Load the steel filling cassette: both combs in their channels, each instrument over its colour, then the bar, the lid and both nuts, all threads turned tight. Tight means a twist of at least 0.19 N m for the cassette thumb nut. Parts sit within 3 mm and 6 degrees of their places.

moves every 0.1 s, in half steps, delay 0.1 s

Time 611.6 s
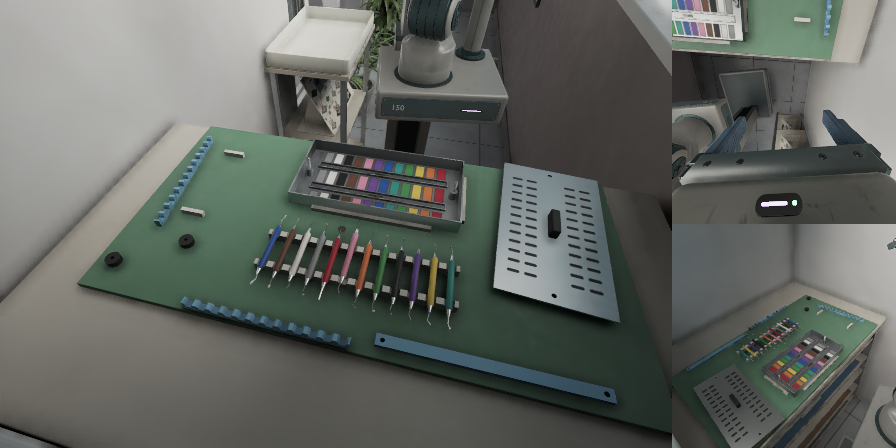C549 R461562470500600499401500511110e547491488

hold
B505500496
B518500486
B535499472
R498502494 B548498461
B553498458
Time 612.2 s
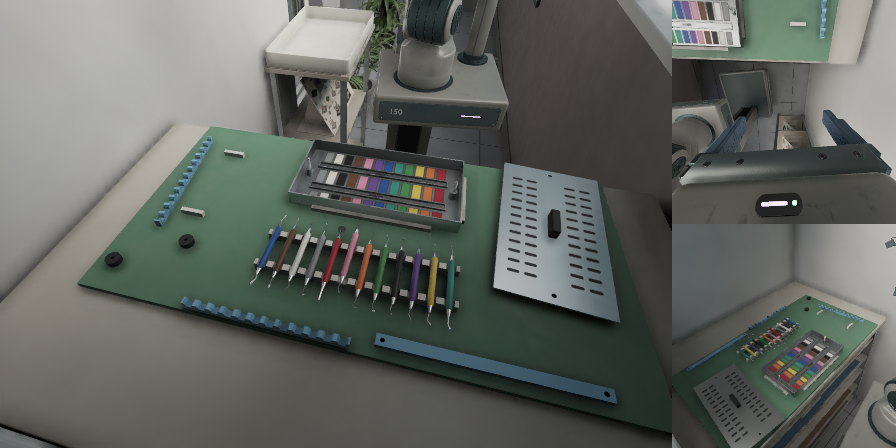C549 R458562467500600499401500516110e545491482

B550498462
B540499470
B523499482
hold
R504498505
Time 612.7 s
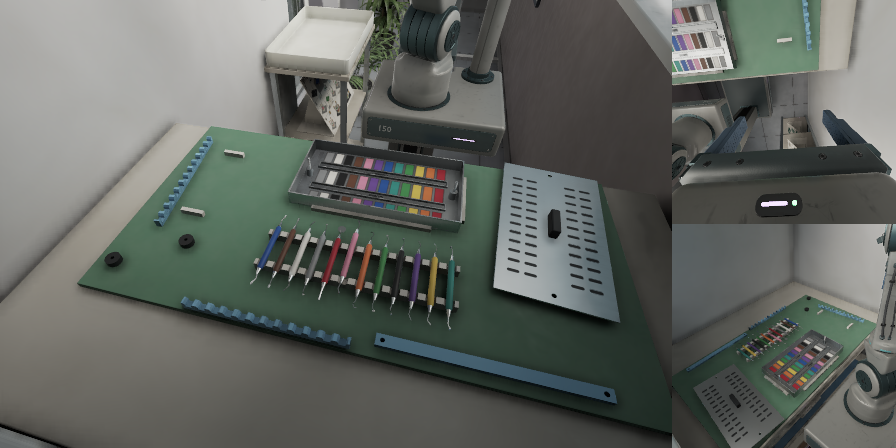C549 R450562458500600499404500526110e537491463

hold
hold
hold
hold
R491514487500500500460
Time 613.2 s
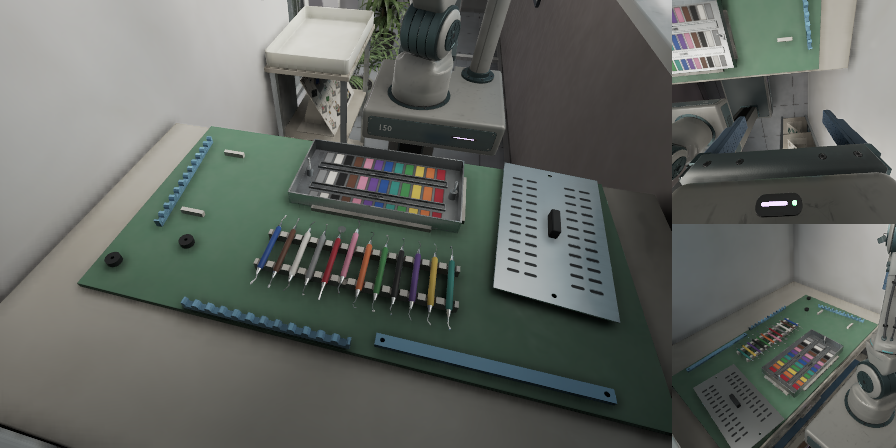C549 R451562459500600499403500526110e538491463

R480532470502498499460
R466556450502496499460
R458570436500496500460
R454578430501496502460
R451578427501496502460
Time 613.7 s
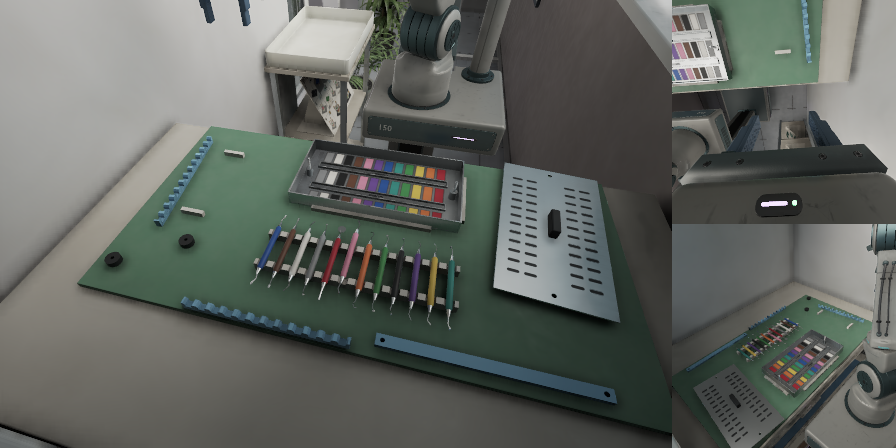C549 R444574448500600500403501524070e530494454

R450578425500496500460
R451580427498496501500
R451580427498494501477
R453578428
R451578427500496500500
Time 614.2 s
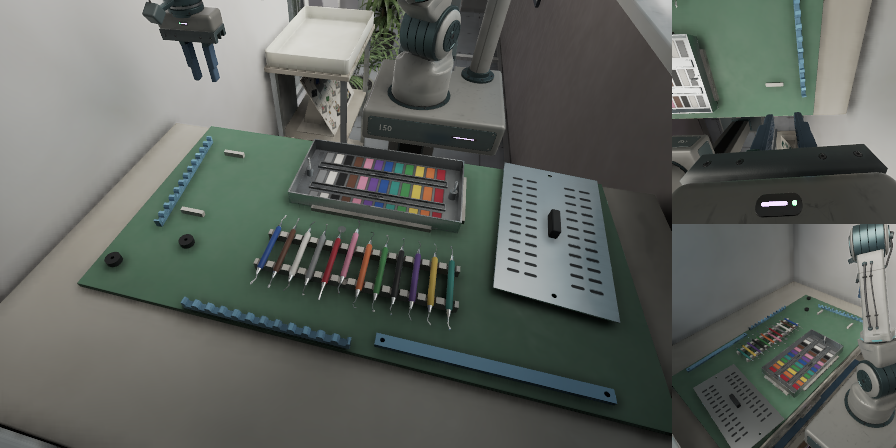C549 R431595429500600500402500520028e515505439

R450580428498496501500
R451580427498494501500e446570450
R453578428
R456578433501496502500
R460574442500496503500
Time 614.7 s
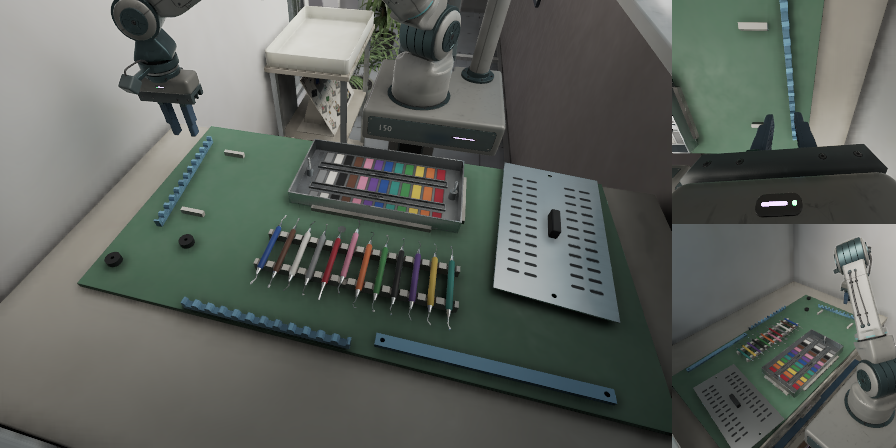C549 R419615410501600500401501516028e500522426

R473564463498496501500
R486550481
R495528494
hold
hold
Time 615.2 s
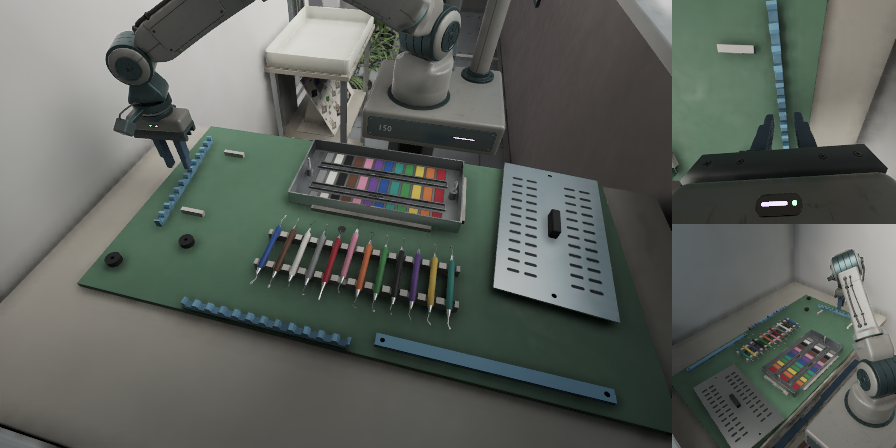C549 R414628403500600500401500514028e493535421

hold
hold
R504518502
R505538504
R505548504
R501540502
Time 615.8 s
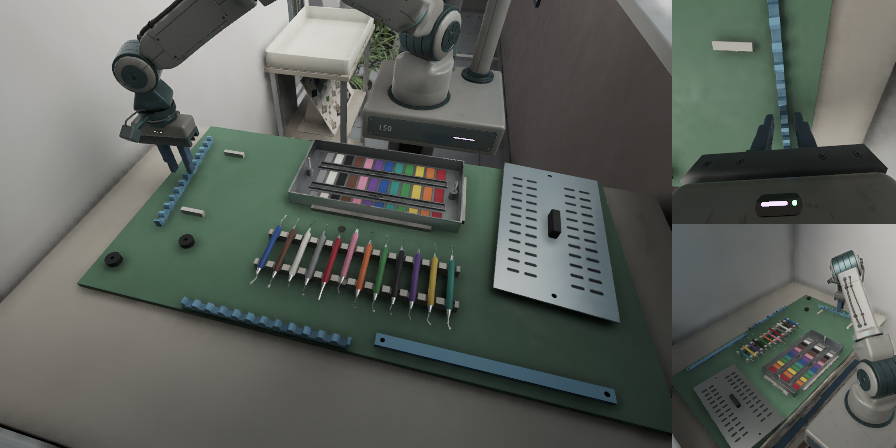C549 R415633404500600500401500514028e492535421

R501524502
hold
hold
R500498500500500500481
hold
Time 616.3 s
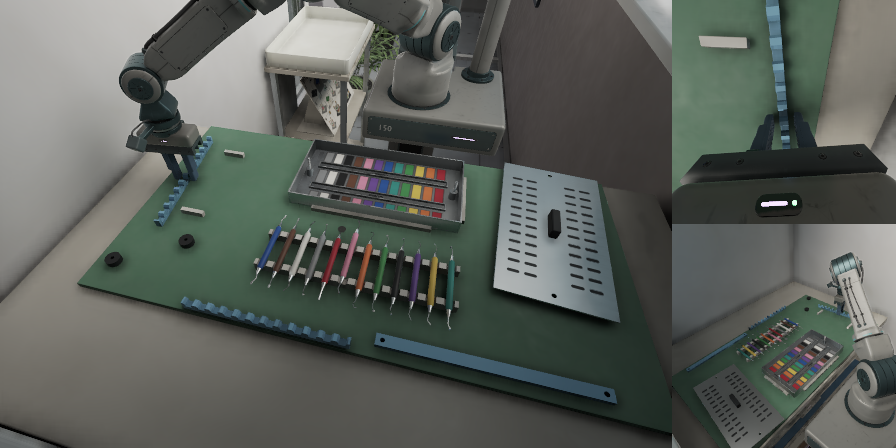C549 R415637404500600500401500514028e491538420

hold
R500500500500500500497
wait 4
R502480499
R502458499
R504436499501494502500e520470503
R510430500500488500500e525464504
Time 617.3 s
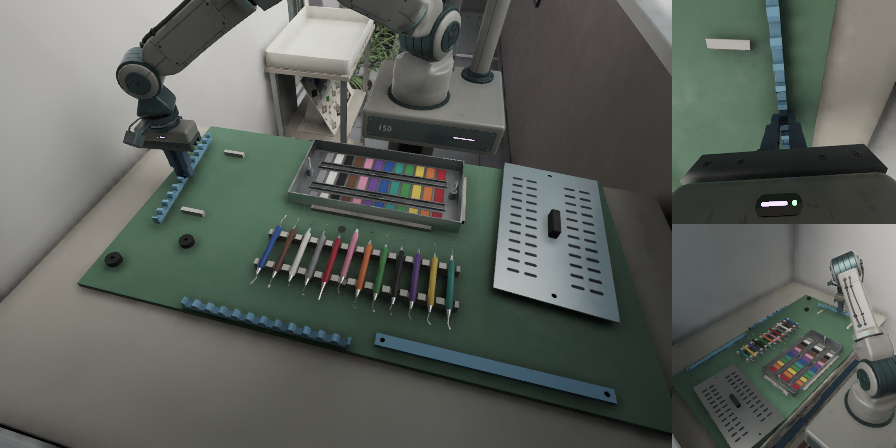C549 R415633404500600500401500514011e492536421

R529440496500480500500e534456505
R550460493500476500500
R573480489500472500500
R587492484500468500500
R599498483502464499500
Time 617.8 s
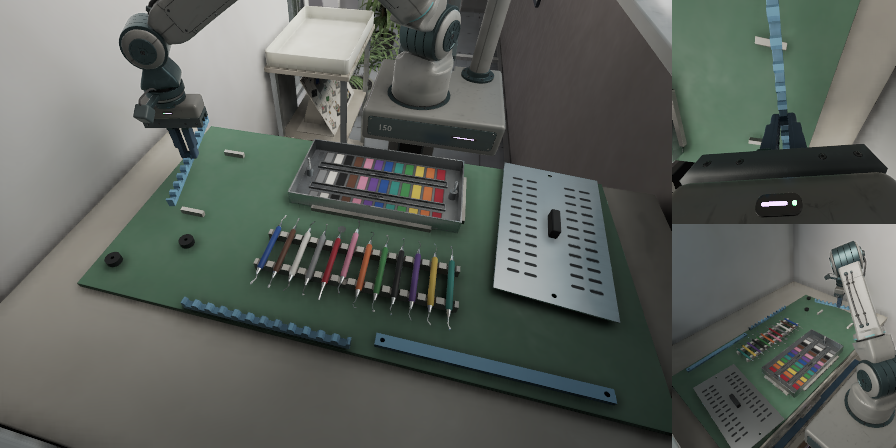C549 R424621403499600500400499497011e502524422

R604500483502462499500
R606500482500460500500
R605500485500462500500
R607500484499462498500e561460515
R606500482500462497500
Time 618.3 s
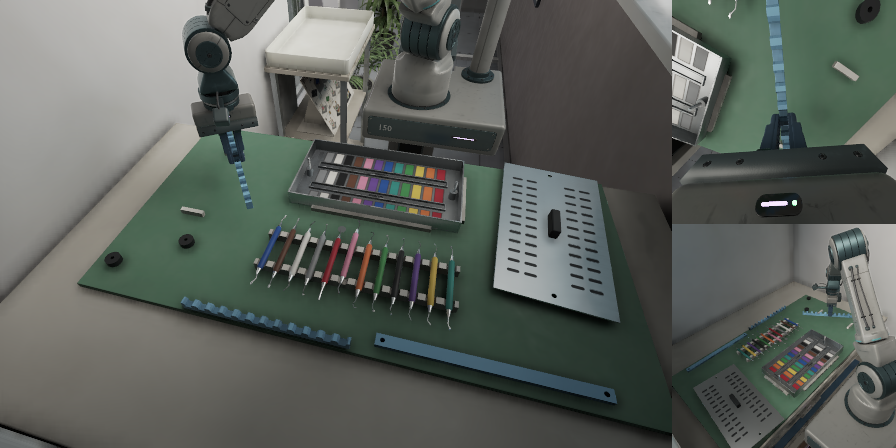C549 R451621398499600500407499464011e517511426

R606498482502460499500
R606498482500460500500
R607500484500462500500
R606500482500462500500
R606500482502462499500
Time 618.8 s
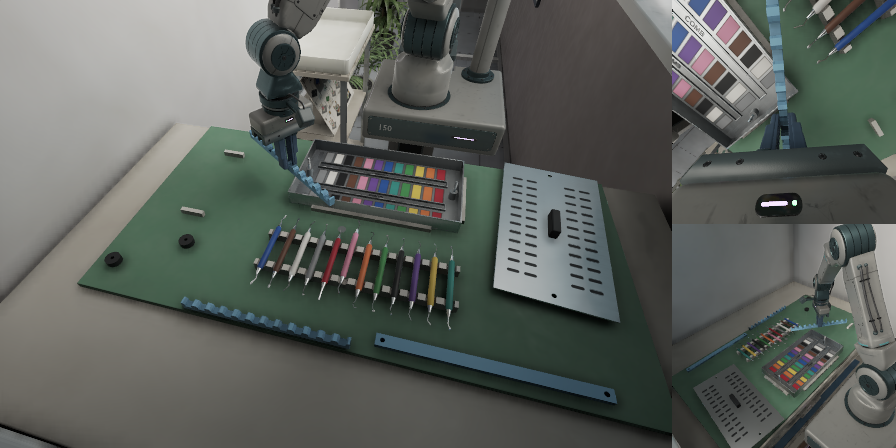C549 R478621394499600500425499434011e531502431

R606498482502462499500
R606498482499462498500
R604500483499462498500
R595502485500464500500
R584506486500468500500
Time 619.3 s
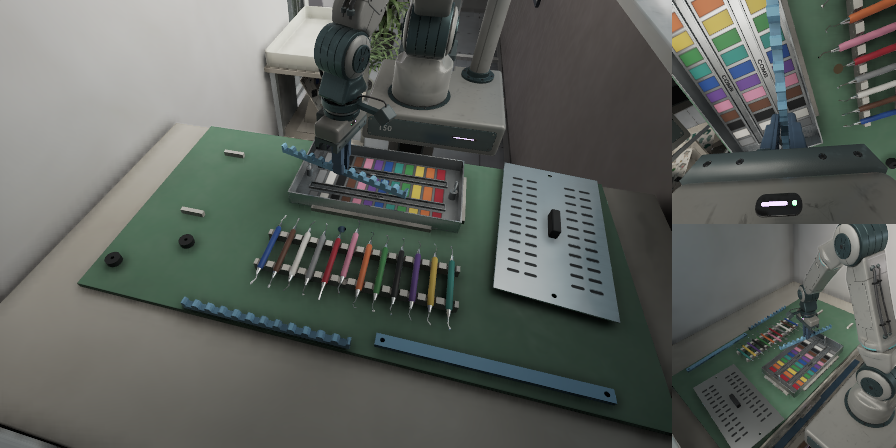C549 R505621390500600500451499413011e542497437

R563524488502472499500
R544542493500476497500
R524548495499484498500
R509540499500492500500
R501524502500496500500
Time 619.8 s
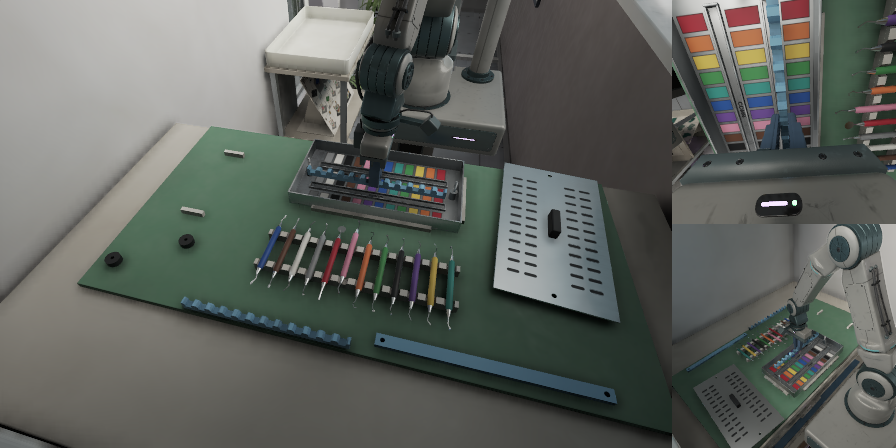C549 R520628388500600500473500404011e545498434

hold
hold
R500498500
R500500500
R504508502e507504492
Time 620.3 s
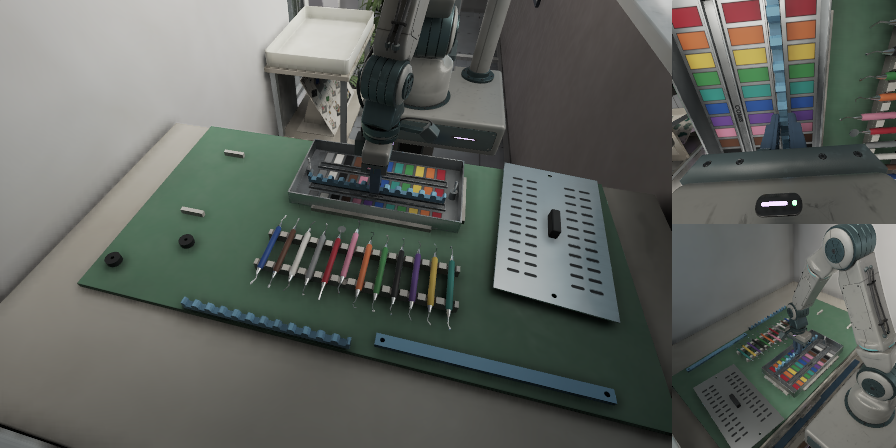C549 R521631388500600500474500403011e544499432

R505516504500502500500
R505518504
R502516503
R500514503
R500512500
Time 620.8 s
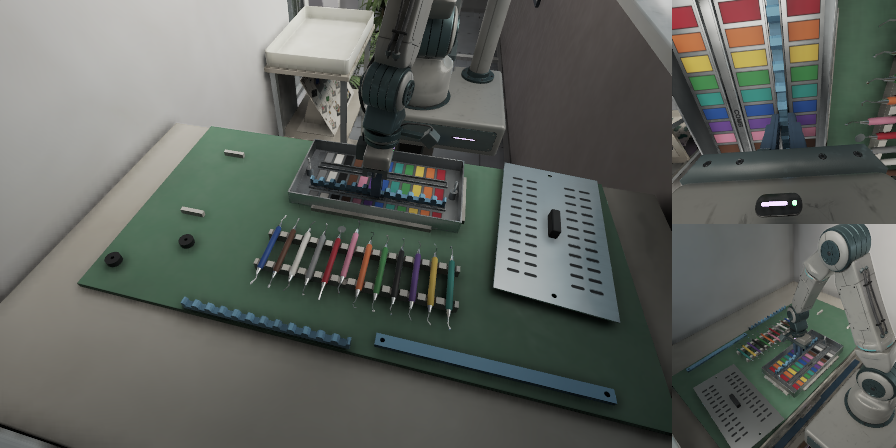C549 R521634388500600500474500404011e544501429

R500508500
hold
hold
hold
R500500500500500500515
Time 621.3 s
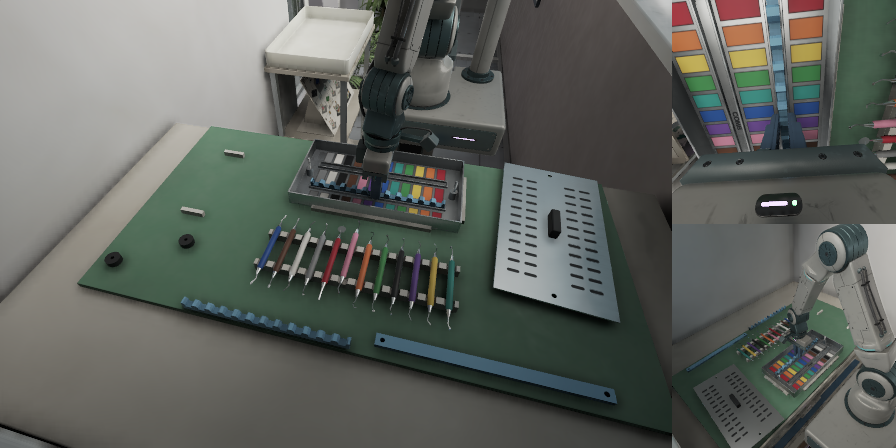C549 R521636388500600500474500404011e544502428

hold
hold
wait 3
R500480500
R499458498
R494442492
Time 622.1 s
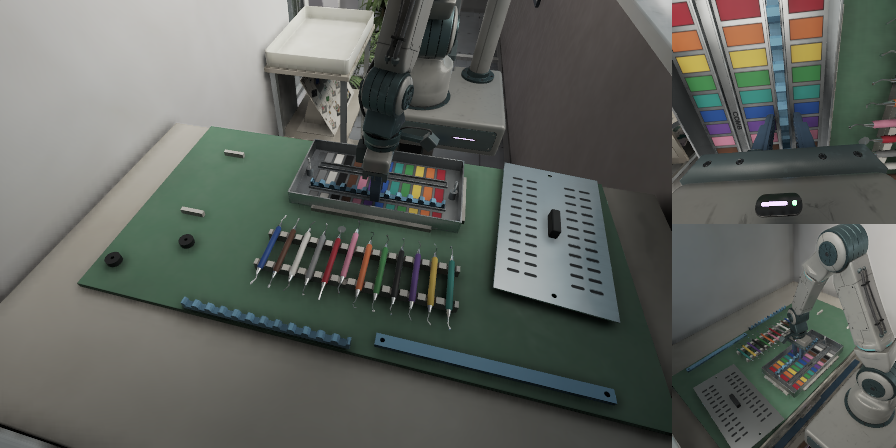C549 R521635388500600500474500404026e544501429

R487444482
R474460464
R463478450
R452492431
R442498416500500500503
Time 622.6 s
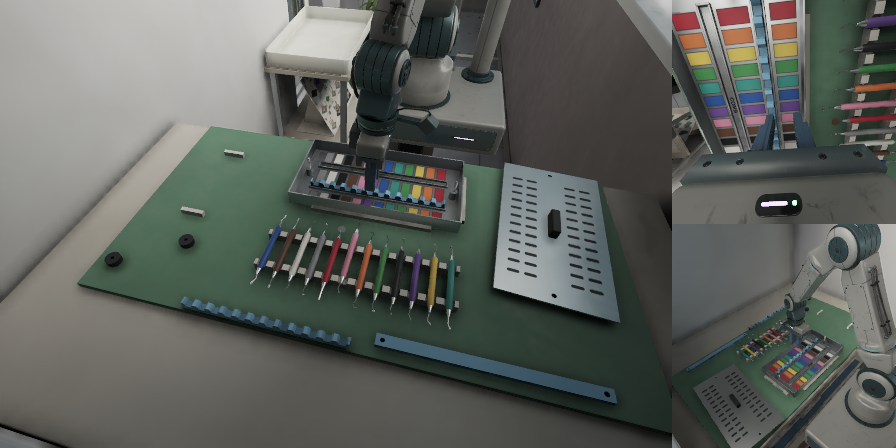C549 R517623382500600500474500404026e545499433

R437500410
R433502408e472546434
R436500408
R436500408
R436500408
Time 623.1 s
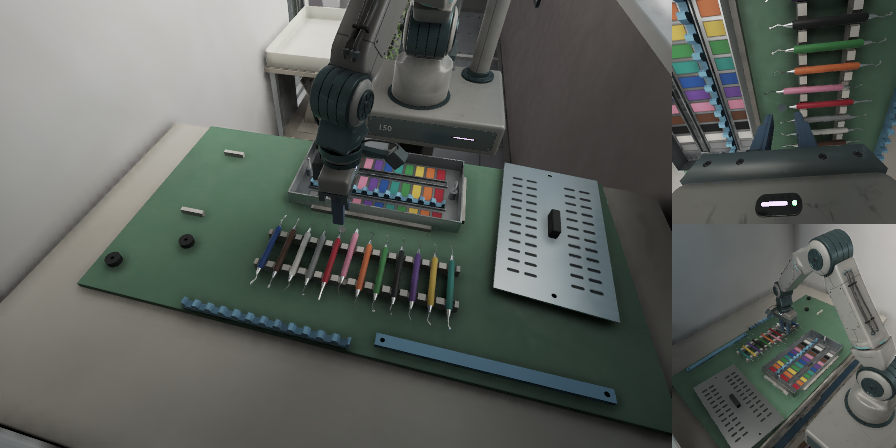C549 R501623359500600500474500403029e537509417

R433502408
R434502407
R436500408
R437500410
R438500412498502501500
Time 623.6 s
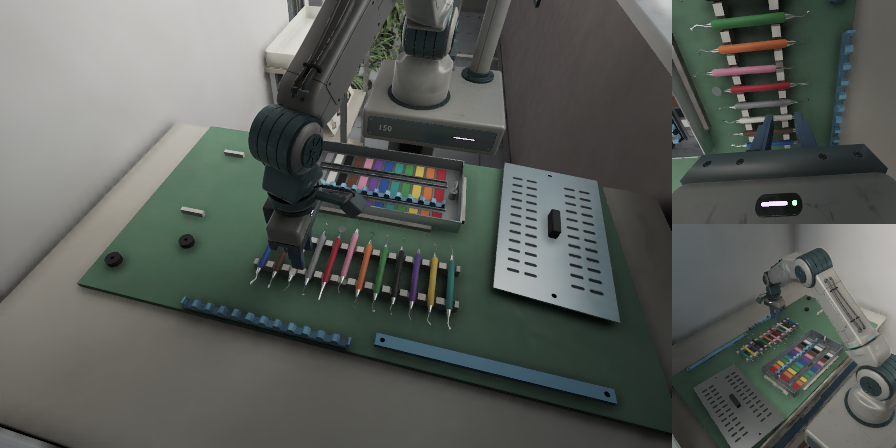C549 R485623335500600500474500403029e527527403

R445504421
R454510434
R470520455
R484528475
R495520489
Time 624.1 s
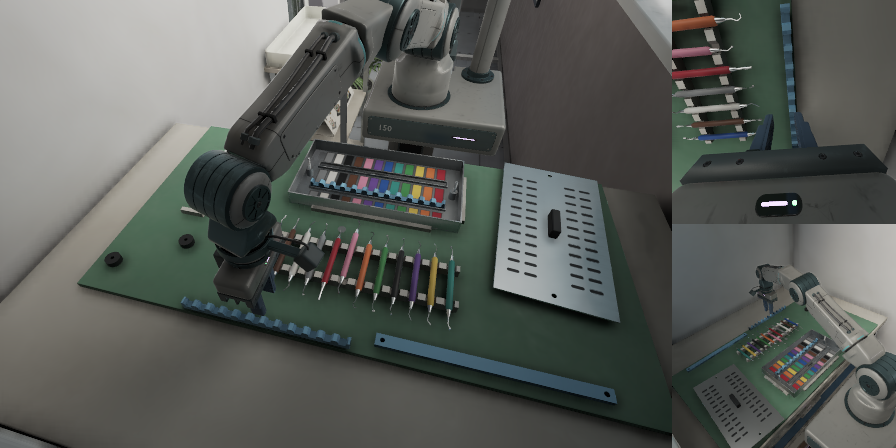C549 R472626318500600500473500404029e516553392

R498508497
hold
hold
R499516496
R497534492
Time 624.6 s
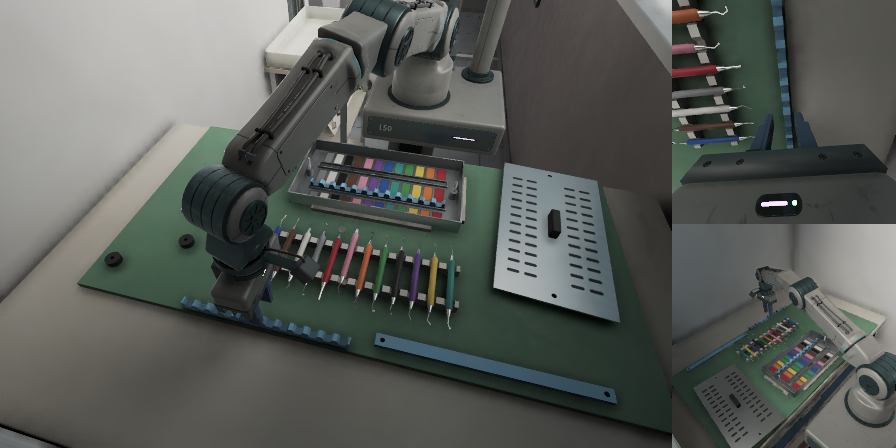C549 R471629316500600500473500404029e515556391

R497544492
R498538497500498500500
R500522500
hold
hold
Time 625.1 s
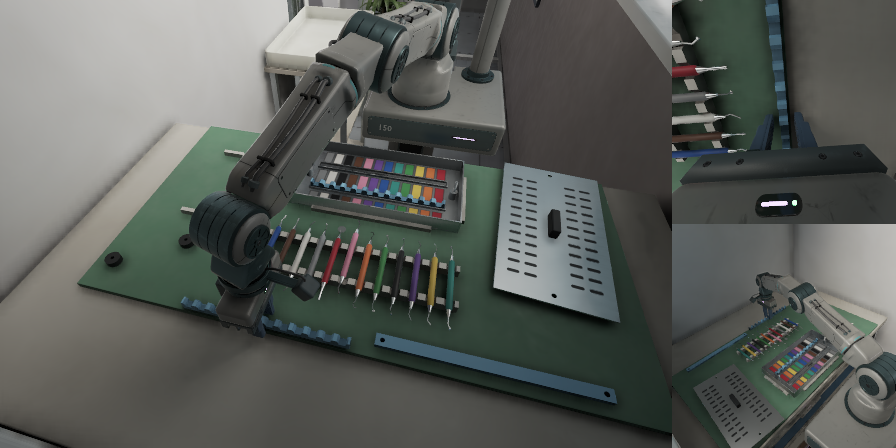C549 R471637315500600500474500403029e514562390

R500500500500500500480
hold
R500500500
hold
R500500500500500500497
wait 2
R501478502
R501454502
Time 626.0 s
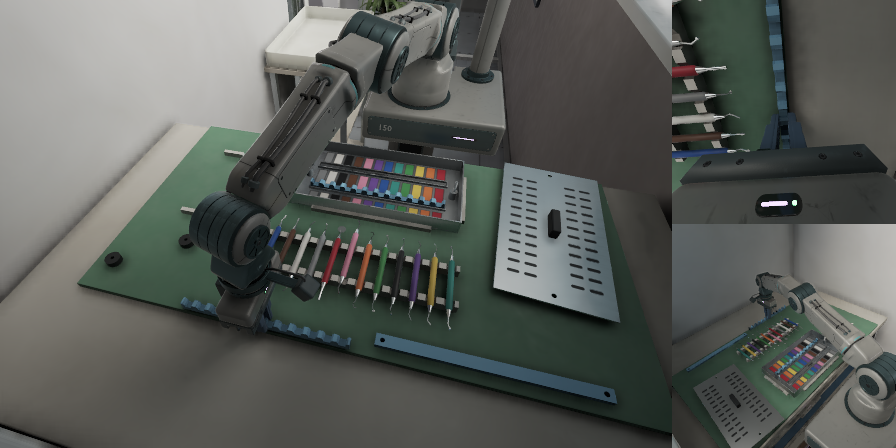C549 R471637315500600500474500403011e514562390

R504432505
R505430511
R517442527e527424517
R530462548
R543480570
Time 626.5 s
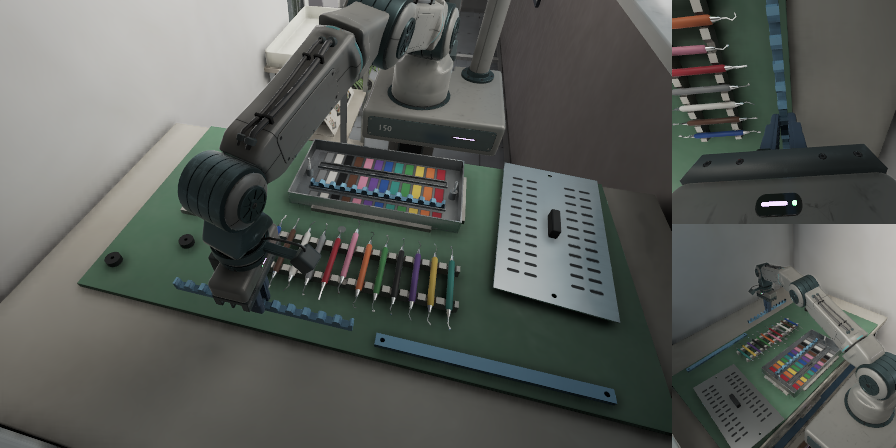C549 R472623317500600500474500403011e516551393

R551492587
R558498596
R563500600
R564500602
R563502603
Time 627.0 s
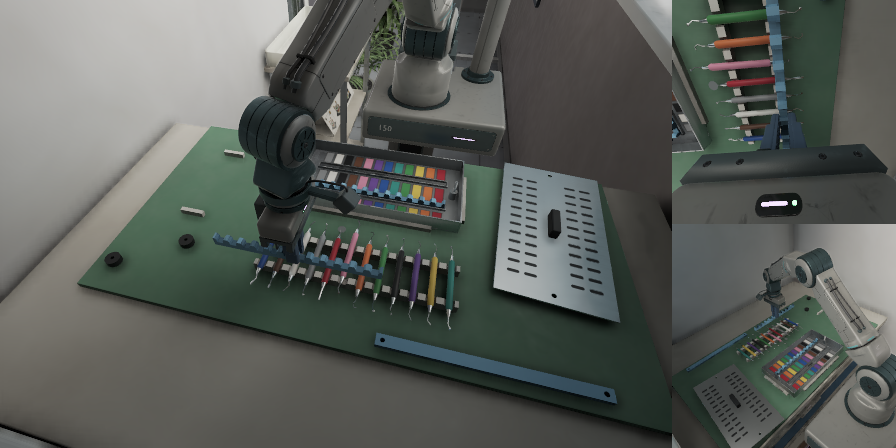C549 R485620339500600499474499403011e528523406

R563500603e542434561
R563500603e542440561
R563500603
R563500603
R561500601
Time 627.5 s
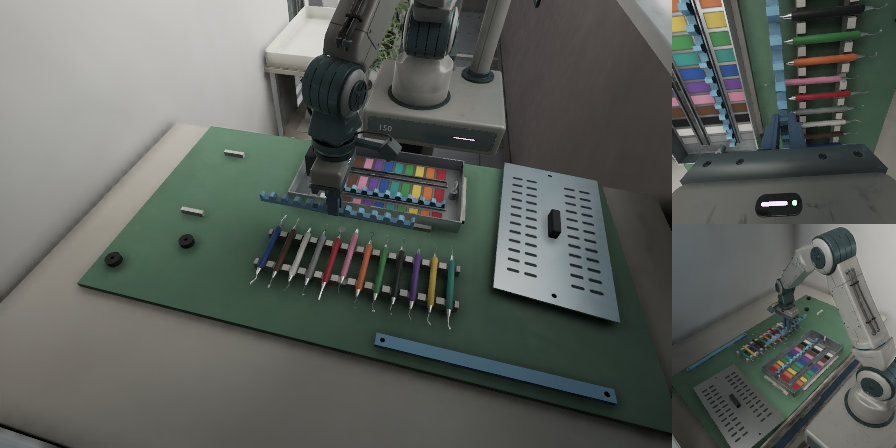C549 R501621365499600499474499403011e538506422

R563500600
R561500601
R560498600
R554500592
R549506581
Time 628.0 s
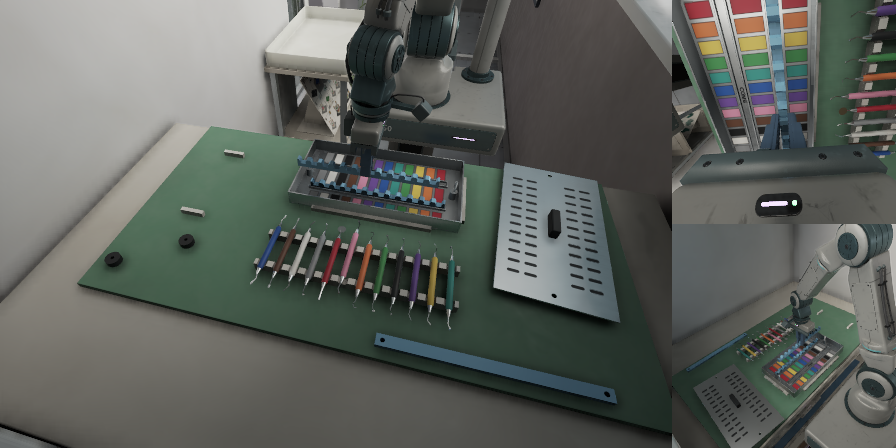C549 R517620391499600499474499403011e546495442

R538522562
R527540544
R515548524
R506544508
R500526500
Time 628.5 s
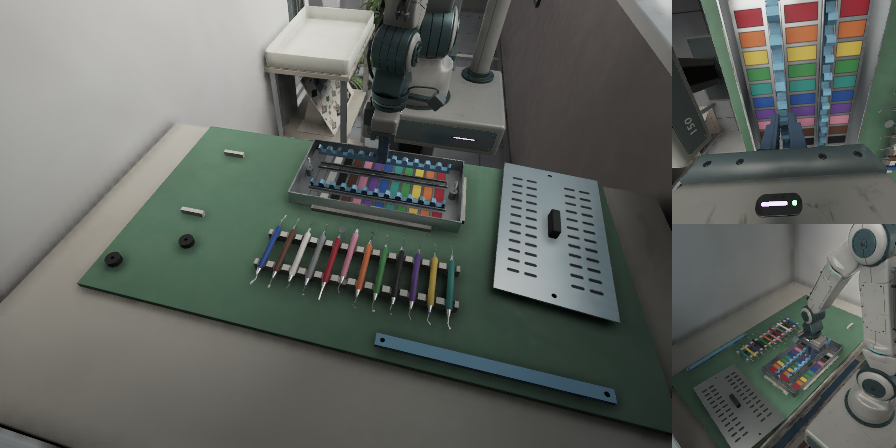C549 R526627406499600500474500404011e547493446

hold
hold
hold
R500508500
R502516499
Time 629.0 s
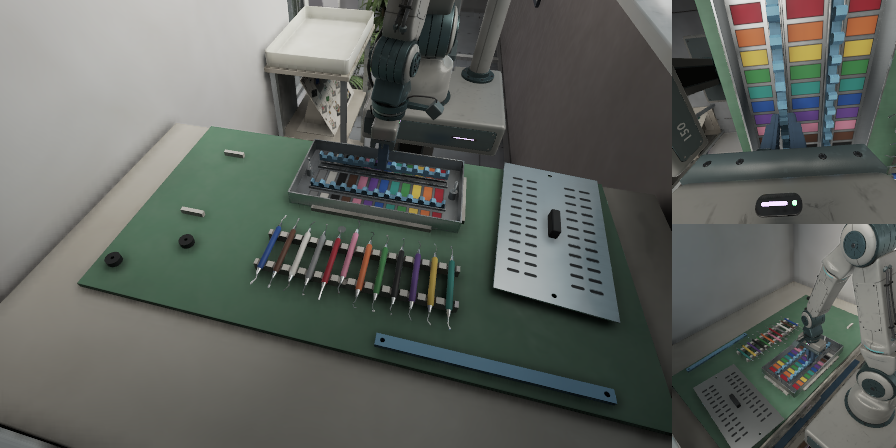C549 R526631406500600500474500404011e546495443

R502520499
R500518500
R498514501
R500512500499500498500
hold
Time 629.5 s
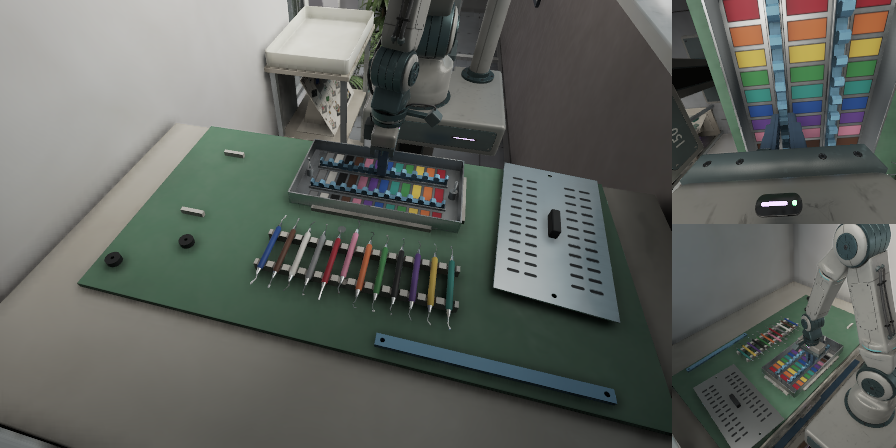C549 R526635406500600500474500404011e545496438

hold
hold
R500500500500500500515
hold
hold
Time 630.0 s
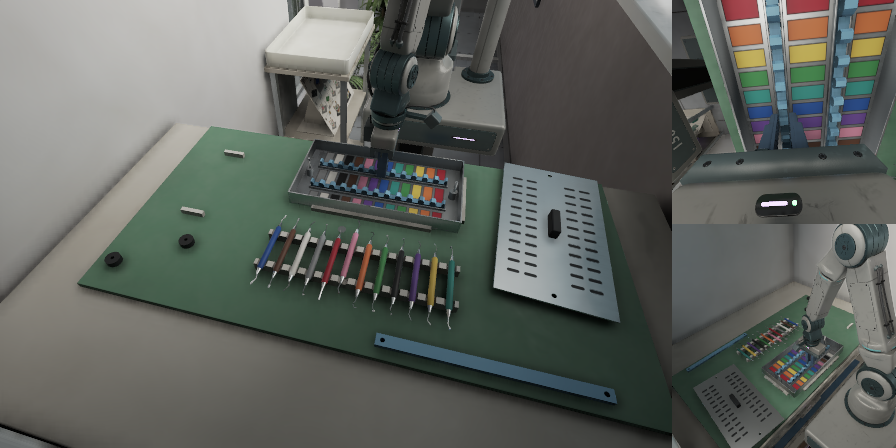C549 R526636406500600500474500404026e544497437

hold
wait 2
R500480500
R499460498500502500500
R495444494500516500500
R489446485500528500500
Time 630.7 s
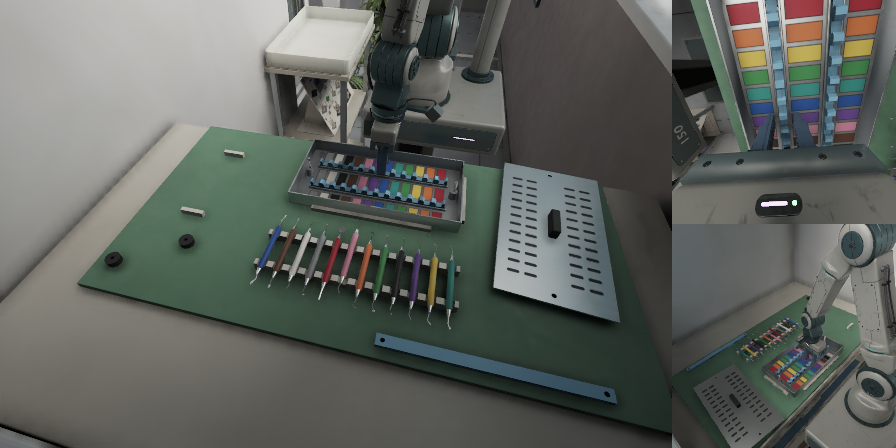C549 R526631406500600500472500404026e545495442

R480458470500536500500
R473476456500538500500e507504482
R468490446502540499500
R468498442500540500494
R466500443500540500500
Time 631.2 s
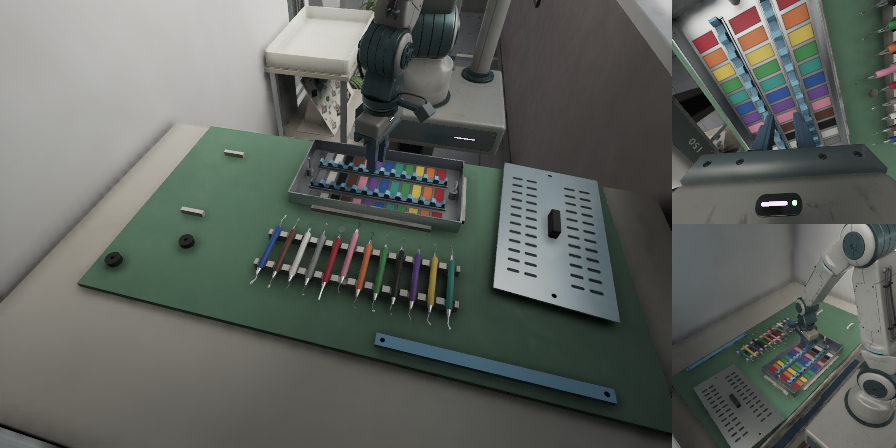C549 R520623396500600500443500418026e548494443

R467500445500538500500
R466500443500538500500
R466500443498538501500
R467500445498538501500
R467500445500538500500
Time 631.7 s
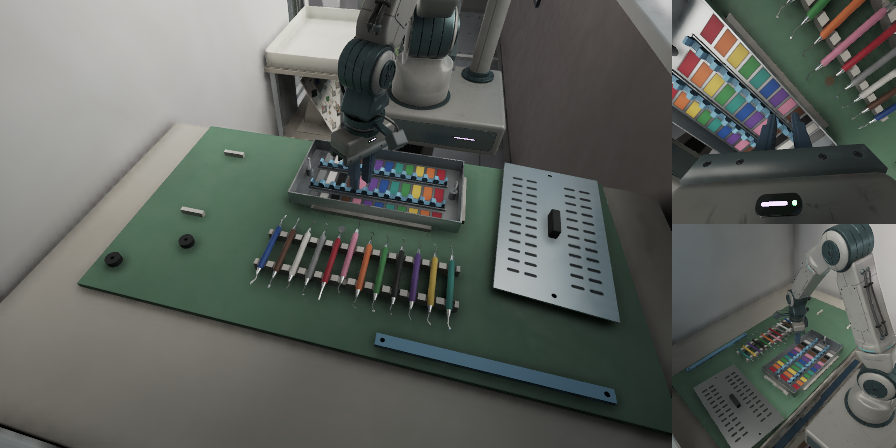C549 R511623381500600500418500442020e546499431

R467500445500540500500
R466500443500540500500
R467500445500538500500
R467500445500538500500
R467500445500538503500
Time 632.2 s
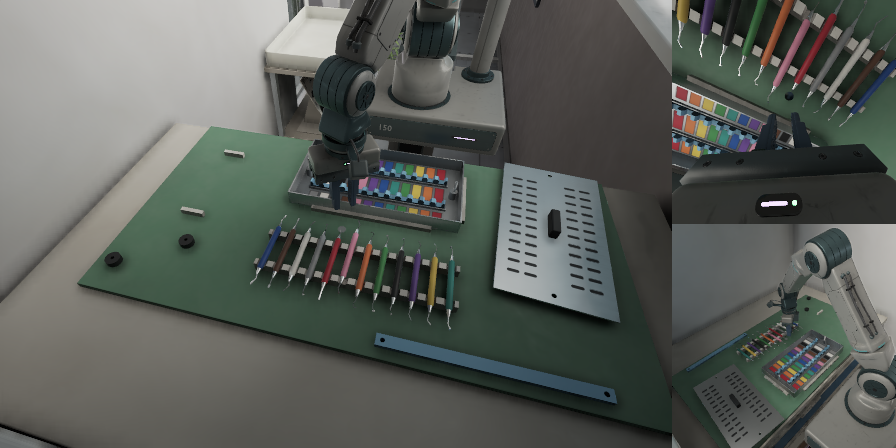C549 R503623367501600500404501474020e545506420

R466500443500538503500
R467500445498538501500e499538454
R466502446499540498500
R468506446500538500500
R469512451500536500500
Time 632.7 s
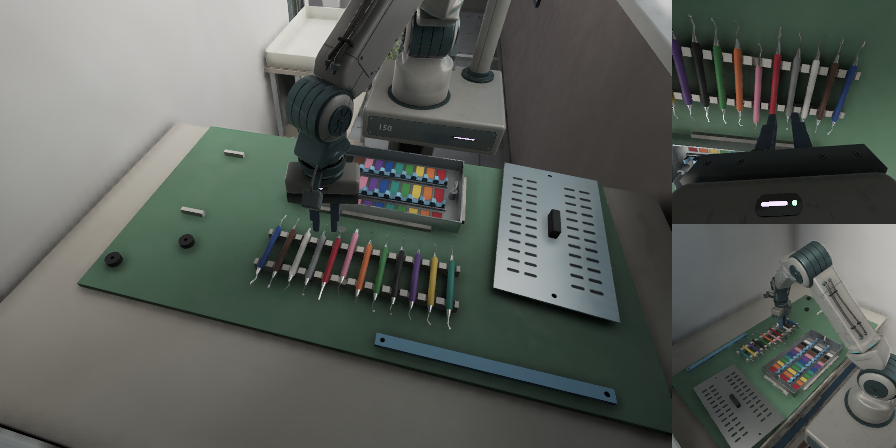C549 R495623352500600500400500508020e544516408

R480518465498528501500
R488522484498518501500
R496514495498508501500
R499506498
hold
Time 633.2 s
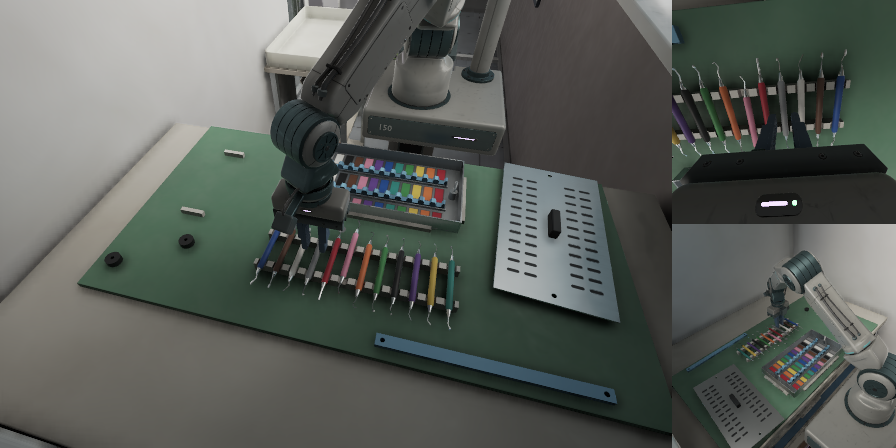C549 R491627346500600500403500526020e542523401

R500500500500500500500
R500502500
R500518500
R500534500
R500542500
R500536500
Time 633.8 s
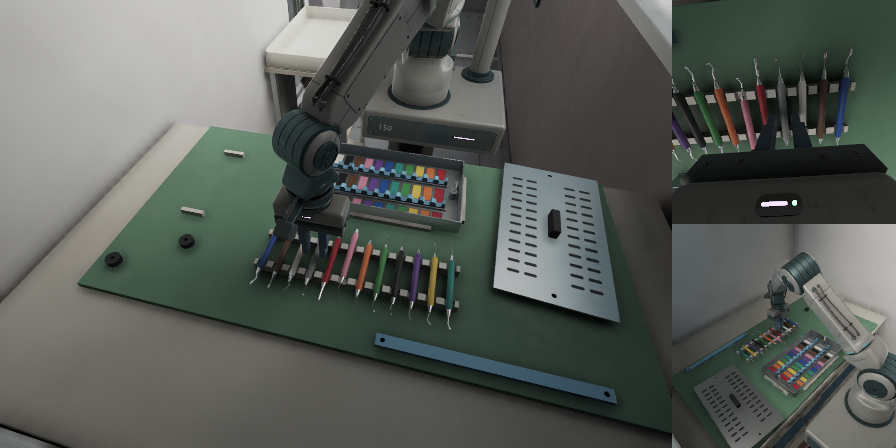C549 R491632346500600500403500526020e541525400

R500522500
hold
hold
R500498500500500500488
hold
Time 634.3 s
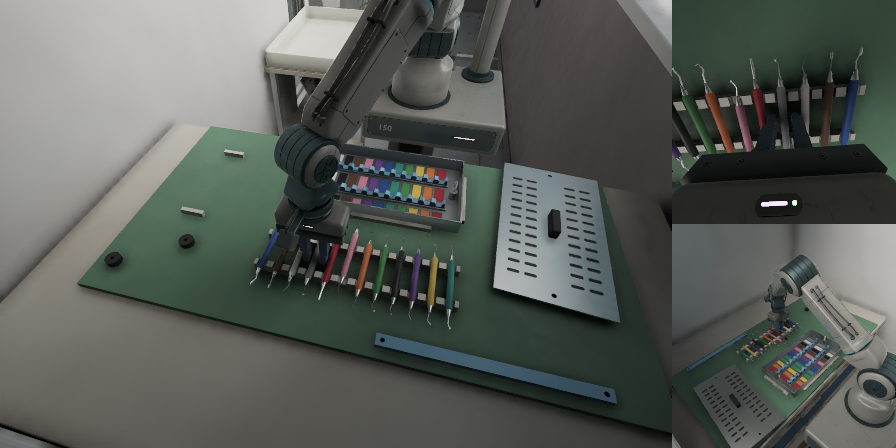C549 R491636346500600500403500526020e541527398

R500500500
R500500500500500500497
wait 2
R500480500
R501458504
R500444520
R501448539
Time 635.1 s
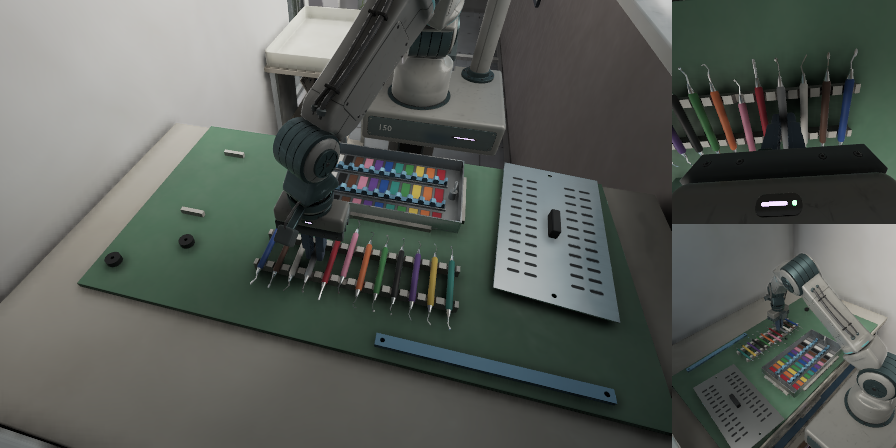C549 R491632346500600500403500526009e541525400

R500466562
R502484580e511456542
R501496600e508456549
R504498611
R502498618
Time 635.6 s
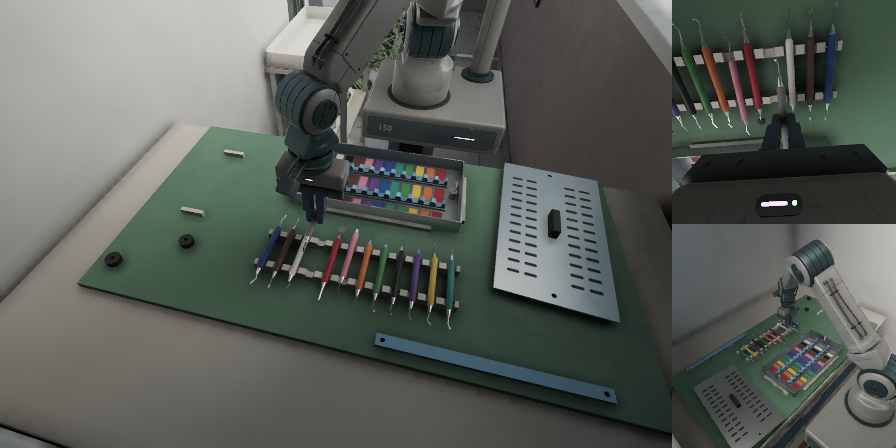C549 R491624363500600500403500526009e543513411

R502498618
R503500616
R502500612
R500504599
R499512580
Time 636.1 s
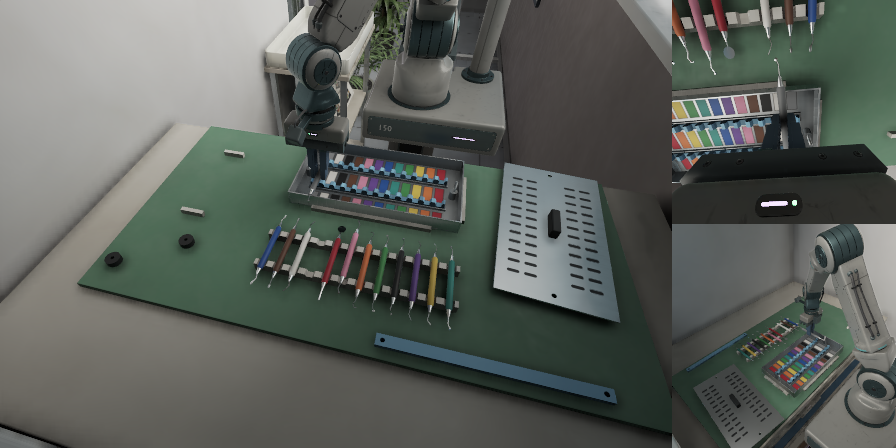C549 R491624393500600499404500526009e542502427

R502524553502500499500
R501532529
R501524512
R500510503
hold
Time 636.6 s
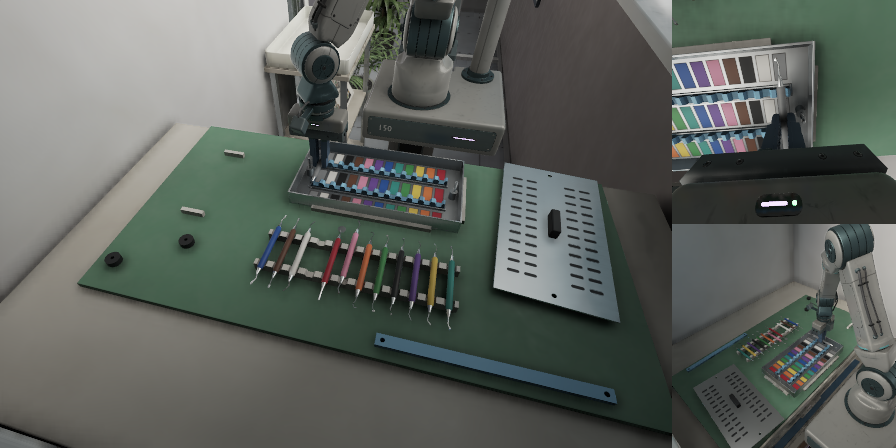C549 R491630405500600500404500526009e539501430

hold
R500512500500502500500
R502524499e494512478
R500528500
R500524500
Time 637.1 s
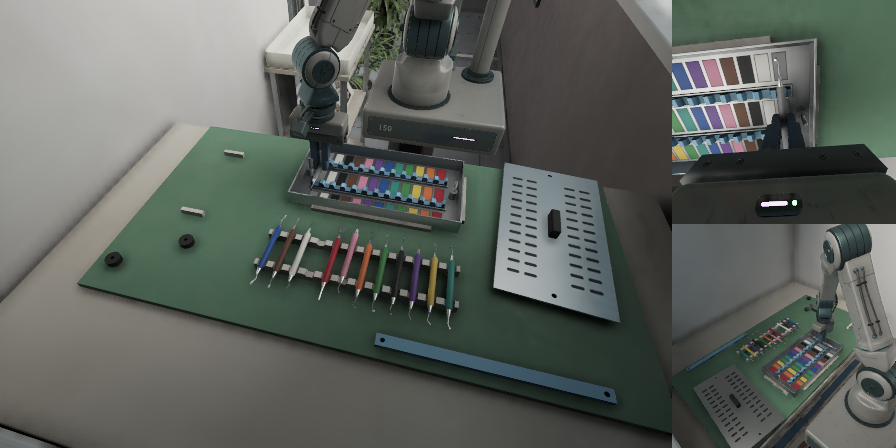C549 R492632405500600500404500527009e538502428

R501516502
R500506500500500500504
hold
R500500500
hold
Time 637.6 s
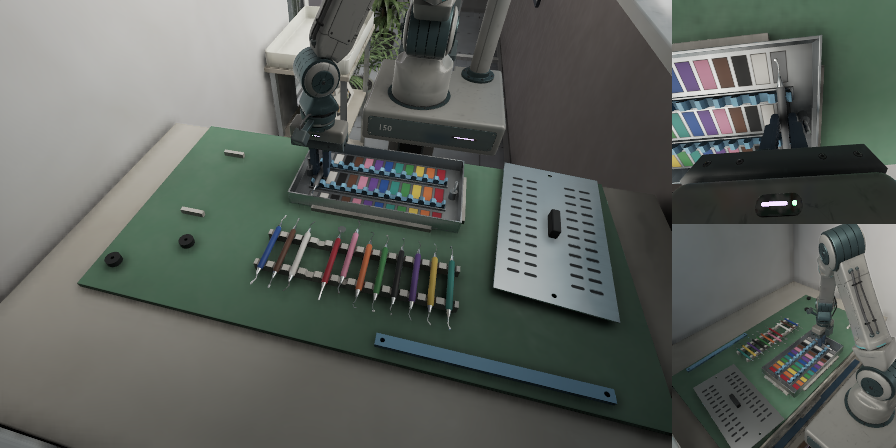C549 R492636405500600500404500527013e536504426

hold
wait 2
R500478500
R499456498
R499442488
R497444475
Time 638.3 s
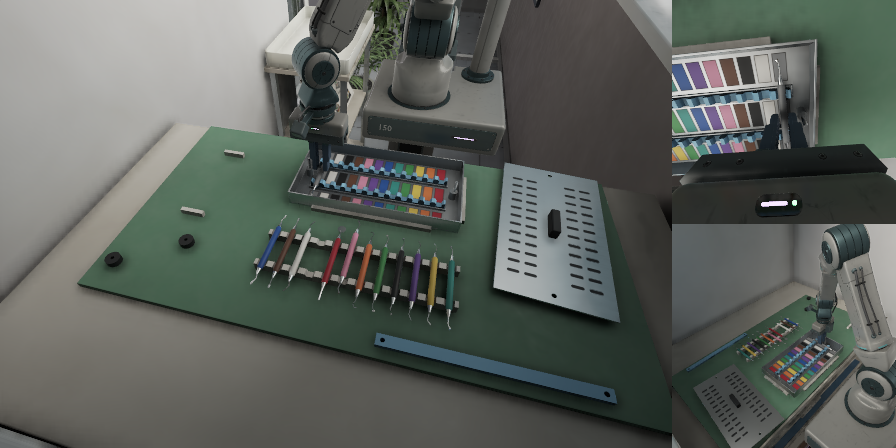C549 R492630405500600500404500527013e538502428

R492462451
R489482431
R486496409
R484500393500500500507
R484500386e501544433
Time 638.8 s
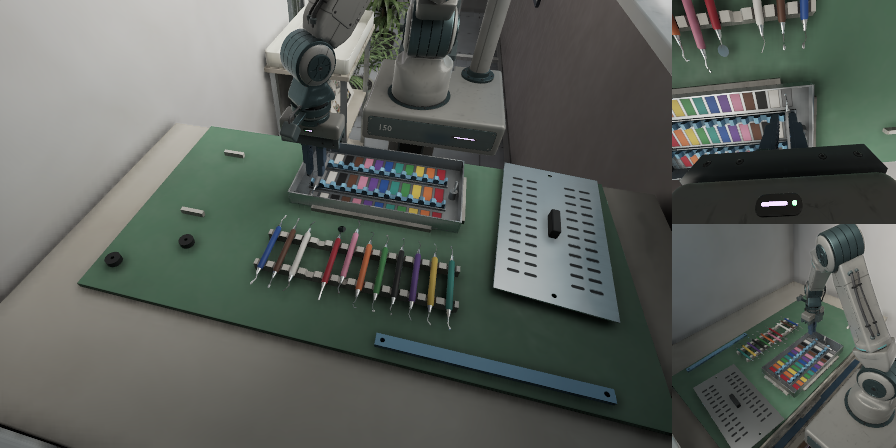C549 R489623388500600500404500527013e542503426

R482502384
R482502384
R482502387
R486502399
R489506417
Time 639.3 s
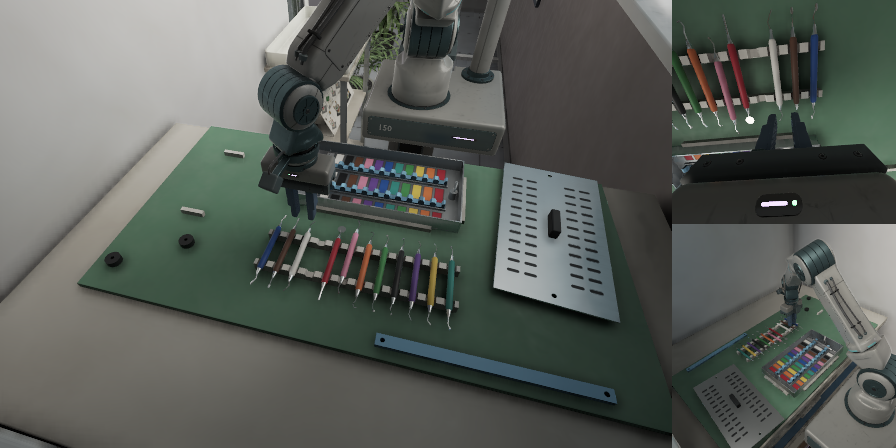C549 R485623359500600501404500527020e540515409

R490516443
R494526465
R497520482498498501500
hold
hold
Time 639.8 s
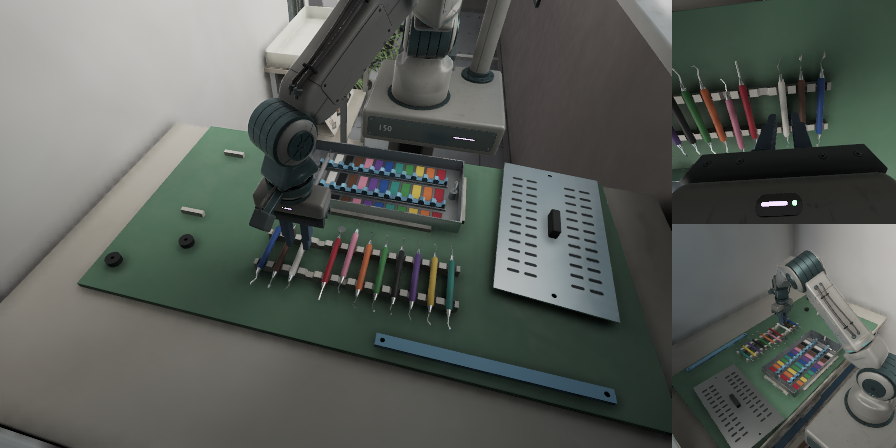C549 R484627348500600500404500526020e537525401

hold
R500518500
R501536502
R500544503
R500534500e499518486
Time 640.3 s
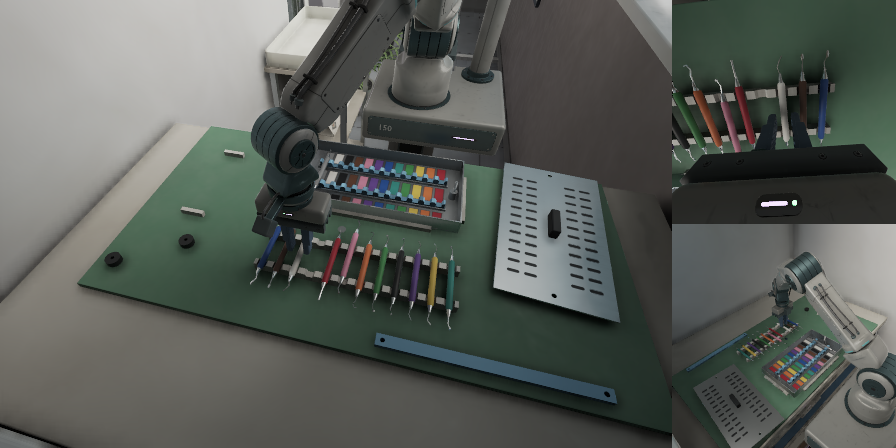C549 R484632348500600500403500526020e537526400

R500520500
R500508500
hold
R500500500500500500488
hold
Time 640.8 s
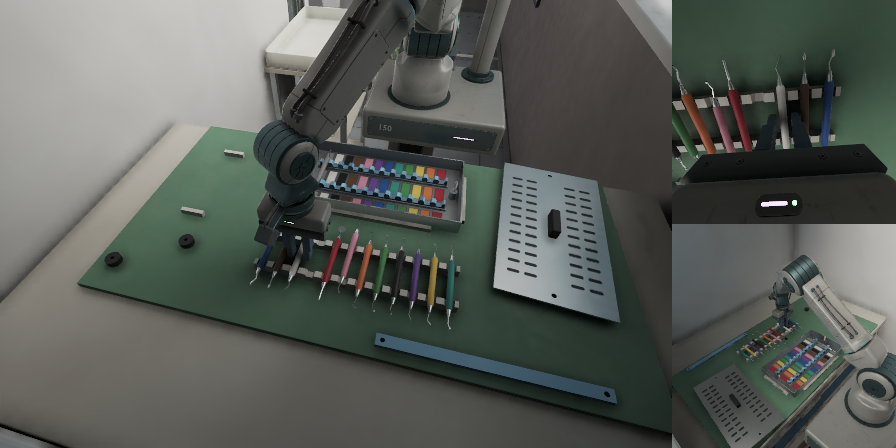C549 R483636348500600500404500526020e537528398

R500500500
hold
hold
R500500500500500500497
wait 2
R500480500
R501458504
R505444516
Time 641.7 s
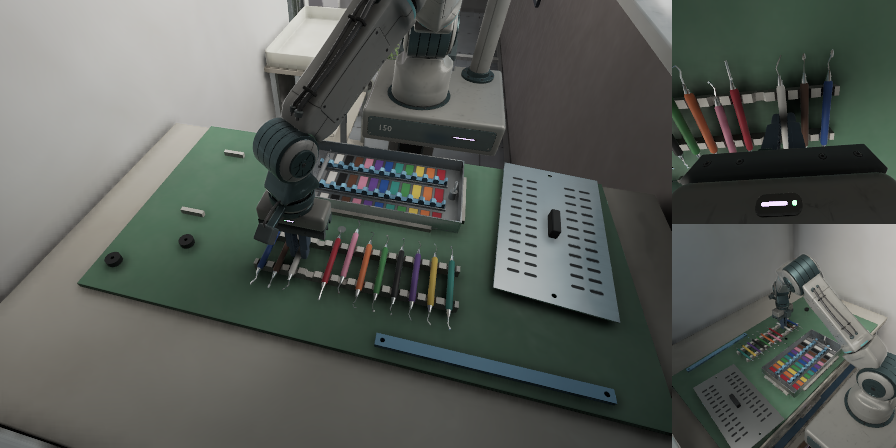C549 R483633348500600500403500526009e537528399

R509448536
R514464557
R518484576
R524496594
R527498604
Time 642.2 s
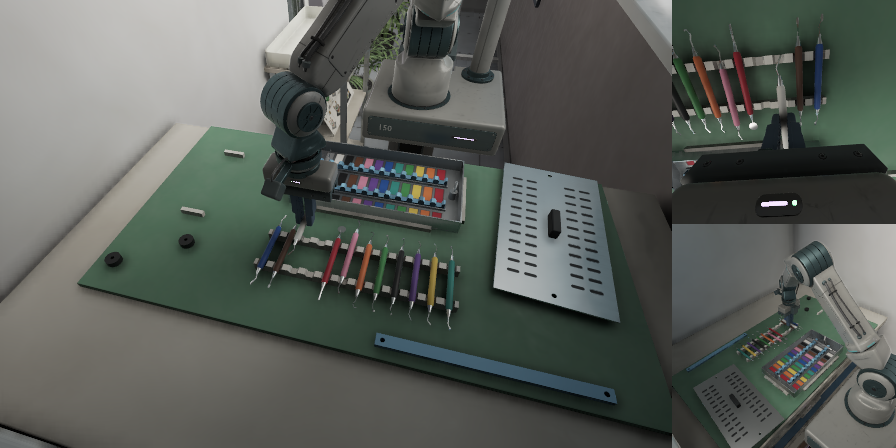C549 R487624361500600500403500526009e540517408

R530498612e518450559
R528500613
R528500610
R526500607
R524504594
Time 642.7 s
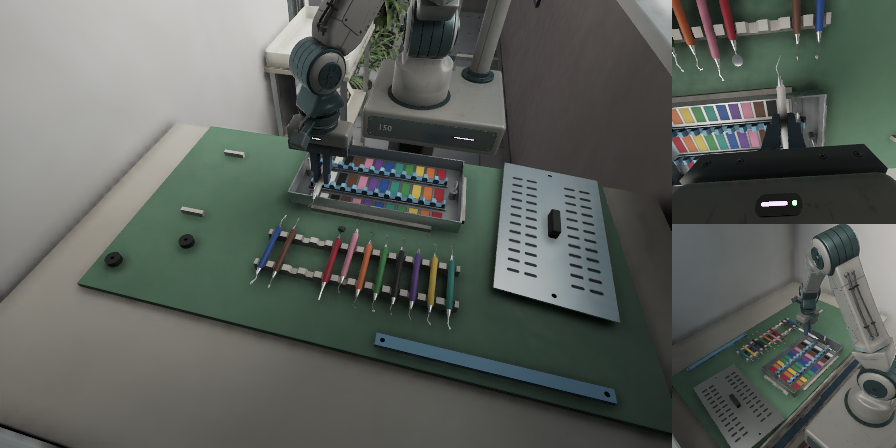C549 R494624389500600500404500526009e544504424

R520512575
R513524548
R506532528
R503524510
hold
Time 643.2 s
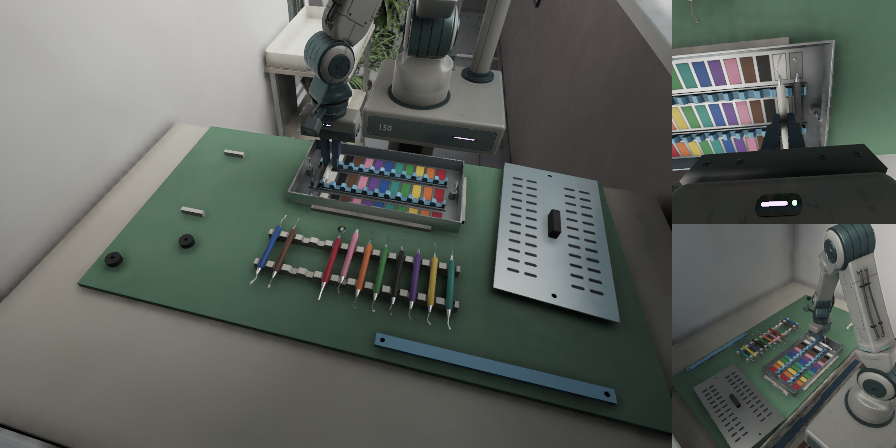C549 R497629404500600500404500526009e543500431

hold
hold
R499512498500502500500
R502524499
R502528499
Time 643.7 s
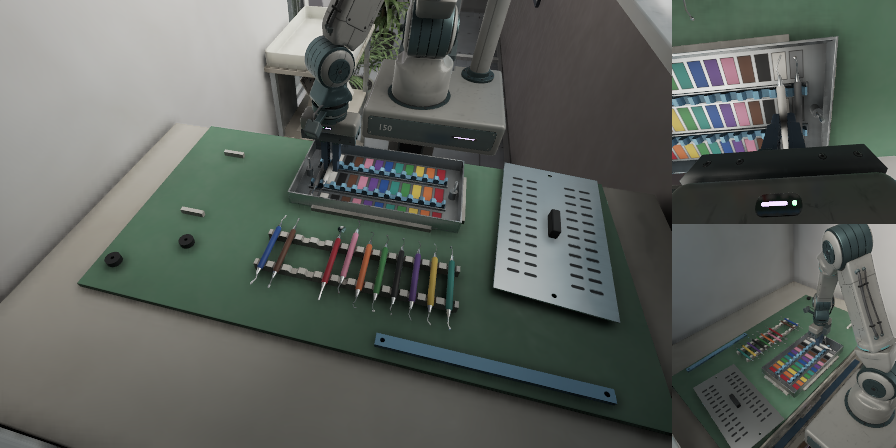C549 R497631404500600500404499527009e542500430

R500524500
R500514500
R500506500499500498504
hold
hold
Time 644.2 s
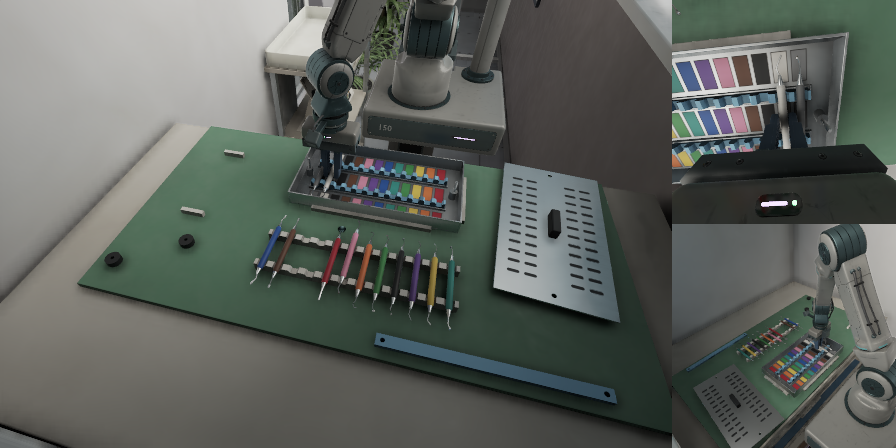C549 R498636404500600500404500527013e539503427

hold
R500482500
R502462499
R504446492e536480528
R507444482e537482527
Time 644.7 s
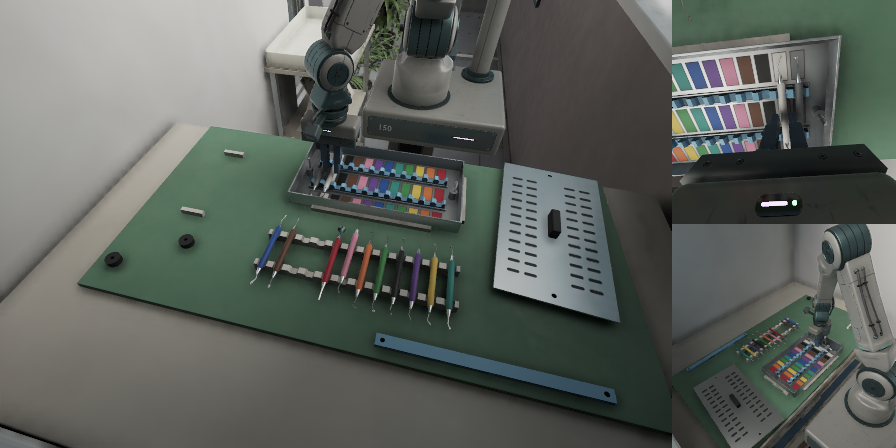C549 R498631404500600500404500527013e541501429

R514458465e529490513
R522478449e522500494
R531492428e523512474
R537500411501500502507e525518462
R541500403e525522457
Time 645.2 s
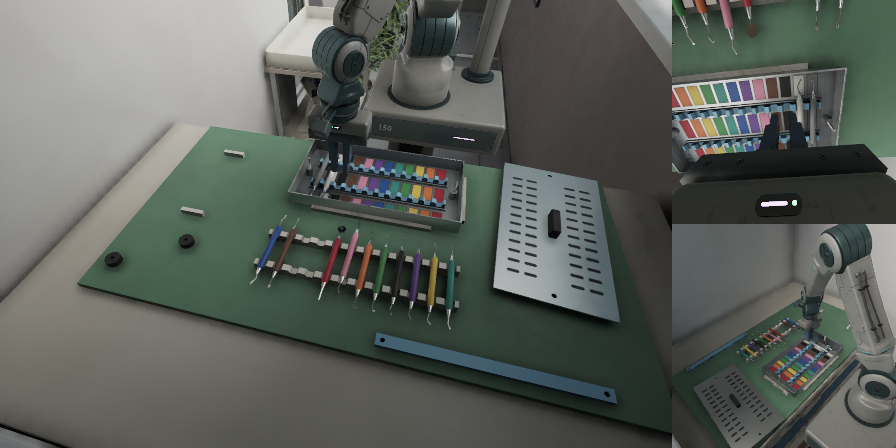C549 R503623391500600500404500527013e548500431

R544500401e526526454
R543500399e527528453
R543502399e525532452
R543502399e525534452
R543500402e523536454
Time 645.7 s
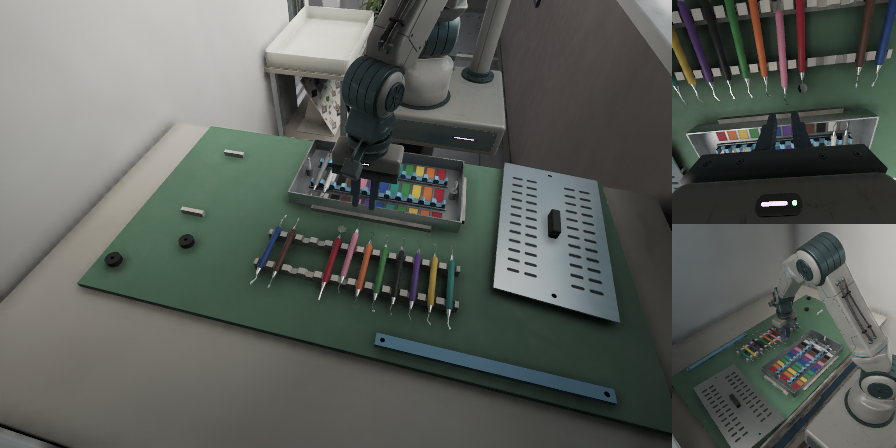C549 R514623365500600500404500527020e555506419

R543500402e523538454
R542502405e520540453
R538504416e517540458
R529508432
R517516453
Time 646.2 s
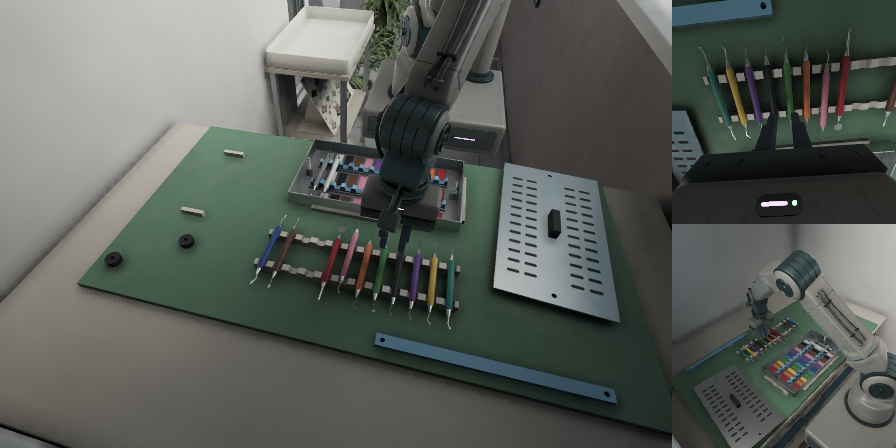C549 R525624342500600500404500527020e561516407

R512524472
R505518486
R502508496500498500500
hold
hold
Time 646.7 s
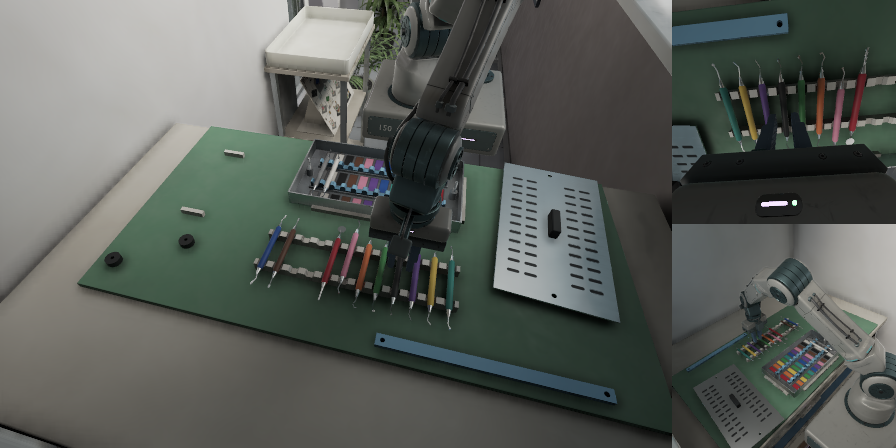C549 R527628336500600500404500527020e562522402

R498518501
R498534501
R498542501
R500536500
R501522502
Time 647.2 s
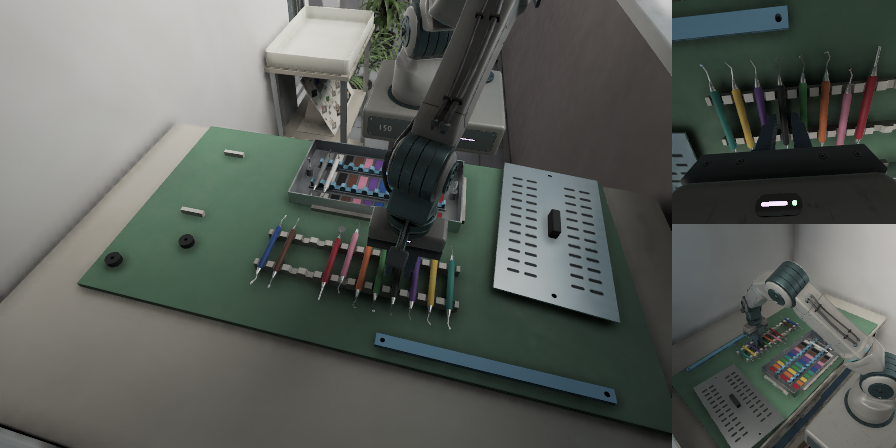C549 R527634337500600500404500526020e561524400

hold
hold
R498498501499500498488
hold
hold
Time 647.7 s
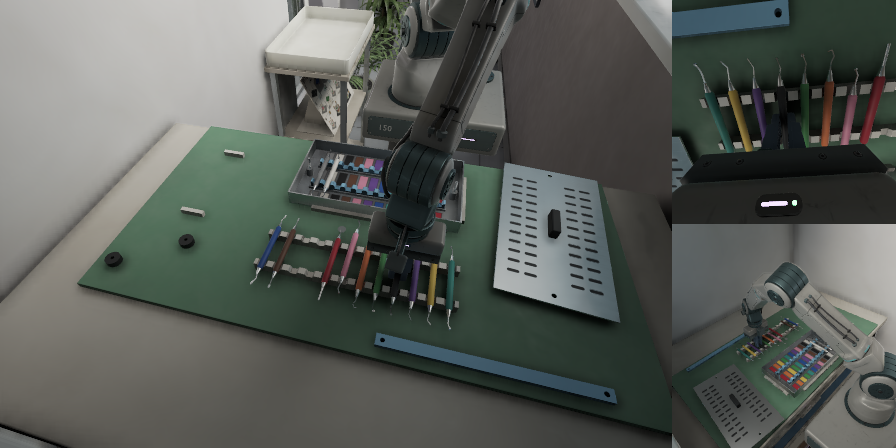C549 R527636337500600500404500527009e561525399

hold
R502500499500500500497
hold
R500500500
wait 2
R498480501
R498458504
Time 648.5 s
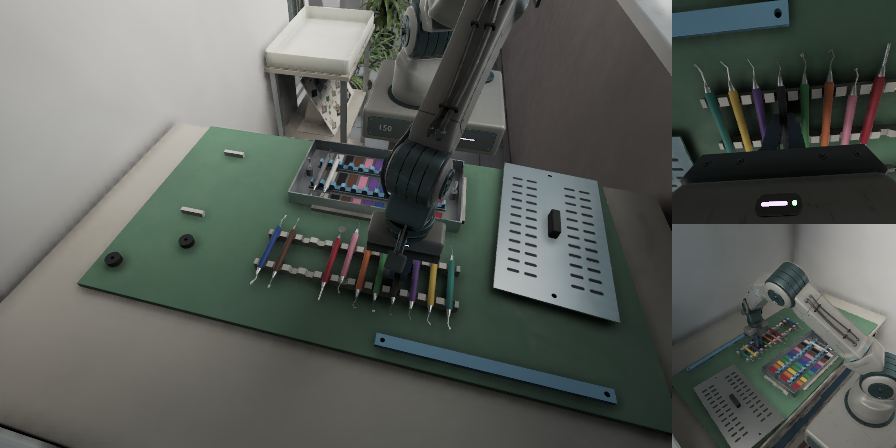C549 R527636337501600500404501527009e561525399

R495444516
R490448534
R481466556
R473484574e497460540
R466496592
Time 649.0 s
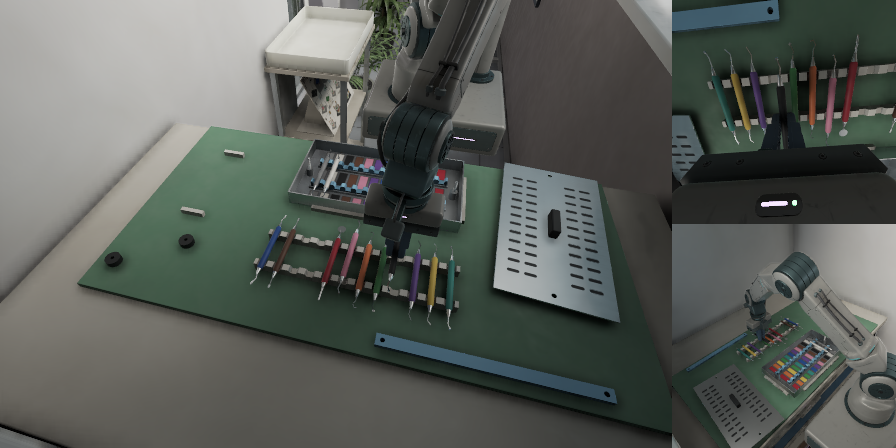C549 R525625343501600500404501526009e560517407

R463498601
R460498608
R461498610
R461500610
R461500610
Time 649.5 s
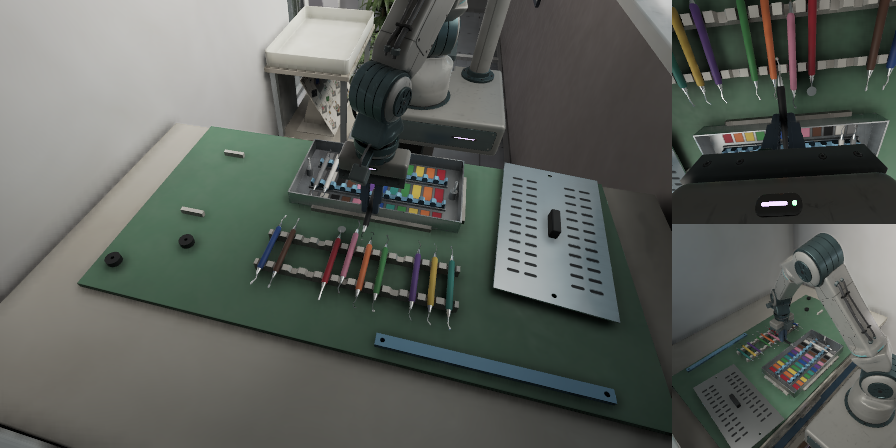C549 R515624369501600499404501527009e555506419

R460500608
R464500603
R467504591
R474510573
R483524547
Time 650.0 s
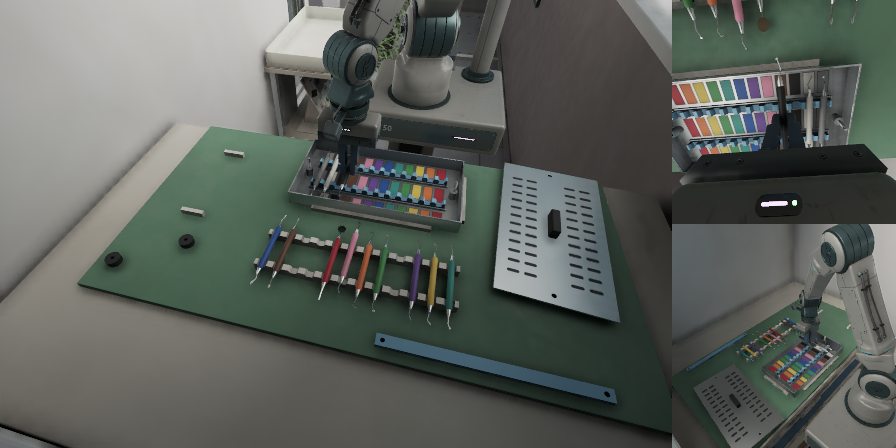C549 R506625395500600499404501527009e548499432

R492532526
R495524511
hold
hold
hold
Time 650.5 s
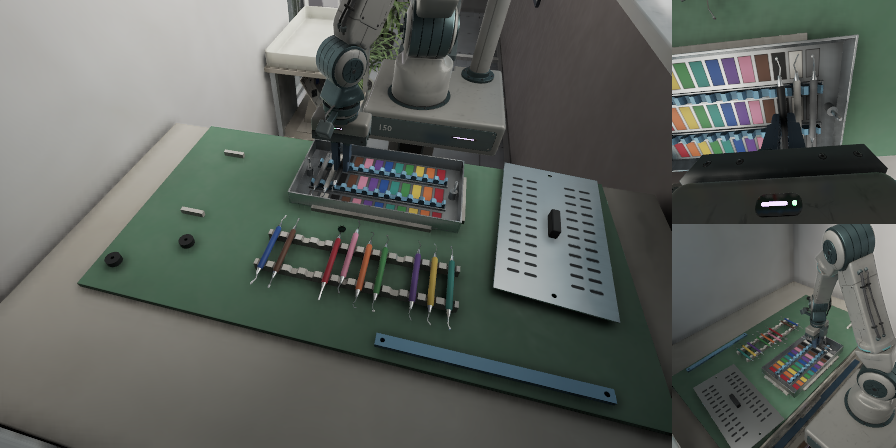C549 R503630402500600500404500527009e545499432

R502512499
R502524499
R500530500e494516475
R500524500e495514479
R500514500
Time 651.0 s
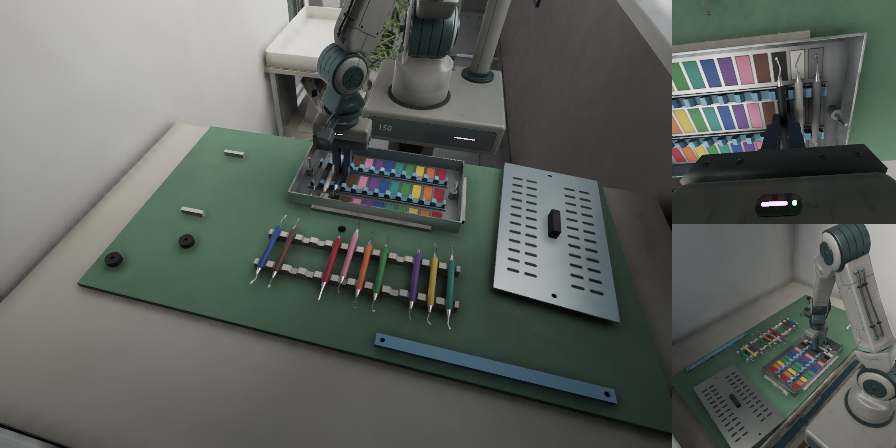C549 R503634402500600500404500527009e544501428

R500506500500500500504
hold
hold
hold
hold
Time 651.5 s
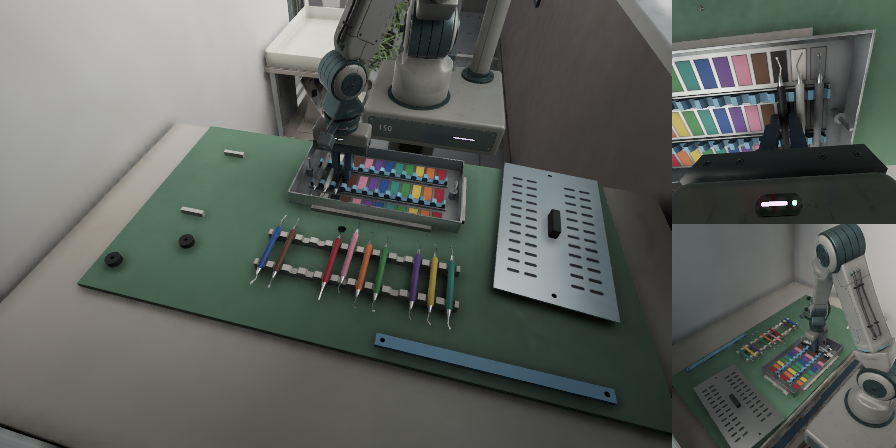C549 R503636402500600500404500527013e543502427

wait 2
R500478500
R499456498
R495442489
R486446478
R475464456
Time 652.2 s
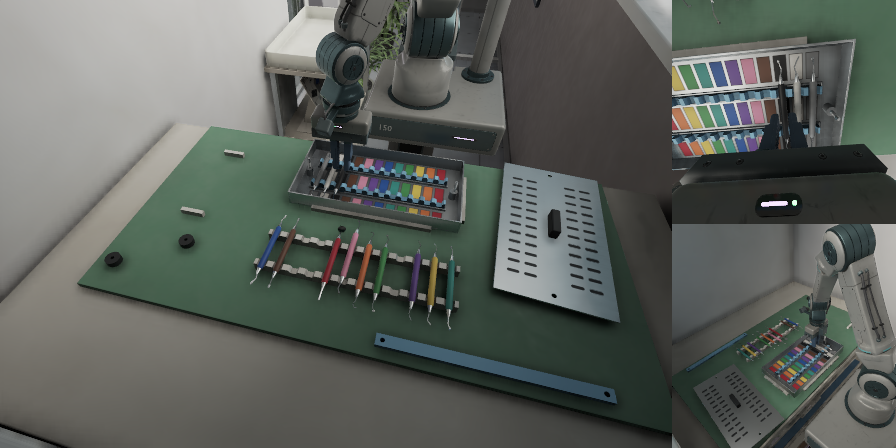C549 R503627401500600500404500527013e546499432

R467482438
R457496417
R449500403500500500507
R445500397e482550424
R445500394
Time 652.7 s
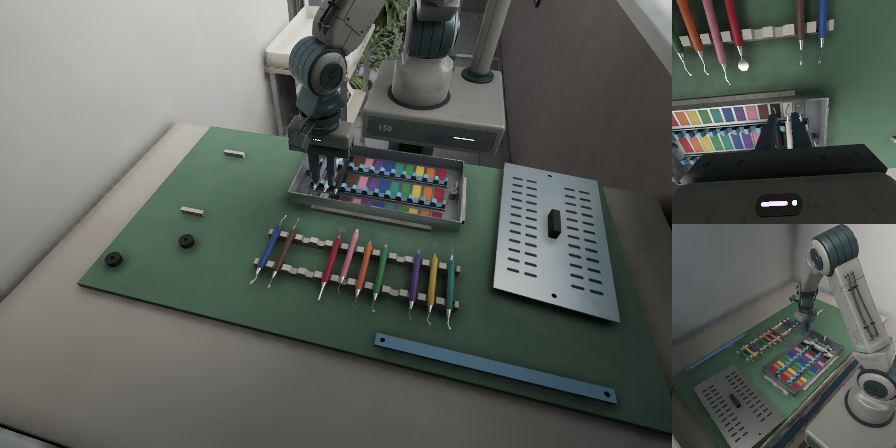C549 R493623382501600500404500527020e544504423

R445502394
R447502397498500501500
R451502409
R459506423
R470518445
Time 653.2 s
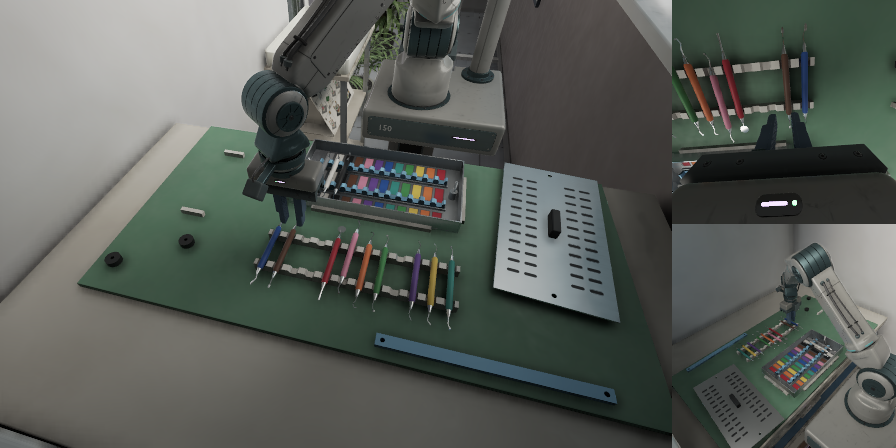C549 R480624356500600500404500526020e537519406

R481526467
R493520483
hold
hold
hold
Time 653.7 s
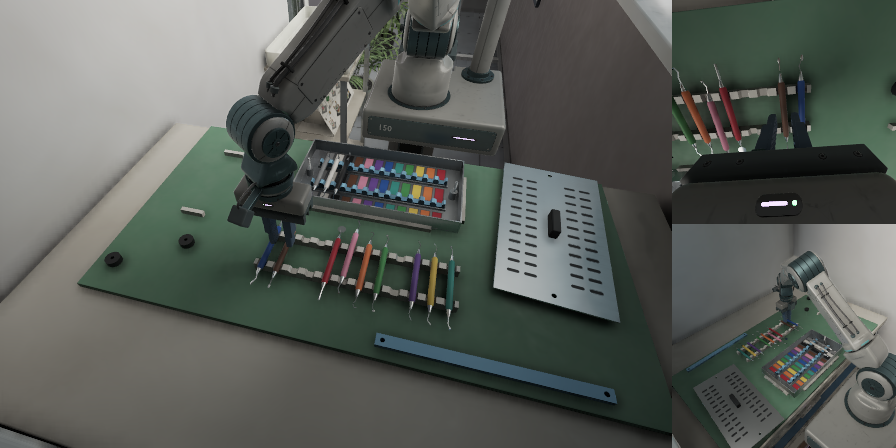C549 R476628350500600500404500526020e533526401

hold
R500518500
R500534500
R500542500
R500536500
R500522500
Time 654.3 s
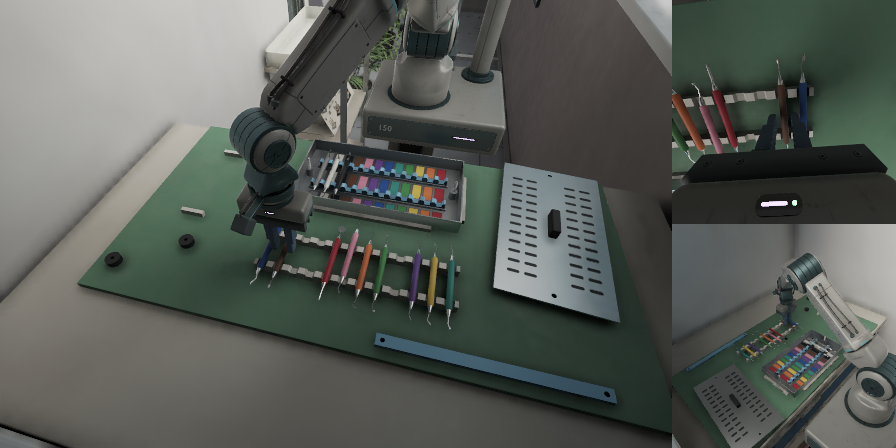C549 R476633350500600500404500527020e532529399

R500508500
hold
R500498500500500500488
R500500500
hold
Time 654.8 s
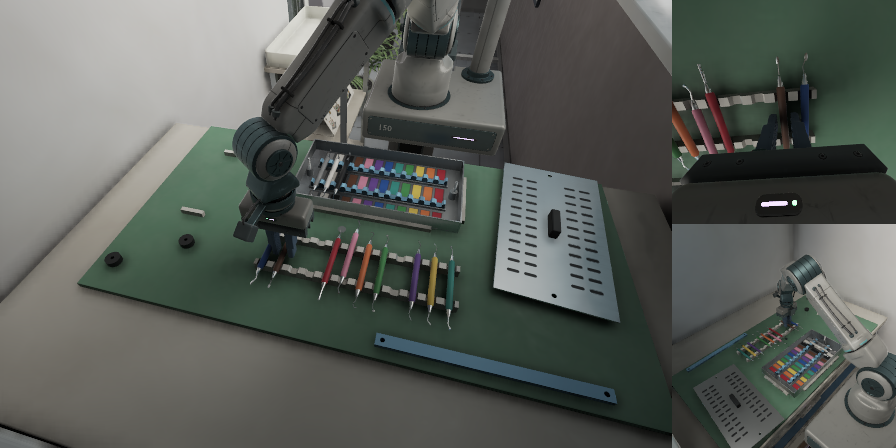C549 R476636350500600500404500526009e532530399

hold
R500500500500500500497
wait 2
R500482500
R501464502
R507448512e520470517
R515448524
R525462538
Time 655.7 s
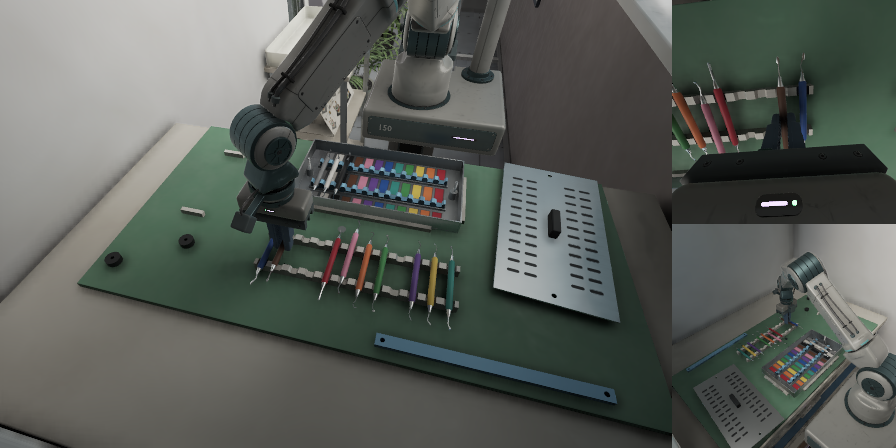C549 R477630350500600500404500526009e533526401

R534480554
R543492570
R552496581
R558498586
R558500589
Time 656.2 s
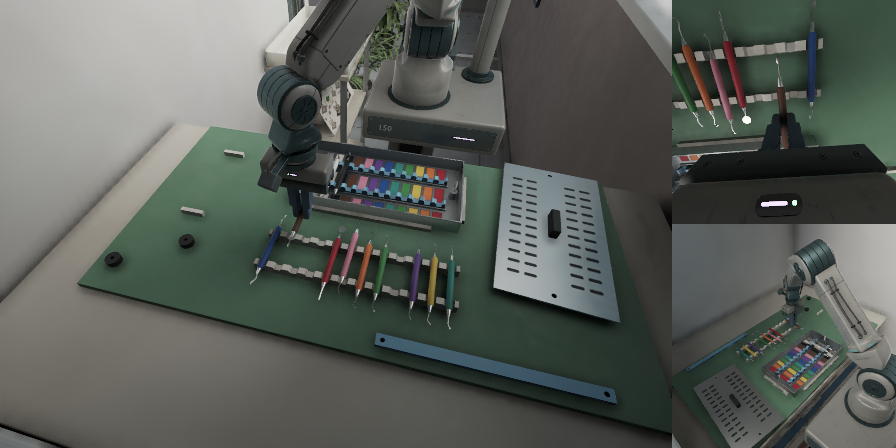C549 R486624365500600500404500527009e541514411

R558500589
R558500589e530458558
R555498586
R553500580
R546506570
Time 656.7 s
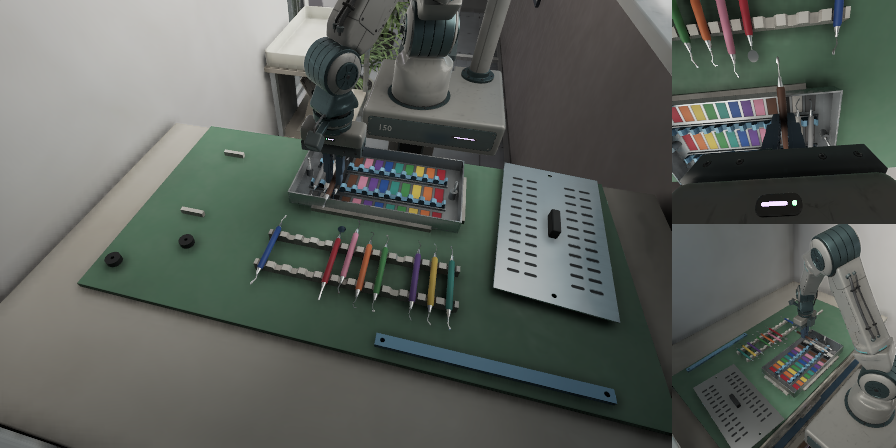C549 R501624388500600500404500526009e548502426

R537514557
R523524535
R513530518
R505522506
hold
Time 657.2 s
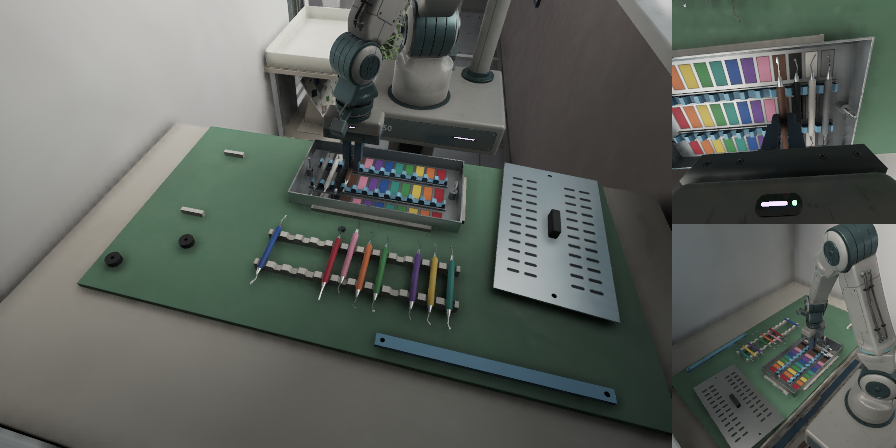C549 R509629400500600500404500526009e549498433

hold
R500500500
R500502500
R500514500
R500524497
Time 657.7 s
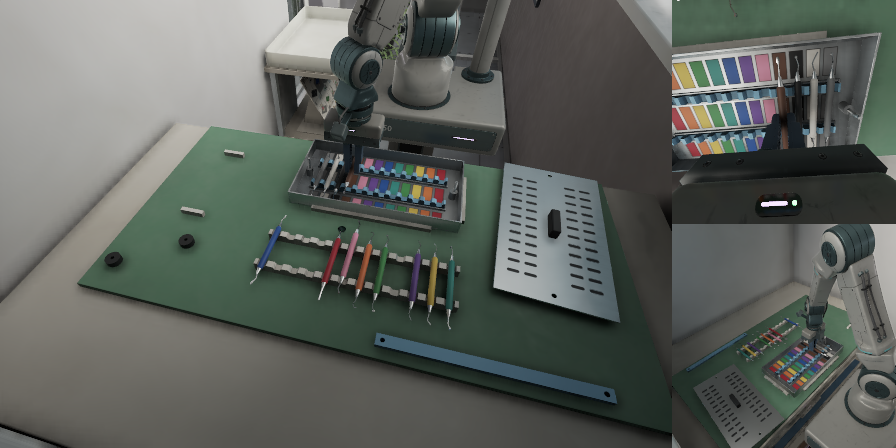C549 R509630401500600500404500527009e549499432

R500528497
R500524500
R498514501
R500506500500500500504
hold
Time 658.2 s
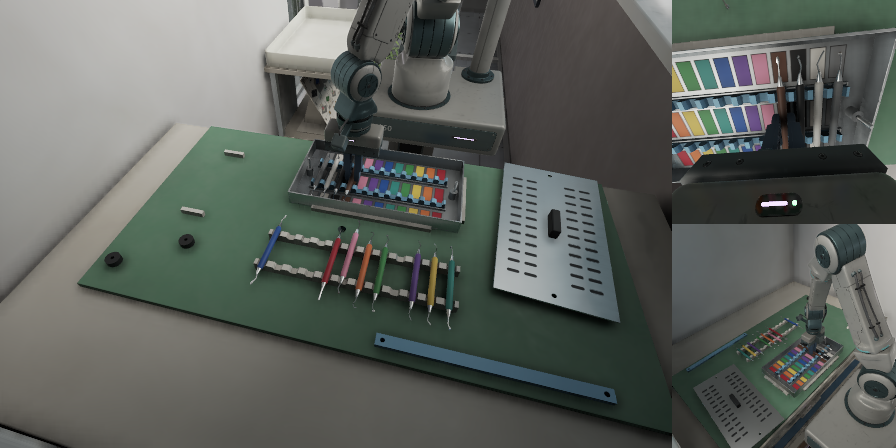C549 R509635401500600500404500527009e546502427

hold
hold
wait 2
R500480500
R499458498
R500444490
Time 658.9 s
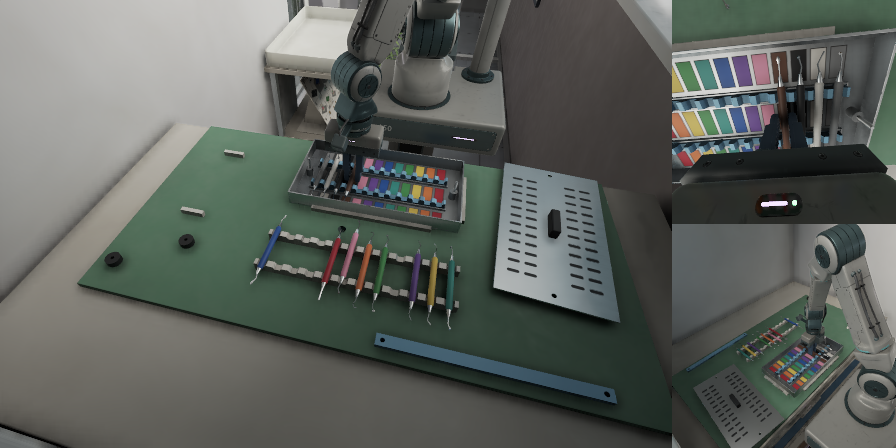C549 R509634401500600500404500527013e547501428

R499444478
R497460455
R496480436
R494496413e513526446
R493500396500500500507
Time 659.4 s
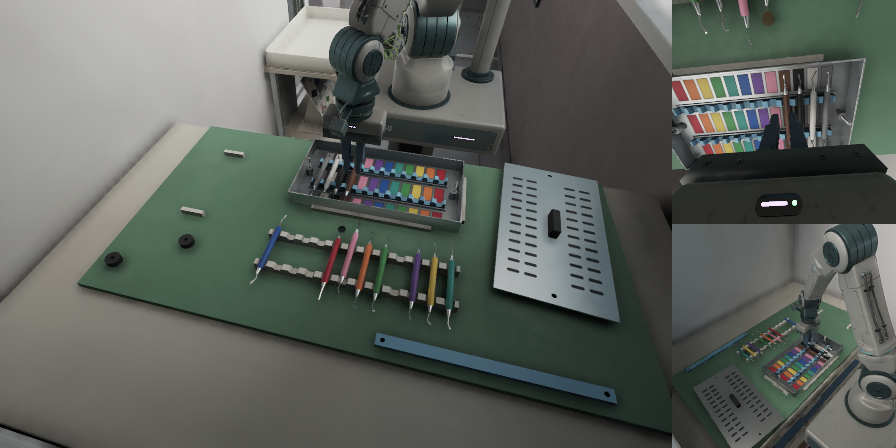C549 R509623392500600500404500527013e551499432

R495500388
R494500386
R492502387
R493502389
R494504403
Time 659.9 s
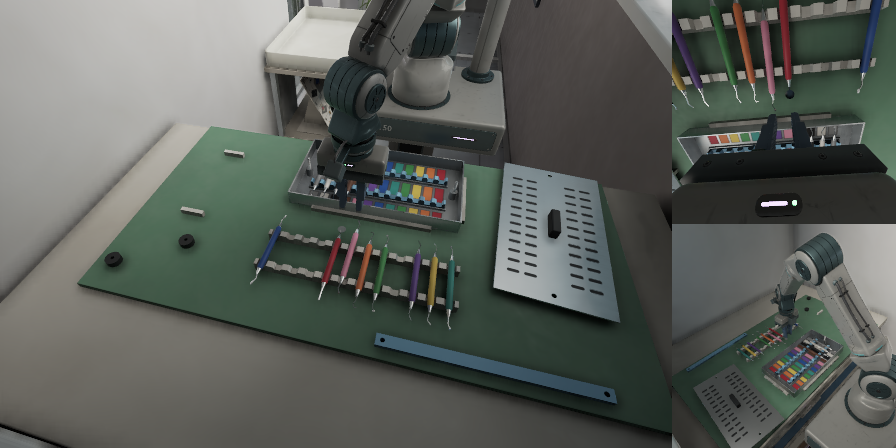C549 R507623364500600500404500527020e552509415

R496506419
R496516444e499538461
R497524465
R498520484
hold
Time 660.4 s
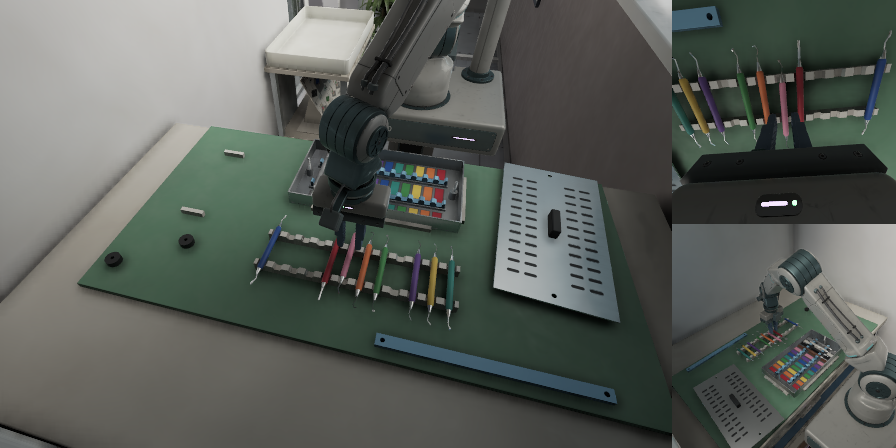C549 R506627346500600500404500527020e552520403

hold
R501500502
hold
hold
R498518501
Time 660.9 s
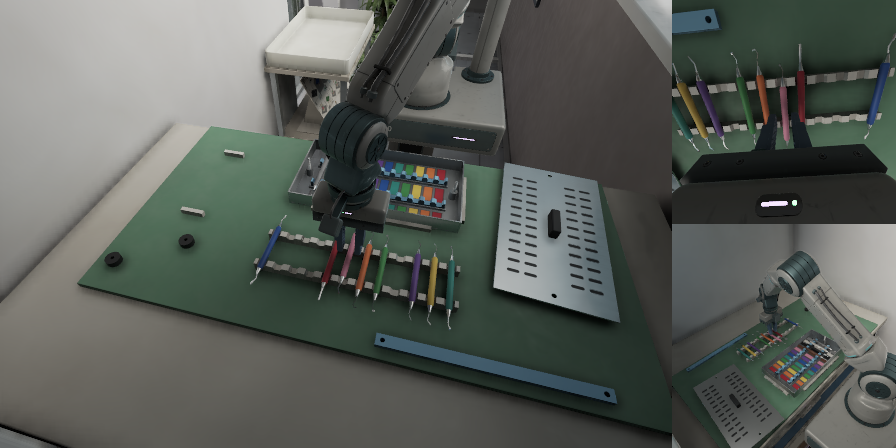C549 R506628345500600500404500527020e551520403

R498534501500502500500
R498542501
R500536500500502500500
R500522500
hold
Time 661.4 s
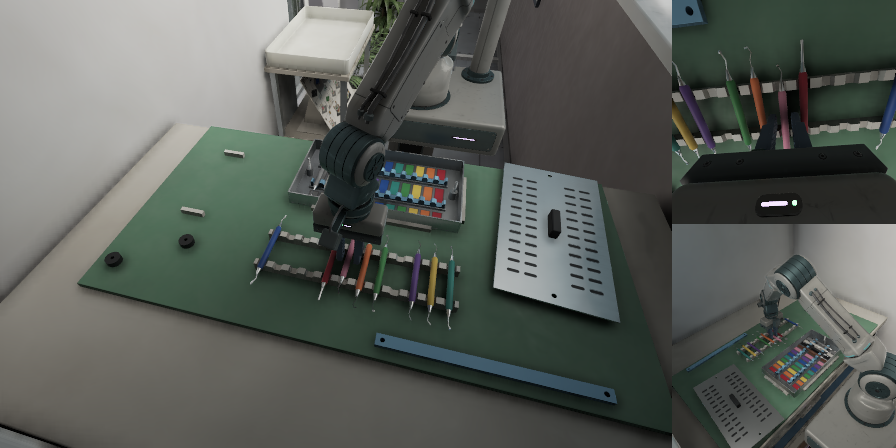C549 R506636345500600500404500528020e550524400

hold
R498500501500500500488
hold
hold
hold
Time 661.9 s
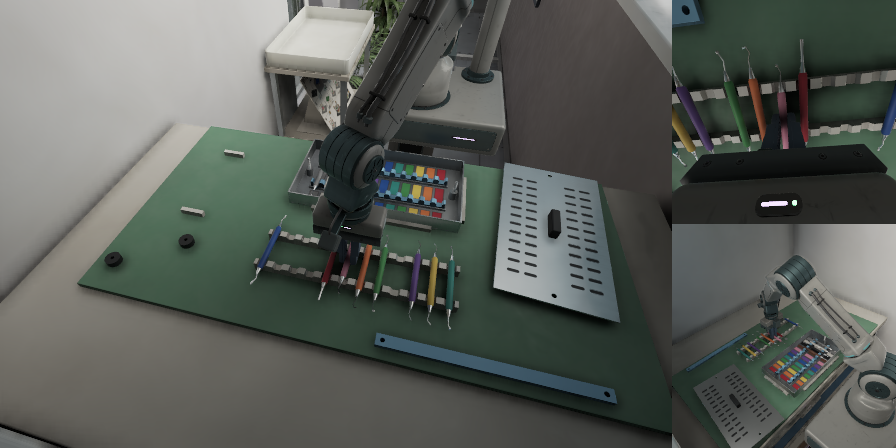C549 R506636345500600500404500528009e550524400

hold
R500500500500500500497
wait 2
R500480500
R500462503
R503446515
R505448531
R509462550
R512482568
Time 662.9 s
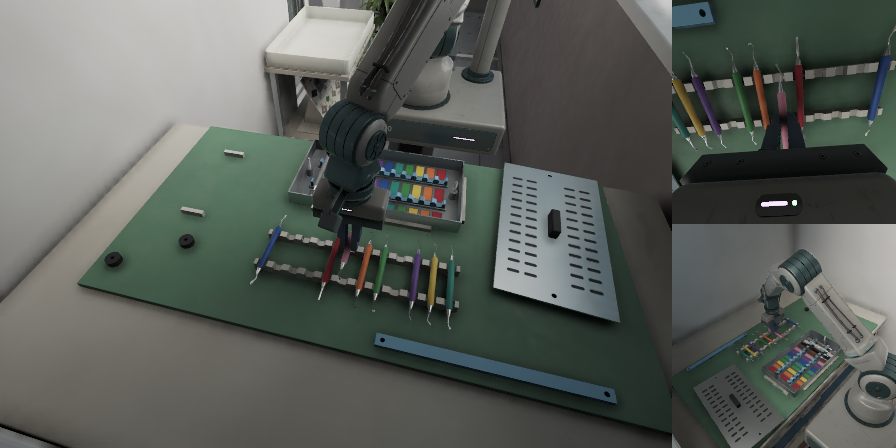C549 R506627348500600500404500528009e551518405

R514494587e514456549
R516498600e513454555
R519498607500498500500e509454563
R518498610
R518500606
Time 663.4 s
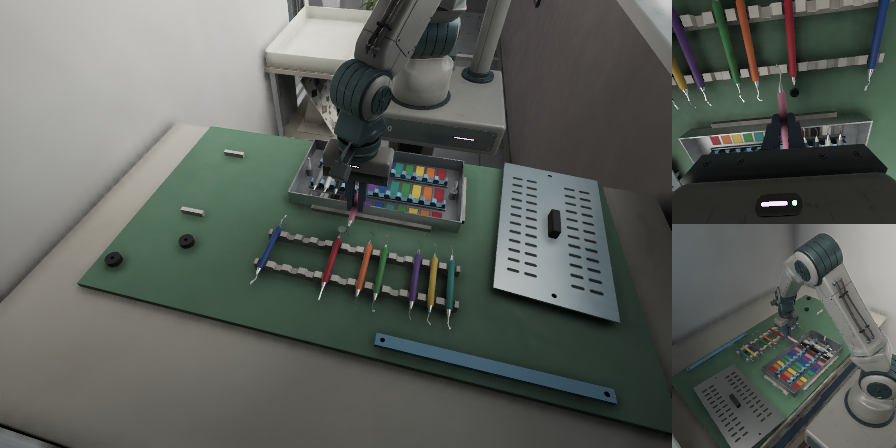C549 R510624370500600499404500528009e554506419

R517500601
R514506587
R512512571
R507524544
R505530524502498499500
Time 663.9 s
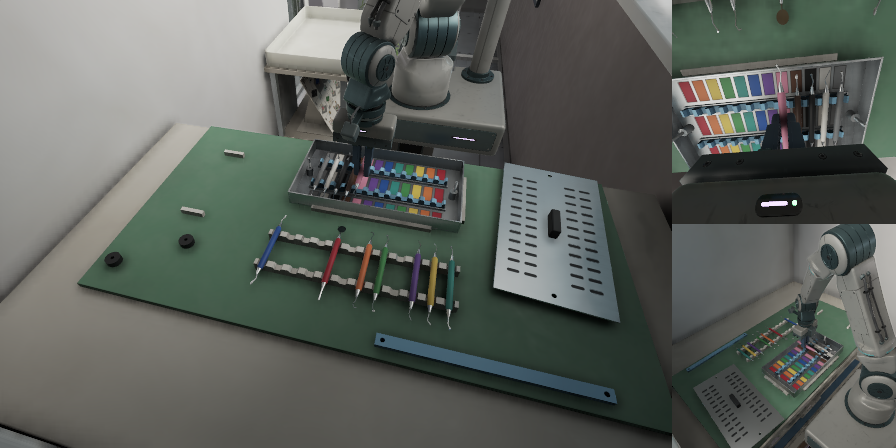C549 R514625394500600499404500527009e553498433

R501524509
hold
hold
hold
R502512499500502500500
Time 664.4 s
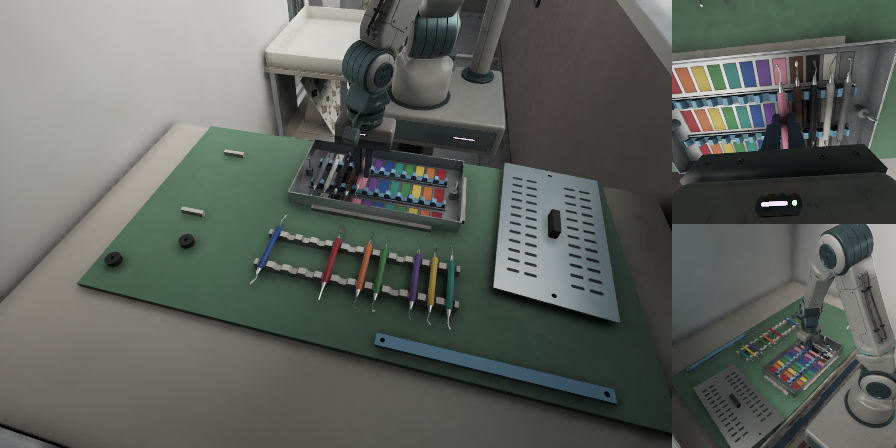C549 R514630398500600500404500526009e551499432

R502524499
R500528500
R500524503
R501514502
R500508500500500500504
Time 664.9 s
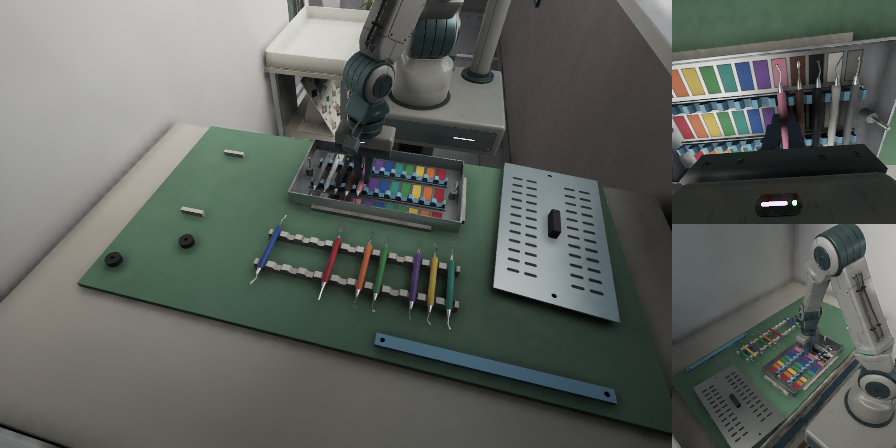C549 R514635398500600500404500527009e550501427

hold
hold
hold
hold
R500478500
R502458499
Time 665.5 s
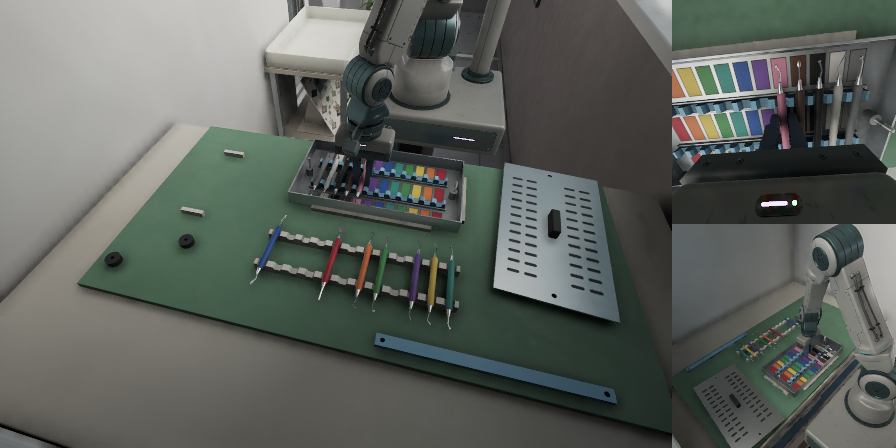C549 R514636398500600500404500527013e549502427

R504444492
R506446481
R512460459e526494508
R518478440
R526494417
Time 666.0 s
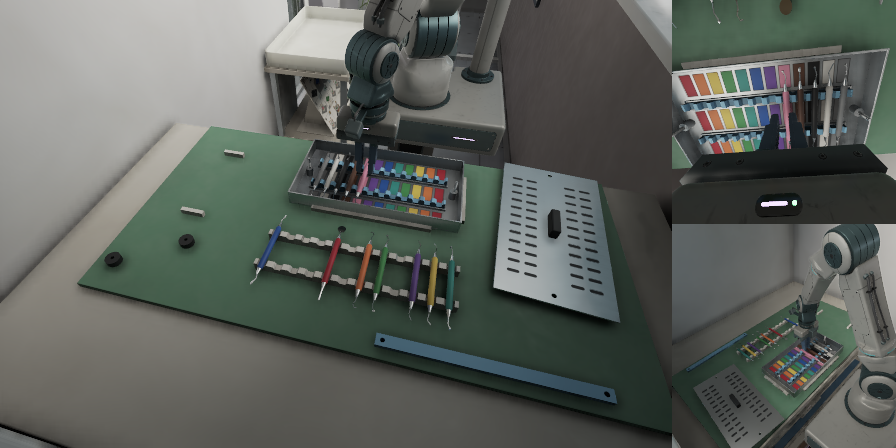C549 R516624394500600500404500527013e554498434

R530500402500500500507
R532502395
R534502394
R533500392
R533500392
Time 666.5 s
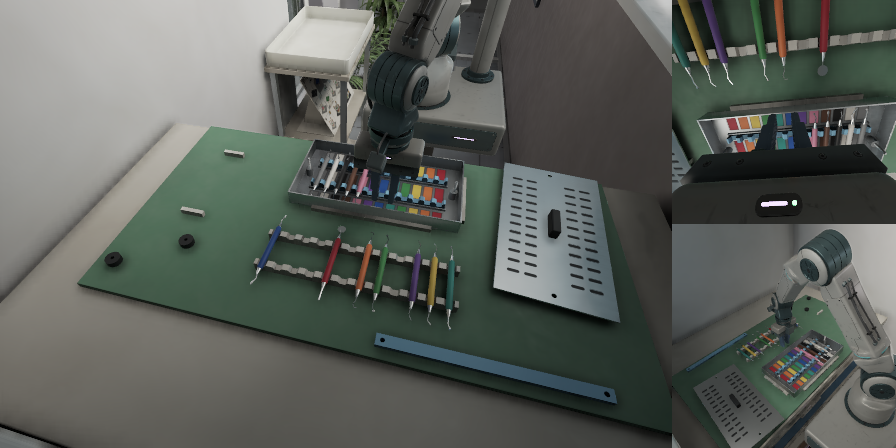C549 R523623369500600500404500527020e560505422

R534500394498498501500
R533502396
R529504407e519548451
R522508425e515544457
R516516447
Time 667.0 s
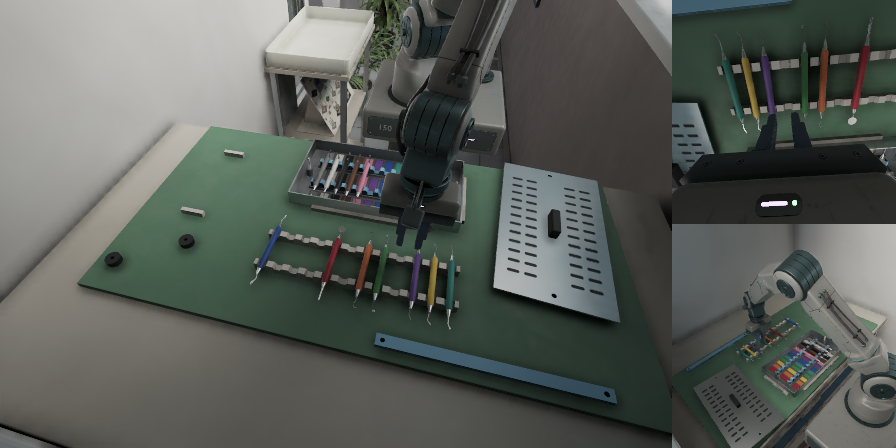C549 R532624343500600500403500526020e565516408

R509524469
R504520485
hold
hold
hold
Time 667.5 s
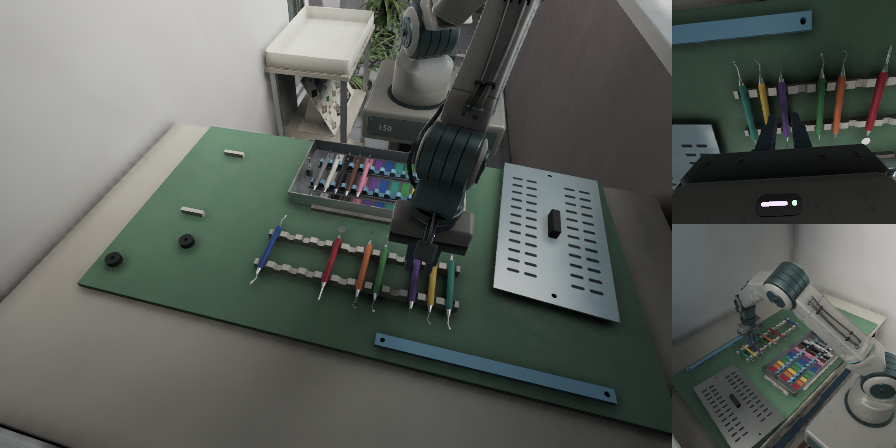C549 R534628335500600500403500526020e566522402

R498518501
R500534500
R500542500
R500534500
R498522501
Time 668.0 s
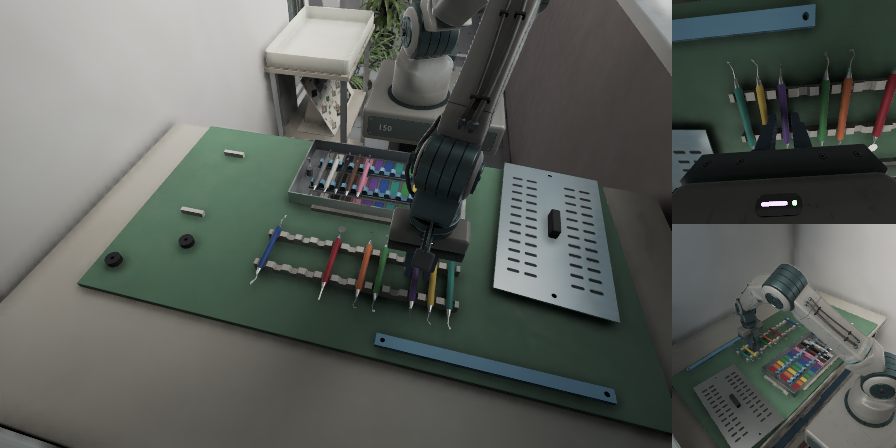C549 R534633335500600500403500526020e566524400

hold
hold
R501498502500500500488
hold
R500500500
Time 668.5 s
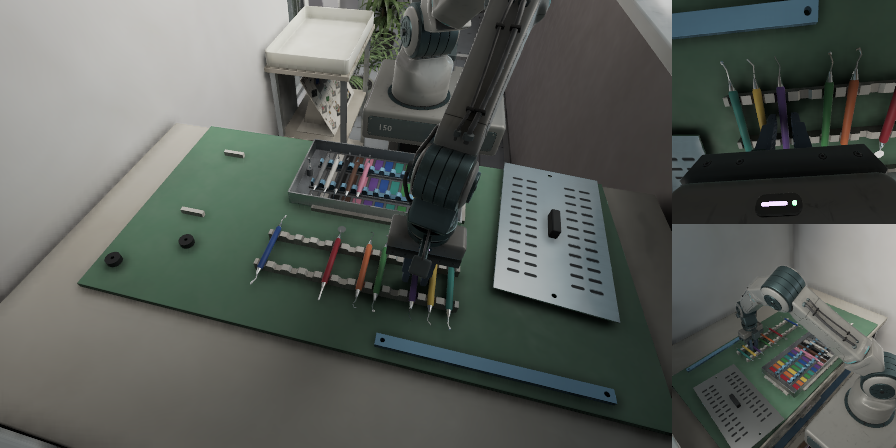C549 R534636335500600500403500526014e566526399

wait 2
R500500500500502500497
hold
R500500500500500500500
hold
R500496500
R500480500
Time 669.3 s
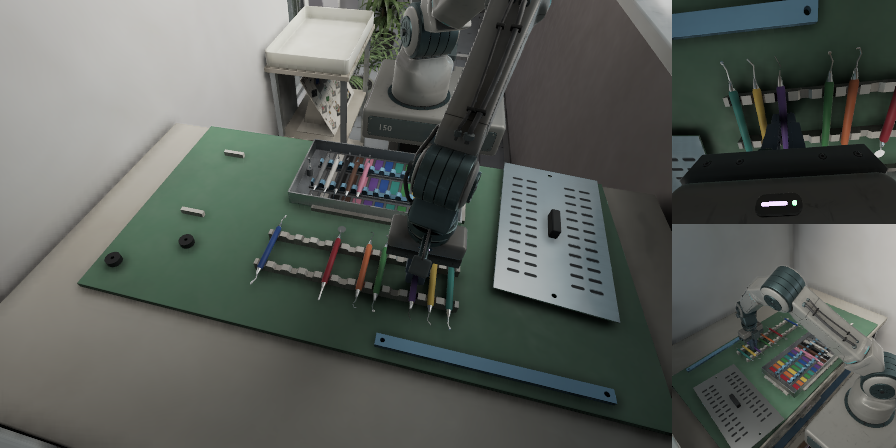C549 R534636335500600500404500527009e566526399

R500462503
R496450515
R492450533
R488462551
R485480568
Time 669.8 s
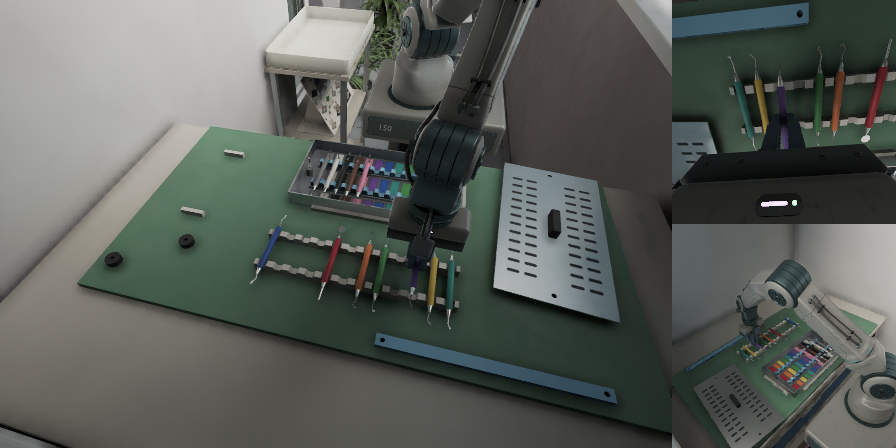C549 R534627338500600500404500527009e566520404

R481494586
R479498600e493456552
R477498608e491456556
R479500607e487458557
R477500608e480460557
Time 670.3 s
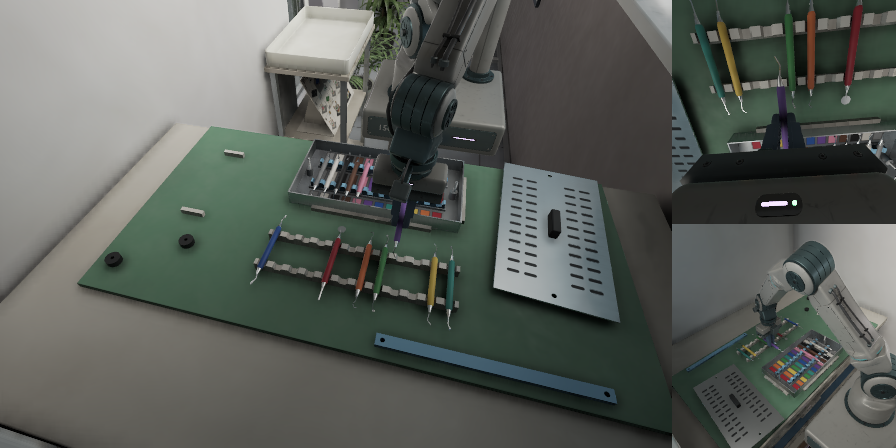C549 R529624360500600499404500527009e564508417

R477500608e480462557
R478498605e480466557
R479500600502500499500e478472555
R480506589e480480544
R485512571
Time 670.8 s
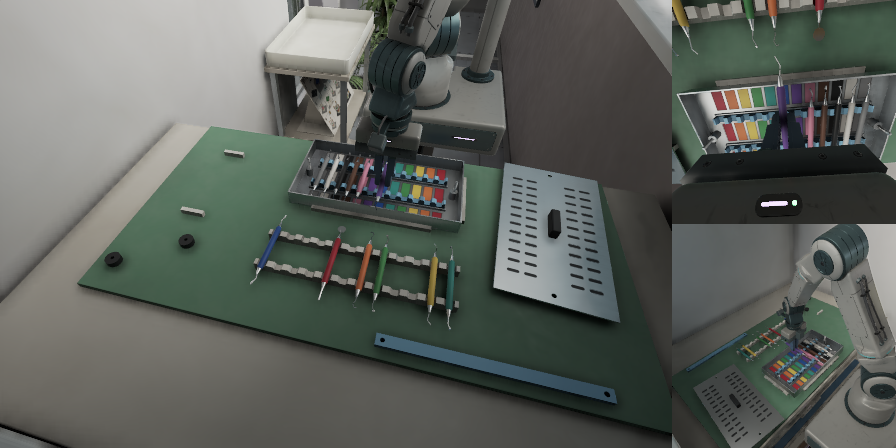C549 R523624387500600499404500527009e558499432

R490522544
R495530524
R497524510
hold
hold
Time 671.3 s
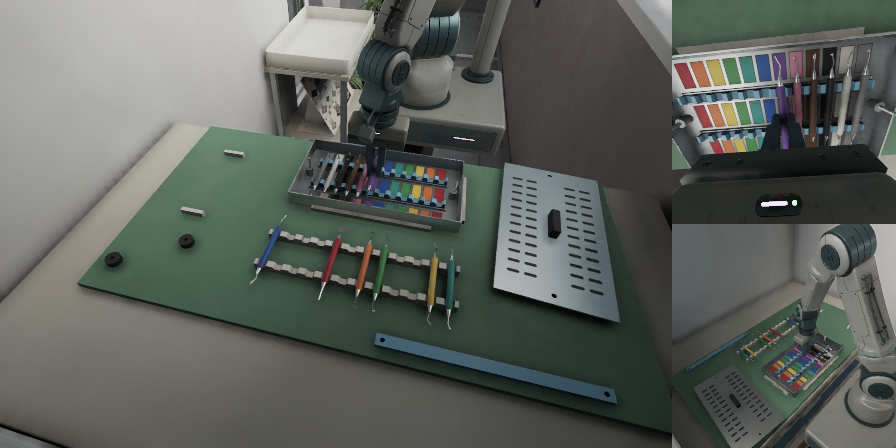C549 R520630398500600500404500527009e555498433

hold
R500512500
R502524499
R502530499
R500524500
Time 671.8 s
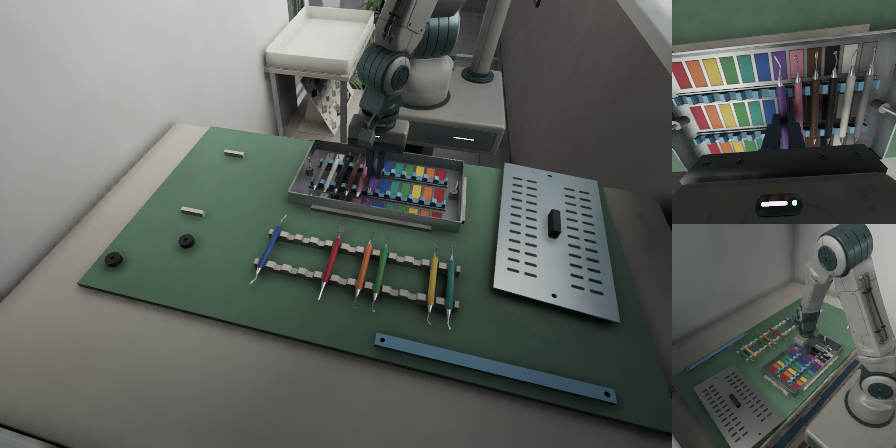C549 R521632398500600500404500527009e554499431

R498514501
R500506500500500500504
hold
hold
hold
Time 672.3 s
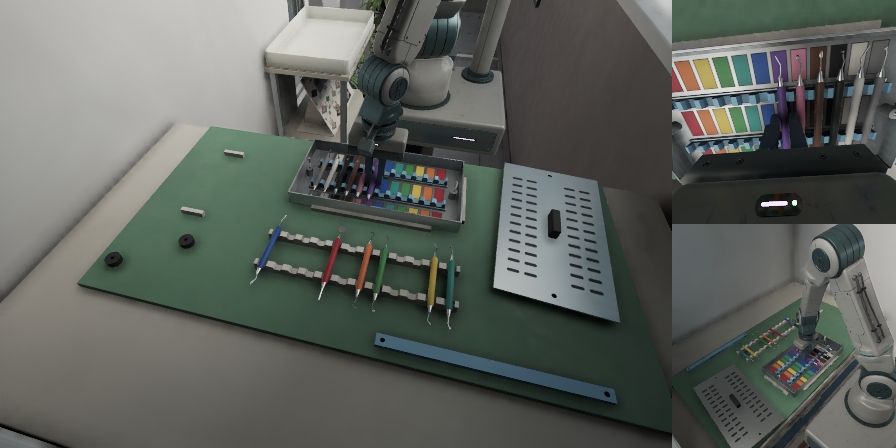C549 R521636398500600500404500527013e553501428

hold
hold
R500478500
R497458500
R490444493
R481446484
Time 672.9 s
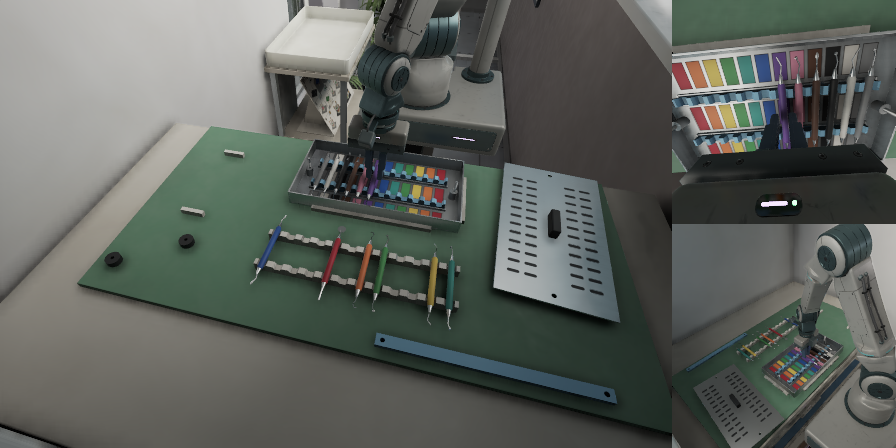C549 R521630398500600500404500527013e554499432

R465460469
R448480456
R431496439
R418500428500500500507
R413500425e470542428
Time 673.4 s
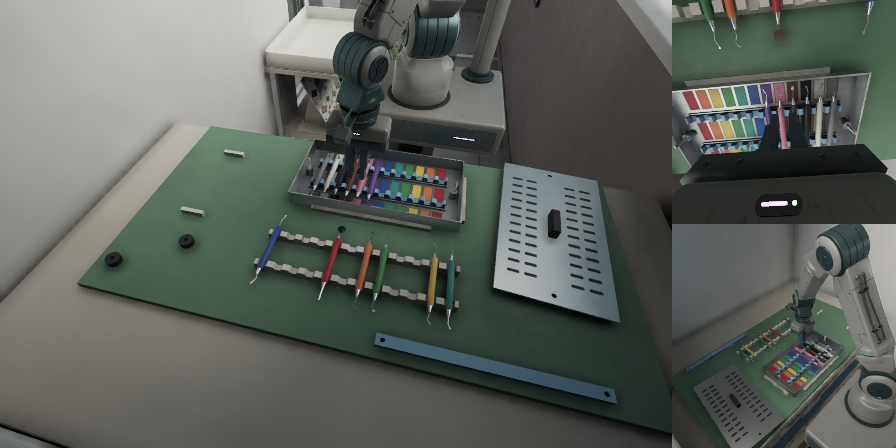C549 R508623387500600500404500527014e553500430

R413500425e467546430
R413502422e462550434
R413502422
R412500423
R414500426
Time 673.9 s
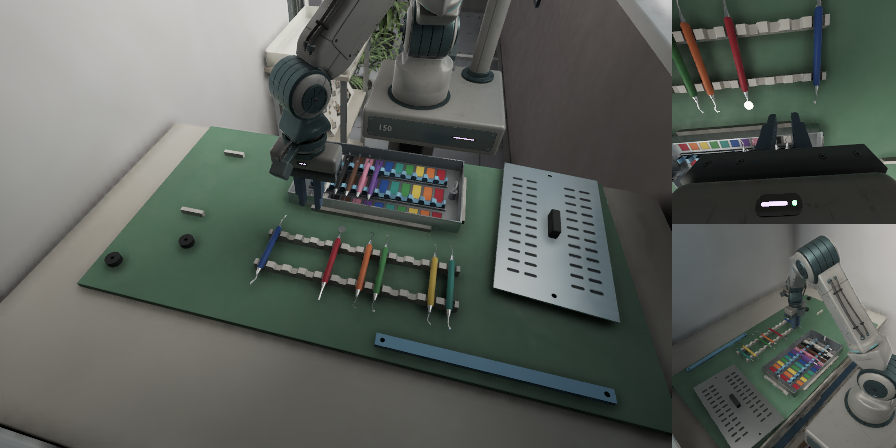C549 R486623367500600500404500527020e543512413

R424502434
R437508444
R456518460
R472526476
R487518489
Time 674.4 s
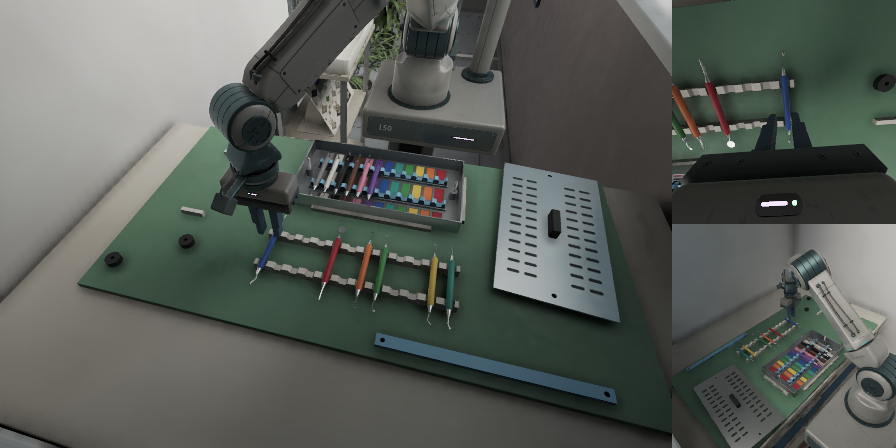C549 R470626352501600500404501527020e531526402

hold
hold
R500500500
R500504500
R500518500
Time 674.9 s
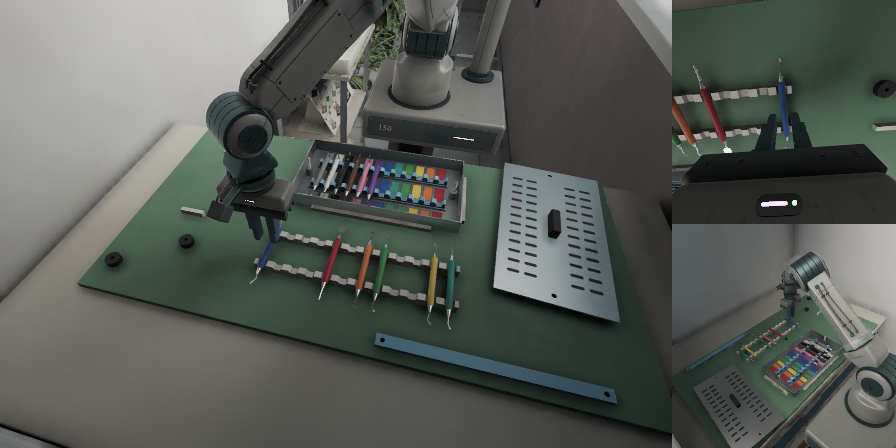C549 R469628352500600500404500527020e529528401

R500532500
R500540500
R500536500
R500522500
hold
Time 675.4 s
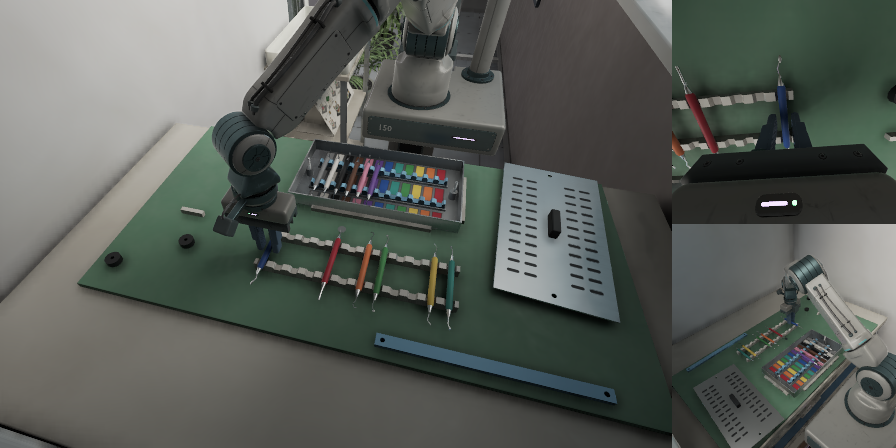C549 R469635351500600500404500527020e528531399

hold
R501498502500500500488
hold
R500500500
hold
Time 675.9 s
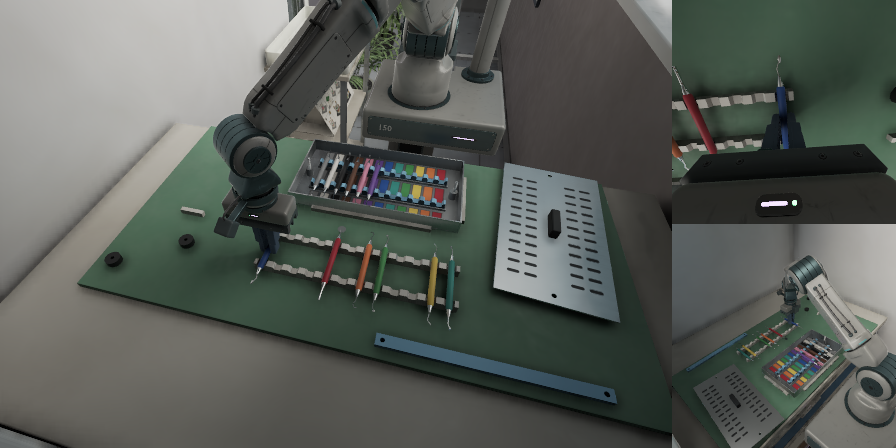C549 R469636352500600500404500527009e528532399

hold
R500500500500500500497
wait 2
R501478502e511492502
R502458503
R514444512
R530448525
R551464540
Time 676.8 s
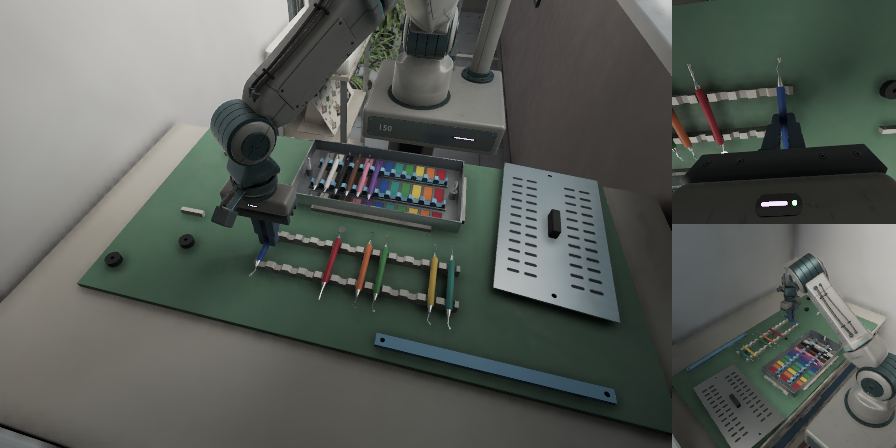C549 R470629352500600500404500527009e530528400

R567484551
R581496560
R589500568
R595500572
R595498572
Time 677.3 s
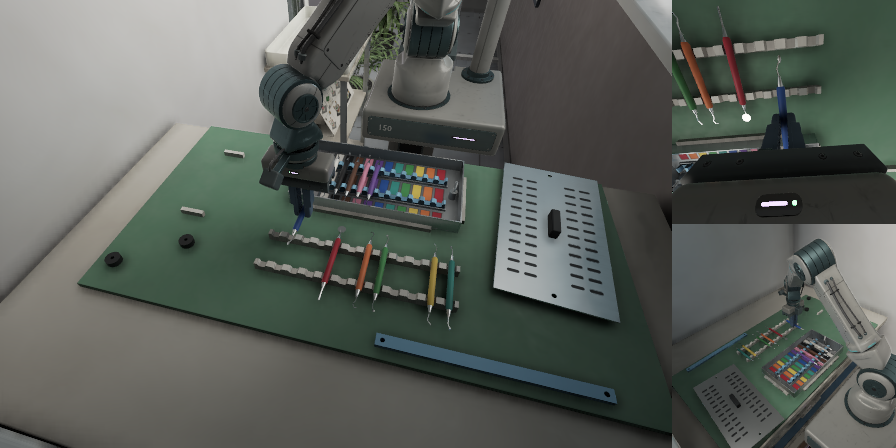C549 R487624366500600500404500527009e542513411

R593498573e551454560
R593500573e548456562
R595500572e543460565
R591500570
R579504561
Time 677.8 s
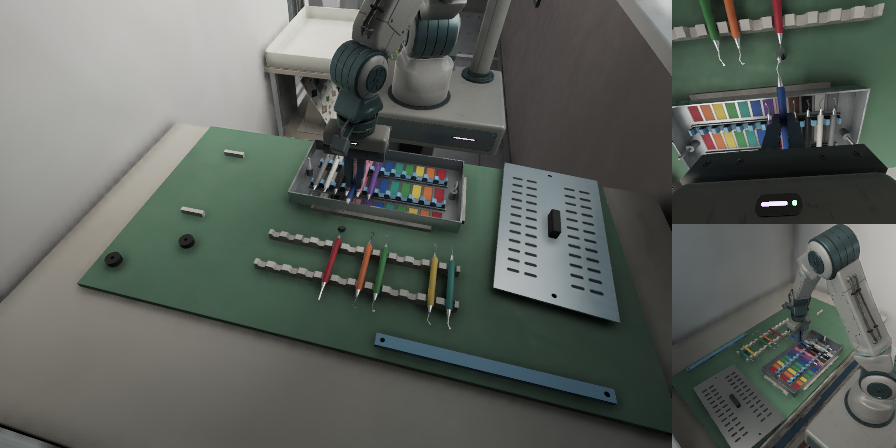C549 R512624385500600500404500527009e554501427

R565510549
R542524531
R523532518
R509524509
R502510503
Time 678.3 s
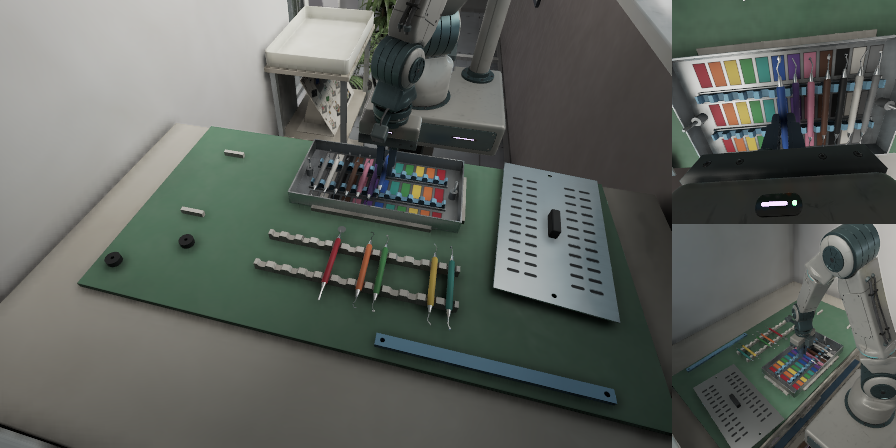C549 R526628396500600500404500527009e558498435

hold
hold
R500512497
R502524499
R500530500
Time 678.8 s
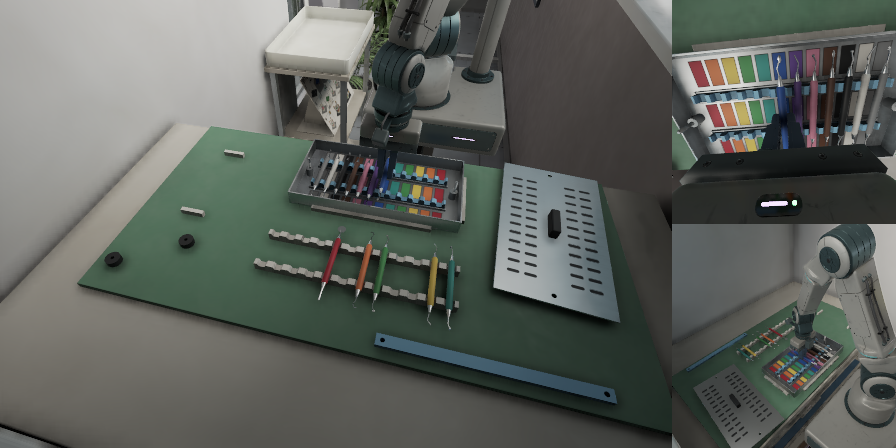C549 R526630396500600500404500527009e558498433

R500524500
R500514500
R500506500500500500504
R500502500
hold
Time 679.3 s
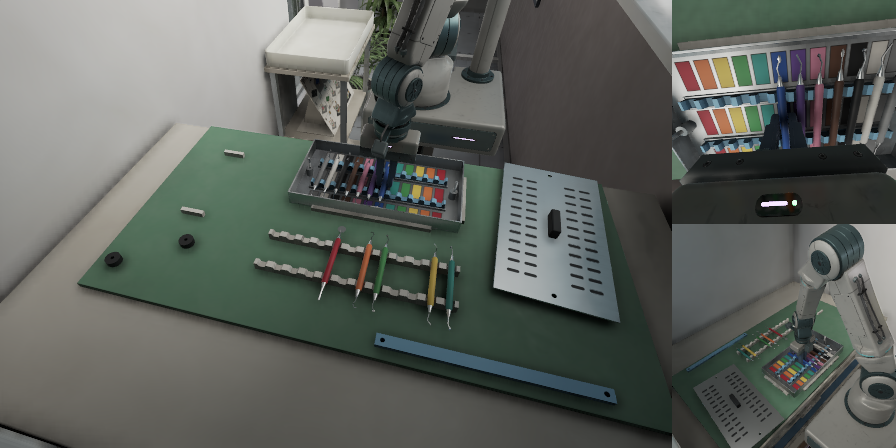C549 R526636396500600500404500527013e556501428

hold
R500478500
R502458499
R503442490
R506444478
R514460455
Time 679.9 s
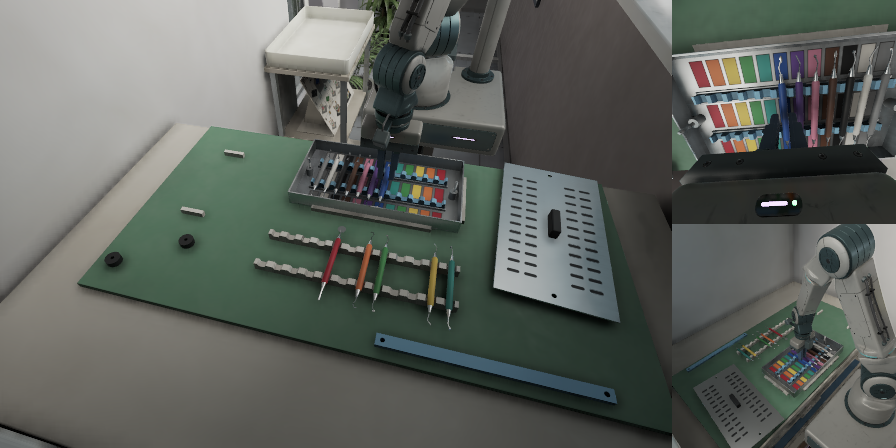C549 R527629396500600500404500527013e558498434

R520482436
R529496414e530522453
R535500398500500500507e535530442
R537500391e534536438
R536502390
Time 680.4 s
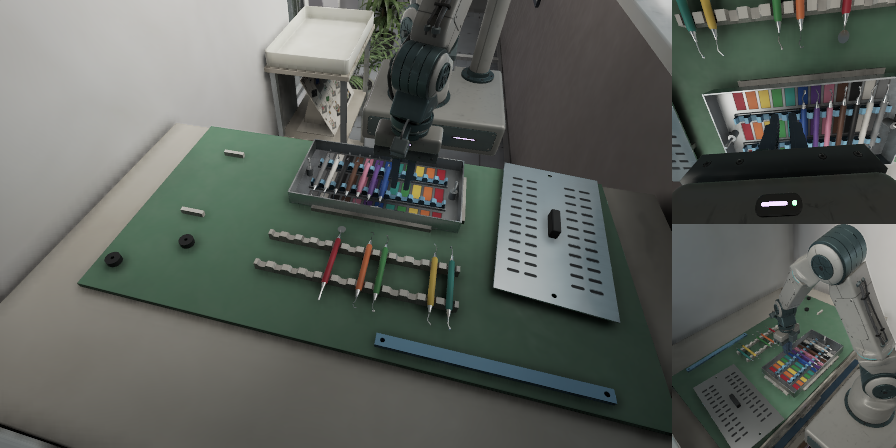C549 R533623378500600500404500527020e564501429

R536502390
R537500391
R537500391
R535500392
R531504403498500501500
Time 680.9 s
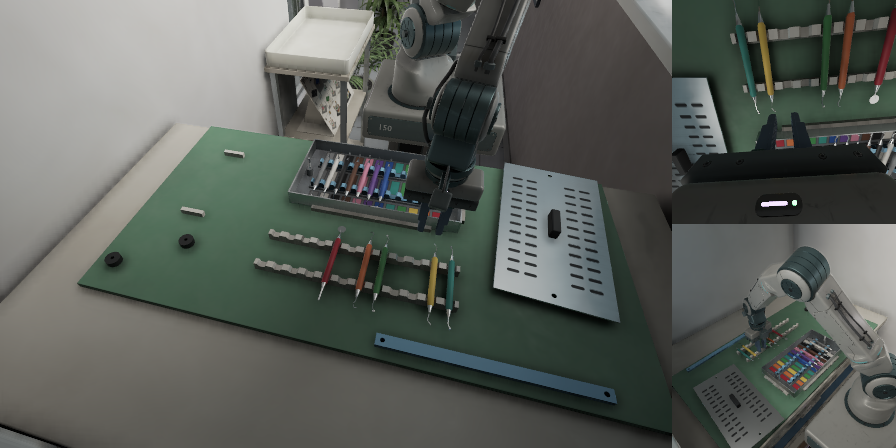C549 R543623350500600501404500526020e571512414

R527506421
R518516447
R510524466
R504520485
hold
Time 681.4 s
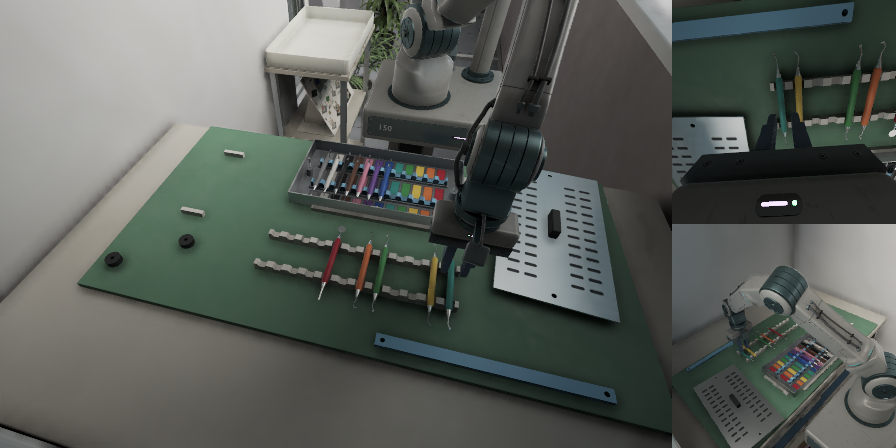C549 R549626332500600501404500527020e573523403

R500500500
hold
R500504500
R500518500
R500532500e506518488
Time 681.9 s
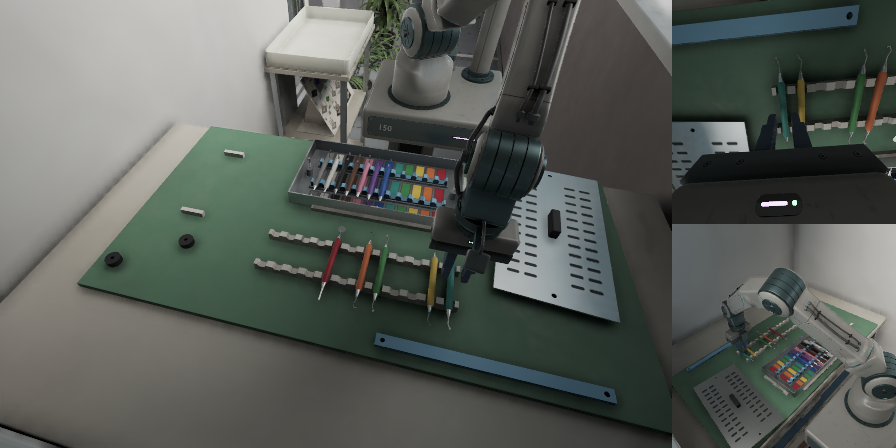C549 R549628331500600500404500526020e573524402

R500540500e507520485
R500536500e503516488
R500520500e500510493
Re500504497
hold
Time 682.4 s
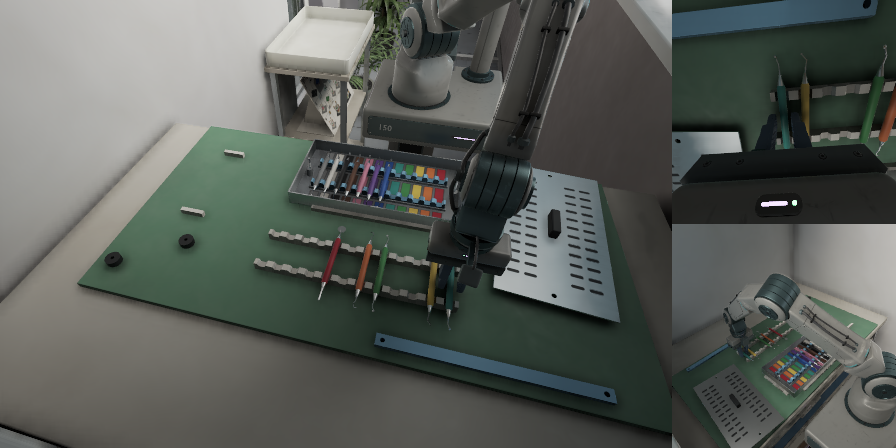C549 R549636331500600500404500527020e574528399

R498500501500500500488
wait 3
R500500500500500500497
hold
hold
R498482501
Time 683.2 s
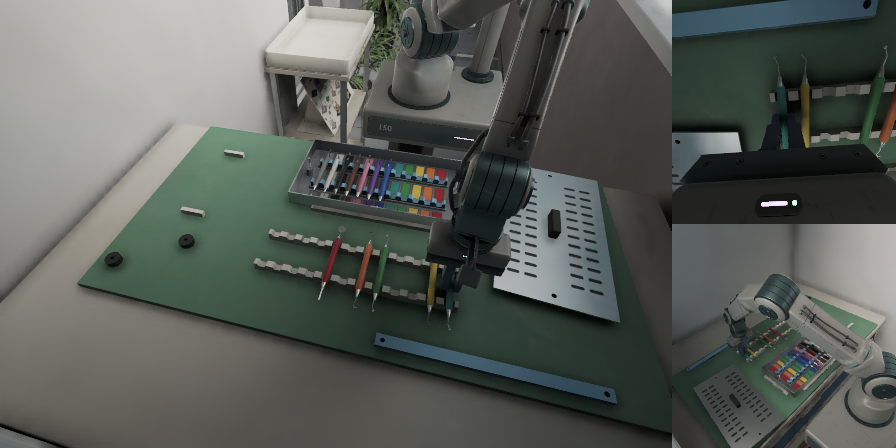C549 R549636331500600500404500527009e574527399

R498462504
R496446515
R494448532
R486464552
R482482570
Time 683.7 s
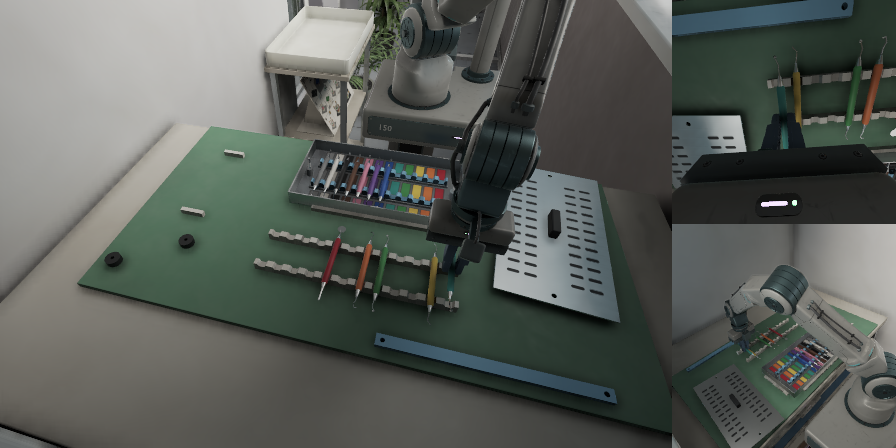C549 R548626335500600500404500526009e573521404

R478494588
R474498600
R472498607e488452558
R473500609
R473500609
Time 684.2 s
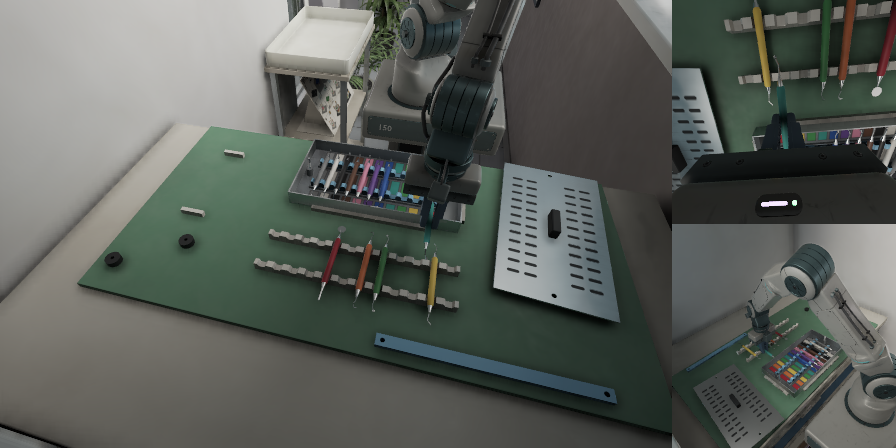C549 R541624359500600500404500527009e570509418

R473500609
R471498606
R473500602
R478504588
R483512572
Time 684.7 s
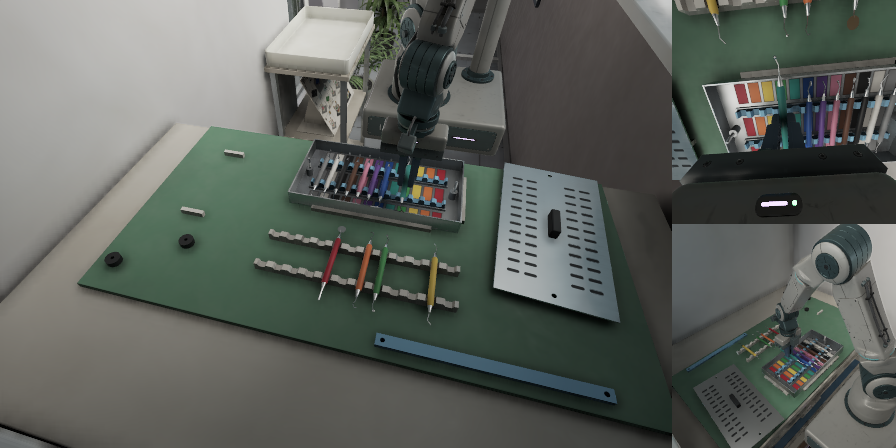C549 R534624386500600499404500527009e564499433

R489524545
R493532525
R497524510
hold
hold
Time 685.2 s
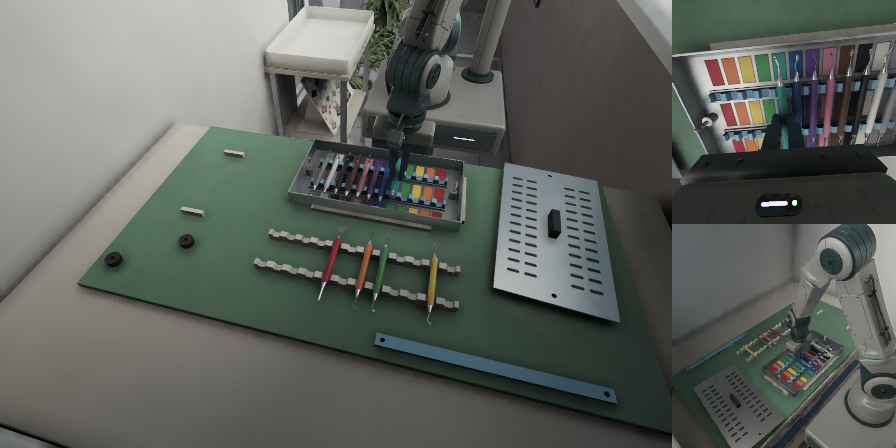C549 R532630395500600500404500527009e560498435

hold
R500512497
R502524499
R500528500
R500524500
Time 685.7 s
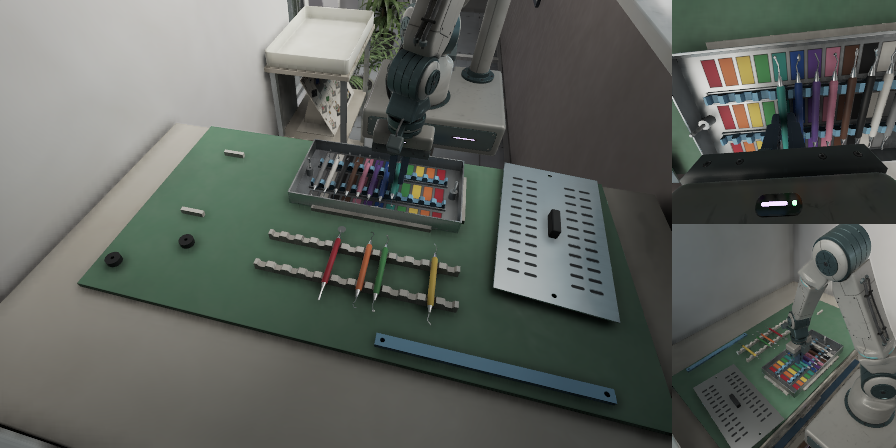C549 R532633395499600500404499527009e560499432

R500514500499500498500e500508483
R500508500499500498504e503504490
Re500502497
hold
hold
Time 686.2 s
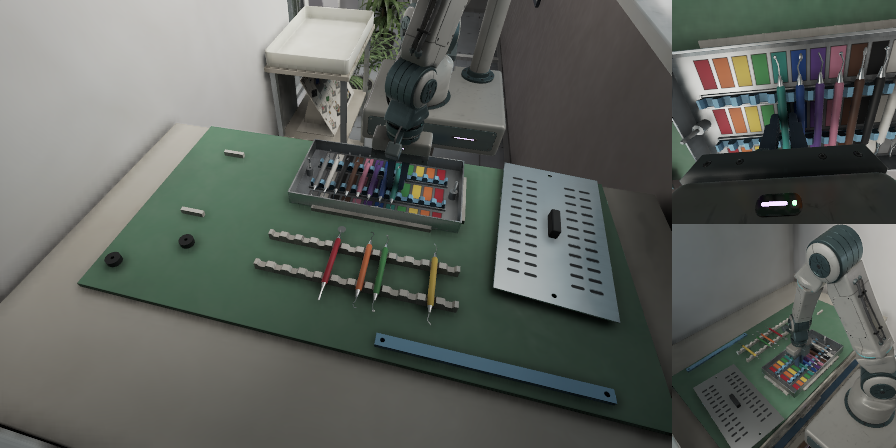C549 R532636395500600500404500527013e560501428

R501478502
R500456500
R497442490
R494446475
R490462453
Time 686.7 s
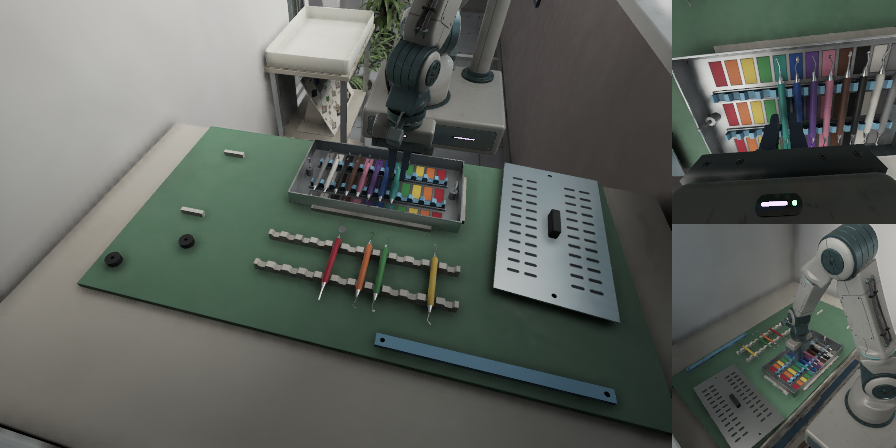C549 R532627393500600499404500527013e561497435

R486482433
R480494411
R475500394501500502507
R473500388
R474502386e502550422
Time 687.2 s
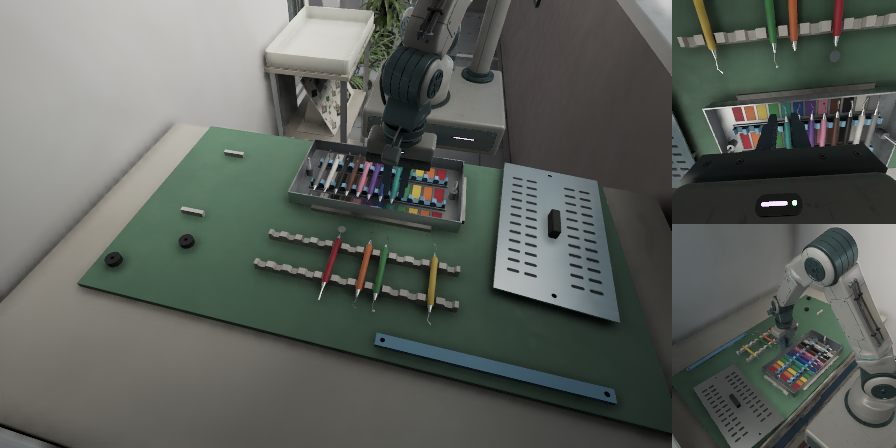C549 R527623373500600500404500527020e562502427

R474502386e497554425
R474502390e493556429
R478502402e488552439
R482506417e488548449
R488518442e488540459
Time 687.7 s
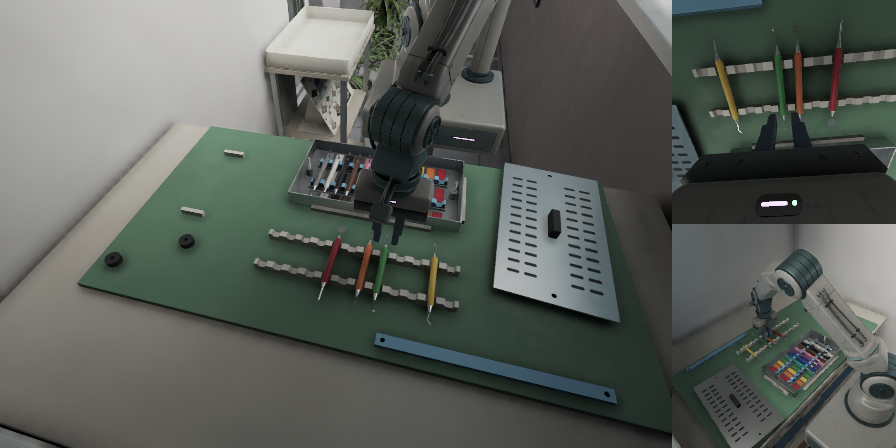C549 R521624345500600501404500527020e561515408

R491526464e492532469
R494518485
R498506494
hold
hold
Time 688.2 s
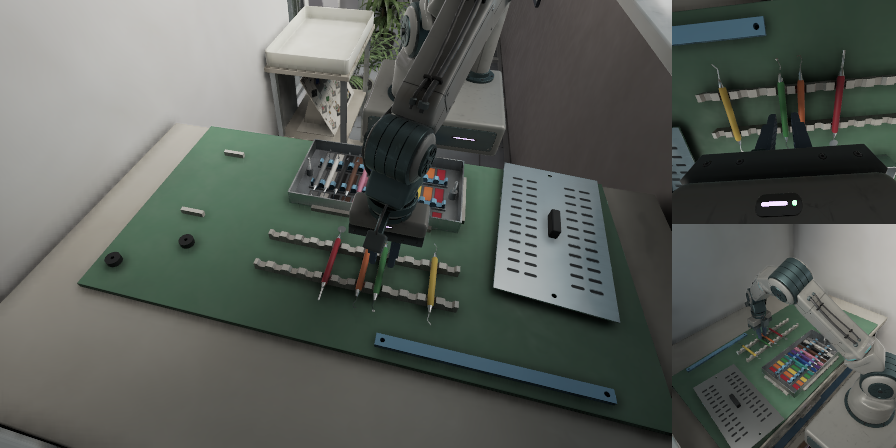C549 R520627338500600500404500527020e560522401

R500518500
R500536500
R500544500
R499534498
R498520501
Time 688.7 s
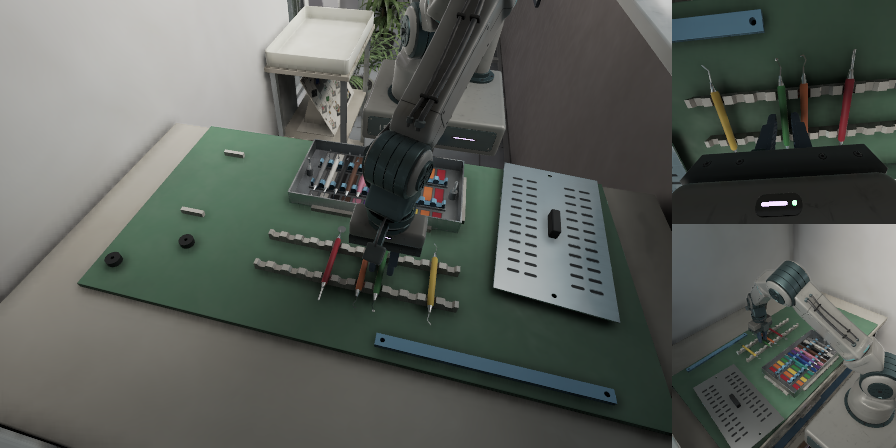C549 R520634338500600500404500527020e559525399

hold
hold
R500500500500500500488
R500500500
hold
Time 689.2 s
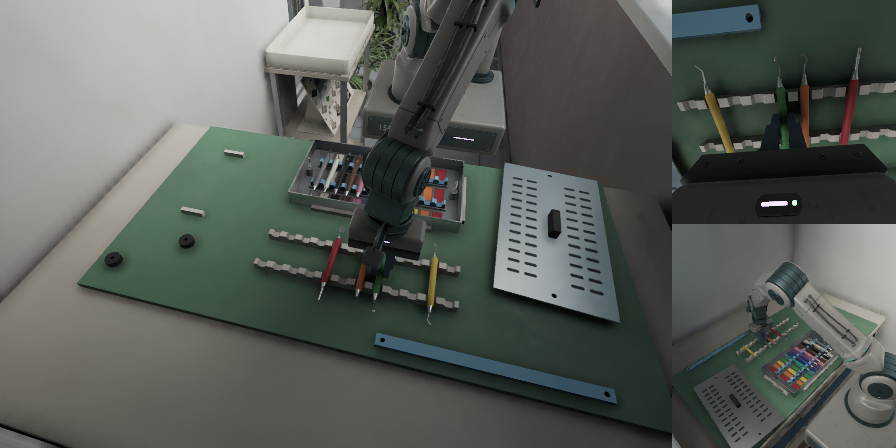C549 R520636338500600500404500527009e559526398

hold
hold
R500500500500500500497
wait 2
R500480500
R502458503
R506444518
R512448536
R518464556
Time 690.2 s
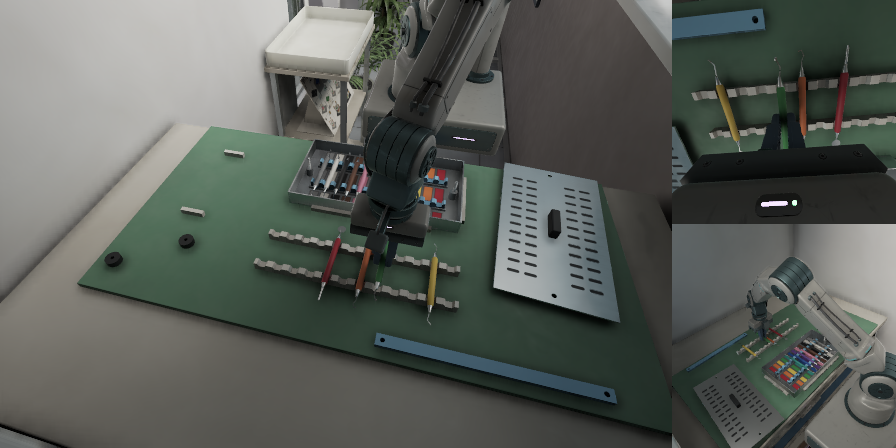C549 R520628341500600500404500527009e560522402

R524484574
R530496592e520452557
R535498603e520450565
R537498609e515448571
R536498610e509452573
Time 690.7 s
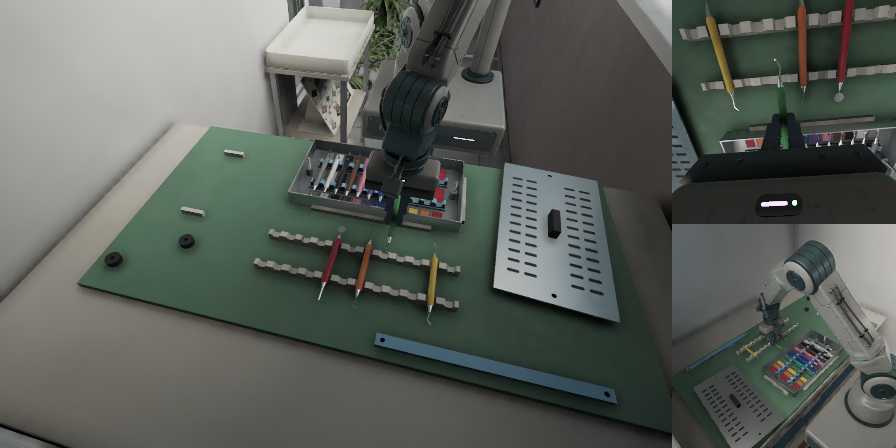C549 R528624362500600500404500527009e564509416

R535500608e504456574
R537500605e500460574
R533504592e496468562
R525512576502500499500e497480544
R515524548
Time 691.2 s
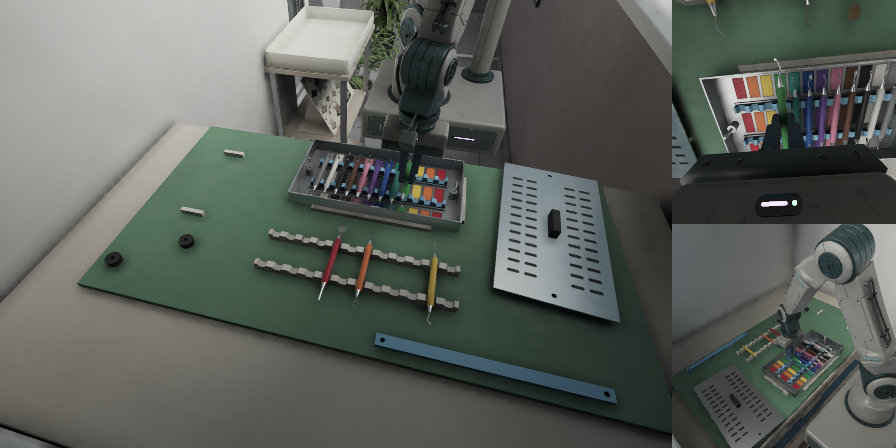C549 R536625388500600500404500527009e564498435

R509532526
R503524510
hold
hold
hold
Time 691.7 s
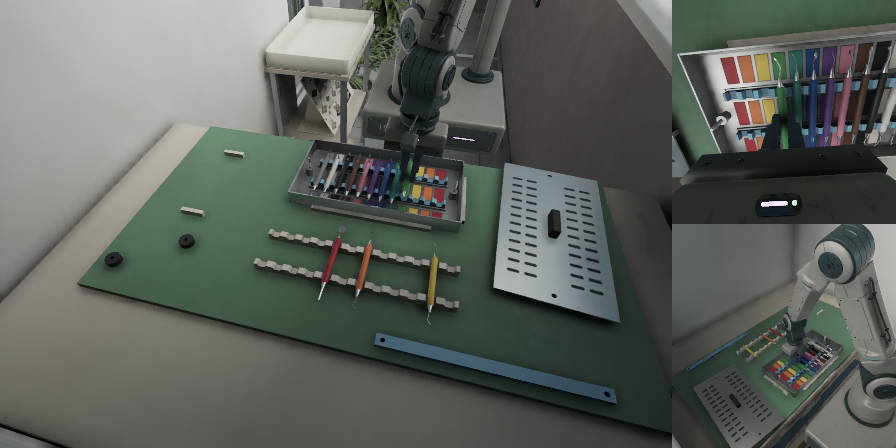C549 R538630394500600500404500527009e564498435

R500512497
R502524499
R502528499
R500524500
R500514500
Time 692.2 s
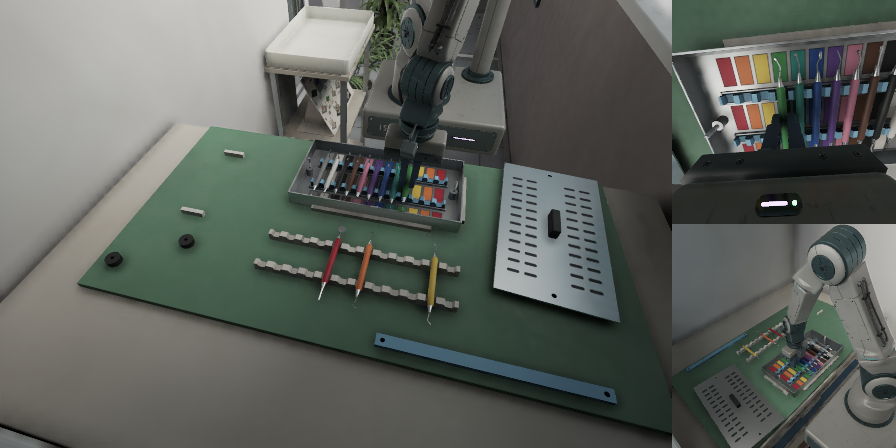C549 R538634393500600500404500527009e564500431

R500508500499500498504
hold
hold
hold
R500480500
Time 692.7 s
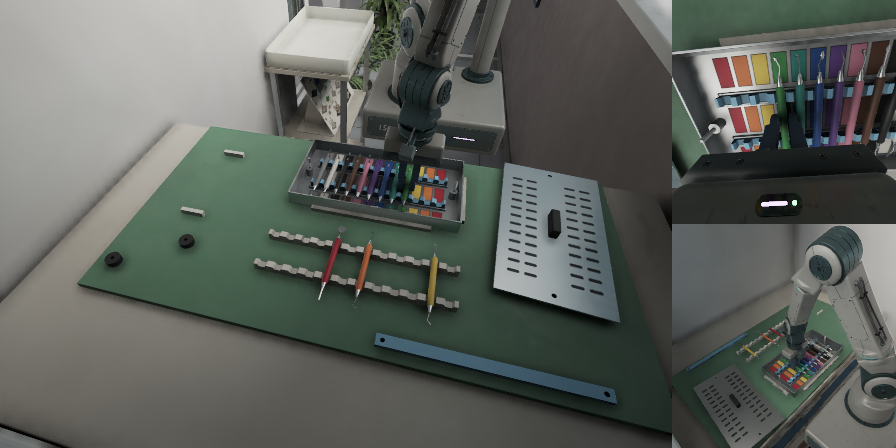C549 R538636393500600500404500527013e563501429

R500462500
R500446493
R500446483
R502458462501500502500
R503476446
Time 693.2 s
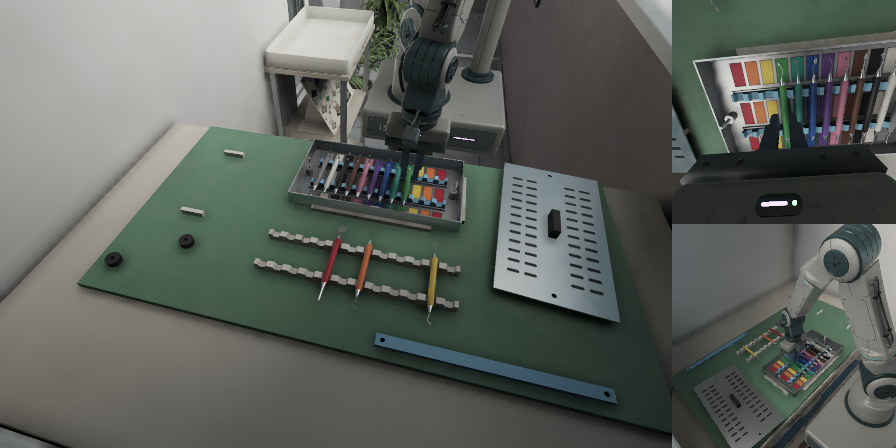C549 R538625391501600500404501527013e564497437

R505492425e523522456
R504500408500500500507e524532441
R505502398e521538433
R505500395e516540434
R505500395e514542435
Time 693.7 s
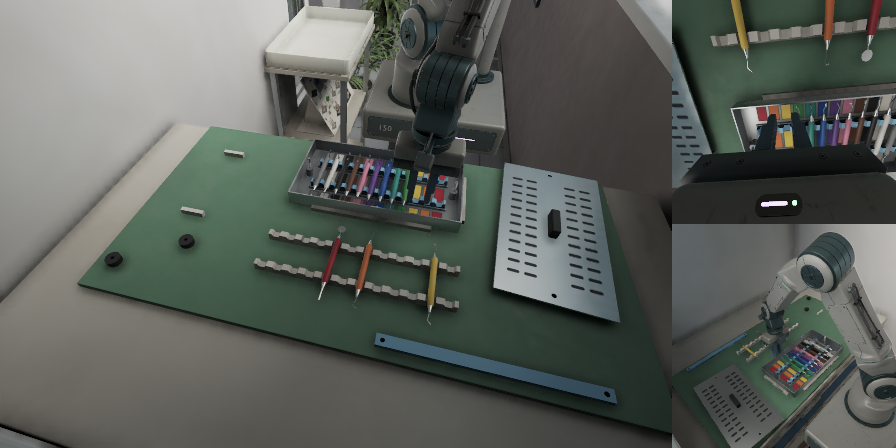C549 R539623369500600500404500527020e568503427

R507500394
R505502395
R505502398
R504504410
R504508428
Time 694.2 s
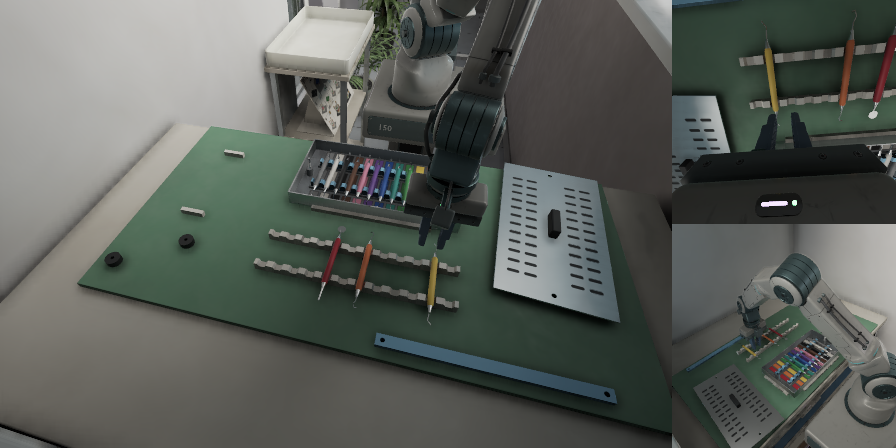C549 R541624342500600501404500526020e571515410

R502516452
R500524470
R501518487
R499508496
hold
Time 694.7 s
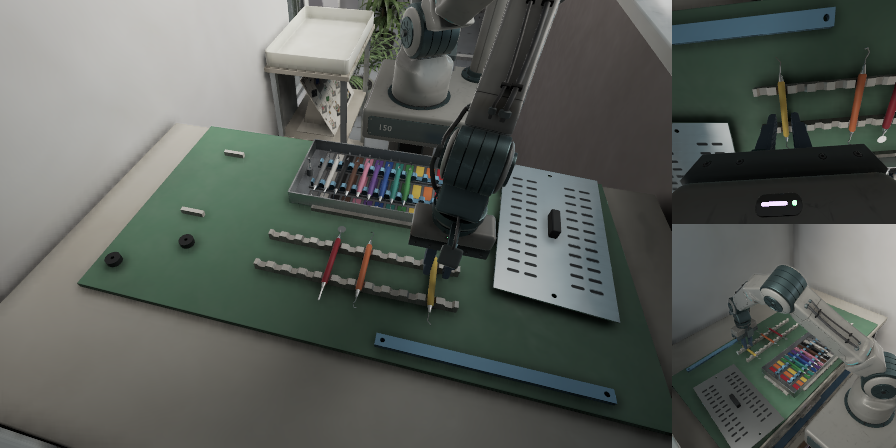C549 R542628333500600500404500526020e570523402

hold
R500516500
R500534500
R499542498
R500536500e507520485
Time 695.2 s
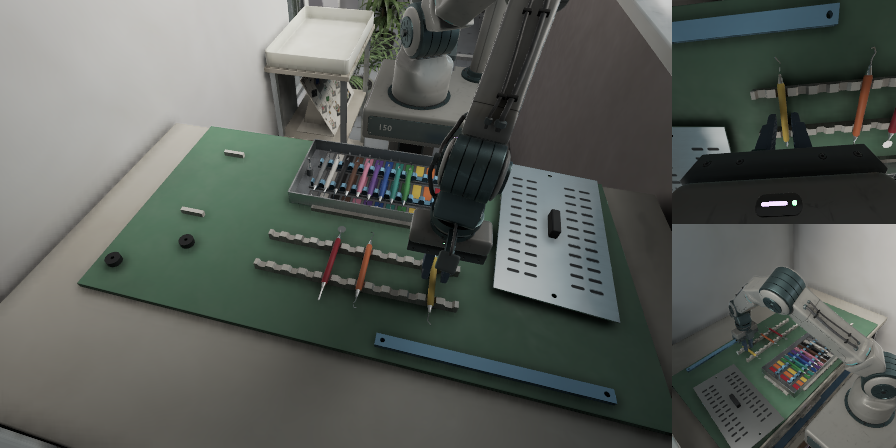C549 R541632333500600500404500527020e570524401

R500520500
hold
R500500500
R500500500500500500488
hold
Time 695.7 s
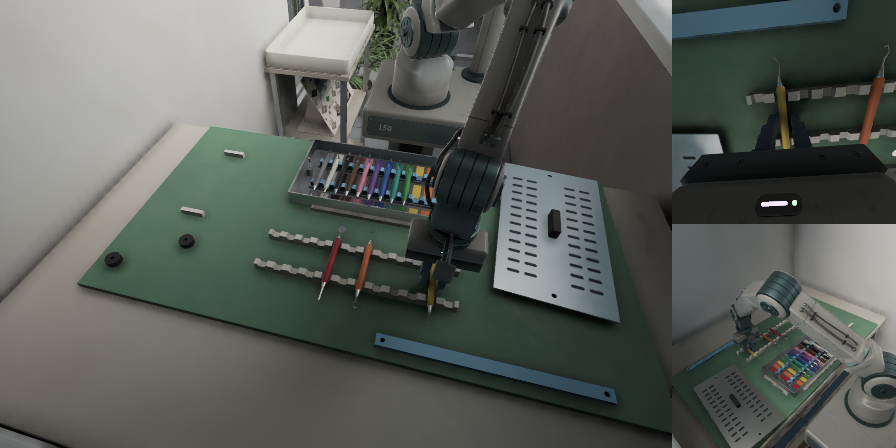C549 R541636333500600500404500527019e571527399

hold
hold
R500500500500500500497
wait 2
R500480500
R500458503
R500444520
R499448540
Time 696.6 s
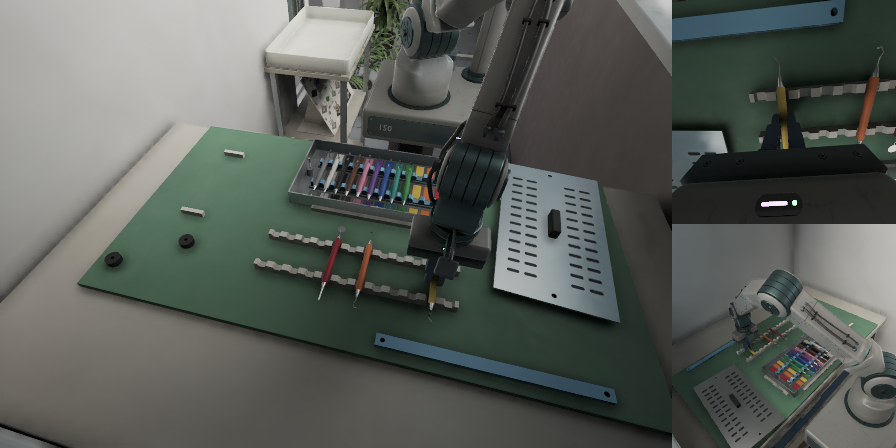C549 R542632333500600500404500526009e571525400

R503466562
R503484579
R503496599
R504498611
R506498617
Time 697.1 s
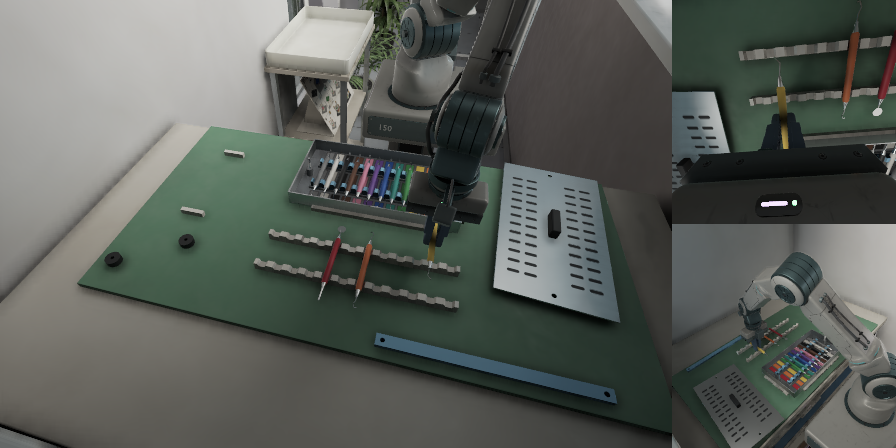C549 R542625349500600500404500526009e571512413

R506498617e496452572
R505498615e494456574
R505500612e487460571
R503504599e485468561
R502512580e486478542
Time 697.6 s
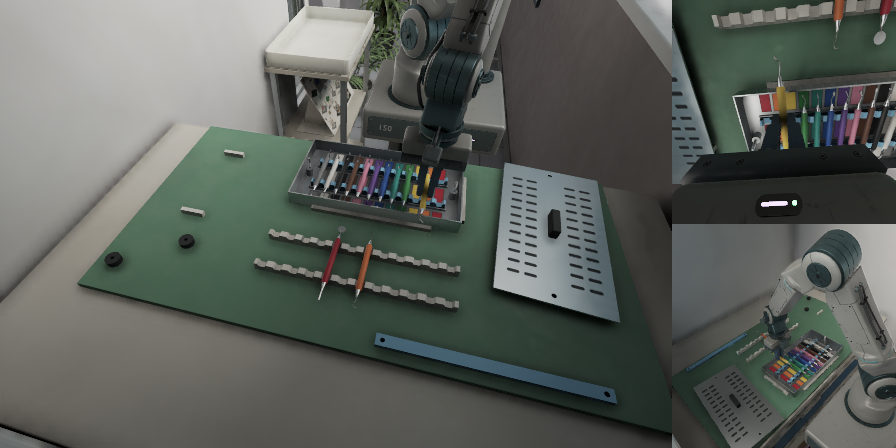C549 R543624379500600500404500526009e569500432

R502524553e494494512
R501532529
R500524510
R500510503
hold
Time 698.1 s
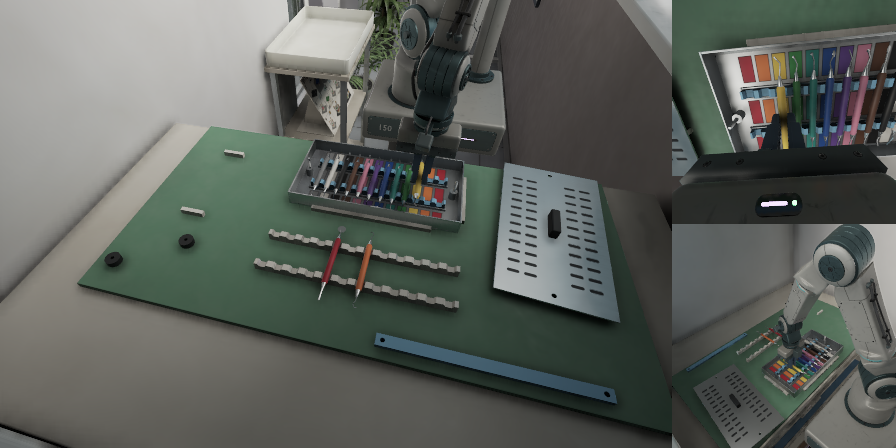C549 R544630392500600500404500527009e567498435

hold
R502512499
R502524499
R502528499
R500524500
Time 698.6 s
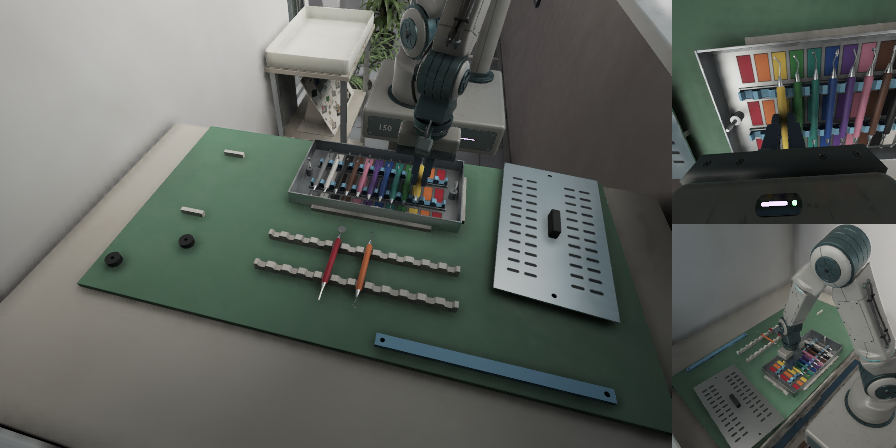C549 R544632392500600500404500527009e567499433

R501516502
R500508500499500498504
hold
R500498500500500500500
hold
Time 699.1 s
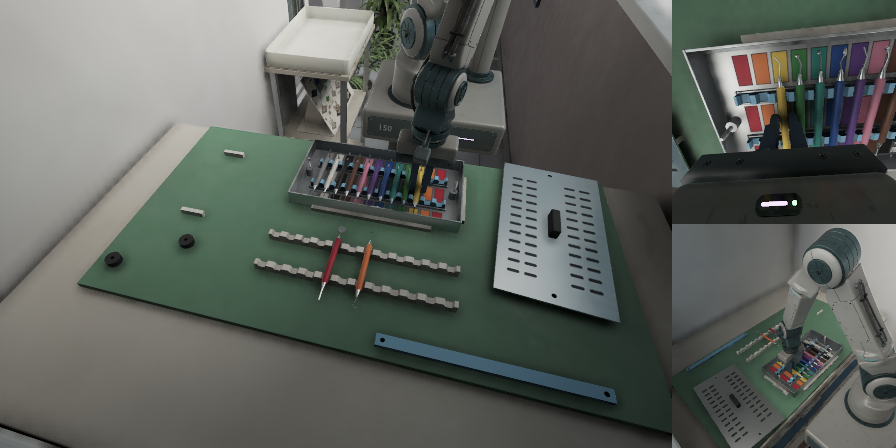C549 R544636392500600500404500527013e566501429

R500500500
hold
hold
hold
hold
R500482500
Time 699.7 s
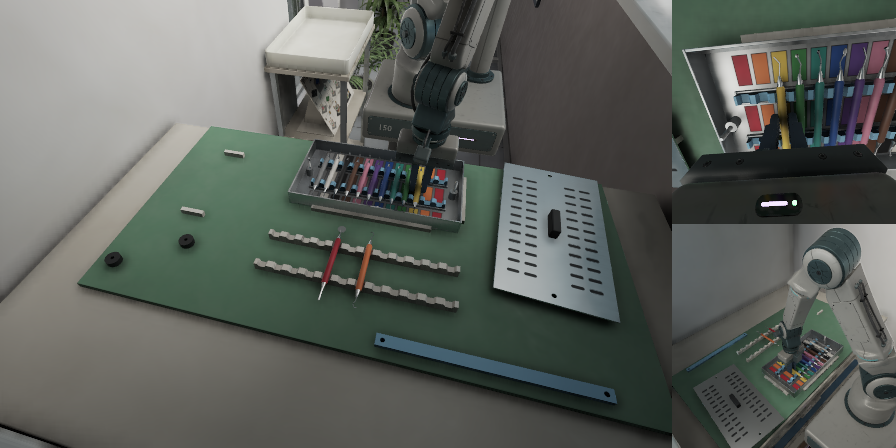C549 R544636392500600500404500526013e567501429

R499462498
R495446494
R489446485
R480458470
R471476454
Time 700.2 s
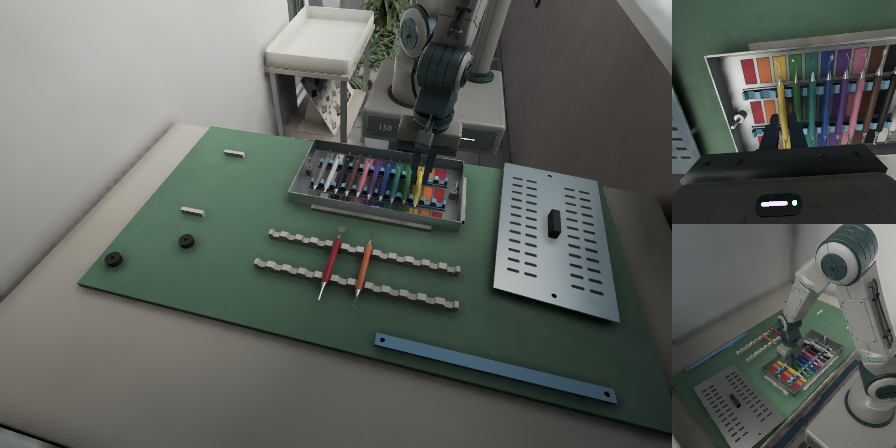C549 R543626390500600500404500526013e566497437

R460490435
R452498421500500500507e501530437
R448502414
R445502411
R444502410
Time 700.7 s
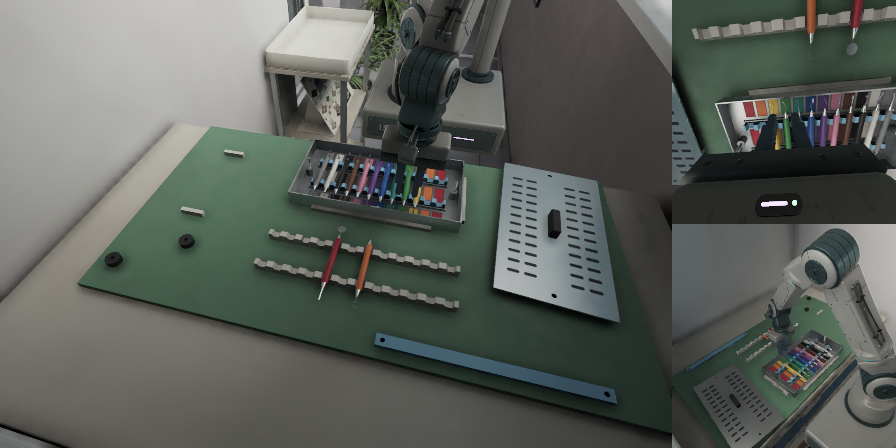C549 R533623374500600500404500526020e566502426

R441500409
R445500411
R448500414
R453504425e480548445
R460508438
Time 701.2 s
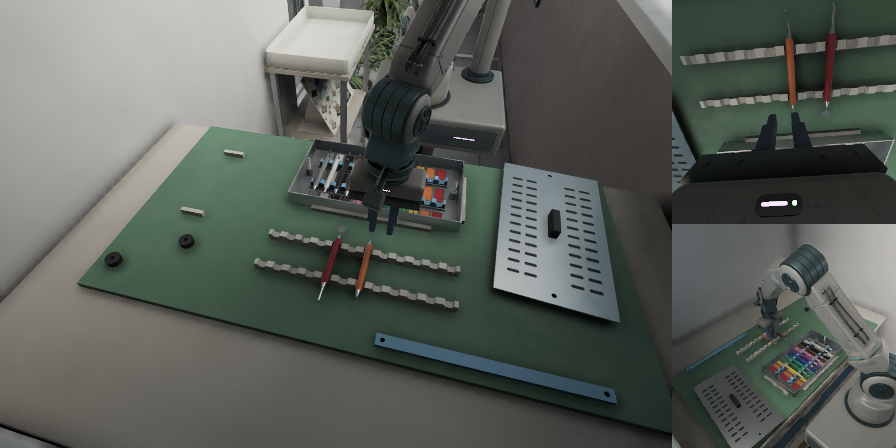C549 R519623351500600500404500526020e560514409

R474518457
R484524475
R495520489
hold
hold
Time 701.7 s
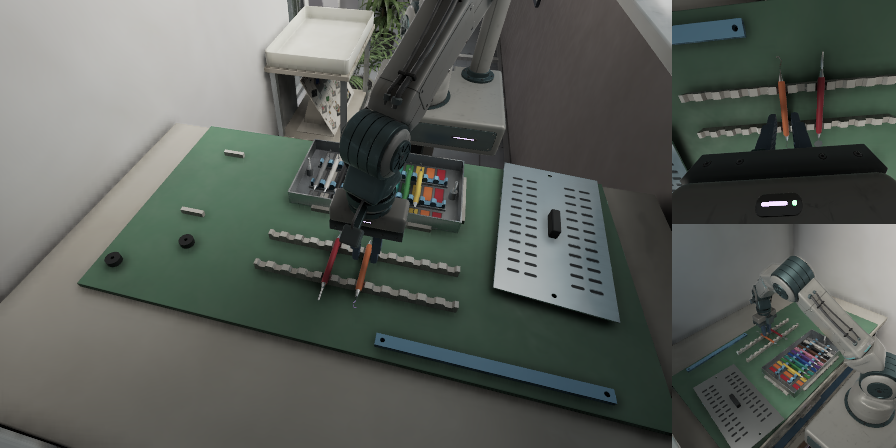C549 R513628340500600500404500526020e556522401

hold
hold
R500516500
R498534501
R498542501
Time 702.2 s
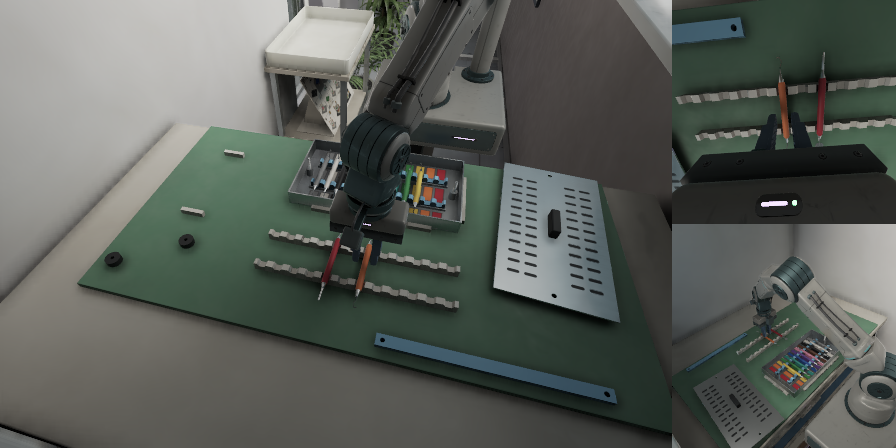C549 R513630340500600500404500526020e556523401

R500536500
R502522499
hold
hold
R498498501500500500488
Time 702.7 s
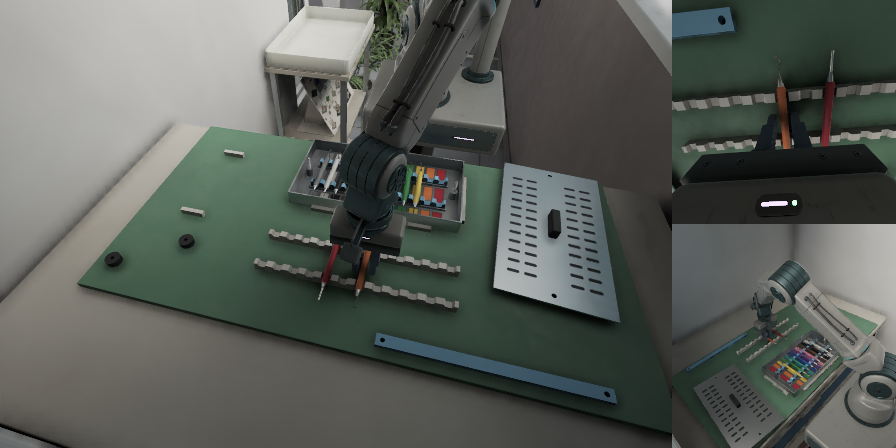C549 R513636340500600500404500526020e555526398

hold
hold
R500500500
R500500500500500500497
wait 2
R500482500
R501462502
R508448511
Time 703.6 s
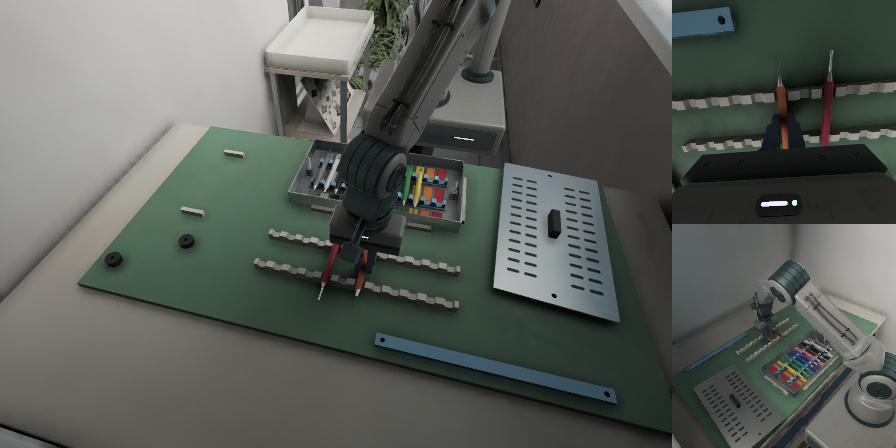C549 R512635340500600500404500526009e555526398

R518448524
R530462538
R540480552
R552494568e535458548
R559498581
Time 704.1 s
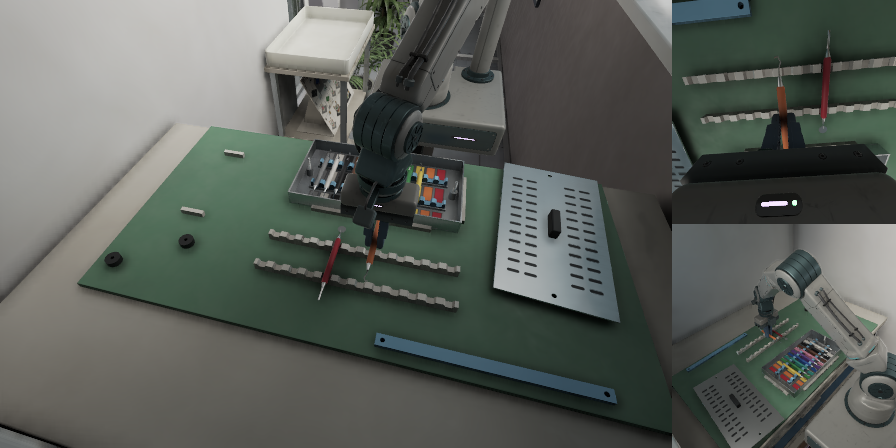C549 R518625348500600499404500526009e559516407

R564498584
R562498586
R564500587
R565500586
R563498583
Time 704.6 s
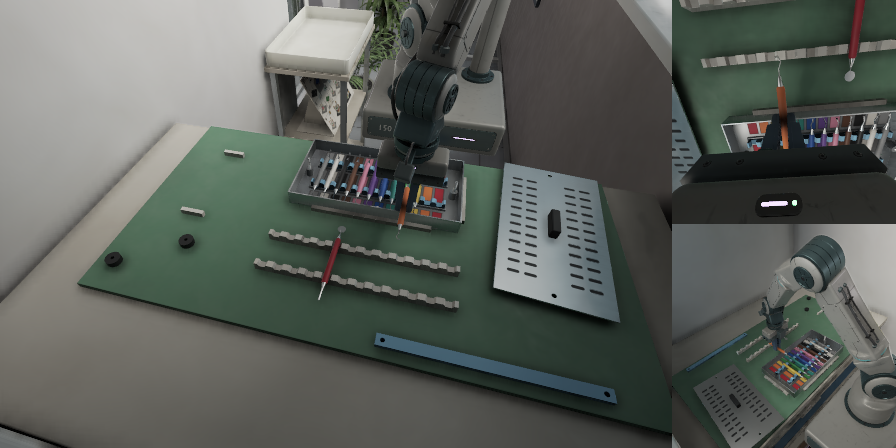C549 R534624369500600499404500526009e566504423

R559500578
R551506569e514478549
R541514557
R528524534
R516530518
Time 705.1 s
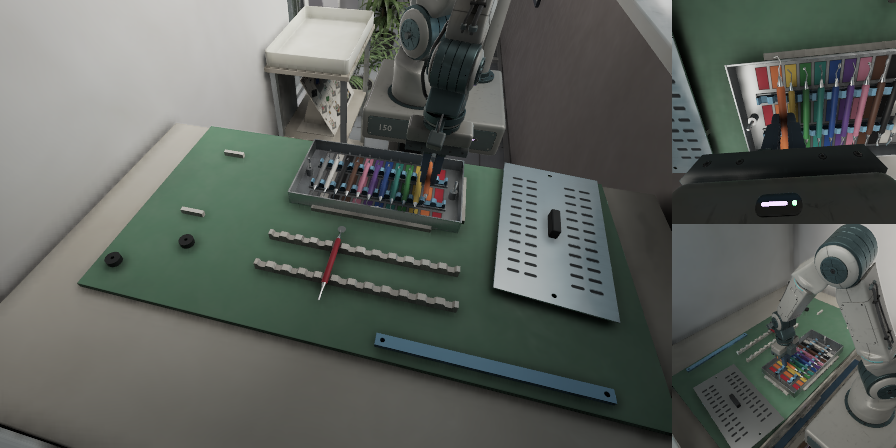C549 R548626388500600500404500526009e569497437

R505522506
hold
hold
hold
R500512500
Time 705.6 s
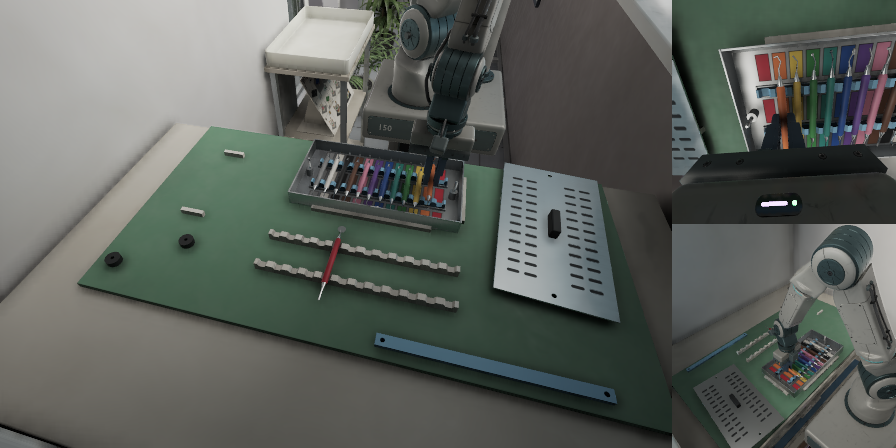C549 R549630390500600500404500526009e570498436

R502524499
R502530499
R500524500
R501514502
R500506500500500500504
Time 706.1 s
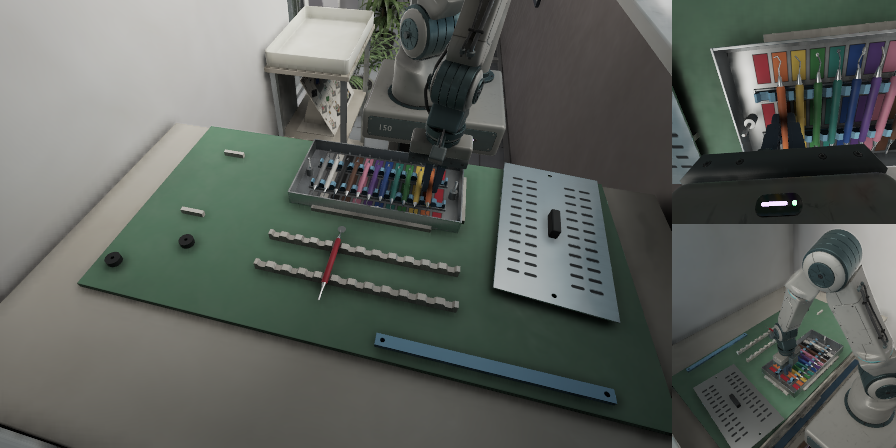C549 R550635390500600500404500526009e570501431

hold
hold
hold
R500478500
R497456500
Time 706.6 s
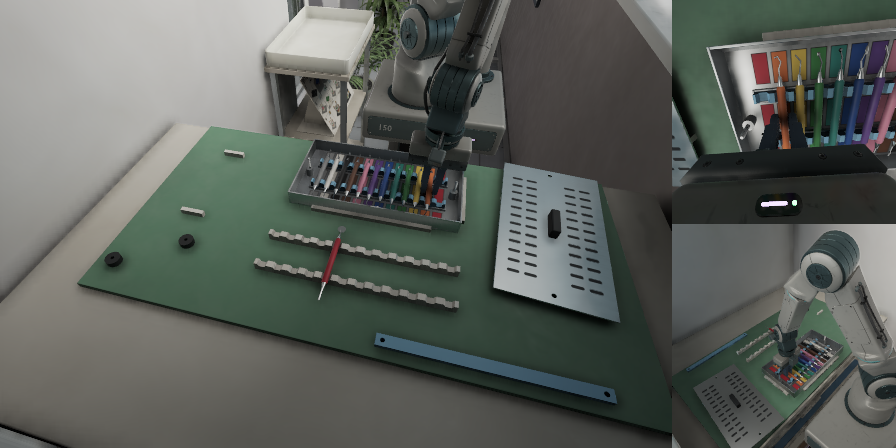C549 R550635390500600500404500526013e570501430

R490442493
R481446484
R465462469
R448480456
R431494439
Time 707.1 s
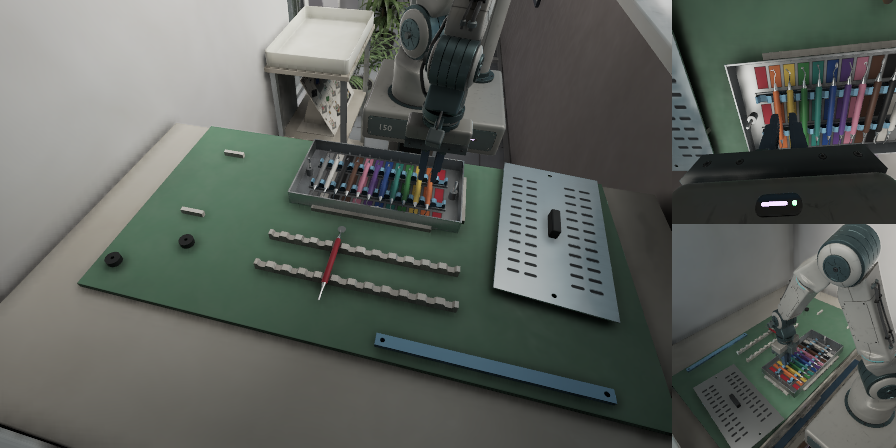C549 R545623386500600500404500526013e568497438

R420500427500500500507
R413502425e481538427
R412502423e477540428
R412500423e471542430
R413500422
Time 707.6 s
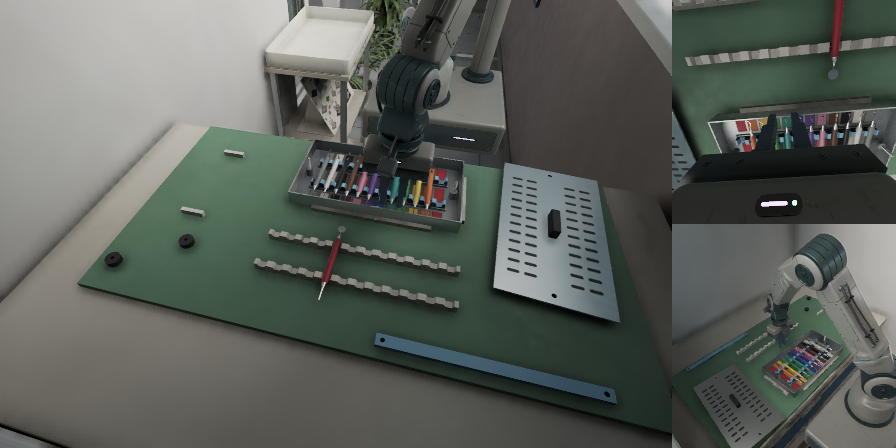C549 R524623367500600500404500526020e564505422

R413502425
R416502425
R424502434
R437506444
R456516463
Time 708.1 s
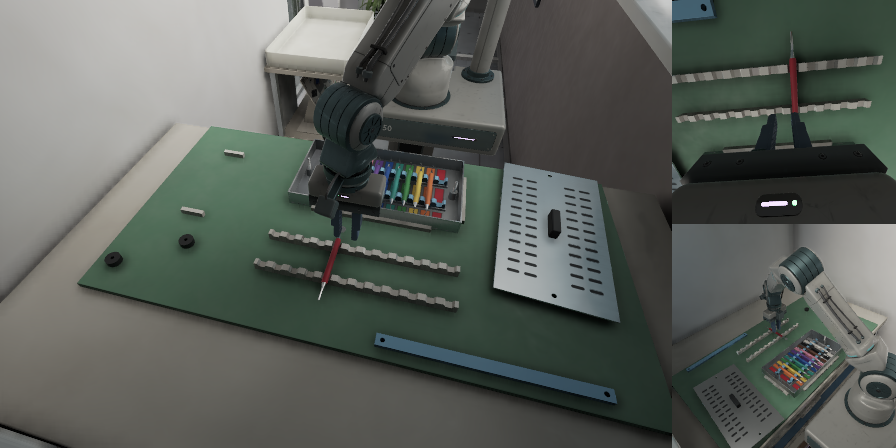C549 R503624349500600500404500526020e553517406

R472526476
R487520489
R496508495
hold
hold
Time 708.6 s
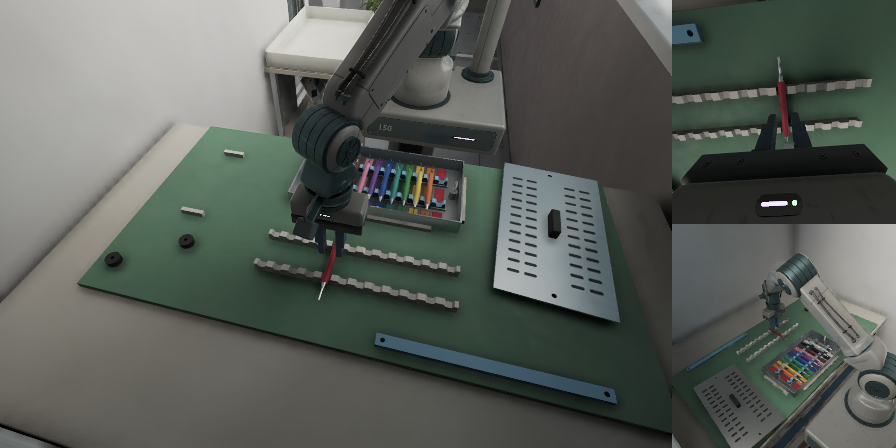C549 R498628344500600500404500526020e548523400

R500518500
R500534500
R500542500
R499536498
R500520500e503514490
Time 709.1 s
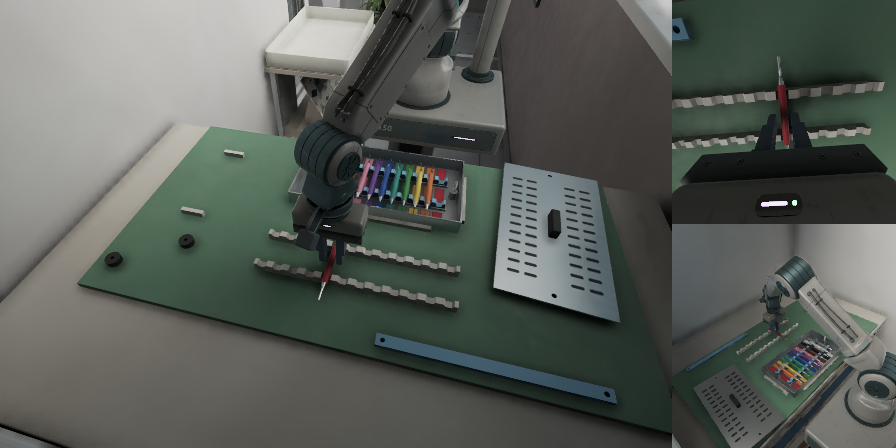C549 R498634344500600500404500526020e547526398

R500508500
hold
R500498500500500500488
hold
R500500500
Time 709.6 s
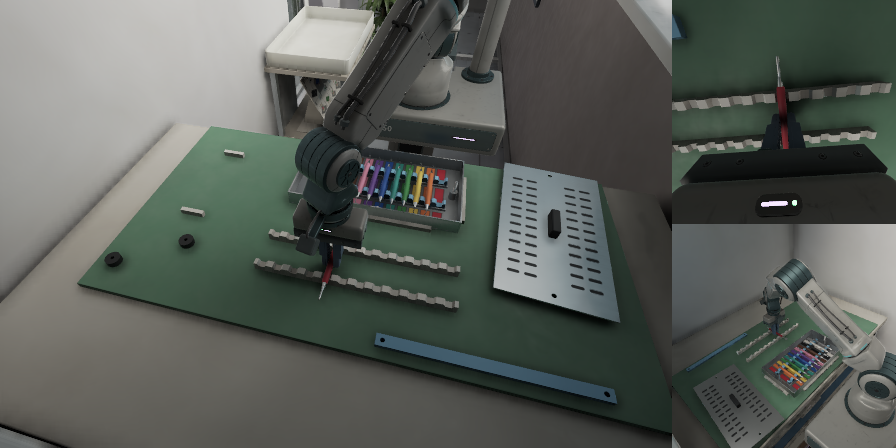C549 R498636344500600500404500526009e547528397

hold
R500500500500500500497
R500500500500500500505
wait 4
R500478500
R502456503
R514444512
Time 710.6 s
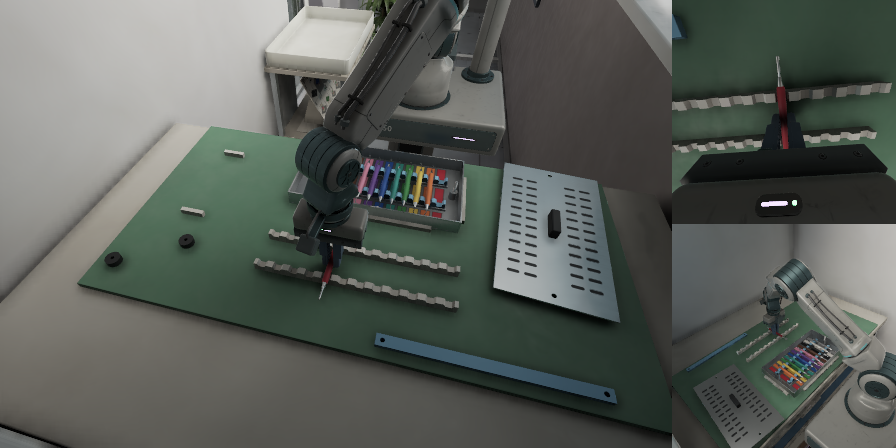C549 R498635344500600500404500526009e548527398

R530450525
R550466538
R565484552
R580496563
R589498568
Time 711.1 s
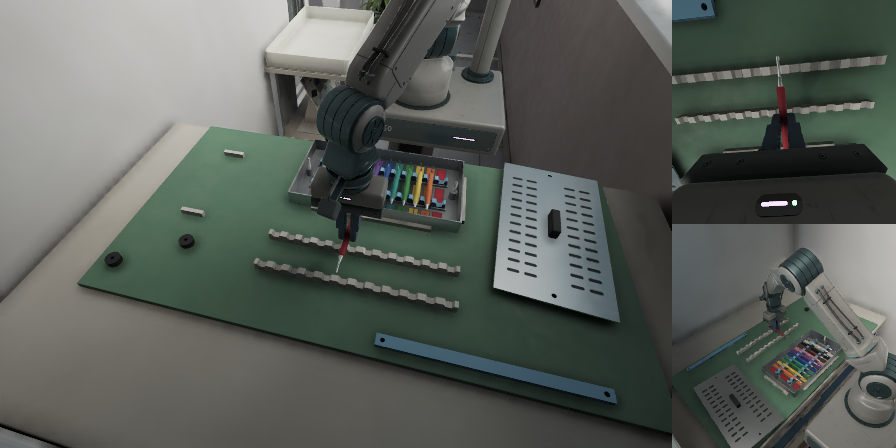C549 R507624351500600500404500526009e554516407

R595498572e552454561
R596500574e549458563
R596500574e543460565
R593498573
R592498572500500500500
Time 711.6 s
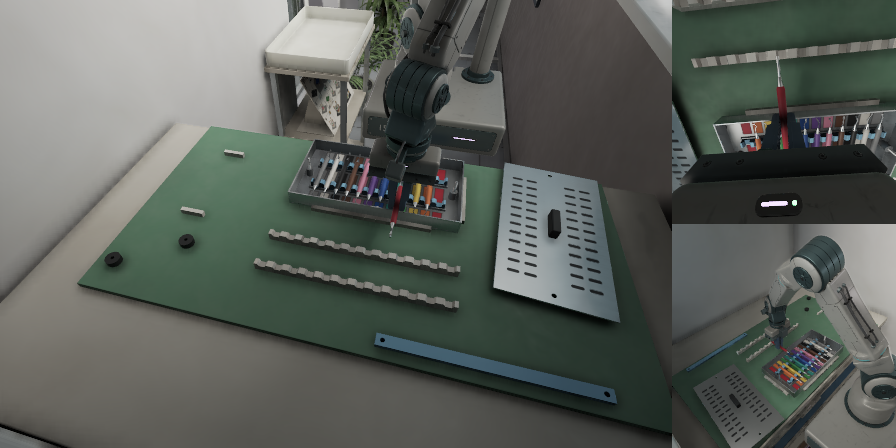C549 R531624370500600500404500526009e566505423

R591500570
R580504563
R564510550
R542524534
R523532518
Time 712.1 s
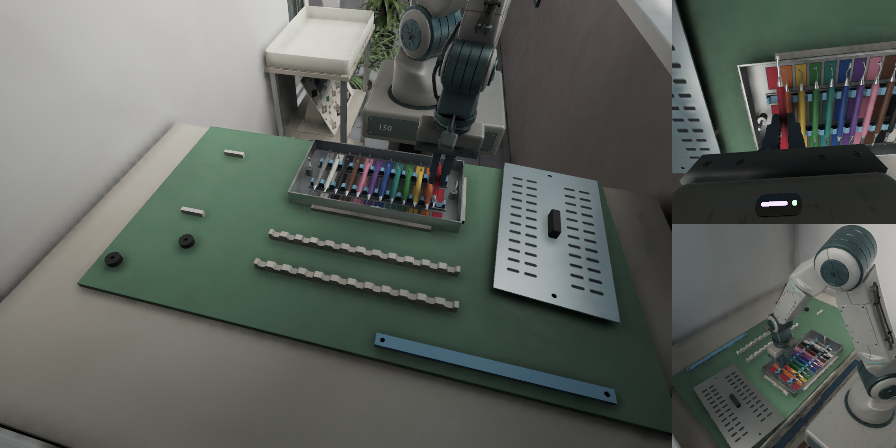C549 R552625386500600500404500527009e571498438

R510526507
hold
hold
hold
R502512499
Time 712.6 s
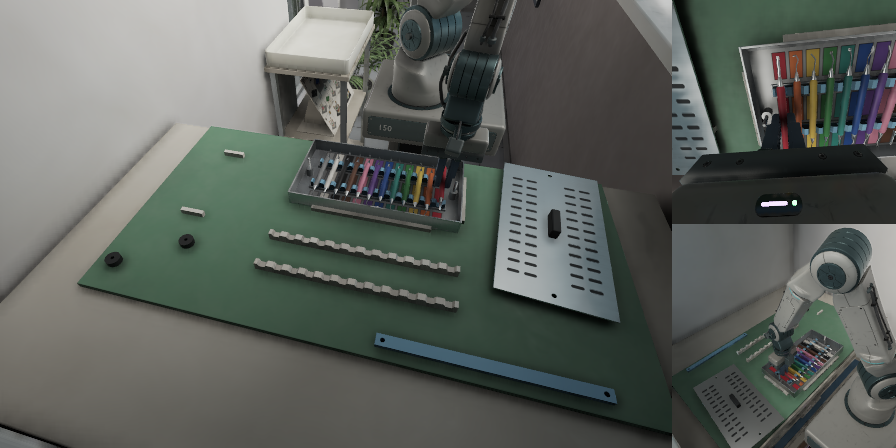C549 R555630389500600500404500527009e573499436

R502524499
R502530499
R500524500
R500514500
R500506500500500500510
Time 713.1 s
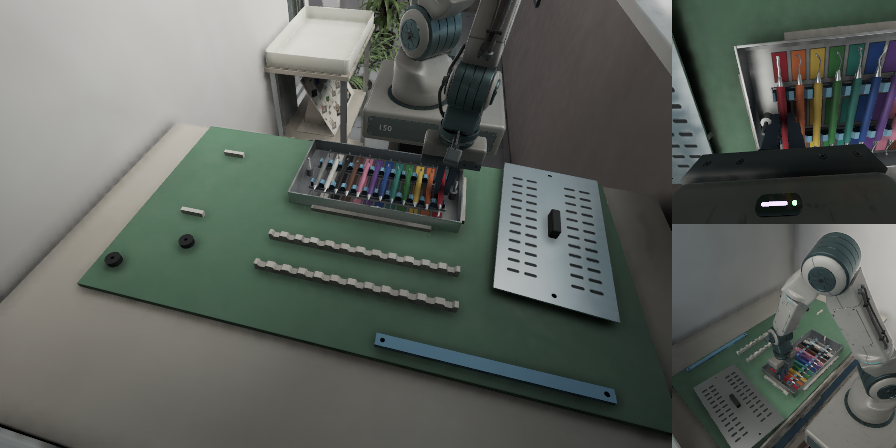C549 R556635389500600500404500527009e573501431

R500502500500500500503
hold
hold
hold
hold
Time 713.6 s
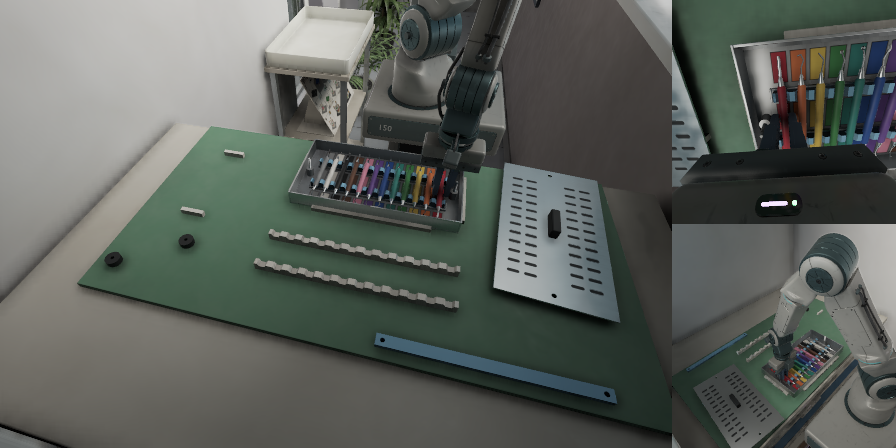C549 R556636389500600500404500527012e573501430

hold
R500478500
R499456498500498500500
R497442490500486500500
R494444475500474500500e492484530
R490462453500466500500e498498501
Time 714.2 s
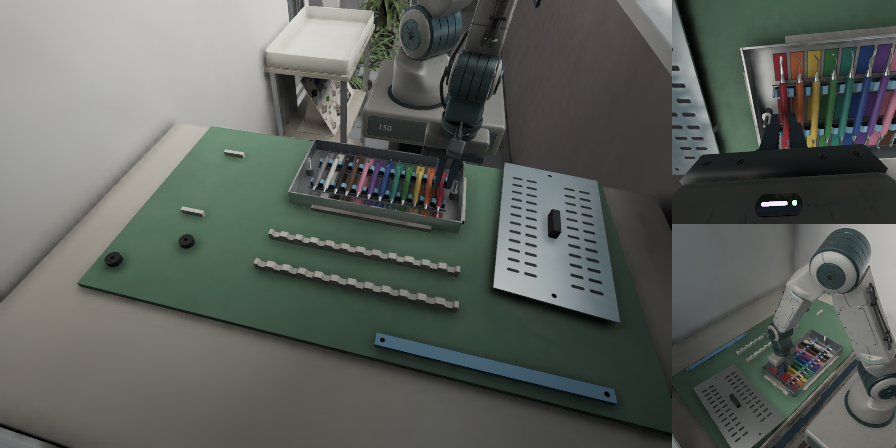C549 R555628388500600500403500523012e572498437

R488482437500466500500
R486496423500464500500
R484500417500460500524
R483500416500460500500
R483500416500460500500
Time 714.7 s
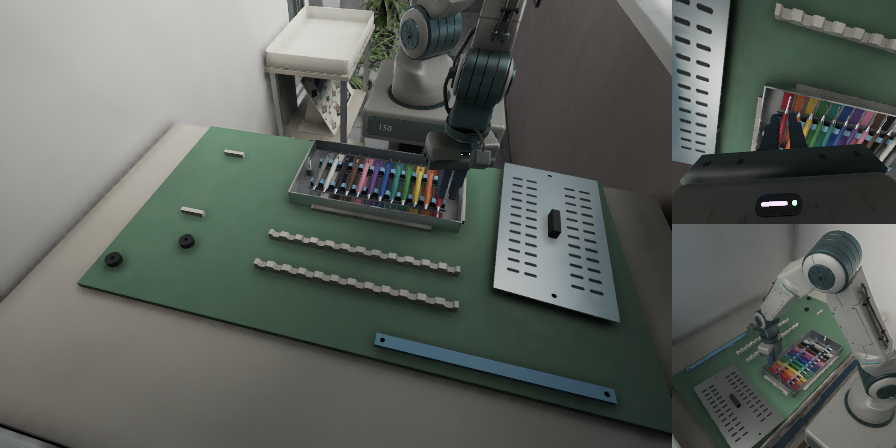C549 R553623372500600500400500491015e572501430

R483500416500460500500
R483500416500460500500
R483500416500460500500
R483502416500460500500e487540448
R484502417499460498500e487542448
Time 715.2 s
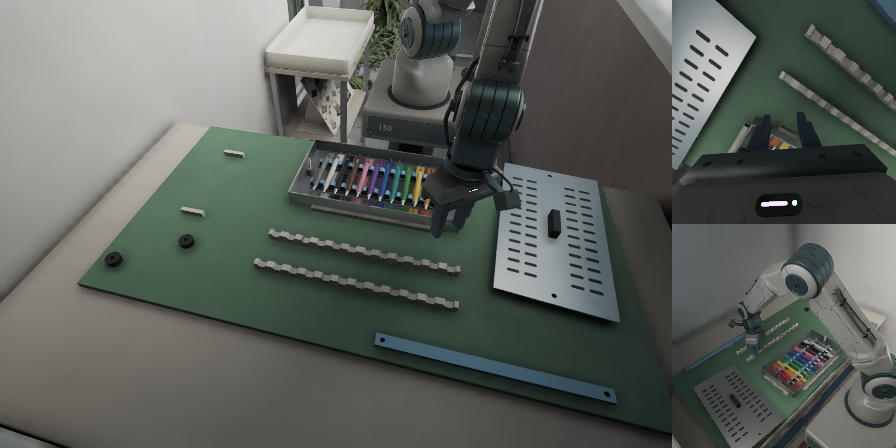C549 R548623350500600501410500457036e568510416

R486500416499460498500
R483500416498460501500
R483500416498460501500
R483500416500460500500
R483500416500460500500
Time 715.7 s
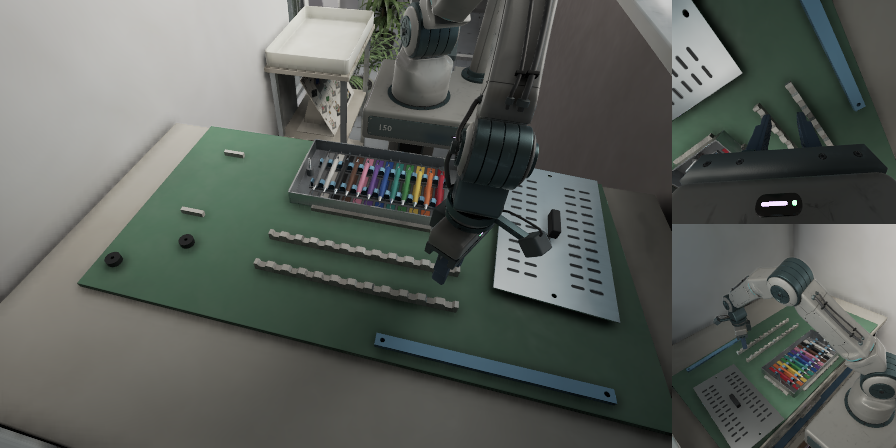C549 R545623328500600500431500427036e564521402

R483502416500460500500
R486502419497462500500
R486512426497464500500
R488522437499466498500
R492532459500474500500
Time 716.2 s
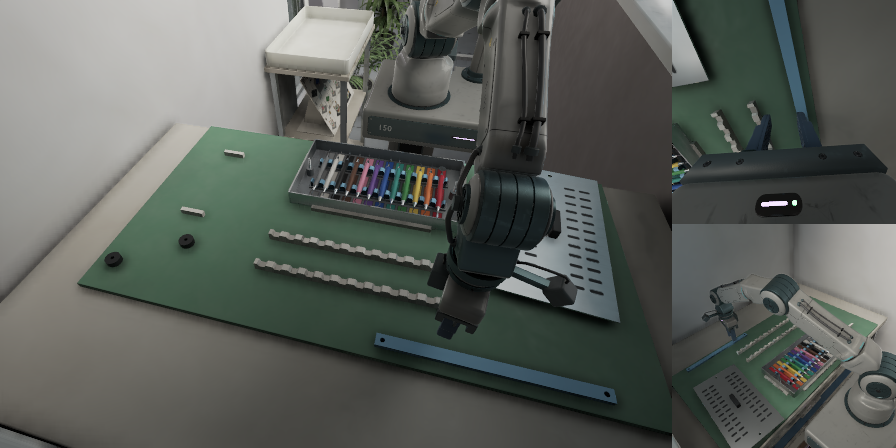C549 R541624308500600500460500408036e556538390

R495532479500482500500
R501520494
hold
R500502500498500501500
hold
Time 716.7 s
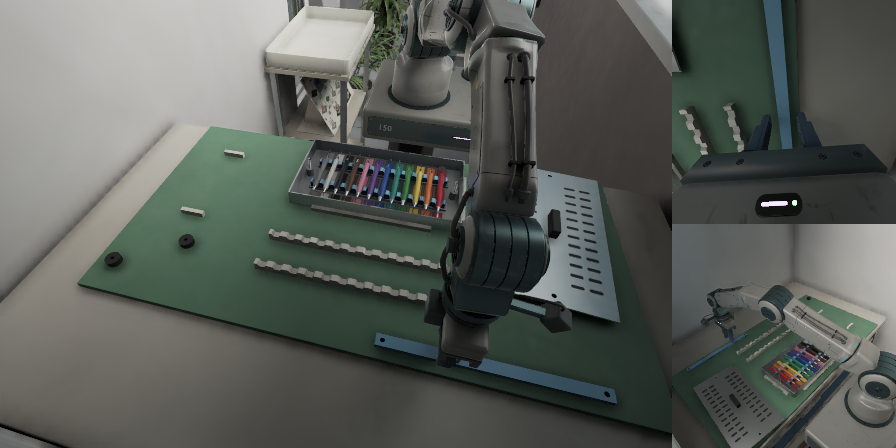C549 R540630302500600501474501404036e553548385

hold
R500516500
R501534502
R501542502
R500536500
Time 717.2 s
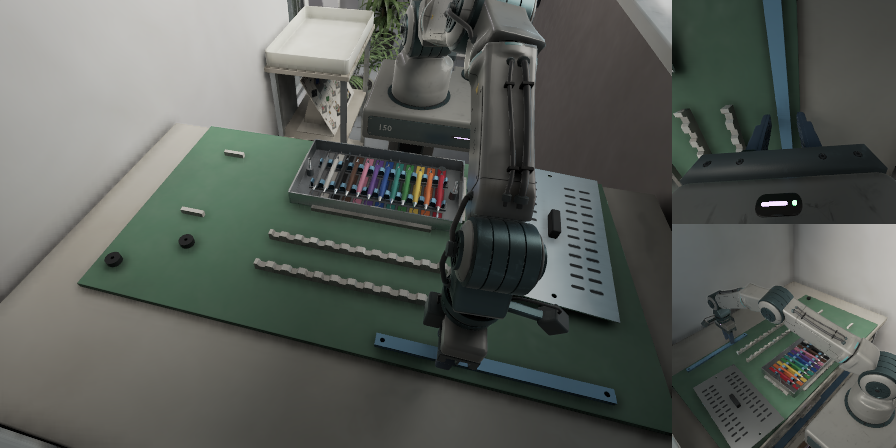C549 R540634302500600500474500404036e553549385

R500520500
hold
hold
R498500501500498500479
hold
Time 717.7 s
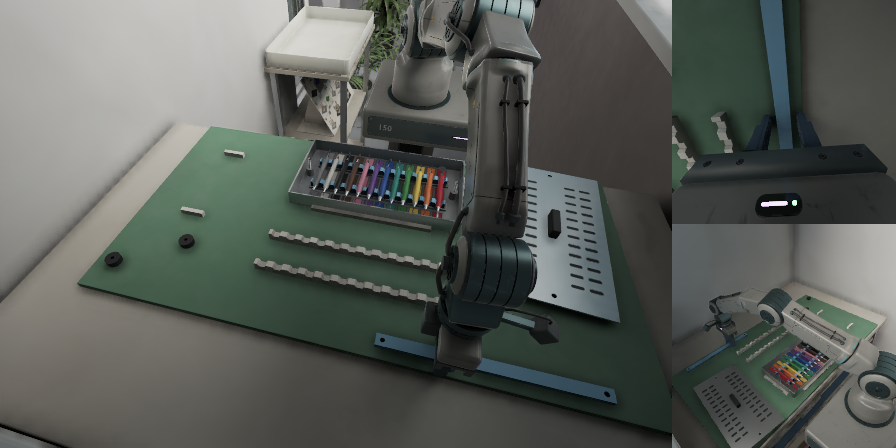C549 R540638302500600500474500404036e553551384

R500500500500500500500
R500500500500500500494
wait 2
R500478500
R498454501
R498430504e505466514
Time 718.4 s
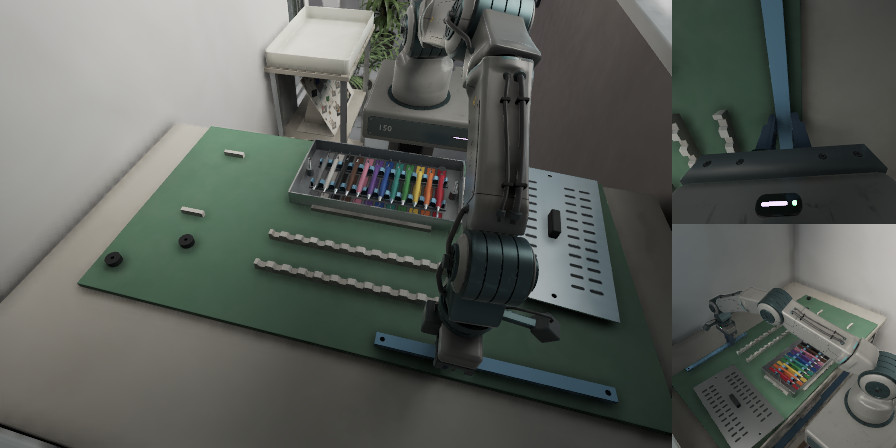C549 R540636302500600500474500403019e553551384

R495424514e507456520
R490436534
R482458557
R474478580
R469492597
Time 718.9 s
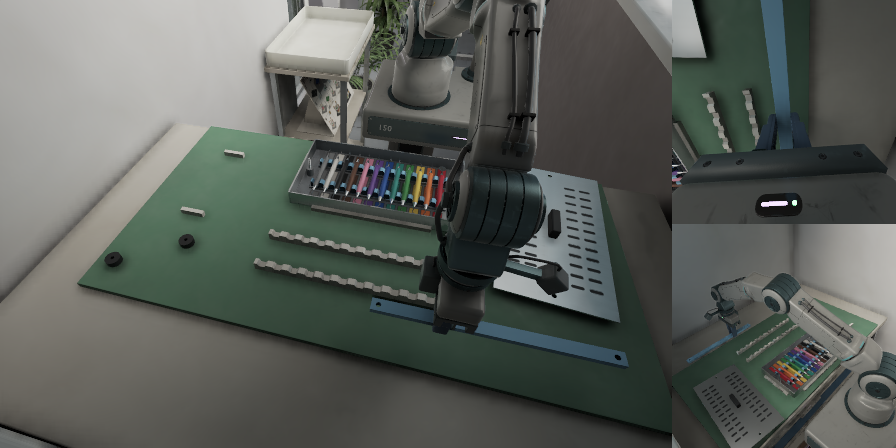C549 R537622310500600500474500403019e554537391

R465498608
R462498611
R464498613502500499500
R465498615e492440563
R464498613
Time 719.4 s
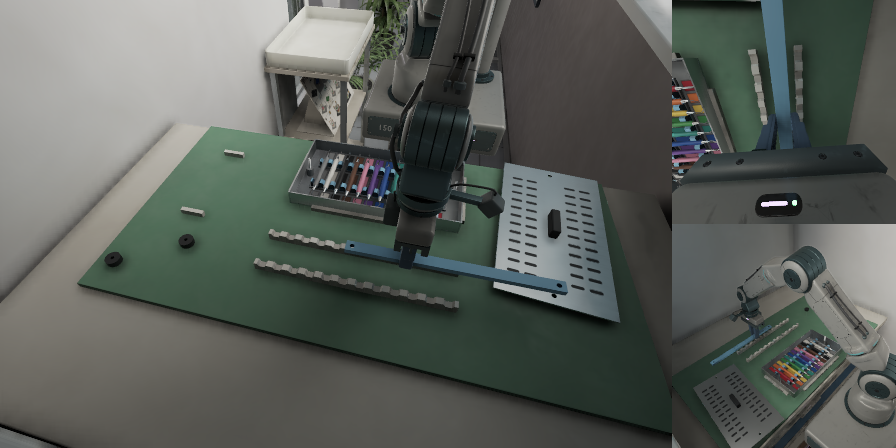C549 R528621338500600499474499403019e552516407

R464500613
R462500614
R462498614
R464498613
R464498613
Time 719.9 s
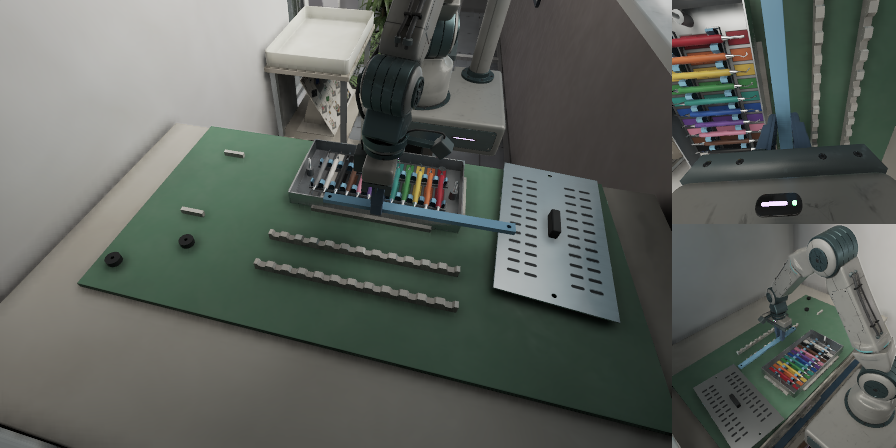C549 R518621367500600500474500403019e548504423

R464500613
R465500612
R469500600
R472502584
R479512560
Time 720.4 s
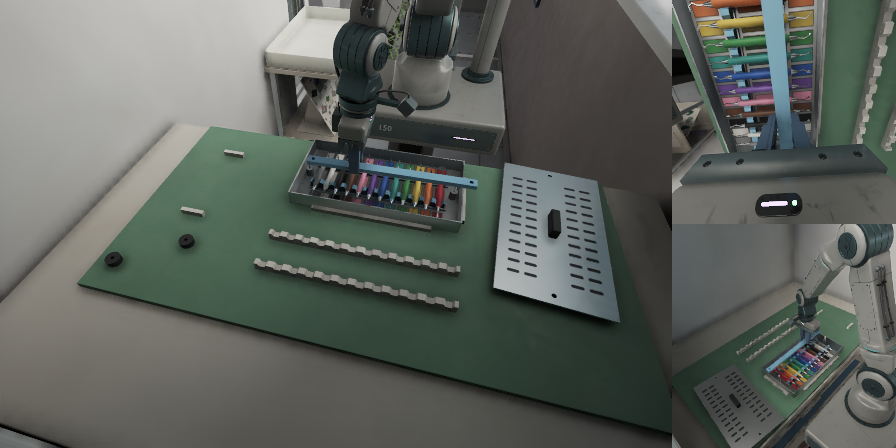C549 R509621394500600500474500403019e544496440

R487522539
R494518519
hold
hold
hold
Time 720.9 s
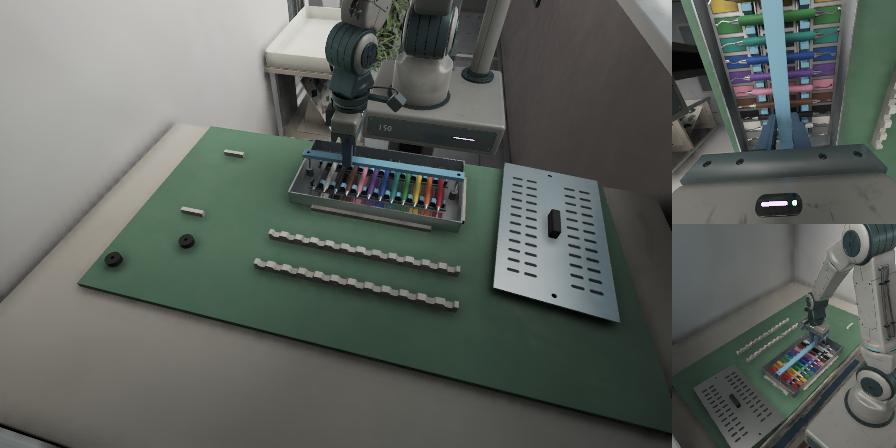C549 R507624402500600500474500403019e542495442

R500504497
R502508499
R502512499
R500512500e501504484
hold
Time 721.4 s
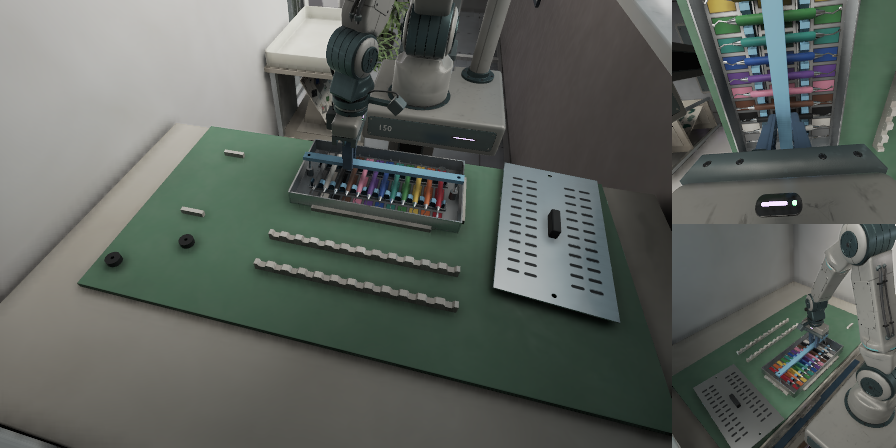C549 R507626401500600500474500403019e542496441

hold
hold
R500506500
R502514499
R500520500
R500520500
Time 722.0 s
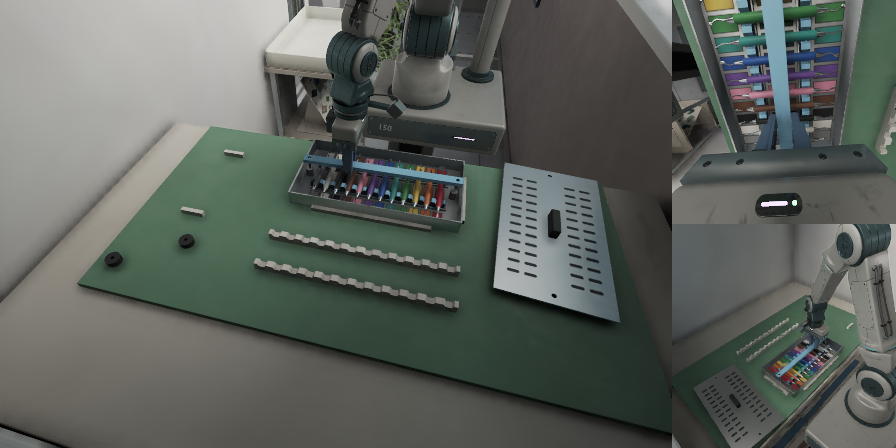C549 R507628401500600500474500403019e542497438

R500518500
R500516500
R500510500
R500504500499500498500
hold
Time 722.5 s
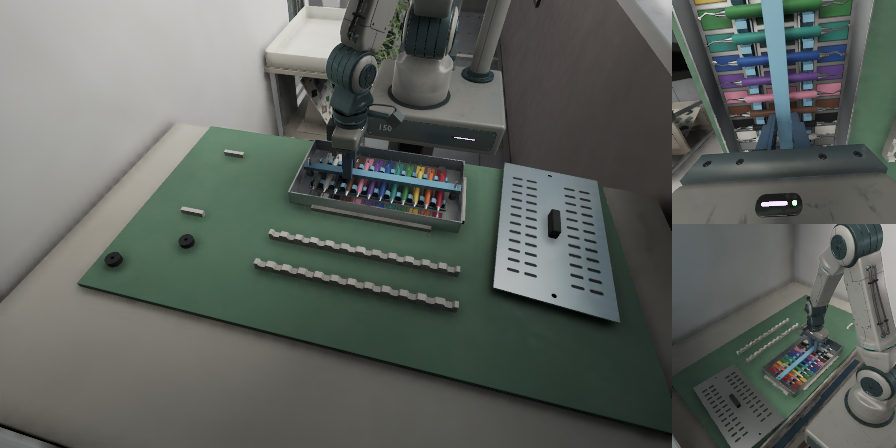C549 R507632401500600500474500403019e540499434

hold
R500500500500500500515
hold
hold
hold
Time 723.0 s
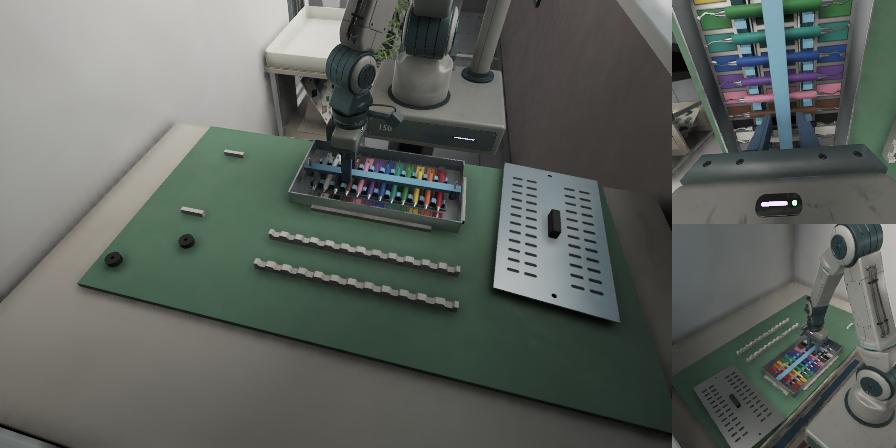C549 R507632401500600500474500403034e539499434

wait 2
R500480500
R503460500
R510452497500502500500
R521460492
R539476482
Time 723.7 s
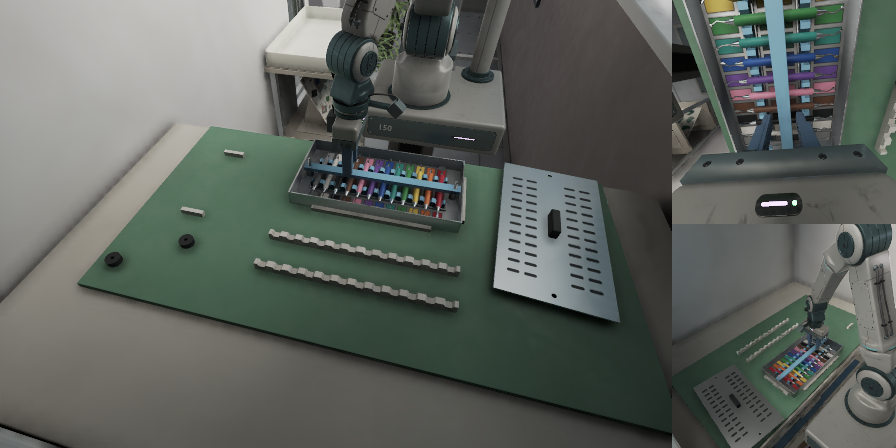C549 R508626401500600499474500404034e542496440

R558490475
R582498467500502500500
R599498460500504500540
R608498458500504500540
R607500457500502500531
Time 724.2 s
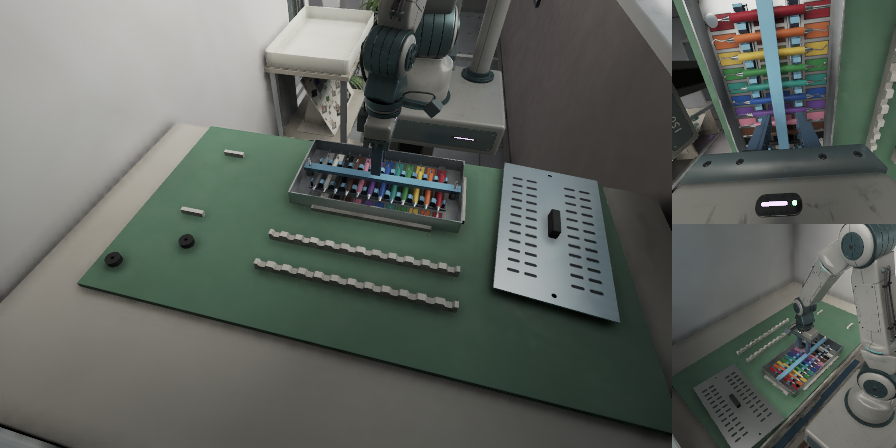C549 R525623394500600500472500404049e549494442

R607500457500502500500
R607500457
R608498458499504498500e544510483
R605498458
R607498457
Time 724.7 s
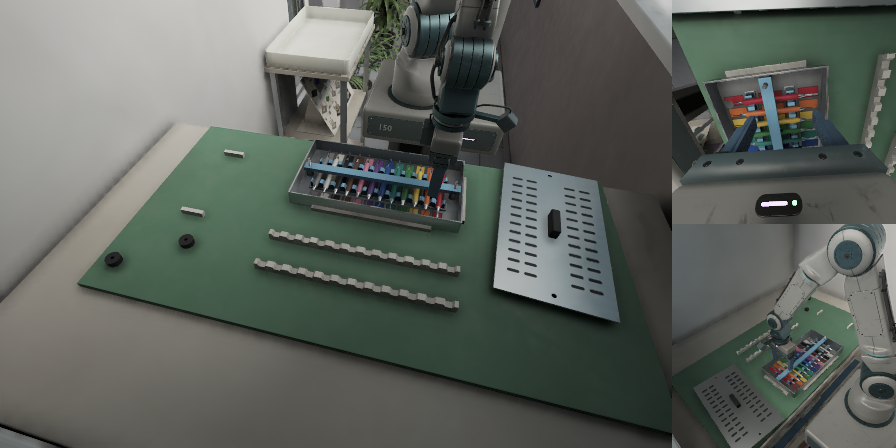C549 R552623384500600500469500405080e559496439

R607498457500502500500
R607500457500504500500
R607500457
R605498458499504498500
R604498459
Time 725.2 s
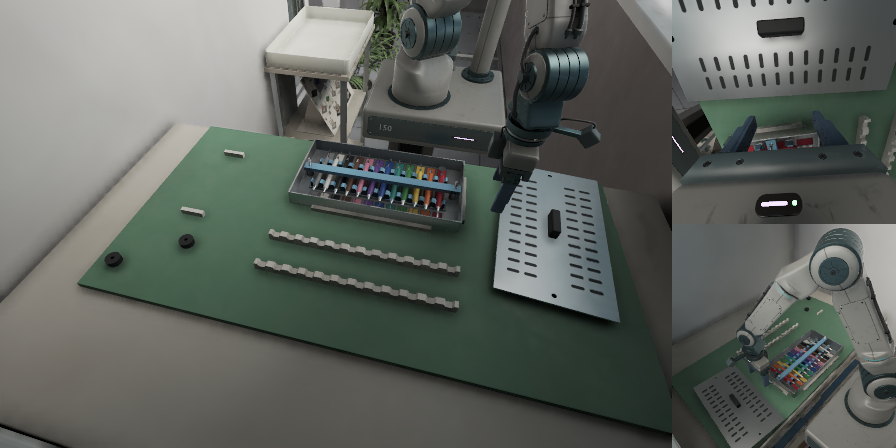C549 R580622373500600500467500406080e571500432

R593500462e551526478
R580504467500502500500
R558512478
R537518486
R517514493
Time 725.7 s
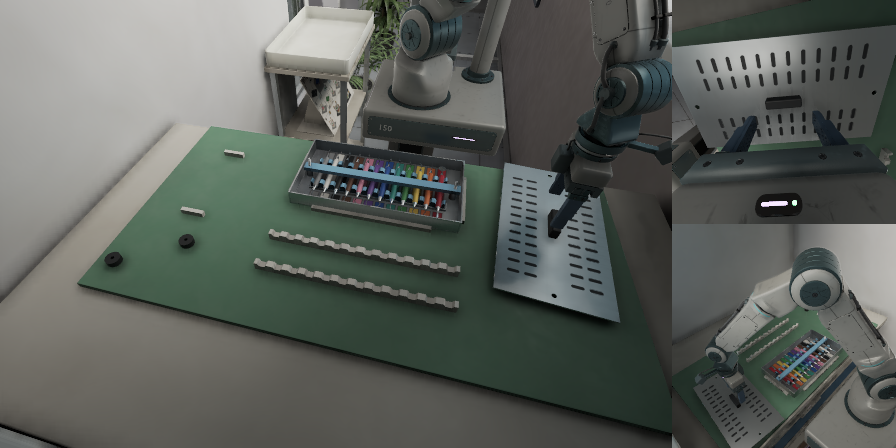C549 R602623364500600500465500406080e583506427

hold
hold
hold
hold
hold
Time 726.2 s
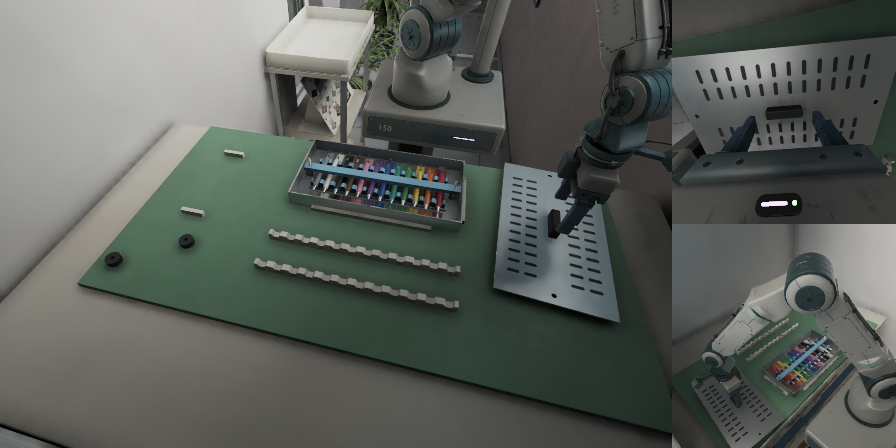C549 R605625363500600500465500406080e584508425

R500518500
R499536498
R499544498
R500536500
R498520501
hold
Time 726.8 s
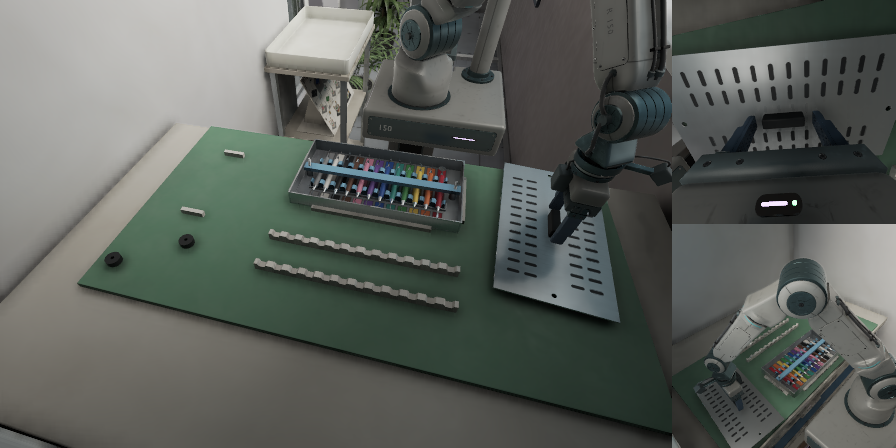C549 R605632363500600500465500406080e586511421

hold
R500500500500500500475
hold
hold
R500498500500500500494
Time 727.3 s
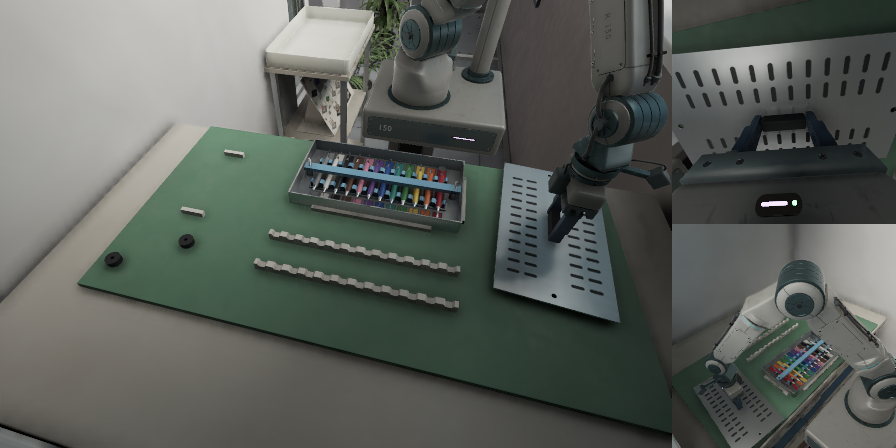C549 R604634363500600500465500406059e586511421

hold
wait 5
R500476500
R498454501500502500500
R495434504499510498500
R488428507500516500500
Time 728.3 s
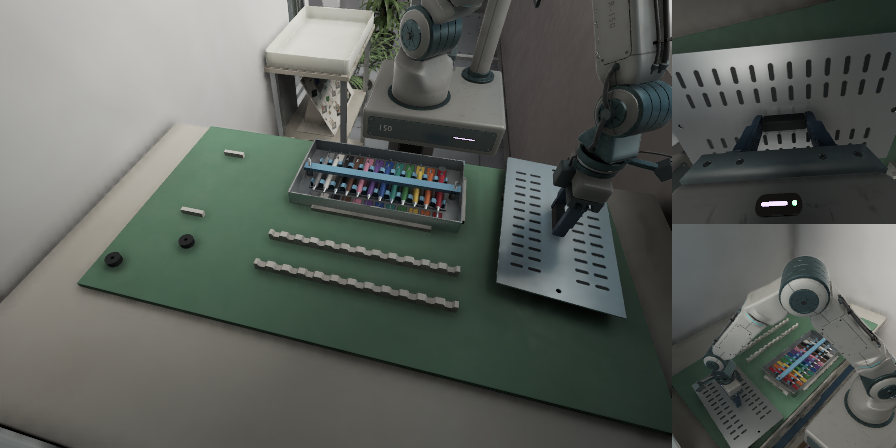C549 R604628363500600500464500407060e585509423

R471442511500522500500
R453464520500528500500
R435484530500534500500
R425492533500536500500
R420496533500538500500
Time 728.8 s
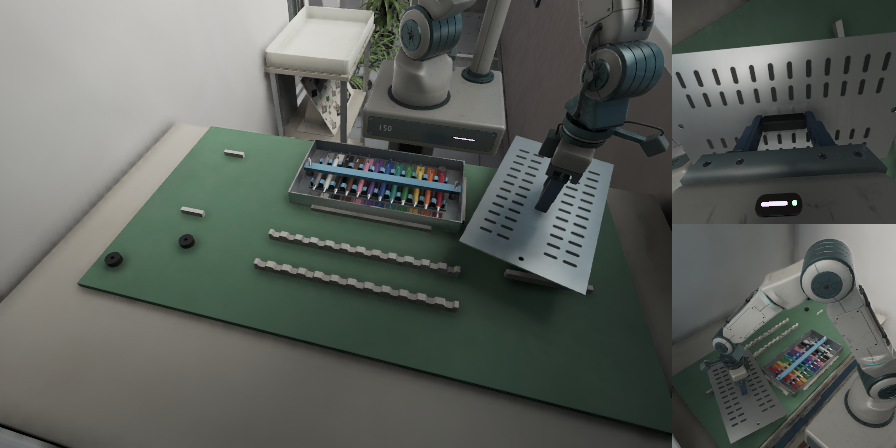C549 R594618368500600500442500418060e579502432

R419498534500538500500
R420498536500538500500e479484525
R420498536500538500500
R422496535501540502500
R419498534501540502500
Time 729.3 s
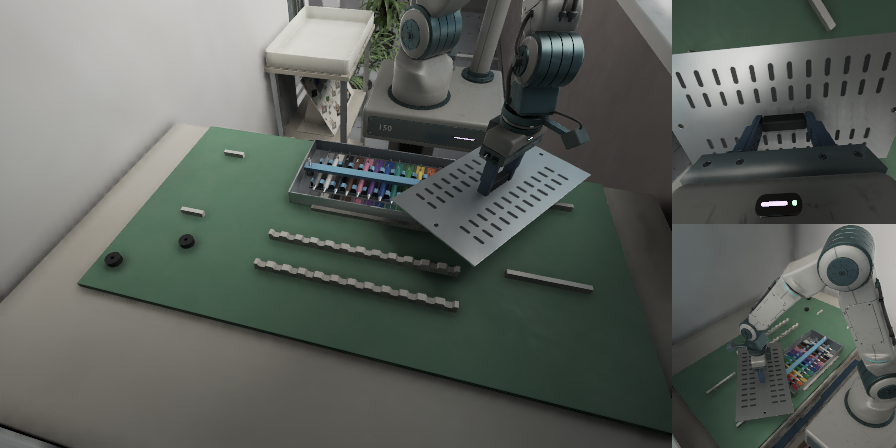C549 R573618376500600499418500443060e572497438

R419496534500538500500
R420498536500538500500
R420496536500538500500
R420498536500538500500
R419496534500540500500
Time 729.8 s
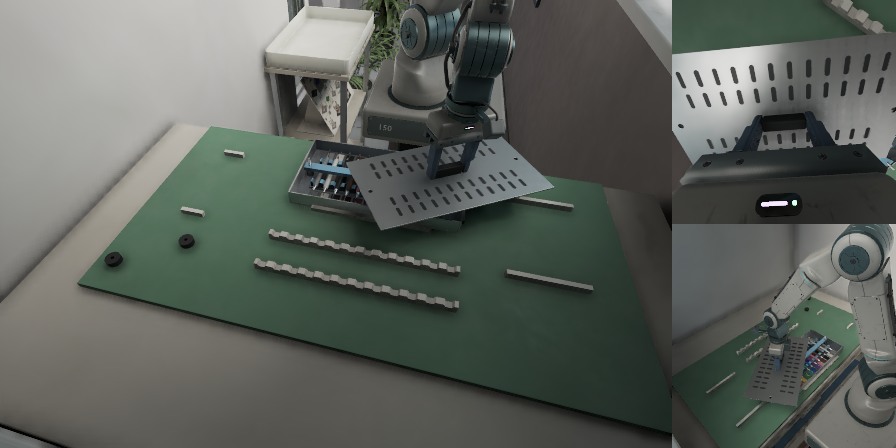C549 R552618385500600500403500475060e564495443

R419498534501540502500
R420498533501538502500
R423498534500538500500
R426502531500536500500
R434510528500532500500
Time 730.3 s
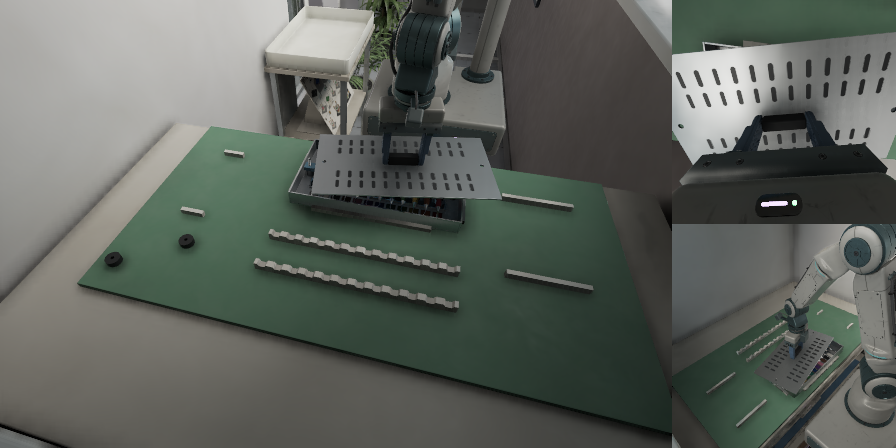C549 R532618394500600500400500510060e558493446

R457520519501524502500
R475524510501518502500
R491516504500510500500
hold
hold
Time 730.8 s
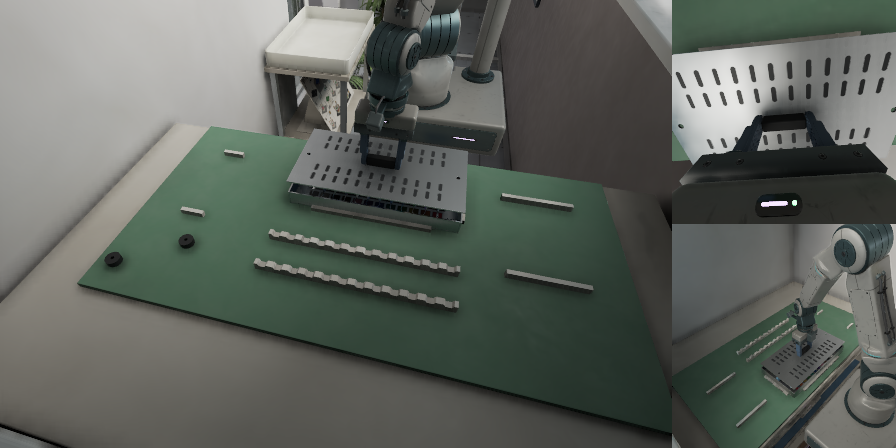C549 R523623397500600500404500527060e556495441

hold
hold
hold
R500498500
R502500499
hold
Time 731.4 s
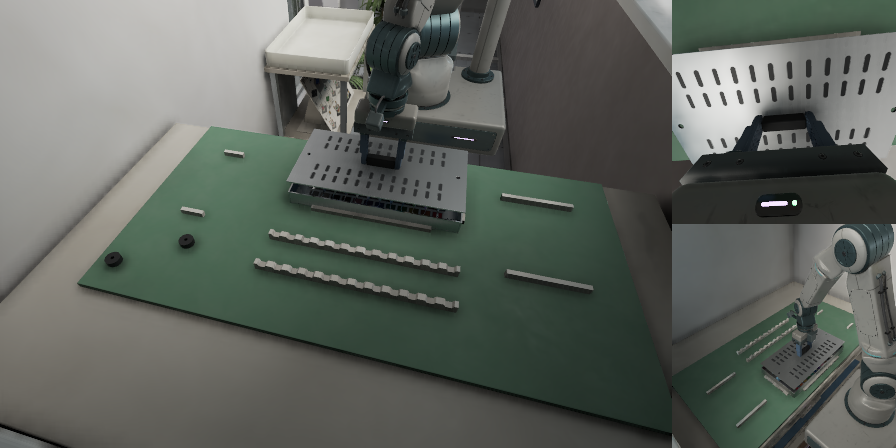C549 R523623397500600500404500527060e556495441

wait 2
R500500500
R500502500500498500500
R500506500
R500506500
R500508500e507506485
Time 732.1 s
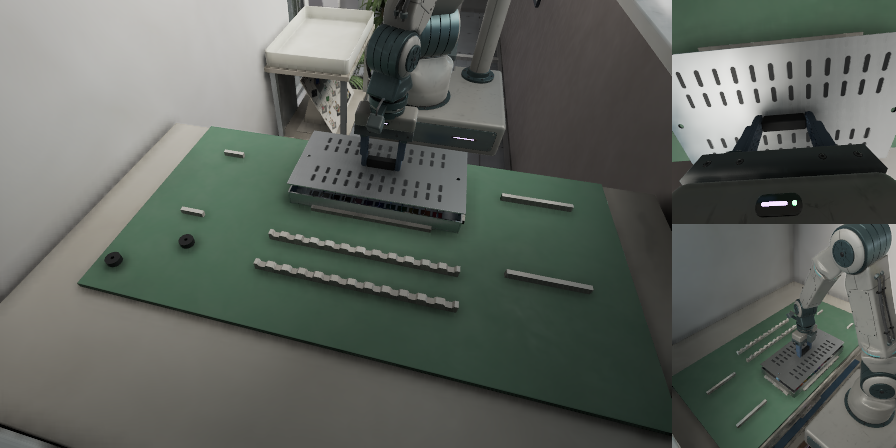C549 R524624397500600500403500526060e556495440

R500506500e508508487
R500504500e504504492
Re499502498
hold
hold
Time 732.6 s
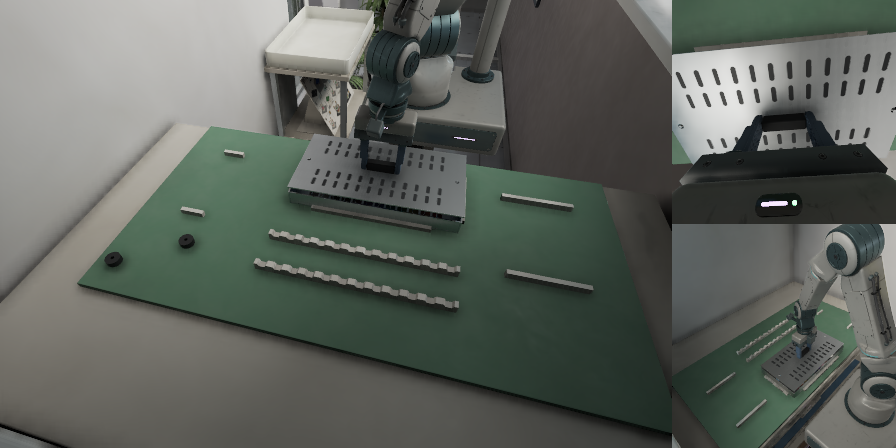C549 R524626397500600500403500526060e557496437

R500504500
R500510500
R500514500
R500512500
R501506502
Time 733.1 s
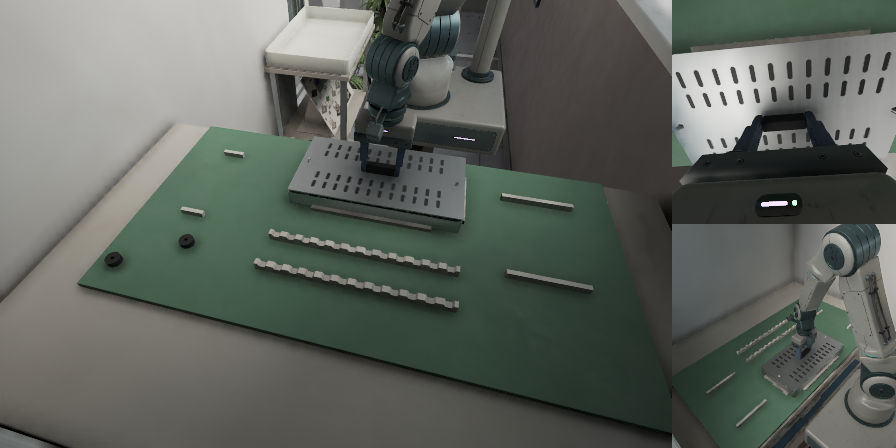C549 R524628397500600500403500526060e556497435

hold
R500498500500500500500
hold
hold
R500502500500500500516
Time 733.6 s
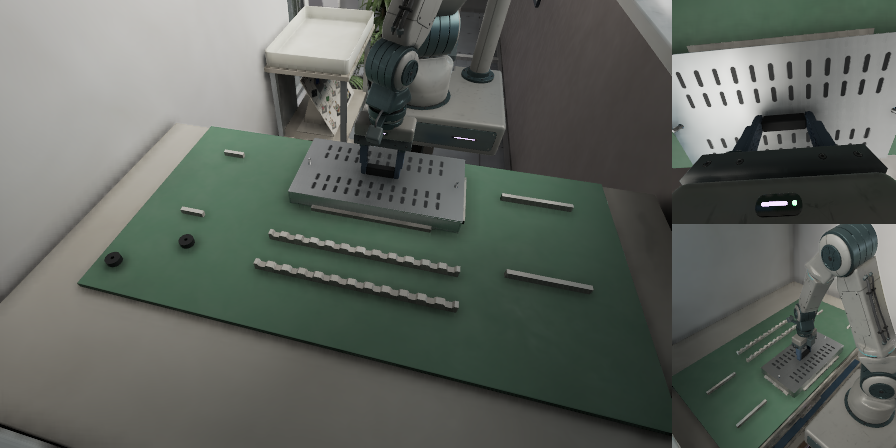C549 R524629397500600500403500526060e556497434

hold
hold
hold
hold
hold
R500478500
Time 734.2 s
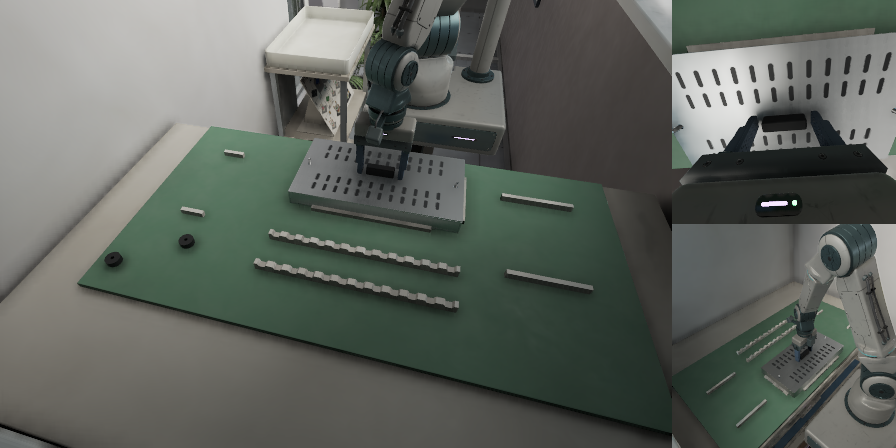C549 R524629397500600500403500526076e556498434

R498456501500498500500
R488448497500490500500
R476456490500482500500
R455472479500476500500
R437488474500472500500
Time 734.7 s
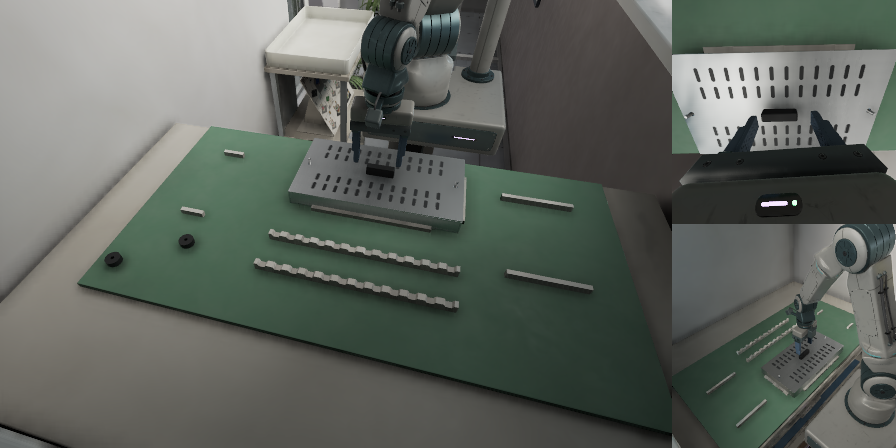C549 R520619395500600500401500517076e556495442

R416498467500468500500
R405502461500462500468
R399502460500460500500
R401502459500460500500
R401500459500460500500
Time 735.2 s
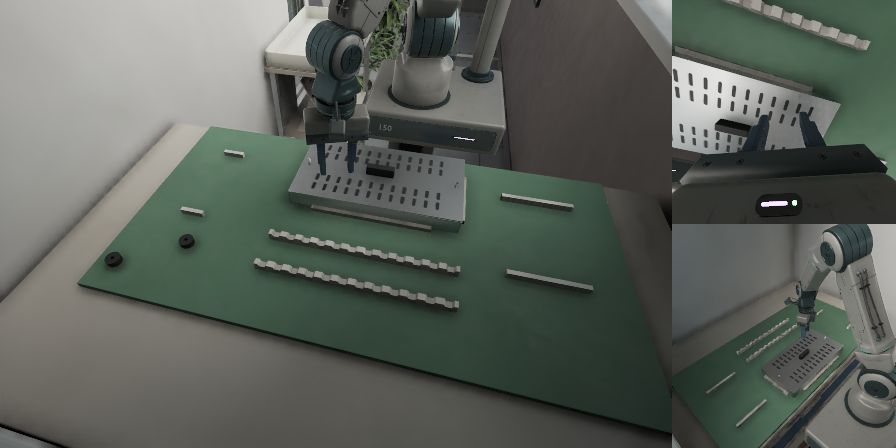C549 R498619386501600500401501486044e547499431

R399500460500458500500
R399500460500458500500
R399500457498460501500e442544461
R399500457498460501500
R401500459498460501500
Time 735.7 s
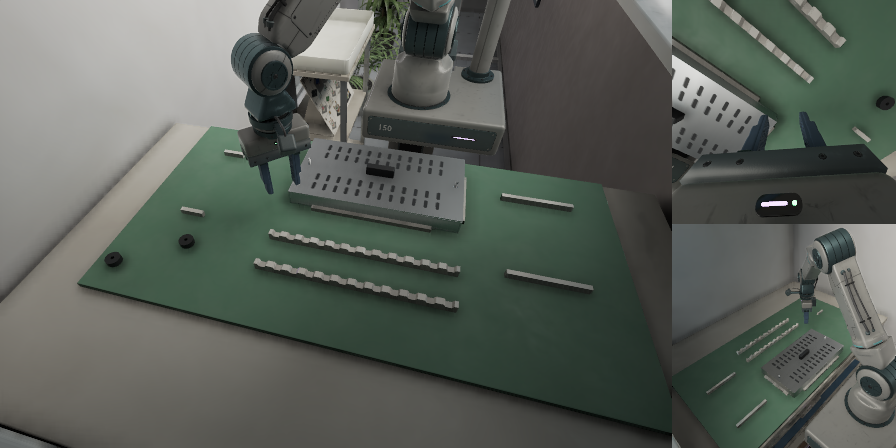C549 R472619375501600500413501451044e531509420

R399500460498460501500
R399500460500460500500
R401500459500458500500
R401500459498460501500
R406502462498462501500
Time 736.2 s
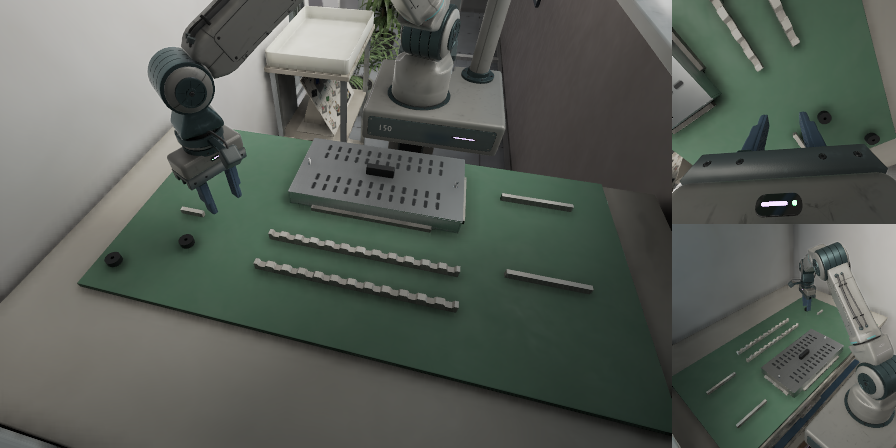C549 R447619364501600501436501423044e513524413

R415506465498466501500
R432522471498468501500
R450538479498472501500
R473548487500480500500
R490546493498490501500
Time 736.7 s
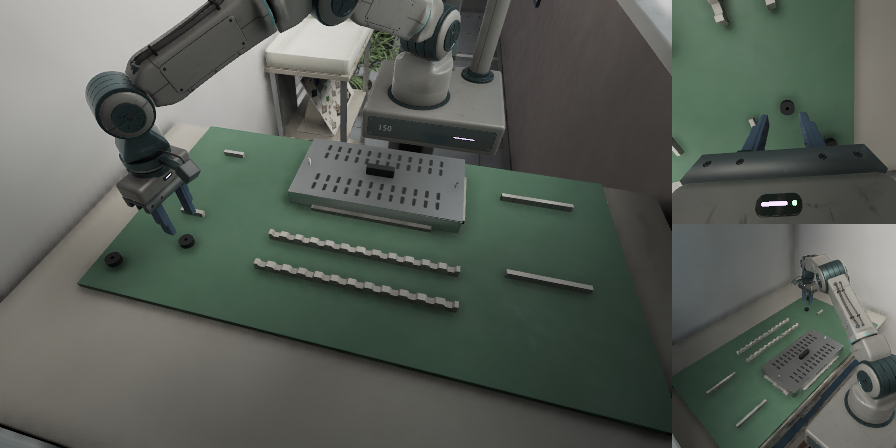C549 R429624357501600500460500408044e497543410

R499528498500496503500
hold
R500498500500500500500
hold
hold
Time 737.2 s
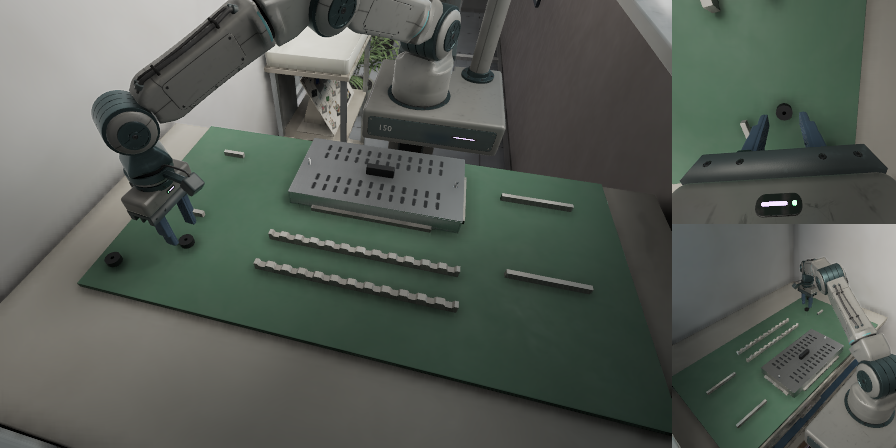C549 R428629357500600500463500407044e495547409

R500508500500492500500
R500516500500484500500
R500526500500474500500
R502530499500470500500
R502530499500476500500
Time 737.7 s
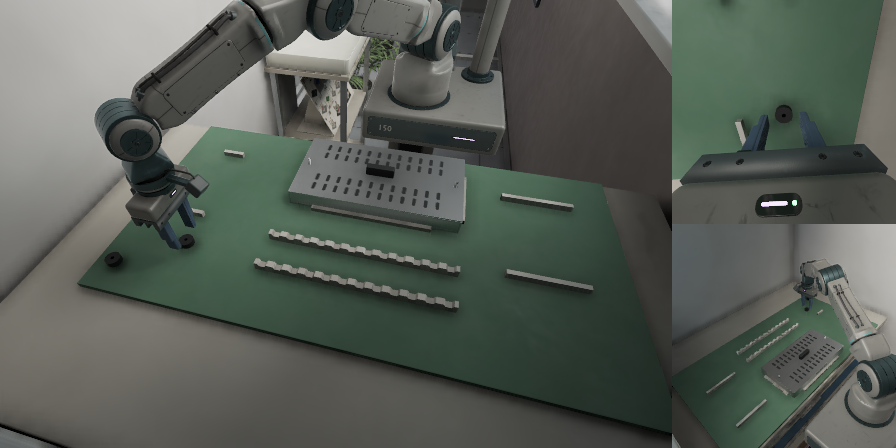C549 R428633357500600500476500403044e494549409

R500526500500486500500e500512493
R500516500500494500500
hold
hold
R500500500500500500479
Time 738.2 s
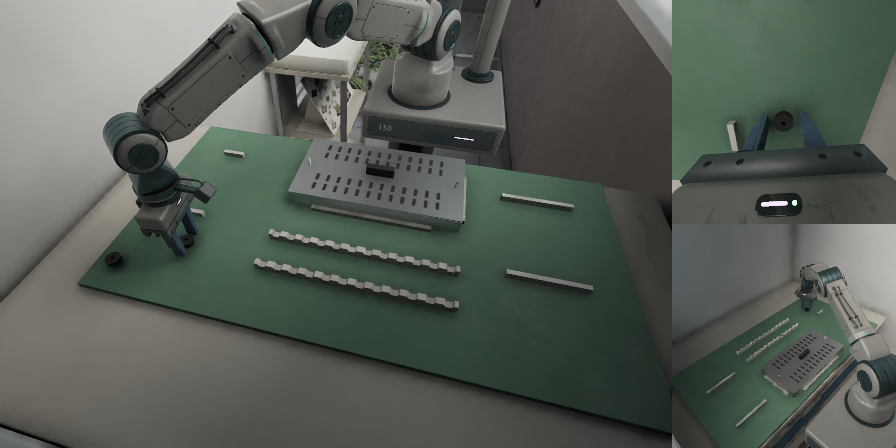C549 R428638357500600500485500401044e494551408

R500500500
hold
R500500500500500500493
hold
R500500500500500500504
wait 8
R500478500
R500452500
R503426500500494500500
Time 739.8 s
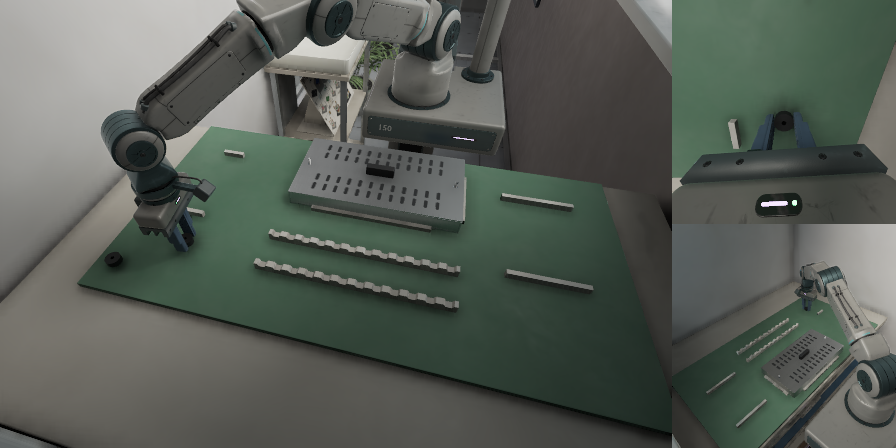C549 R428635356500600500485500401027e494551408

R510420503500486500500
R530430508500476500500
R554450513500470500500
R576472516500466500500
R588490522502464499500
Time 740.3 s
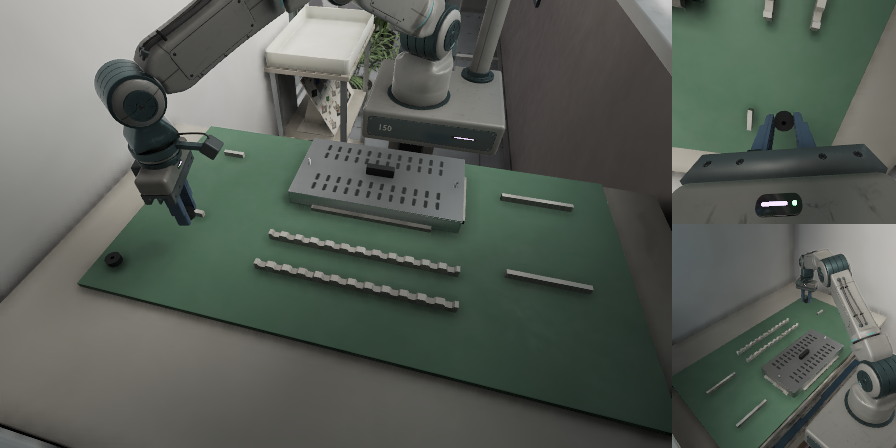C549 R436619358500600500503500400027e499537412

R596498524502462499500
R599498524500460500500e558432525
R604498523500458500500
R604498523502458499500
R602498525502460499500
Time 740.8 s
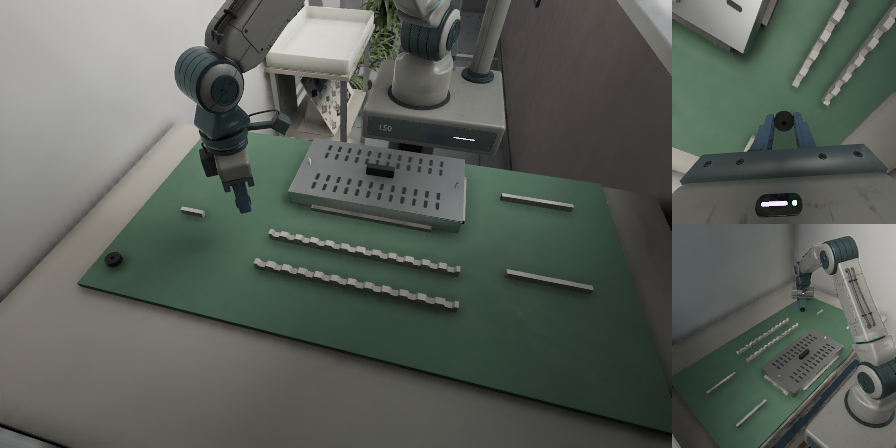C549 R461618364499600500537500407027e514518419

R602500525500460497500
R602500525499460498500e532458544
R602498525500460500500e521462549
R601498523502460499500e517466547
R601498523502458499500e521470542
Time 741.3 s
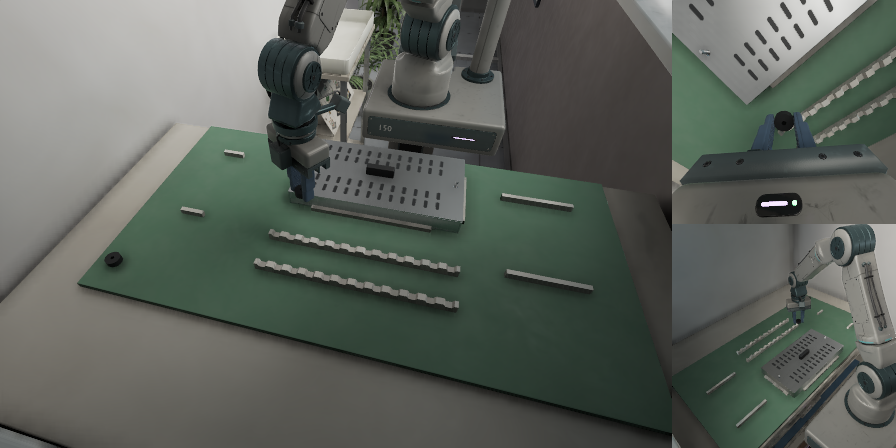C549 R487618371499600500568500427027e523506429

R603500522502458499500e523474538
R602498525500460500500e526476536
R602498525499460498500e528478532
R602498525500460497500e524480530
R604500523502460499500e525484524
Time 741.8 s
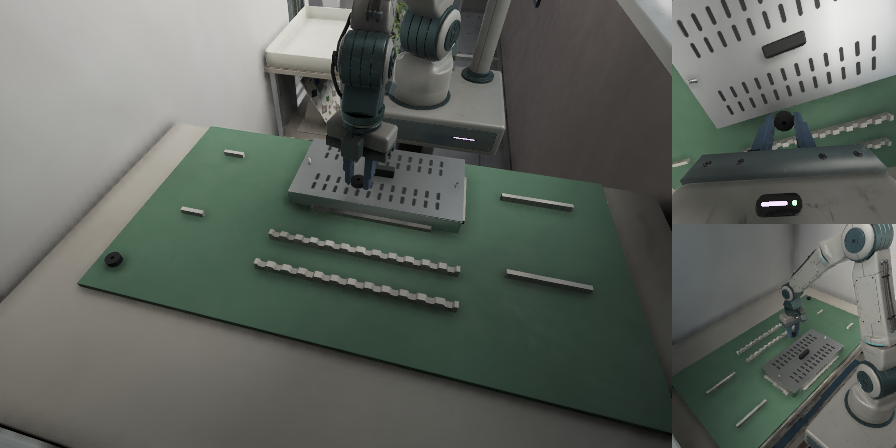C549 R513617377500600500590500456027e530499439

R603500522500460500500e525486521
R604500523500458500500e524488520
R602498525502458499500e520490517
R602498525500460497500e511494515
R600498521499460498500e501496509
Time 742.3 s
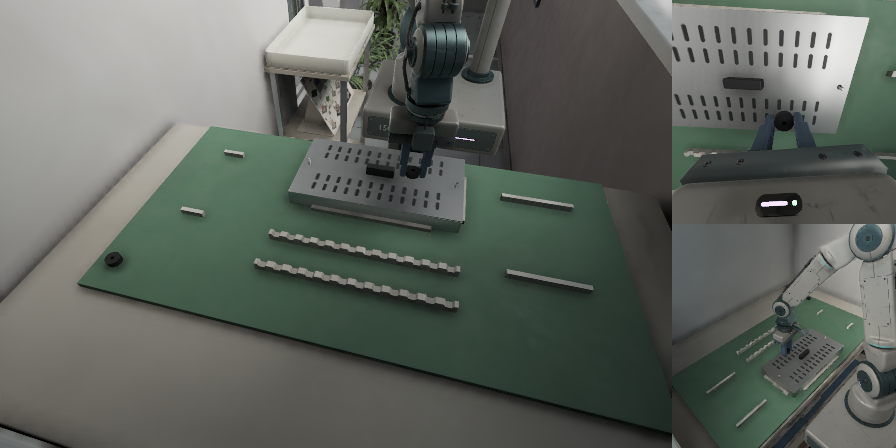C549 R540617384499600500600501491027e536496444

R593500522500464500500e494500502
R581504520502468499500e490504493
R561512512500474497500e483510483
R540518508499480498500e478514476
R520516503
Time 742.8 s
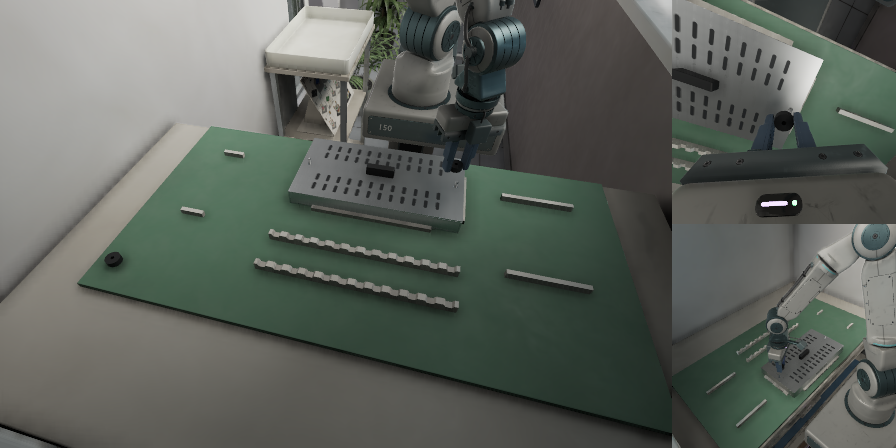C549 R560619389500600500598500520027e535496444

hold
hold
hold
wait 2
R500502500
R500506497
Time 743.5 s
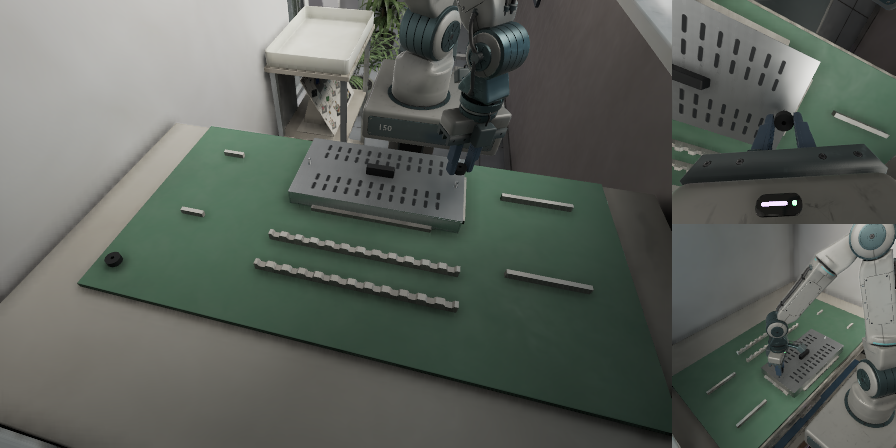C549 R562620389500600500597500522027e533497442

R502510496
R501512494
R501512494
R501510494
R500510497
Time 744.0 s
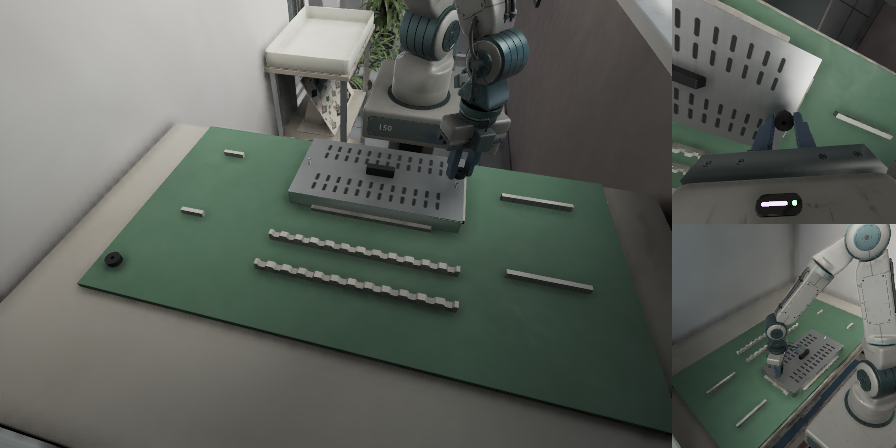C549 R562623388500600500597500522027e532498439

R502512499
R500512500
R500512500
R500512500
R500512500
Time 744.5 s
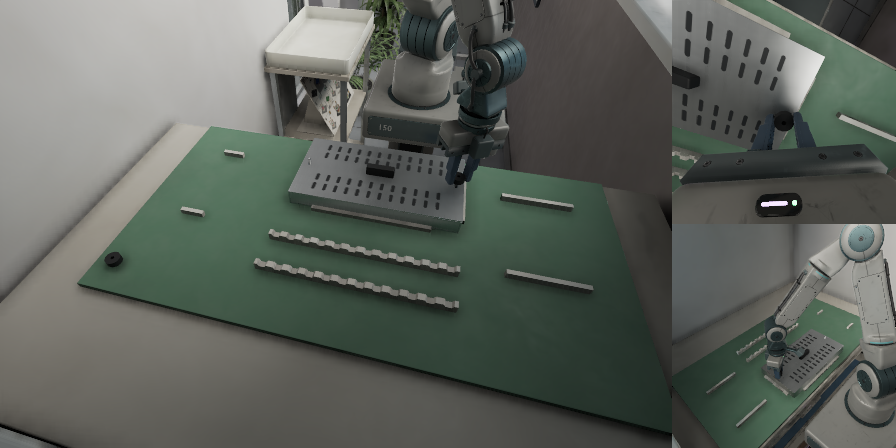C549 R562625387500600500598500522027e532500436

R500512500
R498510501
hold
R500504500
hold
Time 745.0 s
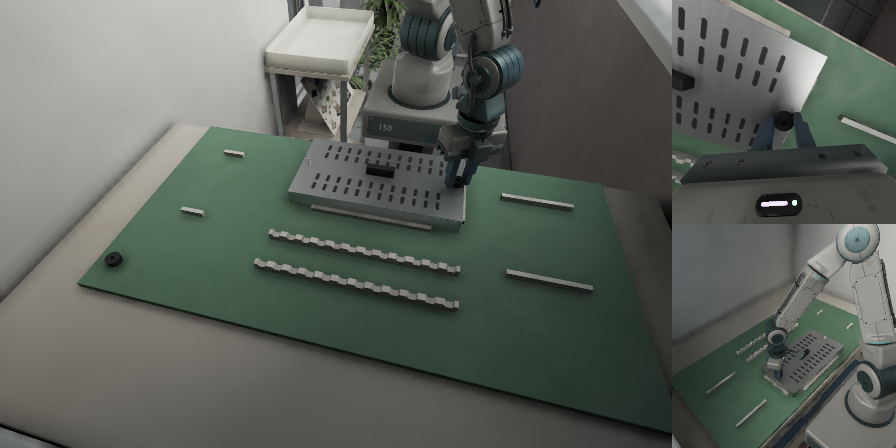C549 R562628387500600500597500522027e531501434

hold
R500504500500544500500
R500504500500590500500
R500504500500614500500
R500504500500614500500
R498504501500616500500
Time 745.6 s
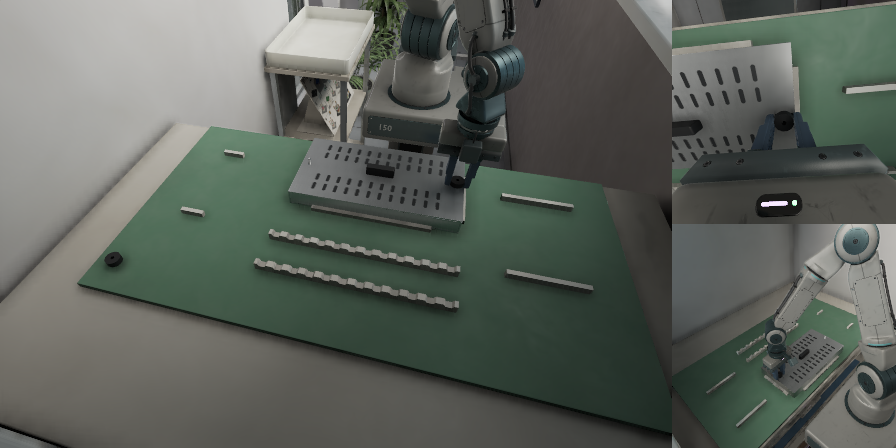C549 R562628387500600500593500464027e536499435

R498504501499616498500
R498504501499616498500
R500504503500616500500
R500502503500616500500
R500502503500616500500
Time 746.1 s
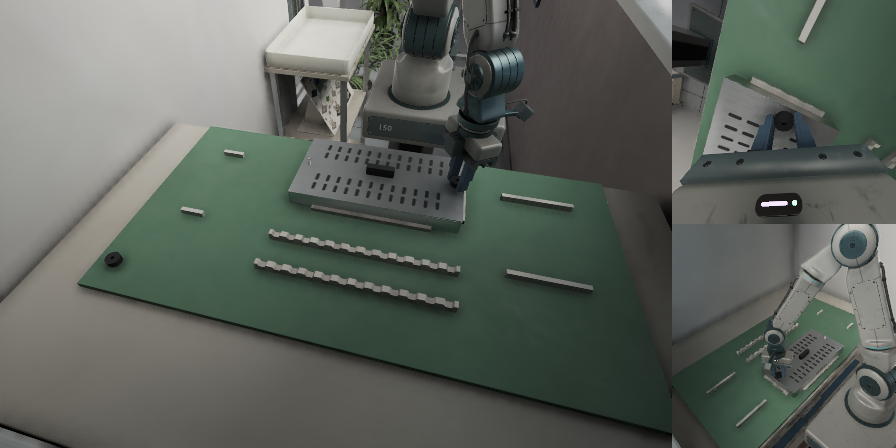C549 R562628387500600500519500402027e544498436

R500502503500616500500
R500502503500616500500
R500502503500616500500
R500502503498616501500
R500502503498616501500
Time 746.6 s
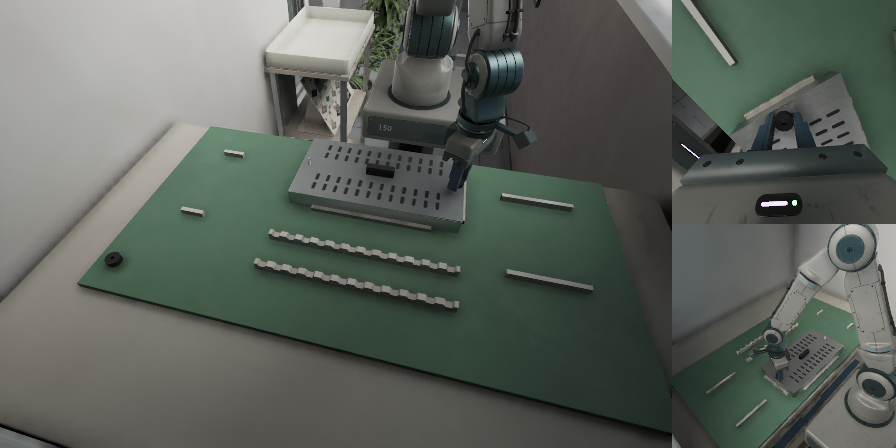C549 R562628387500600500427500432027e551497436

R500502503500618500500
R500502503500618500500
R500502503500616500500
R500502503500616500500
R500502503500616500500
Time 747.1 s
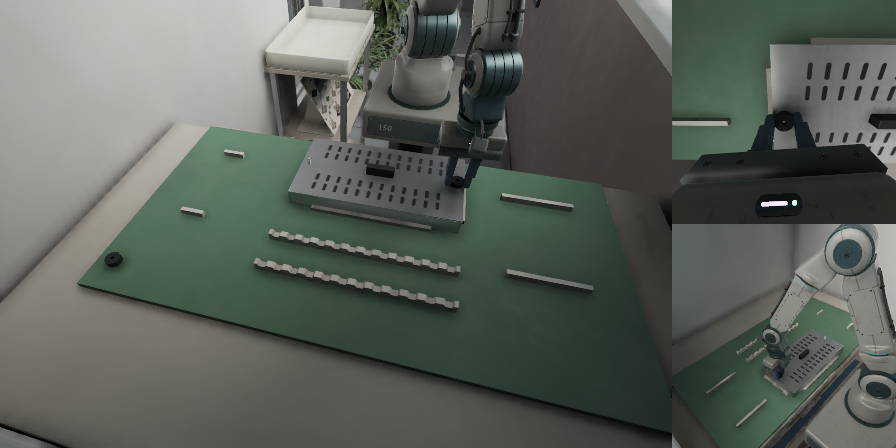C549 R562628387500600500404500527027e557496437

R500502503500616500500
R500502503500616500500
R500502503498616501500
R501500504498616501500
R501500504500616500500
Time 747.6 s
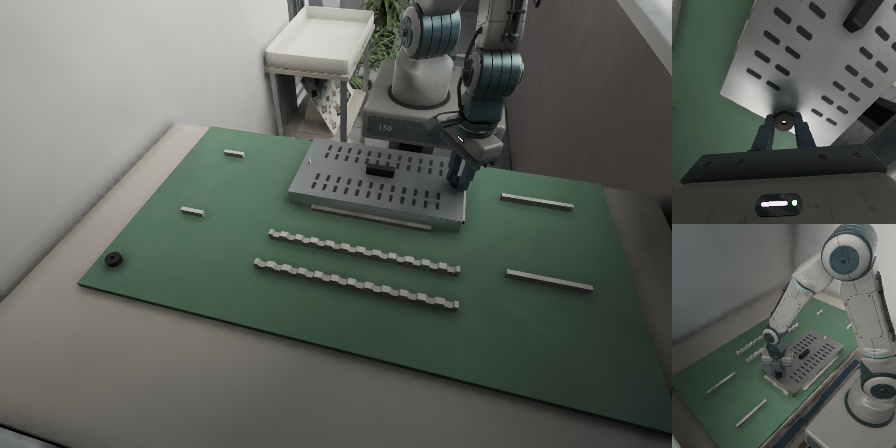C549 R562628387500600500472500596027e562497437

R502500503500616500500
R501500502500616500500
R501500502500616500500
R501500502500616500500
R501500502500614500500
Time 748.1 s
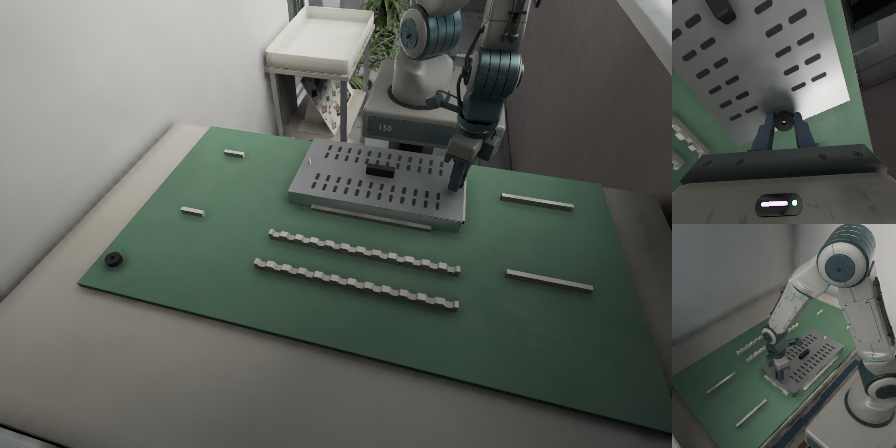C549 R562628387500600500567500574027e569497437

R501500502498614501500
R501500502498608501500
R501500502500570500500
R501500502500528500500
hold
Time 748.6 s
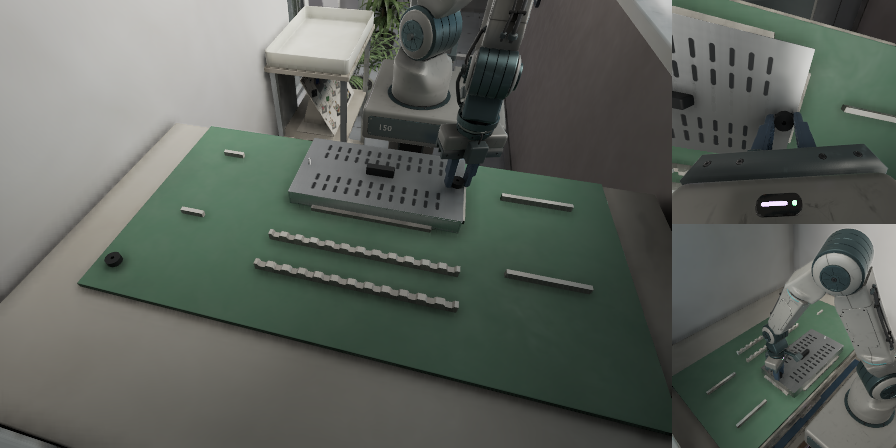C549 R562628387500600500600500502027e575498438

hold
R500500503500498500511
hold
R500500500500492500500
R500500500500456500500
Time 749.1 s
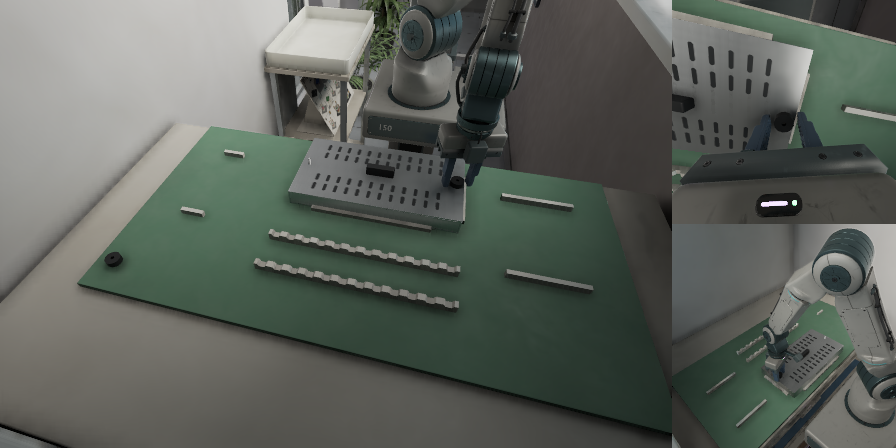C549 R562628388500600500600500502038e575498438

R500500500500416500500
R500500500500394500500
R500498500500390500500
R500498500500390500500
R498500501500390500500
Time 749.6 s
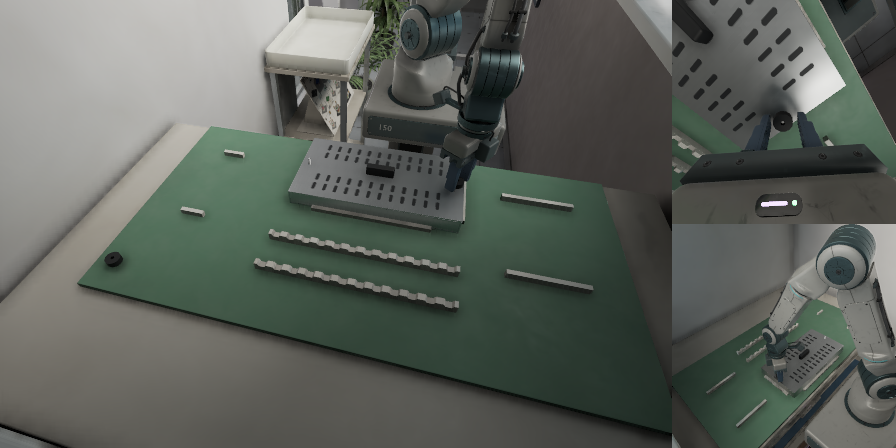C549 R562628388500600500570500572038e570497438

R500500500500390500500
R500500500500388500500
R500500500500388500500
R500500500502390499500
R500500500502390499500
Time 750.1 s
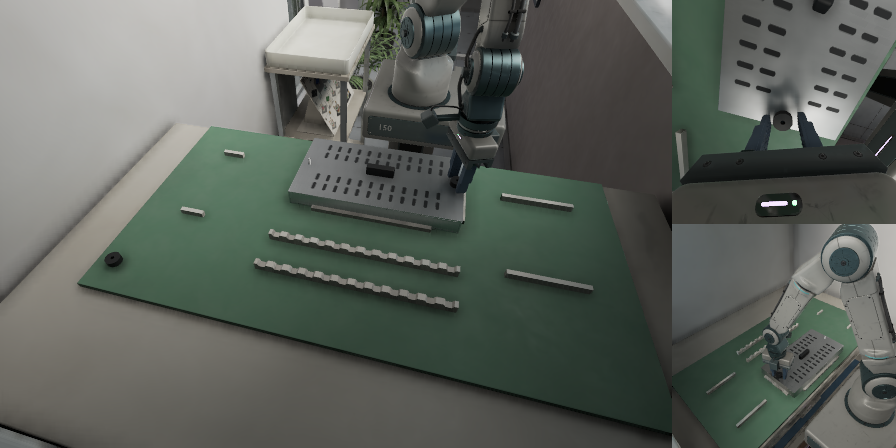C549 R562628388500600500479500598038e564497438

R500500500500390500500
R500500500500390500500
R500500500500390500500
R499500498500390500500
R498500501500390500500
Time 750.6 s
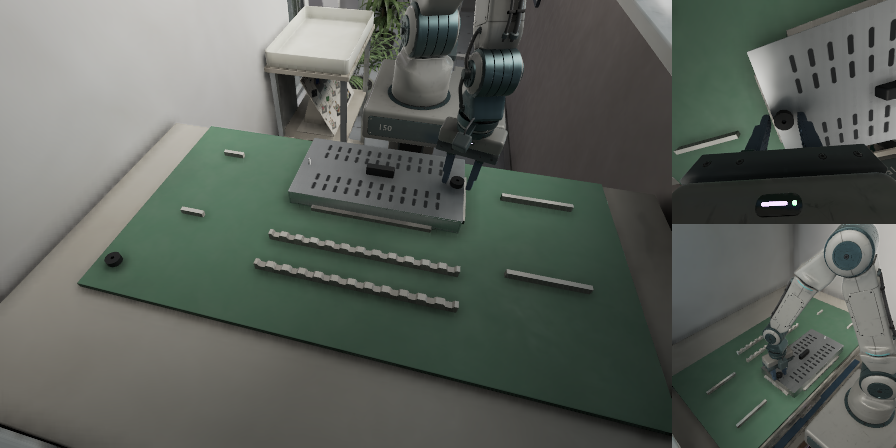C549 R562628387500600500407500537038e558496437

R500500500501390502500
R500500500501390502500
R500500500500388500500
R498500501502388499500
R498500501500390500500
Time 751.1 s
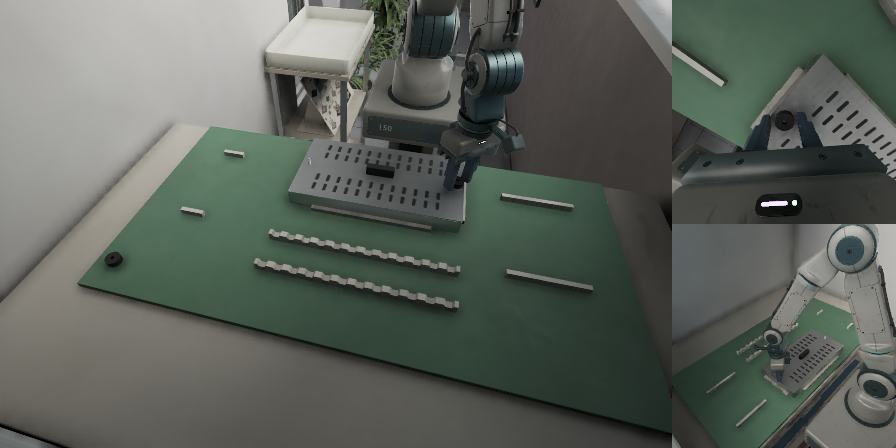C549 R562628388500600500418500443038e553497437

R500500500500390500500
R500500500500390500500
R500500500500390500500
R499500498500390500500
R500500500501390502500
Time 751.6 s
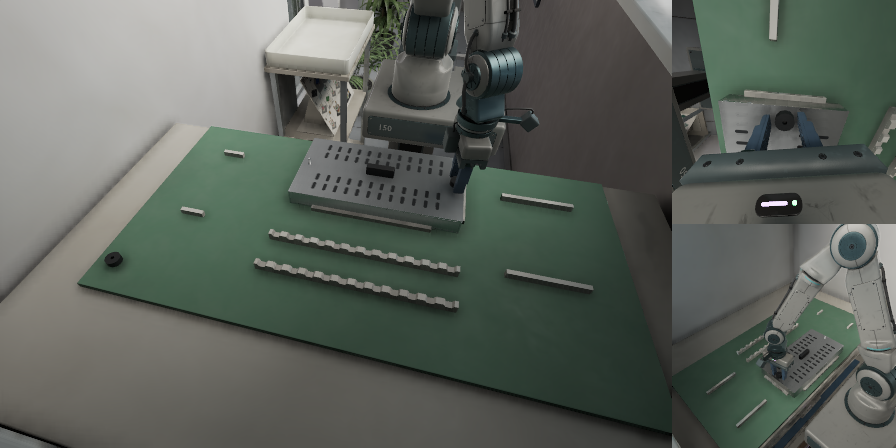C549 R562628388500600500501500400038e547497436

R500500500501390502500
R500500500500390500500
R500500500500390500500
R500500500500390500500
R500500500502390499500
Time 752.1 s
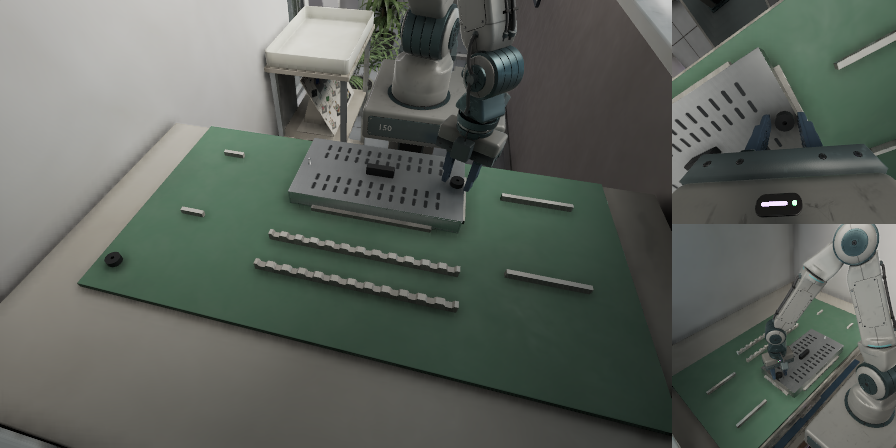C549 R562628388500600500584500446038e540498435

R500500500502396499500
R500500500500432500500
hold
R500500500
R498500501500500500484
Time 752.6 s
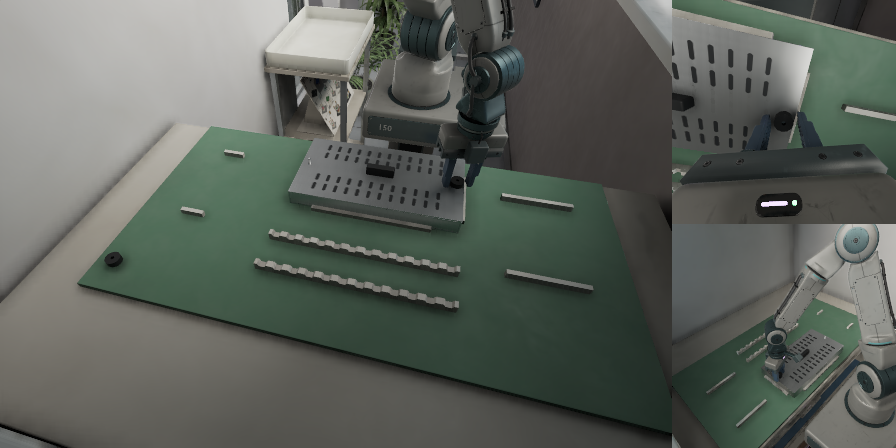C549 R562628388500600500600500502038e533500434

hold
R500500500
hold
R500500500500502500493
R500500500500502500504
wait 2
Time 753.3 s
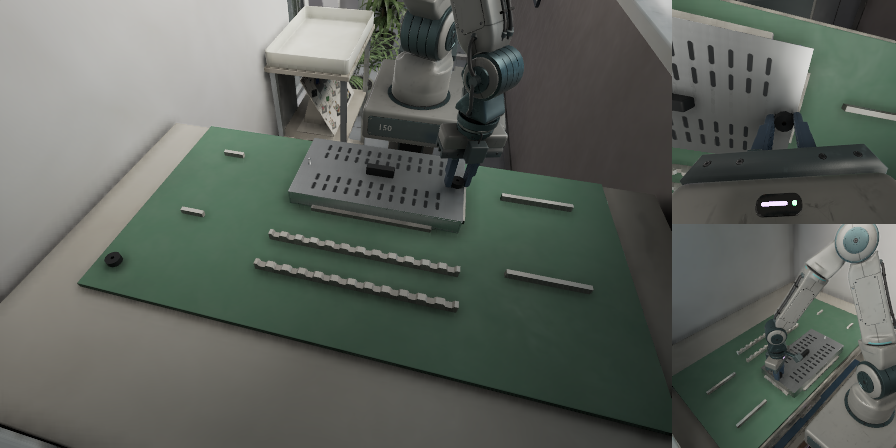C549 R562628388500600500600500502027e533500434

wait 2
R500500500500544500500
R500500500500588500500
R500500500500612500500
R500500500500614500500
R500500500500614500500
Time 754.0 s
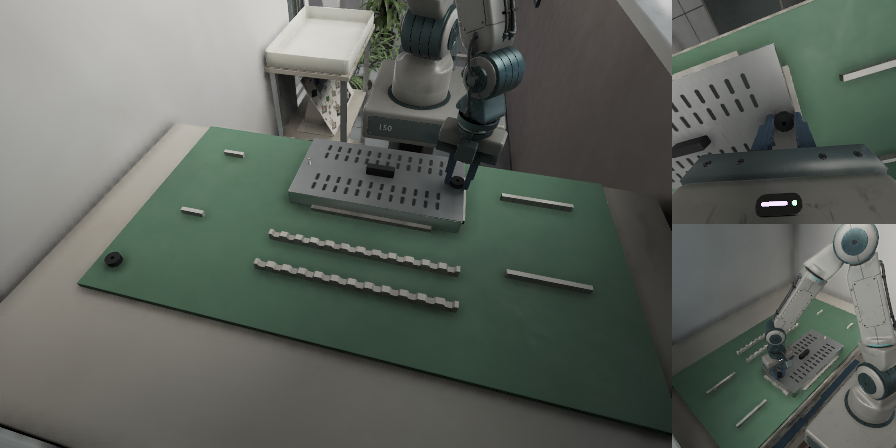C549 R562628388500600500584500445027e538499435

R498500501500612500500
R498500501498612501500
R498500501498614501500
R498500501498614501500
R498500501500614500500
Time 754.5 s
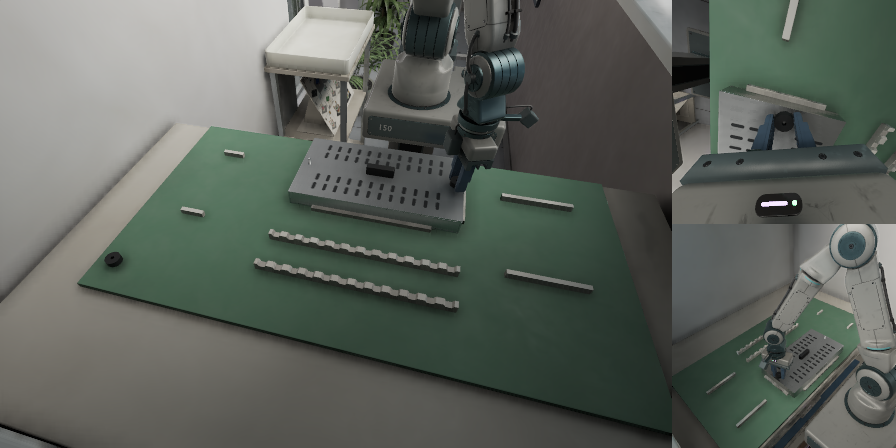C549 R562628387500600500498500400027e546497435

R498500501498614501500
R500500503498614501500
R500500503498612501500
R500500503498612501500
R500500503498614501500
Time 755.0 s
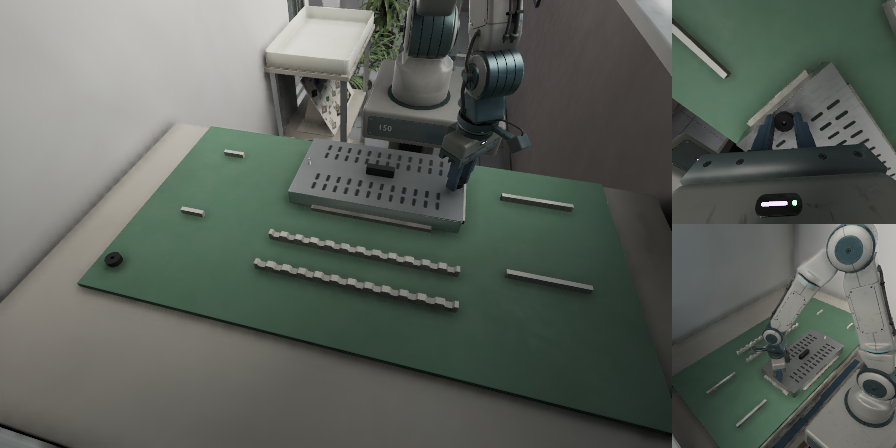C549 R562628387500600500415500448027e552497436

R500500503498614501500
R500500503500614500500
R501500504500612500500
R501500504500612500500
R501500504500614500500
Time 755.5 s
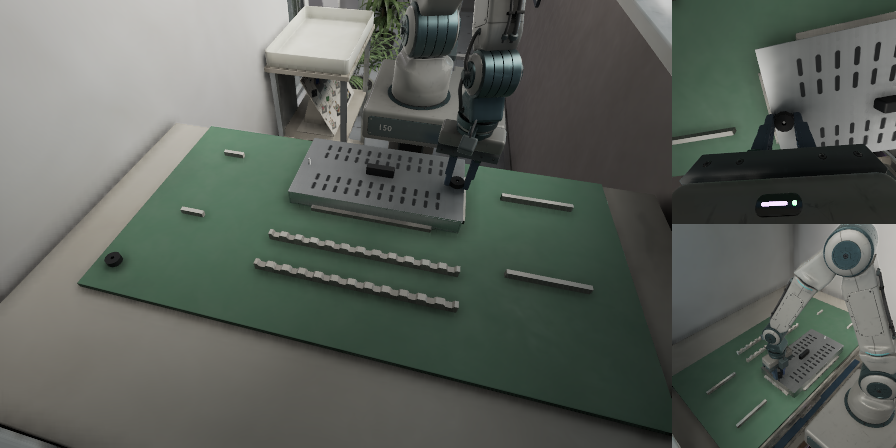C549 R562628387500600500410500544027e558497437

R501500504500614500500
R501500504500612500500
R502500503500612500500
R502500503500614500500
R502500503500614500500
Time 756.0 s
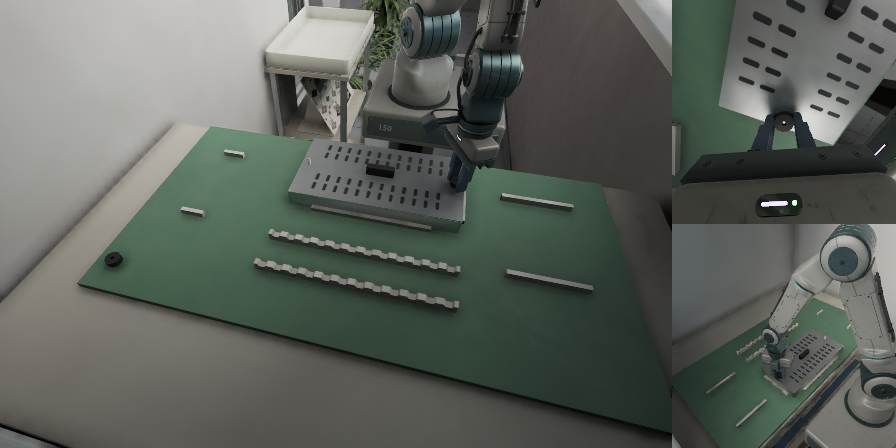C549 R562628387500600500490500599027e563497437

R502500503500614500500
R502500503500612500500
R502500503500612500500
R501500502500612500500
R501500502500614500500
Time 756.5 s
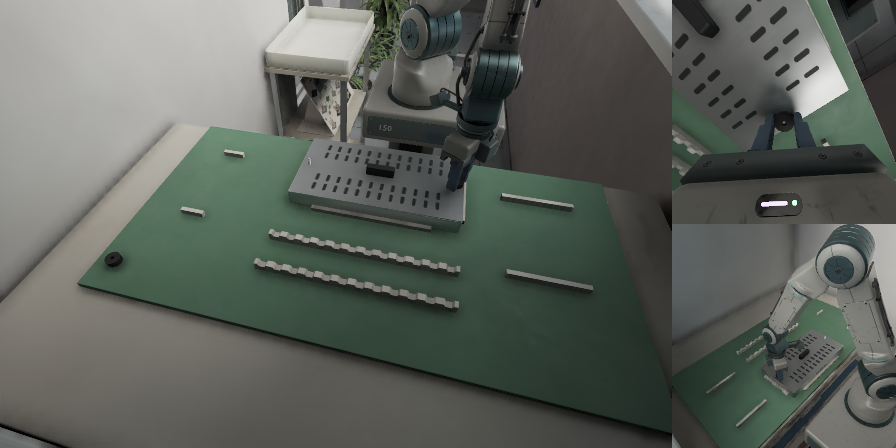C549 R562628387500600500578500562027e570498437

R501500502500614500500
R501500502500606500500e550510503
R501500502500568500500
hold
R501500502500504500500
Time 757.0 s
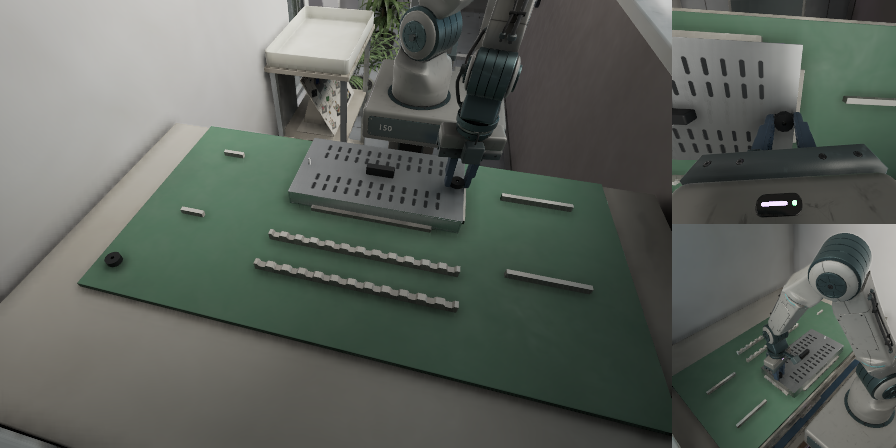C549 R562628387501600500599499486027e579499438

hold
hold
R501500502500500500511
hold
hold
hold
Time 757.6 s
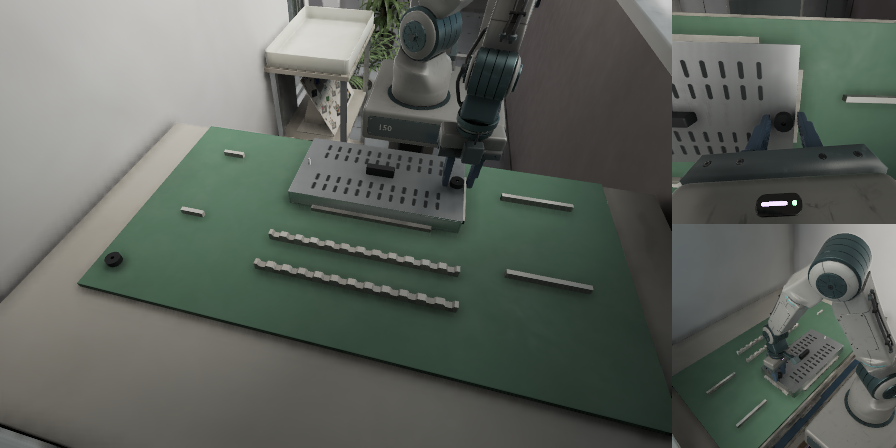C549 R562628388501600500599499485038e579500438

R498500501500492500500
R498500501500456500500
R500500500500416500500
R499498498500394500500
R499498498500388500500
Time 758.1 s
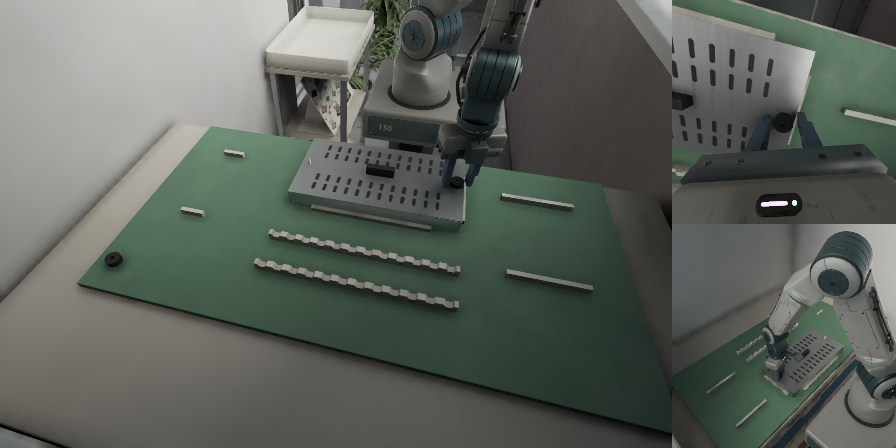C549 R562628388500600500599500514038e577499438

R500500500500388500500
R500500500500390500500
R500500500500390500500
R500500500500390500500
R500500500500390500500
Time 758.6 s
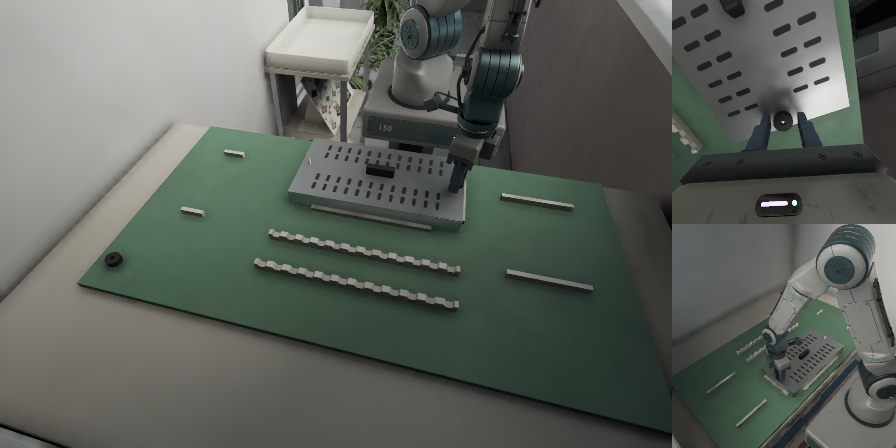C549 R562628388500600500543500590038e569497437

R500500500500390500500
R500500500502390499500
R500500500502390499500
R500500500500390500500
R498498501500390500500
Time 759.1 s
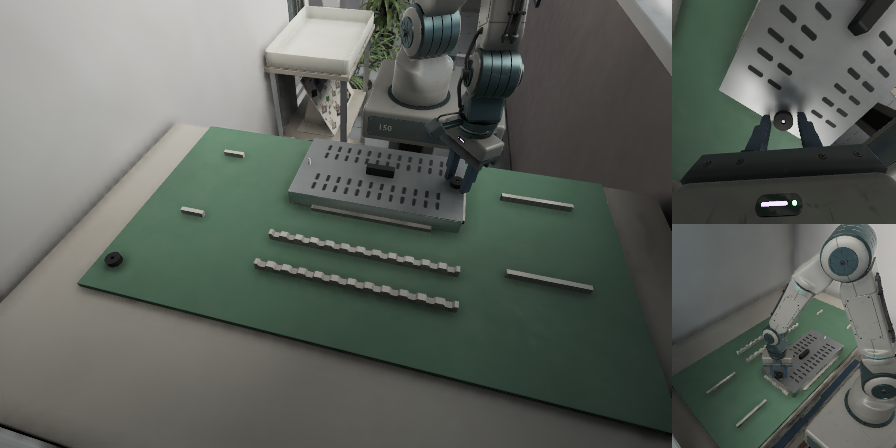C549 R562628387500600500449500586038e563497437

R500500500500390500500
R499500498500388500500
R500500500501388502500
R500500500501390502500
R500500500500390500500
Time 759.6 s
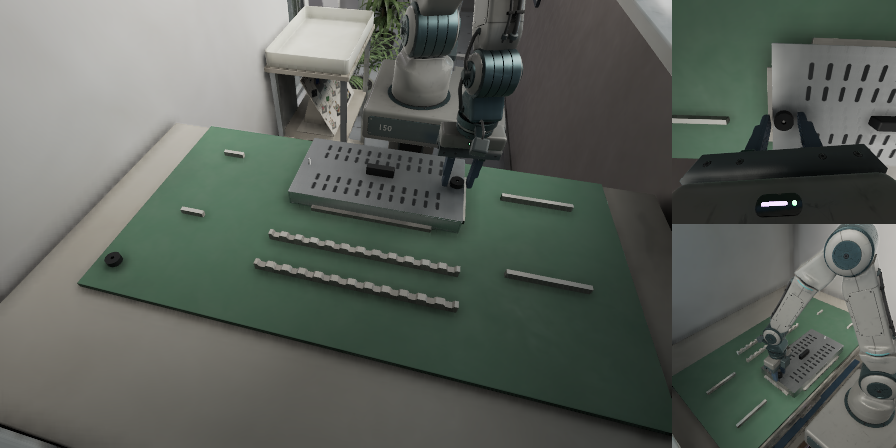C549 R562628387500600500400500505038e557497437

R500500500502390499500
R498500501502390499500
R500500500500390500500
R500500500500390500500
R500500500500390500500
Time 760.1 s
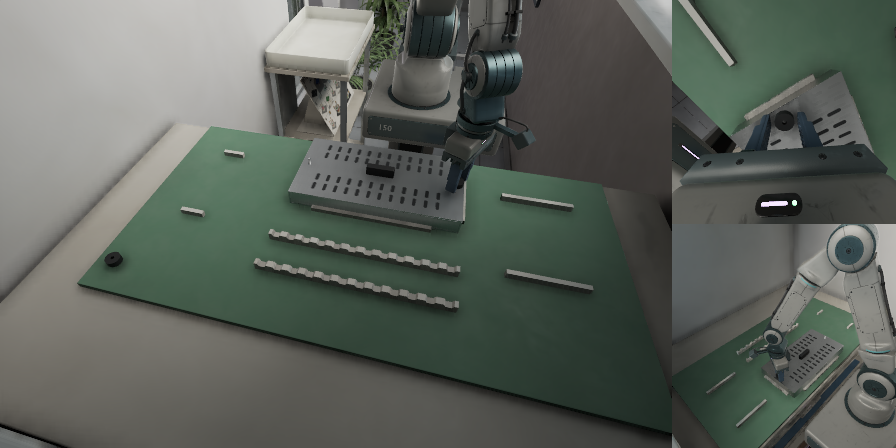C549 R562628387500600500440500420038e551497436

R500500500500390500500
R500500500500390500500
R500500500500388500500
R500500500500388500500
R500500500500390500500
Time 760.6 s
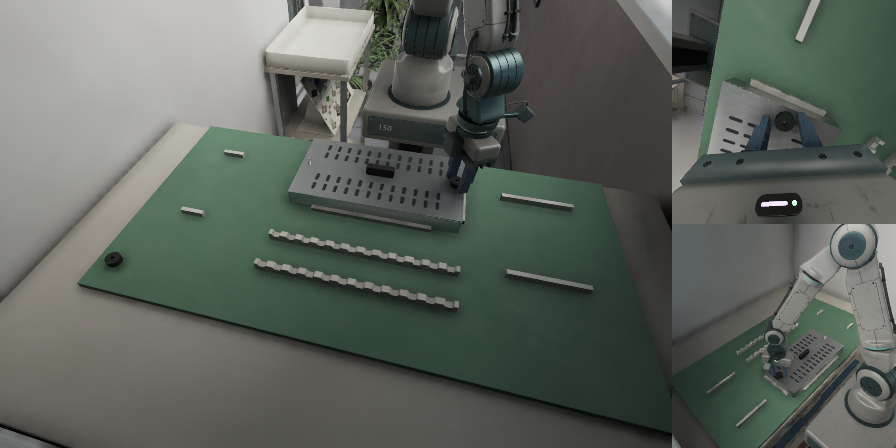C549 R562628388500600500534500406038e545498435

R498500501500390500500
R498500501500390500500
R500500500500398500500
R500500500500434500500
R499500498500474500500
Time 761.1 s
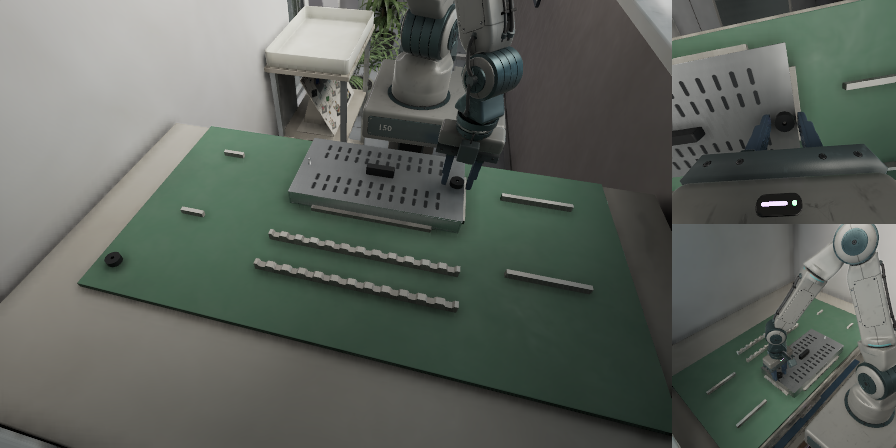C549 R562628388500600500597500474038e537499435

R500500500
R500500500500500500484
hold
hold
hold
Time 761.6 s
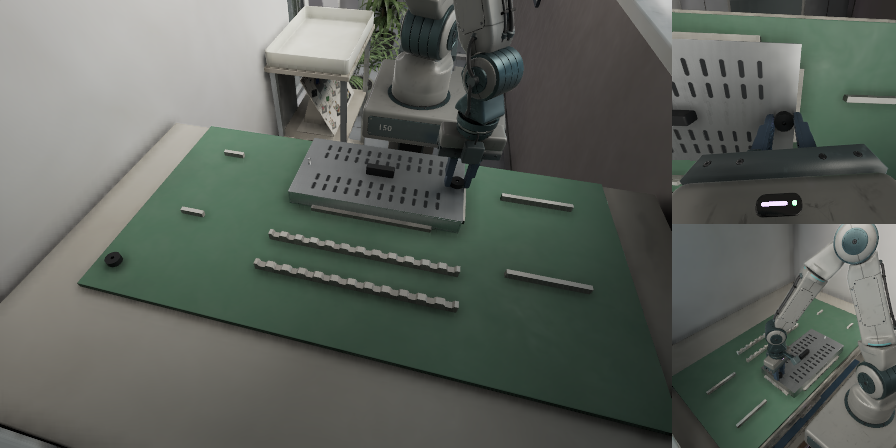C549 R562628388500600500599500486027e536499434

hold
R500500500500500500493
R500500500500500500504
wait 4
R500500500500544500500
R500500500500590500500
R500500500500612500500
R500500500500614500500
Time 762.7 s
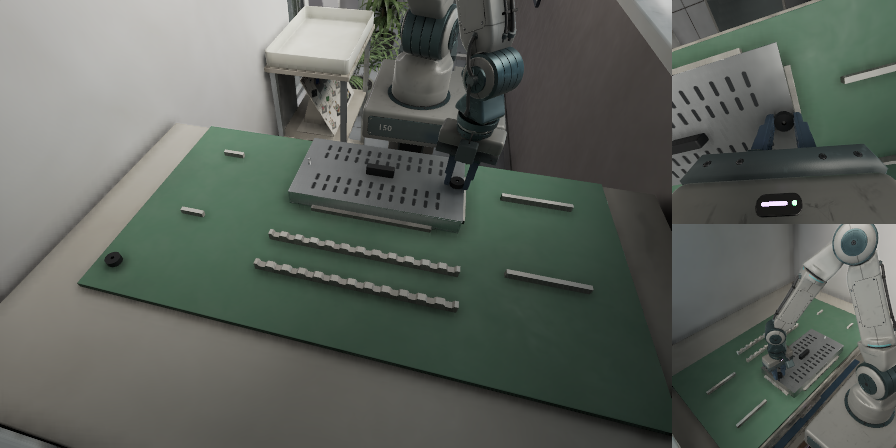C549 R562628387500600500586500449027e539499435

R500500500500614500500
R498500501500614500500
R498500501500612500500
R498500501500612500500
R500500503498612501500
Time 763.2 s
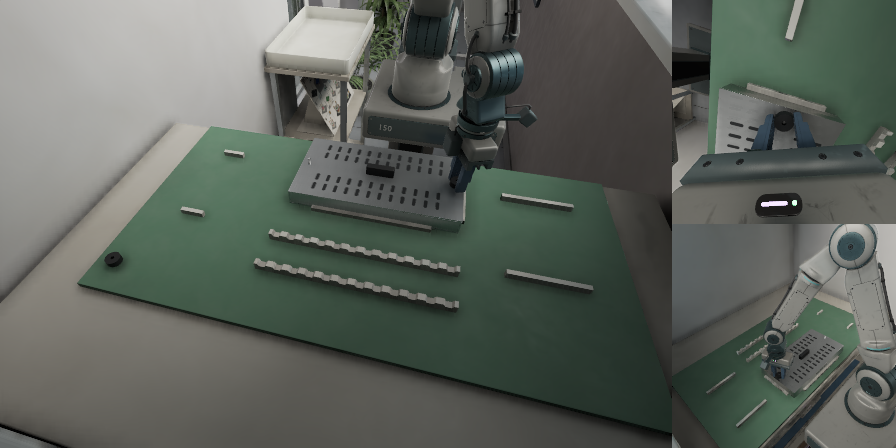C549 R562628387500600500503500400027e546497435

R500500503498614501500
R500500503498614501500
R500500503500614500500
R500500503500612500500
R500500503498612501500
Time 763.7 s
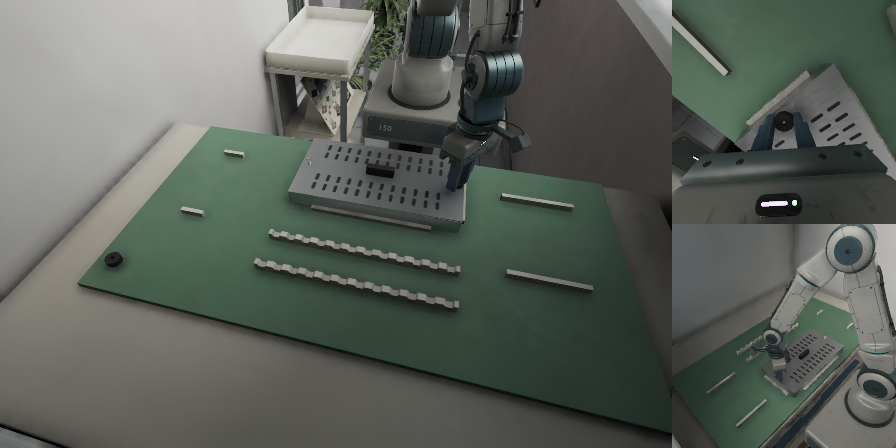C549 R562628387500600500417500445027e553497436

R500500503498614501500
R500500503500614500500
R500500503500612500500
R500500503500612500500
R501500504500614500500
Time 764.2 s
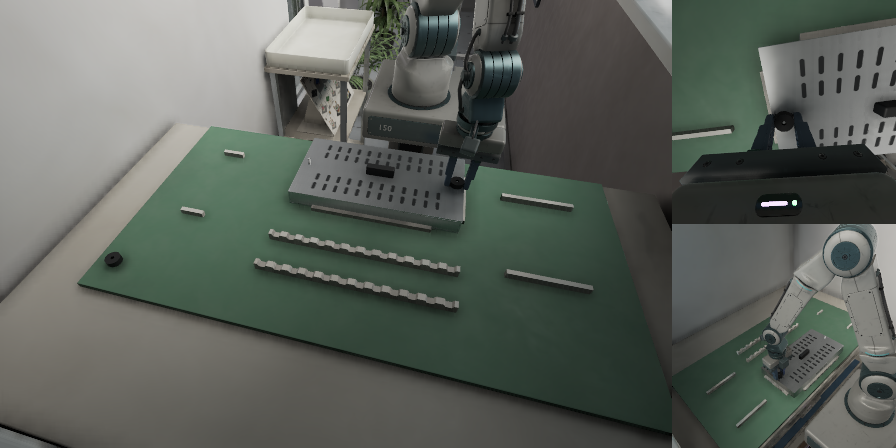C549 R562628387500600500408500540027e558497436

R501500504500614500500
R502500503500614500500
R502500503500614500500
R502500503500612500500e532502504
R502500503500612500500
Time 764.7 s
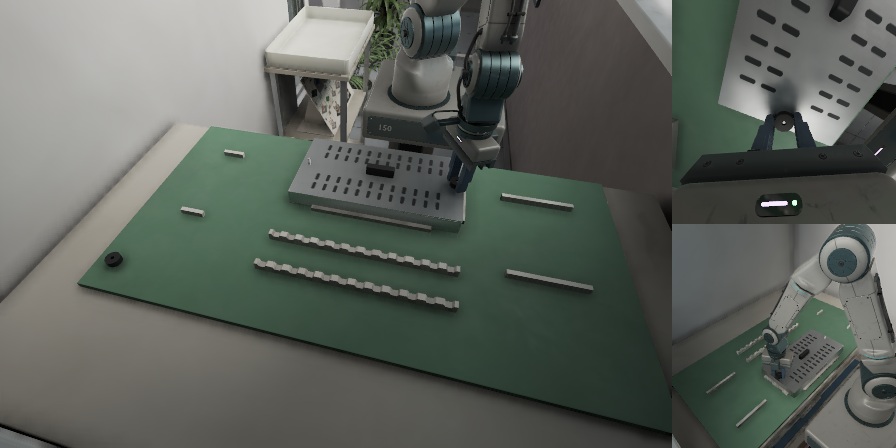C549 R562628387500600500486500599027e564497437

R502500503498612501500
R501500502498614501500
R501500502500614500500
R501500502500610500500
R501500502500592500500
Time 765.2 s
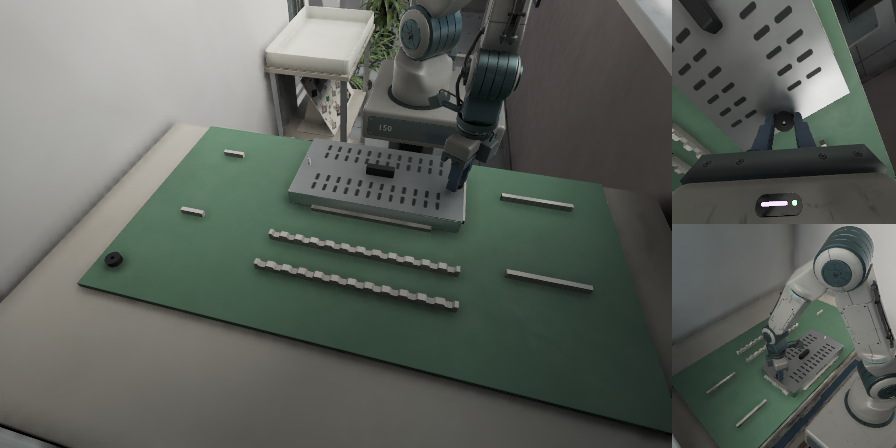C549 R562628387500600500576500565027e572498437

R501500502500572500500
R501500502500560500500
R501500502500558500500
R501500502500560500500
R501500502500556500500
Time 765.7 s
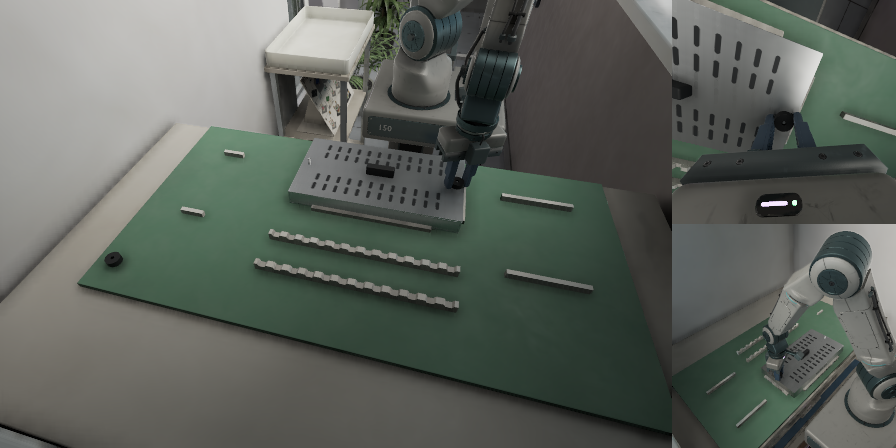C549 R562629387500600500600500509027e577499437

R501500502500536500500e522506504
R501500502500516500500
hold
hold
R501500502500500500513
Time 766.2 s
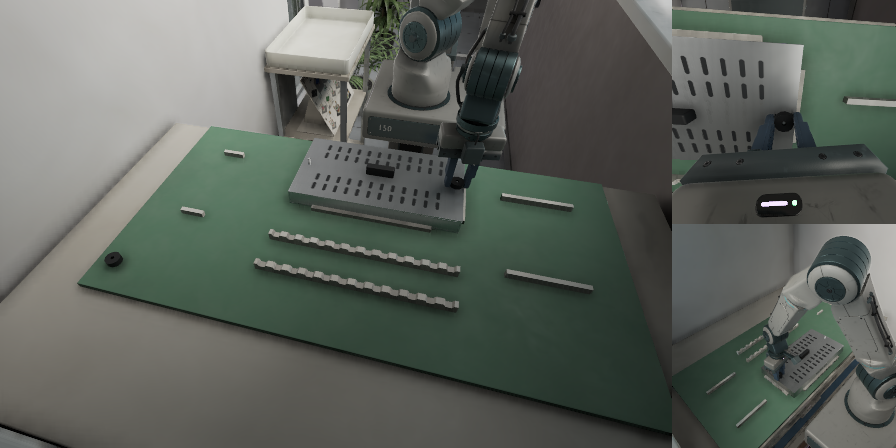C549 R562629387500600500599500488027e581500438

hold
hold
hold
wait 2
R500498500500458500500
R500498500500416500500
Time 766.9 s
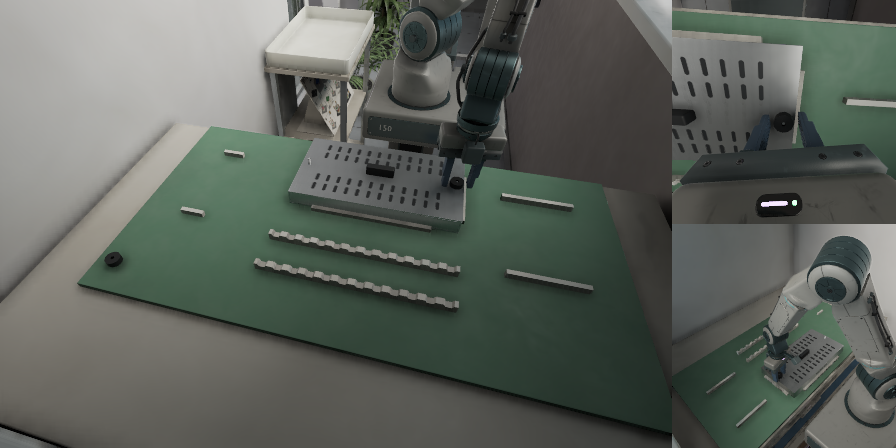C549 R562629388500600500600500490040e581500438

R497498500500394500500
R497498500500392500500
R500496500500392500500
R500496500500394500500
R500498500500394500500
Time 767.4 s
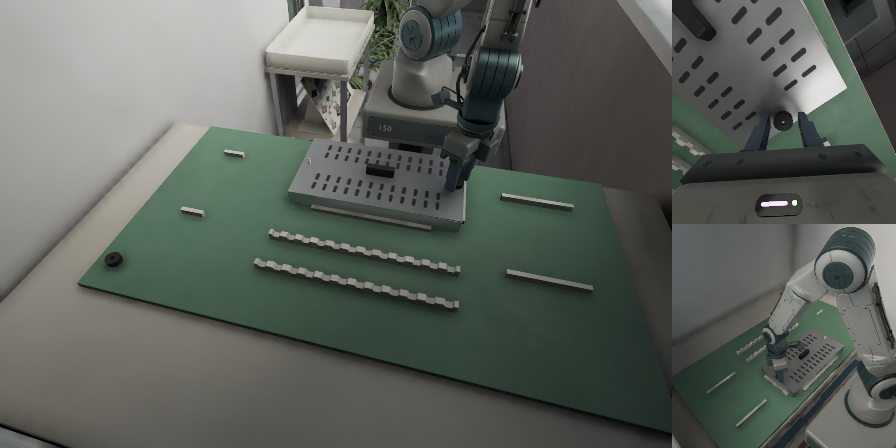C549 R562628388500600500567500574040e573498438

R500498500500392500500
R500498500501392502500
R500498500500392500500
R500498500502394499500
R500498500502394499500
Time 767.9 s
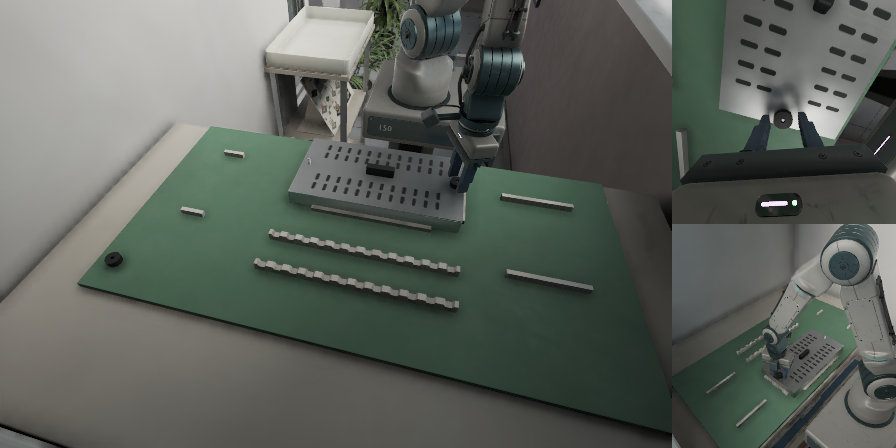C549 R562627388500600500479500598040e567497438

R500498500500392500500
R499498498500392500500
R500498500500392500500
R500498500500400500500
R500498500500436500500
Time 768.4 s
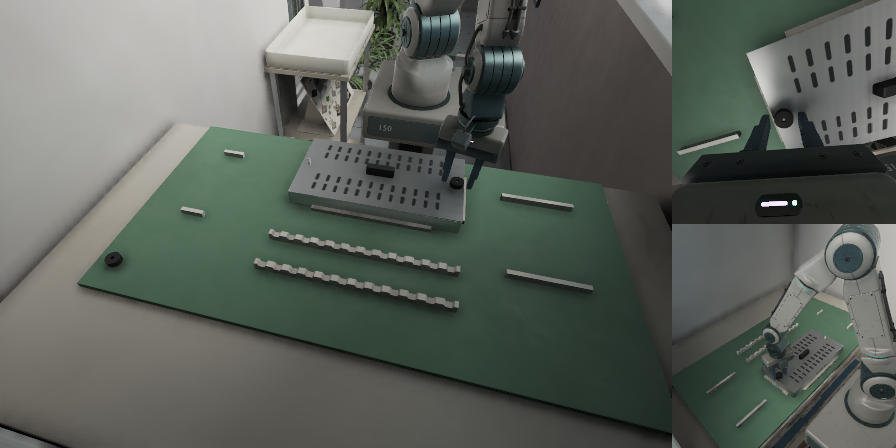C549 R562627387500600500408500539040e561496438

R500498500500474500500
R500500500
hold
R498498501
R500480500
R497464500
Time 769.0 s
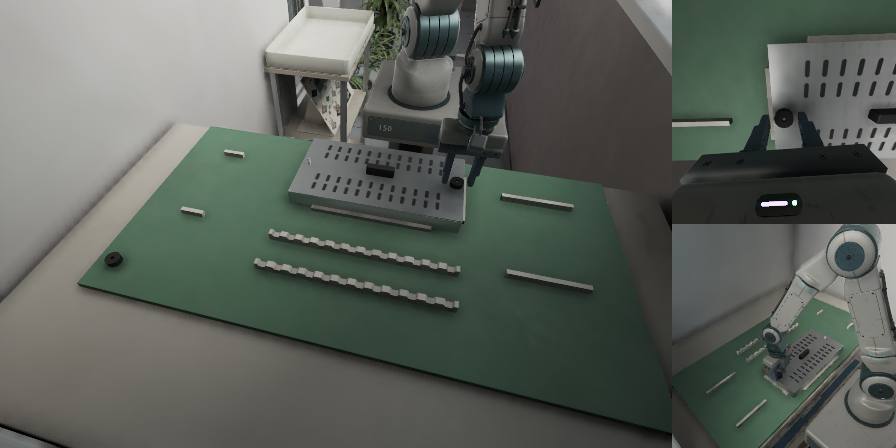C549 R562627388500600500402500520040e559496439

R492460499501496502500
R482466496500490503500
R463480490500484503500
R441492486499478506500
R416500480500472507500
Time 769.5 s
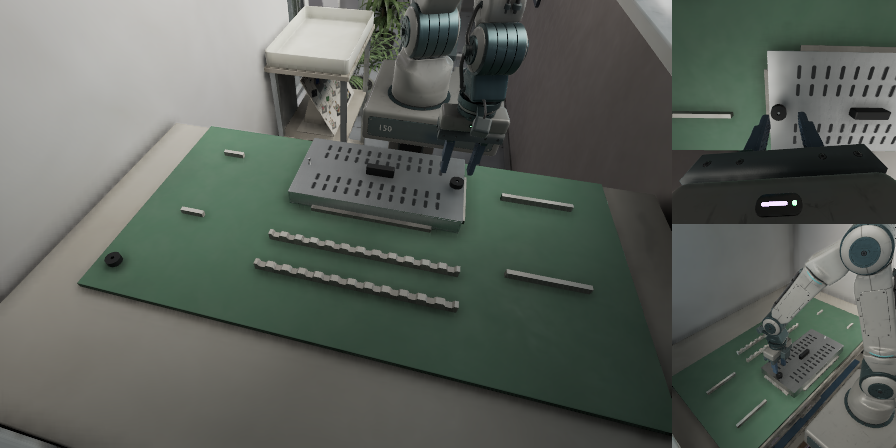C549 R558619387499600499401499514040e558494445

R400500474499466508504
R392500475499462508500
R391500476500462510500
R392500475501462512500
R391500473501462512500
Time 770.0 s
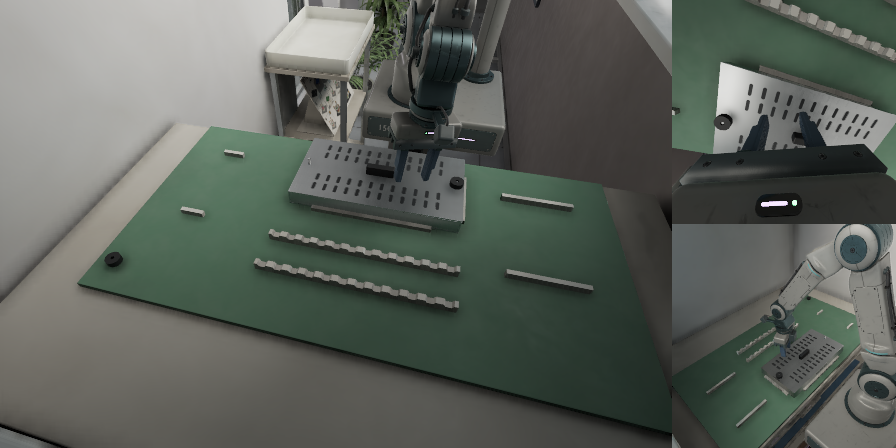C549 R534619381493600497402492485044e551495440

R391500473501462509500
R391500473503464510500
R392500475503464510500
R392500475503462510500
R392498475503462510500
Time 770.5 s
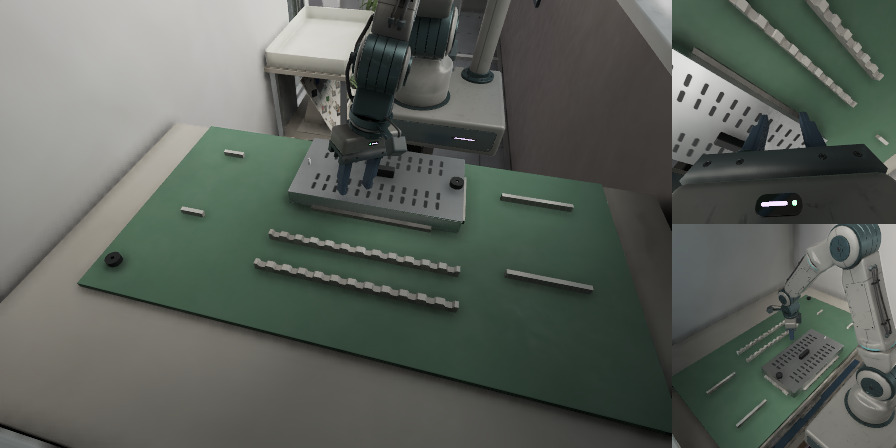C549 R506619373485599495413485453044e541499433

R391498473504462512500
R394500473504464512500
R392500475504464512500
R391500473507464512500
R391498473507464512500
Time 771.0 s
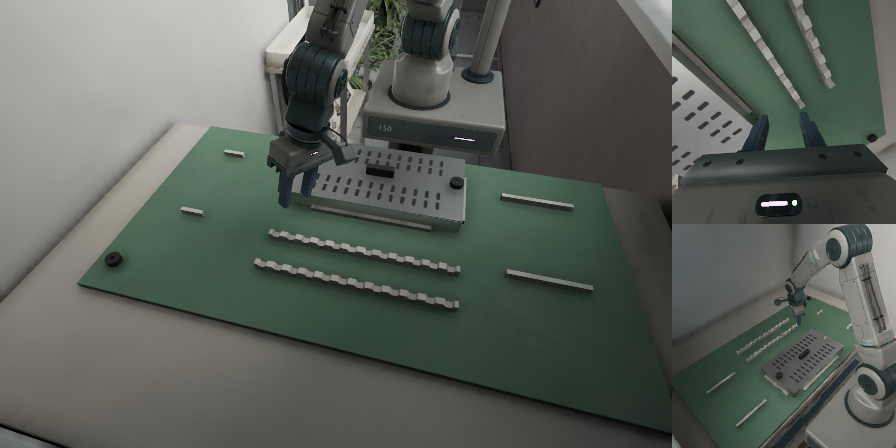C549 R478619366478597493435480427044e528505428

R393500472507464512500
R392498475507464512500
R392498475507464512500
R392498475507464512500
R392500475509464513500
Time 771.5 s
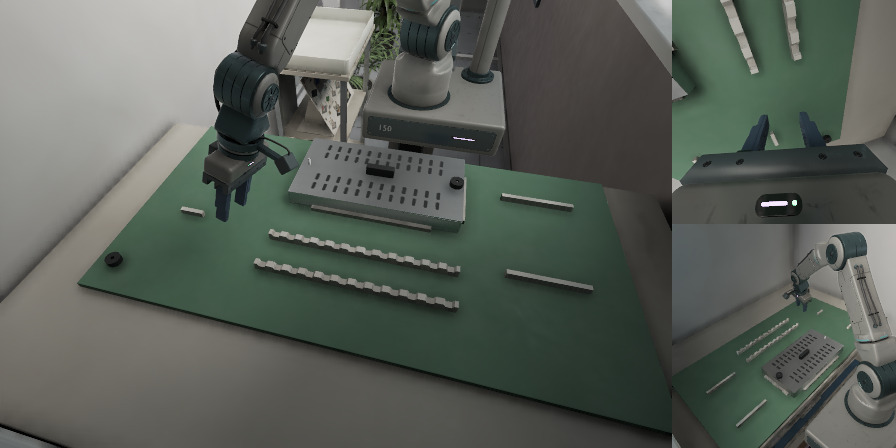C549 R451618359470595490464480409044e513515424

R392500475509464513500
R391500473509466513500
R392498475509466513500
R392498475511466515500
R394500473511466515500
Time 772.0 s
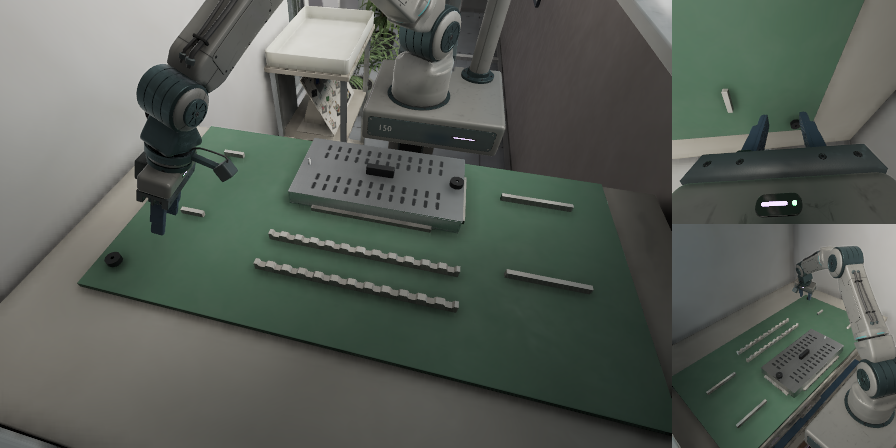C549 R423618352464592488496486401044e497530421

R402502475512468513500
R413506479511472512500
R434520481508474511500
R452536488507478510500
R472546493505486506500
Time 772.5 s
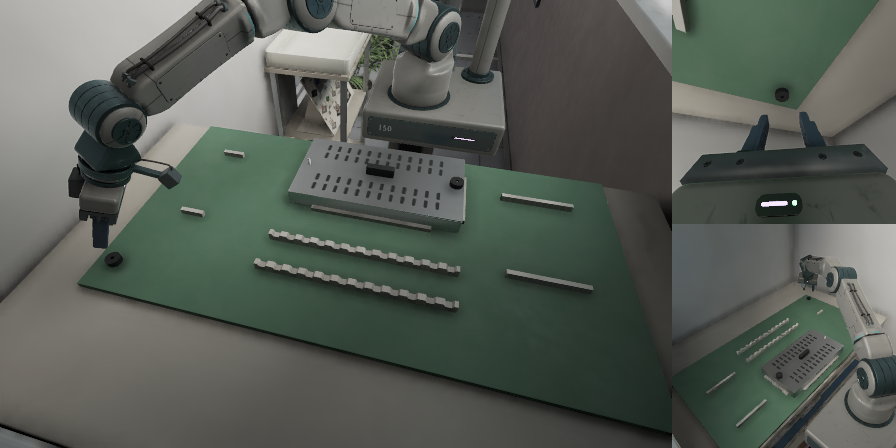C549 R399620347458590486524497403044e485552416

R489542498504492505500
R499526498
hold
hold
hold
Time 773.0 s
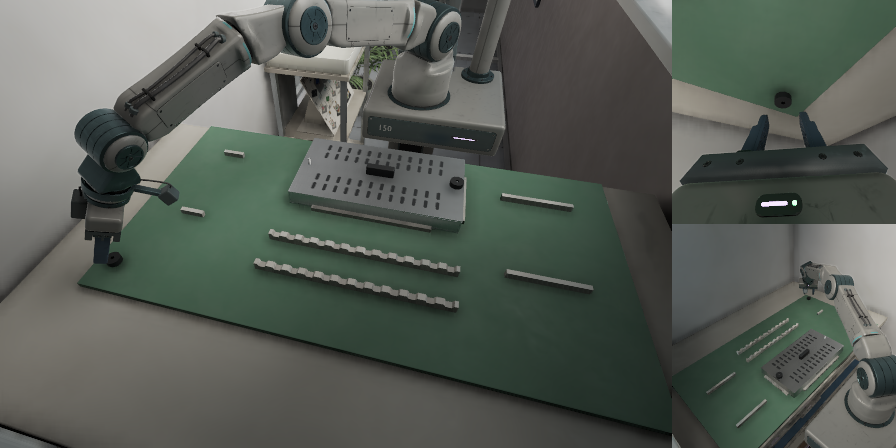C549 R396628346456588486531500405044e483560415

R503516500500506500500
R503532500500512500500
R503542500500512500500
R500534500498508501500
R501520502
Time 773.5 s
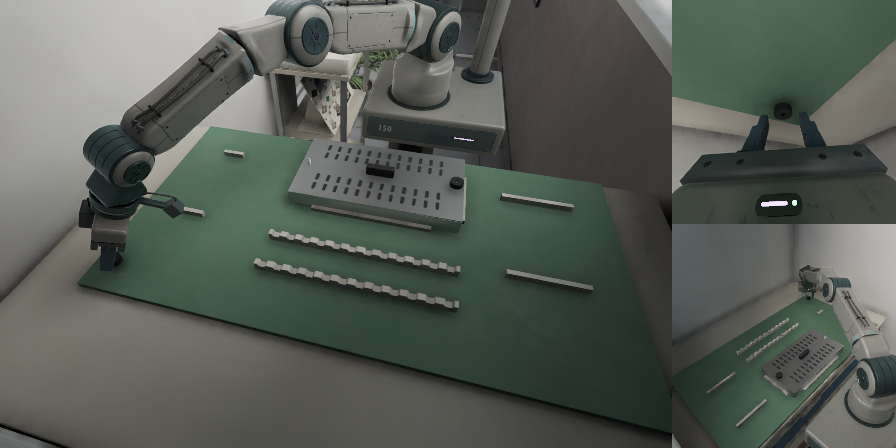C549 R396634346455588489525500403044e484563413

R500508500
R500500500
R500500500500500500478
hold
hold
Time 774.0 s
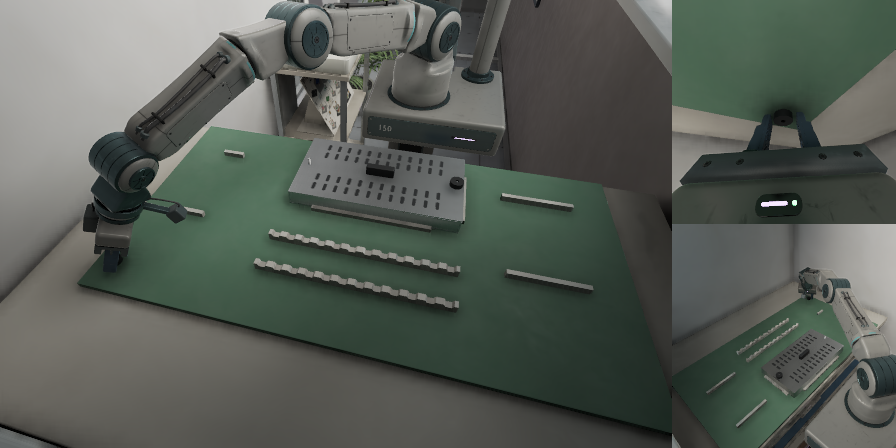C549 R396636346454588488524500403026e484564413

hold
hold
R500500500500500500495
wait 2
R503484500
R507470502
R519470506
R535484511
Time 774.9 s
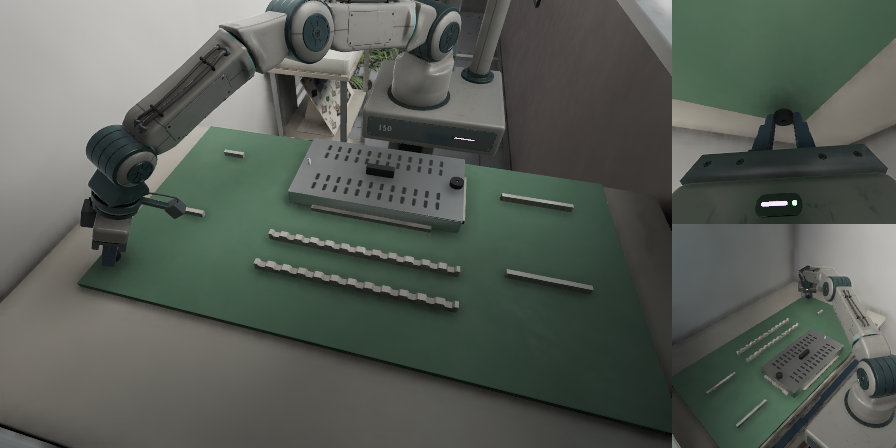C549 R397633346454588488524500403026e484561413

R561492520
R583496529
R598498533
R598502533
R583502529
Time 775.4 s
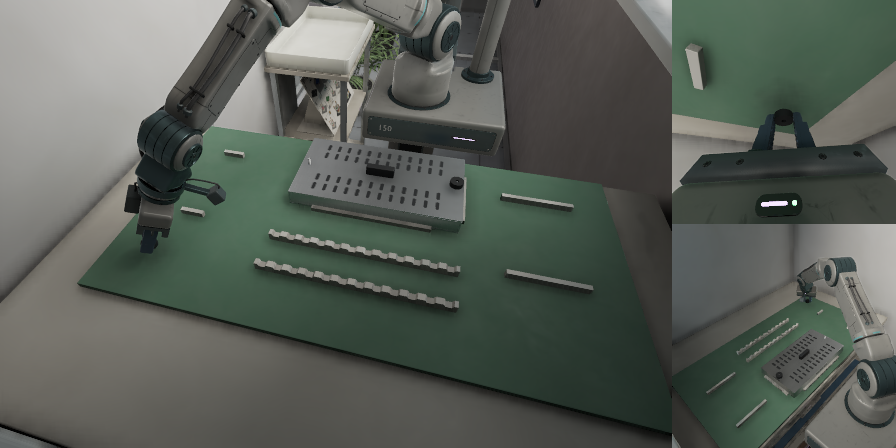C549 R416631352454588488524500403026e493540416

R564504523
R538516512
R519526506
R507526502
R501518502
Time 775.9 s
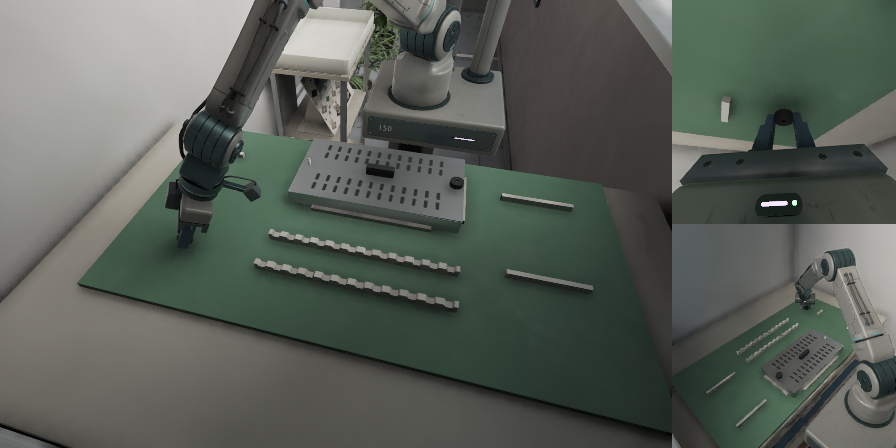C549 R427635356454588489524500403026e502530416

R500510500
hold
hold
hold
R500500500500500500515
hold
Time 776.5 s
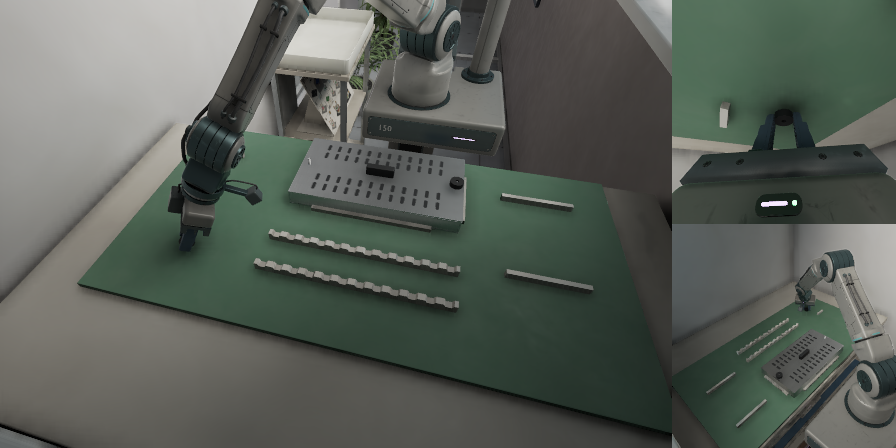C549 R427636356454588489524500403025e502531415

hold
hold
R500500500502500496500
R501500502503500490500
R501498502504500482500
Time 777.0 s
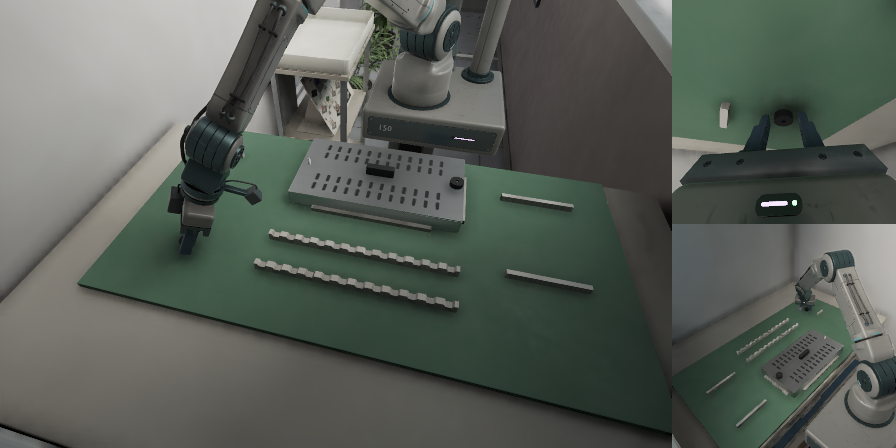C549 R428636356456589490524500403040e501532415

R501496502506500474500
R501496502508500467500
R501498502508500464500
R503496500508500464500
R504494502507500465500
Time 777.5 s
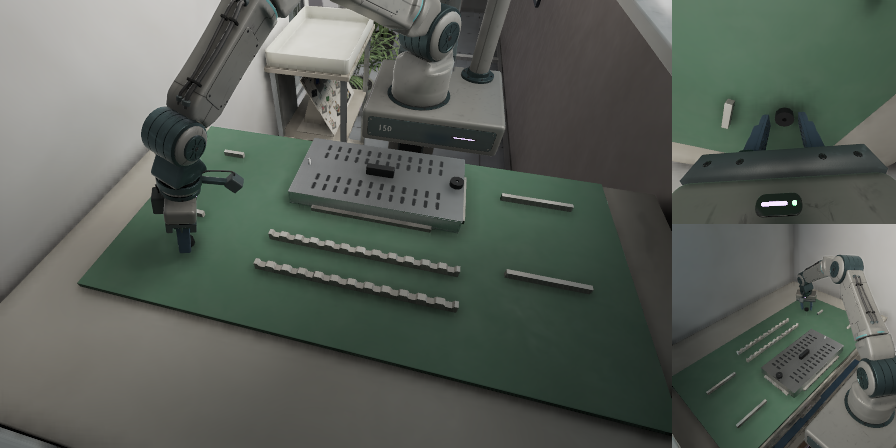C549 R428636357480598495524500403040e490538421

R504494502506500471500
R503496500506500478500
R502498499505500486500
hold
hold
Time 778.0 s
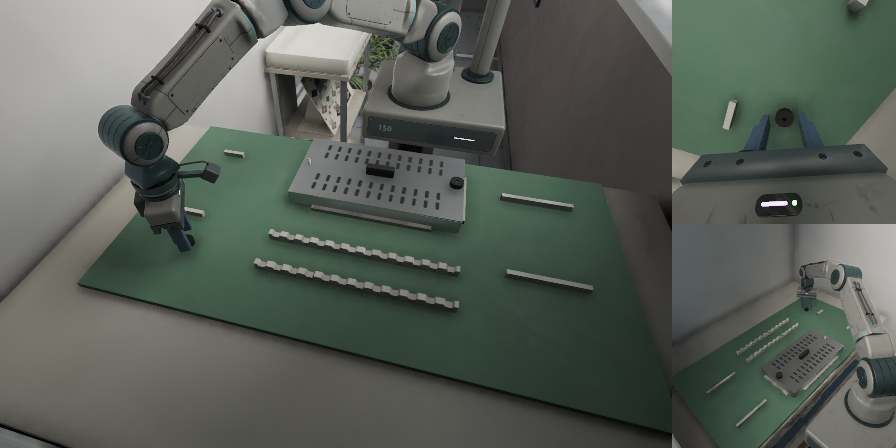C549 R429634357500600500524500403040e484549420

hold
R500502500500496500500
R500506500500490500500
R500510500500484500500
R499514498500480500500
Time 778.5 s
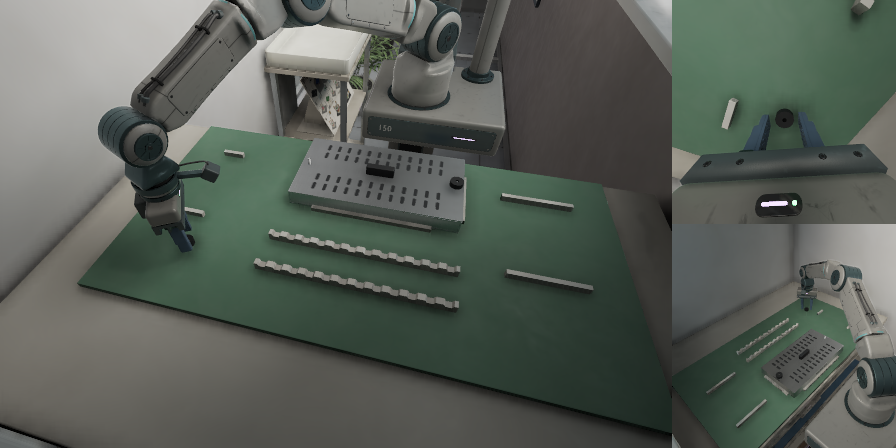C549 R429635357500600500529500404040e483550420

R499512498500482500500
R500508500500486500500
R500504500
hold
hold
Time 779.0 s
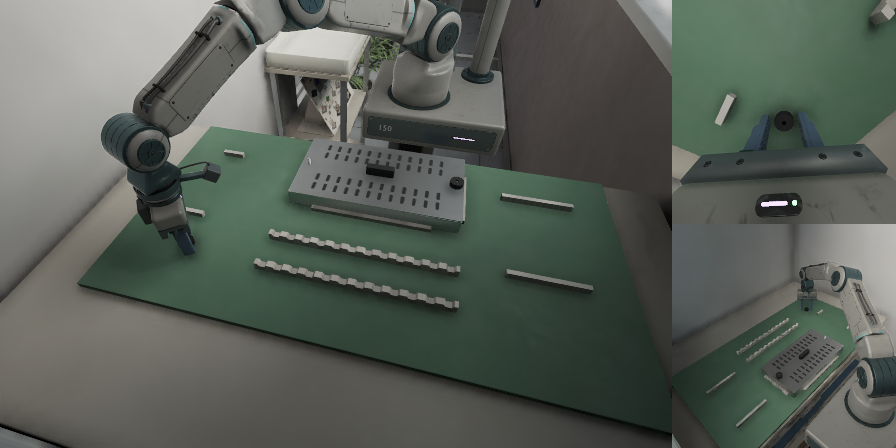C549 R428637357500600500540500408040e483552420

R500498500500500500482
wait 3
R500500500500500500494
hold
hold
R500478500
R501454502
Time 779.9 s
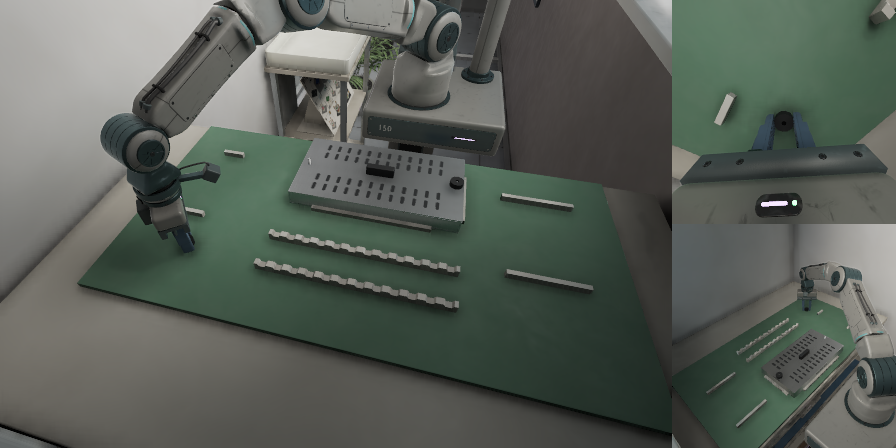C549 R428637356500600500540500408026e483552420

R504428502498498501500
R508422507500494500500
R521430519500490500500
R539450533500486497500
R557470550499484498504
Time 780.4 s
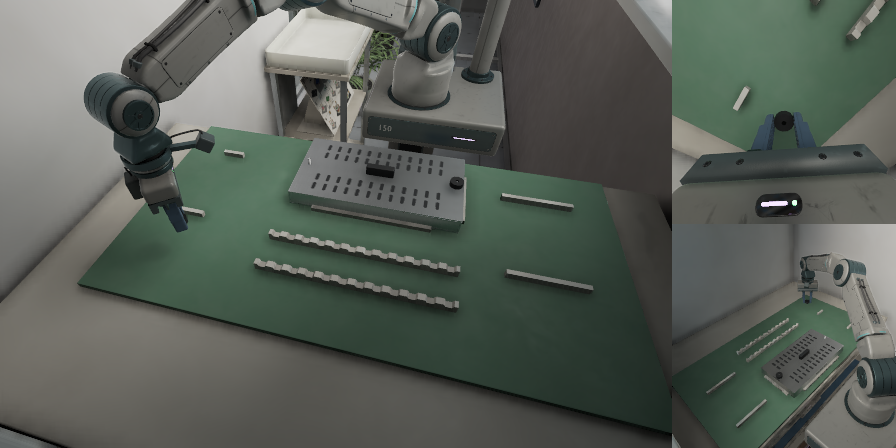C549 R430622358500600500543500410027e485542424

R569486561500484500504
R581496570502482499500
R587498575502480499500
R588498580502480499500
R588498580500480500500
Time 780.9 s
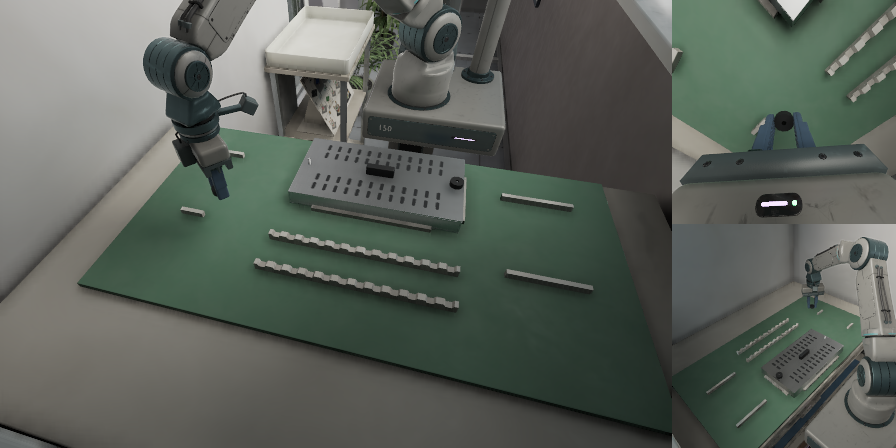C549 R448618374500600500557500418026e494520438

R589498578500480497500
R589500578500480497500
R589498578500480497500e551450557
R588498577502480499500e543458563
R578500569502482499500e533468562
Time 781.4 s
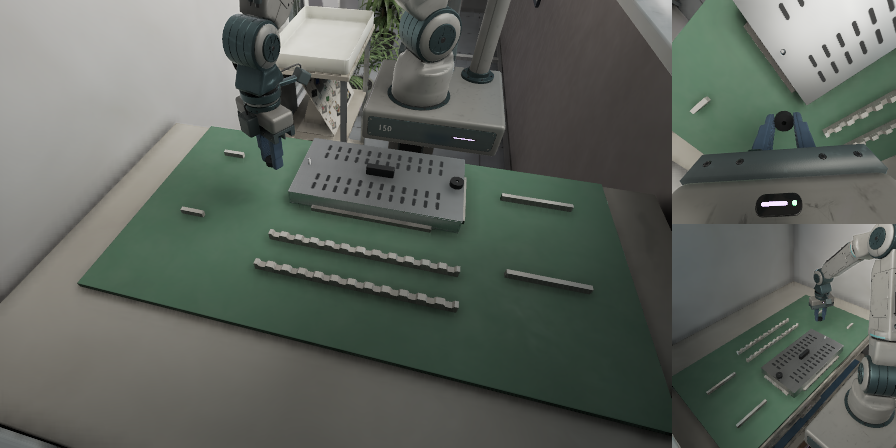C549 R471617394500600500570500429026e508504453

R565504559502486499500e524478554
R548510542500488500500e511490539
R533518528500492500500e497498527
R517514513
R505506504500498497500
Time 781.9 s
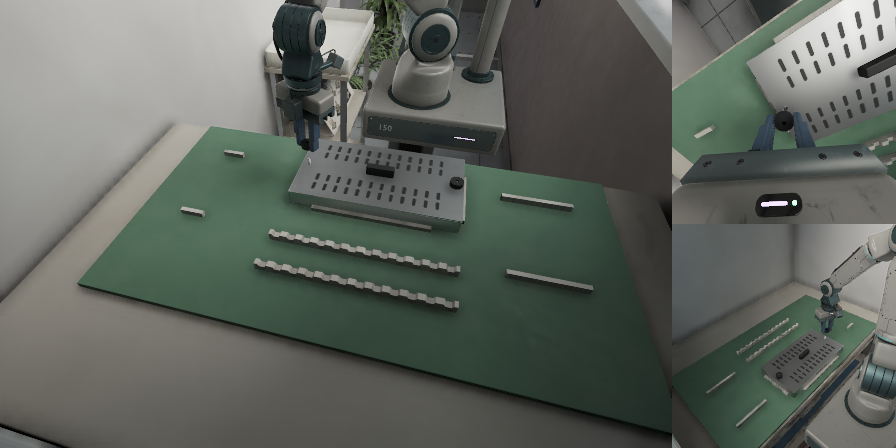C549 R486619408499600500578501438026e513499465

hold
hold
hold
R498504497
R496510495
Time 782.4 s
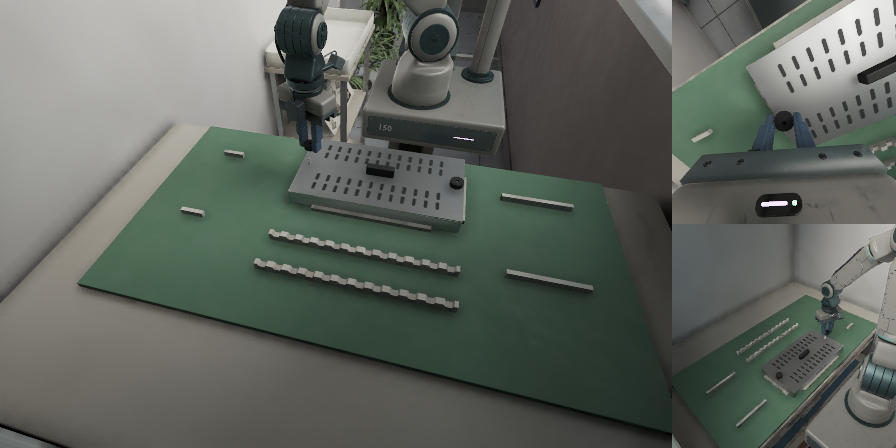C549 R487620409501600500579500439026e512500466

R498512494
R498510494
R498510497
R498512497
R499512498
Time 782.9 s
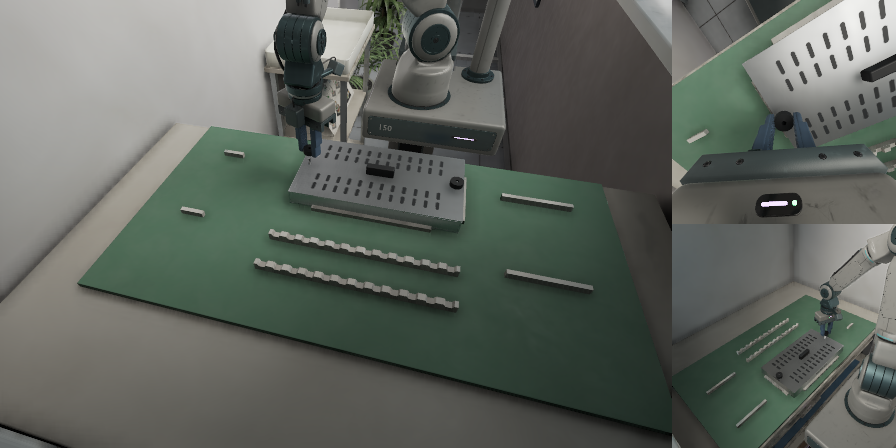C549 R486623407501600500579500439026e510501464

R499510498
R500510500
R500512500
R500512500
R500518500
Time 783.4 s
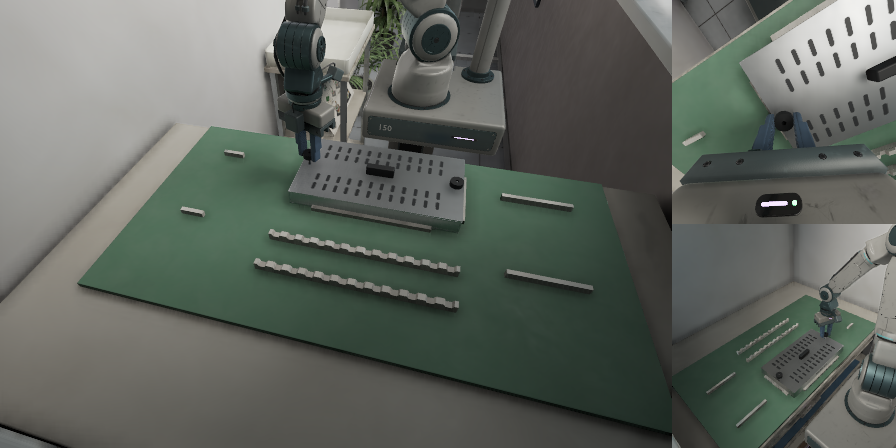C549 R486625407500600500579500439026e508502463

R499500498500500500500
hold
R503496500
hold
hold
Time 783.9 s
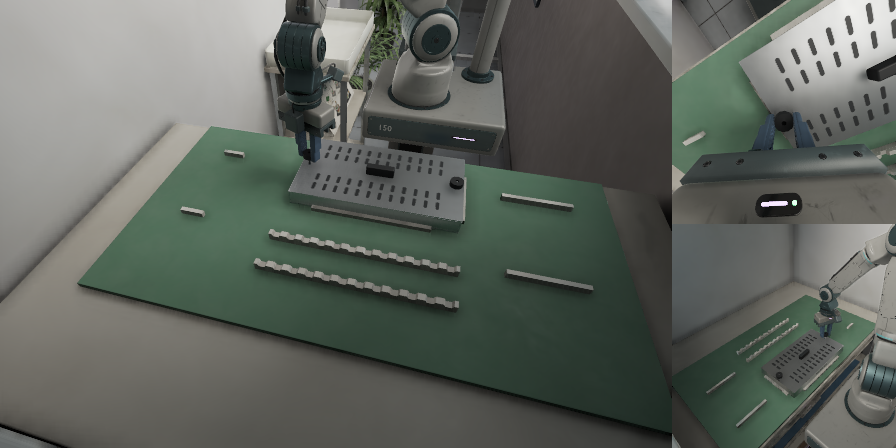C549 R486625407500600500579500439025e508502463

hold
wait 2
R501502502
R501504502
R501506502
R500508500
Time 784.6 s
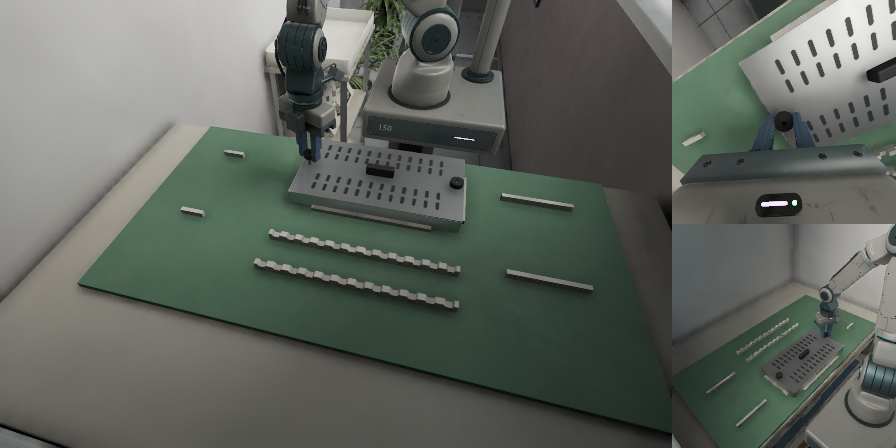C549 R486625407500600500579500439025e508502463

R500514500
R500518500
R500500500
hold
hold
hold
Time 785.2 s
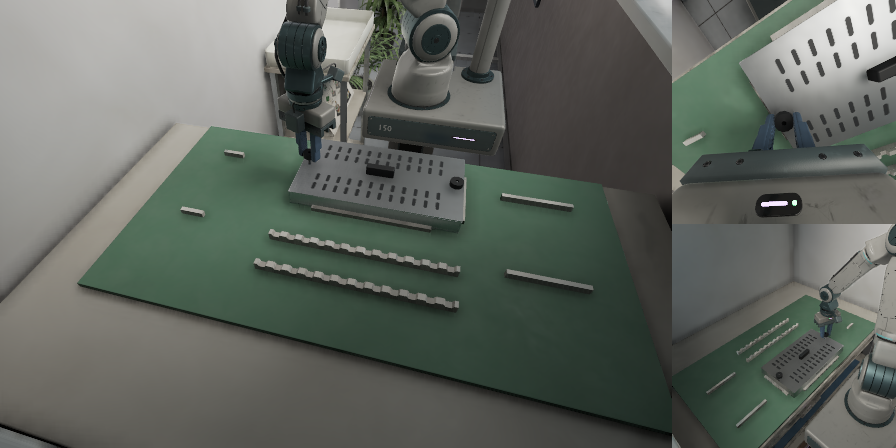C549 R486625407500600500579500439025e508502463

hold
hold
hold
R500504500
R500506500
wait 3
R498506501
hold
R501506502
hold
R503504500500500500500
R502506499
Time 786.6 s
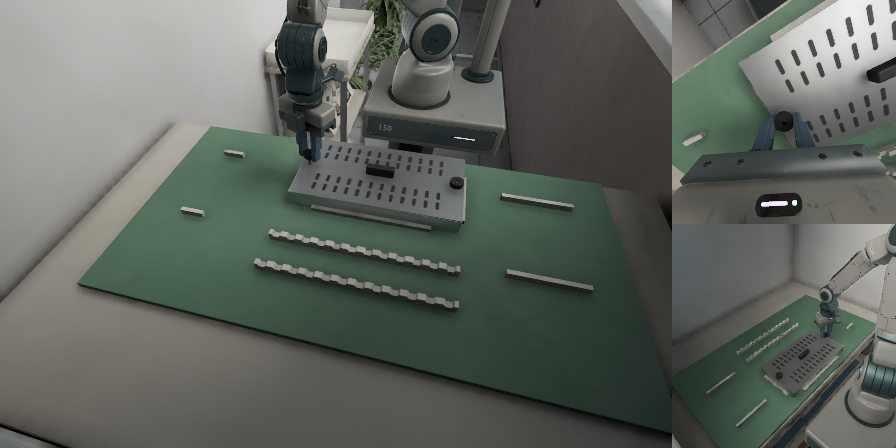C549 R486625407500600500579500439025e508502463

hold
R500504497
R499506498
R498506497
R496504498
R497504500
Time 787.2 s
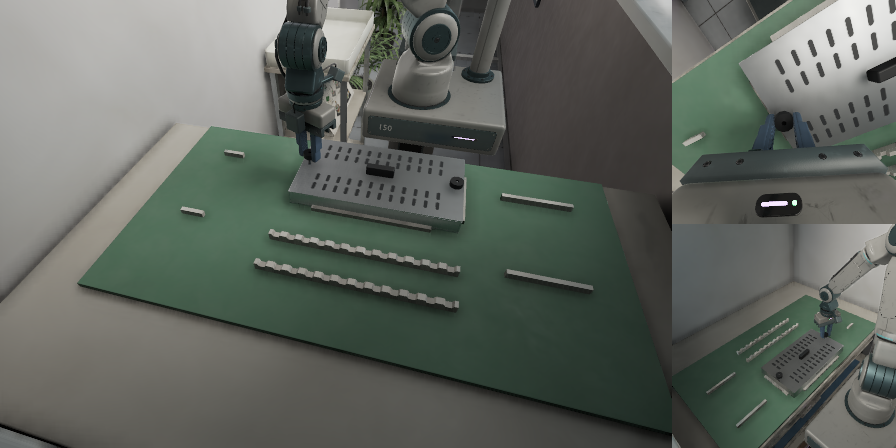C549 R486625407500600500579500439025e508502463

R496506501
R497506502
R498504504
hold
R501506504
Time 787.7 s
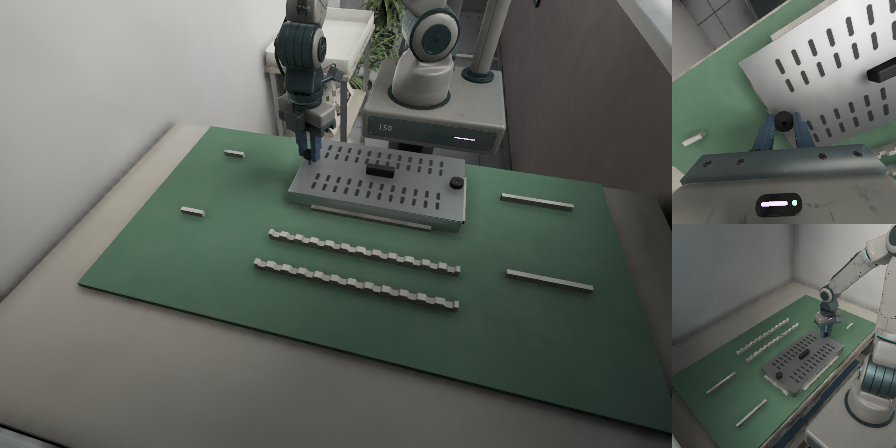C549 R486625407500600500579500439025e508502463

R502506506
R504506505
R505506504
R507504502
hold
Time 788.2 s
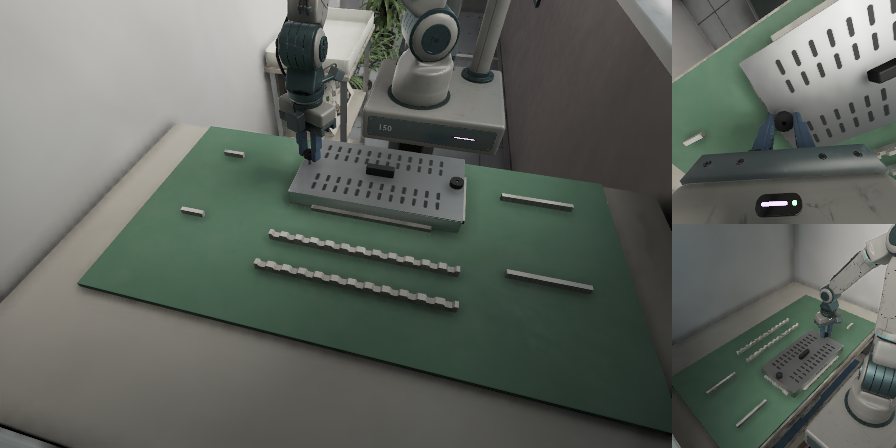C549 R486625407499600499579500439025e509502463

R506506498
hold
R501506494
R500506493
R497504490
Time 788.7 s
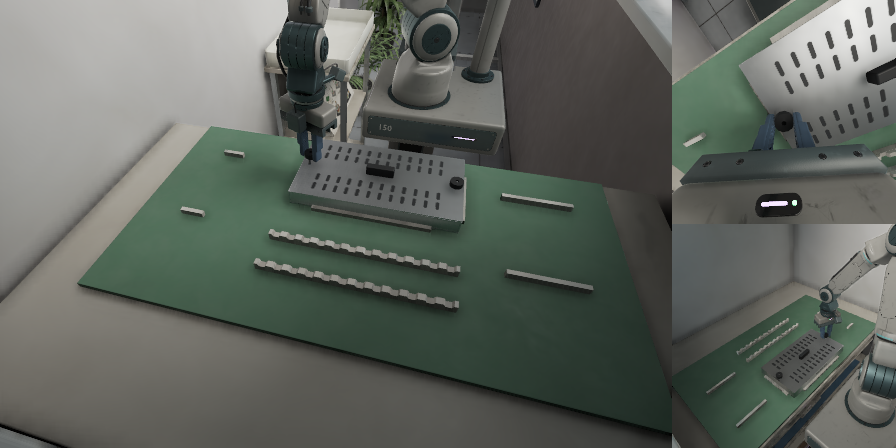C549 R486625407500600500579501438025e509502463

hold
R495506494
R494506495
R493506498
R492504499
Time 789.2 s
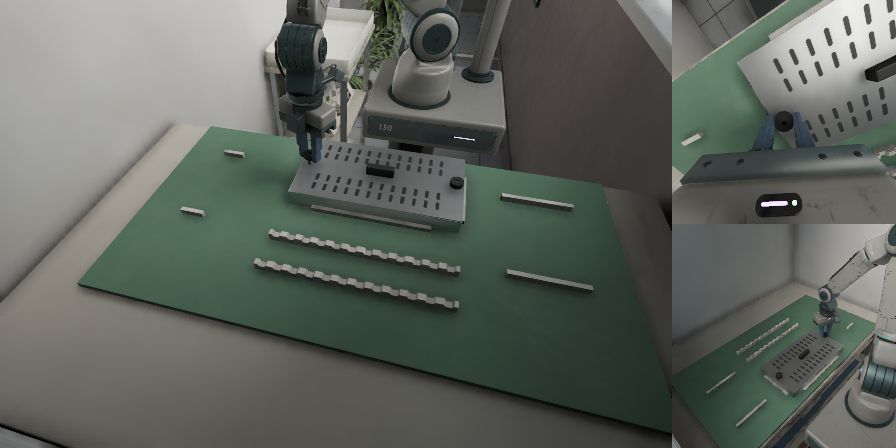C549 R486625406500600501579500439025e508502462

R491504501
R490504503
R492506506
R496506508
hold
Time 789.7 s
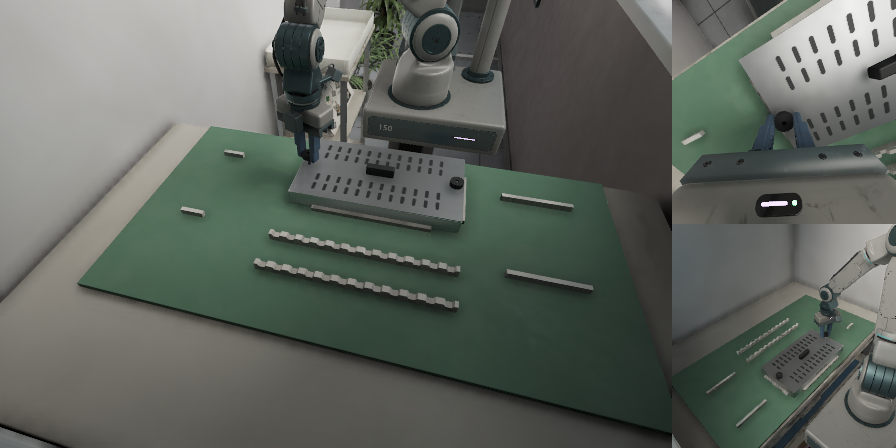C549 R485625407500600499579499439025e507503463

R500504510
R501504512
R503506510
R505506506
hold
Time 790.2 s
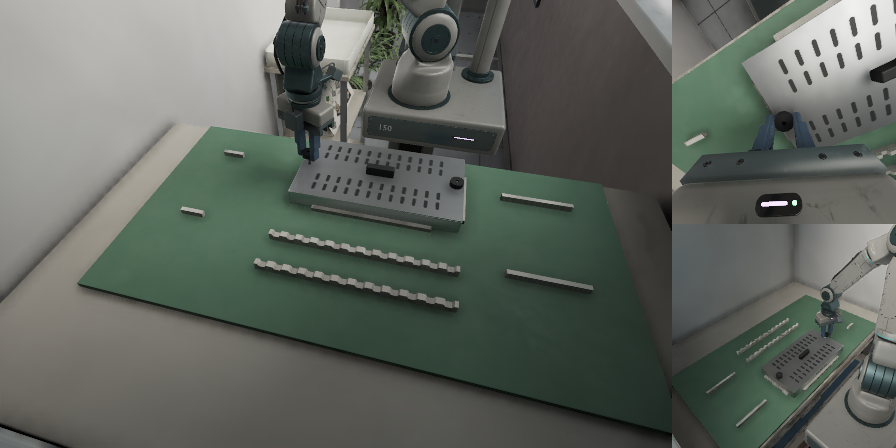C549 R485625408500600499579500439025e508502464

R507506502
R510504503
R508506501
R507506500
R505504496
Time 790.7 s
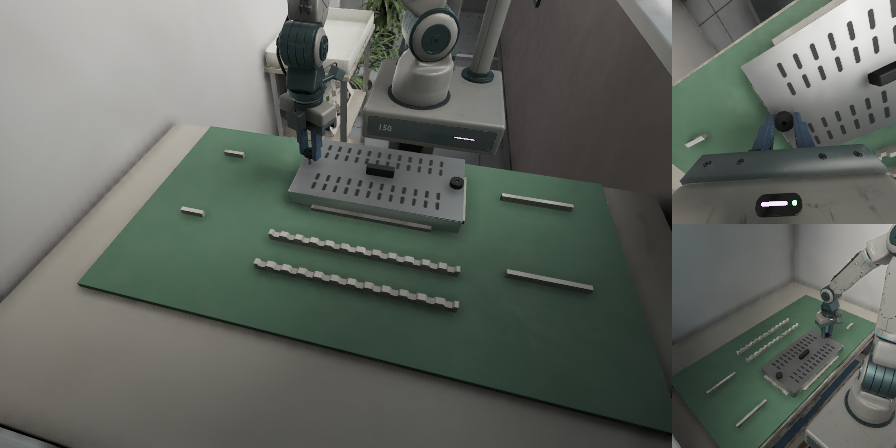C549 R486625408499600500579500438025e509501463

R505506494
R506504491
hold
R502506493
R500506493
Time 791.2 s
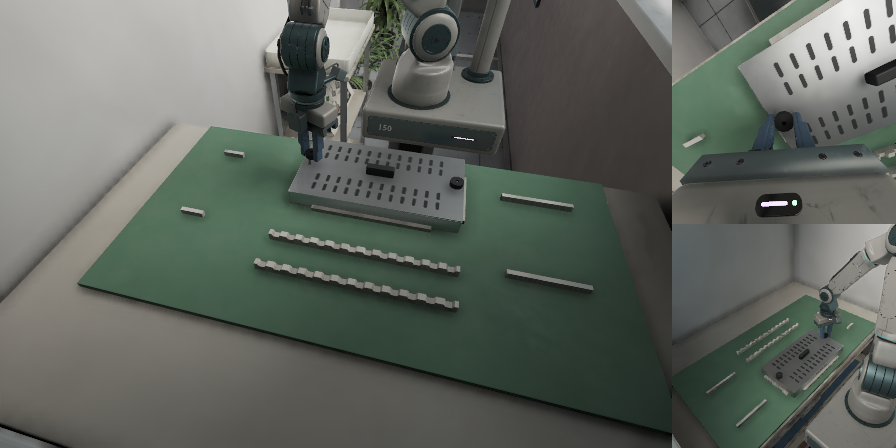C549 R487625408500600500579500438025e509502463

hold
R499504491
R497504492
R495504494
R496506495
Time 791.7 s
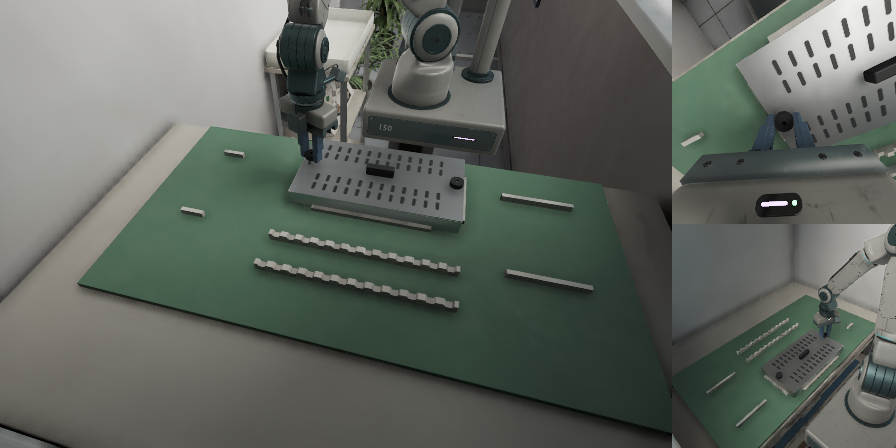C549 R487625407500600500579500439025e508502462

R495506496
R493506498
R490504497
hold
R490506500
hold
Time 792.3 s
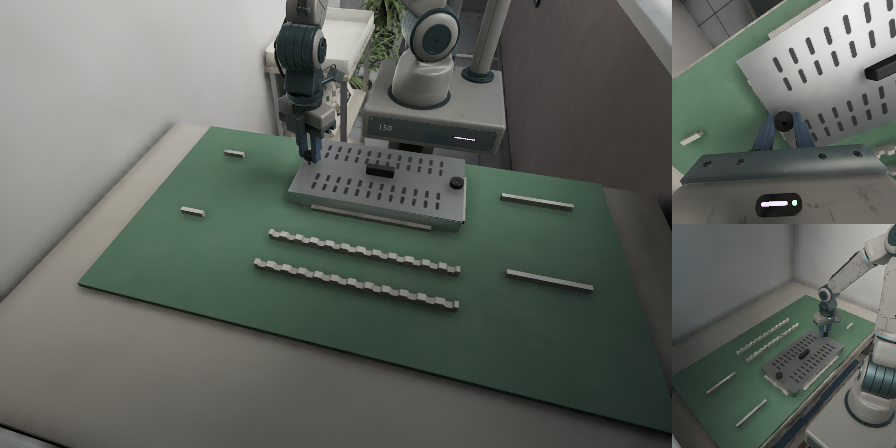C549 R486625406500600500579500439025e508502462

R492504503
R492504503
R491504504
R494506505
R498506507
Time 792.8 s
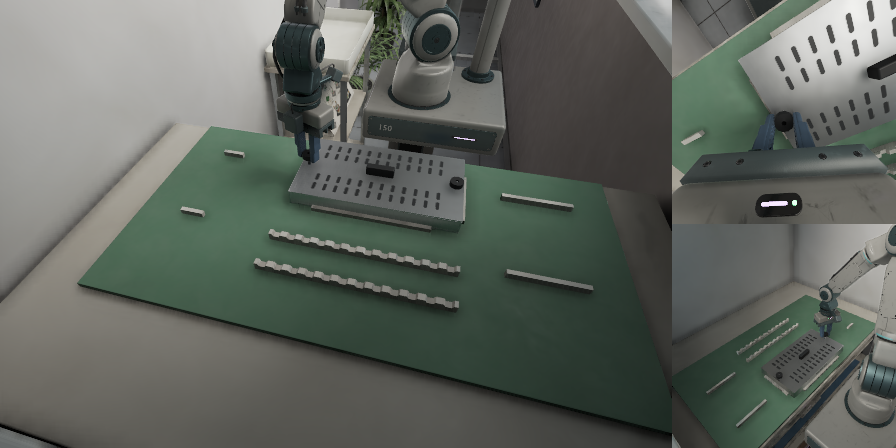C549 R485625407500600500579500439025e507503463

hold
R500504507
R500504510
R503506510
hold
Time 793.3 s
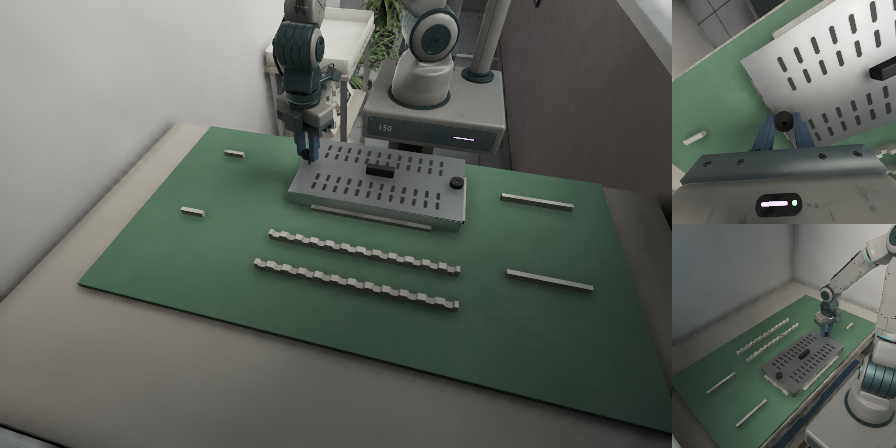C549 R485625407500600499579500439025e508502463

R504504505
R505506504
R508506504
hold
R507504502
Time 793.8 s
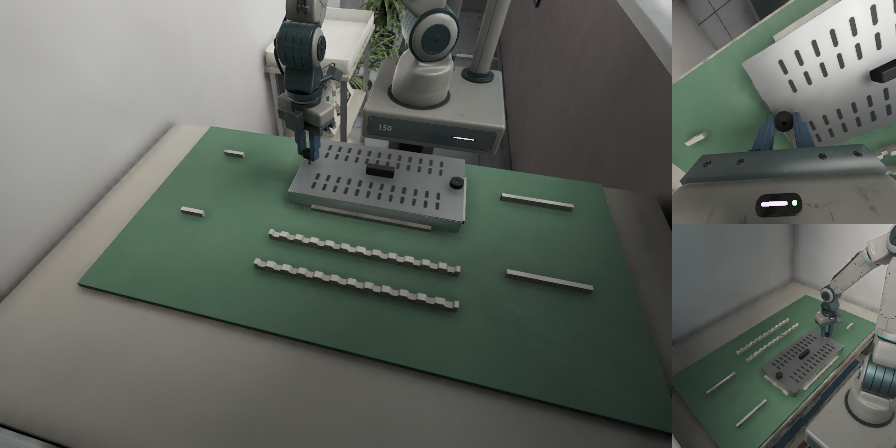C549 R485625408499600499579500438025e509502464

R507506500
hold
R506504498
R506504495
R505506494
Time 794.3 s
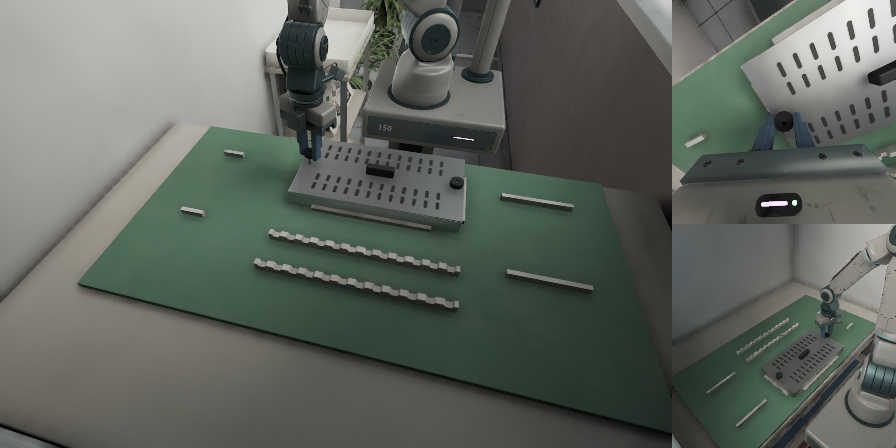C549 R486625408499600500579500438025e509501463

R502506493
R500504493
R497504490
hold
R495506494
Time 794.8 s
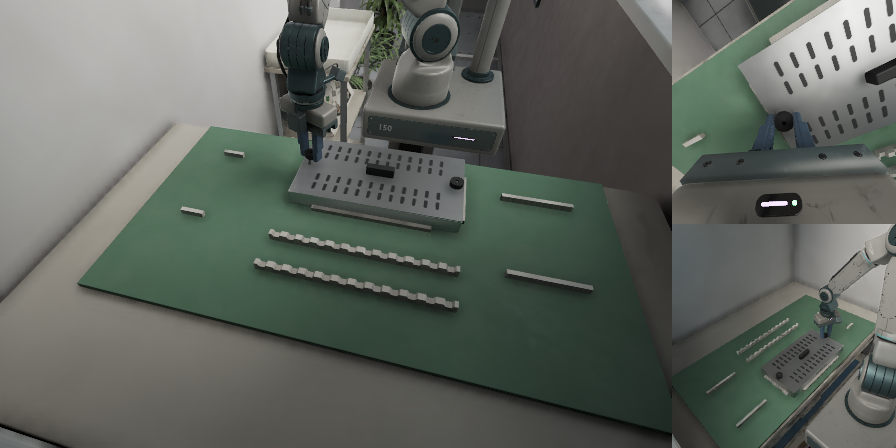C549 R487625407500600500579500439025e508502463

R494506499
R493506500
R493504500498504501500
R493504500
R494506502500498500500
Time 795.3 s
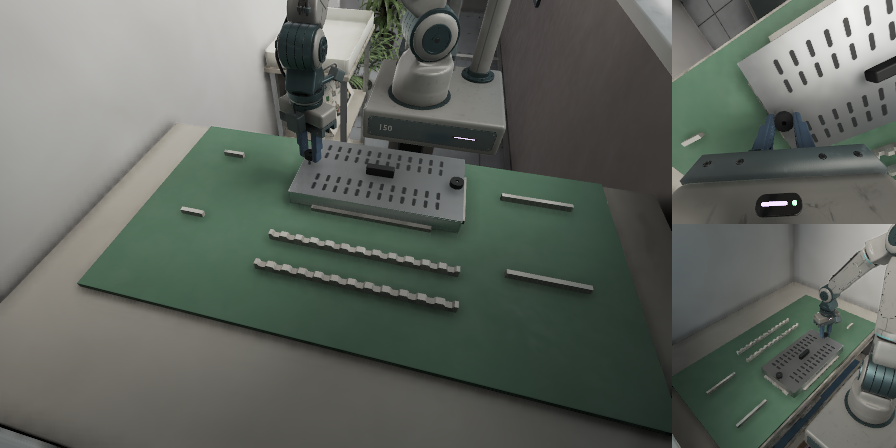C549 R486625407500600500579500438025e508502463

R494506502500494500500
R495504504500494500500
R496504505501500502500
R498506504501506502500
R498504501500508500500
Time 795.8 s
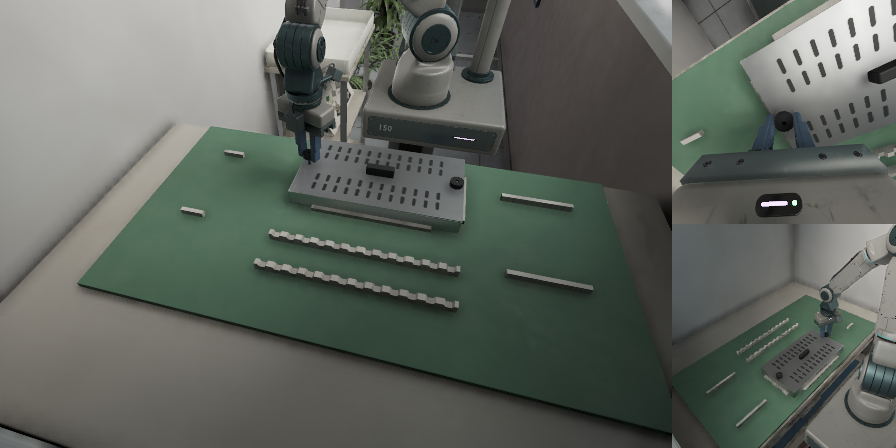C549 R485626407500600500580500440025e508502463

hold
R498502501
R500504500
hold
R500504500
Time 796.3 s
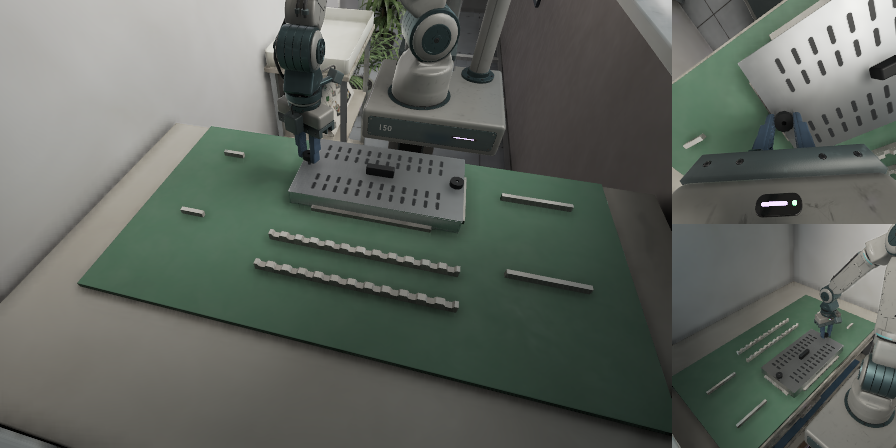C549 R485626407500600500578500437025e507503463

R500504500497500500500
R500506500
R500506500
R500506500
R498506501
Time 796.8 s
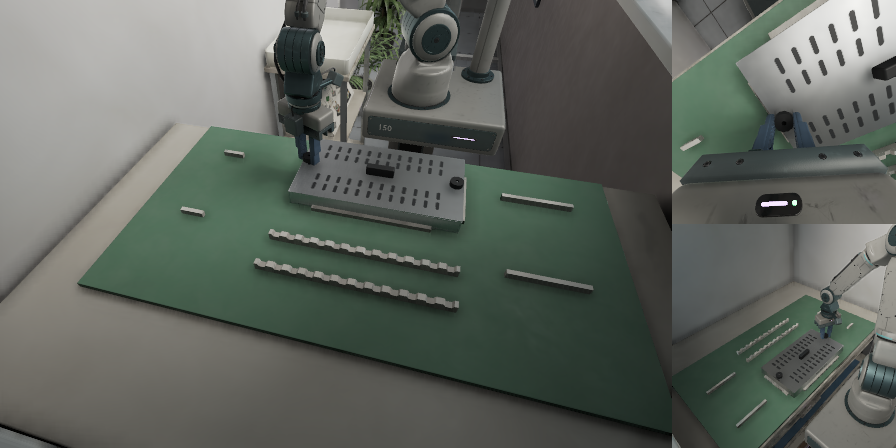C549 R485628407501600498578498437025e506503463

R500504500
R502506499
hold
R502508499
R500506500499500498500
hold
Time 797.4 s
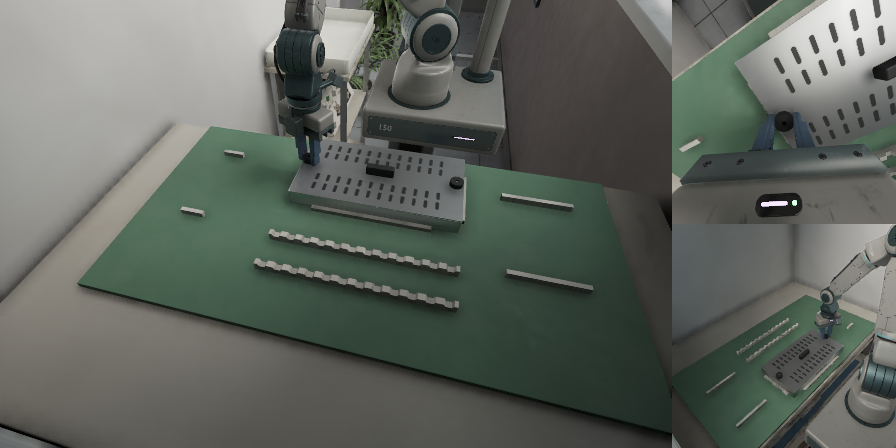C549 R485628407501600499577499437025e506503462

R500506500500500497500
hold
R500500500500500500500
hold
hold
hold
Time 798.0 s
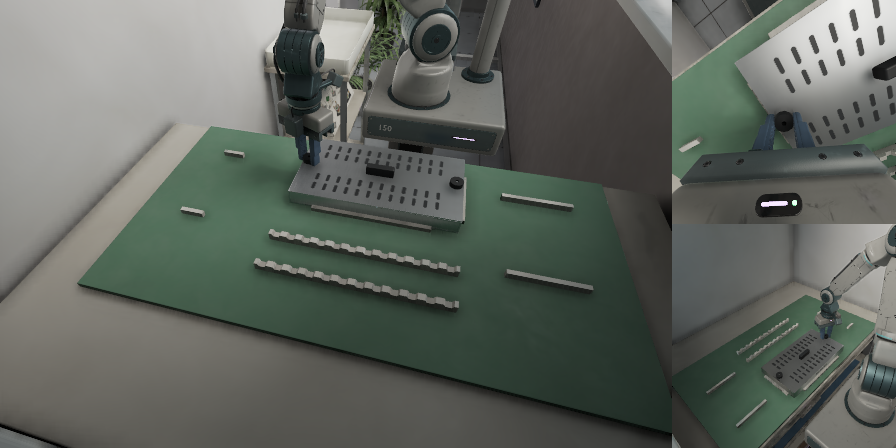C549 R485628407501600498577498437025e506503463

hold
R500500500501544502500
R500500500503590500500
R500500500503612500500
R500500500503614500500
R500500500503614500500
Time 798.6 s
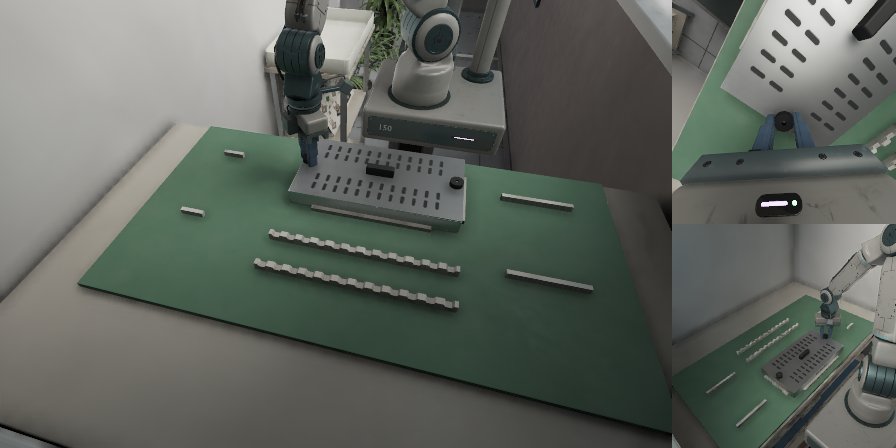C549 R485628407500600499538499407025e510502459

R500500500503614500500
R500500500501614502500
R500500500501614502500
R500500500503614500500
R500500500501614502500
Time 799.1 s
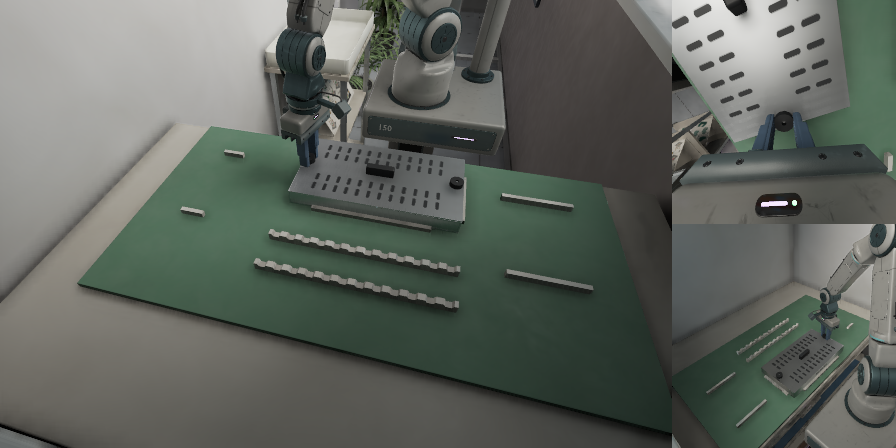C549 R485628407500600500441500419025e516500452

R500500500501614502500
R500500500500614500500
R500500500500614500500
R500500500500614500500
R500500500500614500500
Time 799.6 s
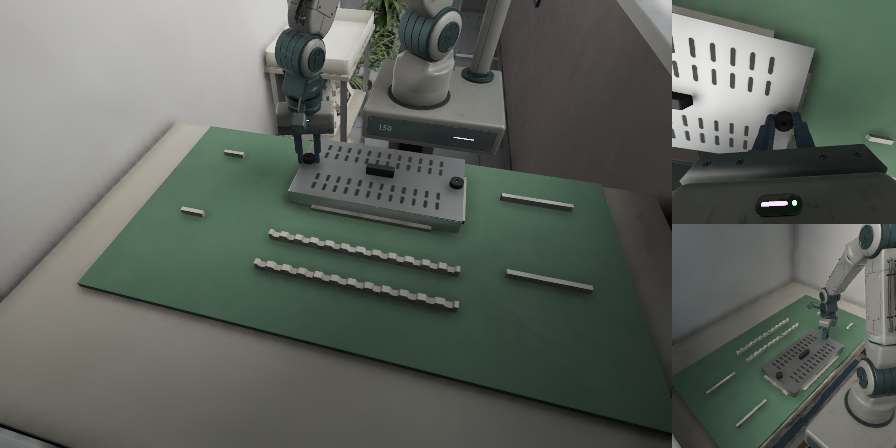C549 R485628407500600500400500507025e521499447

R500500500498614501500
R500500500498614501500
R500500500498616501500
R500500500498616501500
R501500502500614503500
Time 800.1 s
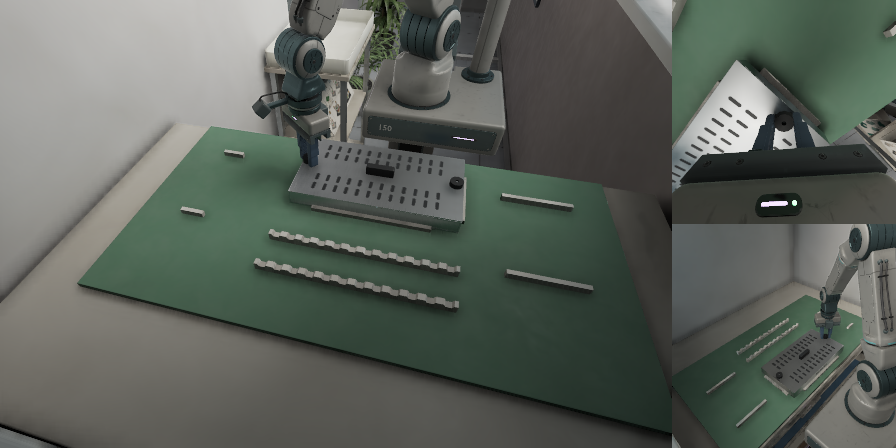C549 R485628407500600500453500588025e526499441

R501500502500614503500
R501500502500614500500
R501500502500614500500
R501500502500614500500
R501500502500614500500
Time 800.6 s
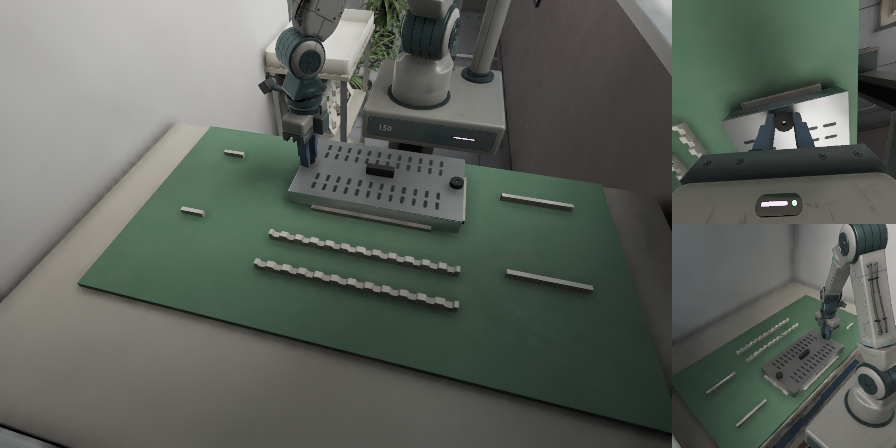C549 R485628407500600500551500586025e531500436

R501500502500614500500
R503500500498614501500
R503500500498614501500
R503500500500614500500e520508476
R501500502500614500500
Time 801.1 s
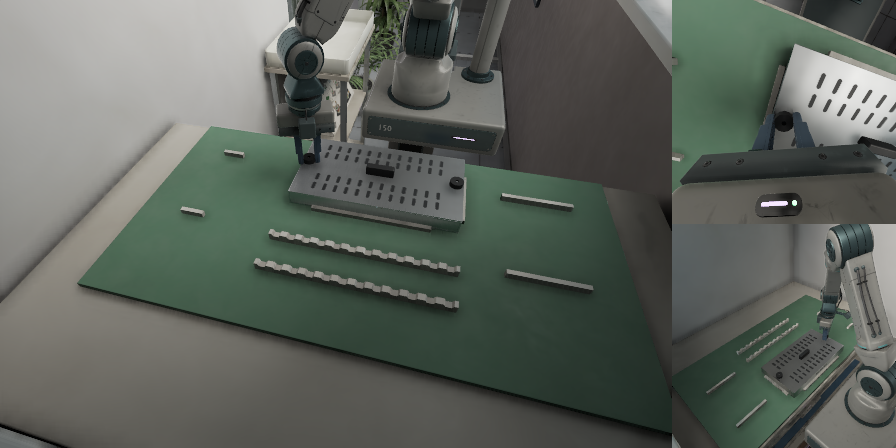C549 R485628407500600500600500503025e537502430

R501500502501614502500
R501500502501606502500
R503500500501570502500
hold
hold
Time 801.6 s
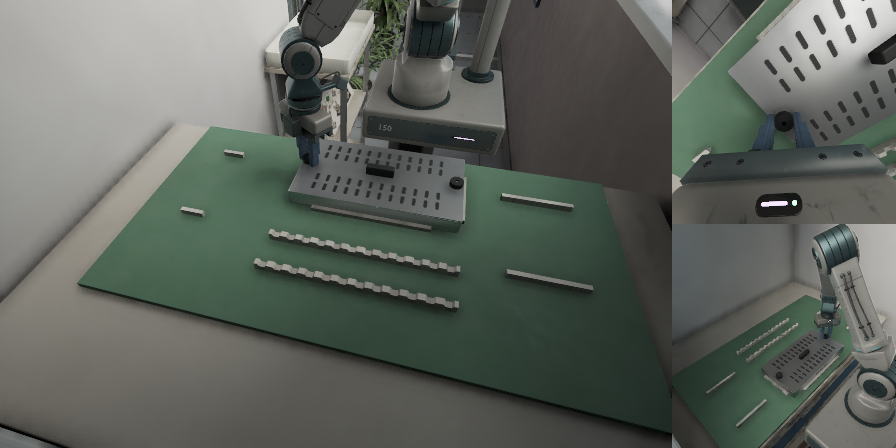C549 R485628407500600499564500424025e542504423

hold
R501500502500500500513
hold
hold
hold
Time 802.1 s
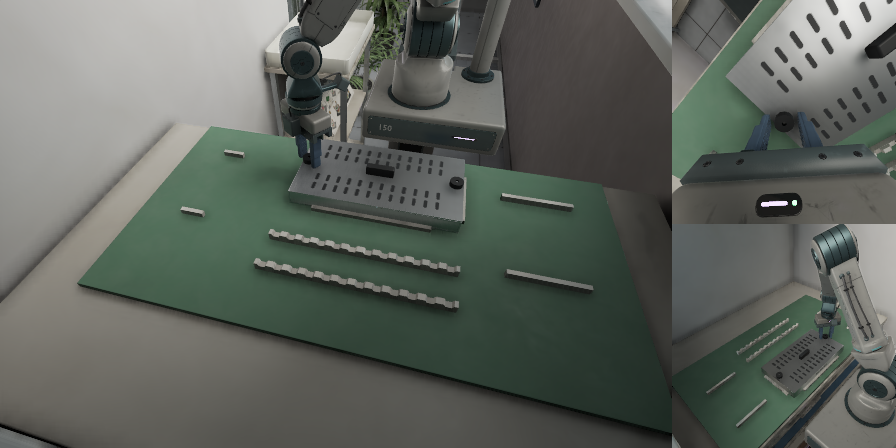C549 R485628407500600499562499422038e542504423

R500500500501476502500
R500500500500434500500
R500500500500402500500
R497500500500390500500
R500500500502390499500
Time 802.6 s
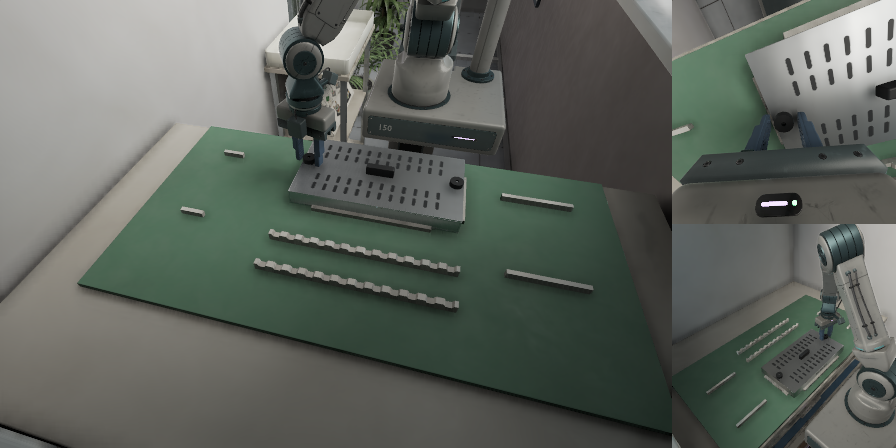C549 R485628407500600500592500460038e540503426

R500500500502390499500
R500500500500390500500
R500498500499388498500
R500498500500388500500
R499500498500390500500
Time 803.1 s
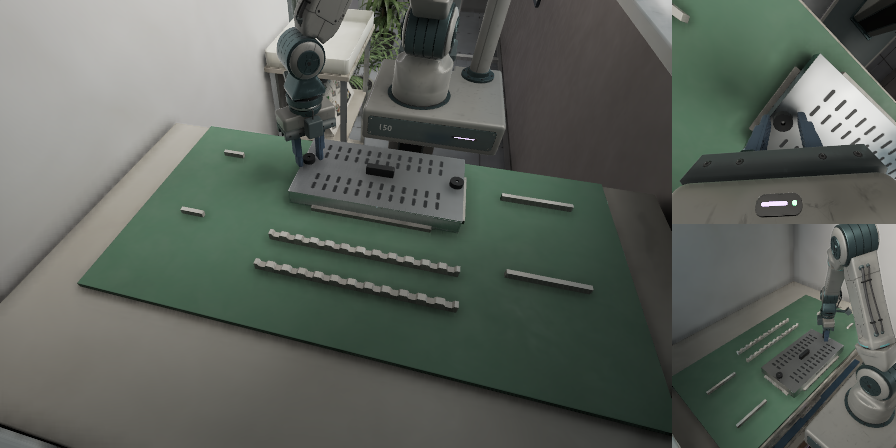C549 R485628407500600500584500555038e534501433

R500500500500390500500
R501500502502390499500
R501500502502390499500
R500500500499390498500
R497500500499390498500
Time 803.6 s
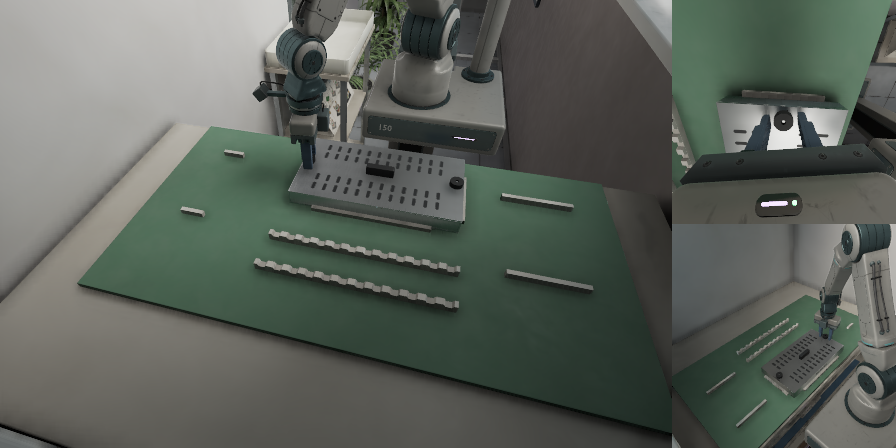C549 R485628407500600500501500600038e529500438

R498500501500390500500
R500500500500390500500
R502500499500390500500
R500500500500390500500
R500500500502390499500
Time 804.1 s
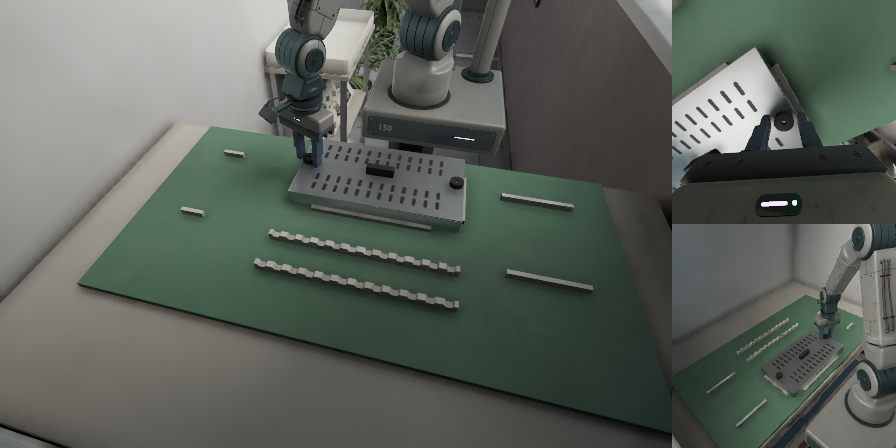C549 R485628407500600500418500557038e524499443

R500500500502390499500
R500500500500390500500
R500500500500388500500
R500500500500388500500
R498500501500390500500e476504525
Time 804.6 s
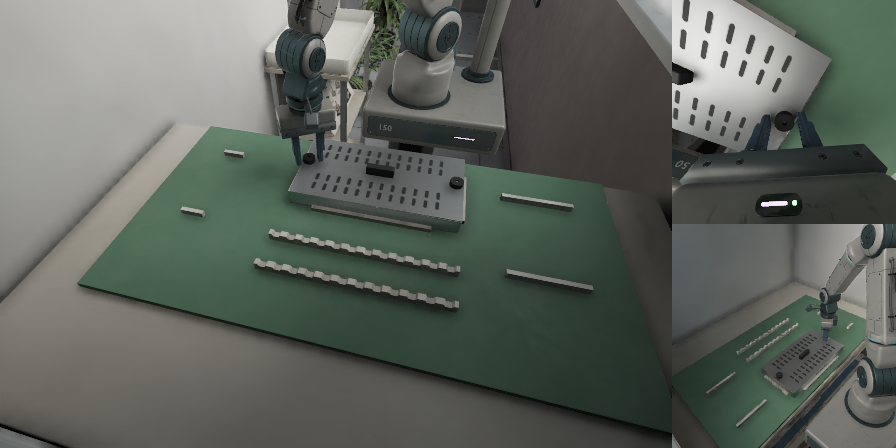C549 R485628407500600500407500463038e520499448

R498500501500390500500
R500500500500390500500
R502500499500390500500
R500500500502390499500
R498500501502390499500
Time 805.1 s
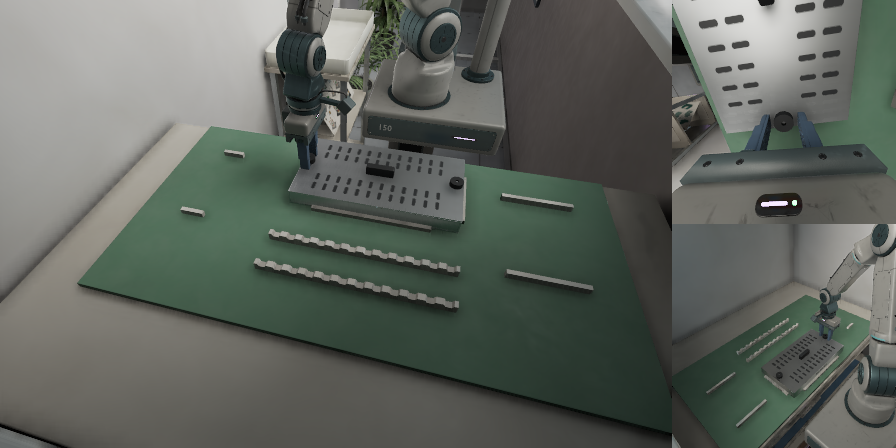C549 R485628407500600500479500402038e514500454

R499500498500390500500
R500500500500390500500
R501500502500414500500
R500500500500454500500
hold
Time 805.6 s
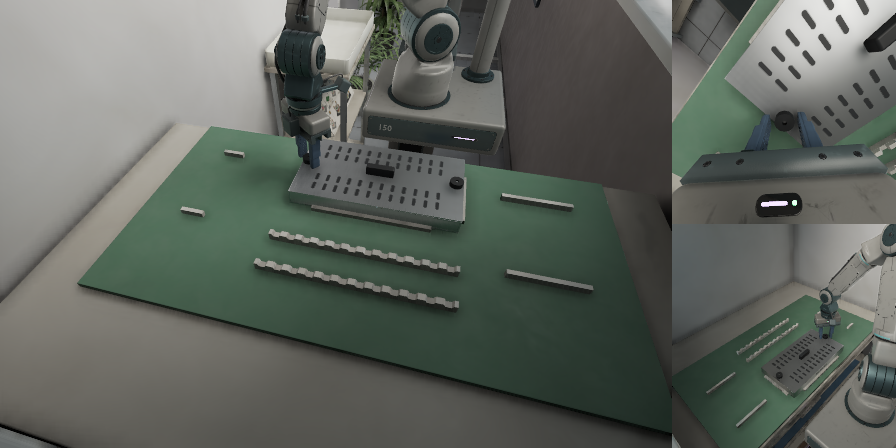C549 R485628407500600500561500421038e508502459

hold
R500500500500502500484
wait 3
R500500500500500500495
hold
hold
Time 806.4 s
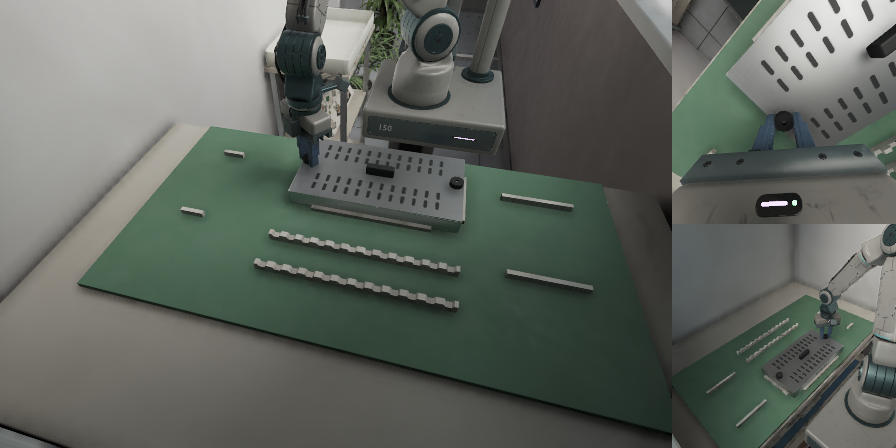C549 R485628407500600500563500422025e508502460

R500500500500544500500
R500500500500590500500
R500500500500612500500
R500500500498612501500
R500500500498612501500
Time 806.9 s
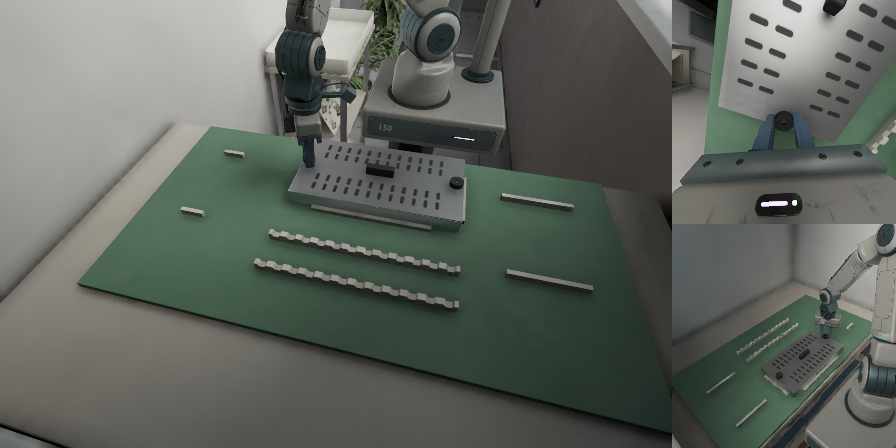C549 R485628407500600500508500400025e511501456

R500500500498614501500
R500500500498614501500
R500500500498612501500
R500500500498612501500
R500500500498614501500
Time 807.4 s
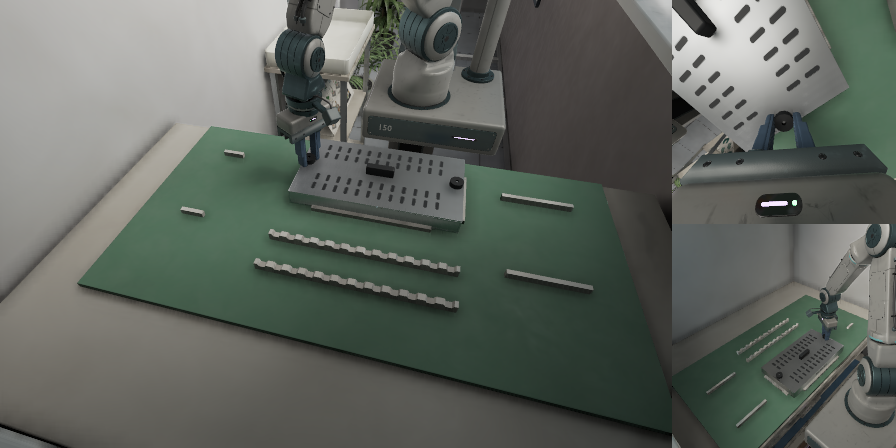C549 R485628407500600500420500440025e517500450

R500500500498614501500
R500500500498612501500
R500500500500612503500
R500500500500614503500
R500500500500614503500
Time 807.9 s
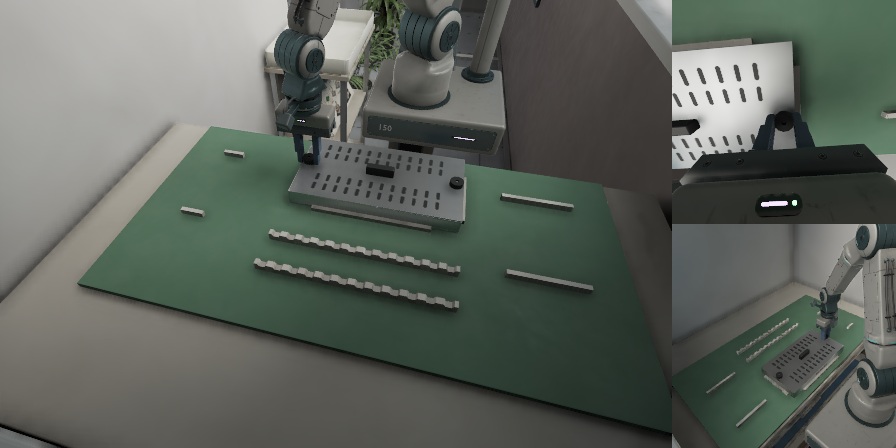C549 R485628407501600500406500535025e522499445

R500500500501612502500
R500500500501612502500
R500500500501612502500
R500500500501612502500
R500500500501614502500
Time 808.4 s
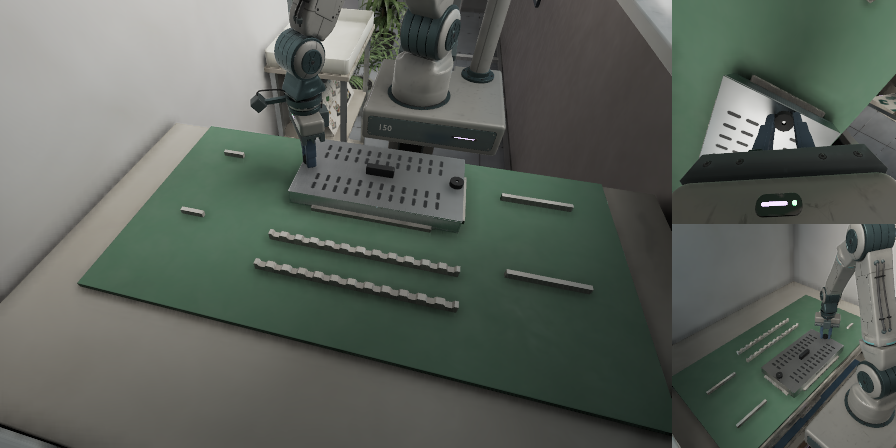C549 R485628407501600500479500598025e527500440

R500500500501614502500
R500500500501614502500e517502483
R500500500501612502500
R501500502501612502500
R501500502501612502500
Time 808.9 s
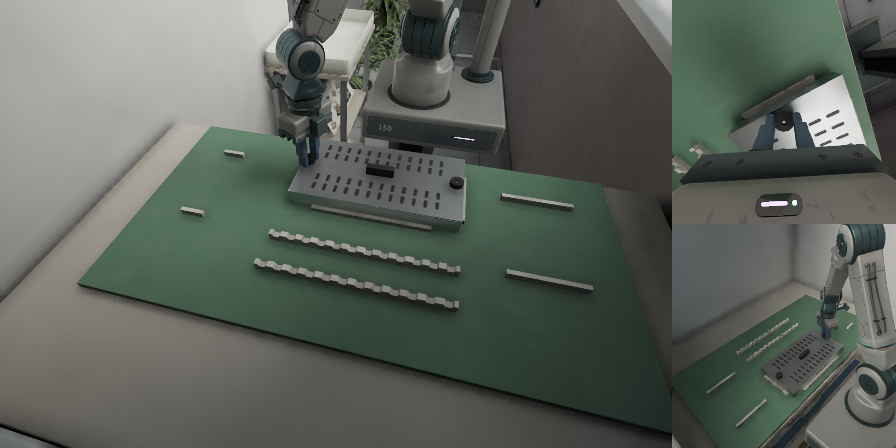C549 R485629407500600499571500570025e531500435

R501500502500614500500
R501500502500614500500
R501500502500614500500
R501500502500612500500
R501500502500612500500
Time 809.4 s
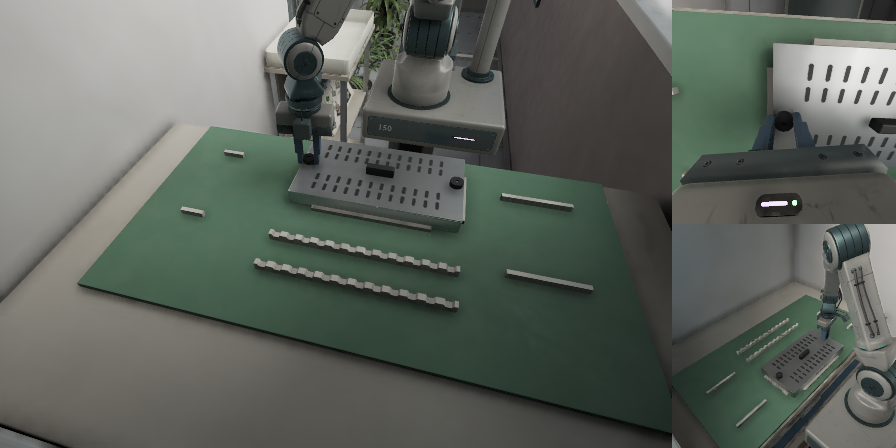C549 R485629407500600499597500477025e537502429

R501500502500612500500
R503500500500606500500
R503500500502570499500
hold
hold
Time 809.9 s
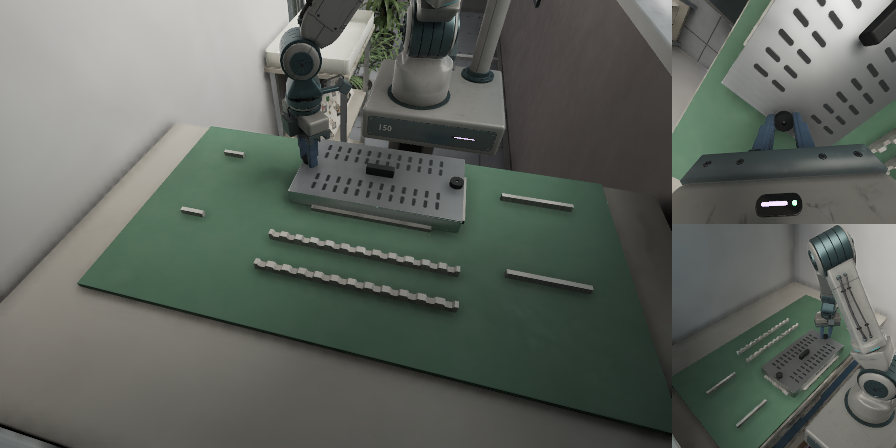C549 R485629407500600499551500414025e543505421

hold
R503500500500500500513
hold
hold
hold
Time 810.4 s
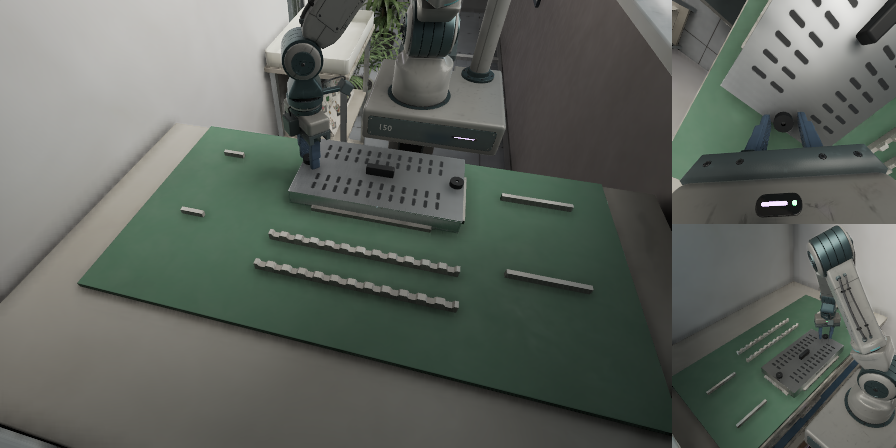C549 R485629407500600500550500414038e544505421

R498500501502474499500
R500500500502434499500
R500500500500402500500
R500500500500390500500
R498498501500390500500
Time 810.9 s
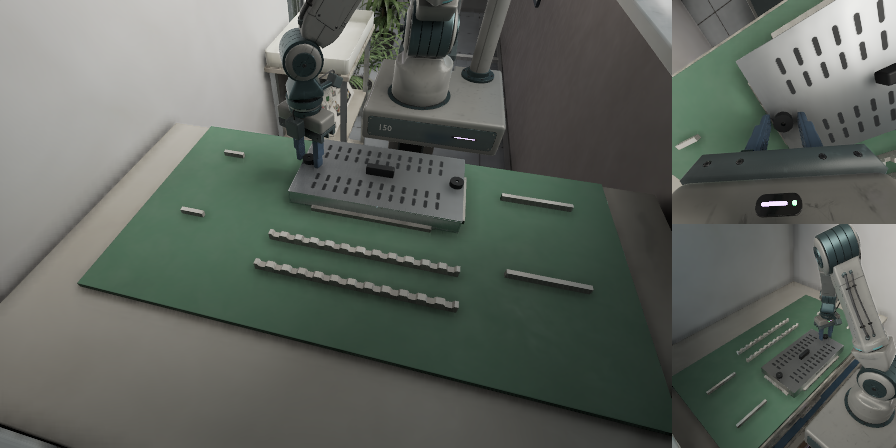C549 R485629407500600500585500448038e541504424

R500498500499390498500
R500500500499390498500
R500500500500390500500
R500500500500390500500
R500500500500390500500
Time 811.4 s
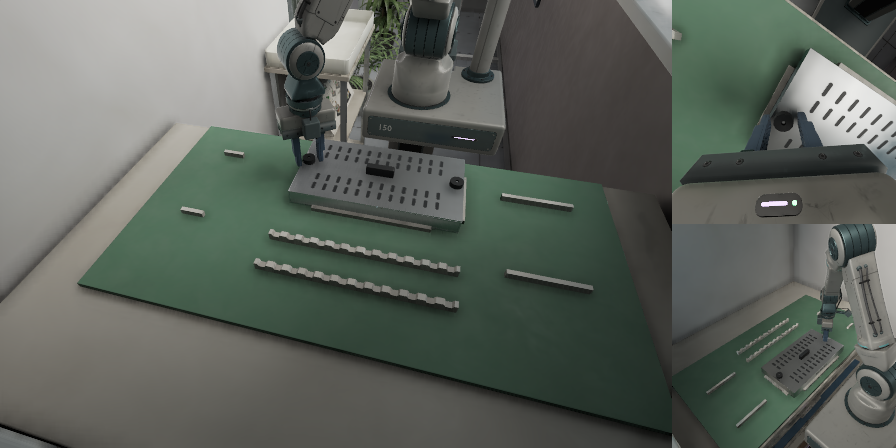C549 R485629407500600500591500542038e535501431

R498500501500390500500
R500500500502388499500
R500500500502388499500
R500500500500390500500
R500500500499390498500
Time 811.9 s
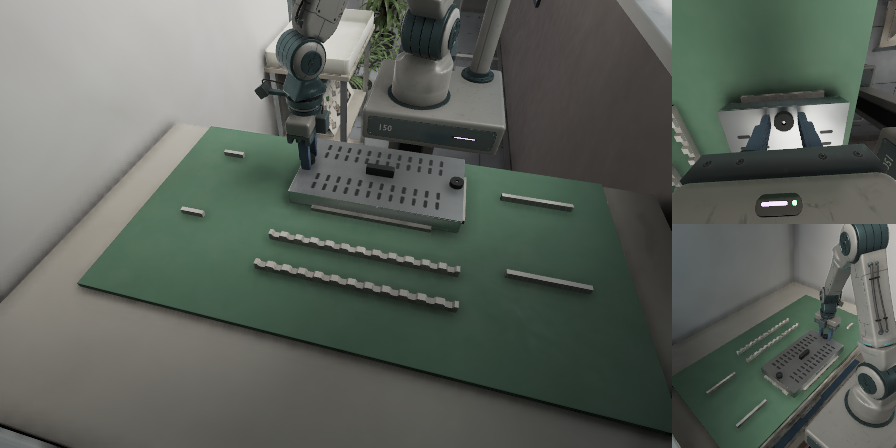C549 R485629407500600500515500599038e530500437

R500500500500390500500
R500500500500390500500
R500500500500390500500
R500498500502390499500
R500500500502390499500
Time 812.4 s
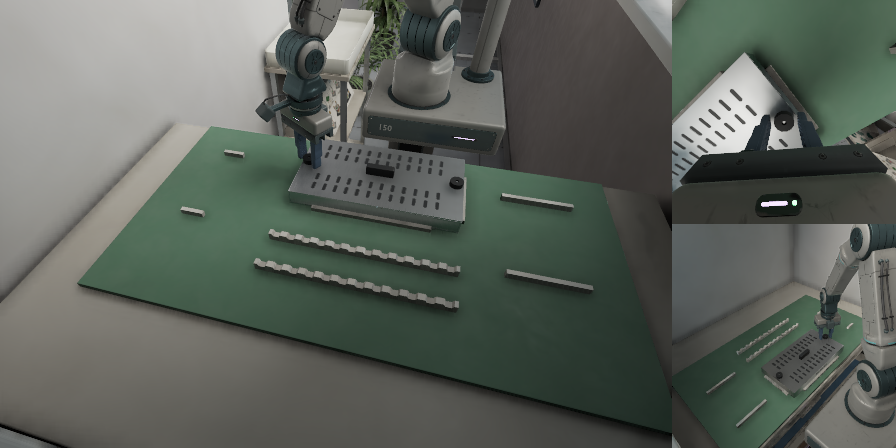C549 R485629407500600500426500568038e525499442

R500500500500390500500
R498500501500390500500
R498500501500390500500
R500500500500390500500
R500500500500390500500e476504525
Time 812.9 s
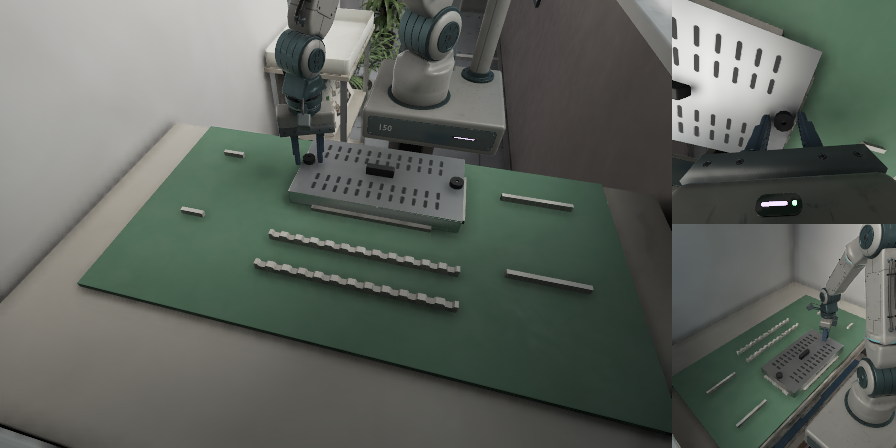C549 R485629407500600500403500477038e520500447

R500500500500388500500
R500500500500390500500
R500500500502390499500
R500500500502390499500
R500500500500390500500
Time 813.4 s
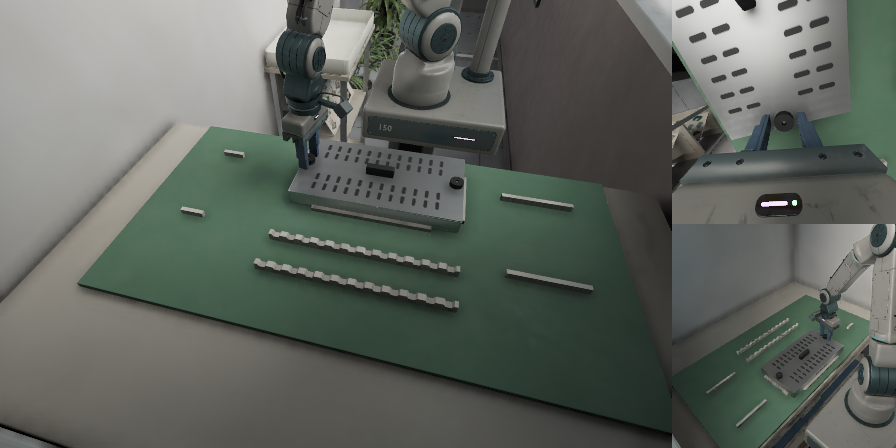C549 R485629407500600500465500406038e515500453

R500500500500390500500
R500500500500390500500
R500500500500412500500
R500500500500454500500
hold
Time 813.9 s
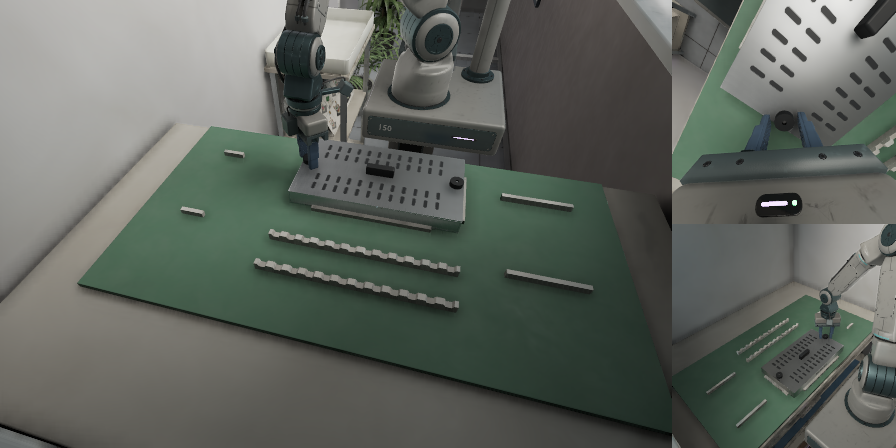C549 R485628407500600500550500413038e509502459

hold
R500500500500502500484
hold
hold
hold
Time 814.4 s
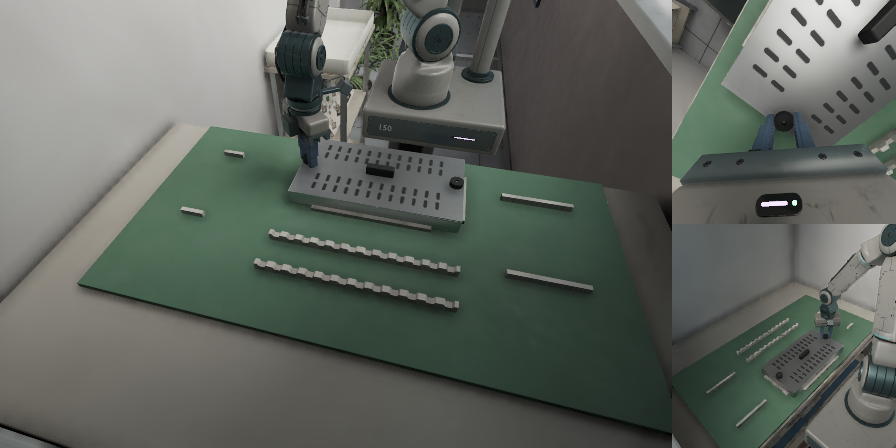C549 R485629407500600500551500414025e509502459

hold
R500500500500500500495
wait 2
R500500500500544500500
R500500500500590500500
R500500500500612500500
R500500500498612501500
R500500500498614501500
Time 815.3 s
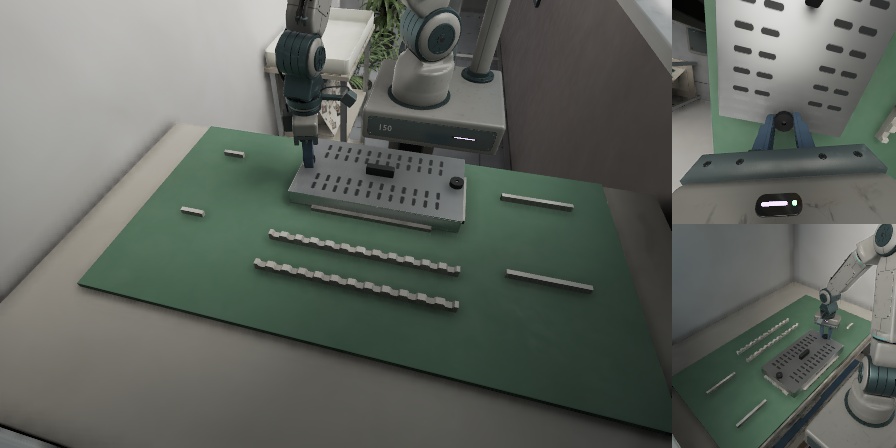C549 R485629407500600500494500400025e512501455

R500500500498614501500
R500500500498614501500
R500500500498614501500
R500500500498614501500
R500500500498614501500
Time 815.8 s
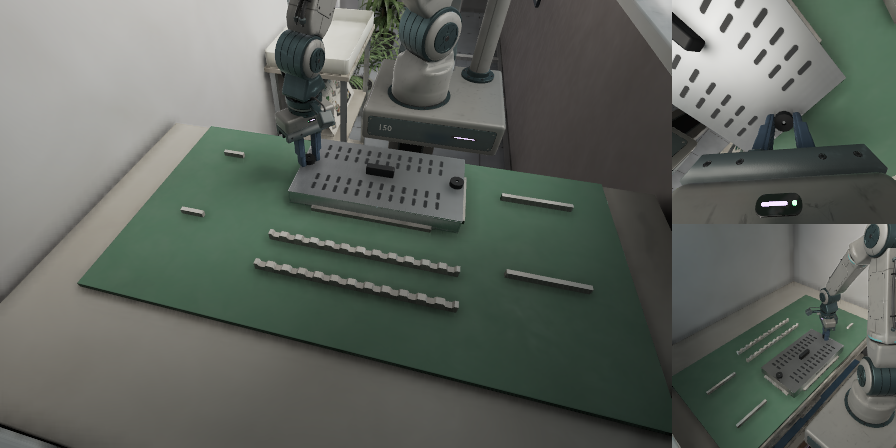C549 R485629407500600500412500453025e518500450

R500500500498614501500
R500500500500612503500
R500500500500612503500
R500500500500614503500
R500500500500614503500
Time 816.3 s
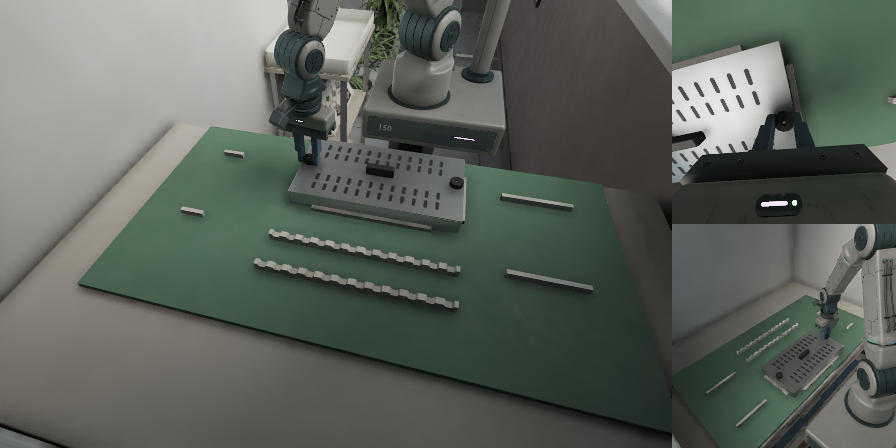C549 R485629407501600500413501549025e522500444

R500500500501614502500
R500500500501614502500
R500500500501614502500
R500500500501612502500
R500500500501612502500
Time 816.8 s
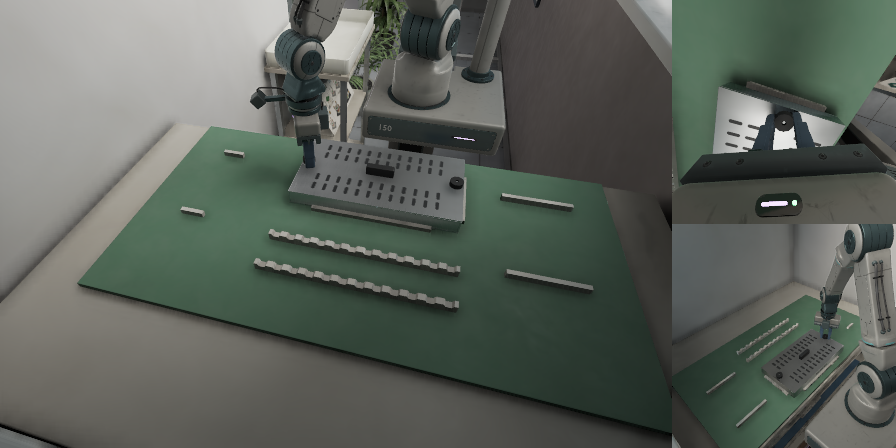C549 R485629407501600500495500600025e527500439

R500500500501614502500
R500500500501614502500
R500500500501614502500e519504481
R501500502501614502500
R501500502500614500500
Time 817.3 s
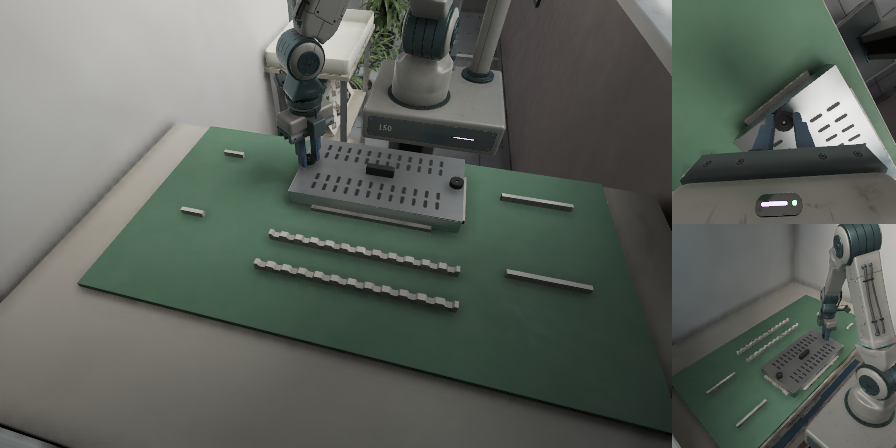C549 R485629407500600500582500557025e532501434

R501500502500614500500
R501500502500614500500
R501500502500610500500
R501500502500592500500
R503500500500572500500
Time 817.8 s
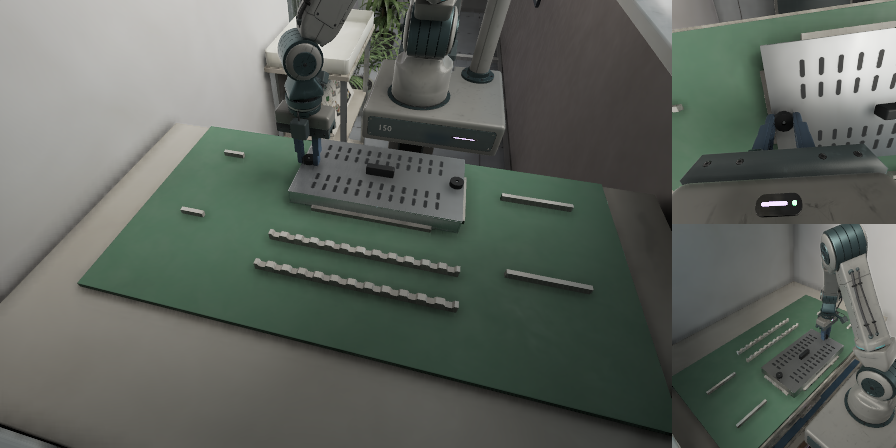C549 R485629407500600499593500463025e538503427

R503500500500560500500
R503500500500558500500
R503500500500558500500
R503500500502556499500
R503500500502538499500
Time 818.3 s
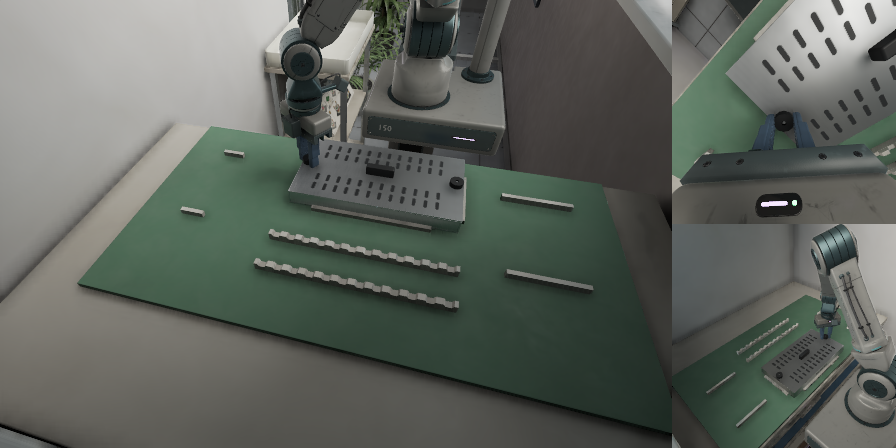C549 R485629407500600499561500421025e542505423

hold
hold
hold
R503500500500500500515
hold
hold
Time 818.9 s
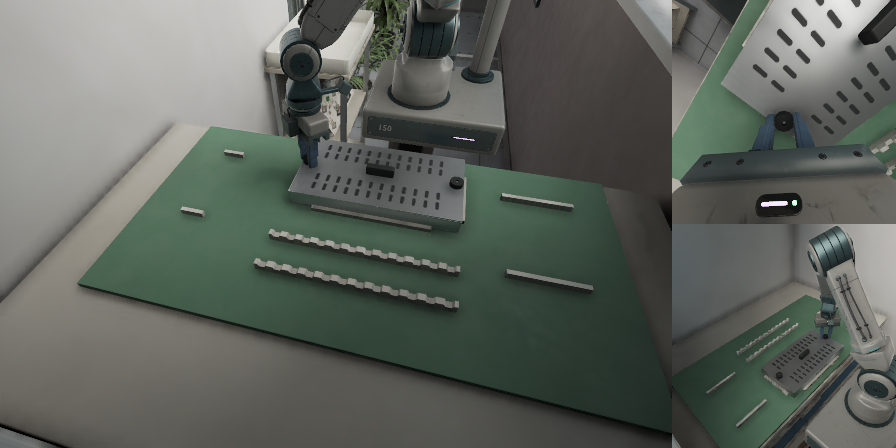C549 R485629407500600500551500414031e543506421

hold
hold
hold
R500484500
R498466501
R498440501500490500500
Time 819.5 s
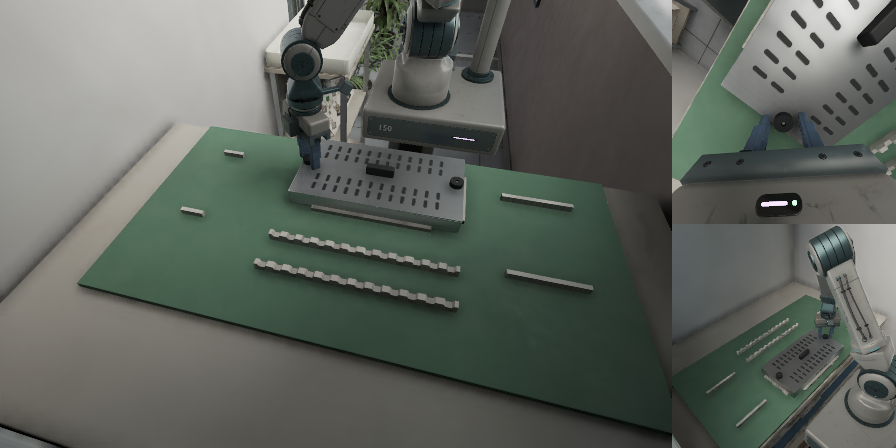C549 R485628407500600500551500414040e544505422

R500424500500480500500
R500410500500472500500
R501406502500470500500
R498408501502470499500
R498418501503472500500
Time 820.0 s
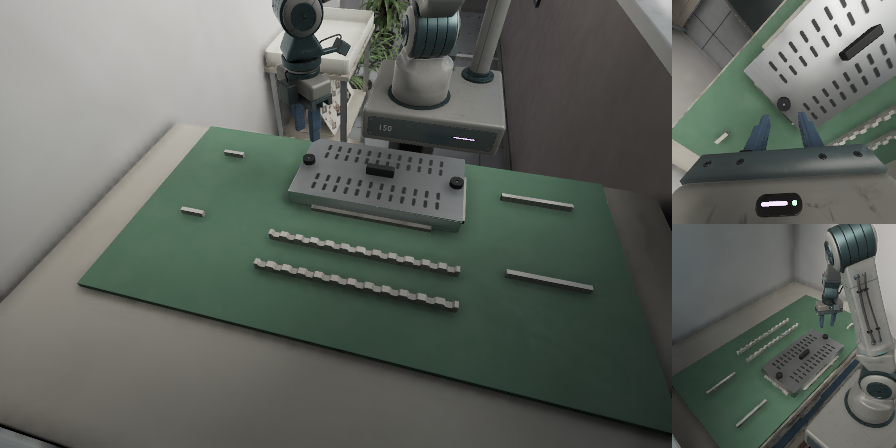C549 R485608407500600499566499424040e550497436

R500436500501478502500
R500456500500486500500
R500478500
R499494498500498500500
R502500499500498500500
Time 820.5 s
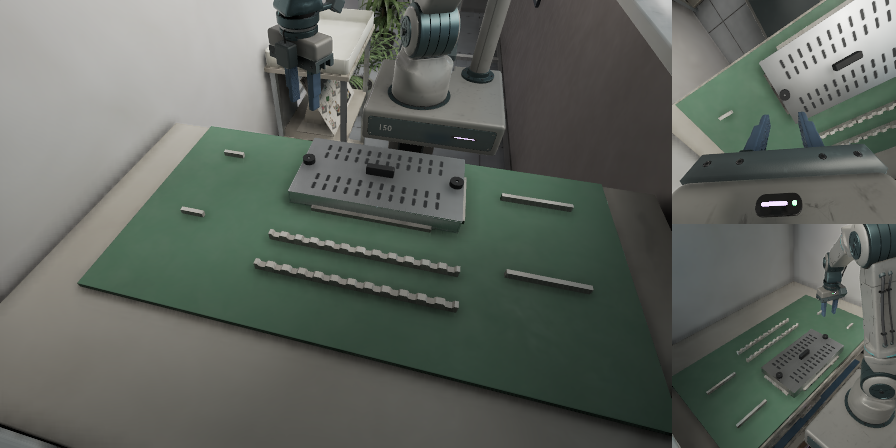C549 R485594407500600500577500436040e551493448

hold
hold
hold
hold
hold
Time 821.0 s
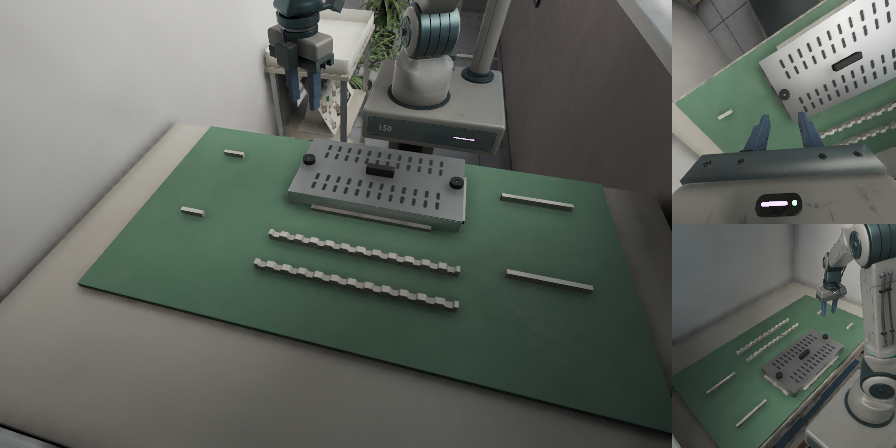C549 R485594407500600500578500437040e551493448

hold
hold
hold
hold
hold
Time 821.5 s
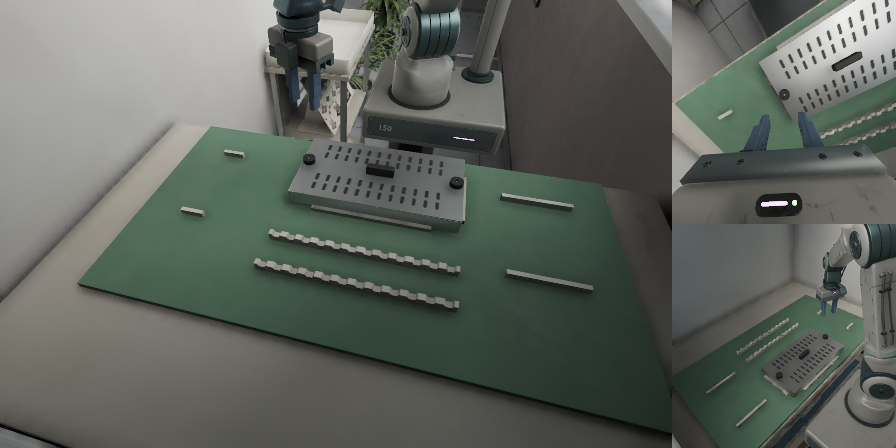C549 R485594407500600500578500437040e551493448

done
